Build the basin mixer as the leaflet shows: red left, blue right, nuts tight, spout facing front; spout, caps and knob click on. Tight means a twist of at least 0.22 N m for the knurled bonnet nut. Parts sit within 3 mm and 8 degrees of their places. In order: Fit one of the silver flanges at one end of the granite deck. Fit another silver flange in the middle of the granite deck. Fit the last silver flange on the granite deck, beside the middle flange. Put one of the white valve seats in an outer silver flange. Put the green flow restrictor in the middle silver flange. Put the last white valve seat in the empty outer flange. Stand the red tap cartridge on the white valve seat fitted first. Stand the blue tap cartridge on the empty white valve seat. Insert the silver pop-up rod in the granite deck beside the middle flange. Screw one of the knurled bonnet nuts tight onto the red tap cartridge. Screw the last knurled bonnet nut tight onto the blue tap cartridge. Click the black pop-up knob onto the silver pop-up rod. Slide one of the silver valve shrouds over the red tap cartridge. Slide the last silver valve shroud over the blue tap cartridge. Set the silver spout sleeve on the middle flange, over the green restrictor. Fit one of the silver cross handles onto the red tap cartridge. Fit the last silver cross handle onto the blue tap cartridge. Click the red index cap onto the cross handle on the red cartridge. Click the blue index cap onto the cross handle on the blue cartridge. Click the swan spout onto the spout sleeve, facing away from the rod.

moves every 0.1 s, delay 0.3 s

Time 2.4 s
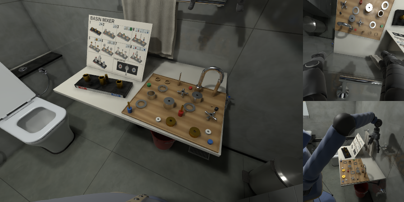C547 R562528406500600500404500528152t500408677i515590678m485590678e592443295

R499499499
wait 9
R498497499
R498495499e499498503
R498491499e500494503
R498487499e500490504
R499484499e500487504
R499481499e500484503
R498477499e498482503
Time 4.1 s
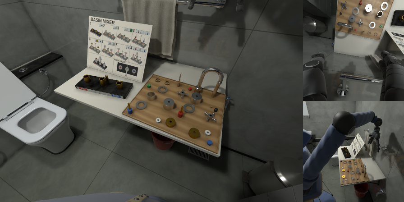C547 R562528406500600500404500528152t500408677i515590678m485590678e592443295

R498474499e496481503
R498474499e496481503
R499478499e498482503
R499480500e499482503
R499480500e500482504
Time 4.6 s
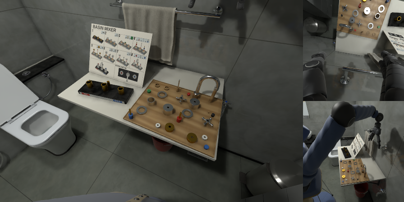C547 R562527406500600500404500528152t500408677i515590678m485590678e591443295

R498479499e500482504
R498478498e500482503
R498479499e500482503
R499478499e499482503
R499479499e499483504
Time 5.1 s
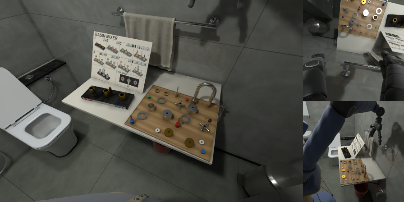C547 R562527406500600500404500528152t500408677i515590678m485590678e591443295

R498480499e500483504
R498479499e499482503
R498478499e499482503
R498479499e500482504
R499479499e499481504
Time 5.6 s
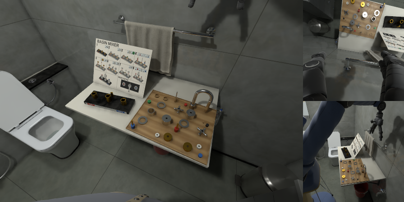C547 R562527406500600500404500528152t500408677i515590678m485590678e591442295

R499478499e500481503
R498478499e499482503
R498479499e499483504
R498480499e499483504
R498479499e499482504
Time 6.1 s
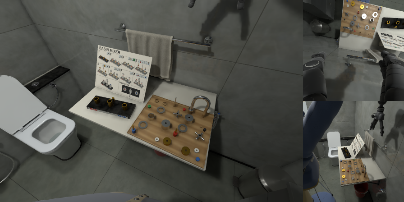C547 R562527406500600500404500528152t500408677i515590678m485590678e591442294

R498479499e500482504
R498478499e499482503
R498479499e499482503
R498478499e499482504
R498477499e499482504
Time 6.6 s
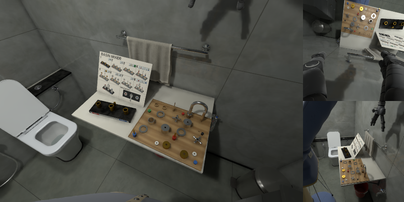C547 R562527406500600500404500528152t500408677i515590678m485590678e591442294

R498479499e500482504
R499480499e500482504
R499478499e499481503
R498478499e499482503
R497479498e500483504
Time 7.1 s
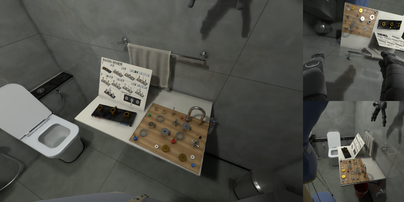C547 R562527406500600500404500528152t500408677i515590678m485590678e591443294

R498482499e501483504
R498485499e503484505
R498489499e502490505
R498493499e500496504
hold
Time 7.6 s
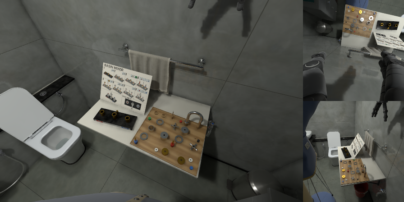C547 R562528406500600500404500528152t500408677i515590678m485590678e591444294

hold
hold
hold
B499504500
B495514500
R496498499 B490527500
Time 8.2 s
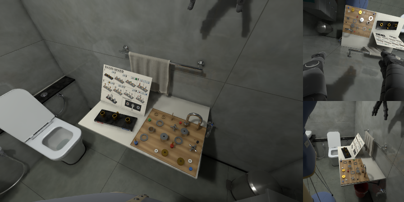C547 R562528406500600500404500528152t500408677i515590678m485590678e592443295

B487539500
B484549500
B482554500
B481555500
B483551500
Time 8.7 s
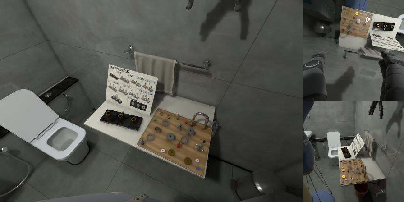C547 R560528405499600500404499528152t500408677i515590678m485590678e592443295

B485545500
B488535500
B492523500
hold
hold
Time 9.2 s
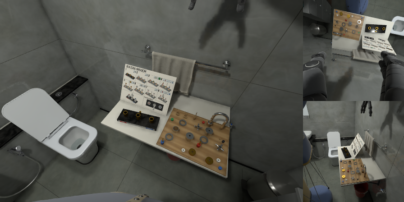C547 R563528406500600500404500528152t500408677i515590678m485590678e596443295

hold
hold
hold
hold
hold
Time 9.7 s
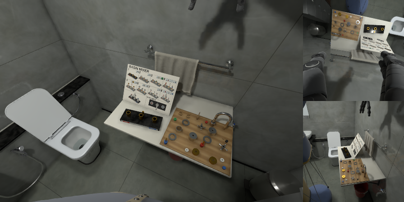C547 R563529406499600500404499528152t500408677i515590678m485590678e592443295

hold
hold
R499505496t500505500i500495500m500495500
R497512491t500512500i500488500m500488500
R496524484
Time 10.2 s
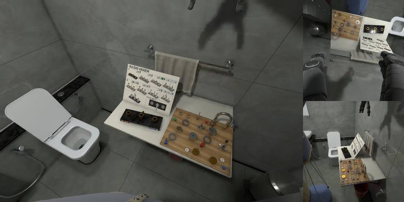C547 R562528406500600500404500528152t500408677i515590678m485590678e592443295

R496533479t500510499i500490499m500490499
R497539477t500508499i500489499m500489499e534514500
R497539478t500507500i500489500m500489500e530514500
R495538477t500506500i500495500m500495500
R495538477t500506500i500495500m500495500
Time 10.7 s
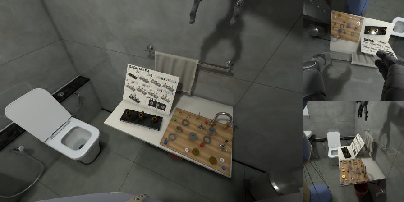C547 R561541399500600500404500529132t500422677i515576678m485576678e603446294

R496538478t500500501i500497500m500497500
R497539477t500508502i500488501m500488501e523517503
R497538477t500502500i500499500m500499500e521516503
R496537477i500499500m500499500e521517505
R496539477500499500500t500500499i500504500m500504500e519518506
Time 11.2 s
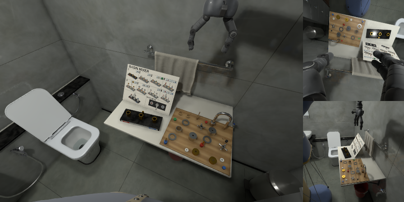C547 R560564387500600500404500529115t500429677i515566678m485566678e619454294

R497538477t500500499e518519506
R497538477i500502500m500502500e517520507
R496538478e516519507
R496539477e514520508
R496538477e513520509
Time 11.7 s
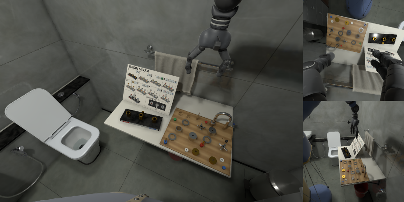C547 R559584376500600500404500528109t500433677i515565678m485565678e628462296

R497538477e512521510
R497538477e511521510
R497539477e510522511
R497538478e509523512
R496538478e509524512
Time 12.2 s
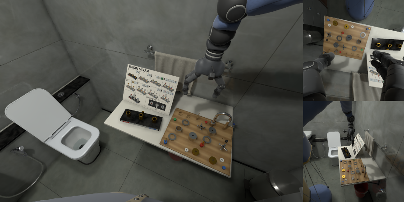C547 R558608362500600500404500528110t500433676i515565678m485565678e635472300

R496537478e507523512
R497528482
R498517488
R498507494
R498501498
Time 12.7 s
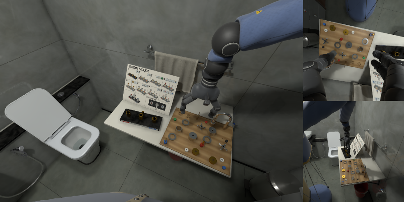C547 R557629351500600500404500528110t500433676i515565678m485565678e638483307

hold
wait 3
R498498499
R497497499
hold
hold
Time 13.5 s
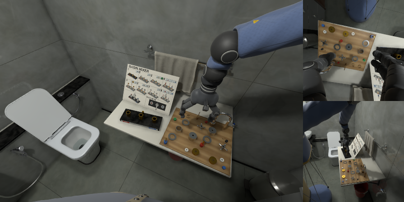C547 R557633349500600500404500528110t500433676i515565678m485565678e638487309

hold
R492501501t500509500i500493500m500493500
R485505503t500513500i500489500m500489500
R477516506500501500500i500489500m500489500e483512523
R471527507t500507500i500489500m500489500e477519531
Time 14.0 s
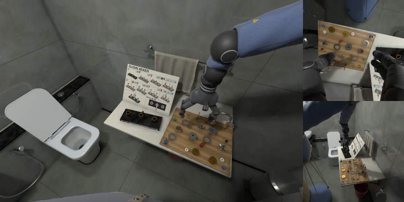C547 R556632349500600500404500528110t500433676i515565678m485565678e638486309

R468534507500502500500i500488497m500488497e475526534
R469536508t500503500i500488493m500488493e474531533
R474538506501502500500t500505500i500488488m500488488e478534530
R480541504501503500500t500511493i500494493m500494493e484536526
R487545501501503501500t500512489i500496492m500496492e489539522
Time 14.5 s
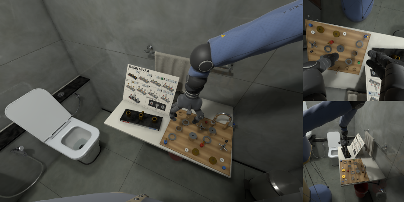C547 R544644352500600500405500530082t500446676i515550678m485550678e627494323

R493548500501503501500t500510489i500499498m500499498e492541519
R496548500501502500500t500507501i500494495m500494495e496540516
R497546499501502500500t500497503i500499498m500499498e499542513
R498540499t500500498e509550508
R499533499t500504496i500499500m500499500e513549504
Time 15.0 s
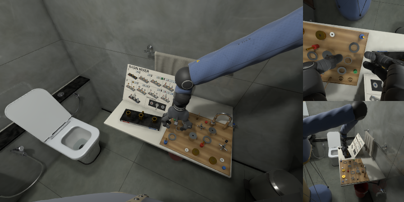C547 R535669354500600499406500535056t500459667i515538665m485538665e616513337

R500525499501501500500t500511495i500493498m500493498e515542500
R499516498t500500496i500501500m500501500e513537498
R498507499t500497497e509522498
hold
hold
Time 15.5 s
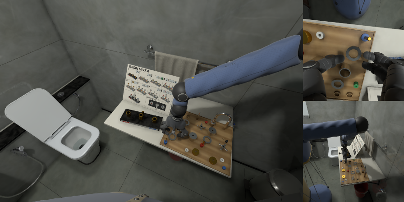C547 R534690354500600500407500537044t500466665i515533663m485533663e619537341

hold
R499507499
R500515499
R499515499
R499510500
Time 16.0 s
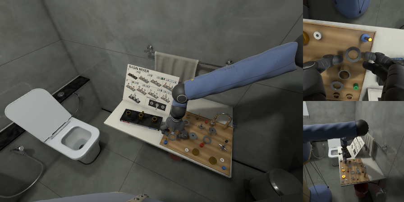C547 R534692354500600500407500537053t500462662i515537663m485537663e621543341

R499505499
hold
hold
Rt500504497i500496497m500496497
Rt500506497i500495497m500495497
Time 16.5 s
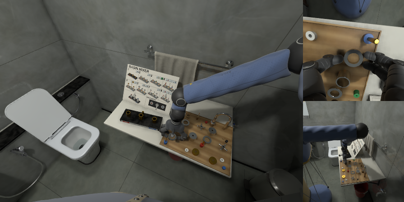C547 R534698354500600500407500537053t500462662i515537663m485537663e620548342

Rt500505497
Ri500497499m500497499
Rt500496501i500494499m500494499
Rt500496502m500499499
Ri500499500
Rt500502499m500499499
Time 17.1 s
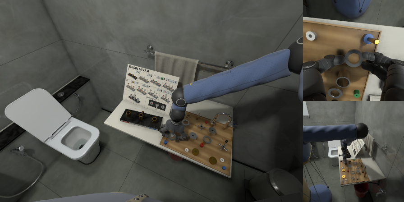C547 R534698354500600500407500537043t500467659i515532661m485532661e620548342

R499499500t500506497i500500499m500497499
Rt500504498i500498499
hold
Rt500503499i500497499
Rm500496499
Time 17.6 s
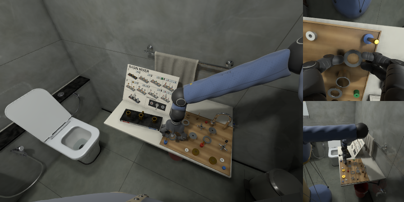C547 R534698354500600500407500537043t500464660i515530660m485530660e620548342

Rt500504498
hold
R499498499
R499491499
R498483500e503486498
R497473502500503500500e500479498
R493467505500506500500
R485470515500510500500
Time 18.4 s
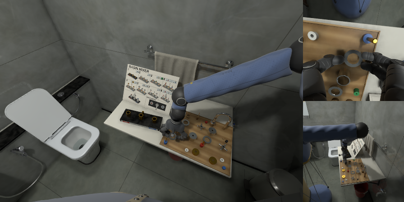C547 R534696354500600501407500537043t500465659i515530660m485530660e621547341

R476477526499513500500
R470486534499514499500
R468493536500514499500e470503514
R468495535500514500500e470505513
R470495533501513500500e473505511
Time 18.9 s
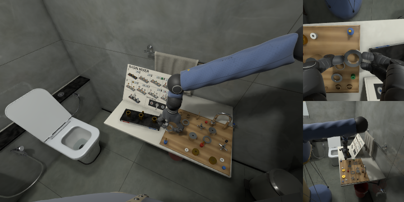C547 R526682363500600500415500552043t500465659i515530660m485530660e617538343

R474496529501510500500
R478498524501507500500
R484501517
R490504509
R494503504
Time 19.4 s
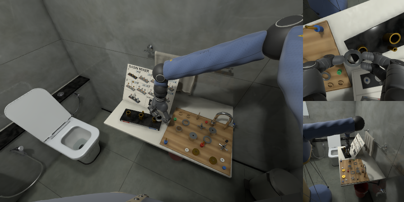C547 R511679381500600499429501571043t500465659i515530660m485530660e601540349

R498500501
hold
hold
hold
R497500498t500503499m500495498
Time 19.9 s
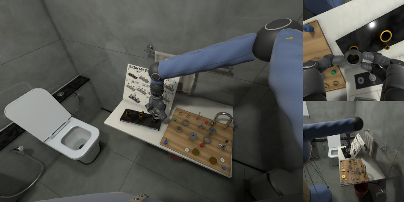C547 R508681385500600500430500572043t500465659i515530660m485530660e596542351

R495501497
R495501496
R496501496
R496502496
R495503497
R496503497
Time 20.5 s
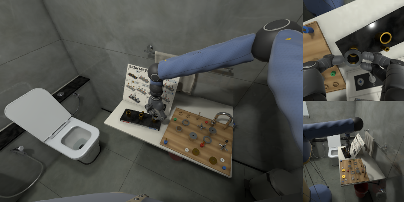C547 R507681384500600500430500572043t500464659i515529660m485530660e595543351

R496504497
R497504497e498503501
R498504498e497502501
R499504499
R499504499
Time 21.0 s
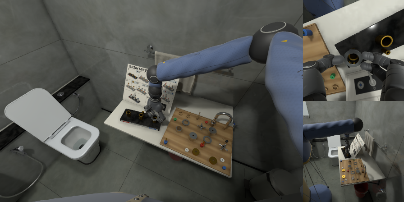C547 R505684383500600500430500572043t500464659i515529660m485530660e594545351

R499503500
R499504500
R499504499
R499504499
R499504499
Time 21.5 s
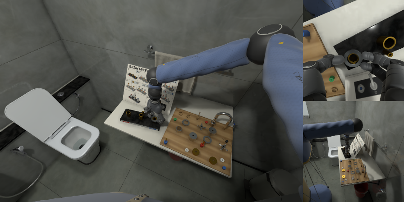C547 R505686382500600500430500572043t500464659i515529660m485530660e593546352

R499504499
R499504499
R499504499
R499504499
R499504500
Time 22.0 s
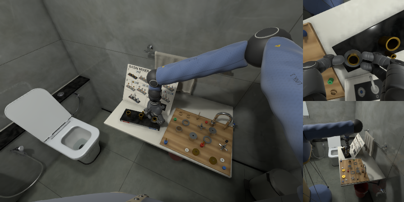C547 R505689382500600500430500572043t500464659i515529660m485530660e593549352

R499504500
R499504499
R499503499
hold
hold
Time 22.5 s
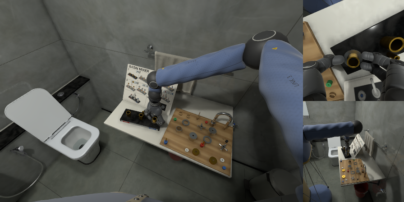C547 R505692383500600500430500572043t500464659i515529660m485530660e593551352

Ri500497498
Rt500502500i500498499m500498499
Rt500500501i500501500m500501500
Rt500498502i500502500m500502500
Rt500498503i500504500m500504500
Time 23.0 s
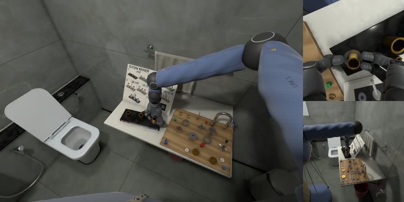C547 R505694382500600500430500572043t500464659i515529660m485530660e592552352

Rt500498503i500506502m500505503
Rt500500499
Ri500504502m500503502
Rt500500498
hold
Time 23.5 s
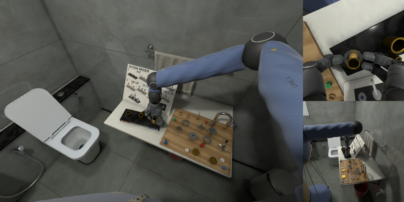C547 R505693382500600500430500572048t500462662i515532660m485533660e592552352

hold
R499489499
R501479499t500500501i500501502m500501502e502484499
R509473499500501500500
R520475499
R534486499500503500500
R545495499500505500500e538496486
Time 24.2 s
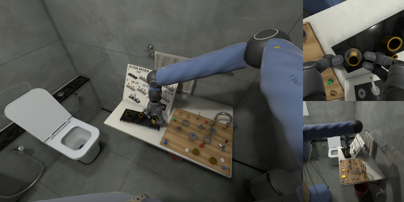C547 R505690382500600500430500572052t500462661i515536662m485536662e593549352

R549501498499505500500e540497484
R549501499499505500500e539498483
R548500499500505499500e537500483
R548501498500506499500e536501482
R547502498500506500500e534499481
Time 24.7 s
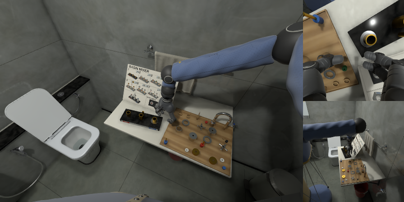C547 R525683382500600500435499576052t500462661i515537664m485537664e611542345

R546503498500505500500
R539506499
R529511499500502499500
R516514499
R506513499
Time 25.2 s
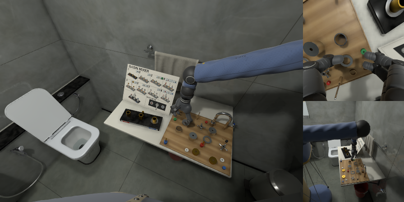C547 R552684382500600500443499582052t500462661i515537664m485537664e631541335

R501507500500500500500
hold
hold
hold
R500507499
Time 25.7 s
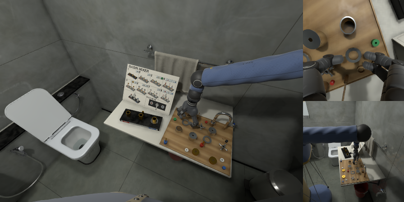C547 R561691382500600500445500583052t500462661i515537664m485537664e636545332

R500515500e497511503
R500516500e495510504
R500511500e497510502
R499505499
R499500499
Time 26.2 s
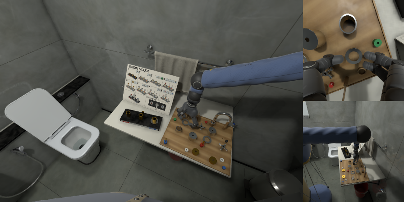C547 R561695382500600500445500583052t500462661i515537664m485537664e636548333

Rt500506497i500495496m500495496
hold
hold
Rt500501499i500497499m500497499
Rt500495502i500499500m500495500
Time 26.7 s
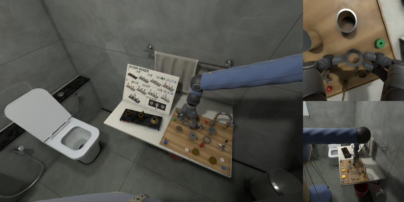C547 R561698383500600500445500583051t500463661i515536663m485536663e635549333

Rm500499500
Rt500499501i500499499m500499499
Rt500504498i500496499m500498499
Rt500505497m500497499
hold
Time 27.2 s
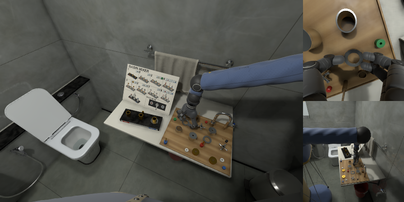C547 R561698383500600500445500583045t500464660i515532660m485530660e635549333

hold
R499491499m500497499
R498481499
R493471500500499500500i500496499
R485466501500498500500e493480503
R471471504500497499500e481482511
R458479506499496499500e470490518
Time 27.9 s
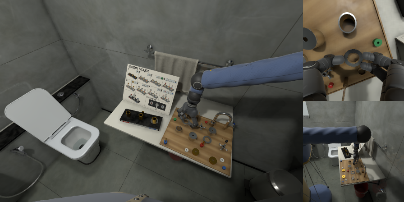C547 R561694382500600500445500583043t500465659i515531660m485530660e636547332

R451489506499495500500e464498521
R450493507500494500500e464500520
R450496505500494500500e461503520
R450496505500494500500e460504519
R449496506500494500500e462504517
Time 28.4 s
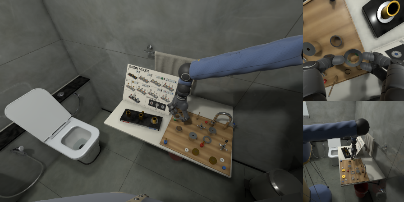C547 R544681385500600500440500580043t500465659i515531660m485530660e625539339

R450496506501495500500e459506516
R449497506501495500500e458506515
R449496506500494500500e459504513
R450496506500495501500e459503511
R453497505501496500500
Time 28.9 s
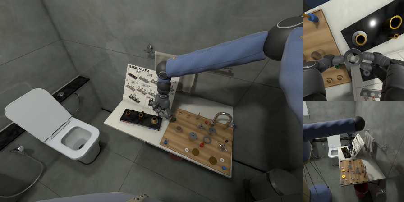C547 R517680388500600500431500572043t500465659i515531660m485530660e602540349

R458497505501497500500
R464500504
R474502503
R483503501500499500500
R492502500
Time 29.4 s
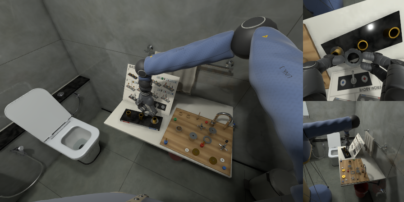C547 R492679391500600500425500566043t500465659i515531660m485530660e580542354

hold
hold
hold
hold
hold
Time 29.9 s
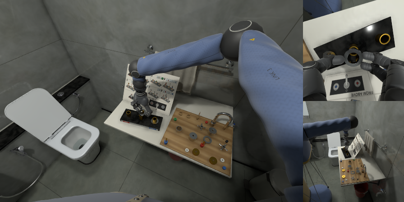C547 R484681392500600500424500565043t500465659i515531660m485530660e572545355

R500499499e499498500
hold
hold
hold
Rt500503499i500496497m500497498
R498500497
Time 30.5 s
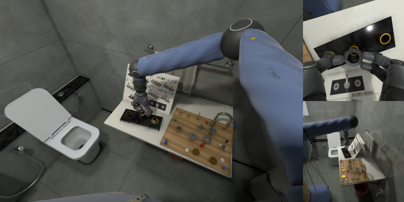C547 R484681392500600500424500565043t500465659i515531660m485530660e572544355

R496501496500500501500
R495501496
R496501496499500501500
R496502495499500501500
R497503496
R497503497499500501500
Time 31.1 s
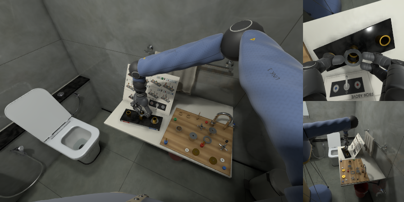C547 R483681391499600500424500565043t500464659i515530659m485529659e573545355

R498503498
R499504499
R499504499
R499504499
R500504499
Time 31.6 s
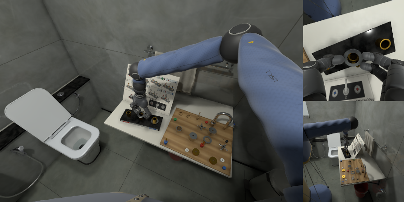C547 R481683389498600498424500565043t500464659i515530659m485529659e573547356

R500504499
R500504499
R499505499
R499505499
R500504499
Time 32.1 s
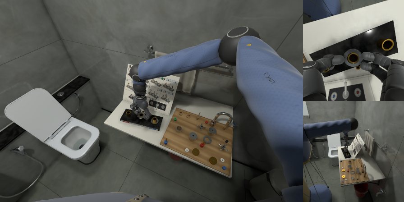C547 R481686389497600498424500565043t500464659i515530659m485529659e573549356

R500504499
R500504499
R499504499
R499504499
R500505499
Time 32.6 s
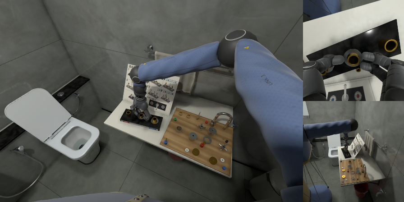C547 R481689389498600498424500566043t500464659i515530658m485529659e572552356

R500505499e498502501
R499504499
R499503499
hold
hold
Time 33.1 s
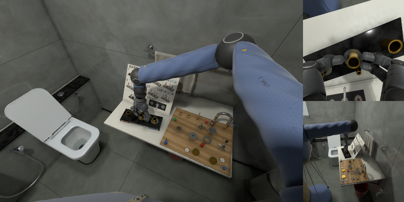C547 R481692389498600498424500566043t500464659i515530658m485529659e571553356

Ri500497500
Rt500502500i500499500m500499500
Rt500500501i500501500m500501500
Rt500498503i500502500m500502500
Rt500497503i500503500m500503500
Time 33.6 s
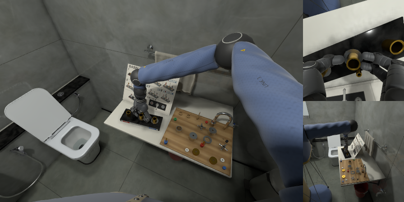C547 R481693389498600498424499565043t500464659i515530659m485529659e571553356

Rt500498503i500503502m500503500
Rt500500499i500503503m500504503
Ri500503503m500504503
hold
hold
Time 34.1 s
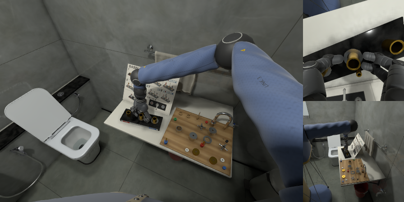C547 R481693389497600498424499565048t500462663i515533660m485532659e571553356

R499489499
R501478498t500499502i500502502m500502502
R508470496501499500500
R517470493500497500500
R530479488500489500500e525478495
R541489484500481499500t500500499e531478493
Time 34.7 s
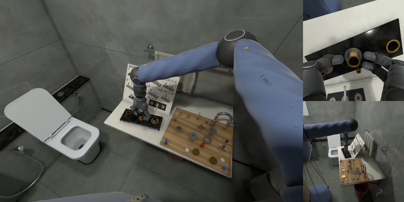C547 R482689389497600498424499565051t500463661i515536662m485536662e573551356

R546494482499477499500e534481491
R547497481499474500500e536482489
R546496482500471500500e534480488
R546496481500470500500t500500501e532480487
R546496481499468499500e532480486
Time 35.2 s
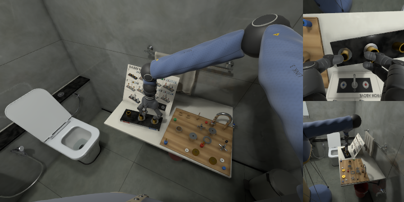C547 R499680383499600499410499544053t500462662i515537664m485537664e588539352

R545496482499467499500e528480486
R546496482500466499500e529480484
R545496482500466500500e539491481
R545497481499465500500e546503479
R547497482500465500500e551511475
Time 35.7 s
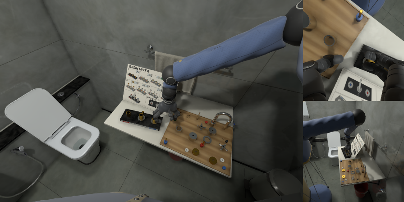C547 R523678374500600499400499492053t500462663i515537664m485537664e607526345

R546497482500466500500e553515472
R545496481500466499500e556524468
R545496481500467499500e554521465
R546497481500469500500e542505466
R545497481500471500500
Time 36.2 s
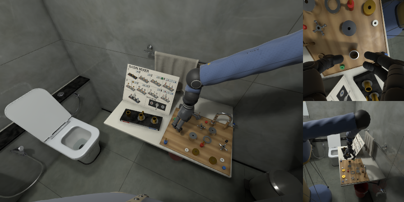C547 R552677364500600500431499428053t500462663i515537664m485537664e632526332

R544499482500473499500
R542507483500475499500e539519463
R537517485500479500500e542542461
R528526489499487500500e528540474
R515528494500494499500
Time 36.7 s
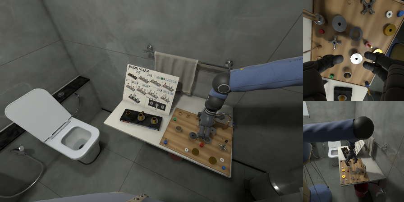C547 R575676355500600500478500402053t500462663i515537664m485537664e656528313

R504523498
R499516499e504521497
R499507499500500500500
hold
hold
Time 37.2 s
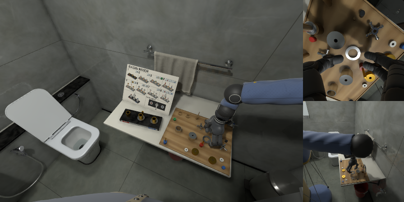C547 R590688350500600500506500400053t500462663i515537664m485537664e667545303

hold
hold
hold
R498499500
hold
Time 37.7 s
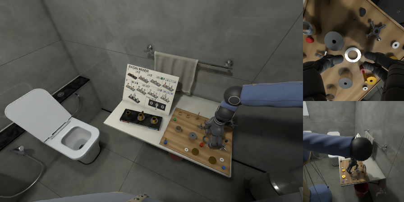C547 R590691350500600500506500400053t500462663i515537664m485537664e669548302

hold
hold
R498507499
R498515500
R499515500
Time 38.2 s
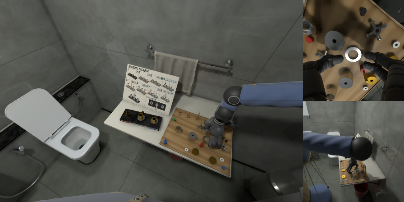C547 R590691350500600500506500400053t500462663i515537664m485537664e669548302

R500511500
hold
R499500499
hold
Rt500503496i500495496m500495496
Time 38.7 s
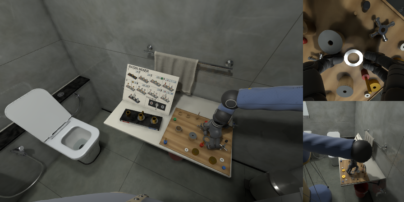C547 R590698350500600500506500400053t500462663i515537664m485537664e668552303

Rt500505496
Ri500495497m500495497
Ri500496499m500496499
Ri500495500m500495500
Ri500495500m500495500
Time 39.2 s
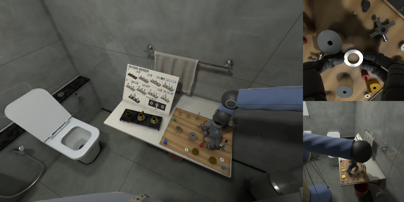C547 R590698350500600500506500400046t500465659i515533661m485533660e668553303

Rt500497501i500499500m500499500
Rt500501500i500499499m500499499
Rt500503499i500498498m500498498
Rt500505497i500496498m500496498
Rt500504498i500496499
Rm500496499
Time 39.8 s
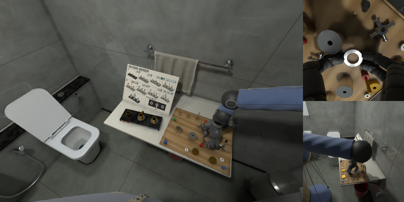C547 R590698350500600500506500400043t500464659i515530660m485530660e668553303

hold
hold
R498490500
R498480500
R495470501500503500500
R489463503500506499500e499477501
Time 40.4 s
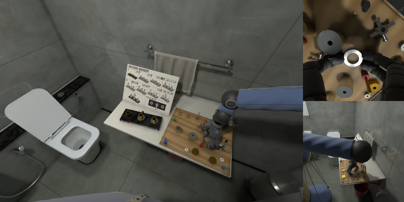C547 R590698350500600500506500400043t500464659i515529660m485530660e668553303

R476463508500509499500
R465469513500511499500
R456482516499513500500
R453493518499515500500e468502535
R451499519500517500500e465505536
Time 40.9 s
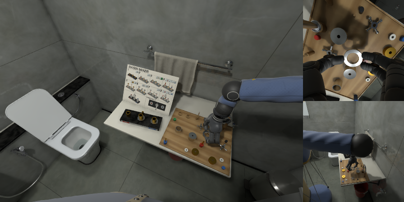C547 R585683352500600501497501400043t500464659i515529660m485530660e666544305

R451499518500517500500
R452499517500517500500
R452500517501517500500
R453500516501517500500e464509527
R455499516501518500500
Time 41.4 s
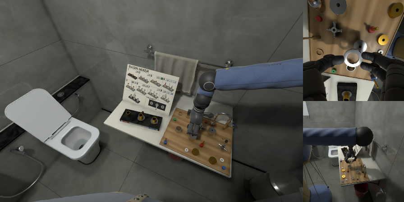C547 R563678360500600500471500404043t500464659i515529660m485530660e648544323

R456499517501518500500
R455500516500518500500
R455500516500517500500
R455500516501517500500e463509519
R455499516501517500500e462508518
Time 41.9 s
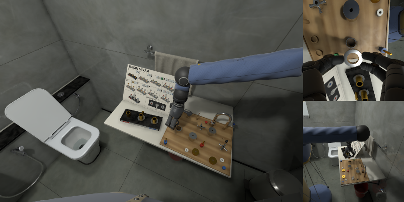C547 R538678369500600500441500419043t500464659i515529660m485530660e628550338

R454499516501518500500e460508517
R453500516501518500500e455494517
R452499517501517500500e453493516
R452499518501517500500e454504514
R451501517500516500500e452502512
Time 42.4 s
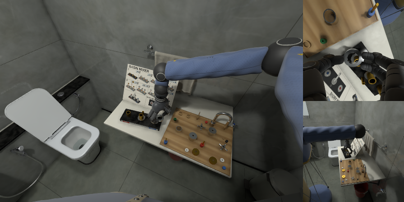C547 R511679379500600500415500447043t500464659i515529660m485530660e606554348

R451500518501515500500e448495510
R451499518501514500500e450501508
R452499517501513501500e454508506
R453500517501511501500
R458501515501507500500
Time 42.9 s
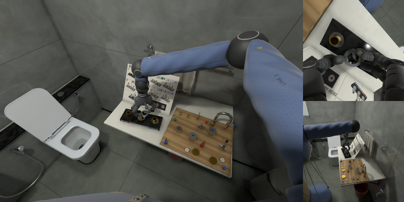C547 R484679389501600499403500477043t500464659i515529660m485530660e577551355

R466503512
R475503508
R485504505
R493502502
hold
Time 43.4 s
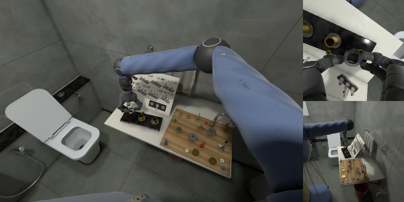C547 R461682398500600499400500493043t500464659i515529660m485530660e553558356

hold
hold
hold
hold
R501499498
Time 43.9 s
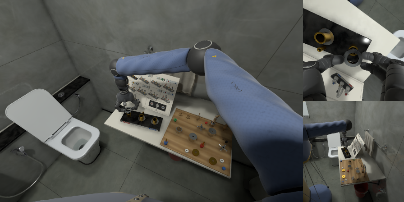C547 R457684400500600500400500493043t500464659i515529660m485530660e548560356

R502499498
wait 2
R500498499
hold
R500499498
R500500496
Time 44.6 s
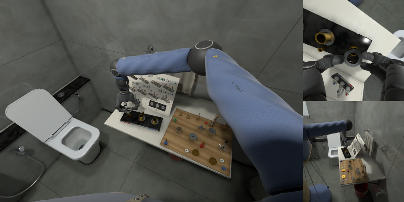C547 R457684399500600500400500493043t500464659i515529660m485530660e549560356

R500501494499500500500
R500501494
R500501494499500501500
R500502494
R500503495499500500500
R500503496
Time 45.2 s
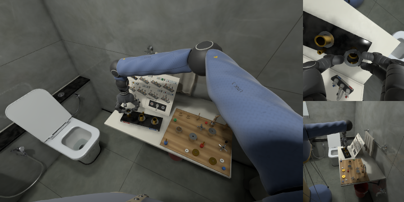C547 R457685397500600499400500493043t500464659i515529660m485530660e549560356

R500503498
R500504499
R499504499
R500504499
R500503499
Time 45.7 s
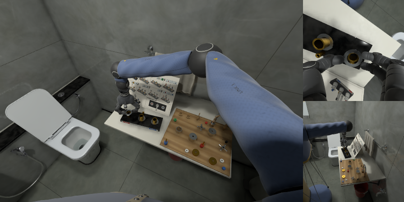C547 R457687396500600498400499493043t500464659i515529660m485530660e550562356

R500503499
R500504499
R500504499
R500504499
R500504499
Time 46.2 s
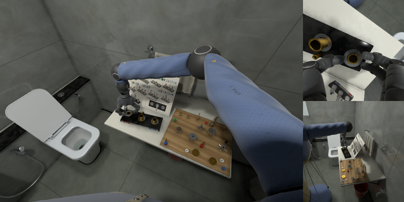C547 R457690396500600497400499493043t500464659i515529660m485530660e549564356

R500504499
R500503499
R500503499
R500504499
R500504499
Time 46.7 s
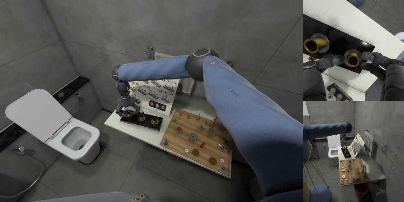C547 R457693396500600497400499493043t500464659i515529660m485530660e549566356

R500502499
R500500499
hold
hold
Rt500503499i500497498m500498499
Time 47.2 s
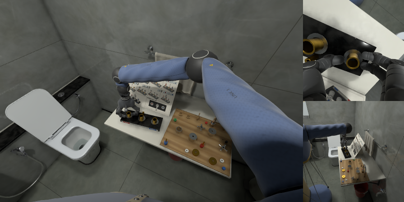C547 R457695396500600498400499493043t500464659i515529660m485530660e548568355

Rt500501500i500499500m500499500
Rt500499500i500501500m500501500
Rt500497504i500503500m500503500
Ri500504500m500504500
Rt500499501i500506502m500505502
Rm500504502
hold
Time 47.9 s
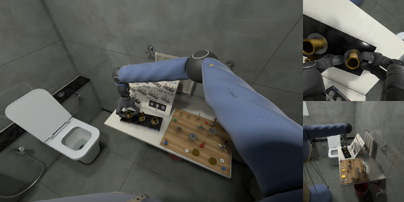C547 R457695396500600498400499493044t500464660i515530660m485531660e548568355

hold
hold
R500489499
R501478498t500505498i500496498m500496498
R506468496500501500500t500513498i500488498m500488498e511480502
R512466490500503500500t500512498e521478501
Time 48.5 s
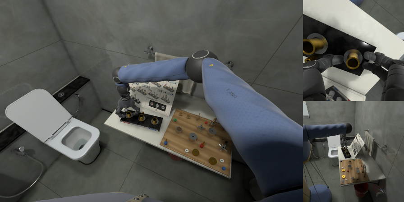C547 R457695396500600498400499493051t500463661i515536662m485536662e548568355

R525474482500507500500t500508499i500489499m500489499e535486501
R536487475500511500500t500504500m500495500e543487500
R541496473500513500500t500502500i500495500m500495500e543484499
R542500471499514500500e545492497
R541502471499516500500t500502500
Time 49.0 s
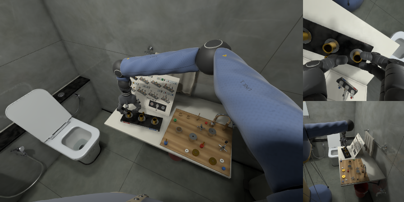C547 R463682392500600498400499498028t500474659i515525660m485525660e559559356

R541502471499517500500t500499500
R540503472499517499500t500501499i500498499m500498499
R538502473499517499500t500500499i500499500m500499500e541507490
R537502473500517499500t500503499i500498499m500498499e542505488
R537502474500517499500t500502500i500501500m500501500e541505487
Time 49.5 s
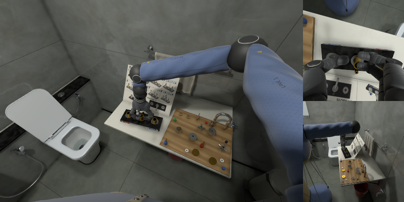C547 R484681379499600499403499524021t500477659i515520660m485520660e585556354

R536502474499517499500e539506486
R536503473499517499500e538508485
R537501475500517499500e534491486
R538503473500517499500e532484486
R538500473500517500500
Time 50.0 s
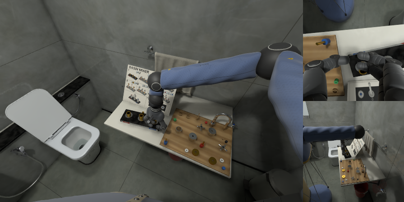C547 R507683363499600500418499557018t500479658i515519660m485519660e607559348

R539502472499516500500
R540502472499515499500
R540502472499515499500e537498476
R539503472499513499500e537499474
R537504473500511499500e538503472
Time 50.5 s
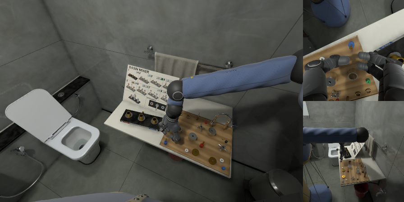C547 R527684350499600501438499578018t500479658i515520660m485520660e628556338

R531508477500507499500e533506475
R524512482499503500500e526509478
R515513489
R507512494
R501506498500500499500
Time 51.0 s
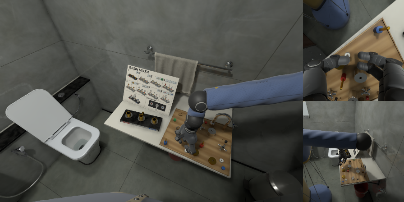C547 R550688335500600501459499591018t500479658i515520660m485520660e647558325

hold
hold
hold
hold
hold
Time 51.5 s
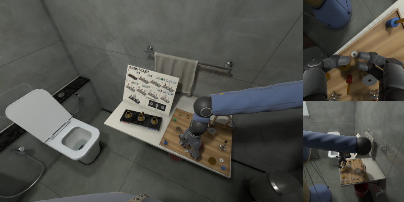C547 R554692331500600500460500592018t500479658i515520660m485520660e651561321

R498499500
hold
hold
R499499500
hold
R499500499
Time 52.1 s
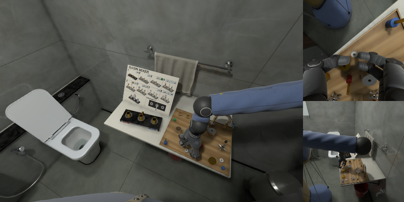C547 R554692332500600500460500592018t500479658i515520660m485520660e651561321

R499508499
R498515499
R498515499
R499511499
R499506499
hold
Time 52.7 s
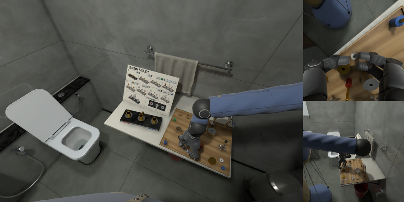C547 R554697332500600500460500592019t500479658i515520660m485520660e650564321

hold
Rt500504500i500496500m500496500
Ri500495500
Rt500504500m500496500
Rt500503500i500495500m500495500
Rt500503500i500495500
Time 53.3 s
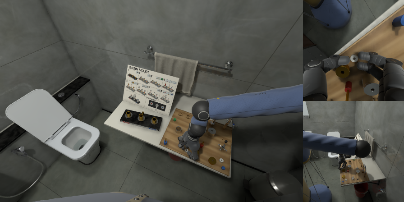C547 R554700332500600500460500592018t500479658i515519660m485519660e650567321

Rt500503500i500495500m500496500
Rt500499500i500495500m500495500
Ri500494500m500495500
Ri500494499m500494499
Rt500501499i500498499m500497499
Rt500504498i500498498
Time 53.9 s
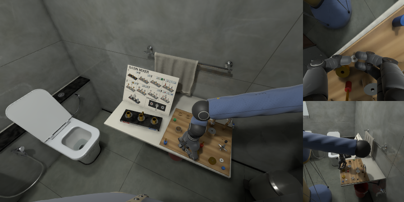C547 R554699332500600500460500592008t500483659i515513661m485514661e650567321

Rt500506497i500497497m500497497
Rt500507497
hold
Rm500496498
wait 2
R498491500e503492499
R497481501e502485500
R492471504500498500500e499479503
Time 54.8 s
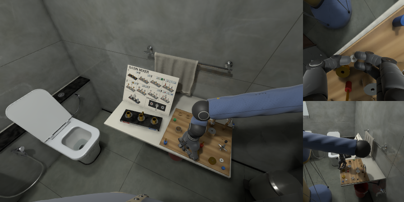C547 R554699332500600500460500592007t500482659i515511661m485512660e650567321

R485466509500496500500e490475509
R473472518500493500500
R463482525500491499500
R458490529500490499500
R457496529499489500500e461497527
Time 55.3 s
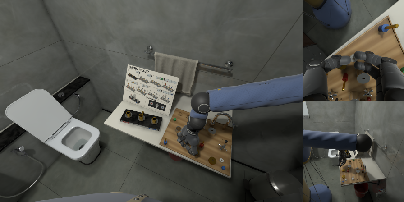C547 R551688334500600501458499591007t500482659i515511661m485512661e648557324

R457498529500487500500
R457497529501487500500
R457498528500487500500
R457498529500486500500
R457498529501486501500
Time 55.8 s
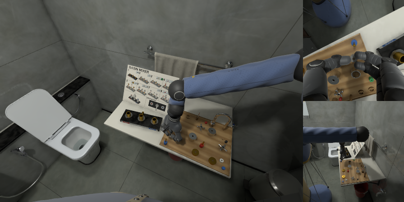C547 R527683350500600500438500578007t500482659i515511661m485512661e626554339

R457498529501487501500e460494516
R457498529501487500500
R457497530501486500500
R457498529501487500500
R457498529501487500500e455499510
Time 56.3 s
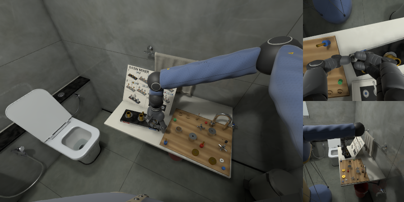C547 R504683367500600499420501560007t500482659i515511661m485512661e603554349

R457498528501488501500e456497508
R457498528501489501500e456499507
R458497529501490500500e452499505
R459499528501492500500
R463500524501495500500
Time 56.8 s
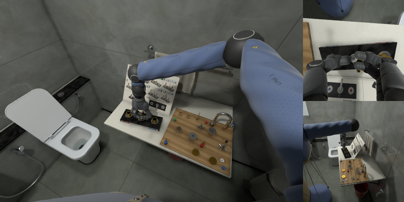C547 R480682383500600499408500538007t500482659i515511661m485512661e577552355

R470499521501497500500
R478502514
R486504508
R494502503
R499499501
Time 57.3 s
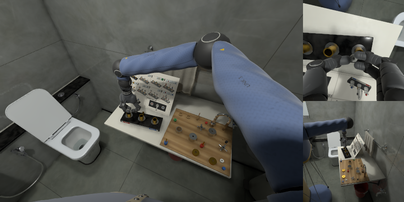C547 R462682396501600499404501527007t500482659i515511661m485512661e553553356

R501499499501500501500
hold
hold
R500498499
hold
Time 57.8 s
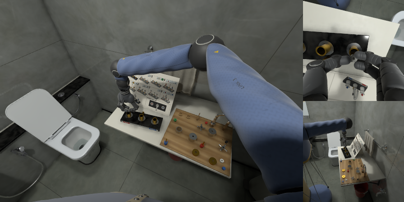C547 R458684398500600500404500527007t500482659i515511661m485512661e549555356

hold
R501498499
hold
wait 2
R499500498
R498501496
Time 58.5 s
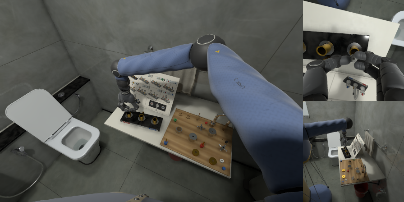C547 R459684398500600500404500527007t500482659i515511661m485512661e549555356

R498502495
R498502495
R499503495e497501501
R499503496
R499503497
R499504498
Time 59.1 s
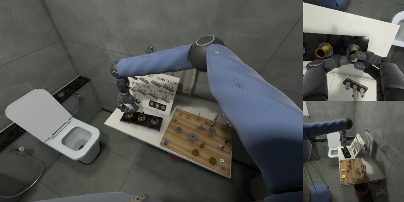C547 R458685397500600500404500527007t500482659i515511661m485512661e549556356

R500504499
R500504499
R500502499
hold
hold
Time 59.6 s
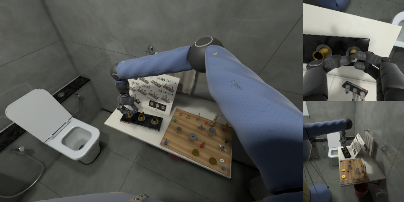C547 R458688396500600500404500527007t500482659i515511661m485512661e548557356

R500499499m500496498
Rt500503498i500500498m500499498
Rt500500499i500504499m500504499
Rt500498500i500507500m500506500
Rt500498500i500507500
Ri500504500
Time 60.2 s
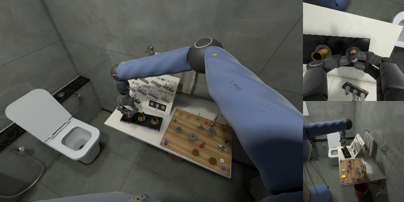C547 R458689396500600500404500527008t500482659i515512660m485513660e548557356

Rm500501500
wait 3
R505491499t500499500i500501500m500502500
R512484498
R526486497
R539493495t500499500i500501500
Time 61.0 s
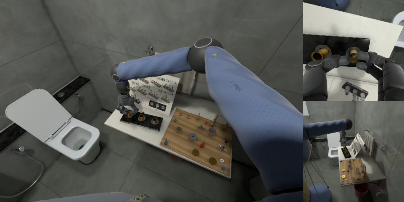C547 R458689396500600500404500527015t500480659i515518660m485518660e548558356

R547497495e544493500
R550499494e545493497
R550500494e544496496
R550500494499501500500e545497494
R548499495
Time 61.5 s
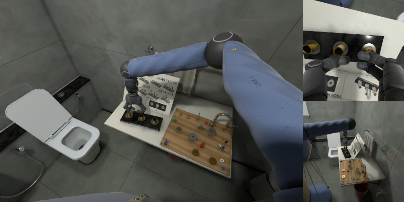C547 R474684395500600501404500527018t500479658i515519660m485520660e565552356

R549502494
R549499495500500499500
R548500495e539494489
R548500495e537494488
R549500494e538497486
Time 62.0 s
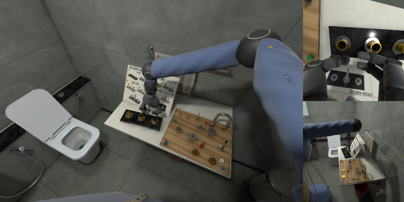C547 R498684392499600500404499528018t500479658i515520660m485520660e590550353

R548501495e537498485
R546502495499501500500e537499484
R539505496e528501487
R530511496
R518513497
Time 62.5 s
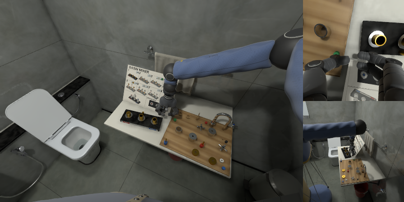C547 R526685390500600501404500528018t500479658i515520660m485520660e612547345

R508511499
R502506499
hold
R499499499
hold
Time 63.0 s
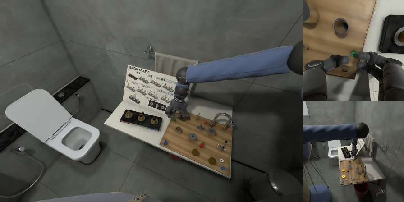C547 R543690389500600500404500529018t500479658i515520660m485520660e622549341

hold
hold
R497499500
hold
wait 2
R499508499
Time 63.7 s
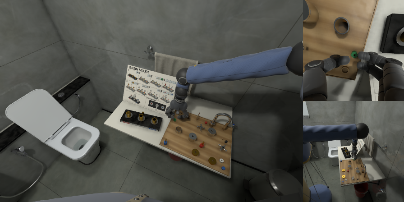C547 R543691389500600500404500529018t500479658i515520660m485520660e622549341

R499516499
R499517499
R500511500
R500505499
R499501499
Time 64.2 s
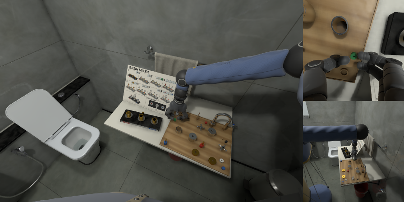C547 R543695389500600500404500529018t500479658i515520660m485520660e622552341

hold
Rt500504500i500496500m500495500
Rt500505500i500495500
Rt500505500i500495500m500495500
Rt500504500i500495500m500495500
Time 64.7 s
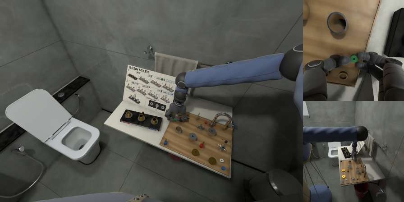C547 R543699389500600500404500529018t500479658i515520660m485520660e621555341

Rt500503500i500495500m500495500
Rt500499499i500499499m500499499
Rt500501498i500498498m500498498
Rt500503497i500497497m500497497
Ri500498498
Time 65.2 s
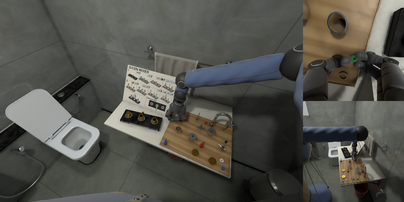C547 R543699389500600500404500529008t500484659i515514661m485514661e621555341

Ri500497499
hold
Rt500504498
hold
R499497499
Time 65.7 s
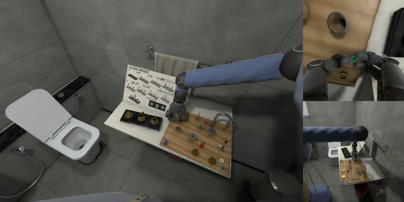C547 R543699389500600500404500529009t500483658i515514660m485514660e621555341

R499491499
R498483500e500488500
R495474500
R490468500
R477470500
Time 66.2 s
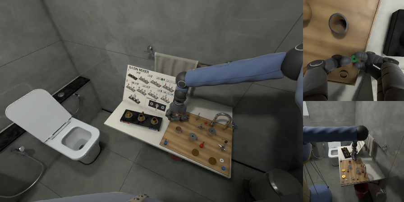C547 R543696389500600500404500529008t500483658i515514660m485514660e622554341

R463477502e474490512
R455486502e467494515
R452493502
R451496502500499500500
R452497501
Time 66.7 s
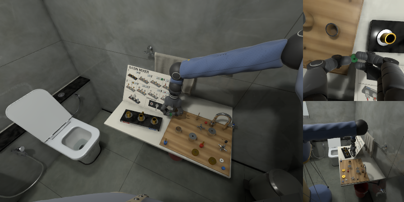C547 R534683390500600500404500529008t500483658i515514660m485514660e616545344

R452496501e461505513
R452496501e459502512
R453496502
R454497501
R460497501501499500500
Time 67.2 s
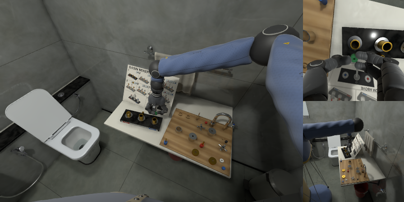C547 R508681390500600499404500528008t500483658i515514660m485514660e596546351

R468499501
R477502500
R485504499
R493503499
Re498500500
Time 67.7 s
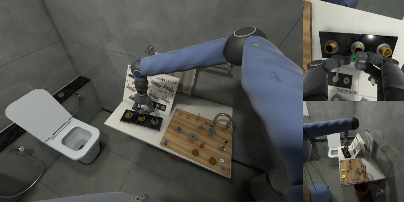C547 R485681391500600500404500527008t500483658i515514660m485514660e577549355

hold
hold
hold
hold
hold
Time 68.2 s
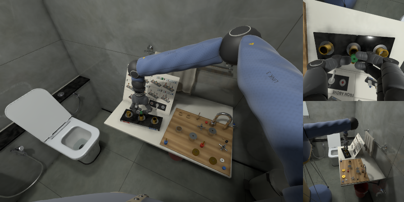C547 R482680391500600500404500527008t500483658i515514660m485514660e573548356

R500500499
hold
R500499499
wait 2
R499500498
R499501496499500500500t500504499i500496498
R498502495498500501500
R498503496498500501500
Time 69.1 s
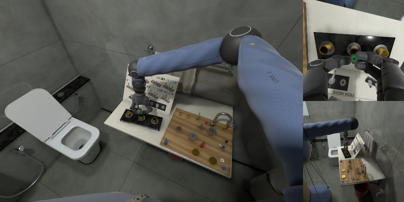C547 R482681391500600500404500527008t500483658i515514660m485514660e574549355

R499503496498500501500
R499503497
R499503498
R499504499
R500504500
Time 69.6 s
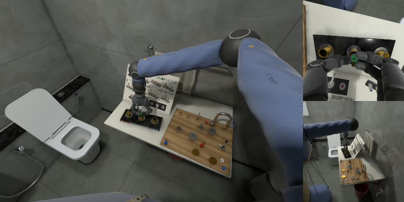C547 R482682389499600498404500527008t500483659i515514660m485514660e574551356

R500503499
R499503499
R499503499
hold
hold
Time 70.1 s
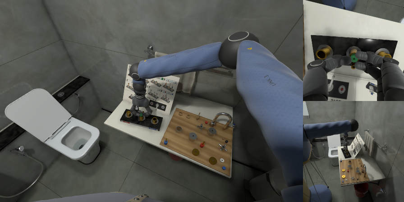C547 R482685389498600497404499527008t500483659i515514660m485514660e574553356

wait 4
R499498499
hold
hold
hold
Rt500502499i500498499m500498500
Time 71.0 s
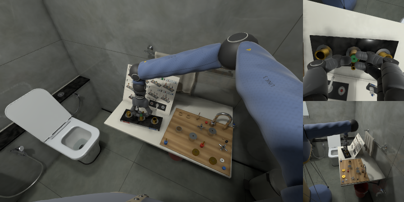C547 R482686389498600497404499527008t500483659i515514660m485514660e574553356

Rt500501500i500499500m500499500
Rt500499500i500501500m500501500
Rt500497500i500503500m500503500
Rt500496500i500504500m500504500
Rt500498500
hold
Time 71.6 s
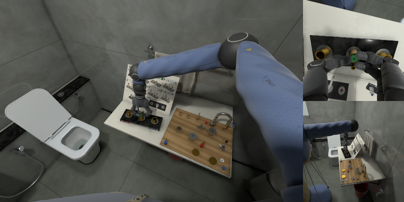C547 R482686389498600497404499527009t500483659i515514660m485514660e574553356

hold
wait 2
R504492497t500498500i500502500m500502500
R510485493500501500500
R522486486500503500500
R533492478500504500500e536494493
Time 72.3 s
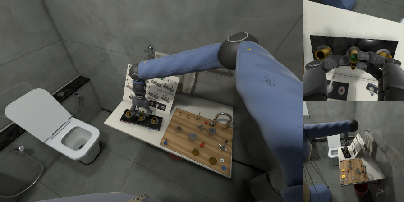C547 R482686389498600497404499527015t500481659i515518660m485518660e574553356

R541495475500505500500e543494491
R543497473500507500500e547498488
R543499473500508500500e547500486
R543501472499508499500e545503485
R542497474500509499500e542498484
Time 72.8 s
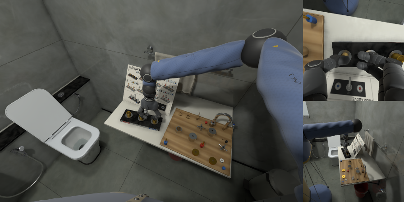C547 R498682379498600498406499534019t500479659i515520660m485520661e591550353

R542500473500509499500e542501482
R542499473499509499500e543500480
R542499473499510499500e543501478
R542498474500510499500e543499476
R542499473500510499500e542500474
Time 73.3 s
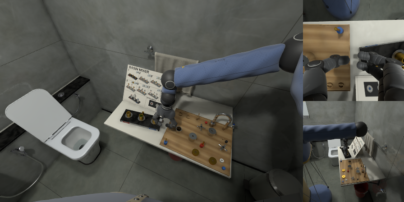C547 R523681365498600499413499549019t500479659i515520660m485520661e616548344

R542498473500510499500e541500472
R542499473499510499500e543500469
R542498474499510500500e542499466
R542499474500510499500e540500465
R542499472500510499500e538501463
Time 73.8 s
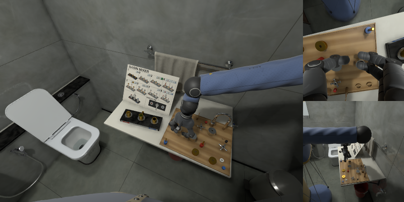C547 R547681350499600500424499565019t500479659i515520660m485520661e639548330

R542499473500510499500e538501460
R542499473500509499500e539500456
R542499473499509499500e536501455
R542498474499508499500e535499452
R542499473500507499500e533501449
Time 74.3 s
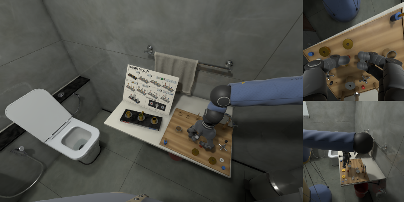C547 R571680336499600501438499579019t500479659i515520660m485520661e661547310

R540502473500507499500e531504448
R538507475500506499500e527506450
R530515481499504499500e520509461
R520521487e512515475
R510520493e505513487
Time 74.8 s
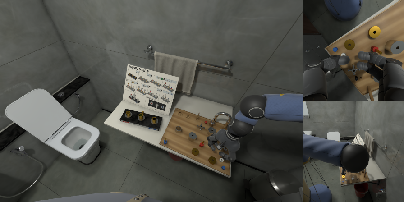C547 R594681322500600501451499587019t500479659i515520660m485520661e680547284

R503515497e502508496
R500508498
hold
hold
R499498500501500500500
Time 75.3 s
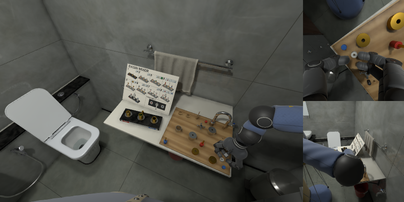C547 R603691317500600499453501588019t500479659i515520660m485520661e685553273

R499498500
R499500499
R498507499
R498515500e501517497
R499515500e503521493
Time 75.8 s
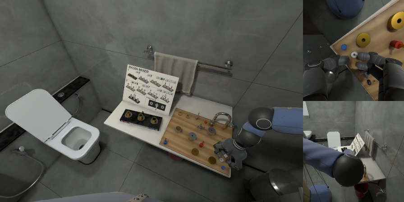C547 R603692318500600500453500588019t500479659i515520660m485520661e686553273

R500511500e502519492
R499505499
hold
hold
Rt500505500i500495500m500495500
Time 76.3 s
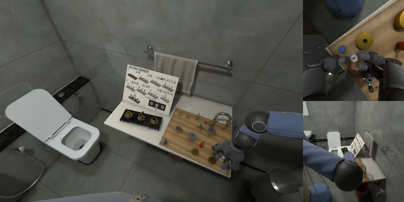C547 R603699318500600500453500588019t500479659i515520660m485520661e686561272

R499499500t500506500
Ri500495500m500494500
Rt500504500i500494500m500494500
Rt500503500i500495500m500494500
Rt500499499i500499499m500499499
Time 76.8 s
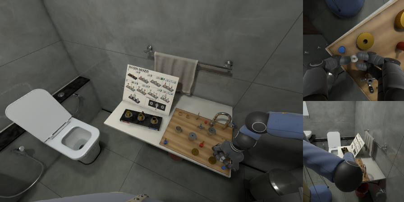C547 R603699318500600500453500588010t500483659i515516660m485516661e686561272

Rt500502498i500498498m500498498
Rt500503497i500497497m500497497
hold
Rt500505498i500496498m500496498
hold
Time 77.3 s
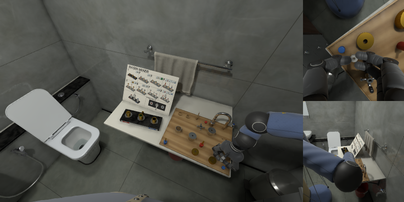C547 R603699318500600500453500588008t500483659i515514660m485513661e686561272

hold
R499491499
R498481500
R496471502500498500500
R491464505500496500500
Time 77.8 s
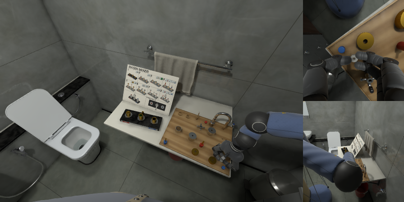C547 R603698318500600500453500588008t500484659i515514660m485513661e686561272

R482464511499495500500e493479517
R472469518499493500500e485481532
R464481525500492499500e479487543
R460492528500491500500
R459498528499490500500
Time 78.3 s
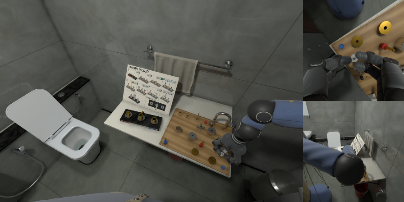C547 R597682322500600500447499585008t500484659i515514660m485513661e685553275

R459500527500489500500
R459499527501489500500e470500541
R458499527500489500500e467499541
R458499528500489500500e467500538
R459500528501489500500e466503535
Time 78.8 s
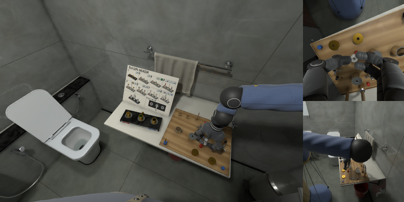C547 R576680336500600500432500573008t500484659i515514660m485513661e670552300

R459500528501488500500e465504533
R458500527500488501500e464502531
R459500528500489501500
R459500528501489500500
R459501527501490500500
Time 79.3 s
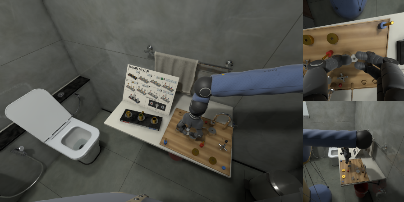C547 R554679352500600500418501557008t500484659i515514660m485513661e649549323

R459499528501490500500e462502524
R459499528501490500500e460499523
R458499528501491500500e462501521
R459500527501493501500e461505518
R461500526501494501500e462504516
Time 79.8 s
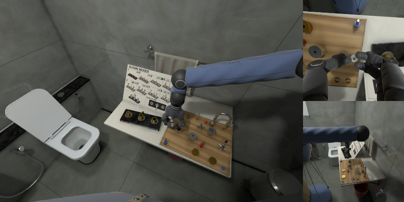C547 R533680366500600499409501541008t500484659i515514660m485513661e627551338

R466501523501495500500e466504514
R471502519e471506511
R479504513e480507508
R487505507e488507504
R493502504
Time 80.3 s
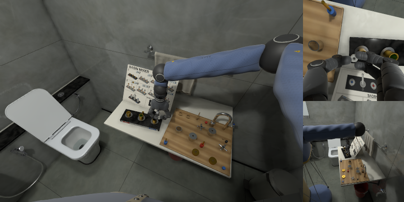C547 R512681380500600500404500528008t500484659i515514660m485513661e605552348

hold
hold
hold
hold
R498500498500500499500
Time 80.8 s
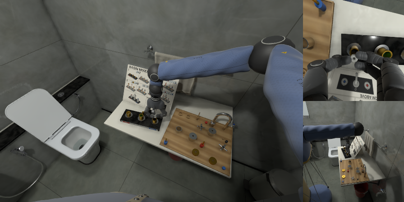C547 R506683385500600500404500528008t500484659i515514660m485513661e599554350

R497501496499500497500
R497502495499500496500
R497503496499500496500
R498504496
R498504497500500498500
R499503498
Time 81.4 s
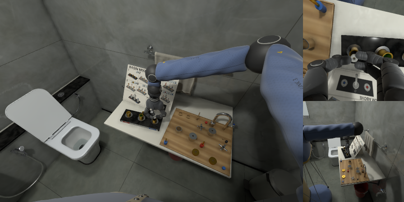C547 R506684383503600499404503527008t500484659i515514660m485513661e595554351

R498503499
R499503499
R499502500
hold
hold
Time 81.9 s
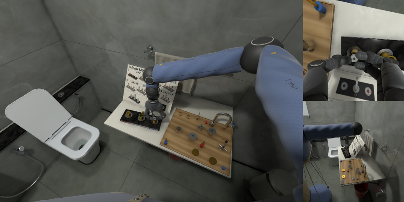C547 R505687382506600499404506527008t500484659i515514660m485513661e592555352

R499499499t500505497i500497499
Rt500502498i500498499m500498499
Rt500499500i500501500m500501500
Rt500498500i500502500m500502500
Rt500497500i500503500m500503500
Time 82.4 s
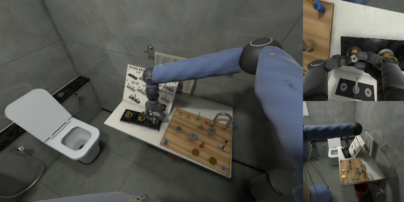C547 R505687383506600499404506527008t500484659i515514660m485514661e592556352

Rt500497500i500504500m500505500
Rm500503500
hold
hold
hold
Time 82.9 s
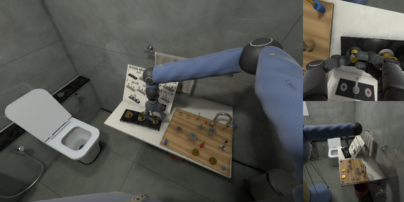C547 R505687383506600499404506528013t500481659i515517660m485516661e592556352

R502491497t500499500i500501500m500502500
R508484494500499500500
R520485487500497500500
R531491480500495501500t500499500e534490488
R538495476500493501500m500500499e542490486
R541495475499492501500e543492483
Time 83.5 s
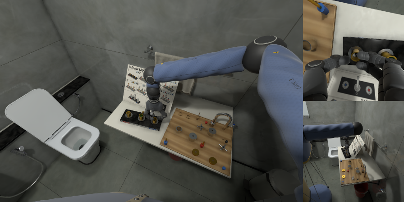C547 R507685382506600499404506527016t500480659i515519661m485519661e595554351

R541496475499491501500e543493481
R540499473499490501500e543495479
R540496475500489501500
R540496475500489501500
R541497474499490501500
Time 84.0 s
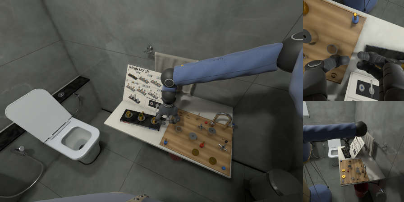C547 R528681369504600500401504514018t500479659i515519661m485519660e617548343

R541496475499490501500e542493470
R541497474499490501500
R540497475499491501500
R540496476499491501500
R538497476499492500500e535495465
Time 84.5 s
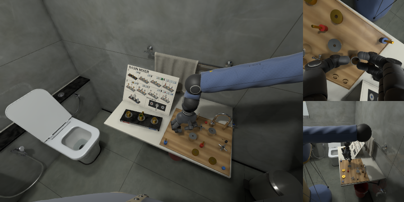C547 R551680356502600501400502493018t500479659i515519661m485519660e641544329

R533499478499495500500e530495468
R527500483500497500500
R519501488
R512503492
R505502496
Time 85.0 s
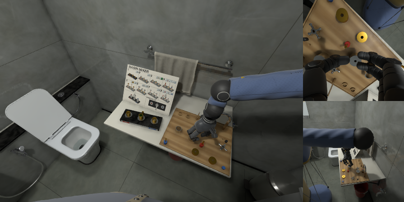C547 R573679343500600500402500478018t500479659i515519661m485519660e661541310

hold
hold
R499507499
R499516499
R499521499
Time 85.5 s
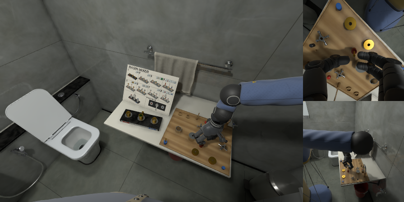C547 R579680340500600501403500477018t500479659i515519661m485519660e666542304

R499521499e497516504
R499519500e498512503
R499515499500500500500
R499511499
R499507499
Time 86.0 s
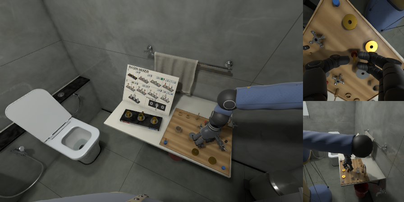C547 R579689340500600500403500477018t500479659i515519661m485519660e665548306

R499503499
hold
hold
Rt500504500i500495499m500496500
Rt500505500m500495500
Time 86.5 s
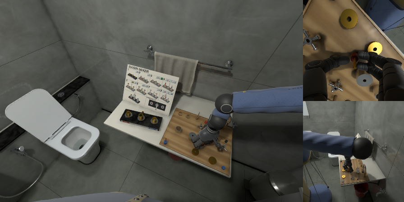C547 R579695340500600500403500477018t500479659i515519661m485519660e665552307

Rt500505500i500494500
Rt500504500i500495500m500495500
Rt500499500i500500499m500499500
Rt500501498i500499498m500498499
Rt500503497i500498498m500497498
Rt500504497i500497499
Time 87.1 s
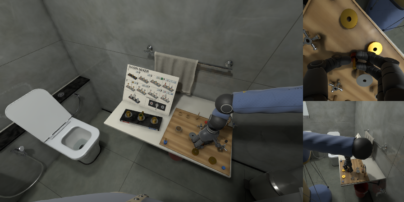C547 R579695340500600500403500477010t500483659i515515660m485516660e665552307

hold
Rt500504499
Ri500498499
Rt500504498
hold
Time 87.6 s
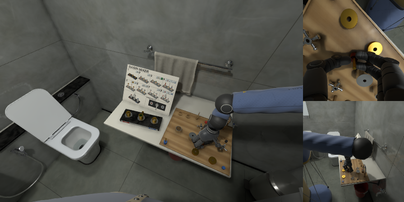C547 R579695340500600500403500477010t500482658i515514660m485515660e665552307

R498498499
R498491500i500497499
R498482500m500496498
R493472502500501500500
R484467506500502500500e494479506
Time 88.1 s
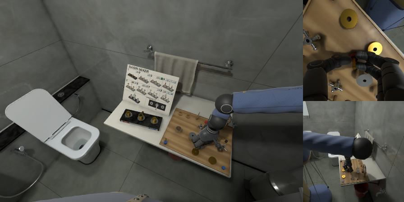C547 R579695340500600500403500477010t500483659i515514660m485515660e665552307

R472472513500503499500t500505497e482484520
R461480519500504499500e471490531
R455489522499505500500i500496498m500495498e465497535
R455495522499505500500e465503533
R454498521500506500500e466505531
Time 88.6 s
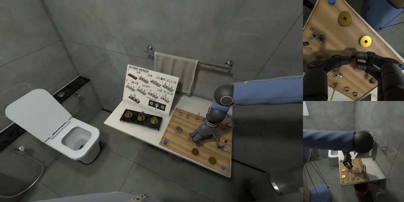C547 R572682343500600501402500480010t500483659i515514660m485515660e661544311

R454498521501506500500e464505530
R455497521501506500500e463504528
R454498521500506500500e463506526
R454498522500506500500e463508524
R454498521501507500500e463507522
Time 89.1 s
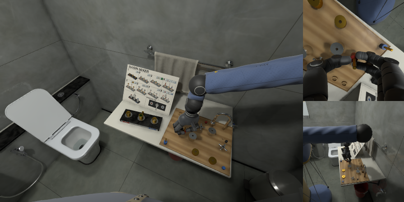C547 R548679355500600500400500490010t500483659i515514660m485515660e640544329

R454498521501507500500e461506521
R454498521501507500500e462508519
R455498522501507500500e462508517
R454498522501506501500e460507516
R454497521501506501500e459506514
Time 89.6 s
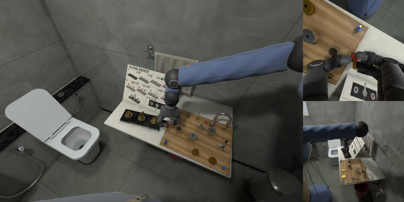C547 R526679365500600500400500501010t500483659i515514660m485515660e617547343

R454498521501506500500e459508513
R455499521500506500500e457509512
R455496522501506500500e456506510
R454498521501505500500e455506509
R454500520501505500500e456508508
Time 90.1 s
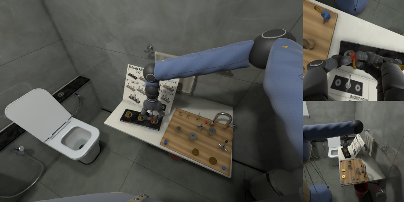C547 R501678377500600500401500514010t500483659i515514660m485515660e594550352

R455497522501505500500e454506506
R456500520501504500500e454509504
R461500517e460507503
R469500514e466505501
R478503510e474506501
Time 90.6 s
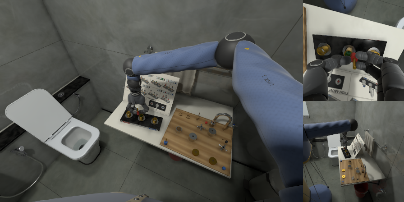C547 R474678391500600499403501526010t500483659i515514660m485515660e568553356

R486504506e483506500
R493502503
hold
hold
hold
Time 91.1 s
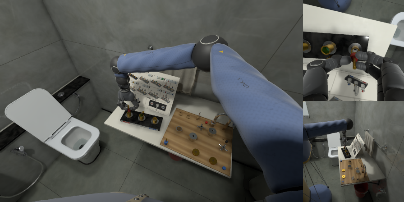C547 R459679398501600499404501527010t500483659i515514660m485515660e551556356

hold
hold
hold
R501498499
hold
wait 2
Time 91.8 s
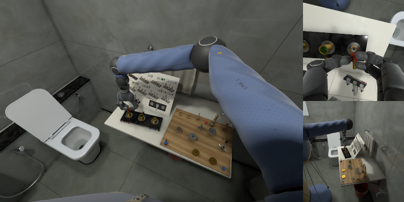C547 R458680398500600500404500527010t500483659i515514660m485515660e551557356

R499500498
R499501496500500501500
R499502494
R499502495501500501500
R499503496
R499503496500500501500
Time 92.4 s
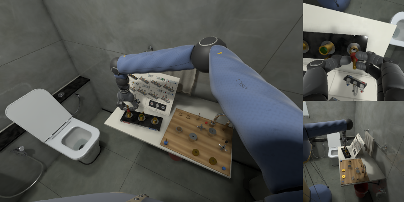C547 R458681397500600500404500527010t500483659i515514660m485515660e552557356

R499503497
R500504499t500505498i500496499m500494497
R500504500
R500504499
R500504498
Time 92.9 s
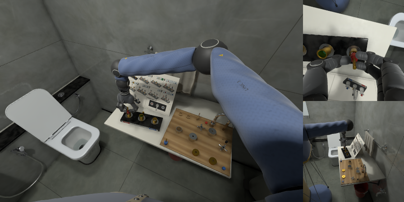C547 R458683396498600500404498527010t500483659i515514660m485515660e553559356

R500504499
R500504499
R500504499
R500504499
R500503499
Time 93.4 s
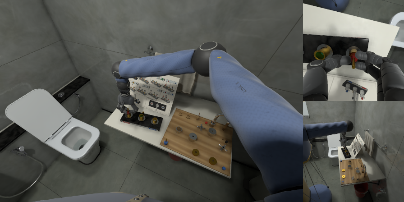C547 R458686396498600500404498527009t500482659i515514660m485515660e552561356

R500501499
hold
R500499499
hold
Rt500504498i500498499m500496498
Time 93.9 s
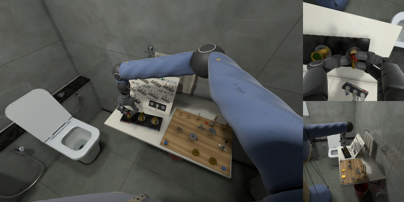C547 R458688396498600500404498527009t500482659i515514660m485515660e552563356

Rt500502499i500499499m500498499
Rt500499500i500501500m500501500
Rt500498500i500502500m500502500
Rt500496500i500504500m500504500
Rt500496500
hold
Rt500498500
hold
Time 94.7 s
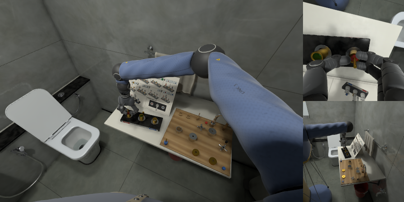C547 R458688396498600500404498527012t500481659i515515660m485516660e552563356

Rt500500501i500501500
Rt500501500
Rt500502500
Rt500502499
Rt500499499i500504500m500503500
Rt500497499m500504500
Rt500497499
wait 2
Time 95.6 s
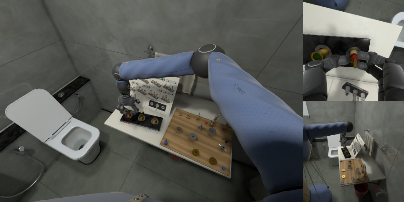C547 R458688396498600500404498527019t500478659i515520661m485520661e552563356

hold
R500488499
R501477498t500502500i500499499m500499499
R507470493t500504499i500498499m500498499e513480500
R514470486t500503500m500497500e521480501
R526480478t500502500m500499500e534488500
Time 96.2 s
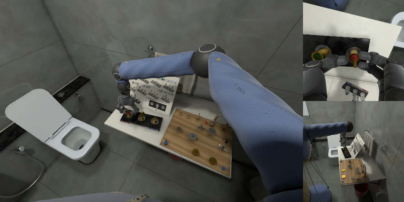C547 R458687396498600501404498527025t500475659i515522661m485523661e553562356

R537492471t500502499i500498499m500498499
R541501466499501500500t500504498i500496498m500497498
R540501466t500499500i500499500m500499500e538480495
R540502466499500499500t500501500i500499500m500498500e532476495
R540501466t500498501i500501501m500501501e536490493
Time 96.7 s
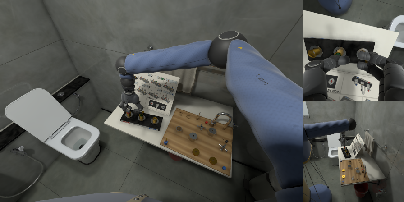C547 R467674389498600501404498527019t500479658i515521660m485521660e568552356

R539503466499500499500t500499501i500501501e539498492
R540504467
R540500468499501499500
R540502466
R538502467e536498487
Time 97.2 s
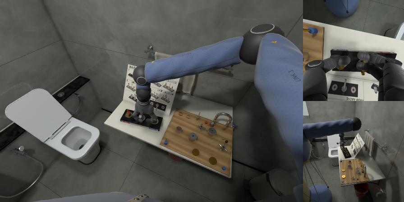C547 R491677369499600501404498528017t500480658i515519659m485519660e589546353

R536502469499500499500
R532502472
R527503476
R519505483
R512505489
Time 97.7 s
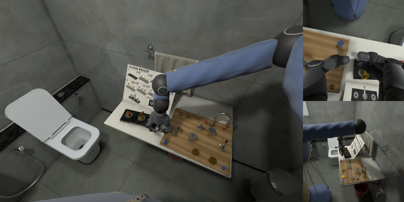C547 R513677352499600501404499529018t500479658i515519660m485519660e610545346

R505503495
hold
hold
R499499499
hold
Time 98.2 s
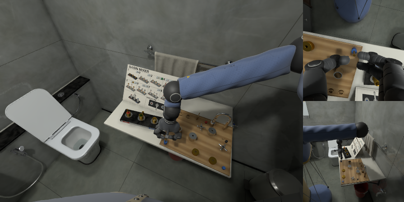C547 R523680344499600501404499529018t500479658i515519660m485519660e620547342

R499503499
R499511499e498507501
R498519499
R498522499
R499521499
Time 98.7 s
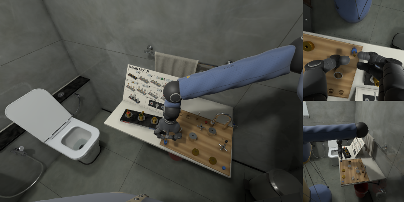C547 R523681344500600500404500529018t500479658i515519660m485519660e620548342

R499517499
R498513499
R498509499
R499505499
R499502499
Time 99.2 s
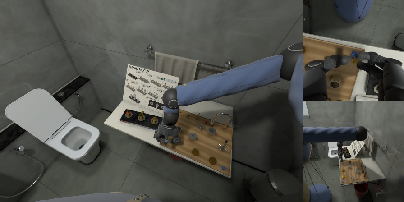C547 R523691343500600500404500529018t500479658i515519660m485519660e618556343

hold
hold
Rt500505500i500495500m500496500
hold
Ri500495500m500495500
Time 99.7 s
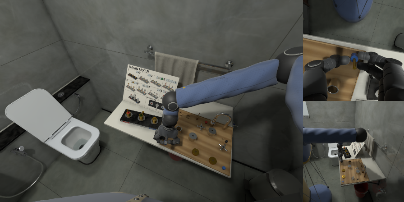C547 R523695343500600500404500529018t500479658i515519660m485519660e618559343

Rt500504500i500495500m500495500
Rt500499500i500499500m500499500
Rt500501499i500499499m500499499
Rt500503497i500498498m500498498
Rt500504497i500497498
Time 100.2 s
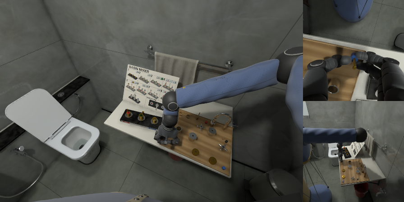C547 R523695343500600500404500529010t500483659i515515661m485516660e618559343

Rt500505497i500496498m500496498
hold
hold
hold
hold
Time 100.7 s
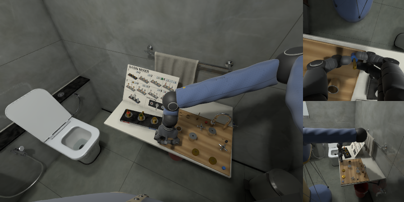C547 R523695343500600500404500529010t500483658i515515660m485516660e618559343

R498499500
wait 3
R499491500
R498483501e501485500
R496475507
R492472515
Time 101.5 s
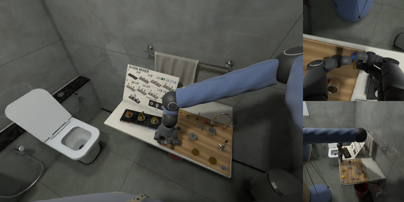C547 R523695344500600500404500529010t500483658i515514660m485516660e618559343

R487477527
R483486538
R481490543e481493508
R481491543500499499500e479494509
R482491542e477495509
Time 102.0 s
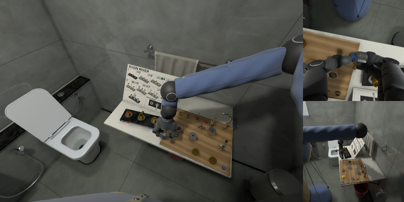C547 R520684349500600501404499529010t500483658i515514660m485516660e615549344

R482491541e479495508
R484494535e480498507
R487495529e485500505
R491499521e488502504
R494503513
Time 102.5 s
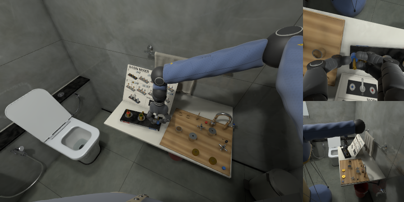C547 R510679374500600499404501528010t500483658i515514660m485516660e603546349

hold
hold
hold
hold
hold
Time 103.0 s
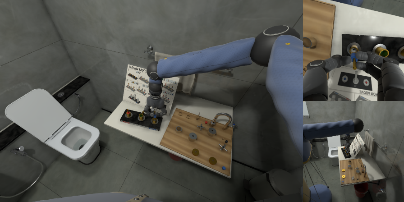C547 R506680384501600500404501528010t500483658i515514660m485516660e597547351

R498501498
R498502496
R498502495
R498502496
R498503497
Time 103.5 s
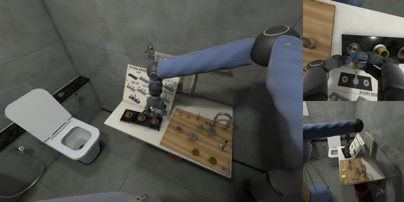C547 R506680384500600500404500528010t500483658i515514660m485516660e597547351

R498504497
R498504498
R499504499
R499504499
R499504499
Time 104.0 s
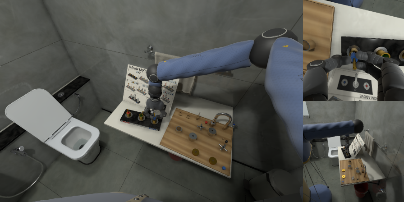C547 R505682382500600500404500528010t500483658i515514660m485516660e597549351

R499504499
R499504499
R499504499
R499504500
R499504500
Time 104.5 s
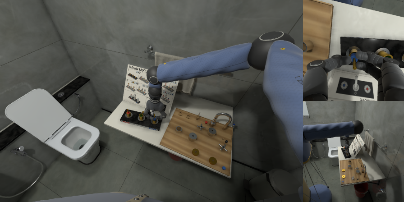C547 R505685382500600500404500528010t500483658i515514660m485516660e596551351

R499503499
hold
hold
hold
Rt500502499i500498499m500497499
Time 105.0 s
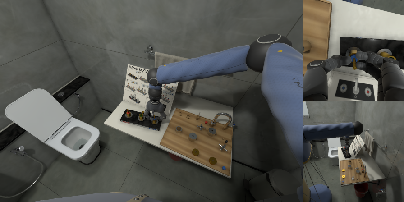C547 R505688382500600500404500528010t500483658i515514660m485516660e596553351

Rt500501500i500499500m500499500
Rt500499500i500501500m500501500
Rt500497500i500503500m500503500
hold
Ri500503500m500502500
Ri500502500
hold
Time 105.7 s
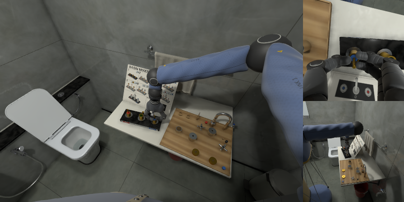C547 R505688382500600500404500528011t500482658i515515660m485517660e596553351

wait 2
R498489499
R500478500t500501500e503484499
R506470501i500499500m500499500
R514468501
R529479502
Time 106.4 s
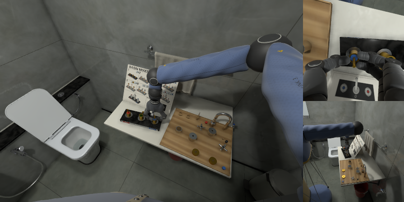C547 R505686382500600500404500528016t500480658i515518660m485518660e596552351

R543490505
R549497506e538494484
R549498505e537495483
R547498505e535496483
R547498505e532496483
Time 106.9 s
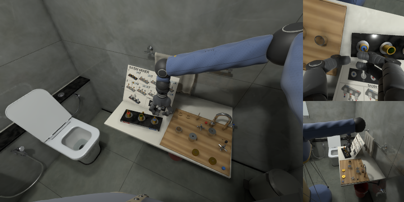C547 R515675384500600501404500528014t500481658i515517660m485518660e609544347

R548499505e532497482
R549498505e532499481
R548497506500501500500e531497480
R548499506e529498480
R547499505e526498481
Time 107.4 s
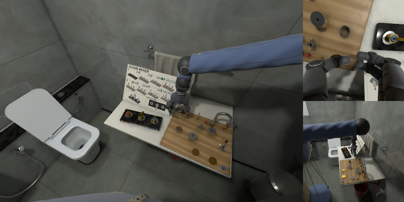C547 R545674387500600500404500528014t500481658i515517660m485518660e628539337

R546498505e522498483
R540499504e519500485
R533501503e515502488
R523503502
R514503502
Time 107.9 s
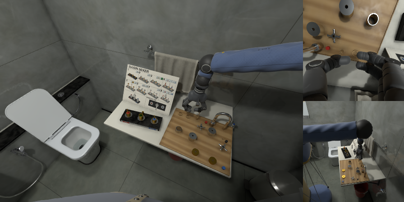C547 R572673391500600500404500528014t500481658i515517660m485517660e643537326

R506502501
hold
hold
hold
R499506499
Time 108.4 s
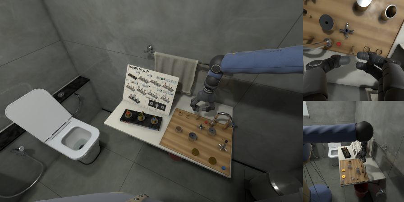C547 R584675393500600500404500529014t500481658i515517660m485517660e648538322

R499514499
R499516499
R500514500
R499510500
R499506499
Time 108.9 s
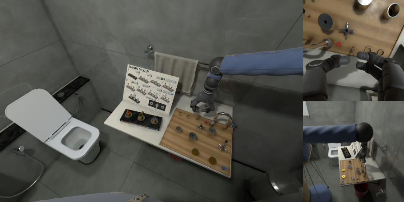C547 R584678393500600500404500529014t500481658i515517660m485517660e648540323

R499502498
R499500499
hold
Rt500504500i500496500m500496500
Ri500495500m500495500
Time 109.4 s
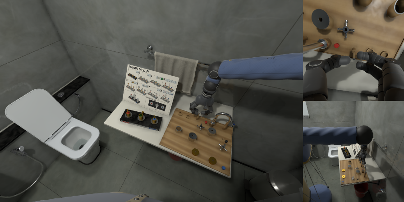C547 R584684393500600500404500529014t500481658i515517660m485517660e648544323

Rt500504500i500495500m500495500
Rt500504500i500495500m500495500
Ri500495500m500495500
Rt500503500i500495500m500495500
Rt500504500i500496500m500496500
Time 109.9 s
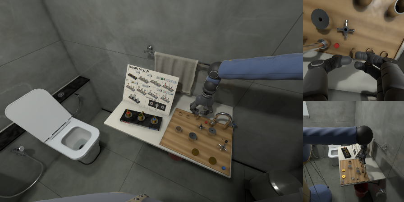C547 R584684393500600500404500529006t500485658i515513660m485513660e648544323

Rt500499500i500499500m500500499
Rt500501499i500498499m500500499
Rt500502498i500497498m500499499
hold
R499498499t500503498i500496498m500498499
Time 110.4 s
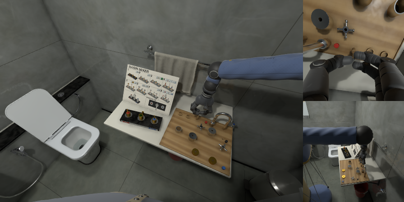C547 R584684393500600500404500529000t500488659i515509661m485508660e648544323

R499493499e498495501
R499487499m500498500
R498484499m500499500
R498483500t500502499
R496478500t500501500i500497499m500501501
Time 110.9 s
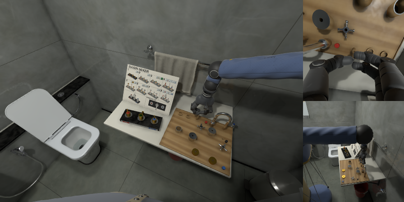C547 R584683393500600500404500529000t500488658i515509661m485507659e647542323

R492474500
R476475502
R460480503i500498498e478491517
R451488504e472496522
R449495505e470502523
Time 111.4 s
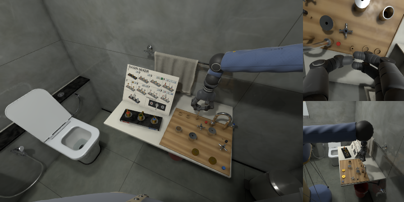C547 R582671393500600501404500529000t500488658i515508661m485506659e648536322

R449499504e469507523
R449498504e466505523
R449498504e465505522
R448498504e464506521
R448499504e464508520
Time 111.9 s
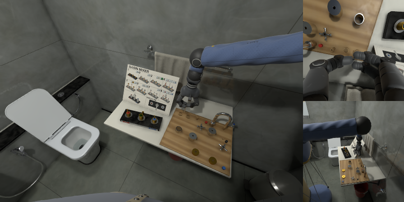C547 R555668395500600500404500529000t500488658i515509660m485506660e633535333

R448499504500499500500e463507519
R448499504e461507518
R448499504e459507517
R449498504e460507515
R449498504e461506513
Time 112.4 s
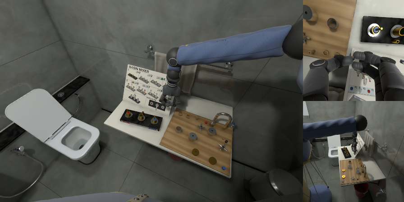C547 R530668398500600500404500528000t500488658i515509660m485506660e613537344

R449499504e459507512
R450499504e457507511
R456500504e461508509
R463501503e470508506
R473503501501500501500e477508504
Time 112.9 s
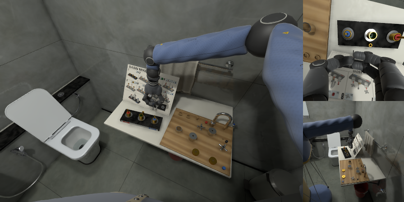C547 R500667400500600499404501528000t500488658i515509660m485506660e590539352

R483504500
R492502500
hold
hold
hold
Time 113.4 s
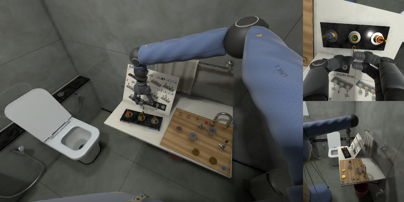C547 R485669401500600500404500528000t500488658i515509660m485506660e574542355

hold
R499500498498500500500
R498502497496500501500
R498504497495500501500
R498504497496500501500
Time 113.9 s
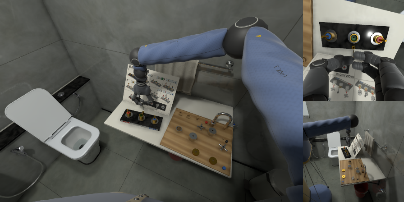C547 R484669401500600500404500528000t500488658i515509660m485506660e574542355

R498504497
R499504498499500500500
R499504499
R499504499
R500504499
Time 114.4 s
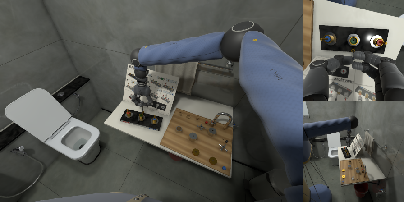C547 R484672400498600494404500528000t500488658i515509660m485506660e573545355

R500504499
R499504499
R499504499
R499505499
R499505499
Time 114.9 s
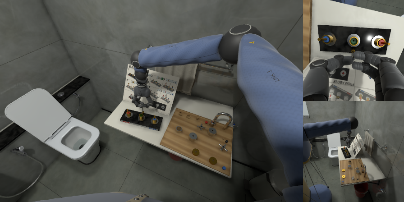C547 R484675400498600493404500528000t500488658i515509660m485506660e573547355

R499504499
R499504499
R499504499
R499504499
R499503500
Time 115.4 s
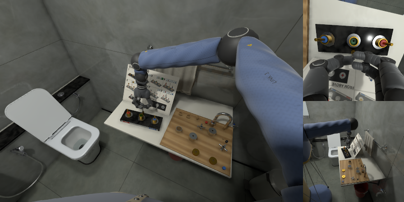C547 R484678400498600493404500528000t500488658i515509660m485506660e572550356

hold
R500499499
hold
hold
R499499499i500498499
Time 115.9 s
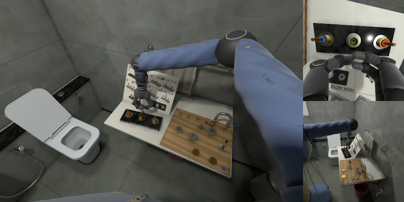C547 R484680400498600493404500528000t500488658i515509660m485506660e572551356

Rt500501500i500499500
Rt500499500i500501500m500501500
Rt500497500i500503500m500503500
Rt500496500i500504500m500504500
Rt500494500i500506499m500508500
Ri500506500m500508500
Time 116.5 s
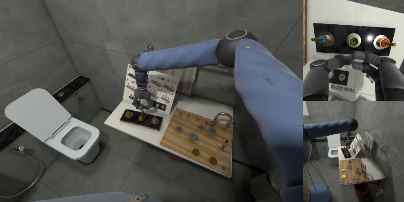C547 R484680400498600493404500528000t500488658i515509660m485507660e572551356

hold
Rt500499500
hold
hold
hold
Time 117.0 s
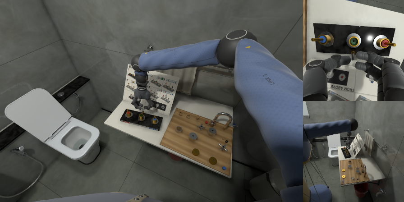C547 R484680400498600493404500528012t500481658i515516660m485516660e572551356

R499488499
R501479497500499500500t500497500i500504500m500504500e503486499
R512479488500495500500t500488500i500512500m500513500e516481497
R524486478500489500500t500487502i500513500m500514501
R533492472500482500500t500490501
R537499468500475500500m500505500
R537502466500470500500e531485492
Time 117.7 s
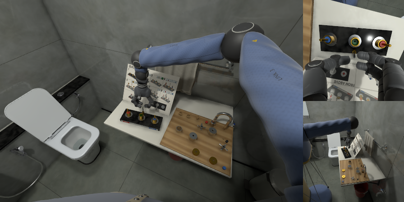C547 R486673398498600493403500524020t500478658i515520660m485520660e576545355

R536503466500468500500t500499499e529481491
R536502467500466500500
R536503467500465500500
R536502468500464500500
R534502469500464500500e526484488
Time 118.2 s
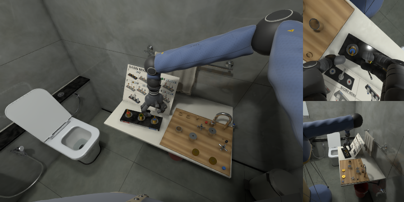C547 R506673381501600495403500476040t500468659i515530660m485531660e594536351

R533502469500464500500e526483487
R533502469500464501500e526487486
R534502469500464501500e530488484
R535501469500464501500e533493482
R535502467499464501500e543509479
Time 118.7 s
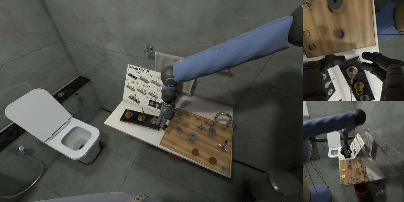C547 R526675364503600498441500419040t500468658i515530660m485531660e609526344

R535502467499465501500e554523474
R537503467500467501500e554523470
R537504467500468500500e549516469
R535507467499471500500e548523467
R532511470499476500500e542526468
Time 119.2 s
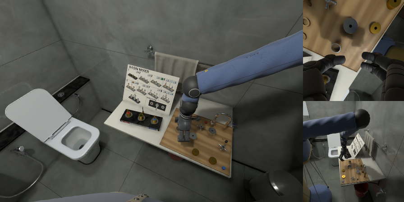C547 R546677347501600500506500400040t500468658i515530660m485531660e631527333

R525518476499484500500e533528474
R516523484499492500500e525537480
R508520492500497499500e517531487
R503515497
R499507499
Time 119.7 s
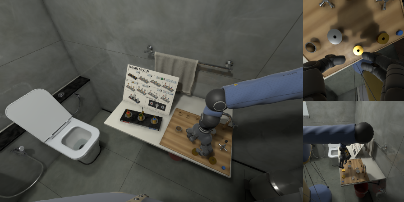C547 R563681333500600501551501414040t500468658i515530660m485531660e654539317

hold
R498498499500500500500
hold
R499501500
R499508500
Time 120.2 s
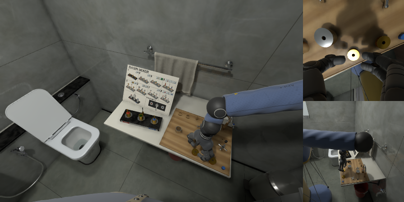C547 R567691329500600500555500416040t500468658i515530660m485531660e658549315

R498515500
R498515499
R498511499
R499505499
hold
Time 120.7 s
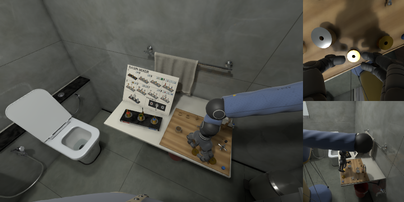C547 R567694330500600500555500416040t500468658i515530660m485531660e657552315

hold
Rt500505500i500496500m500496500
Rt500506500i500495500m500495500
Ri500495500
Rt500503500i500495500m500495500
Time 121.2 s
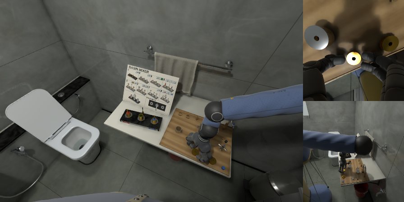C547 R567698329500600500555500416040t500468658i515530660m485531660e657555315

Rt500497500i500495500m500495500
Ri500499500m500495500
Rt500500499i500499499m500500499
Rt500504499i500498499m500499499
Rt500506499i500496499m500498499
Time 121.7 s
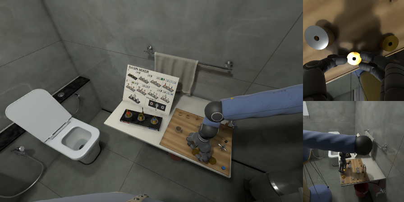C547 R567698329500600500555500416030t500473659i515525661m485525660e657555315

Rt500504499i500497499m500498500
hold
Ri500496498
hold
R499498500
R498491500t500504498m500497499
R497482500
R493472503500496500500
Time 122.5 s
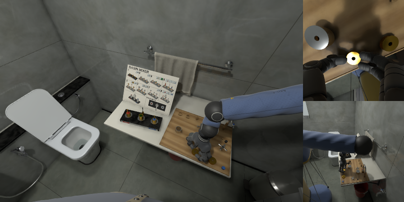C547 R567697329500600500555500416029t500472659i515524660m485523660e657555315

R486467508500492500500e491474507
R474470514500487500500e479475518
R465477521500483499500t500505498
R459485525500480499500
R456491526499478500500
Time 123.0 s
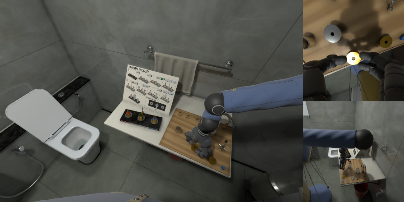C547 R562685332500600500562501421029t500472659i515524660m485523660e655546317

R456493526500476500500e461493528
R457494525500475500500e460493526
R457494525500474501500e460494523
R456494525500474501500
R456494525501473501500
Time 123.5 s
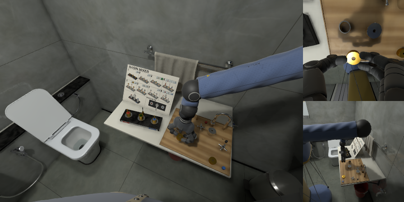C547 R540679345501600500588499453029t500472659i515524660m485523660e634539333

R457495525501473500500
R457494525500473500500
R457493525500473500500e456492515
R457494525501473501500e458491512
R457494525501474501500
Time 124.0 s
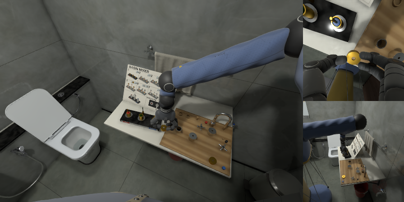C547 R516676360501600500600500504029t500472659i515524660m485523660e610536345

R457494525500475500500
R457493526500476500500
R456494526501477501500
R457494525501479501500
R457494525501482500500
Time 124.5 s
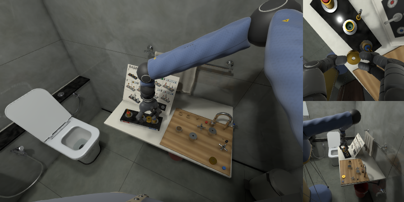C547 R493673374501600499586500552029t500472659i515524660m485523660e585531352

R458495524501484500500
R464497521501490501500
R471498517501496501500
R479500512
R486502507
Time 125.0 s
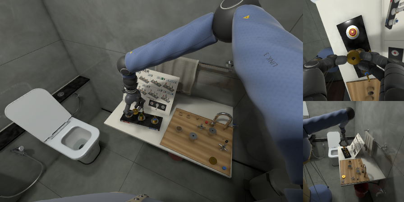C547 R470671387500600499562500579029t500472659i515524660m485523660e560528354

R494502503501500500500
hold
hold
hold
hold
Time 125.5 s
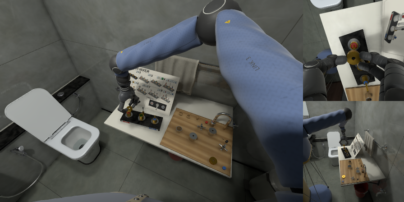C547 R462672393500600500560500580029t500472659i515524660m485523660e549531354

hold
hold
R501498499
hold
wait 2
R499499499
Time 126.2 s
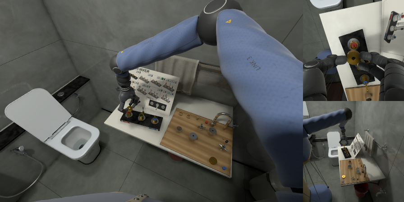C547 R462671393500600500560500580029t500472659i515524660m485523660e549531354

R497500501
R495500502
R495500502
R495499502
R496500502
R496500502
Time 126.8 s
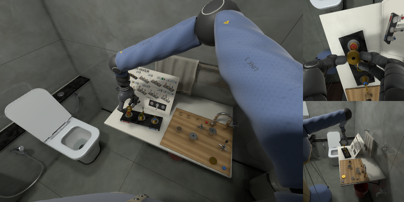C547 R461672393500600500560500580029t500472659i515524660m485523660e548531354

R495500502
R495500502
R496501502
R498502501
R499503499
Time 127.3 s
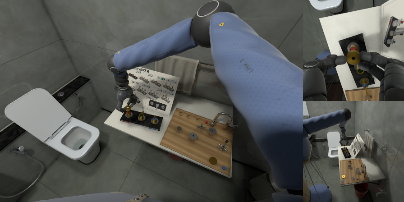C547 R458673395500600500560500580029t500472659i515524660m485523660e545532354

R500504499
R500504499
R500504498
R500504498
R500505499
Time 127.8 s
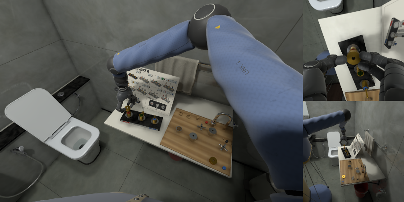C547 R457675396500600500560500580029t500472659i515524660m485523660e543534354

R500504499
R500504499
R500504499
R500504499
R500504499
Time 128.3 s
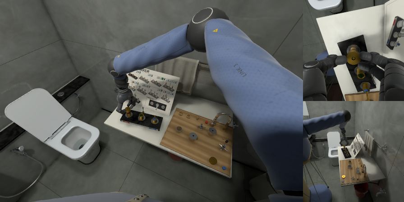C547 R457678396500600500560500580029t500472659i515524660m485523660e543536354

R500504499
R500504499
R500504499
R500504499
R500503499
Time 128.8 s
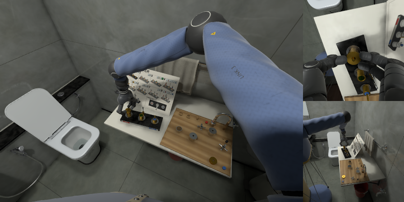C547 R457681396500600500560500580029t500472659i515524660m485523660e542538355

R500503499
R501504499
R501504498e501510501
R500498499e499501500
Re499499500
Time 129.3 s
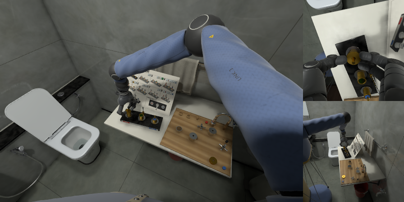C547 R457684396500600500560500580029t500472659i515524660m485523660e542540355

hold
hold
hold
hold
hold
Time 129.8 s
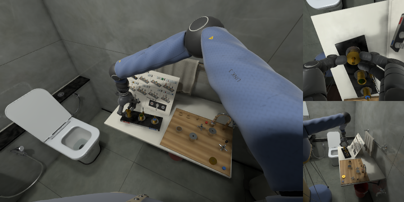C547 R457685396500600500560500580029t500472659i515524660m485523660e542542355

R500498498
hold
R501499498
R501501498i500496499m500496498
R500503499
R500503499
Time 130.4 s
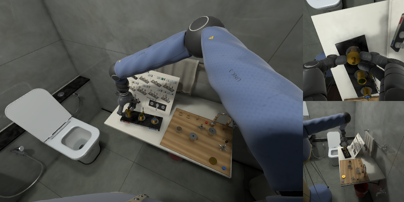C547 R457684396500600500560500580029t500472659i515524660m485523660e542541355

R500503498
R500502498
R500498499
hold
hold
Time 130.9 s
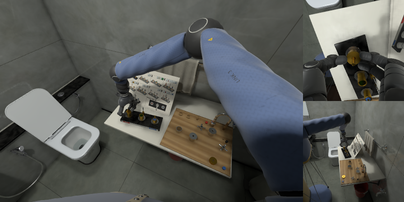C547 R458686396500600500560500580029t500472659i515524661m485523660e542543355

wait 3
R500498498500502500500
R500499498500511500500t500506497i500494497m500495497e504512501
R500499498500523500500e509523502
R500499498500537500500
R500499498500547500500m500494497
R499499498500551500500
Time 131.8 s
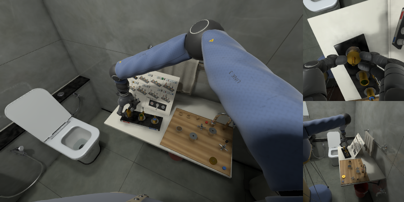C547 R458685396500600500570500572029t500472659i515524661m485524660e543544355

R499499498500552500500
R499499498500552500500
R499499498500551499500
R499499498500550499500
R499499498501549500500
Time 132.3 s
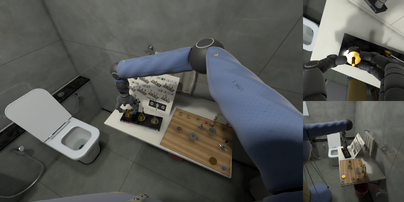C547 R457686396500600500599500490029t500472659i515524661m485523660e549558356

R500499498501550500500
R500499499500550500500
R499499499500550500500
R499499499500550499500
R500499499500550500500
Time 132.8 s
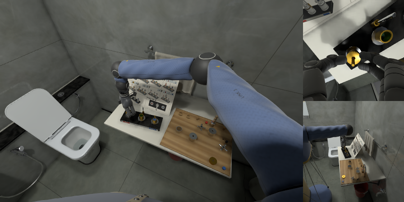C547 R457686396500600501557501418029t500472659i515524661m485523659e553570355

R500499499500549500500
R500499499500549500500
R500499498500549500500t500508497i500495498m500496499
R500499498500549500500e498507499
R500499498500548500500e498501500
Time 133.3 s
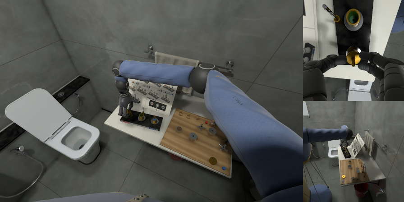C547 R457686396500600500458500409029t500472659i515524661m485523659e554580354

R500499498500547500500e499501500
R500499498500547500500e499501500
R500499498500547500500e499501500
R500499498500547500500e499501500
R500499498500547500500e499501500
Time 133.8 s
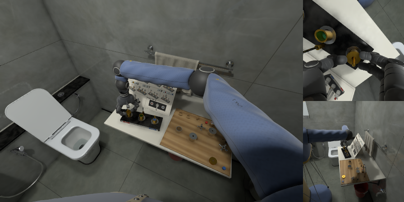C547 R457687396500600500404500471029t500472659i515524661m485523660e554584353

R500499497500547500500e500501500
R500499497500547500500e500501500
R500499498500547500500e498502500
R499499498500547500500e500502499
R499499498500536500500
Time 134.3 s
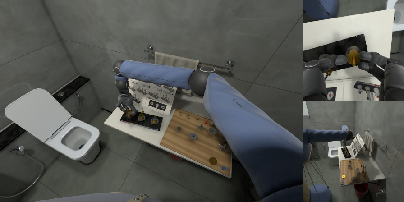C547 R458686396500600500424500565029t500472659i515524661m485523660e554584353

R499499498500517500500e498500500
hold
hold
hold
R500499499500500500500
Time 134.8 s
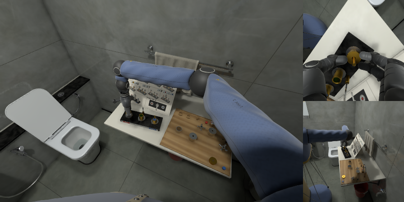C547 R458687396500600500474500597029t500473659i515524661m485523660e554585353

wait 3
Rt500504498i500496498m500497499
Rt500501500i500499500m500499500
Rt500499500i500501500m500501500
Rt500497500i500503500m500503500
Rt500496500i500505500m500505500
Rt500492500i500509500m500509500
Ri500508499m500508500
Rm500506500
R499499499500495500500i500502499e497491502
R499499498500482500500e497472505
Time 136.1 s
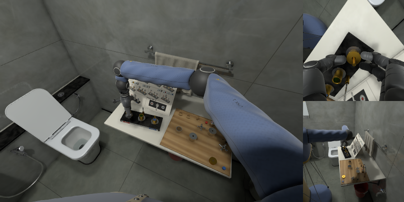C547 R458687396500600500474500597038t500468659i515529661m485528660e555584353

R499498499500469500500e495462506
R500498499500459500500t500501499e496467504
R501499499500453500500
R501500500499451500500
R501502500499451500500e493485501
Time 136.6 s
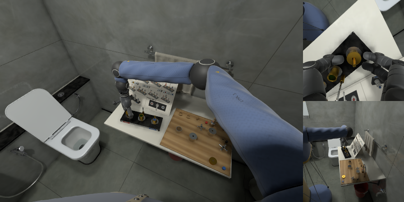C547 R457687396500600500450500587048t500464659i515534660m485534660e553574355

R500503501500454501500
R500503500500457501500e494485501
R500502499500457500500e494489500
R500503499500453500500
R499503500500450500500
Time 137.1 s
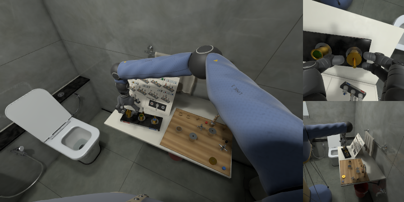C547 R458688396501600500402501521047t500465658i515534660m485534660e550563356

R499500501500449500500
R499499499499448500500e486478499
R500498499500448500500
R499498500500448501500e484475497
R499499499500452501500
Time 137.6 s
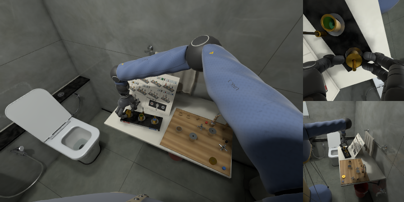C547 R457690396500600500429500429047t500465658i515534660m485534660e545554356

R500498499500456500500e492491498
R500498498500458500500e498500500
R500499499500459500500e498501500
R500499499500459500500e499501500
R499500498500459500500e500503500
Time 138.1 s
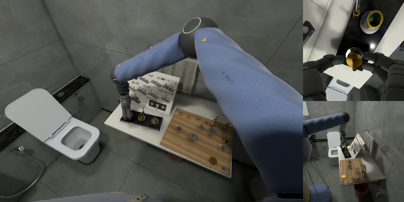C547 R457690397500600500516500401047t500465658i515534660m485534660e538542354

R500497499500459500500e503505501
R500498498499458500500e503506501
R500499499500459500500e500502500
R500500498500459500500e499501500
R500498498500459500500e500501500
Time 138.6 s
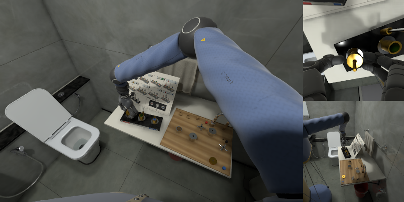C547 R457690396500600500582500443047t500465658i515534660m485534660e538542354

R500498499500459500500e499501500
R501499498500459500500e499502500
R501498499500458500500e499500500
R501499498500459500500e499501500
R500498498500469500500
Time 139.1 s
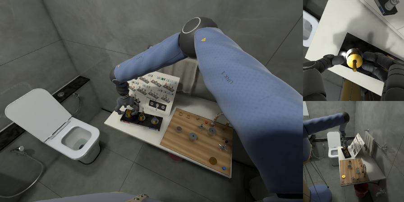C547 R457690396500600500598500519047t500465658i515534660m485534660e537542354

R500498499500485500500
hold
hold
hold
hold
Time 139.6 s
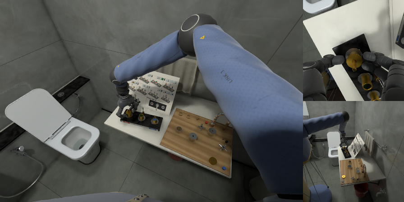C547 R457690396500600500569499572047t500465658i515534660m485534660e536540354

Rt500504500i500495500m500495500
hold
Ri500495500m500495500
Rt500505500i500495500m500495500
Rt500505500i500495500m500495500
Ri500495500m500495500
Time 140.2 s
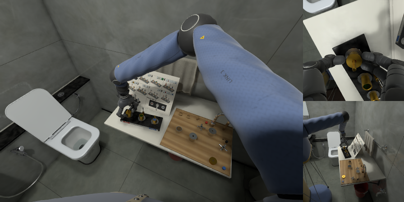C547 R457690396500600500569499572041t500467658i515531660m485531660e536540354

Rt500498500i500499500m500499500
Rt500500499i500499499m500498499
Rt500503498i500497498m500497498
Rt500506498i500496498m500495498
R499499498500506500500t500505498e507513502
R500499498500517500500t500505498i500495498m500494498
R500499499500531500500
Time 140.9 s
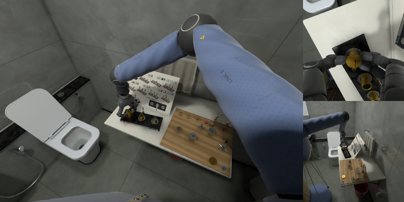C547 R457690396500600500569499572033t500471658i515526660m485526660e536540354

R499499499500545500500t500505499
R499499499500552500500i500495499
R499500499501552500500
R499500499501552500500
R499499499500552500500
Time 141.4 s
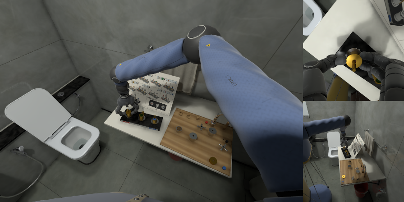C547 R457690396500600500594500534031t500472658i515526659m485526660e542548355

R499499499500552500500
R499500499500552499500
R499500499500552499500
R499499499501551499500
R499499499501550500500
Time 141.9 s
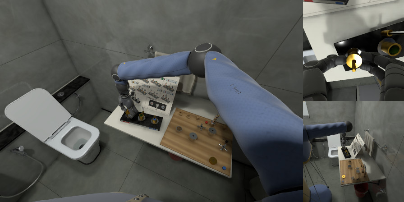C547 R457690396499600500574500433031t500472658i515526660m485526660e549562356

R499500499500550500500
R500500499500550500500
R500499499500550499500
R499500499500550499500
R499500499500550499500
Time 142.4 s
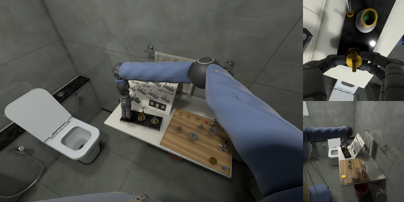C547 R457690396500600500487500401031t500472658i515525660m485526660e552575355

R500499499501548500500
R500499499501548500500
R500500499500548500500e498511497
R499500499500547500500e498505498
R499500498500547499500e497502499
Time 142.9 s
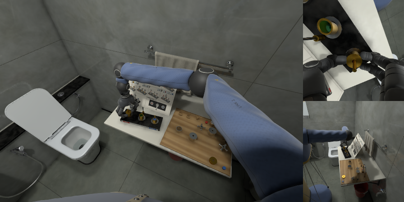C547 R458690396500600500412500453031t500472658i515525660m485526660e554585353

R500499498500547500500e500501500
R500499499500547500500e500500500
R500499499500547500500e499501500
R499499498501548500500e499501500
R499499498501545500500e499496501
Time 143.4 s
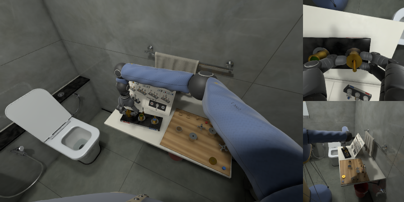C547 R458691396500600500409500541031t500472658i515525660m485526660e554588352

R499499499500538500500e497483504
R500499499500528500500e497480505
R500499498500514500500
hold
hold
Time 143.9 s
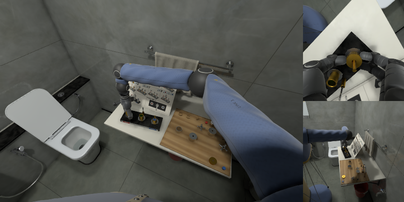C547 R457691396500600500467500594031t500472658i515525660m485525660e553585353

Rt500504498m500495498
Rt500502499i500498499m500498499
Rt500499500i500501500m500501500
Rt500498500i500502500m500502500
Rt500497500i500503500m500503500
Rt500496501i500504500m500504500
Rt500494500i500507500m500507500
hold
Rt500497500i500504500m500503500
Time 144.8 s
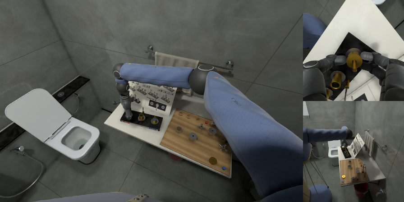C547 R457691395500600500474500596035t500470658i515528660m485528660e554582354

Ri500501500
R500499500500499500500
R500499500500489500500e497487502
R500499499500476500500
R500498499500464500500
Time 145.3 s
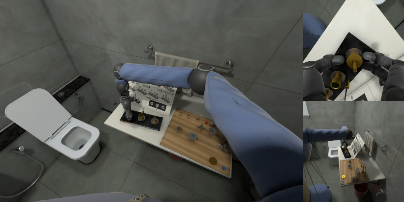C547 R457691395500600500473500596047t500465658i515534660m485534660e554582354

R501498499500456500500e496483503
R501498500500452501500
R501498500500451501500e496479503
R500499500500450500500
R499498500500450500500
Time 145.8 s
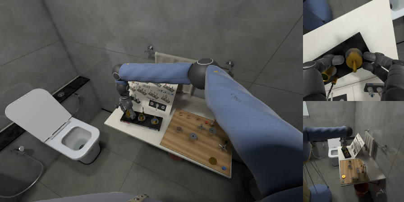C547 R458691396501600500429500570047t500464659i515534660m485534660e552574355

R499498500499450500500e491478500
R500498500499448500500
R500498500500448500500
R499498500500449501500e489476500
R499499499500449501500
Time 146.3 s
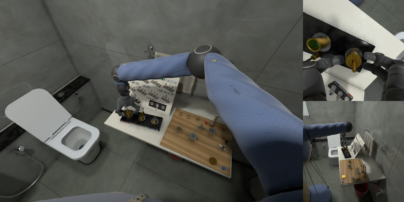C547 R458691396500600500402500482047t500464659i515534660m485534660e548562356

R500498500500447500500
R499498499500448500500
R499498499500453500500
R500499499500456500500e492491498
R499499499500458501500e500500500
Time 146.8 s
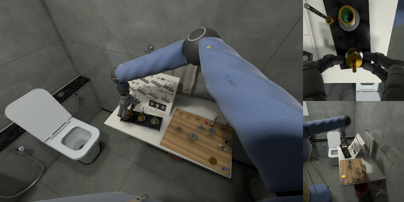C547 R457691397500600500463500407047t500464659i515534660m485534660e541548355

R500499499499459500500e503505501
R500498499500459500500e499501500
R500499497500459500500e499502500
R500498498500459500500e500500500
R500499499500459500500e499502500
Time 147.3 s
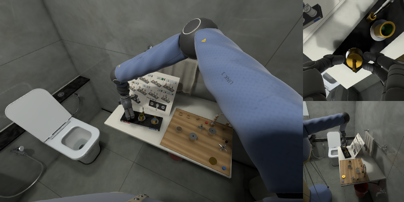C547 R457691397500600500547500412047t500464659i515534660m485534660e538543354

R500499498500459500500e503507501
R500498498500459500500e503506501
R500499499500459500500e499502500
R499499498500458500500e499502500
R500498498500458500500e500500500
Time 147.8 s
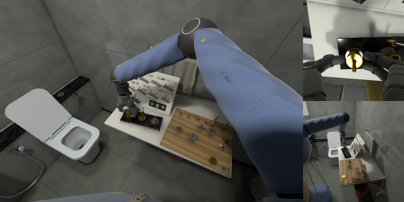C547 R457691396500600500593500464047t500464659i515534660m485534660e538543355

R501498499500459500500e500501500
R501499499500459500500e499501500
R501499499500469500500e499501500
R500498499500485500500
R500499499
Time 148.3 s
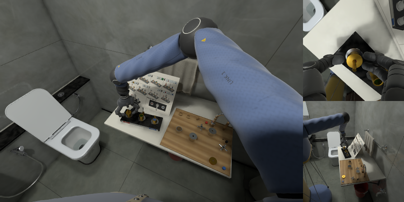C547 R457691396500600500591500542047t500464659i515534660m485534660e538542354

hold
hold
Rt500504500i500495500m500496500
hold
Ri500495500m500495500
Rt500506500i500495500m500495500
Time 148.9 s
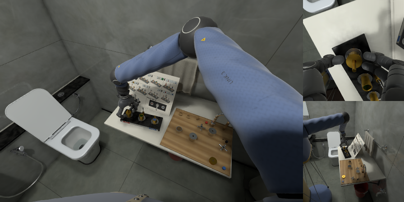C547 R457691396500600500569500572047t500464659i515534660m485534660e537542354

Ri500495500m500495500
Ri500495500m500495500
Rt500498500i500500501m500495500
Rt500500499i500499499m500499499
Rt500503498i500497498m500497498
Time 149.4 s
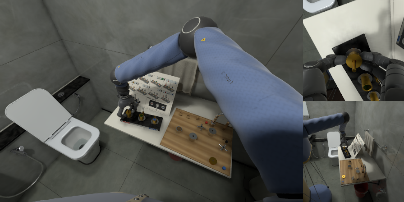C547 R457691396500600500569500572034t500471659i515527660m485528660e537542354

Rm500498498
R499498498500506500500e507512502
R500498498500518500500t500504499i500496499m500496499
R500499499500531500500
R500499499500544500500t500504499i500495499
R500499499500551500500t500505498m500495498
R499499499500552499500i500495498
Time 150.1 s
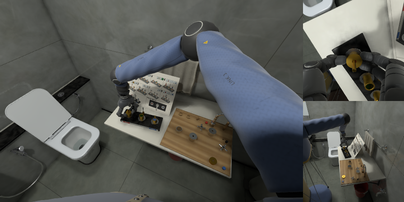C547 R457691396500600500578500563032t500472658i515526660m485527660e540545355

R499499499501552499500m500495498
R499499499501552500500
R500499499500552500500
R500499499500552499500
R500499499500551499500
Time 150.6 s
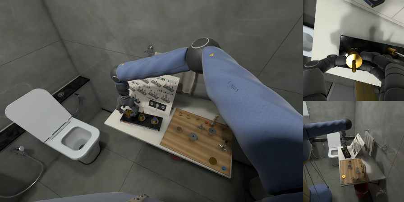C547 R457691396500600499599500485031t500472658i515525660m485526660e547559356

R499499499501550499500
R499499499501550499500
R500499499500550500500
R500499499500549500500
R500499499500549499500
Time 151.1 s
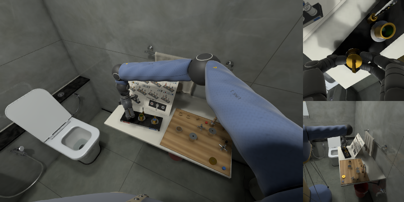C547 R457691396500600500542500409031t500472658i515525660m485526660e551572355

R499498499500549499500
R499499499501549500500
R500499499501548500500
R500499498500547499500
R499499499500547499500e497507498
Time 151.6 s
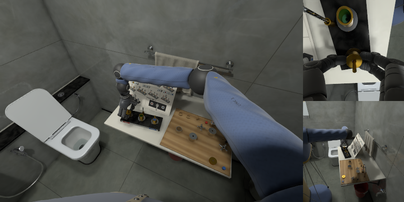C547 R458691396500600500442500419031t500472658i515525660m485526660e553583353

R499499499500548500500e499501500
R500498498500547500500e499500500
R500498498500547500500e498501500
R500499499500547500500e499501500
R500499498500547500500e500500500
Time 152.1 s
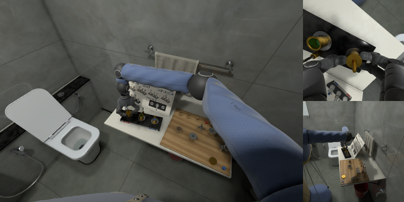C547 R458691396500600500401500488031t500472658i515525660m485525660e554588352

R500498498500547500500e499500500
R499499498500545500500e498496501
R499499498500538500500e498484504
R500498499500528500500e497480505
R500498499500514500500
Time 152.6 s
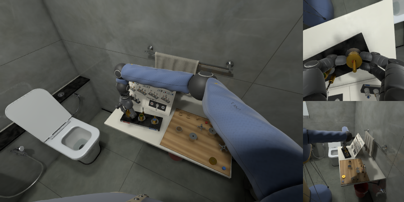C547 R458691396500600500436500577031t500472658i515525660m485525660e554589352

hold
hold
Rt500504499m500496499
Rt500502499i500498499m500498499
Rt500499500i500501500m500501500
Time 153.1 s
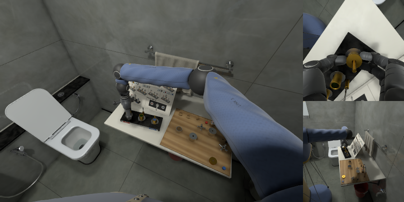C547 R458691396500600500473500596031t500472658i515525660m485525660e553583353

Rt500498500i500502500m500502500
Rt500497500i500503500m500503500
Rt500496500i500504500m500504500
Rt500494500i500507500m500507500
hold
Rt500497500m500504500
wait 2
R500499499500490500500e498487502
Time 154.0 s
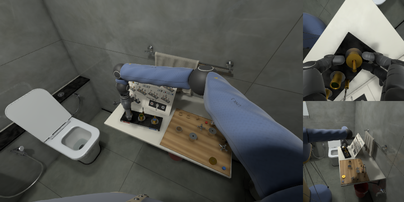C547 R458691396500600500473500596045t500465658i515532660m485533660e553583354

R500499499500476500500
R500498499500463500500
R501499499500455500500e496482503
R501498500500452500500
R501498500500451501500
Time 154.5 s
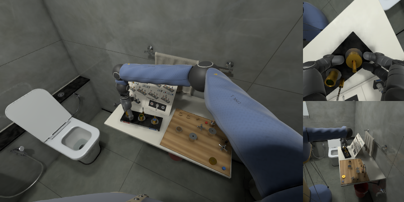C547 R457692396500600500450500587048t500464658i515534660m485534660e553578354

R500499500499450501500e494480502
R500498500500450500500
R499498500500449500500
R499498500500449500500e489479501
R500498500500449500500
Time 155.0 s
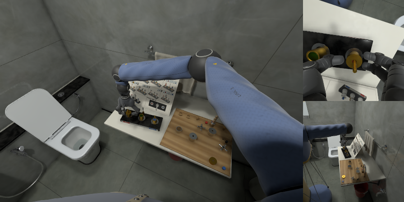C547 R458691396500600500402500520048t500464658i515534660m485534660e550567356

R500498500500448500500e488476500
R499499499499448501500
R499498499499448501500e486476498
R499498500500448500500
R499498499500452500500
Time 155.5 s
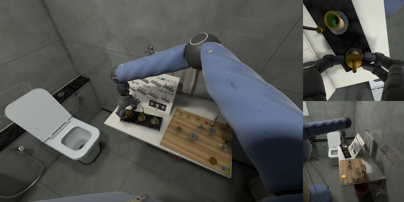C547 R458691396501600500430501429048t500464658i515534660m485534660e544554356

R499499498500457500500e492489498
R500499499500458501500e499501500
R500498499500459501500e504506501
R500498499500459500500e502505501
R500499498500459500500e499503500
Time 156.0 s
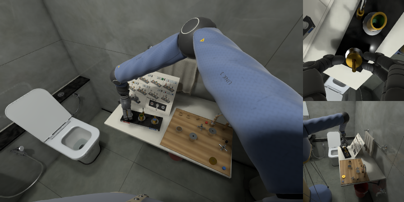C547 R457691396501600500524500403048t500464658i515534660m485534660e537542354

R500499498500459500500e500501500
R500499497500458500500e500503500
R500497499500458500500e503506501
R500499499500459500500e502506501
R501499499500459500500e498502500
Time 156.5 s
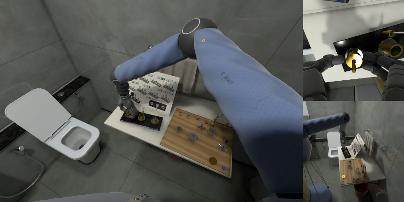C547 R457691396500600500586500449048t500464658i515534660m485534660e538543354

R500499498500458500500e500501500
R500499498500459500500e500501500
R500498499500459500500e499502500
R500499498500459500500e499501500
R501499499500469500500e500501500
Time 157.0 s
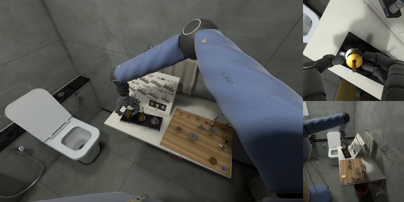C547 R457691396500600500596500527048t500464658i515534660m485534660e538543354

R501498499500485500500
hold
hold
hold
Rt500504500i500495500m500495500
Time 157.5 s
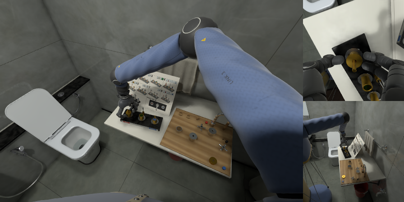C547 R457691396500600500569500572048t500464658i515534660m485534660e538542354

hold
Ri500495500m500495500
R500499499t500506500i500495500m500495500
Ri500495500m500495500
Ri500495500m500495500
Rt500498500i500501500m500499500
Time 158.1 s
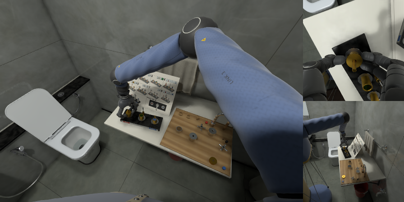C547 R457691396500600500569500572039t500468658i515529660m485529660e538542354

Rt500503498i500496498m500496498
Rt500509496i500492497m500492497
Rt500512495i500490496m500491496
R499498499500506500500t500508497i500493497m500493497e507512502
R499498499500517500500t500509497i500491497m500492497
R499498499500531500500t500510496m500491497
R499498500500545500500t500511495i500489496m500490496
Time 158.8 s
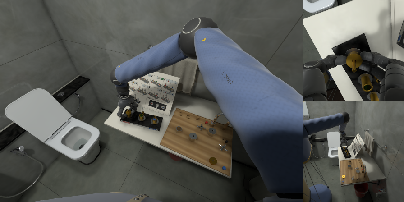C547 R457691396500600500569500572031t500472658i515526659m485525660e538542354

R499499500500552500500t500513494i500488495m500488495
R499499500500552500500
R499498500500552500500
R500498500501552499500
R500499500501552499500
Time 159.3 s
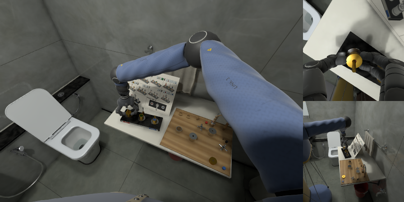C547 R457691396500600500599500515030t500473658i515525660m485525660e544554356

R500499500500552500500
R500498500500552500500
R500498499500551500500
R500499499500550500500
R500499499500550499500
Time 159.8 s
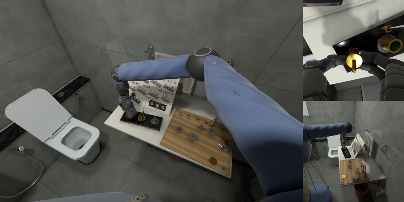C547 R457691396500600500567500426030t500473658i515526660m485525660e550567356

R500498499501549499500
R500499499501546499500e500510498
R500498499500539500500e499492501
R500498499500533500500e497478503
R500498498500530500500e496480503
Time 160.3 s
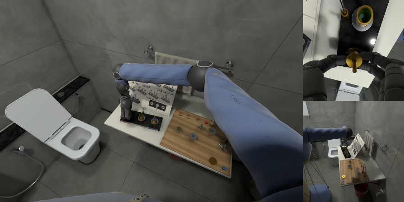C547 R457691396500600500486500401030t500473658i515525660m485524660e552579354

R500498498500529500500e496486502
R500498498500529500500
R500498498500529499500
R500498498500529499500e499500499
R500498498501530500500e499493501
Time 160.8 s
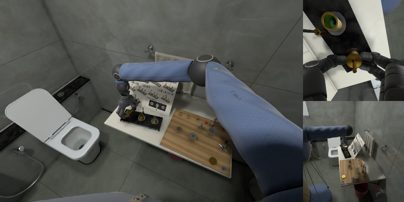C547 R458692396500600500422500437029t500473658i515525660m485524659e552572355

R500498498501530500500
R500498498500529500500e501508499
R500498498500529500500e496498501
R500498498500530499500
R500498499500530500500e499503500
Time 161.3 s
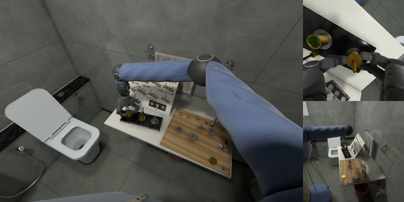C547 R458691396500600500401500489030t500473658i515525659m485524659e552572355

R500498500500527500500e499495500
R500498500500520500500
R500499499500493500500e501505499
hold
hold
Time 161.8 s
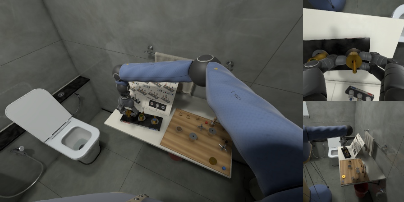C547 R458692396500600500407500537029t500473658i515523659m485525660e552572355

hold
hold
Rt500508496i500494498m500493498
Rt500501500i500499500m500499500
Rt500499500i500501500m500501500
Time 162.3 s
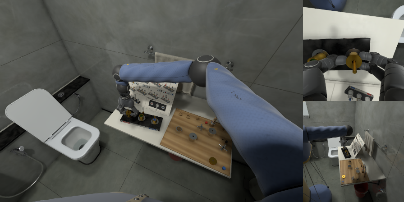C547 R458692396499600500407500536029t500473658i515523659m485525659e552573355

Rt500498500i500502500m500502500
Rt500497500i500503500m500503500
Rt500494501i500507500m500506500
Rt500494500i500508500m500507500
Rt500497500m500505500
Ri500503500m500502500
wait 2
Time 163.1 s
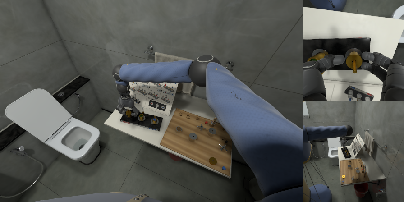C547 R458692396500600500407500536044t500465659i515532660m485532660e552573355

hold
R500488499
R500476499t500502500i500497500m500497500e502477502
R502464499t500501500i500499500m500498500e501455503
R506460496500499500500t500505498i500495498m500495498
R521470486500495500500t500504499i500499500m500499500e527483502
R537485477499491500500t500501500e544495500
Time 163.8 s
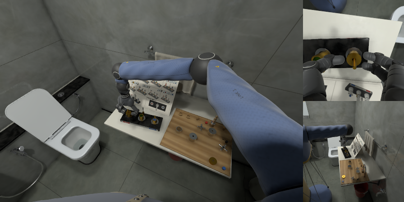C547 R458689395500600500407500536046t500465659i515533660m485533660e553568356

R544496474499487500500e548496498
R545500473499484500500i500500501e548493497
R544500472499482500500
R544499472499480500500
R544502471499479500500
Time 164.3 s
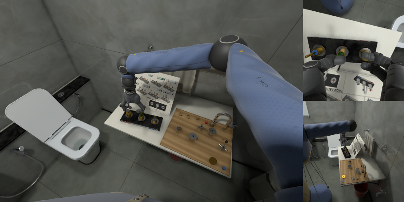C547 R472674388500600501403500523039t500469658i515531660m485531660e569554356

R544500473499478499500e542489490
R544501472499477499500e539489488
R542501473499477500500e540491487
R543501473499476500500e541491485
R543499473499475499500
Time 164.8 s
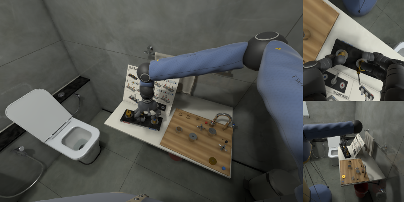C547 R494676374499600501401499489040t500468659i515531660m485531660e594550352

R543503471499475499500
R542500474499475500500
R543500473499475500500e540491478
R543500473499475499500e537490478
R543500473500475499500e539492475
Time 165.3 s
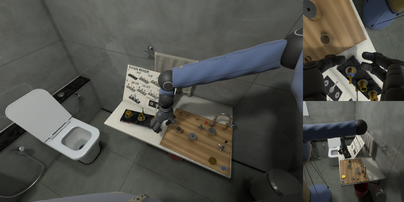C547 R520677358500600500419500442040t500468659i515531660m485531660e617545343

R542501473500476500500e540495472
R542501472499477500500e540495470
R543500473499478499500e540496468
R543500473499479499500e541497465
R542501472499479500500e540497462
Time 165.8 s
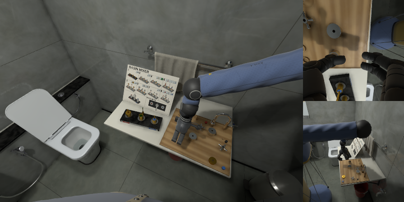C547 R545677344500600501455500411040t500468659i515531660m485531660e638540330

R542500473500480500500e539496459
R543501473500482499500e538499457
R542504473500484499500e537503455
R539509474499487500500e535509454
R530516480499492500500e531528458
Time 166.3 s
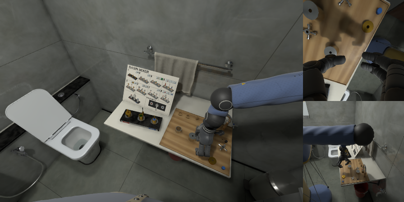C547 R569678329500600500495500400040t500468659i515531660m485531660e660537311

R520522486e527541463
R511520493e515534479
R503515497e505518493
R499508499501500499500
hold
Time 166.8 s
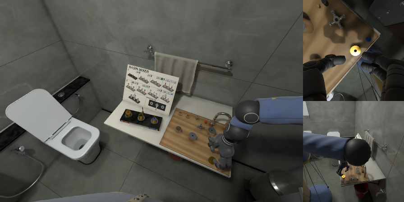C547 R588685318499600499515499401040t500468659i515531660m485531660e677547289

R499498499
hold
R499500499
R498505500
R497511500
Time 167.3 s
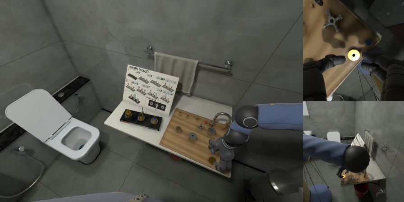C547 R589690317500600500515500401040t500468659i515531660m485531660e679552287

R497512499e503522493
R498511498e507525488
R499509498
R499506499
R499502500
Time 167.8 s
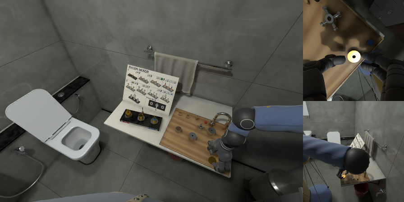C547 R589695317500600500515500401040t500468659i515531660m485531660e679557287

hold
hold
Rt500505500i500496500m500496500
Ri500495500m500495500
Rt500505500i500495500
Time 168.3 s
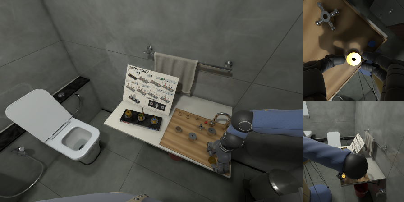C547 R589698317500600500515500401040t500468659i515531660m485531660e679562286

Rt500503500i500495500m500495500
Rt500502500i500495500m500495500
Rt500497500i500495500m500500501
Rt500499499i500499499m500499499
Rt500501499i500499499m500498499
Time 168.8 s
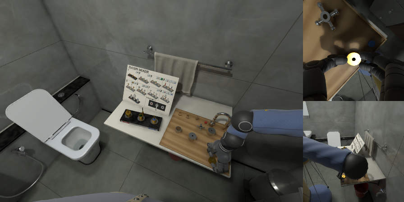C547 R589698317500600500515500401030t500473659i515525660m485526660e679562286

Rt500505498i500498498m500496498
Ri500497499m500496499
hold
hold
Rt500503499i500498499m500497499
hold
R498499500
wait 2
R498499499
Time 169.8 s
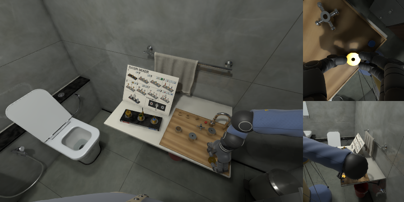C547 R589698317500600500515500401029t500472659i515522660m485525660e679562286

hold
R499498499
R499490500
R497481501500499500500
R492471504500493500500
R486465510500486500500
R475468519500477500500e483477528
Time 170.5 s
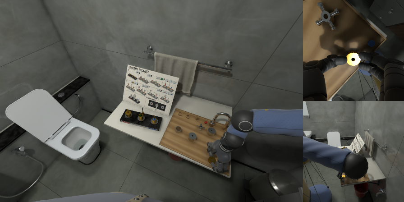C547 R589696317500600500515500401029t500472659i515522660m485525660e679561286

R465478527499471500500t500504498m500496498
R460485531499466499500t500505498i500497499
R459490532500463500500
R461493530500463500500e468492538
R462493528500463500500e468492535
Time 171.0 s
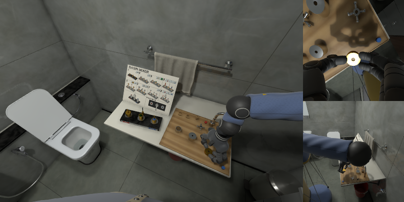C547 R578681326500600500546500411029t500472659i515522660m485525660e671550298

R462493528501463501500e468492531
R463494527500463501500
R464493527500462500500
R463494528501462500500
R462493529501462501500e465491524
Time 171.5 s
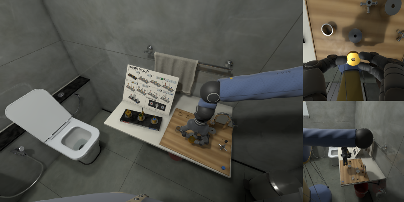C547 R557677342500600500593500464029t500472659i515522660m485525660e651545320

R462493529500463501500e464489523
R460492530500463500500
R459492531501464500500
R459493531501468501500
R460494530500472501500
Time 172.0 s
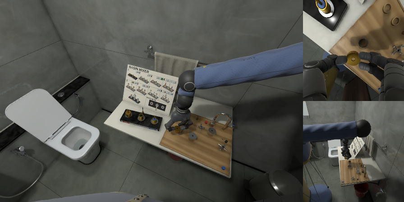C547 R537675357500600499594500535028t500473659i515522660m485525660e630540336

R465495526500480500500
R470496522501489500500
R478499516t500504498i500498499m500496499
R486502510501499500500
R493502504
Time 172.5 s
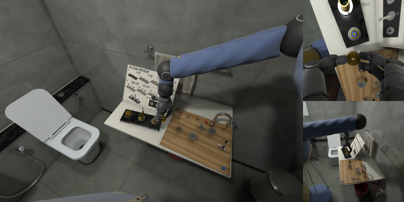C547 R516672374500600499560501580028t500473659i515522660m485525660e607536346

hold
R499499499
hold
hold
R497499500
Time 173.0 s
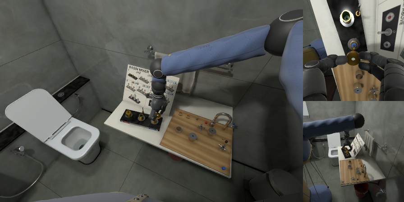C547 R510672379500600500556500583028t500473659i515522660m485525660e600536349

R495500502
R494500503
R494500503
R494499503
R495500502
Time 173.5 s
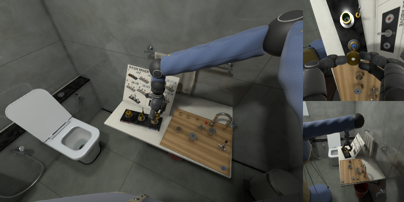C547 R508673380500600500556500583028t500473659i515522660m485525660e599537349

R495500502
R494500502
R494501503
R495501503
R497502501e497501501
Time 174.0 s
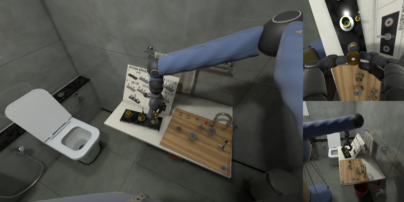C547 R506673382500600500556500583028t500473659i515522660m485525660e597537350

R498504500
R499504499
R499504499
R499504499
R498504499
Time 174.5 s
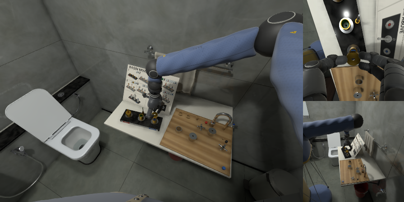C547 R505675383500600500557500582028t500473659i515522660m485525660e595538351

R498504499
R498504499
R499504499
R499505499
R499505500
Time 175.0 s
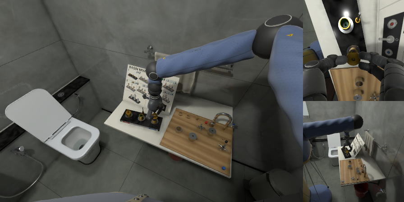C547 R505678383500600500557500582028t500473659i515522660m485525660e594540351

R499504500
R499504500
R499504499
R499504499
R499504500
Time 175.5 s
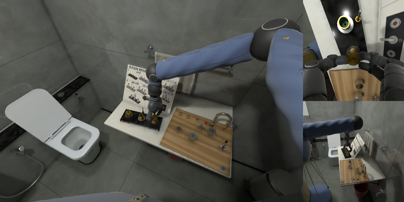C547 R505681383500600500557500583028t500473659i515522660m485525660e594542351

R499504500
R499504499
R499504499
R499505499
R499505499
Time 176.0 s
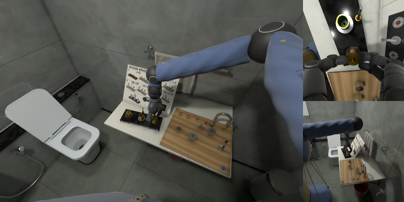C547 R505684383500600500557500583028t500473659i515522660m485525660e593544352

R498504499
hold
R499499499i500498500m500496498
hold
hold
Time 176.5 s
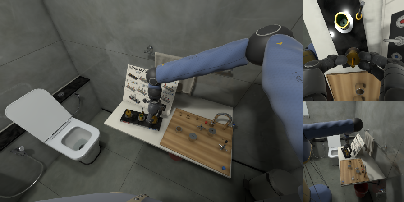C547 R505687383500600500557500583029t500473658i515522660m485525660e593547352

Rm500495498
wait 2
R499499500500511500500t500503499i500499500m500496498
R499499500500525500500t500504498i500498499m500495498
R499499500500537500500t500505498
R499500500500545500500t500506498i500497499m500494498
R499500499500548500500t500507497i500496499m500493497
R499499499500549500500
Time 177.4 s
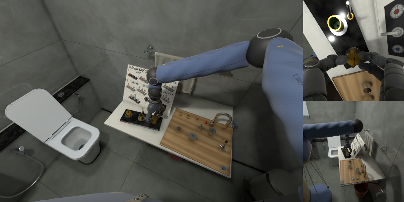C547 R505687383500600500576500565028t500473659i515522660m485525660e594549352

R499500499500549499500
R499500499500549499500
R499500499501549500500
R499500499500548500500
R499500499500548499500e504516497
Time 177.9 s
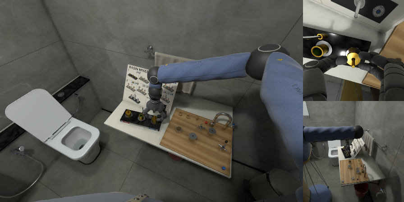C547 R505687383500600500598500479028t500473659i515522660m485525660e599560350

R499500499500548499500
R499500498500547500500
R499500498500546500500
R498500498500547500500
R498500498500547499500
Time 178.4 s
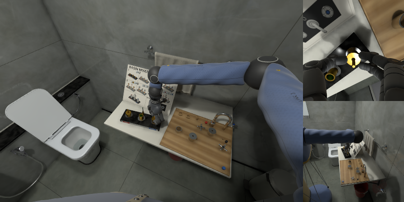C547 R505687383500600500541500409028t500473659i515522660m485525660e602570349

R498500499500547499500
R498500499500547500500e501514497
R498500499500546500500e501498500
R498500499500544500500e498493502
R498500499500542499500
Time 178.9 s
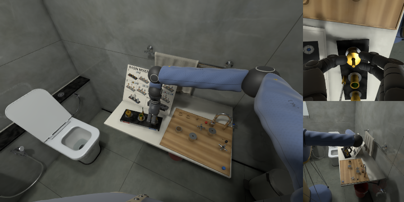C547 R505687382500600500454500411028t500473659i515522660m485525660e603579347

R498500499500542500500
R498500499501542500500e500501500
R498500499500542500500e497491503
R498499500500545500500
R498499500500546500500e500510498
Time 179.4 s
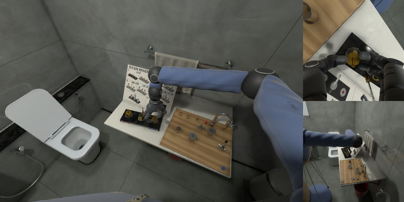C547 R505687382500600500403500474028t500473659i515522660m485525660e604581346

R498500500500545500500e499496501
R498500500500543500500e498493502
R498499500500542500500
R498499500500542500500
R499500500500542500500e500511498
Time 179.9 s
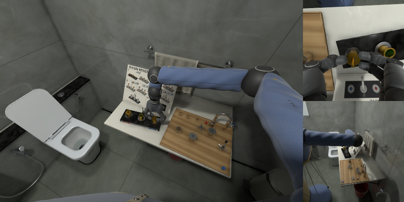C547 R504687382500600500413500549028t500473659i515522660m485525660e603579347

R499500500500537499500e499497501
R499499499500522499500e497490503
R499499499501510500500e499492502
Rt500506497m500494497
R499499499t500505498i500497499m500495498
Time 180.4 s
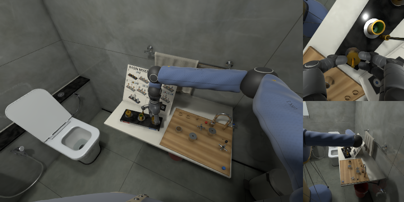C547 R504687383500600500477500597028t500473659i515522660m485525660e602580347

Ri500498499
hold
Rt500503499m500497499
Rt500501500i500499500m500499500
Rt500499500i500501500m500501500
Rt500497500i500503500m500503500
Rt500495500i500504500m500505500
Rt500491500i500511500m500509500
Rt500494500i500510500
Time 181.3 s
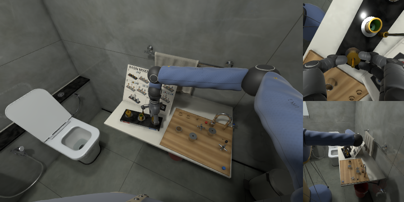C547 R504687383500600500481500598029t500472659i515522660m485525661e603578347

hold
hold
hold
R499499499500495500500e498492502
R500499499500483500500e497482504
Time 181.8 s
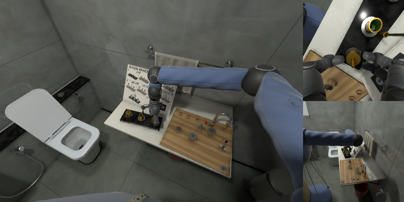C547 R504687383500600500481500598047t500464659i515533661m485534661e603578347

R500499499500470500500
R501499499500459500500
R501499499499454500500
R500500500499453500500
R499503500500453500500e495486503
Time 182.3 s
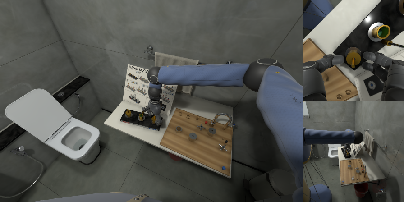C547 R505687382500600500457500590048t500464659i515534661m485534661e602572348

R499503500500452500500
R499503500500452500500
R499504500500452500500e493486503
R499503500500452500500e492481503
R498502500500451500500
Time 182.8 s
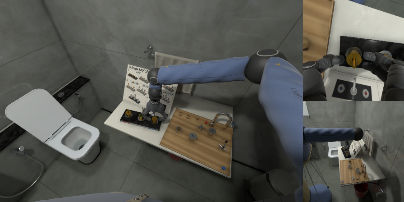C547 R505688383500600500402500522048t500464659i515534661m485534661e600564350

R498500500500451500500
R499500500500451500500e492482503
R499499500500451501500
R498498499500452500500
R498498499500452500500e487478502
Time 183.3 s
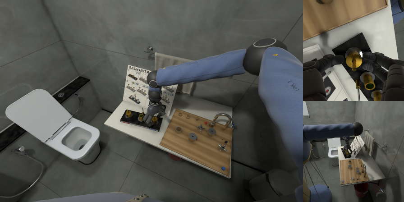C547 R505692383500600500431500427048t500464659i515534661m485534661e595556351

R498499500500451500500
R498498499499451500500
R499498499500450500500e485477501
R499499499500450500500
R498498499500449500500
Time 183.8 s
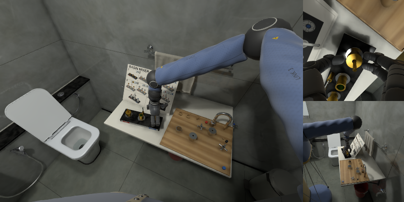C547 R505690383500600500519500402048t500464659i515534661m485534661e589542353

R498498499500449500500
R499499498500449500500e479480500
R500499499499449500500
R499499499499449500500
R499499499500449501500e477481498
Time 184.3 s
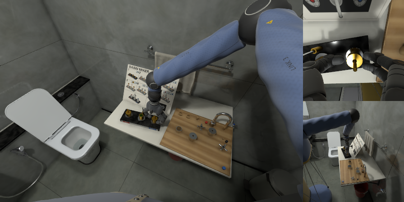C547 R504690383500600500592500461048t500464659i515534661m485534661e579530353

R500498499500450501500
R500498498500458500500
R499499498500478500500
R499499499500494500500
hold
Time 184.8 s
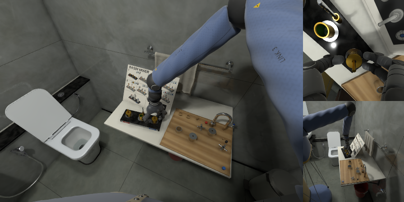C547 R505691382500600500589500546048t500464659i515534661m485534661e566518352

hold
R500499499500500500500t500504500i500496500m500495500
hold
Ri500495500
Rt500506500i500495500m500494500
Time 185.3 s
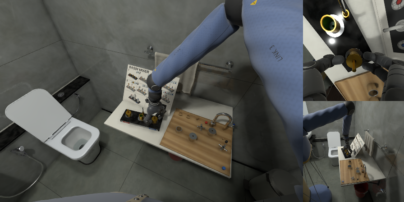C547 R505691382500600500578500563048t500464659i515534661m485534661e563516351

Ri500495500m500494500
Ri500495500
Rt500498500i500498500m500498500
Rt500500499i500498499m500498499
Rt500503498i500497498m500497498
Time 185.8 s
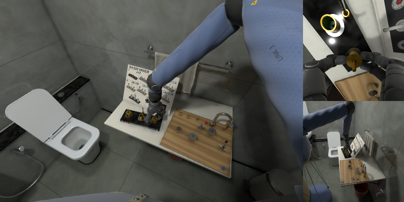C547 R505691382500600500577500563034t500471659i515528660m485527661e563516351

Rt500506497i500496497m500495497
R498498499500504500500i500496498e506506501
R498498499500515500500t500506498i500495498m500495498e523521504
R498498500500527500500e541536505
R499498500500537500500i500494498e538537504
R499498500500543500500m500494498
R498499500501548499500
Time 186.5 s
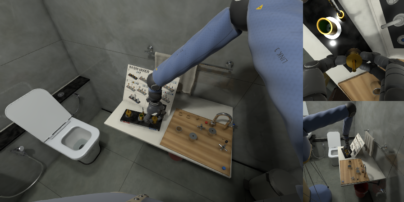C547 R505691382500600500587500550031t500472658i515526660m485525660e568520352

R498499500501550499500
R498498501500551500500
R499499500500552500500e516523499
R499499500500552499500
R499498500500549499500
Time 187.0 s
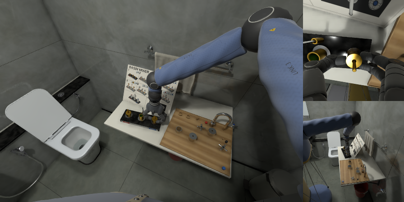C547 R505691382500600500597500475031t500472658i515526660m485525660e584536353

R499499500500549500500
R500499500500549500500
R500499500500550499500e509522499
R500499500500550499500
R499499500500549499500
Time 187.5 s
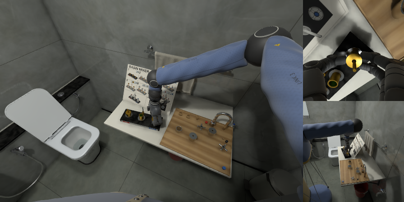C547 R505690383499600500525500403031t500472658i515526660m485525660e593548352

R500499499500547500500e506511498
R500499499500544500500
R500499499500542499500
R500499499500545499500e506516497
R500499499500548500500
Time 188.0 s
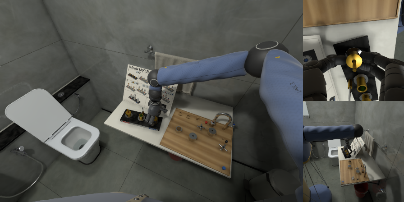C547 R505690383499600500437500422031t500472658i515526660m485525660e597558351

R500499499500548500500
R500499498500547499500
R499499498500547499500e503516497
R499499498500547499500
R499498498500547500500
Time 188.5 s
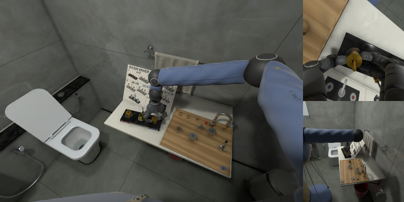C547 R505691383499600500400499491031t500472658i515526660m485525660e601568349

R499499498501547500500e502516497
R499499498501547499500
R498499498500544500500e499508499
R498499499500535500500e498492502
R499499499500524500500e497483504
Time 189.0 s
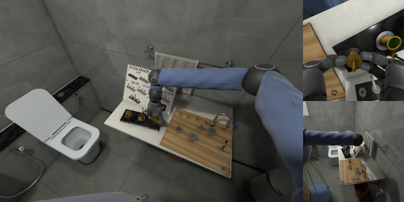C547 R505691382500600500438500579031t500472658i515526660m485525660e603577347

R499498499500512500500
R499498499
hold
hold
Rt500503499i500497499m500497499
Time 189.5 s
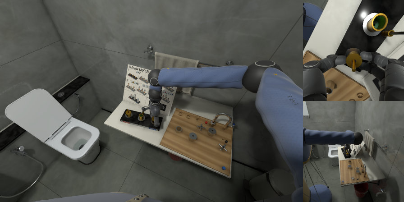C547 R505691382500600500482500598031t500472658i515526660m485525660e602574348

Rt500501500i500499500m500499500
Rt500499500i500501500m500501500
Rt500497500i500502500m500503500
Rt500496500i500504500m500504500
Rt500493501i500507500m500507500
Rt500495500i500507500m500507500
Ri500504500
R498499499500495500500e498490502
R499499499500482500500e492474506
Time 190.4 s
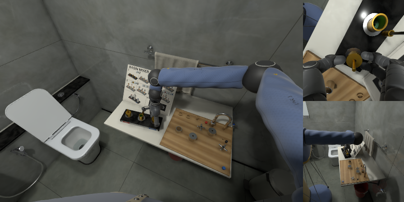C547 R505691382500600500481500598040t500467659i515530661m485529660e602574348

R499498500500469500500
R500498500500460500500e493480504
R500499499500455500500
R500498500500455500500
R500499500500457500500
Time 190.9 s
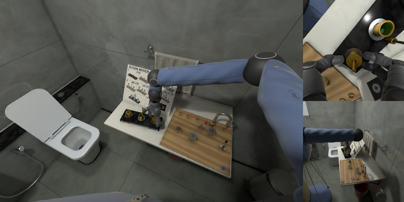C547 R505691382500600500456500590048t500464659i515534661m485534660e600566350

R499499500500457500500
R499499500500455500500
R499499500499452500500
R499498501499451500500
R498498501500452500500e491482502
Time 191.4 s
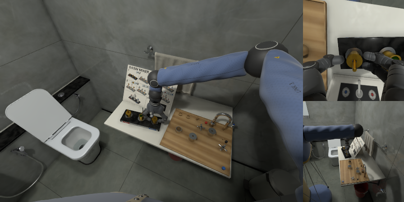C547 R506691382500600500406500535048t500464659i515534661m485534660e597557351

R498499500500452500500e488479503
R498498500500451500500
R498497500500451500500e485478502
R498501498500450500500
R499498500500449501500e484479501
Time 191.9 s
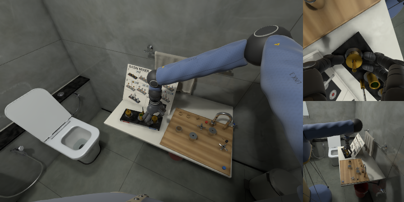C547 R505690383500600500416500446048t500464659i515534661m485534660e591546352

R499498500500449500500
R498499499500449500500
R498499498500449500500e479481500
R498499499500450500500
R498498499499450500500e478481499
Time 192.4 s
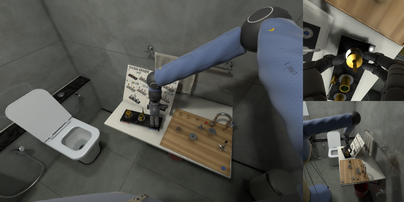C547 R505691383500600500497500400048t500464659i515534661m485534660e582534353

R499498499500449500500e476479498
R499499499500449501500
R499498499500449501500e475482497
R500498499500449500500
R499499498500450500500
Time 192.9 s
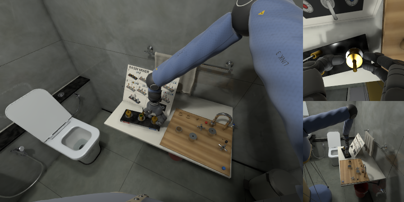C547 R505691383500600500581500442048t500464659i515534661m485534660e569522352

R499499498500452500500
R500498499500456500500e483492497
R500498499500473500500
hold
hold
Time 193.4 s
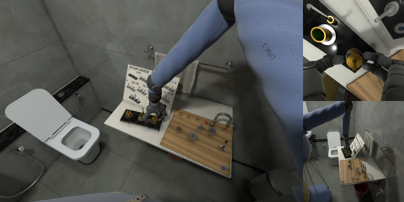C547 R505691382500600500590500543048t500464659i515534661m485534660e555512350

hold
Rt500504500i500496500m500495500
hold
Ri500496500m500495500
Rt500506500i500494500m500495500
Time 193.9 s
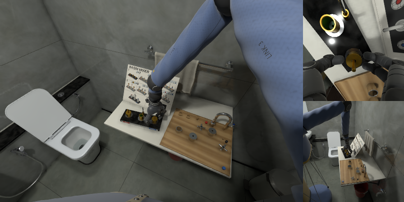C547 R505691382500600500578500563048t500464659i515534661m485534660e553510349

Rm500495500
Ri500494500m500495500
Rt500498500i500494500m500495500
Rt500500499i500498499m500499499
Rt500503498i500497498m500498498
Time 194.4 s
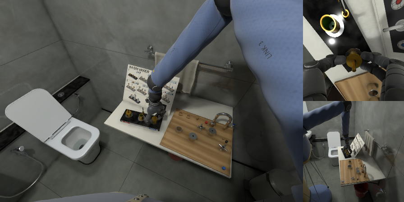C547 R505691382500600500578500563034t500471659i515527661m485527660e553510349

Rt500506497i500497497m500497498
R498499499500506500500i500496498m500496498e514511504
R498499499500517500500t500506498i500495498m500495498e534523507
R499499499500528500500i500494498m500494498e546533508
R499499500500538500500
R499499500500543500500
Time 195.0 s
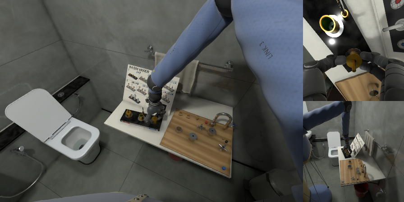C547 R505691382500600500580500560032t500472658i515526660m485526660e556511350

R498499499500547499500
R498499500500550499500
R498499500500551500500
R499499500500552500500e520526501
R499500500500551499500
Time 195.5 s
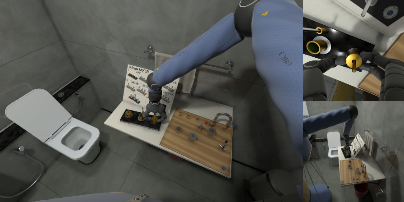C547 R505691382500600500600500492031t500472658i515525660m485526660e574525352

R499500500500551499500
R499499500500551499500e515526500
R499500500500551499500
R499500500500550500500e514523498
R499499500500549500500
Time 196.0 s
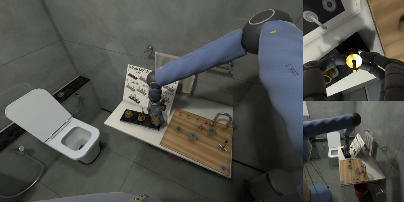C547 R505691383500600500549500413031t500472658i515525660m485526660e586539353

R499499499500549499500
R499499500500549499500e509523499
R499499499500549499500
R499500499500547500500e509519497
R500500499500544500500e504511499
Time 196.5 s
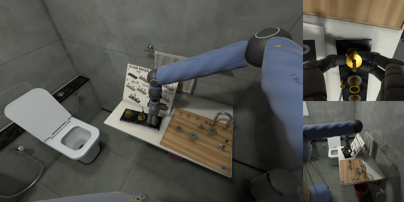C547 R505689383500600500456500410031t500472658i515525660m485525660e594550352

R500499499500542499500
R499499499500543499500e504515498
R499499499500546500500
R499500499500548500500
R499499499500548500500e505519497
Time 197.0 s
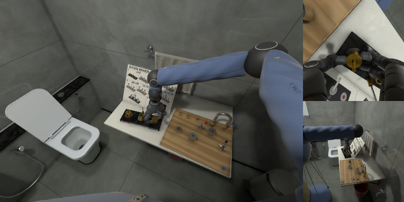C547 R505691383500600500403500477031t500472658i515525660m485525660e598559351

R499499498501547499500
R499499498501547499500
R499499499500547500500e505518496
R499499498500542500500e501505499
R499499498500533500500e496488503
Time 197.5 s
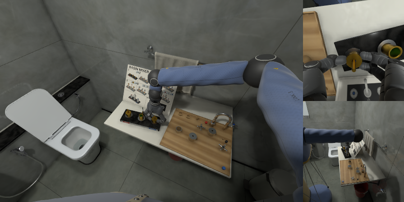C547 R505691382500600500416500555031t500472658i515525660m485525660e601569349

R499499499500522500500e497483503
R499499499
hold
R499499499500500500500
hold
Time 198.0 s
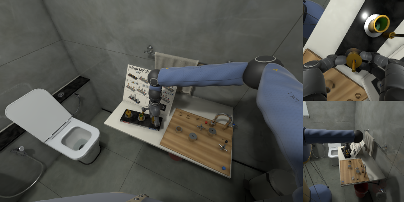C547 R505691382500600500480500598031t500472658i515525660m485525660e601569349

hold
Rt500502499i500497499m500497499
Rt500499500i500499500m500499500
Rt500498500i500501500m500502500
Rt500497500i500503500m500503500
Rt500496500i500504500m500504500
Rt500494501i500508500m500508500
Ri500508500m500506500
Ri500505500
R499499499500493500500t500499500
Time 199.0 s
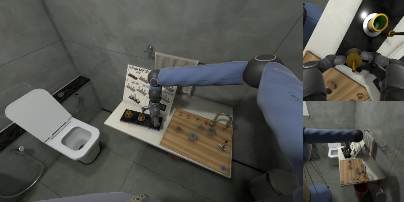C547 R505691382500600500481500598037t500469658i515528660m485528660e601569349

R499499499500480500500
R499499500500467500500e497488502
R499499500500457500500
R500498500500453500500e494482503
R500499500500452500500
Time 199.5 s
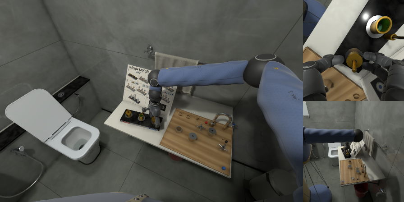C547 R505691382500600500467500595048t500464659i515535660m485534660e600568349

R499499500500451500500
R499499500500451500500e490479504
R499498501500452500500
R499498501500452501500e491480502
R498499500500452501500
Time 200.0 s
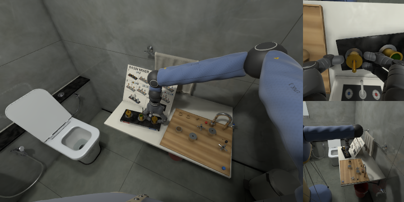C547 R505692382500600500406500534048t500464659i515535660m485534660e597558351

R498498500500451500500e488479502
R499499500500451500500
R498499500500451500500e485480502
R498498500500451500500
R498498499500450500500e483479501
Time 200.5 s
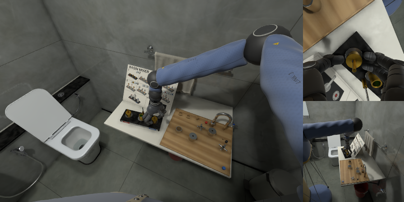C547 R505691383500600500417500444048t500464659i515535660m485534660e590545352

R499499499500449500500
R499499499500449500500e479479500
R498499499500449500500
R498498499500450500500e478480499
R498498499500449500500
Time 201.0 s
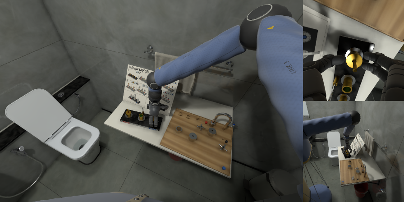C547 R505691383500600500498500400048t500464659i515535660m485534660e581533353

R499498499500449500500e475481498
R499498499500449500500
R499499498499449501500e474483497
R499499498499448501500
R500498499500447500500
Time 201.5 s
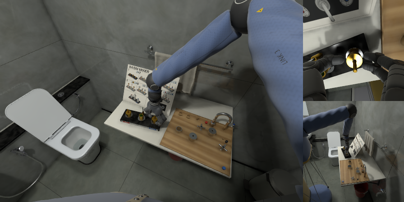C547 R505691383500600500582500443048t500464659i515535660m485534660e568520352

R499499498500450500500e481491497
R499499499500453500500e494500500
R501499499500467500500
hold
R499499499500498500500
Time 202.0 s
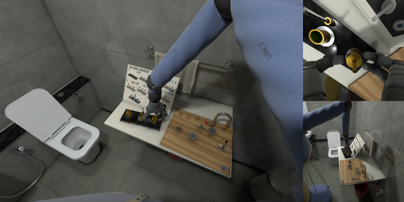C547 R505691382500600500593500538048t500464659i515535660m485534660e553511350

hold
Rt500501500i500498500m500499500
Rt500504500i500495500m500496500
Rm500495500
Ri500495500m500495500
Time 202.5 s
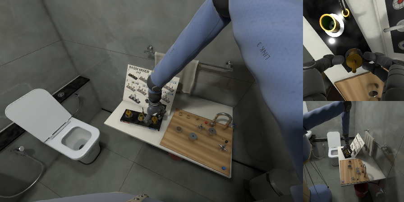C547 R505691382500600500577500563048t500464659i515535660m485534660e552511349

Rt500506500i500495500m500495500
Ri500495500m500495500
Ri500495500m500495500
Rt500499499i500499499m500499499
Rt500504497i500495497m500495497
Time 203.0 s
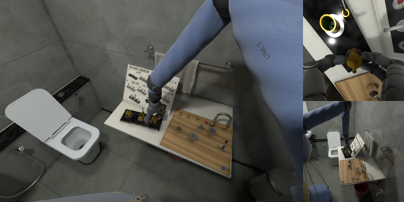C547 R505691382500600500578500563038t500469659i515529660m485529660e552511349

Rt500510495i500491496m500491496
Rt500513494i500489495m500489495
R499498499500508500500e520512504
R499498499500520500500t500513495i500488496m500488496e541524507
R499498499500531500500e549531507
R499498499500539500500
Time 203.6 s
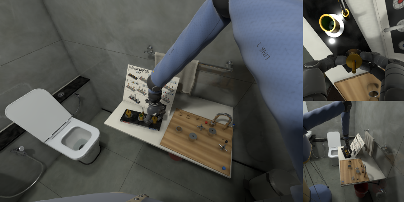C547 R505692382500600500578500563030t500473658i515525659m485525659e552511349

R499498499500544500500i500488495
R498498500501548499500
R498498500501551499500
R498499500500552500500
R499499500500552500500e519525501
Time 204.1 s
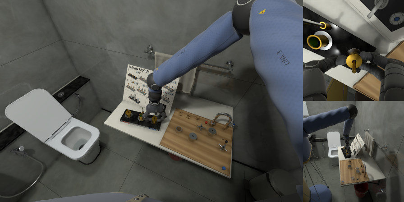C547 R504691382499600499599501516029t500473658i515525660m485525660e572524352

R499498500500552499500
R499499499500551499500
R499499499500551499500e517524499
R499498499500550499500
R499499499500549499500
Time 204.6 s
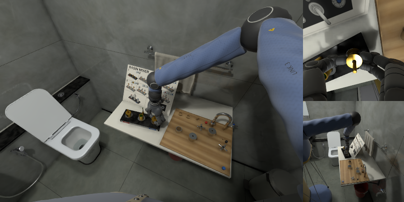C547 R504692383500600500561500421029t500473658i515525660m485525660e584537353

R499499499500549500500e512522498
R499498499500548500500
R499499499500542499500
R499499499500534499500
R499499499500530499500
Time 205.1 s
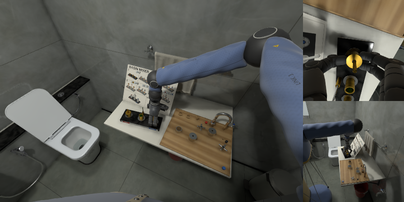C547 R505691383499600500470500405029t500473658i515525660m485525660e593549352

R499499499500529500500
R499498499500529500500e503511499
R499498499500529499500e499502500
R498499499500529499500
R499498499500529500500e503509499
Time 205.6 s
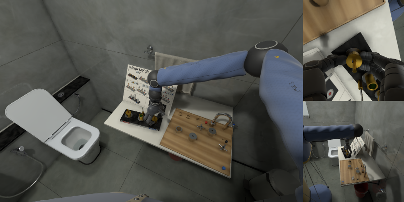C547 R505692383499600500417499445029t500473658i515525660m485525660e598559351

R499498499500529500500
R499498499500529500500
R499498499500530500500
R499498499500529500500e501511499
R499498499500522500500
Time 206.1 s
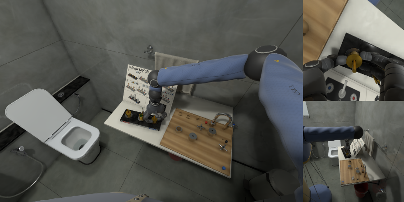C547 R505691383500600500400500492029t500473658i515524660m485525660e599562350

R499498499500515500500
R499499499500498500500
hold
hold
hold
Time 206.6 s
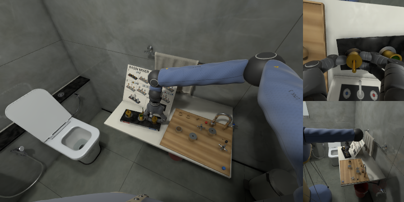C547 R505692382500600500408500538029t500473658i515524660m485525660e600567349

hold
Rt500510496i500491496m500490496
Rt500503499i500497499m500496499
Rt500499500i500501500m500501500
Rt500498500i500502500m500502500
Rt500497500i500503500m500503500
Rt500496500i500504500m500504500
Rt500493500i500508499m500507500
Rt500496500m500505499
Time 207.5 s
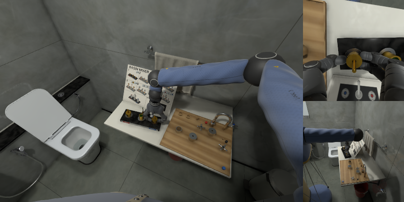C547 R505692382500600500406500534033t500471659i515526661m485527660e600567349

Ri500504500
hold
Ri500499500
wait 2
R499488500
R499475500t500502500i500496500m500496500
R501464499t500510500i500488500m500489500e505477500
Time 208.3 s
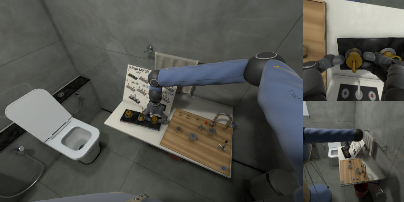C547 R505692382500600500406500534046t500465658i515533660m485534660e600567349

R506461497t500513500i500488500m500489500e508470499
R523472492t500501500i500500499m500501500
R541487487500501500500t500503498i500499498m500499499
R550498484499502500500t500498500i500497500m500497500
R550500485499502500500t500502501i500496501m500496501
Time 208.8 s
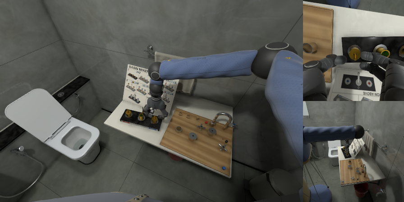C547 R506680382499600500406499534035t500470659i515527660m485528660e603556349

R549501484499503499500t500503501i500496501m500496501
R548501484500503499500t500501500i500499500m500499500
R547501485500503499500t500507497i500495498m500495498e534474478
R548501484499503500500t500502500i500499500m500497500e533474476
R548499485499503500500t500503499i500497499m500497499e540490470
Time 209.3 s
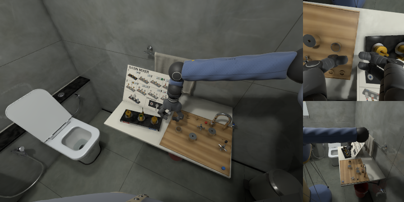C547 R530676375499600500407499537026t500474659i515522660m485523660e627555338

R550502484499503500500t500506498i500494498m500494498e541500467
R549501484500503499500t500501500i500499500m500499500e538499467
R549501484500503499500t500499501i500502501m500501501e537500465
R548500485500503499500e535500464
R547501485500503500500e534500462
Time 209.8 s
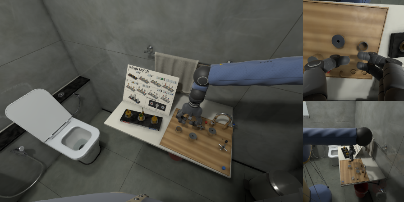C547 R560676367499600500410499543016t500480657i515518659m485519659e649547323

R548501484499503500500t500499501e531500462
R548500484499503499500e529500462
R548501484500503499500e529504459
R548501484e529508456
R548504484500502499500
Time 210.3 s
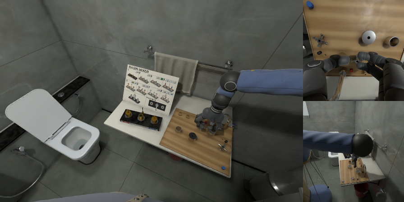C547 R587678359499600500412499548018t500479658i515520660m485519660e668546303

R545509485500503499500
R535517489
R524521493
R512520496
R504516497
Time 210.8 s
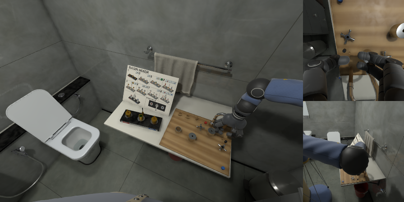C547 R614682351500600500415500552018t500479659i515520660m485519660e682550281

R500508499e500503501
R499501499500500500500
hold
hold
R499506499
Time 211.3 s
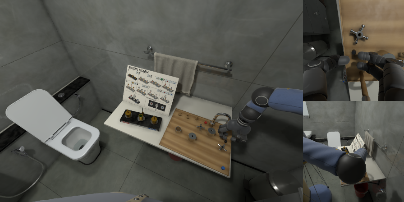C547 R621691349500600500415500552018t500479659i515520660m485519660e684555277

R499513500
R499514500
R500512500
R500509499
R499506499
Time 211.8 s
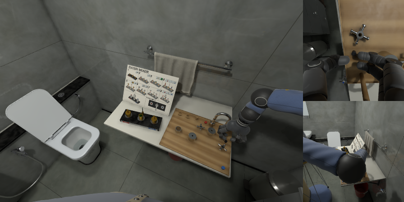C547 R622693349500600500415500552018t500479659i515520660m485519660e684556278

R498503499
hold
hold
Rt500506500i500496500m500495500
hold
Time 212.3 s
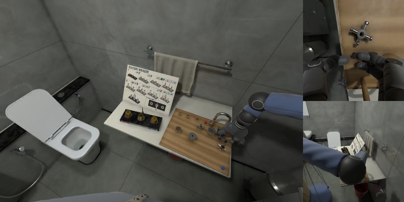C547 R622699349500600500415500552018t500479659i515520660m485519660e683559278

Ri500496500
Rt500504500i500496500m500495500
Rt500503500i500496500m500495500
Rt500503500i500496500
Rt500498499i500501500m500495500
Rt500500499i500499499m500499500
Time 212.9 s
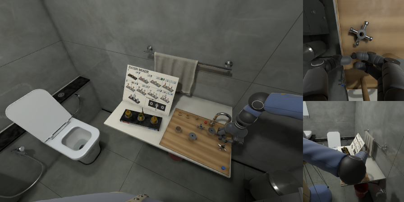C547 R622699349500600500415500552008t500485659i515516660m485514660e683559278

Rt500502498i500498499
Rt500504498i500497499m500500499
hold
Rt500504498i500496498m500499499
hold
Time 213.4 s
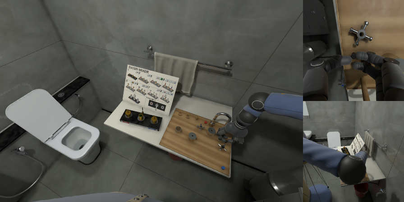C547 R622699349500600500415500552005t500485659i515515660m485510660e683559278

hold
R499490499
R498480500
R494469501e502484498
R489462503500499500500
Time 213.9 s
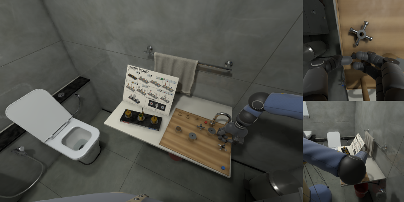C547 R622699349500600500415500552004t500485659i515515660m485509659e683559278

R478461508
R467467513500498500500e487485524
R458478517499497499500e481488536
R453488519499497499500e478495540
R451494519500498500500e476501539
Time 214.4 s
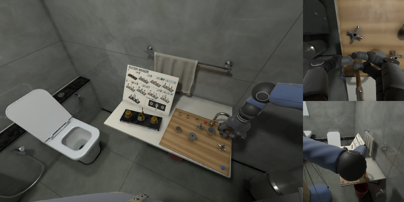C547 R617683351500600501414499552004t500485658i515515660m485509659e683551279

R452495519500498500500e475500538
R451495518500497500500e471502539
R450494518500496501500e470502537
R451495518500496501500e471503534
R452495519500497500500e469502534
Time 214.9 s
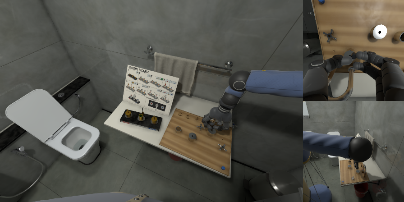C547 R592677360501600500412500547004t500485658i515515660m485509659e670548300

R451496519500497500500e466503534
R450494519501497500500e463502533
R451494519501496500500e463501531
R451496518500496500500e461502530
R451495519500497501500e462502527
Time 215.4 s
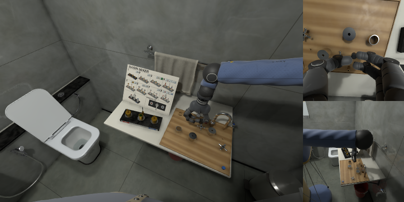C547 R568674370500600500409500542004t500485658i515515660m485509659e651547321

R451495519501497501500e461504525
R452495519501497500500e457491525
R451495518501497500500e451482525
R451494519501497500500e453490522
R452495518500497500500e456499519
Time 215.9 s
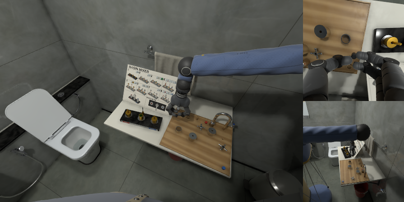C547 R542672380500600500407500536004t500485658i515515660m485509659e629547337

R452496518500497501500e456503517
R451495519501498501500e456504515
R452495519501498500500e454504514
R453495517501498500500e454504512
R457497516e457505510
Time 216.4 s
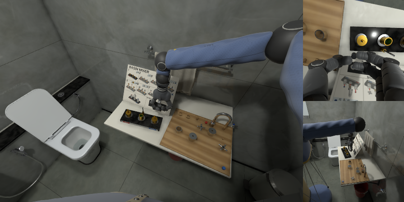C547 R515670391500600499405500530004t500485658i515515660m485509659e602542349

R464499513e465505507
R474501509e473506505
R484504505
R493501503
R498500499
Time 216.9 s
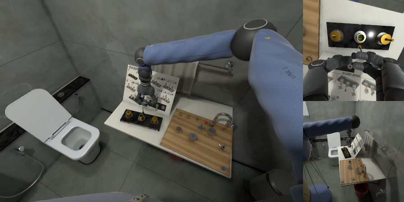C547 R491669400500600500404500528004t500485658i515515660m485509659e579544354

R500498499
hold
hold
R499499499
R499500498
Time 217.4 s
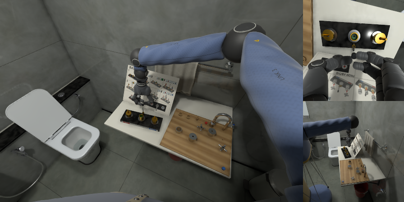C547 R485671403500600500404500528004t500485658i515515660m485509659e575546355

R499501496
R499502495499500501500
R499503496
R499504496
R498504496
R498504497499500500500
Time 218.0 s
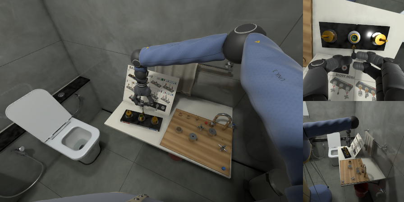C547 R485672401499600500404499528004t500485658i515515660m485509659e576547355

R499504499
R500504499
R500504499
R499503499
R499503499
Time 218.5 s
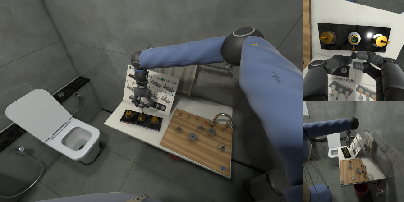C547 R485675401499600498404499528004t500485658i515515660m485509659e575549355

hold
hold
hold
hold
hold
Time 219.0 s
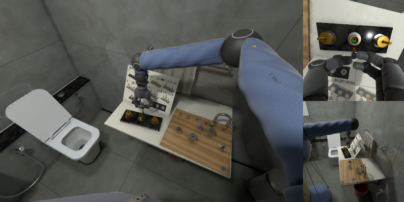C547 R485677400499600498404499528004t500486658i515515660m485509659e575551355

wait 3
R499500500t500505498i500493497m500497499
R498502500t500508496i500490495m500495497
R498503499
R499504499
R500506499m500499500
R500506499
hold
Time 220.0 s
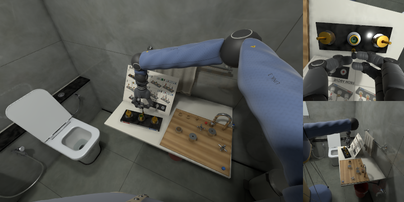C547 R484677401499600498404499528002t500486658i515516660m485505657e575551356

hold
R499501499
R499499499
R499497499
R499496499
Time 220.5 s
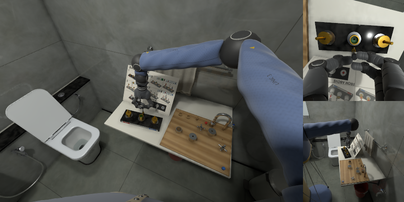C547 R485678401499600498404499528001t500486658i515516660m485504657e575552356

Rt500507497i500488495m500499500
R499498499
hold
hold
hold
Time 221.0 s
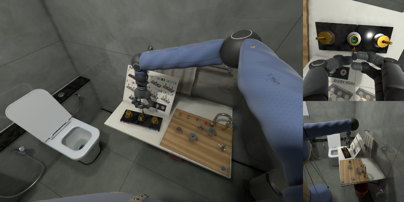C547 R484677401499600498404499528001t500487658i515516660m485504657e575551355

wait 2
R499500499t500509495i500487493m500499499
R499502499t500510494i500486493m500498499
R499503499t500511494m500497499
R500503499i500485492
R500504499
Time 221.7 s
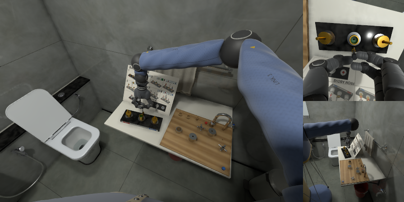C547 R484678401499600498404499528000t500487659i515516661m485503656e575551355

R500505499
R499505499
R499504499
R499502499
R500500499
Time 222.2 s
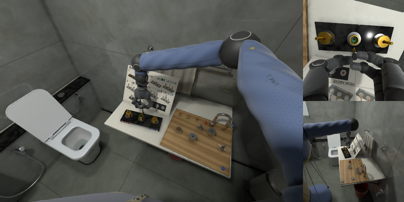C547 R484678401498600498404499528000t500487659i515516660m485501656e575552356

R499498498
R499497498
R499497499
hold
hold
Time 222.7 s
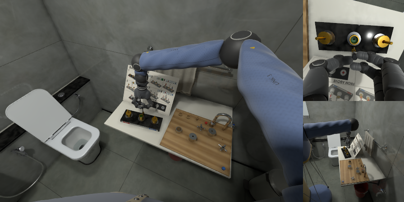C547 R484678401499600498404499528000t500487659i515516661m485501656e575552355

hold
hold
R499501499t500512493i500483491m500498499
R499502499t500513492m500497498
R499503499i500482490
R500505499m500497498
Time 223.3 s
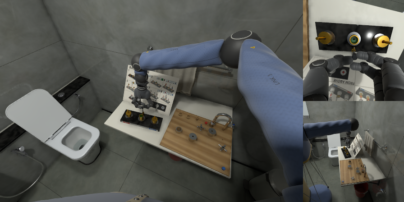C547 R484677401499600498404499528000t500487659i515516661m485501656e575552355

R500506499
R500507499
hold
hold
R499503498
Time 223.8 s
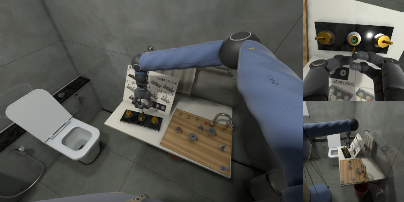C547 R484678401498600499404499528000t500488659i515517660m485501656e575553356

R499500498
R499498498
R499496498
R499495499
hold
hold
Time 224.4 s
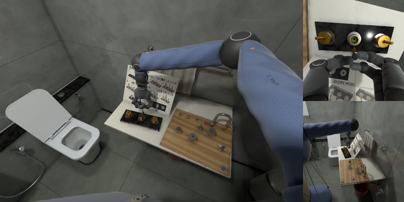C547 R485678401499600498404499528000t500488659i515517661m485501656e575552355

hold
hold
Rt500507496i500490495m500498499
Rt500500501i500499500m500499500
Rt500498500i500501500m500502500
Rt500497500i500503500m500503500
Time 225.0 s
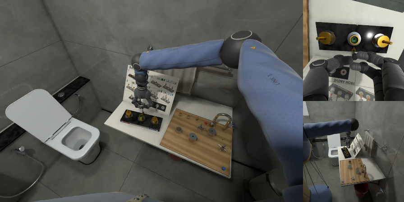C547 R485677401499600498404499528000t500488659i515517661m485501656e575552355

Rt500496499i500504500m500505500
Rt500493500i500507500m500513502
Rt500494499i500505499m500514502
Rt500496500i500501499m500512503
Ri500496499
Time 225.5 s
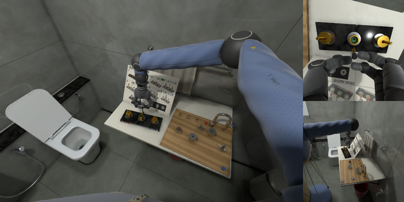C547 R484677401499600498404499528006t500484659i515520661m485504656e575552355

Rm500503502
Rm500502501
Rt500501500
hold
hold
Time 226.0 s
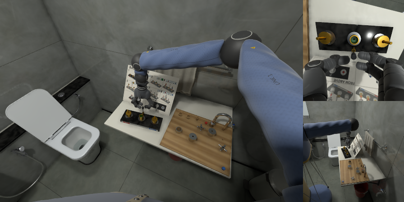C547 R484677401499600498404499528018t500479659i515520660m485518659e575552355

R501490498t500491500i500508500m500509500
R506482495t500484501i500516501m500516501e510487499
R519484487e524487496
R533491479e537493493
R542498474500500500500e545498490
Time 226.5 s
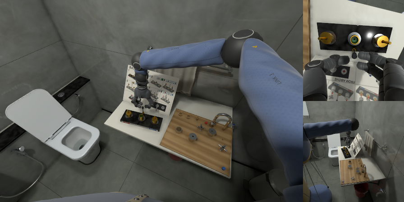C547 R485675400499600499404499528024t500476659i515522660m485522660e576551355

R543499474e547497488
R544502473e546500486
R543501473e544499485
R542501473e542500484
R542501474500500499500e540499483
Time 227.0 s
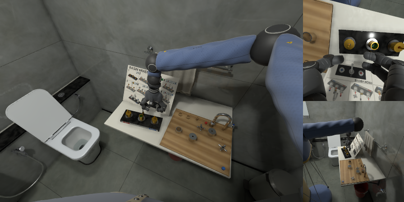C547 R505672389498600500404498528049t500464660i515535661m485534661e596546351

R543503473e542500480
R542501474e542500478
R543501473499501499500e541500477
R543501474e539498476
R542502474
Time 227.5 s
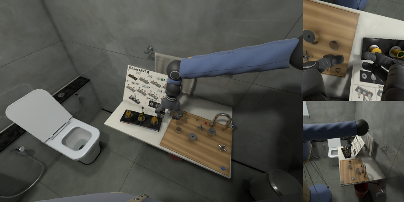C547 R527673376499600501404499528049t500464660i515535661m485534661e621544341

R542502474
R542505474
R539510475500500499500e533504472
R531517480
R520521487
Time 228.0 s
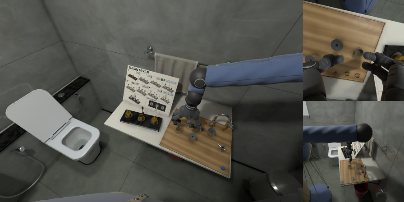C547 R554675361499600500404499529049t500464660i515535661m485534661e643544327

R510521493
R503516497
R500507499
hold
R498499499
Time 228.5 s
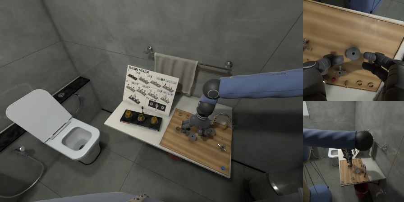C547 R566684353500600500404500529049t500464660i515535661m485534661e655550317

hold
R499500500
R499508500
R499515499e498510503
R499515499
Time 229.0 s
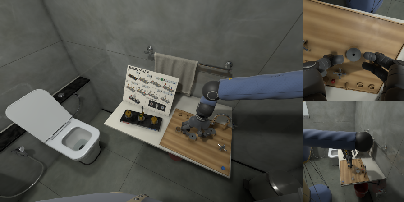C547 R567687353500600500404500529049t500464660i515535661m485534661e655551317

R498511499
R499505499
hold
hold
Rt500504499i500496499m500496499
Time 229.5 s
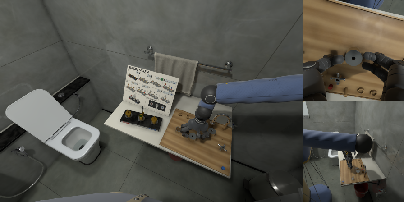C547 R566694353500600500404500529049t500464660i515535661m485534661e654555318

Rt500505499i500495499
hold
Rt500505500i500495500m500495500
Rt500506500i500495500m500495500
Ri500495500m500495500
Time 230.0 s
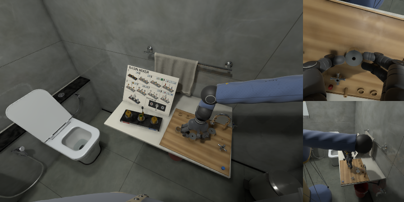C547 R567694353500600500404500529044t500466659i515532660m485532660e654555318

Rt500500499i500499500m500499500
Rt500502498i500498499m500498499
Rt500504497i500496498m500496498
Rt500505497i500496498
Rt500506497i500495498m500495498
Rt500506498
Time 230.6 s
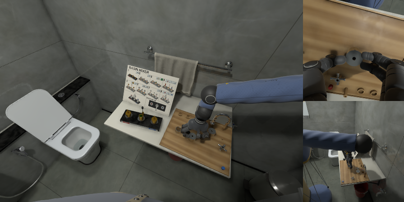C547 R567694353500600500404500529038t500469659i515529661m485529661e654555318

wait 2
R498491499
R497481500
R492471503
R485466506e493479506
R473467512e483479515
R463474517e471486524
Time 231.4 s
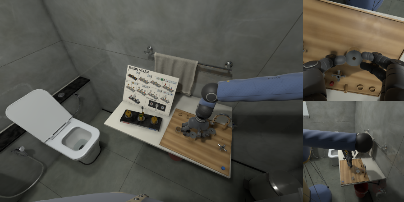C547 R566688353500600500404500529037t500469659i515529660m485529660e654553318

R456482520e466493528
R454487521e463498528
R454490520e464498526
R454490520e461498525
R454489521e462498523
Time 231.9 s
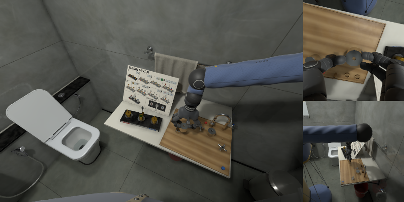C547 R548675362500600500404500529037t500469659i515529660m485529660e642545328

R454490521e462500521
R454490521e460499520
R454490521e458500519
R454490521501499500500e458499517
R454490520e458495515
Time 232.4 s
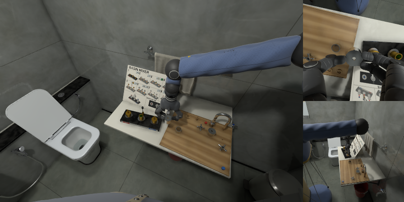C547 R523670373500600500404500528037t500469659i515529660m485529660e620542342

R454490520e451484514
R453490521e450482512
R454490520e452492510
R454490521e457499508
R454490521e456502507
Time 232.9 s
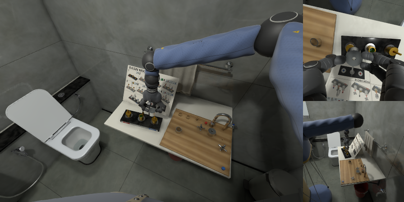C547 R498666385501600500404501528037t500469659i515529660m485529660e594538351

R454491520e453503506
R454494520e453503504
R456499519
R465508515
R476516510
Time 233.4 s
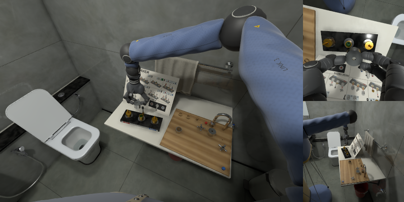C547 R473661396500600500404501528037t500469659i515529660m485529660e568536355

R487518506
R496515502
R500508499
hold
hold
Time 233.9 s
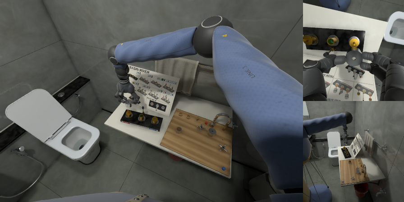C547 R460667403501600500404501528037t500469659i515529660m485529660e549542355

hold
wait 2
R501498499
R502498499
hold
R500499499
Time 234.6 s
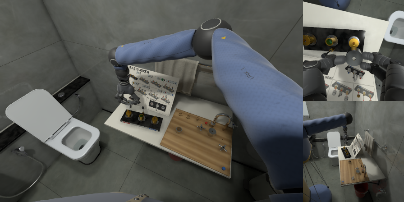C547 R459669403500600500404500528037t500469659i515529660m485529660e549543356

hold
hold
R497500490
R495501482
R495501482e500501500
R496502486e499501500
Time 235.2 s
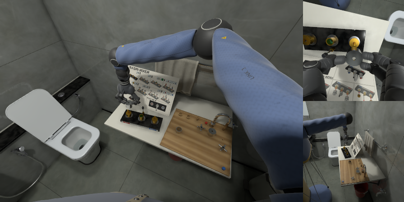C547 R460669403500600500404500528037t500469659i515529660m485529660e550543356

R498507492
R499512497
R500513499
R500511499
R500508499
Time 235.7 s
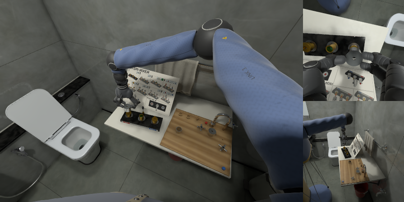C547 R458671396500600501404500528037t500469659i515529660m485529660e550544356

R500505499
R500502499
hold
hold
hold
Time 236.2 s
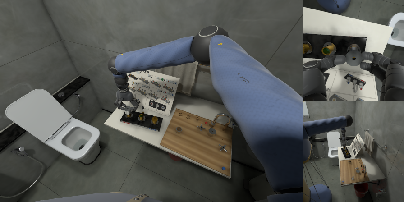C547 R458677396500600500404500528037t500469659i515529660m485529660e549549356

R500500499
R500502498
R500503498
R500504499
R500504499
R500504499
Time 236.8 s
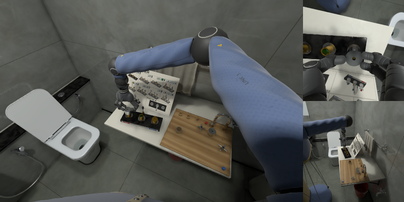C547 R458679396500600500404500528037t500469659i515529660m485529660e549549356

R500504500
R500504499
R500503499
R500503499
R500504499
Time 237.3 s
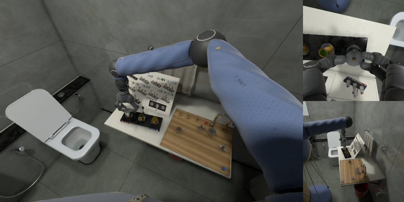C547 R458682396500600500404500528037t500469659i515529660m485529660e549552356

R500504499
R500504499
R500504498
R500504498
R500504499e497503501
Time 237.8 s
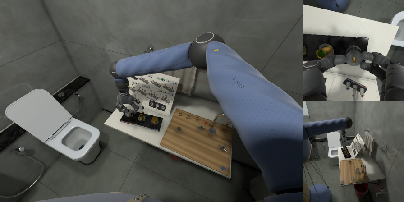C547 R458685396500600500404500528037t500469659i515529660m485529660e548554356

R500502499e497500501
hold
R500499499
hold
hold
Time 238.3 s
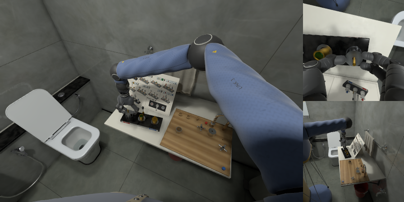C547 R458687396500600500404500528037t500469659i515529660m485529660e547555356

Rt500503499i500498499m500498499
Rt500501500i500499500m500499500
Rt500498500i500502500m500502500
Rt500497500i500503500m500503500
Rt500495500i500505500m500505500
Rt500497500
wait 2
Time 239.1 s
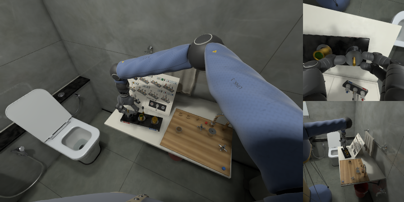C547 R458687396500600500404500528040t500468659i515530661m485530660e547555356

Rt500500499i500500499
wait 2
R500488499
R501476499t500499501i500501501m500501500
R508467497
R518464495
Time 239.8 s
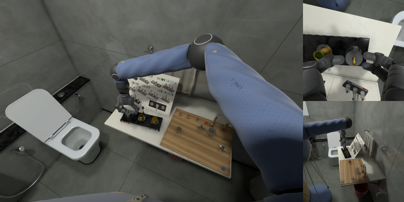C547 R458687396500600500404500528046t500465658i515534660m485534660e547554356

R533473491e535479499
R545487488499500500500e546486498
R551496487e550494497
R552499488e549497496
R551502486e547499494
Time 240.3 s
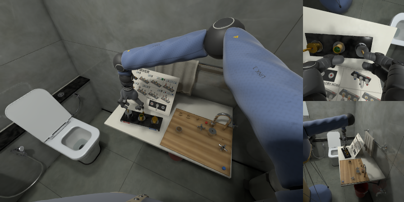C547 R468671393500600501404500528048t500464659i515535661m485535660e559543356

R550501486e548496491
R549500487e547496489
R549499488e546497488
R550501487e544499487
R550502487e544498485
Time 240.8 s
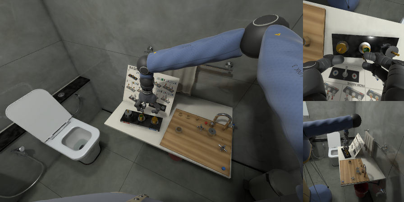C547 R494672387500600501404500528048t500464659i515535661m485535660e586540353

R549501487e544499483
R549500488e544498481
R549500487e541498480
R549500487e541497478
R549500487e541496476
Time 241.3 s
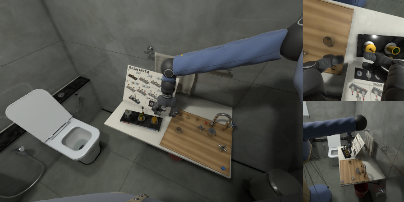C547 R524673380500600501404500528048t500464659i515535661m485535660e611538345

R550501487e539497475
R549501487e540500473
R549500488500501500500e537500472
R549500487e538498469
R549500487e535500469
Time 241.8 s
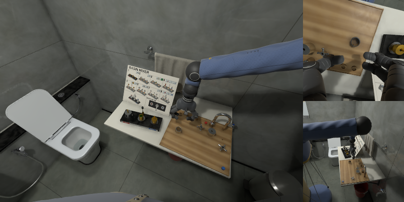C547 R552674374500600500404500527048t500464659i515535661m485535660e635536332

R550501486499500499500e533500469
R549501487e532500468
R547504488e529503469
R545508489
R536516491e526523473
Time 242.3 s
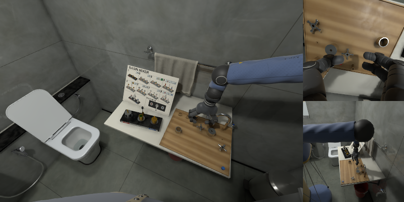C547 R580675367500600500404500528048t500464659i515535661m485535660e655535315

R524521493e519530481
R512521495
R504516498
R500507500
R498502499
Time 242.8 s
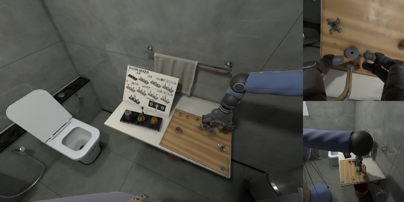C547 R600684363499600500404500528048t500464659i515535661m485535660e669542301

hold
hold
R499498499
hold
R498498500
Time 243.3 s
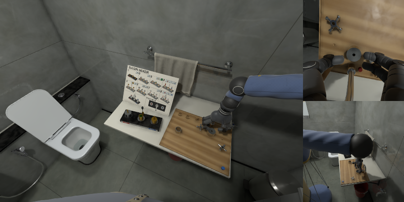C547 R601687363500600500404500528048t500464659i515535661m485535660e669546300

R497498500
hold
hold
hold
R499507499
R499515499
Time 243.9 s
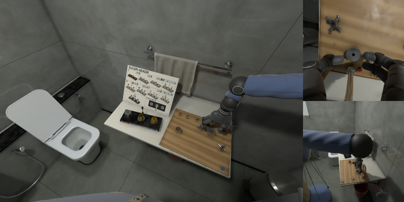C547 R601687363500600500404500528048t500464659i515535661m485535660e669545301

R499516499
R499511500
R499505499
hold
R499498499
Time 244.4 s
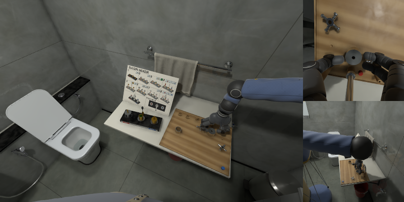C547 R601693363500600500404500528048t500464659i515535661m485535660e669549302

Rt500504499i500496499m500496499
Ri500495499m500495499
hold
Rt500506500i500495500m500495500
Ri500495500m500495500
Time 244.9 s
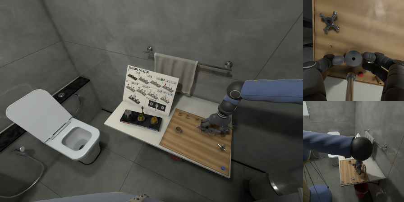C547 R601694363500600500404500528045t500466659i515533660m485533660e669550302

Rt500505500i500495500
Rt500501499i500499499m500499499
Rt500503498i500498499m500498499
Rt500504497i500496498m500496498
hold
Rt500505497i500495498
Rt500506498
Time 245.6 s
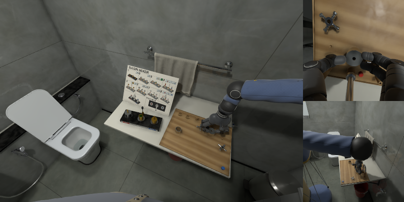C547 R601694363500600500404500528038t500469659i515529660m485529660e669550302

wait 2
R499491500e501493499
R498482500
R492472501
R485467503
R474468507e489484512
R462475511e480488523
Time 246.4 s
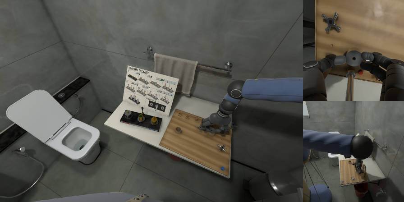C547 R601691363500600500404500528037t500469659i515529660m485529660e669548301

R455484513e475494529
R453489513e472498531
R452493513e472501530
R452493513e471502529
R452493512e468500529
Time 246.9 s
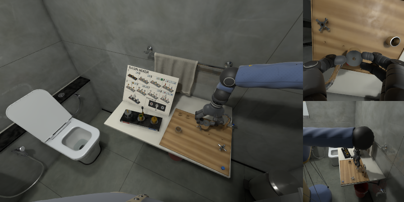C547 R587677367500600500404500528037t500469659i515529660m485529660e661540310

R452492513
R452492513
R452493513
R452493513501499501500e463500524
R452493513
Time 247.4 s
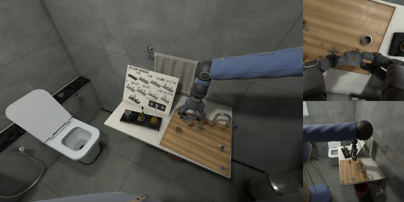C547 R559673375500600500404500528037t500469659i515529660m485529660e643539327

R452492513
R452493512500500500500
R453494513e459501520
R454494513
R460495510
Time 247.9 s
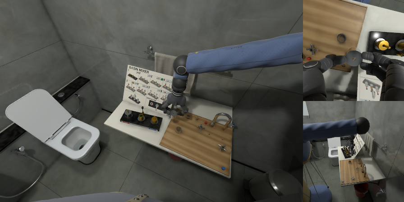C547 R533669382500600500404500528037t500469659i515529660m485529660e622539340

R467497508
R476500506
R484502504
R492501501
hold
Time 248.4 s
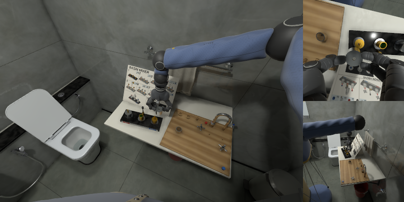C547 R511667388500600499404500527037t500469659i515529660m485529660e603540348

hold
hold
hold
hold
R499500500
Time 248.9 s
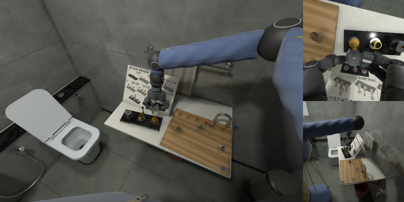C547 R507668389500600500404500527037t500469659i515529660m485529660e599542350

hold
R499499499
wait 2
R497500490e500500500
R495502482
R495502482
R496503487
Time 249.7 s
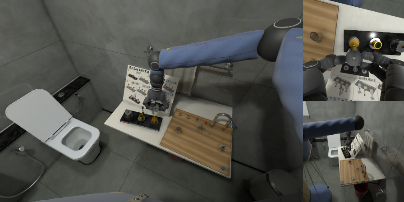C547 R507668389500600500404500527037t500469659i515529660m485529660e599542350

R497508493
R498512498
R498513499
R499511499
R499508499
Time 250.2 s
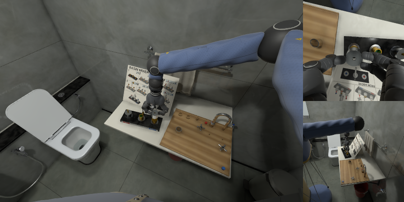C547 R505671382500600500404500527037t500469659i515529660m485529660e599543350

R499506499
hold
hold
hold
R499500499
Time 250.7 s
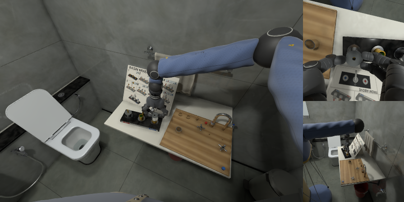C547 R505677382500600500404500528037t500469659i515529660m485529660e599548350

R499503499
R499504499e496501501
R498504499e497500501
R498504500e498503501
R499504499e500507500
R499503500
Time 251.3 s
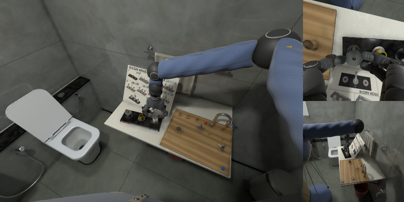C547 R505679382500600500404500528037t500469659i515529660m485529660e598548350

R499505499
R499503500
R499505499
R499504499
R499504499
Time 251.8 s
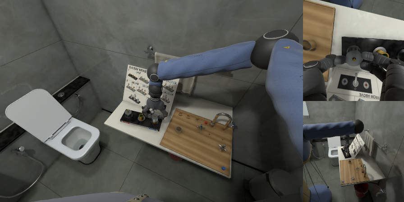C547 R505681382500600500404500527037t500469659i515529660m485529660e598550351

R499504499
R499504499
R499504499
R498504499
R498503499
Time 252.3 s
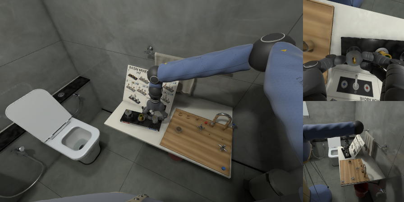C547 R505684382500600500404500527037t500469659i515529660m485529660e598552351

hold
hold
hold
Rt500503499i500498499m500498499
Rt500499500i500499500m500499500
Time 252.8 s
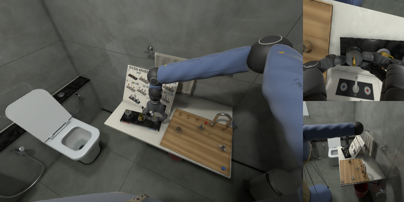C547 R505687382500600500404500528037t500469659i515529660m485529660e597554351

Rt500498500i500502500m500502500
Rt500497500i500503500m500503500
Rt500496500i500505500m500505500
Rm500503500
Ri500502500
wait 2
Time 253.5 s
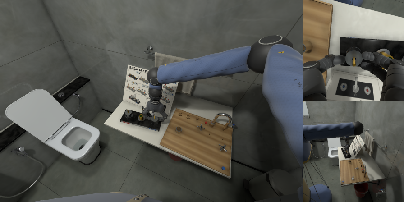C547 R505687382500600500404500527043t500467659i515532660m485532660e597554351

hold
R499489499
R501479499t500503500i500497500m500497500
R508474496t500501500i500498500m500499500
R518476492t500502499i500497499m500497499e518482493
R531487487t500502500i500499500m500499500e528488489
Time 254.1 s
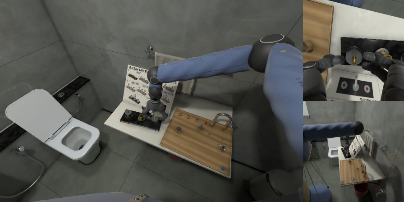C547 R505684382500600500404500527046t500465659i515534660m485533660e598553351

R541499483t500504499i500498499m500498499e537498485
R545505482t500501500i500500501m500500501e542503482
R545506482i500499500m500499500e540502481
R544507482500501499500e540501480
R541507483e536504480
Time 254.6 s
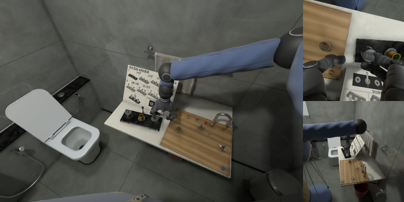C547 R521677376500600500404500527039t500469658i515531660m485530660e612545346

R534510485e531507482
R526514489499500500500e523509486
R514515495e512508493
R505514497e504509498
R500507498e500508500
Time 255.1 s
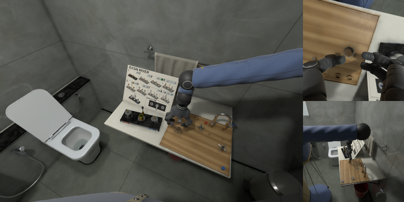C547 R542682368500600501404500528040t500468659i515530660m485530660e632547335

hold
hold
hold
R499508500
R499516500
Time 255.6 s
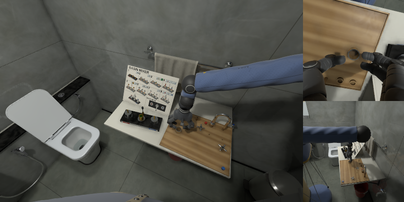C547 R546688367500600500404500528040t500468659i515530660m485530660e635551333

R499516499
R499511499
R499505499
hold
hold
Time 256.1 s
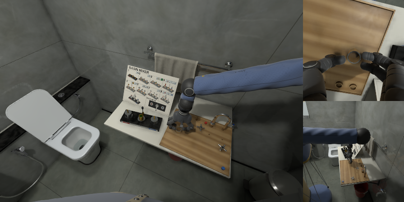C547 R546694367500600500404500528040t500468659i515530660m485530660e634555334

Rt500505500i500495500m500495500
hold
Ri500495500
Rt500503500i500495500m500495500
Rt500502500i500495500m500495500
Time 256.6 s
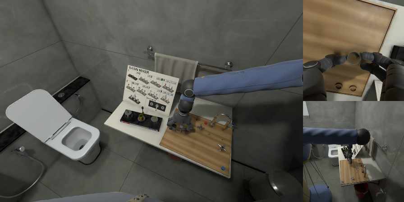C547 R546695367500600500404500528036t500470659i515528660m485528660e634556334

Rt500498500i500500499
Rt500500499i500499499m500500499
Rt500503498i500498499m500499499
Ri500498499
Rt500503499m500498500
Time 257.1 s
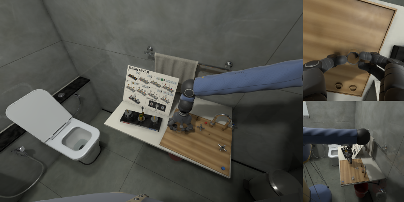C547 R546695367500600500404500528030t500472659i515524661m485523660e634556334

Ri500497499
Rt500504499i500496499m500497499
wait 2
R499491499t500505498i500495499m500497499
R498481500
R493470502500499500500i500495498e498479501
R486464504500497500500e492476504
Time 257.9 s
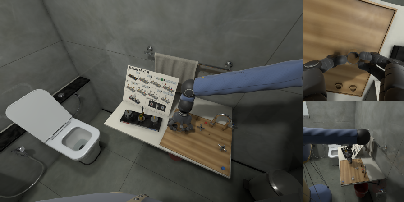C547 R546695367500600500404500528029t500472659i515524660m485523660e634556334

R474465509500496499500m500496499e483479510
R463473512499495499500t500506497m500496498e470485517
R456478517500493500500e463488520
R453484517500493500500i500494497e461493520
R452486517500493500500e460496519
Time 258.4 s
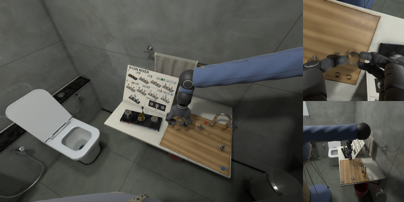C547 R542681368500600500403500525029t500472659i515524661m485523660e630545336

R453486516500492500500e459495517
R453486517500492500500e457494516
R452485517500492500500e455494515
R452486517501493500500e456495513
R453488517501493500500e457497511
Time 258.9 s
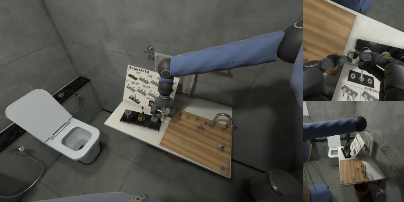C547 R516671378500600500401500511029t500472659i515524660m485523660e608540346

R454495516501494500500e457502510
R458505515501495501500e458509509
R470518510500496501500
R484527505501497500500
R494525501
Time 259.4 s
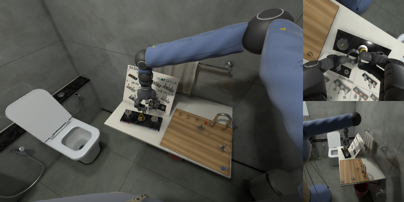C547 R490665388501600500400501497029t500472659i515524660m485523660e583537353

R499517499
R500508498
R499502498
hold
hold
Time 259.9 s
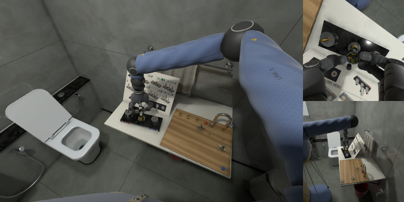C547 R482677391501600500400501493029t500472659i515524660m485523660e573546355

hold
R499501498499500500500
R498502497498500500500
R498503497498500499500
R498504497498500499500
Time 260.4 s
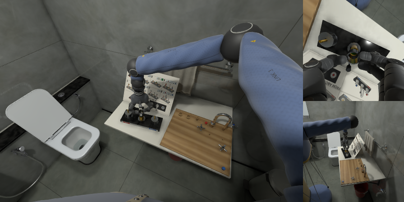C547 R481678391500600500400500493029t500472659i515524660m485523660e573546355

R498505498
R499505499
R500504499
R500504499
R500504499
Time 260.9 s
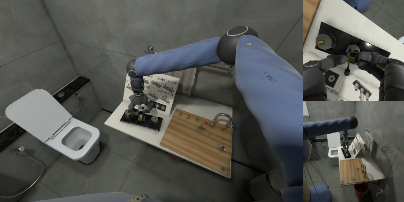C547 R481680390501600497400501493029t500472659i515524660m485523660e571548356

R500504499
R499504499
R499504499e497503500
R499504499e496502500
R499504499
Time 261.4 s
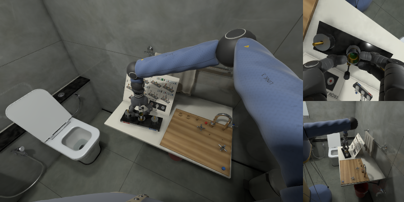C547 R481683389501600497400501493029t500472659i515524660m485523660e571551356

R499504500
R500506499
R500503499
R500504499
R499503499
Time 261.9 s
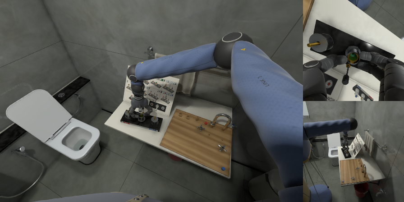C547 R481687390501600497400501493029t500472659i515524660m485523660e570553356

hold
hold
hold
hold
R500499499t500504498i500496498m500498499
Rt500501500i500499500m500499500
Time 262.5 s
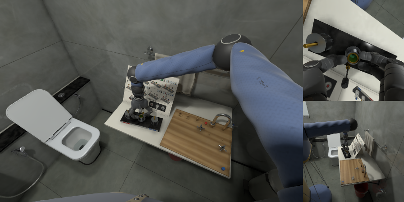C547 R481689389501600497400501493029t500472659i515524660m485523660e570554356

Rt500499500i500501500m500501500
Rt500497500i500503500m500503500
Rt500496500i500504500m500504500
Rt500498500i500504500m500505500
hold
Rt500501500
hold
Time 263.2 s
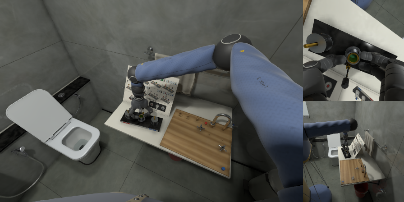C547 R481689389501600497400501493035t500469659i515527661m485526660e570554356

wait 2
R500488499t500498500i500503500m500503500
R503477498500499500500
R513471493500496500500m500502500
R524471488500493501500
R535480484500490501500e538480493
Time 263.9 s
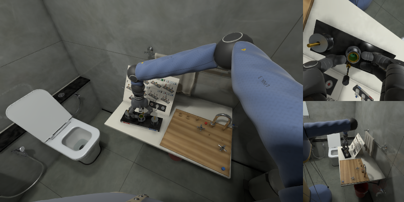C547 R481688389501600497400501493037t500469659i515529661m485529660e570553356

R544492481499488501500e543486491
R547501479499487502500e548491488
R546504479499486502500
R546504479499484502500
R545503479499484502500
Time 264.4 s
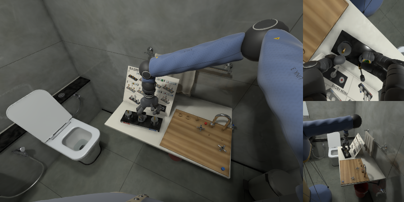C547 R499678382500600498403499476041t500468659i515531661m485531660e588543353

R546504479498484501500e541494483
R545504479498483501500e539493482
R545504480499482502500e539494480
R544504480499483502500e540495478
R545504480498483502500e536495478
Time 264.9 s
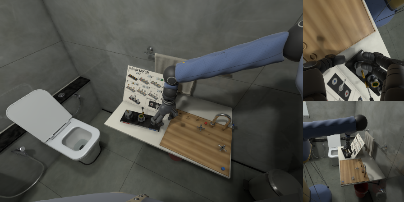C547 R522679372497600496413495450041t500468659i515531661m485531660e613539344

R545504480498482502500
R545503480498483501500
R545504479498483501500
R544503479498483501500e537510472
R545504480498484501500e539512469
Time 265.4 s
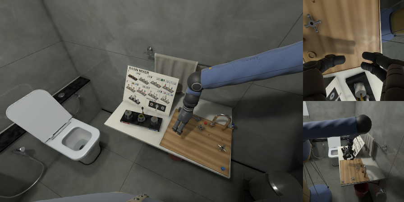C547 R548682361495600493436491424041t500468659i515531661m485531660e634535332

R545504480498484501500e537513468
R545504479498485500500e537515466
R545504479498486500500e531512468
R545504479498487500500e531516465
R545503480498488500500e531514463
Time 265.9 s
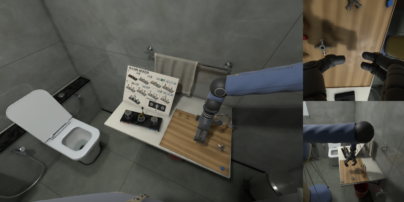C547 R573685351495599488463487408041t500468659i515531661m485531660e655538316

R544504480498490500500e527508465
R538504483499494499500e524512467
R531505485e520518470
R522506489500499499500e513512479
R513505493
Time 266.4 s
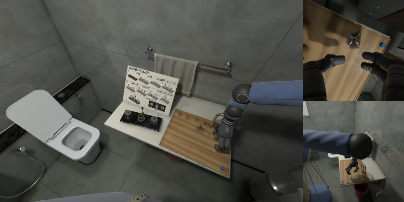C547 R601688339497599484488484402041t500468659i515531661m485531660e672544297

R505502497
hold
hold
R499507499
R499514500
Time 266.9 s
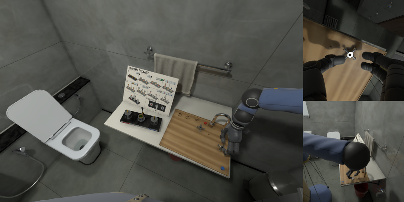C547 R610691335498599484489484402041t500468659i515531661m485531660e679549287

R498516500
R498514500
R498510499
R499507499
hold
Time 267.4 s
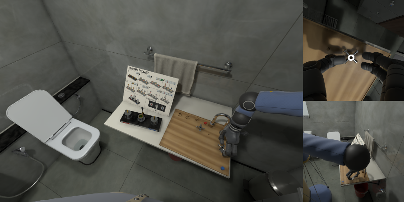C547 R610697335498599483489483402041t500468659i515531661m485531660e678552288

hold
Rt500506500i500495500m500496500
Rm500495500
Rt500506500i500494500m500495500
Ri500494500m500495500
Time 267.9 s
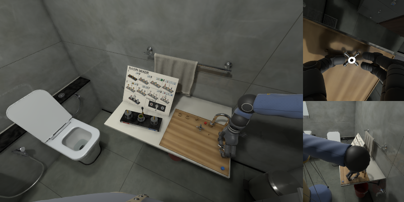C547 R610700335498599484489484402041t500468659i515531661m485531660e677555289

Rt500502500i500494500m500495500
Ri500494500m500495500
Rt500498499i500499499m500498500
Rt500500498i500498498m500499499e502508497
Rt500503498i500497498m500498499
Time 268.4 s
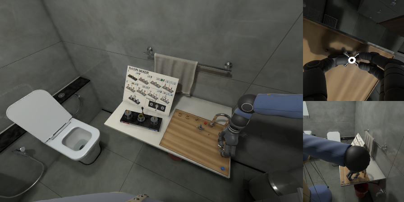C547 R610700335498599484489484402027t500474659i515523661m485524660e677555289

R499500499t500504498m500498499
Rt500505499i500496499m500496499
Rt500505498
Ri500495498m500495498
Rt500505498
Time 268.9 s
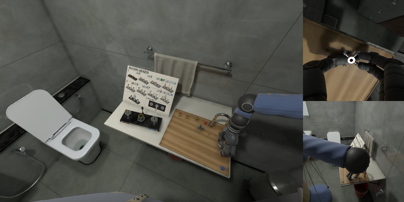C547 R610700335498599484489484402026t500474658i515522660m485523660e678556288

hold
R499498499
R498491499
R498481500
R495469501500501500500
R489461503500502500500
R478461508500504500500e493482509
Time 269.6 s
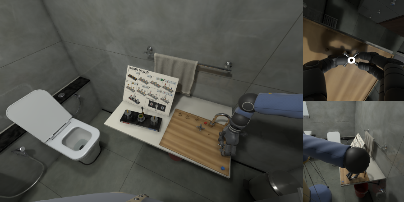C547 R610697335498599484489484402026t500474658i515522660m485523660e678555287

R467467514500506500500e486483521
R458478517499507500500
R453489518499507500500
R451495519499508500500
R452494519500509500500e474503534
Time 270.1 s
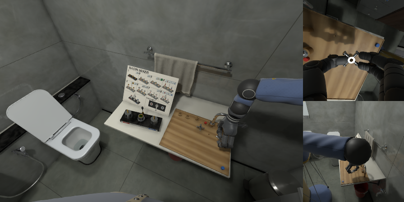C547 R601680339497599485483485403026t500474658i515522660m485523660e676545291

R452494518501509500500
R451495519501509500500
R451495519500509500500
R451495519500509501500e470505529
R452495519501510501500
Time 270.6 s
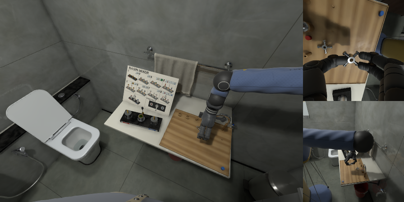C547 R575677349495599485468484407026t500474658i515522660m485523660e662547310

R452495519501510500500
R452495519500510500500
R452496518500510501500e469507523
R452495519501510500500
R452494519501510500500
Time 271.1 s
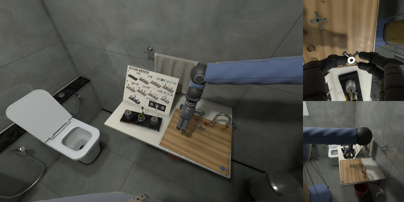C547 R546674361492599486449484415026t500474658i515522660m485523660e644550327

R451494519501510500500
R452496518501510500500e464507520
R451496519501510501500t500505499m500494497e464505519
R452496519501510501500
R452496518501509500500
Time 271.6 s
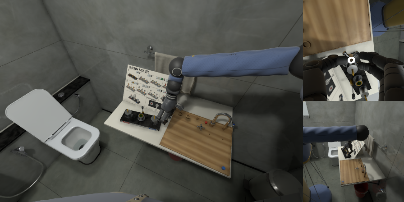C547 R520671371490599488434484427026t500474658i515522660m485523660e624552340

R451495519501509500500
R451496519501508500500e455494515
R451496518501508500500e452484514
R452494518501508500500e455491512
R452494519501507501500e457501509
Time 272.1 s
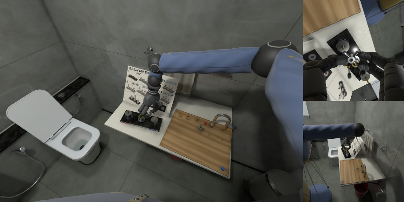C547 R496671381487599489423484439026t500474659i515522660m485522660e602557349

R452496519501506501500
R453498518501505500500
R459503515
R468507512501501500500
R480511508
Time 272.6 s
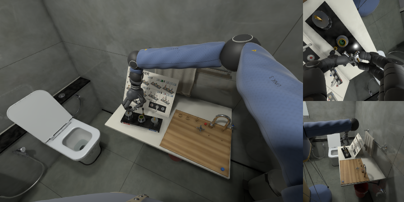C547 R467671392486599491414483451026t500474659i515522660m485522660e576554355

R490511503
R497506500
hold
R500498499
hold
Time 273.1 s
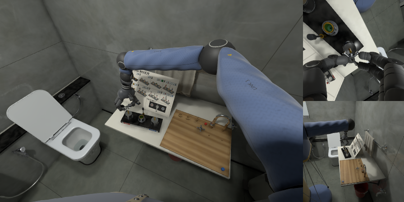C547 R455676397486599491414484452026t500474659i515522660m485522660e559559356

R500499499
R500500497
R501502495
R501502495
R501502495
R501503495
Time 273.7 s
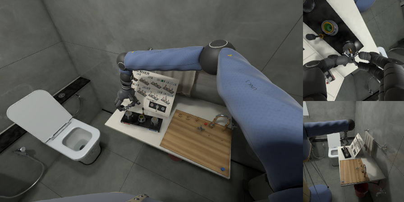C547 R455676397486599492414484452026t500474659i515522660m485522660e559559356

R500504497500501500500
R500504498
R500504499
R500504499
R500504499
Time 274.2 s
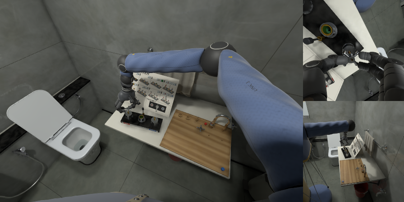C547 R455678395486599492413484453026t500474659i515522660m485522660e560561356

R500504499
R500504499
R500504499
R500504499
R500504499
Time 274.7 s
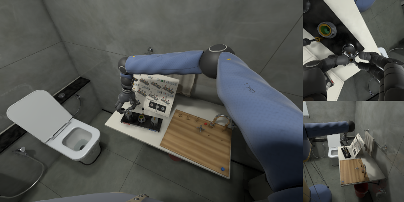C547 R455681395486599492413484453026t500474659i515522660m485522660e560563356

R499504499
R499504499
R500504499
R500503499
R499502499
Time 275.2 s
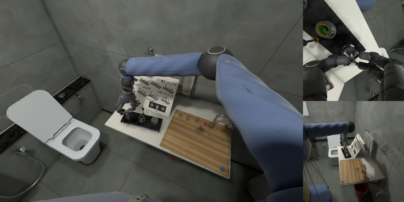C547 R455684395486599492413484453026t500474659i515522660m485522660e560565356

R499501499
hold
hold
hold
Rt500504499i500496499m500495497
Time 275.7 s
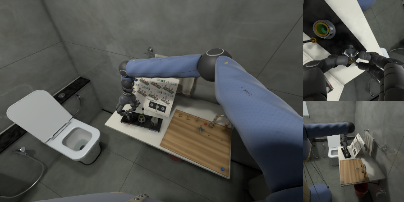C547 R455687395486599492413484453026t500474659i515522660m485522660e559567356

Rt500501500i500499500m500498499
Rt500499500i500501500m500501500
Rt500498500i500502500m500502500
Rt500496500i500504500m500504500
Rt500495500i500505500m500505500
Ri500506500m500505500
Rt500498500m500504500
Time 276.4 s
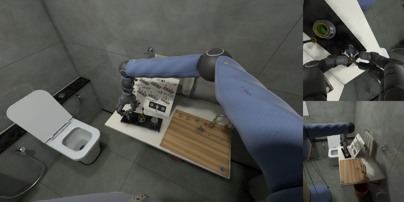C547 R455687395486599492413484453027t500473659i515523660m485523660e559567356

hold
Rt500501500
hold
hold
hold
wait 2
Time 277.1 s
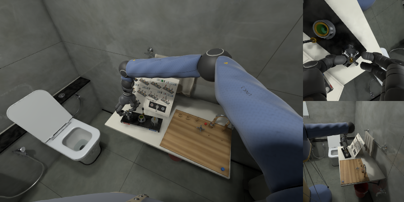C547 R455687395486599492413484453038t500469659i515529660m485529660e559567356

R501499498
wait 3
R499488499t500498500i500502500m500502500
R501477499500499500500
R508468498500497500500m500501500
R517466496500495500500
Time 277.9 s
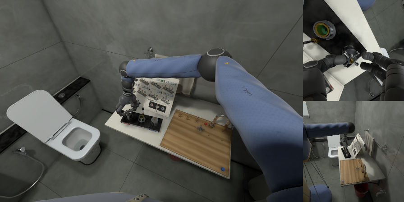C547 R456687395486599492413484453038t500469659i515529660m485529660e560567356

R530473494500492500500
R541486491499488500500e534482498
R548497490499486500500e537484496
R548503490499485500500e536491495
R548505490499483500500
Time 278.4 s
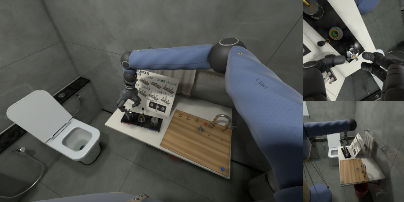C547 R463672394486599492417484446041t500468659i515531661m485531660e569557356

R547506490499483499500
R545505490500483499500
R543505491500483499500
R542505492499483499500e523490493
R540505492499483500500e520488493
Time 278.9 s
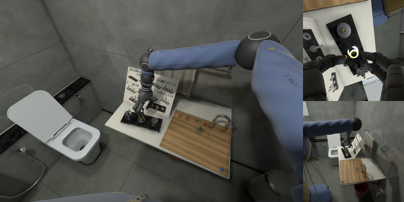C547 R487674389488599488435484426041t500468659i515531661m485531660e589551353

R540504491499483500500e522490492
R541503492500483499500
R540506490500483499500
R540503492500483500500
R540504491499483500500
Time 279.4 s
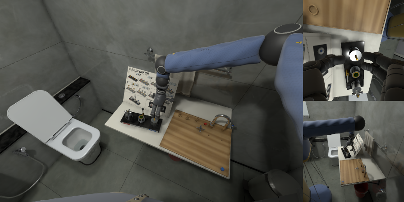C547 R513676385494599485465484408041t500467659i515531661m485531660e604544348

R541505491499483499500e519491491
R542505491500483499500e518489490
R543504491500483499500e520490489
R545504490500484499500e522492488
R546504490500484500500e522492487
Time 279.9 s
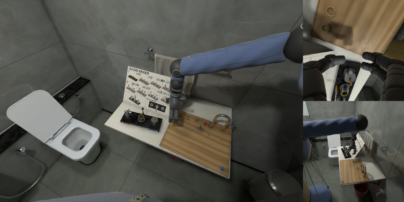C547 R537680380499599484498484401041t500467659i515531661m485531660e616539343

R547506490500484500500e522493486
R546505490500485500500e529504483
R545506489500487499500e533513480
R544508490500490499500
R537511492500494499500e524513484
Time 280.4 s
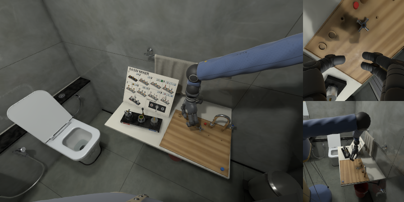C547 R563684376504599485529484406041t500467659i515531661m485531660e629534335

R528512494500497499500e523522485
R517515495e517524490
R508512498
R501505500
hold
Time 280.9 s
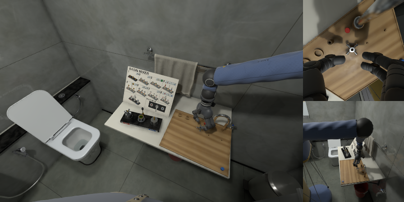C547 R584688371507599486544484412041t500467659i515531661m485531660e644540326

R499498499
hold
R499500499
R499506499
R498513500
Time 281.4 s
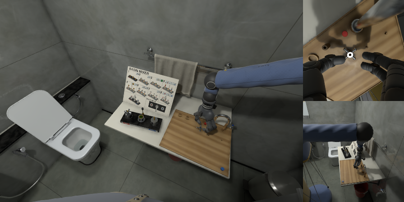C547 R587692371507599485544484412041t500467659i515531661m485531660e646544325

R498515500
R499514500
R499511499
R498507499
R498503499
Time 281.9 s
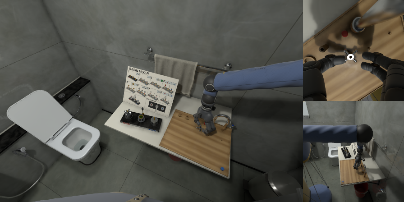C547 R587698371508599485544483412041t500467659i515531661m485531660e645548326

R499500499
hold
Rt500505500i500495500m500496500
Rt500506500m500495500
Ri500494500m500495500
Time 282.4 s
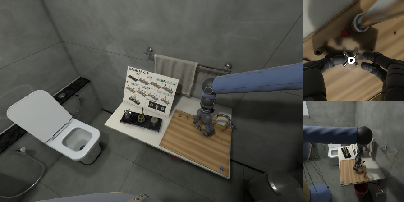C547 R587702371508599485544484412041t500467659i515531661m485531660e645551326

Rt500503500i500494500m500495500
Rt500502500i500494500m500495500
Rt500502500i500494500m500495500
Rt500498500i500499500m500495500
Rt500500499i500498499m500499500
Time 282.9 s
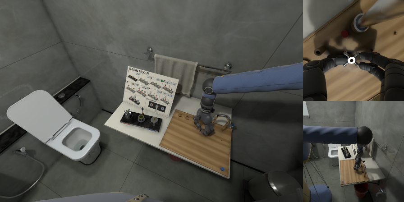C547 R587702371507599486544484412029t500473659i515524661m485525660e645551326

Rt500502498i500497498m500499499
hold
Rt500504499i500497499m500498499
Rt500504499i500496499m500497499
Rt500504499
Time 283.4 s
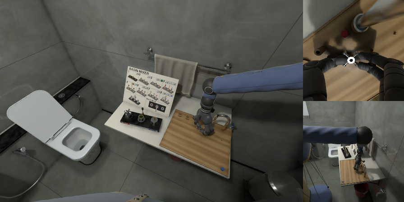C547 R587702371508599486544484412027t500473658i515522660m485522660e645551326

Rm500496499
hold
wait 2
R498499500
hold
hold
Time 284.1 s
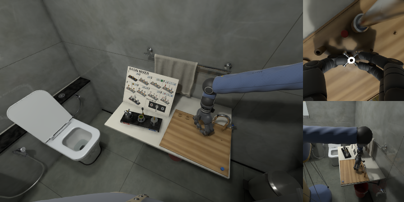C547 R587702371508599486544484412026t500474658i515522661m485522660e645551326

hold
R499491499
R498481499
R495470500500504500500
R491462501500510500500e503481496
R481462503500516500500e498483500
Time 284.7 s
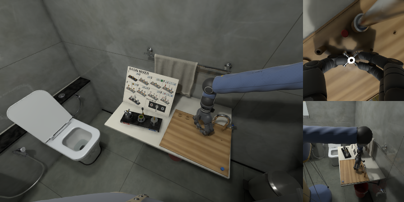C547 R587701371508599485544484412026t500474659i515522661m485522660e645550326

R469465505500520500500t500505498i500495497m500496497
R459477506499524500500m500495497
R453487508499526500500i500494497
R451493508499527500500
R450495507500528500500e483515514
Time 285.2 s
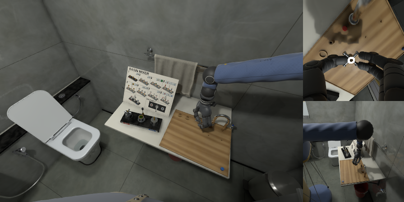C547 R578683372504599485523485404026t500474659i515522661m485522660e645541325

R450495507500529500500e482514514
R450494506500530500500
R451494507501529500500
R450496507501528500500
R450495507500527501500e480515513
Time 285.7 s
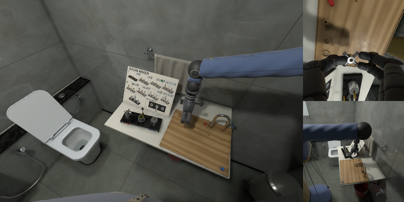C547 R552678376496599484471484406026t500474659i515522660m485522660e635547333

R450495507500526501500
R451494507501523500500
R452495506501520500500
R457497505500514500500
R464498505501508501500
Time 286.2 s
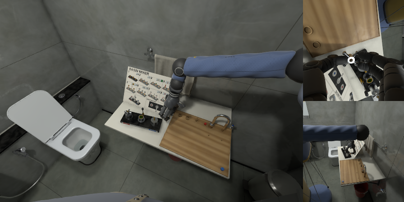C547 R525676381488599489427484434026t500474659i515522660m485522660e623556340

R475501504e482504507
R484502502i500495498m500496498
R491501500500500500500
hold
R499498500t500504499i500496498
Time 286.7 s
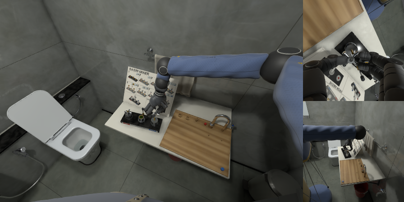C547 R504677384486599492413484453026t500474659i515522660m485522660e610562346

hold
R499499499
R500500497499500501500
R501501496498500503500
R501501495498499503500
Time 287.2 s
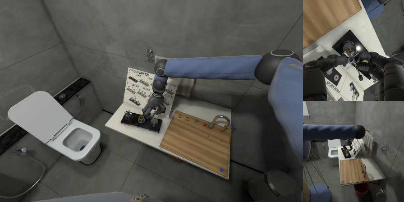C547 R502679384486599492413484453026t500474659i515522661m485522660e608563347

R501502495498499502500
R500503496498500502500
R499503496498500502500
R499503497
R499504499
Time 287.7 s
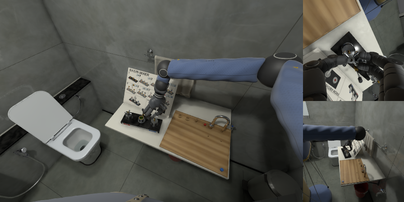C547 R503680382482598489415479452026t500474659i515522661m485522660e611565346

R499505500
R499504500t500505498i500495498
R499504499m500495498
R499504499
R499505499
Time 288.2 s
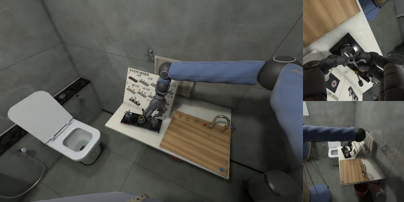C547 R503683381480597487415477453026t500474659i515522661m485522660e612568345

R499504499
R499504499
R499504499
R499504499
R499504499
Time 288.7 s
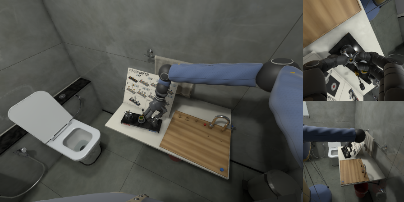C547 R503685381480597487415476453026t500474659i515522661m485522660e612570345

R499504499
R499504499
hold
hold
hold
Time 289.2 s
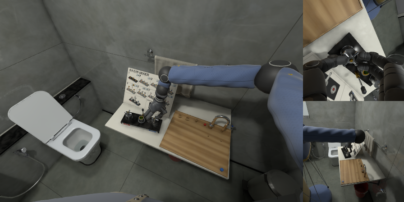C547 R503688381480597487415476453026t500474659i515522661m485522660e611572345

Rt500503499i500497499m500497499
Rt500500499i500499500m500499500
Rt500498500i500502500m500502500
Rt500497500i500503500m500503500
Rt500496500i500505500m500505500
Rt500495500i500507500m500507500
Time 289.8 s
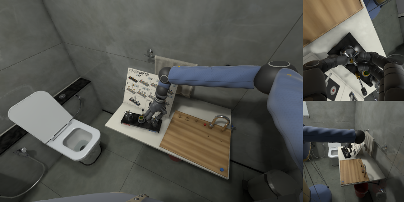C547 R503689381480597487415477453026t500474659i515522661m485522660e611572345

Rt500498500
Ri500504499
Rm500501500
hold
hold
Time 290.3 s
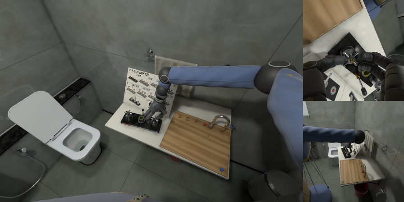C547 R503689381480597487415477453038t500468659i515528661m485528660e611572345

hold
R499489500t500505500i500496500m500495500
R503479500t500506500i500495500
R519481500500500499500m500495500
R535488500501500498500t500503500i500495500m500495500e524486490
R545495500501500497500t500502500i500495500m500496500e527487488
R549499501501500495500t500502500e526489488
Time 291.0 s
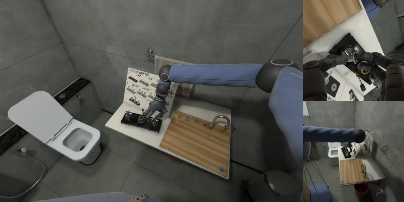C547 R504685381480597487415477453032t500472659i515527660m485526660e613570344

R549503501501500494500t500498500i500499500m500499500e524492488
R548501501502500494500t500501499i500499499m500497499e522491487
R549500501502500494500t500502500i500499500m500499500e521490487
R550501501502500493500t500502499m500498499
R549505499502500493500t500504498i500497499m500498499
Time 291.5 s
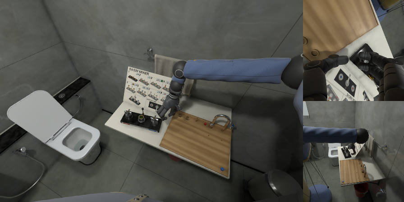C547 R529679382487599490414484452023t500476659i515521660m485522660e627559338

R549504500502500493500t500501500i500500501m500501500
R551501502502500493500
R550501501502500493500i500501501
R549502501502500493500i500501500
R548502500502500494500
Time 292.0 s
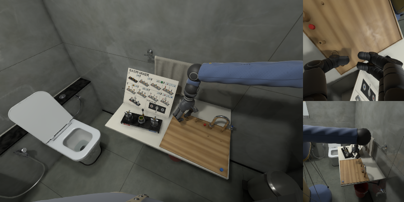C547 R554685383497600493412494452019t500478657i515520659m485519659e639559330

R548506500501500494500
R546510500501500495500
R535517501501500496500
R523522500
R512521500e495496505
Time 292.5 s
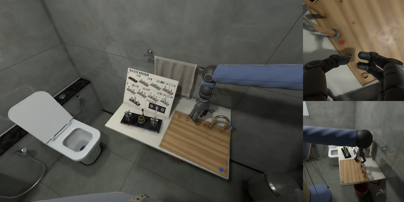C547 R585688385509600497412506452021t500478659i515521660m485521660e650557322

R504515500501500499500e493492507
R499506500
hold
hold
hold
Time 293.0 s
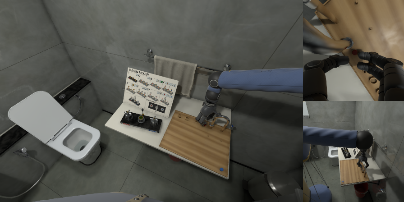C547 R597697385513599498413510452021t500478659i515521660m485521660e651556321

R499506499
R499512500
R500514500
R500512499
R499509499
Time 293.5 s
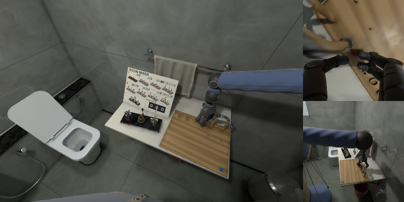C547 R597699385513599498413510452021t500478659i515521660m485521660e651557321

R499505499
R499502499
hold
hold
Rt500504500i500496500m500496500
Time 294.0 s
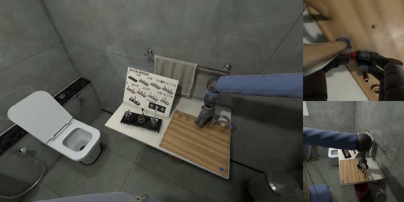C547 R598705385513599498413510452021t500478659i515521660m485521660e650562321

Rt500505500i500495500
Rt500505500i500495500m500495500
Rt500504500i500495500m500495500
Rt500503500i500495500m500495500
Rt500498500i500499500m500495500
Ri500500499m500495500
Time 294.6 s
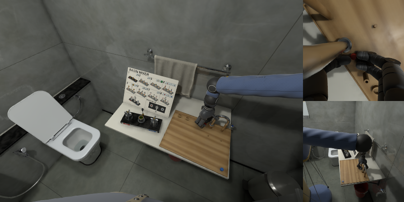C547 R598706385513599498413510452012t500483658i515517660m485517660e650562321

Rm500495500
Rm500495500
Rt500502500i500499500m500500499
Rt500504499i500497499m500500499
Rt500506500i500495500m500498500
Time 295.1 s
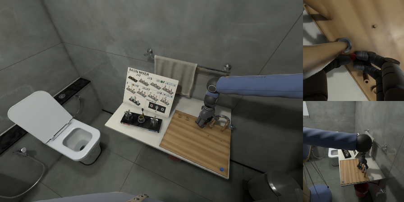C547 R598706385513599498413510452009t500481659i515516660m485510660e650562321

Rt500501500i500499500m500500501
Rt500502499i500498499m500499500
Rt500503497i500497497m500499499
Ri500497498
Rt500504498i500495498m500498499
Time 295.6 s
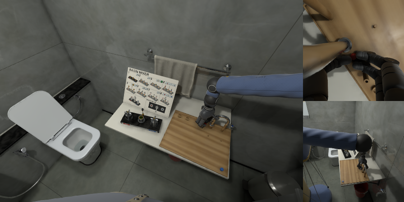C547 R598706385513599498413510452006t500483659i515515661m485508660e650562321

hold
hold
R498490500
R498481500
R495470500500501500500
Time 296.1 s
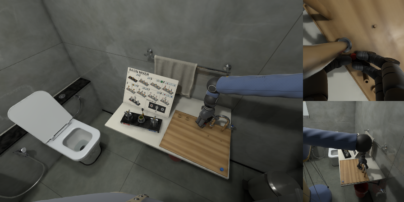C547 R598706385513599498413510452005t500483658i515516660m485506659e650562321

R490463500500502500500
R479462502500504500500
R466466503500506500500
R457477505499507499500
R451487506499507499500e467492527
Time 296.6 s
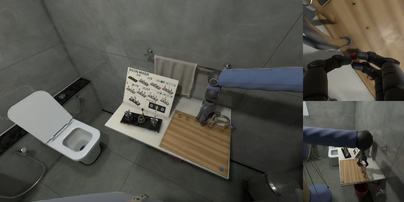C547 R595692386512599498412510454005t500484658i515516661m485506659e651556320

R449493505499508500500
R450493505500508500500
R450495504500509500500e459487526
R449494506500509500500e451474528
R449493506500509500500e455486524
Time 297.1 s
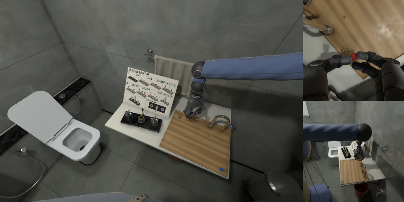C547 R571683388512599496406510467005t500484658i515516661m485506659e638551331

R449495505500509500500e462502519
R449495505500509500500e463505517
R450496504500509501500e458495517
R450493506500510501500e456491516
R449495506500510500500
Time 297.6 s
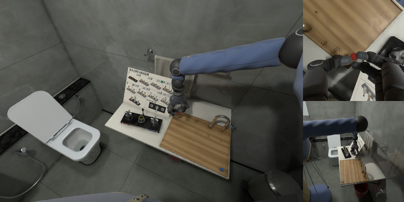C547 R546681391512599494402511482005t500484658i515516661m485506659e615544344

R448496504500509500500e460508512
R450494505501509500500e454494511
R449494505501509500500e453494510
R449494505501508500500e457503508
R450496505500508501500t500503499i500494496e459510507
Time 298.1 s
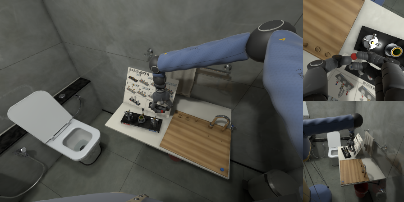C547 R515678394510599491401510502005t500484658i515516661m485506659e592543352

R450495506500508501500
R449495505501507500500
R449497503501507500500
R449495505501506500500
R452497505500505500500e452508498
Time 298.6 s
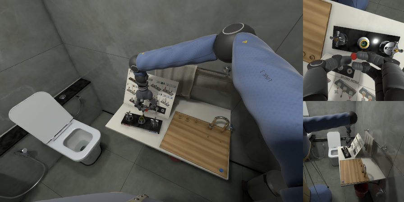C547 R491679397509599490402510517005t500484659i515516660m485506659e568547356

R458502504
R467506503
R479509502
R490511499
R497506499
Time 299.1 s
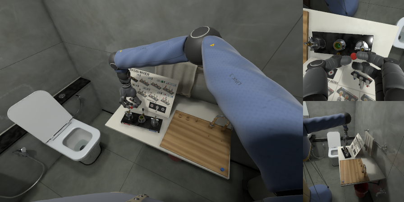C547 R463676400508599489404511526005t500483659i515516660m485506659e543549355

hold
hold
hold
R500499499501500500500
hold
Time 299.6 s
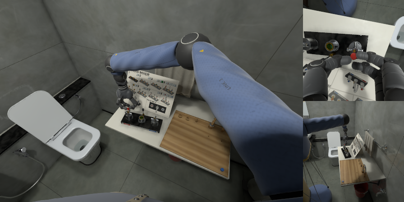C547 R458680400508599489404511526005t500483659i515516660m485506659e536553354

R500499498
R500500496501500500500
R499502494502500499500
R499502494
R498503495
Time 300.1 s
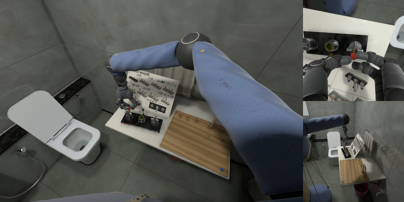C547 R458680400508599490404510526005t500483659i515516660m485506659e537553355

R499503496501500500500
R500503497
R501503498
R500503498
R500503499
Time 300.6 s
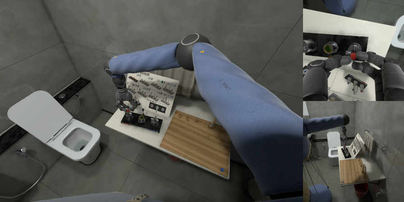C547 R458683398509599492404511527005t500483659i515516660m485506659e537554355

R500503499
R500503499
hold
R500498499
hold
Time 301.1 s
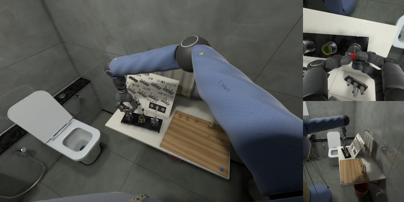C547 R458685398509599492404511527005t500483659i515516660m485506659e537556355

hold
hold
hold
hold
R500500499t500505498i500494498m500499500
R500502499t500507496i500492497m500497499
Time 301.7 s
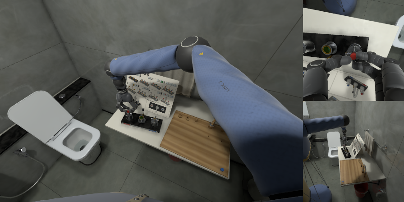C547 R458685398509599492404510527005t500483659i515516660m485506659e537556355

R500503499t500508496
R500504499m500497498
R500505499i500491496m500498499
R499506499
hold
hold
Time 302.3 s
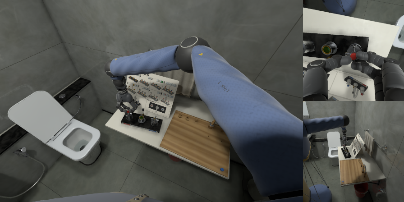C547 R458685398509599492404510527004t500484659i515516660m485504658e536556355

R499503499
R499502499
R499500499
R500499499
R500499499
hold
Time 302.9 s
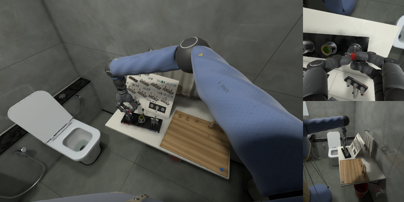C547 R458686398509599492404510527003t500483659i515516659m485502657e536556355

R499499499
hold
Rt500506497i500494498
Rt500502499i500498499
Rt500499500i500501500m500501500
Rt500498500i500503500m500502500
Rt500496500i500504500m500504500
Rt500495500i500505500m500505500
Rt500494500i500505500m500514502
Rt500497500i500501500m500514503
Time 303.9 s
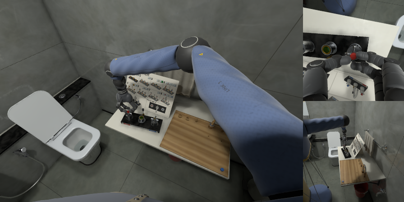C547 R457685398509599492404510527006t500482659i515517660m485503657e537556355

Rt500500499
hold
hold
Rt500501500m500501500
hold
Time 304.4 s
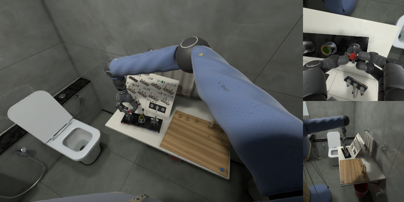C547 R457686398509599492404510527020t500477659i515521660m485518659e536556355

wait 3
R502499499
hold
R501498498
R500498498
hold
R501498499t500499500i500501500m500502500
R503490497
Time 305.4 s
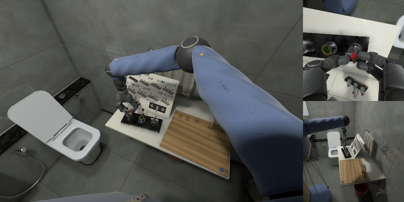C547 R458686398509599492404510527019t500479658i515520660m485519660e537556355

R507483494
R520485487
R533492479
R540497474500499500500
R543499472
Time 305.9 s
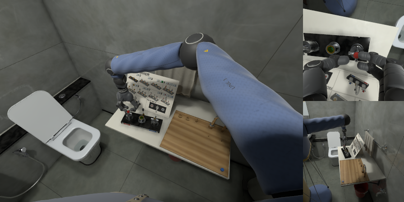C547 R460681396509599493404510527021t500478658i515521660m485521660e540553355

R543500472500499501500
R543501473500499501500
R542501473500499500500e543491495
R542501472500498500500e542490493
R541501472e545496492
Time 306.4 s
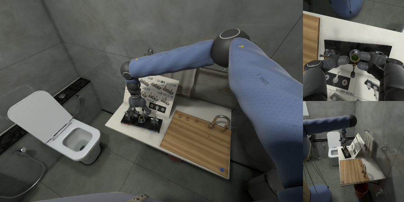C547 R483681383508600494404509525021t500478658i515521660m485521660e566551356

R542501473499499501500e546499490
R542501473499498501500e546497488
R542503472500498501500e545500486
R541501473e545499485
R541501473500499500500e544499483
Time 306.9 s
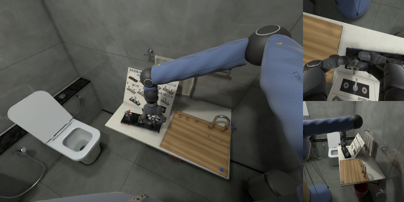C547 R506682368506600496403507523021t500478658i515521660m485521660e592547352

R541502472500498500500e544500481
R541501473500498501500e545499479
R541500474500498501500e544497477
R541503473e543501475
R541502472500499500500e544502472
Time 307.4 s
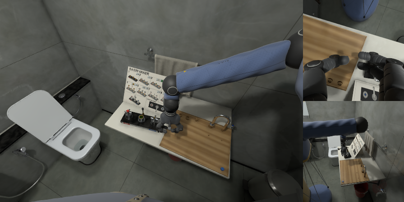C547 R530682353505600498402505519021t500478658i515521660m485521660e616545343

R541499474500498501500e544498469
R541501473500498501500e544500467
R541501473e544501464
R541501473500499500500e543501461
R541502472500498500500e543501457
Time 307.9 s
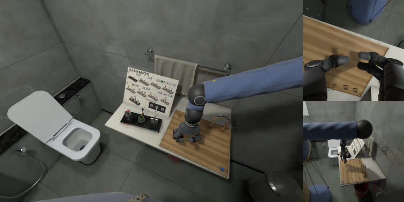C547 R553684339503600498401503516021t500478658i515521660m485521660e640544329

R540499474501498501500e542499454
R540501473e541501451
R541501473500499500500e539501448
R541504472500499500500e537504445
R540504474500499500500e534504444
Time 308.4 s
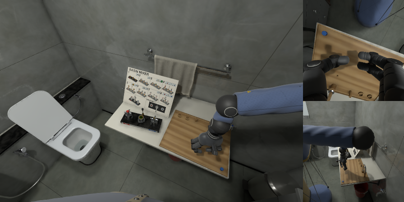C547 R574685326501600500401501514021t500478658i515521660m485521660e664544307

R536510476500499500500
R527517481e524525452
R519521487e518536460
R510521492e512536472
R503514497
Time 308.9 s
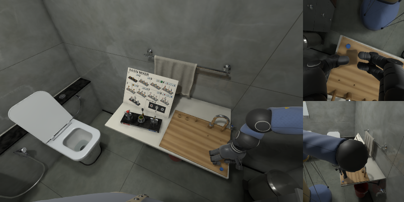C547 R597689313500600500401500512021t500478658i515521660m485521660e683547279

R499507500
R498503499
hold
hold
hold
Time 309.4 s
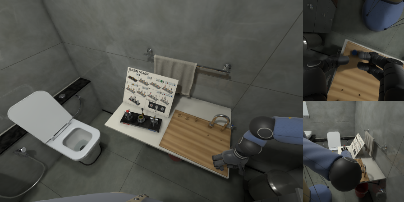C547 R602697309500600500401500511021t500478658i515521660m485521660e687559269

hold
R498498501
R497498501
R497499500
hold
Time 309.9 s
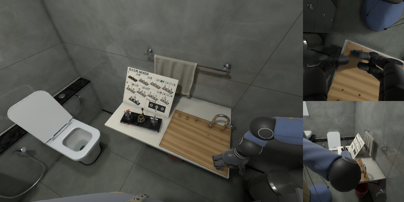C547 R602697309500600500401500512021t500478658i515521660m485521660e687559268

hold
hold
R499505499
R499512500
R499514500
R499512500
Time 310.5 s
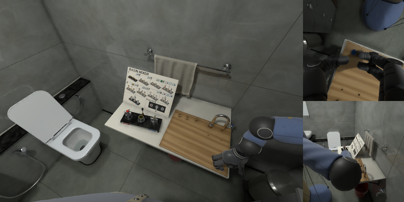C547 R602697310500600500401500512021t500478658i515521660m485521660e687559269

R498508499
R498505499e502510493
R499502499
R499500499
hold
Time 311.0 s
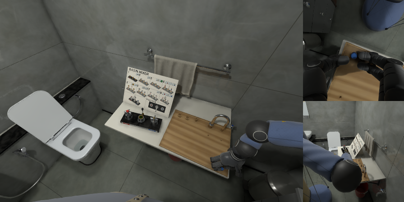C547 R602704310500600500401500512021t500478658i515521660m485521660e687564270

Rt500505500i500496500m500496500
Ri500495500
Rt500505500m500496500
Rt500503500i500495500m500495500
Rt500503500i500495500
Rt500503500i500495500m500496500
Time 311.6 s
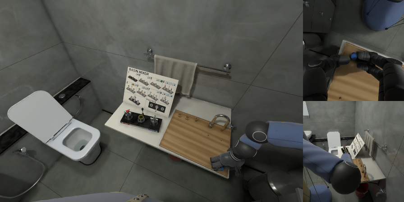C547 R602704310500600500401500512015t500481658i515519660m485519660e687565269

Rt500498500i500500499m500495501
Ri500500499m500495500
Rm500495500
Rt500501500m500500499
Rt500503498i500498499m500500499
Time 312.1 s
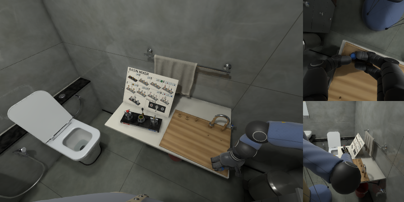C547 R602704310500600500401500512009t500483659i515515661m485513660e687565269

Rt500504500i500497500m500497500
Rt500506500i500495500
Rt500502499i500499499m500500501
Rt500503498i500497498m500500499
Rt500503497i500496497
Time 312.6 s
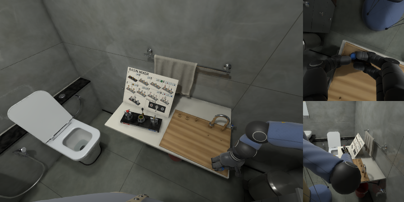C547 R602704310500600500401500512008t500483658i515515660m485510659e687565269

Rt500504498i500494498m500498499
hold
hold
R499491499
R498481500
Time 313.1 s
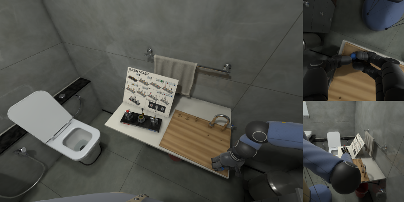C547 R602704310500600500401500512006t500484659i515516660m485508659e687565269

R495470502
R491462506500501500500
R482462514
R472467522499501500500
R465479528499502499500
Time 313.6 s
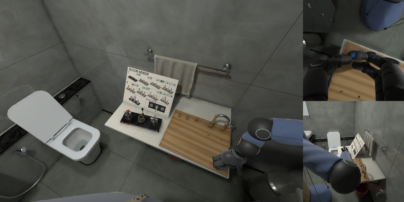C547 R601697310500600501401500512005t500484659i515516661m485506659e687562268

R461489531
R459494532500502500500e470492552
R459495531500502500500e469492548
R460495531500502500500e468497544
R459495531500502500500
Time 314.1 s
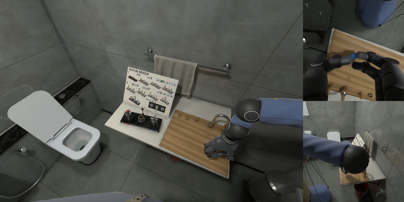C547 R586683322500600500401500515005t500484659i515516661m485506659e678555288

R459496531500502500500
R459493533501502501500
R460496531501503501500
R460496531501503500500e464498532
R459496532
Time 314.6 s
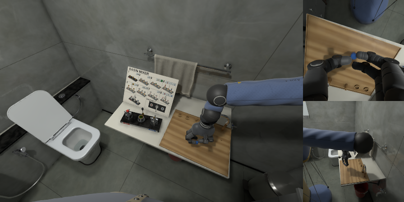C547 R564680340501600499402501519005t500484659i515516661m485506659e658552314

R458495532501502500500
R459496532i500493496
R460496531500502500500e463501524
R460496532e462500524
R460495532501502500500e462501521
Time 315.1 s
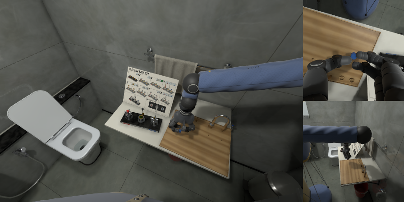C547 R544679356500600500403500522005t500484659i515516661m485506659e637553332

R460495532e462501519
R460498529501501500500e462504518
R465496527501501500500e466503514
R471498522e472503512
R479503514e480507507
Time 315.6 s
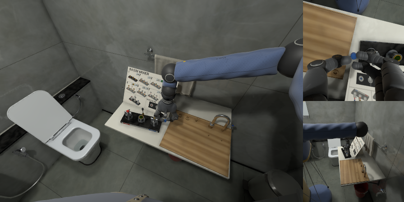C547 R523677374500600499404501526005t500484659i515516661m485506659e615553344

R486501511e486504505
R493504503e494507502
R497499502e499500500
hold
hold
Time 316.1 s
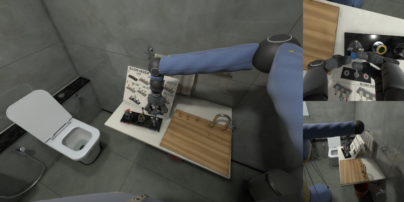C547 R508676386501600500404501527005t500484659i515516661m485506659e601553350

hold
hold
R499500499
R499500498
hold
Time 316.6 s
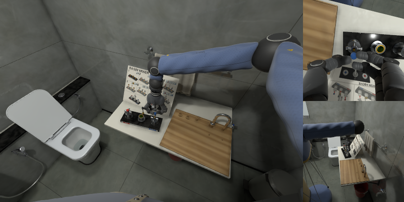C547 R506675387500600500404500527005t500484659i515516661m485506659e600552350

hold
hold
R499500499
R498501497500500501500
R498502495501500502500
R498503494
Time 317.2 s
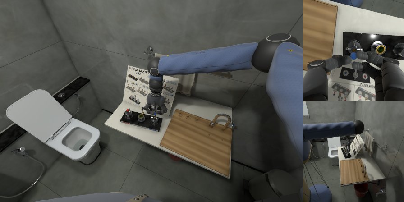C547 R506676386500600500404500527005t500484659i515516661m485506659e600552350

R498503495501500501500
R497503497
R498503498
R498504499
R499503499
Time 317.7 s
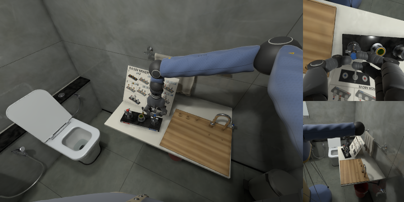C547 R506678384498600502404497527005t500484659i515516661m485506659e602554349

R499503499
R499503499
R499503499
hold
R499499499
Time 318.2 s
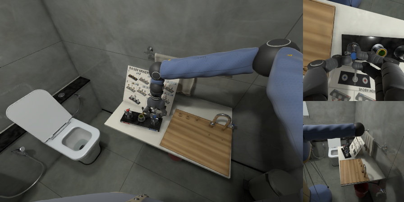C547 R506680384498600501404497527005t500484659i515516661m485506659e602556349

hold
hold
Rt500503499i500493496
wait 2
R499500499
R499502499t500505498i500491495m500498499
R499503499t500507496i500490494m500497498
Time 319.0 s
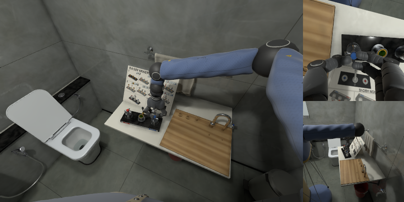C547 R506680384498600502404497527005t500484659i515516661m485506659e602556349

R499504499
R499506499
R499506499t500507497
hold
hold
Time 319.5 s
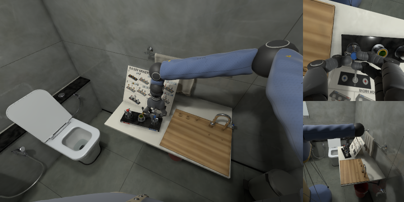C547 R506681384498600502404497527004t500484659i515516660m485504657e602557350

R499503499
R499501499
R499500499
R499499499
R499498499
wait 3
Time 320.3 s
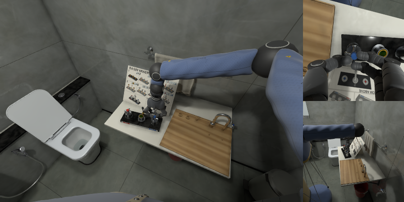C547 R506681384498600501404497527003t500485659i515517660m485504657e602557349

hold
hold
R498498499
hold
Ri500488494m500499500
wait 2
R499498499t500504498i500494497
Rt500500499i500500499m500501500
Rt500498500i500502500m500502500
Rt500497500i500503500m500504500
Rt500495500i500505500m500505500
Rt500494500i500506500m500513502
Rt500496499i500502499m500513502
Ri500499499m500511502
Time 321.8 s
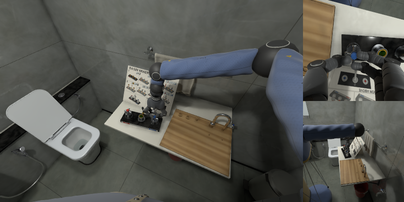C547 R506681384498600502404497527006t500483659i515518661m485505657e602557349

Ri500498500
Rm500503501
Rm500501501
Rt500501500
hold
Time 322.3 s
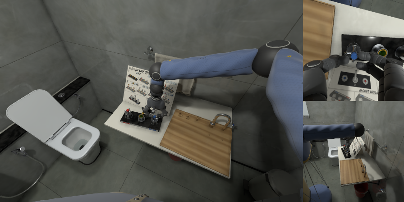C547 R506681384498600502404497527019t500478658i515521660m485518659e602557349

hold
R499489500t500496500i500504500m500504500
R501478500
R509469499500497500500
R520466497500494500500e518472492
R532472497500492500500e524459488
R542480497499491500500e527464485
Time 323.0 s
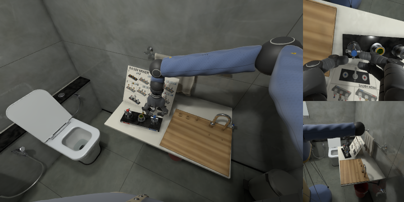C547 R507675384498600502404497527025t500475658i515523660m485523660e604554349

R547488497499490499500e534478482
R548493497499489499500e535488481
R548494497499488499500e535492480
R548495496499487499500e536492478
R547494496500487499500e534490477
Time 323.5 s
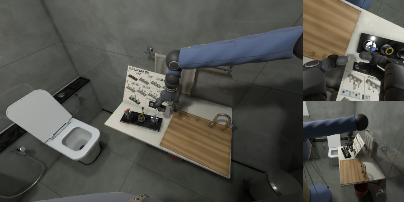C547 R525664383498600502401498512027t500474658i515524660m485524660e618537342

R547494496500487499500e531490477
R548494496499487499500e531491476
R548494497499487499500e529492476
R547494497500488499500e530499475
R547494496500488499500e530502474
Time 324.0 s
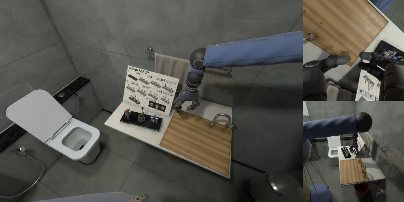C547 R555661382498600501401499484027t500474658i515524660m485524660e637531329

R548494496500488499500
R548494497500489499500
R546494497500491499500
R545495496500492499500e520496476
R540497497500495499500e516496480
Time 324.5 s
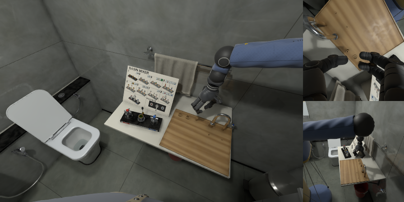C547 R579658380499600500407499463027t500474658i515524660m485524660e654528315

R533497498500497499500
R523500498
R515503498
R506502499
hold
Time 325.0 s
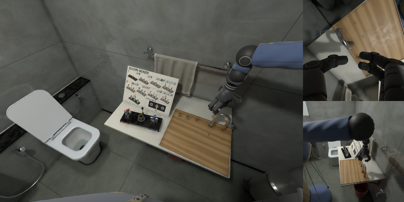C547 R604657380500600500413500451027t500474658i515524660m485524660e665526302

R498498499
hold
hold
hold
R499508499
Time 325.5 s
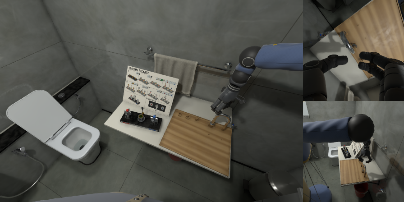C547 R607658379500600500413500451027t500474658i515524660m485524660e666527300

R499518500
R499527500
R499530500500499500500e498517507
R499530499
R499526499
R499522499
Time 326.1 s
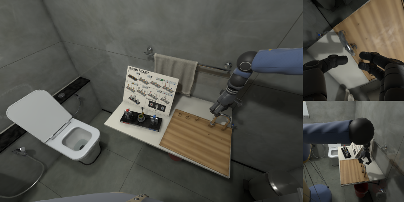C547 R607666380500600500412500452027t500474658i515524660m485524660e666532302

R499517499
R499512499
R499507500
R499503499
hold
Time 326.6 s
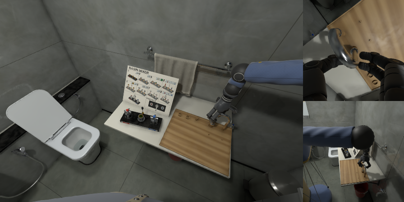C547 R607680379500600499413500451027t500474658i515524660m485524660e665539305

hold
Rt500506500i500495500m500496500
Rt500507500m500495500
Ri500495500m500495500
Ri500495500m500495500
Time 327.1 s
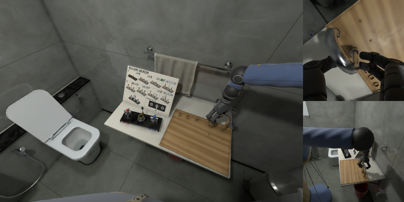C547 R608682379500600500413500451027t500474658i515524660m485524660e665541305

Rt500502500i500495500m500495500
Rt500502500i500495500m500495500
Rt500503500i500495500m500495500
Rt500503500i500495500m500498500
Rt500504500i500494500m500501500
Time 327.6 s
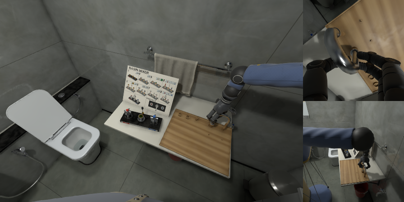C547 R608682379500600500413500451012t500482658i515516660m485516660e665541305

R499499500t500502498i500497498m500497498
Rt500508494i500493495m500491495
Rt500511492i500491493m500488493
Rm500489495
Rt500511494i500491495m500489495
Ri500491496m500490496
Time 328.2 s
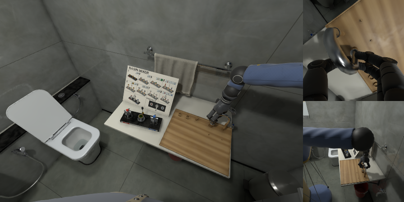C547 R608682380500600500413500451005t500485658i515511660m485513659e665541305

hold
Rm500490495
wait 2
R499493499
R499487499
R499482499e500489498
R497478499
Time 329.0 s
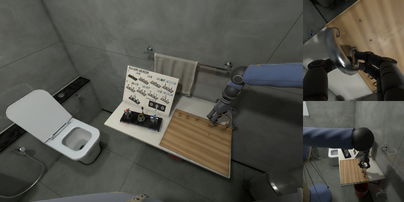C547 R608682379500600500413500451003t500486657i515511659m485512659e665541305

R490472501500502499500t500512493i500489494m500489494
R481470501500504499500t500514491i500488493m500487493
R468475503500507500500t500516490i500487492m500486492
R456483503499511500500e482497521
R450489504499513500500i500486492m500485492e476499527
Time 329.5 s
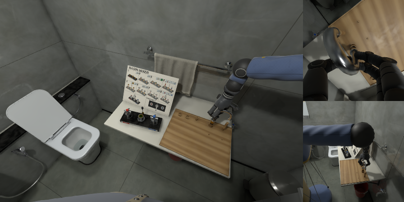C547 R605671380500600501412500453003t500486657i515510659m485512659e665535304

R449492505500515500500e475502527
R449494504500516500500e475505526
R450493504500517500500
R451493503500517500500
R452494503500517500500
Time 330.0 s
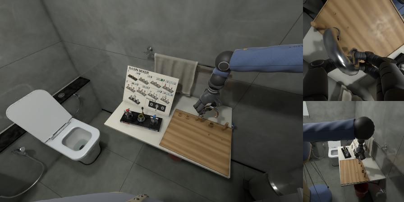C547 R583665381500600500404500472002t500486657i515510659m485511659e655532315

R453494503500517500500e473507523
R454494504500517500500e472505522
R454494504500517500500e472506521
R455494503500517500500e466494521
R455494503500517500500e464487520
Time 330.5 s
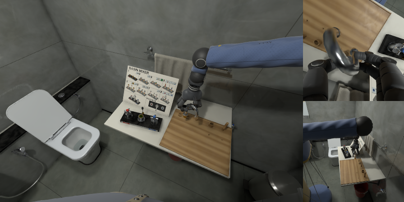C547 R555662384500600500400500508002t500486657i515510659m485511659e640535328

R454493504500517500500e465494519
R454493503500518500500e467503518
R453494503500518501500e467508517
R450494504500517501500e460498517
R450494504500516500500e455489516
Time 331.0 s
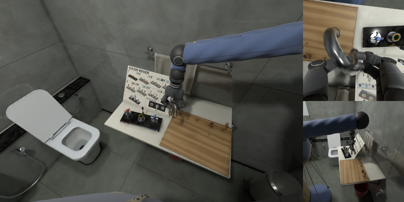C547 R532659386500600500407500537002t500486657i515510659m485511659e621533340

R449493504501516500500e454494515
R449494503500515500500e460504513
R450497504500513500500e459512513
R453502504501511500500e456504511
R462511503501507501500e461496507
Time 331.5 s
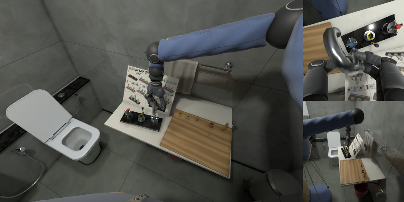C547 R503657388500600500426500568002t500486657i515510659m485511659e598530348

R473518501500503501500e470505506
R486518500
R495514500
R499508499
hold
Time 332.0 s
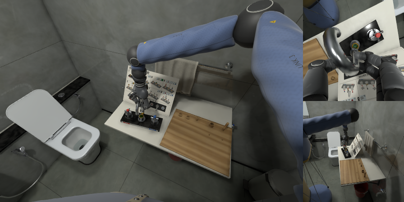C547 R483663389500600499437501578002t500486657i515510659m485511659e577532354

hold
hold
hold
R498500498501500500500
R497502497502501500500
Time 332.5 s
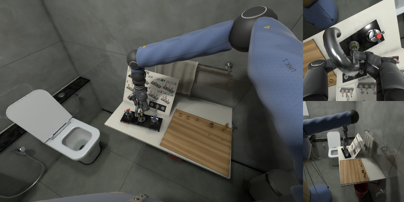C547 R483666390500600500437500577002t500486657i515510659m485511659e575536354

R496503497
R497503497501500500500
R498504497
R499504498
R499503499
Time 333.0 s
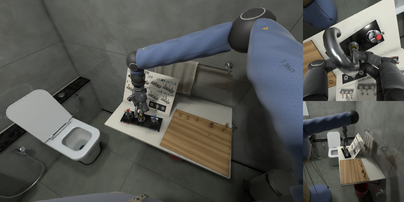C547 R482667389500600502437499578002t500486657i515510659m485511659e575537354

R499503500
R499504499
R499504499
R499503499
R500503499
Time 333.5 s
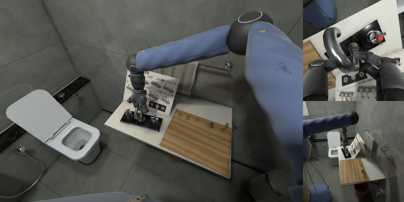C547 R481670389500600502437498578002t500486657i515510659m485511659e575539355

R500504499
R499504499
R499504499e499501500
R499504499
R499503499
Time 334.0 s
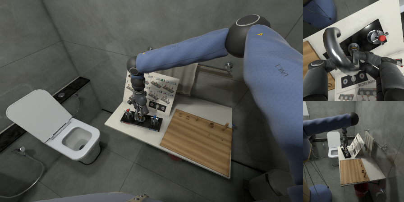C547 R482673389500600502437498578002t500486657i515510659m485511659e575541355

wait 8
R499500499
R499502499
R499504499
R499506499
R499508499
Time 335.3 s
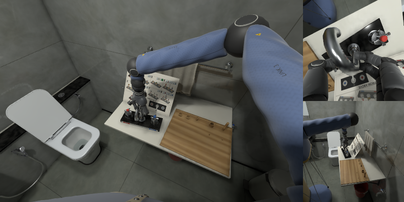C547 R482675389500600502437498578002t500486657i515510659m485511659e574541355

R499509499
hold
hold
R499505499
R499502499
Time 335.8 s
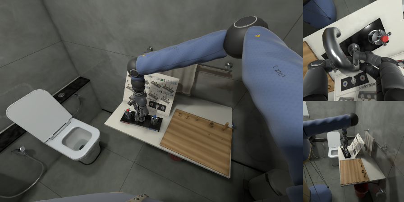C547 R482676389499600502437498578001t500486656i515509658m485511658e574542356

R499500499
R498498499
hold
R498498499
hold
hold
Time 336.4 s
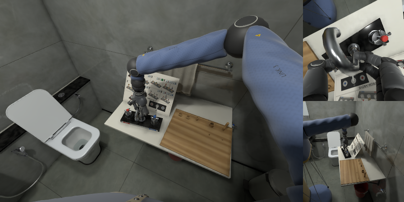C547 R482675388500600502437498578001t500486657i515509659m485510659e574542355

R499499499t500514492i500489494m500489494
Rt500504497i500499498m500498497
Rt500493501i500510501m500509500
Rt500489502i500514501m500513501
Rt500488503i500515502m500514502
Rt500493501m500511501
Ri500503500m500503500
hold
Rm500498500
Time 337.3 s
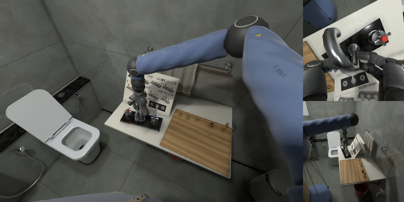C547 R482675388499600502437498578018t500479658i515519659m485519659e574542355

R499499499i500499500
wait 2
R499489499t500501500
R499477499
R500465499e503478497
R501458498t500495500i500505500m500505500e506471495
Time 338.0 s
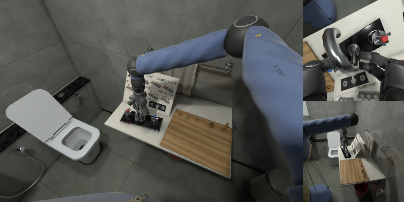C547 R482675388500600502437498578027t500474658i515524660m485524660e574542355

R509457495500499500500t500491500i500509500m500509500
R520463489500498500500
R533477484499497500500
R542491479499496499500e540490489
R545499477499495499500e541493488
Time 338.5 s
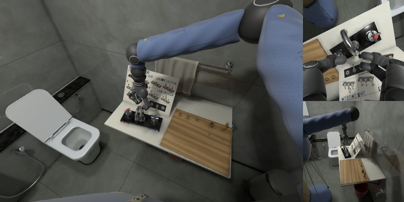C547 R485655387499600503436497577038t500469658i515529660m485529660e579529353

R544500477499495499500e544494486
R543501477498495500500e542498485
R543501477498494500500e542498483
R544501477499494499500e541498482
R544500477499494499500e541498480
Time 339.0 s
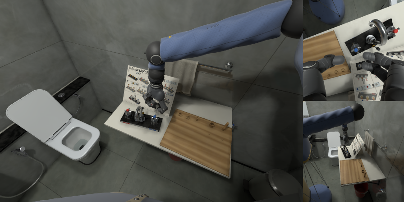C547 R508651376499600502430498571045t500466658i515533660m485533660e600522346

R543500477499495499500e541497478
R544500477499495499500e541497476
R543501477499495499500e540499475
R541501478499496499500e537500475
R536501481499497499500e534500476
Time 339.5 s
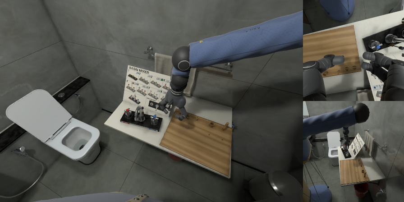C547 R533652364499600502423499563045t500466658i515533660m485533660e624519335

R530502485e528502479
R521504489e520504485
R512504493
R505502496
hold
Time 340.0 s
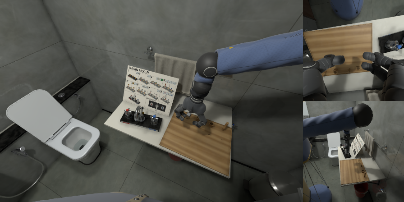C547 R553653354500600501419499559045t500466658i515533660m485533660e643519322

R498499499
R498499499
hold
hold
hold
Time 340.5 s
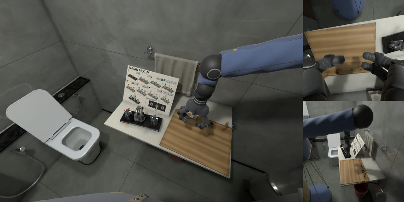C547 R556655353500600500419500559045t500466658i515533660m485533660e646520320

hold
hold
hold
hold
hold
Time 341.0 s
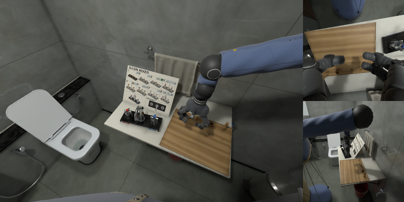C547 R556655353500600500419500559045t500466658i515533660m485533660e646520320

hold
hold
hold
hold
hold
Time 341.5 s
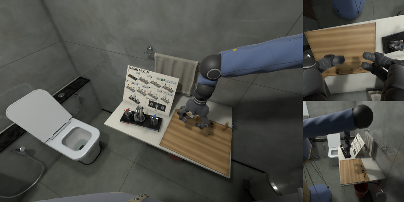C547 R556655353500600500419500559045t500466658i515533660m485533660e646520320

done
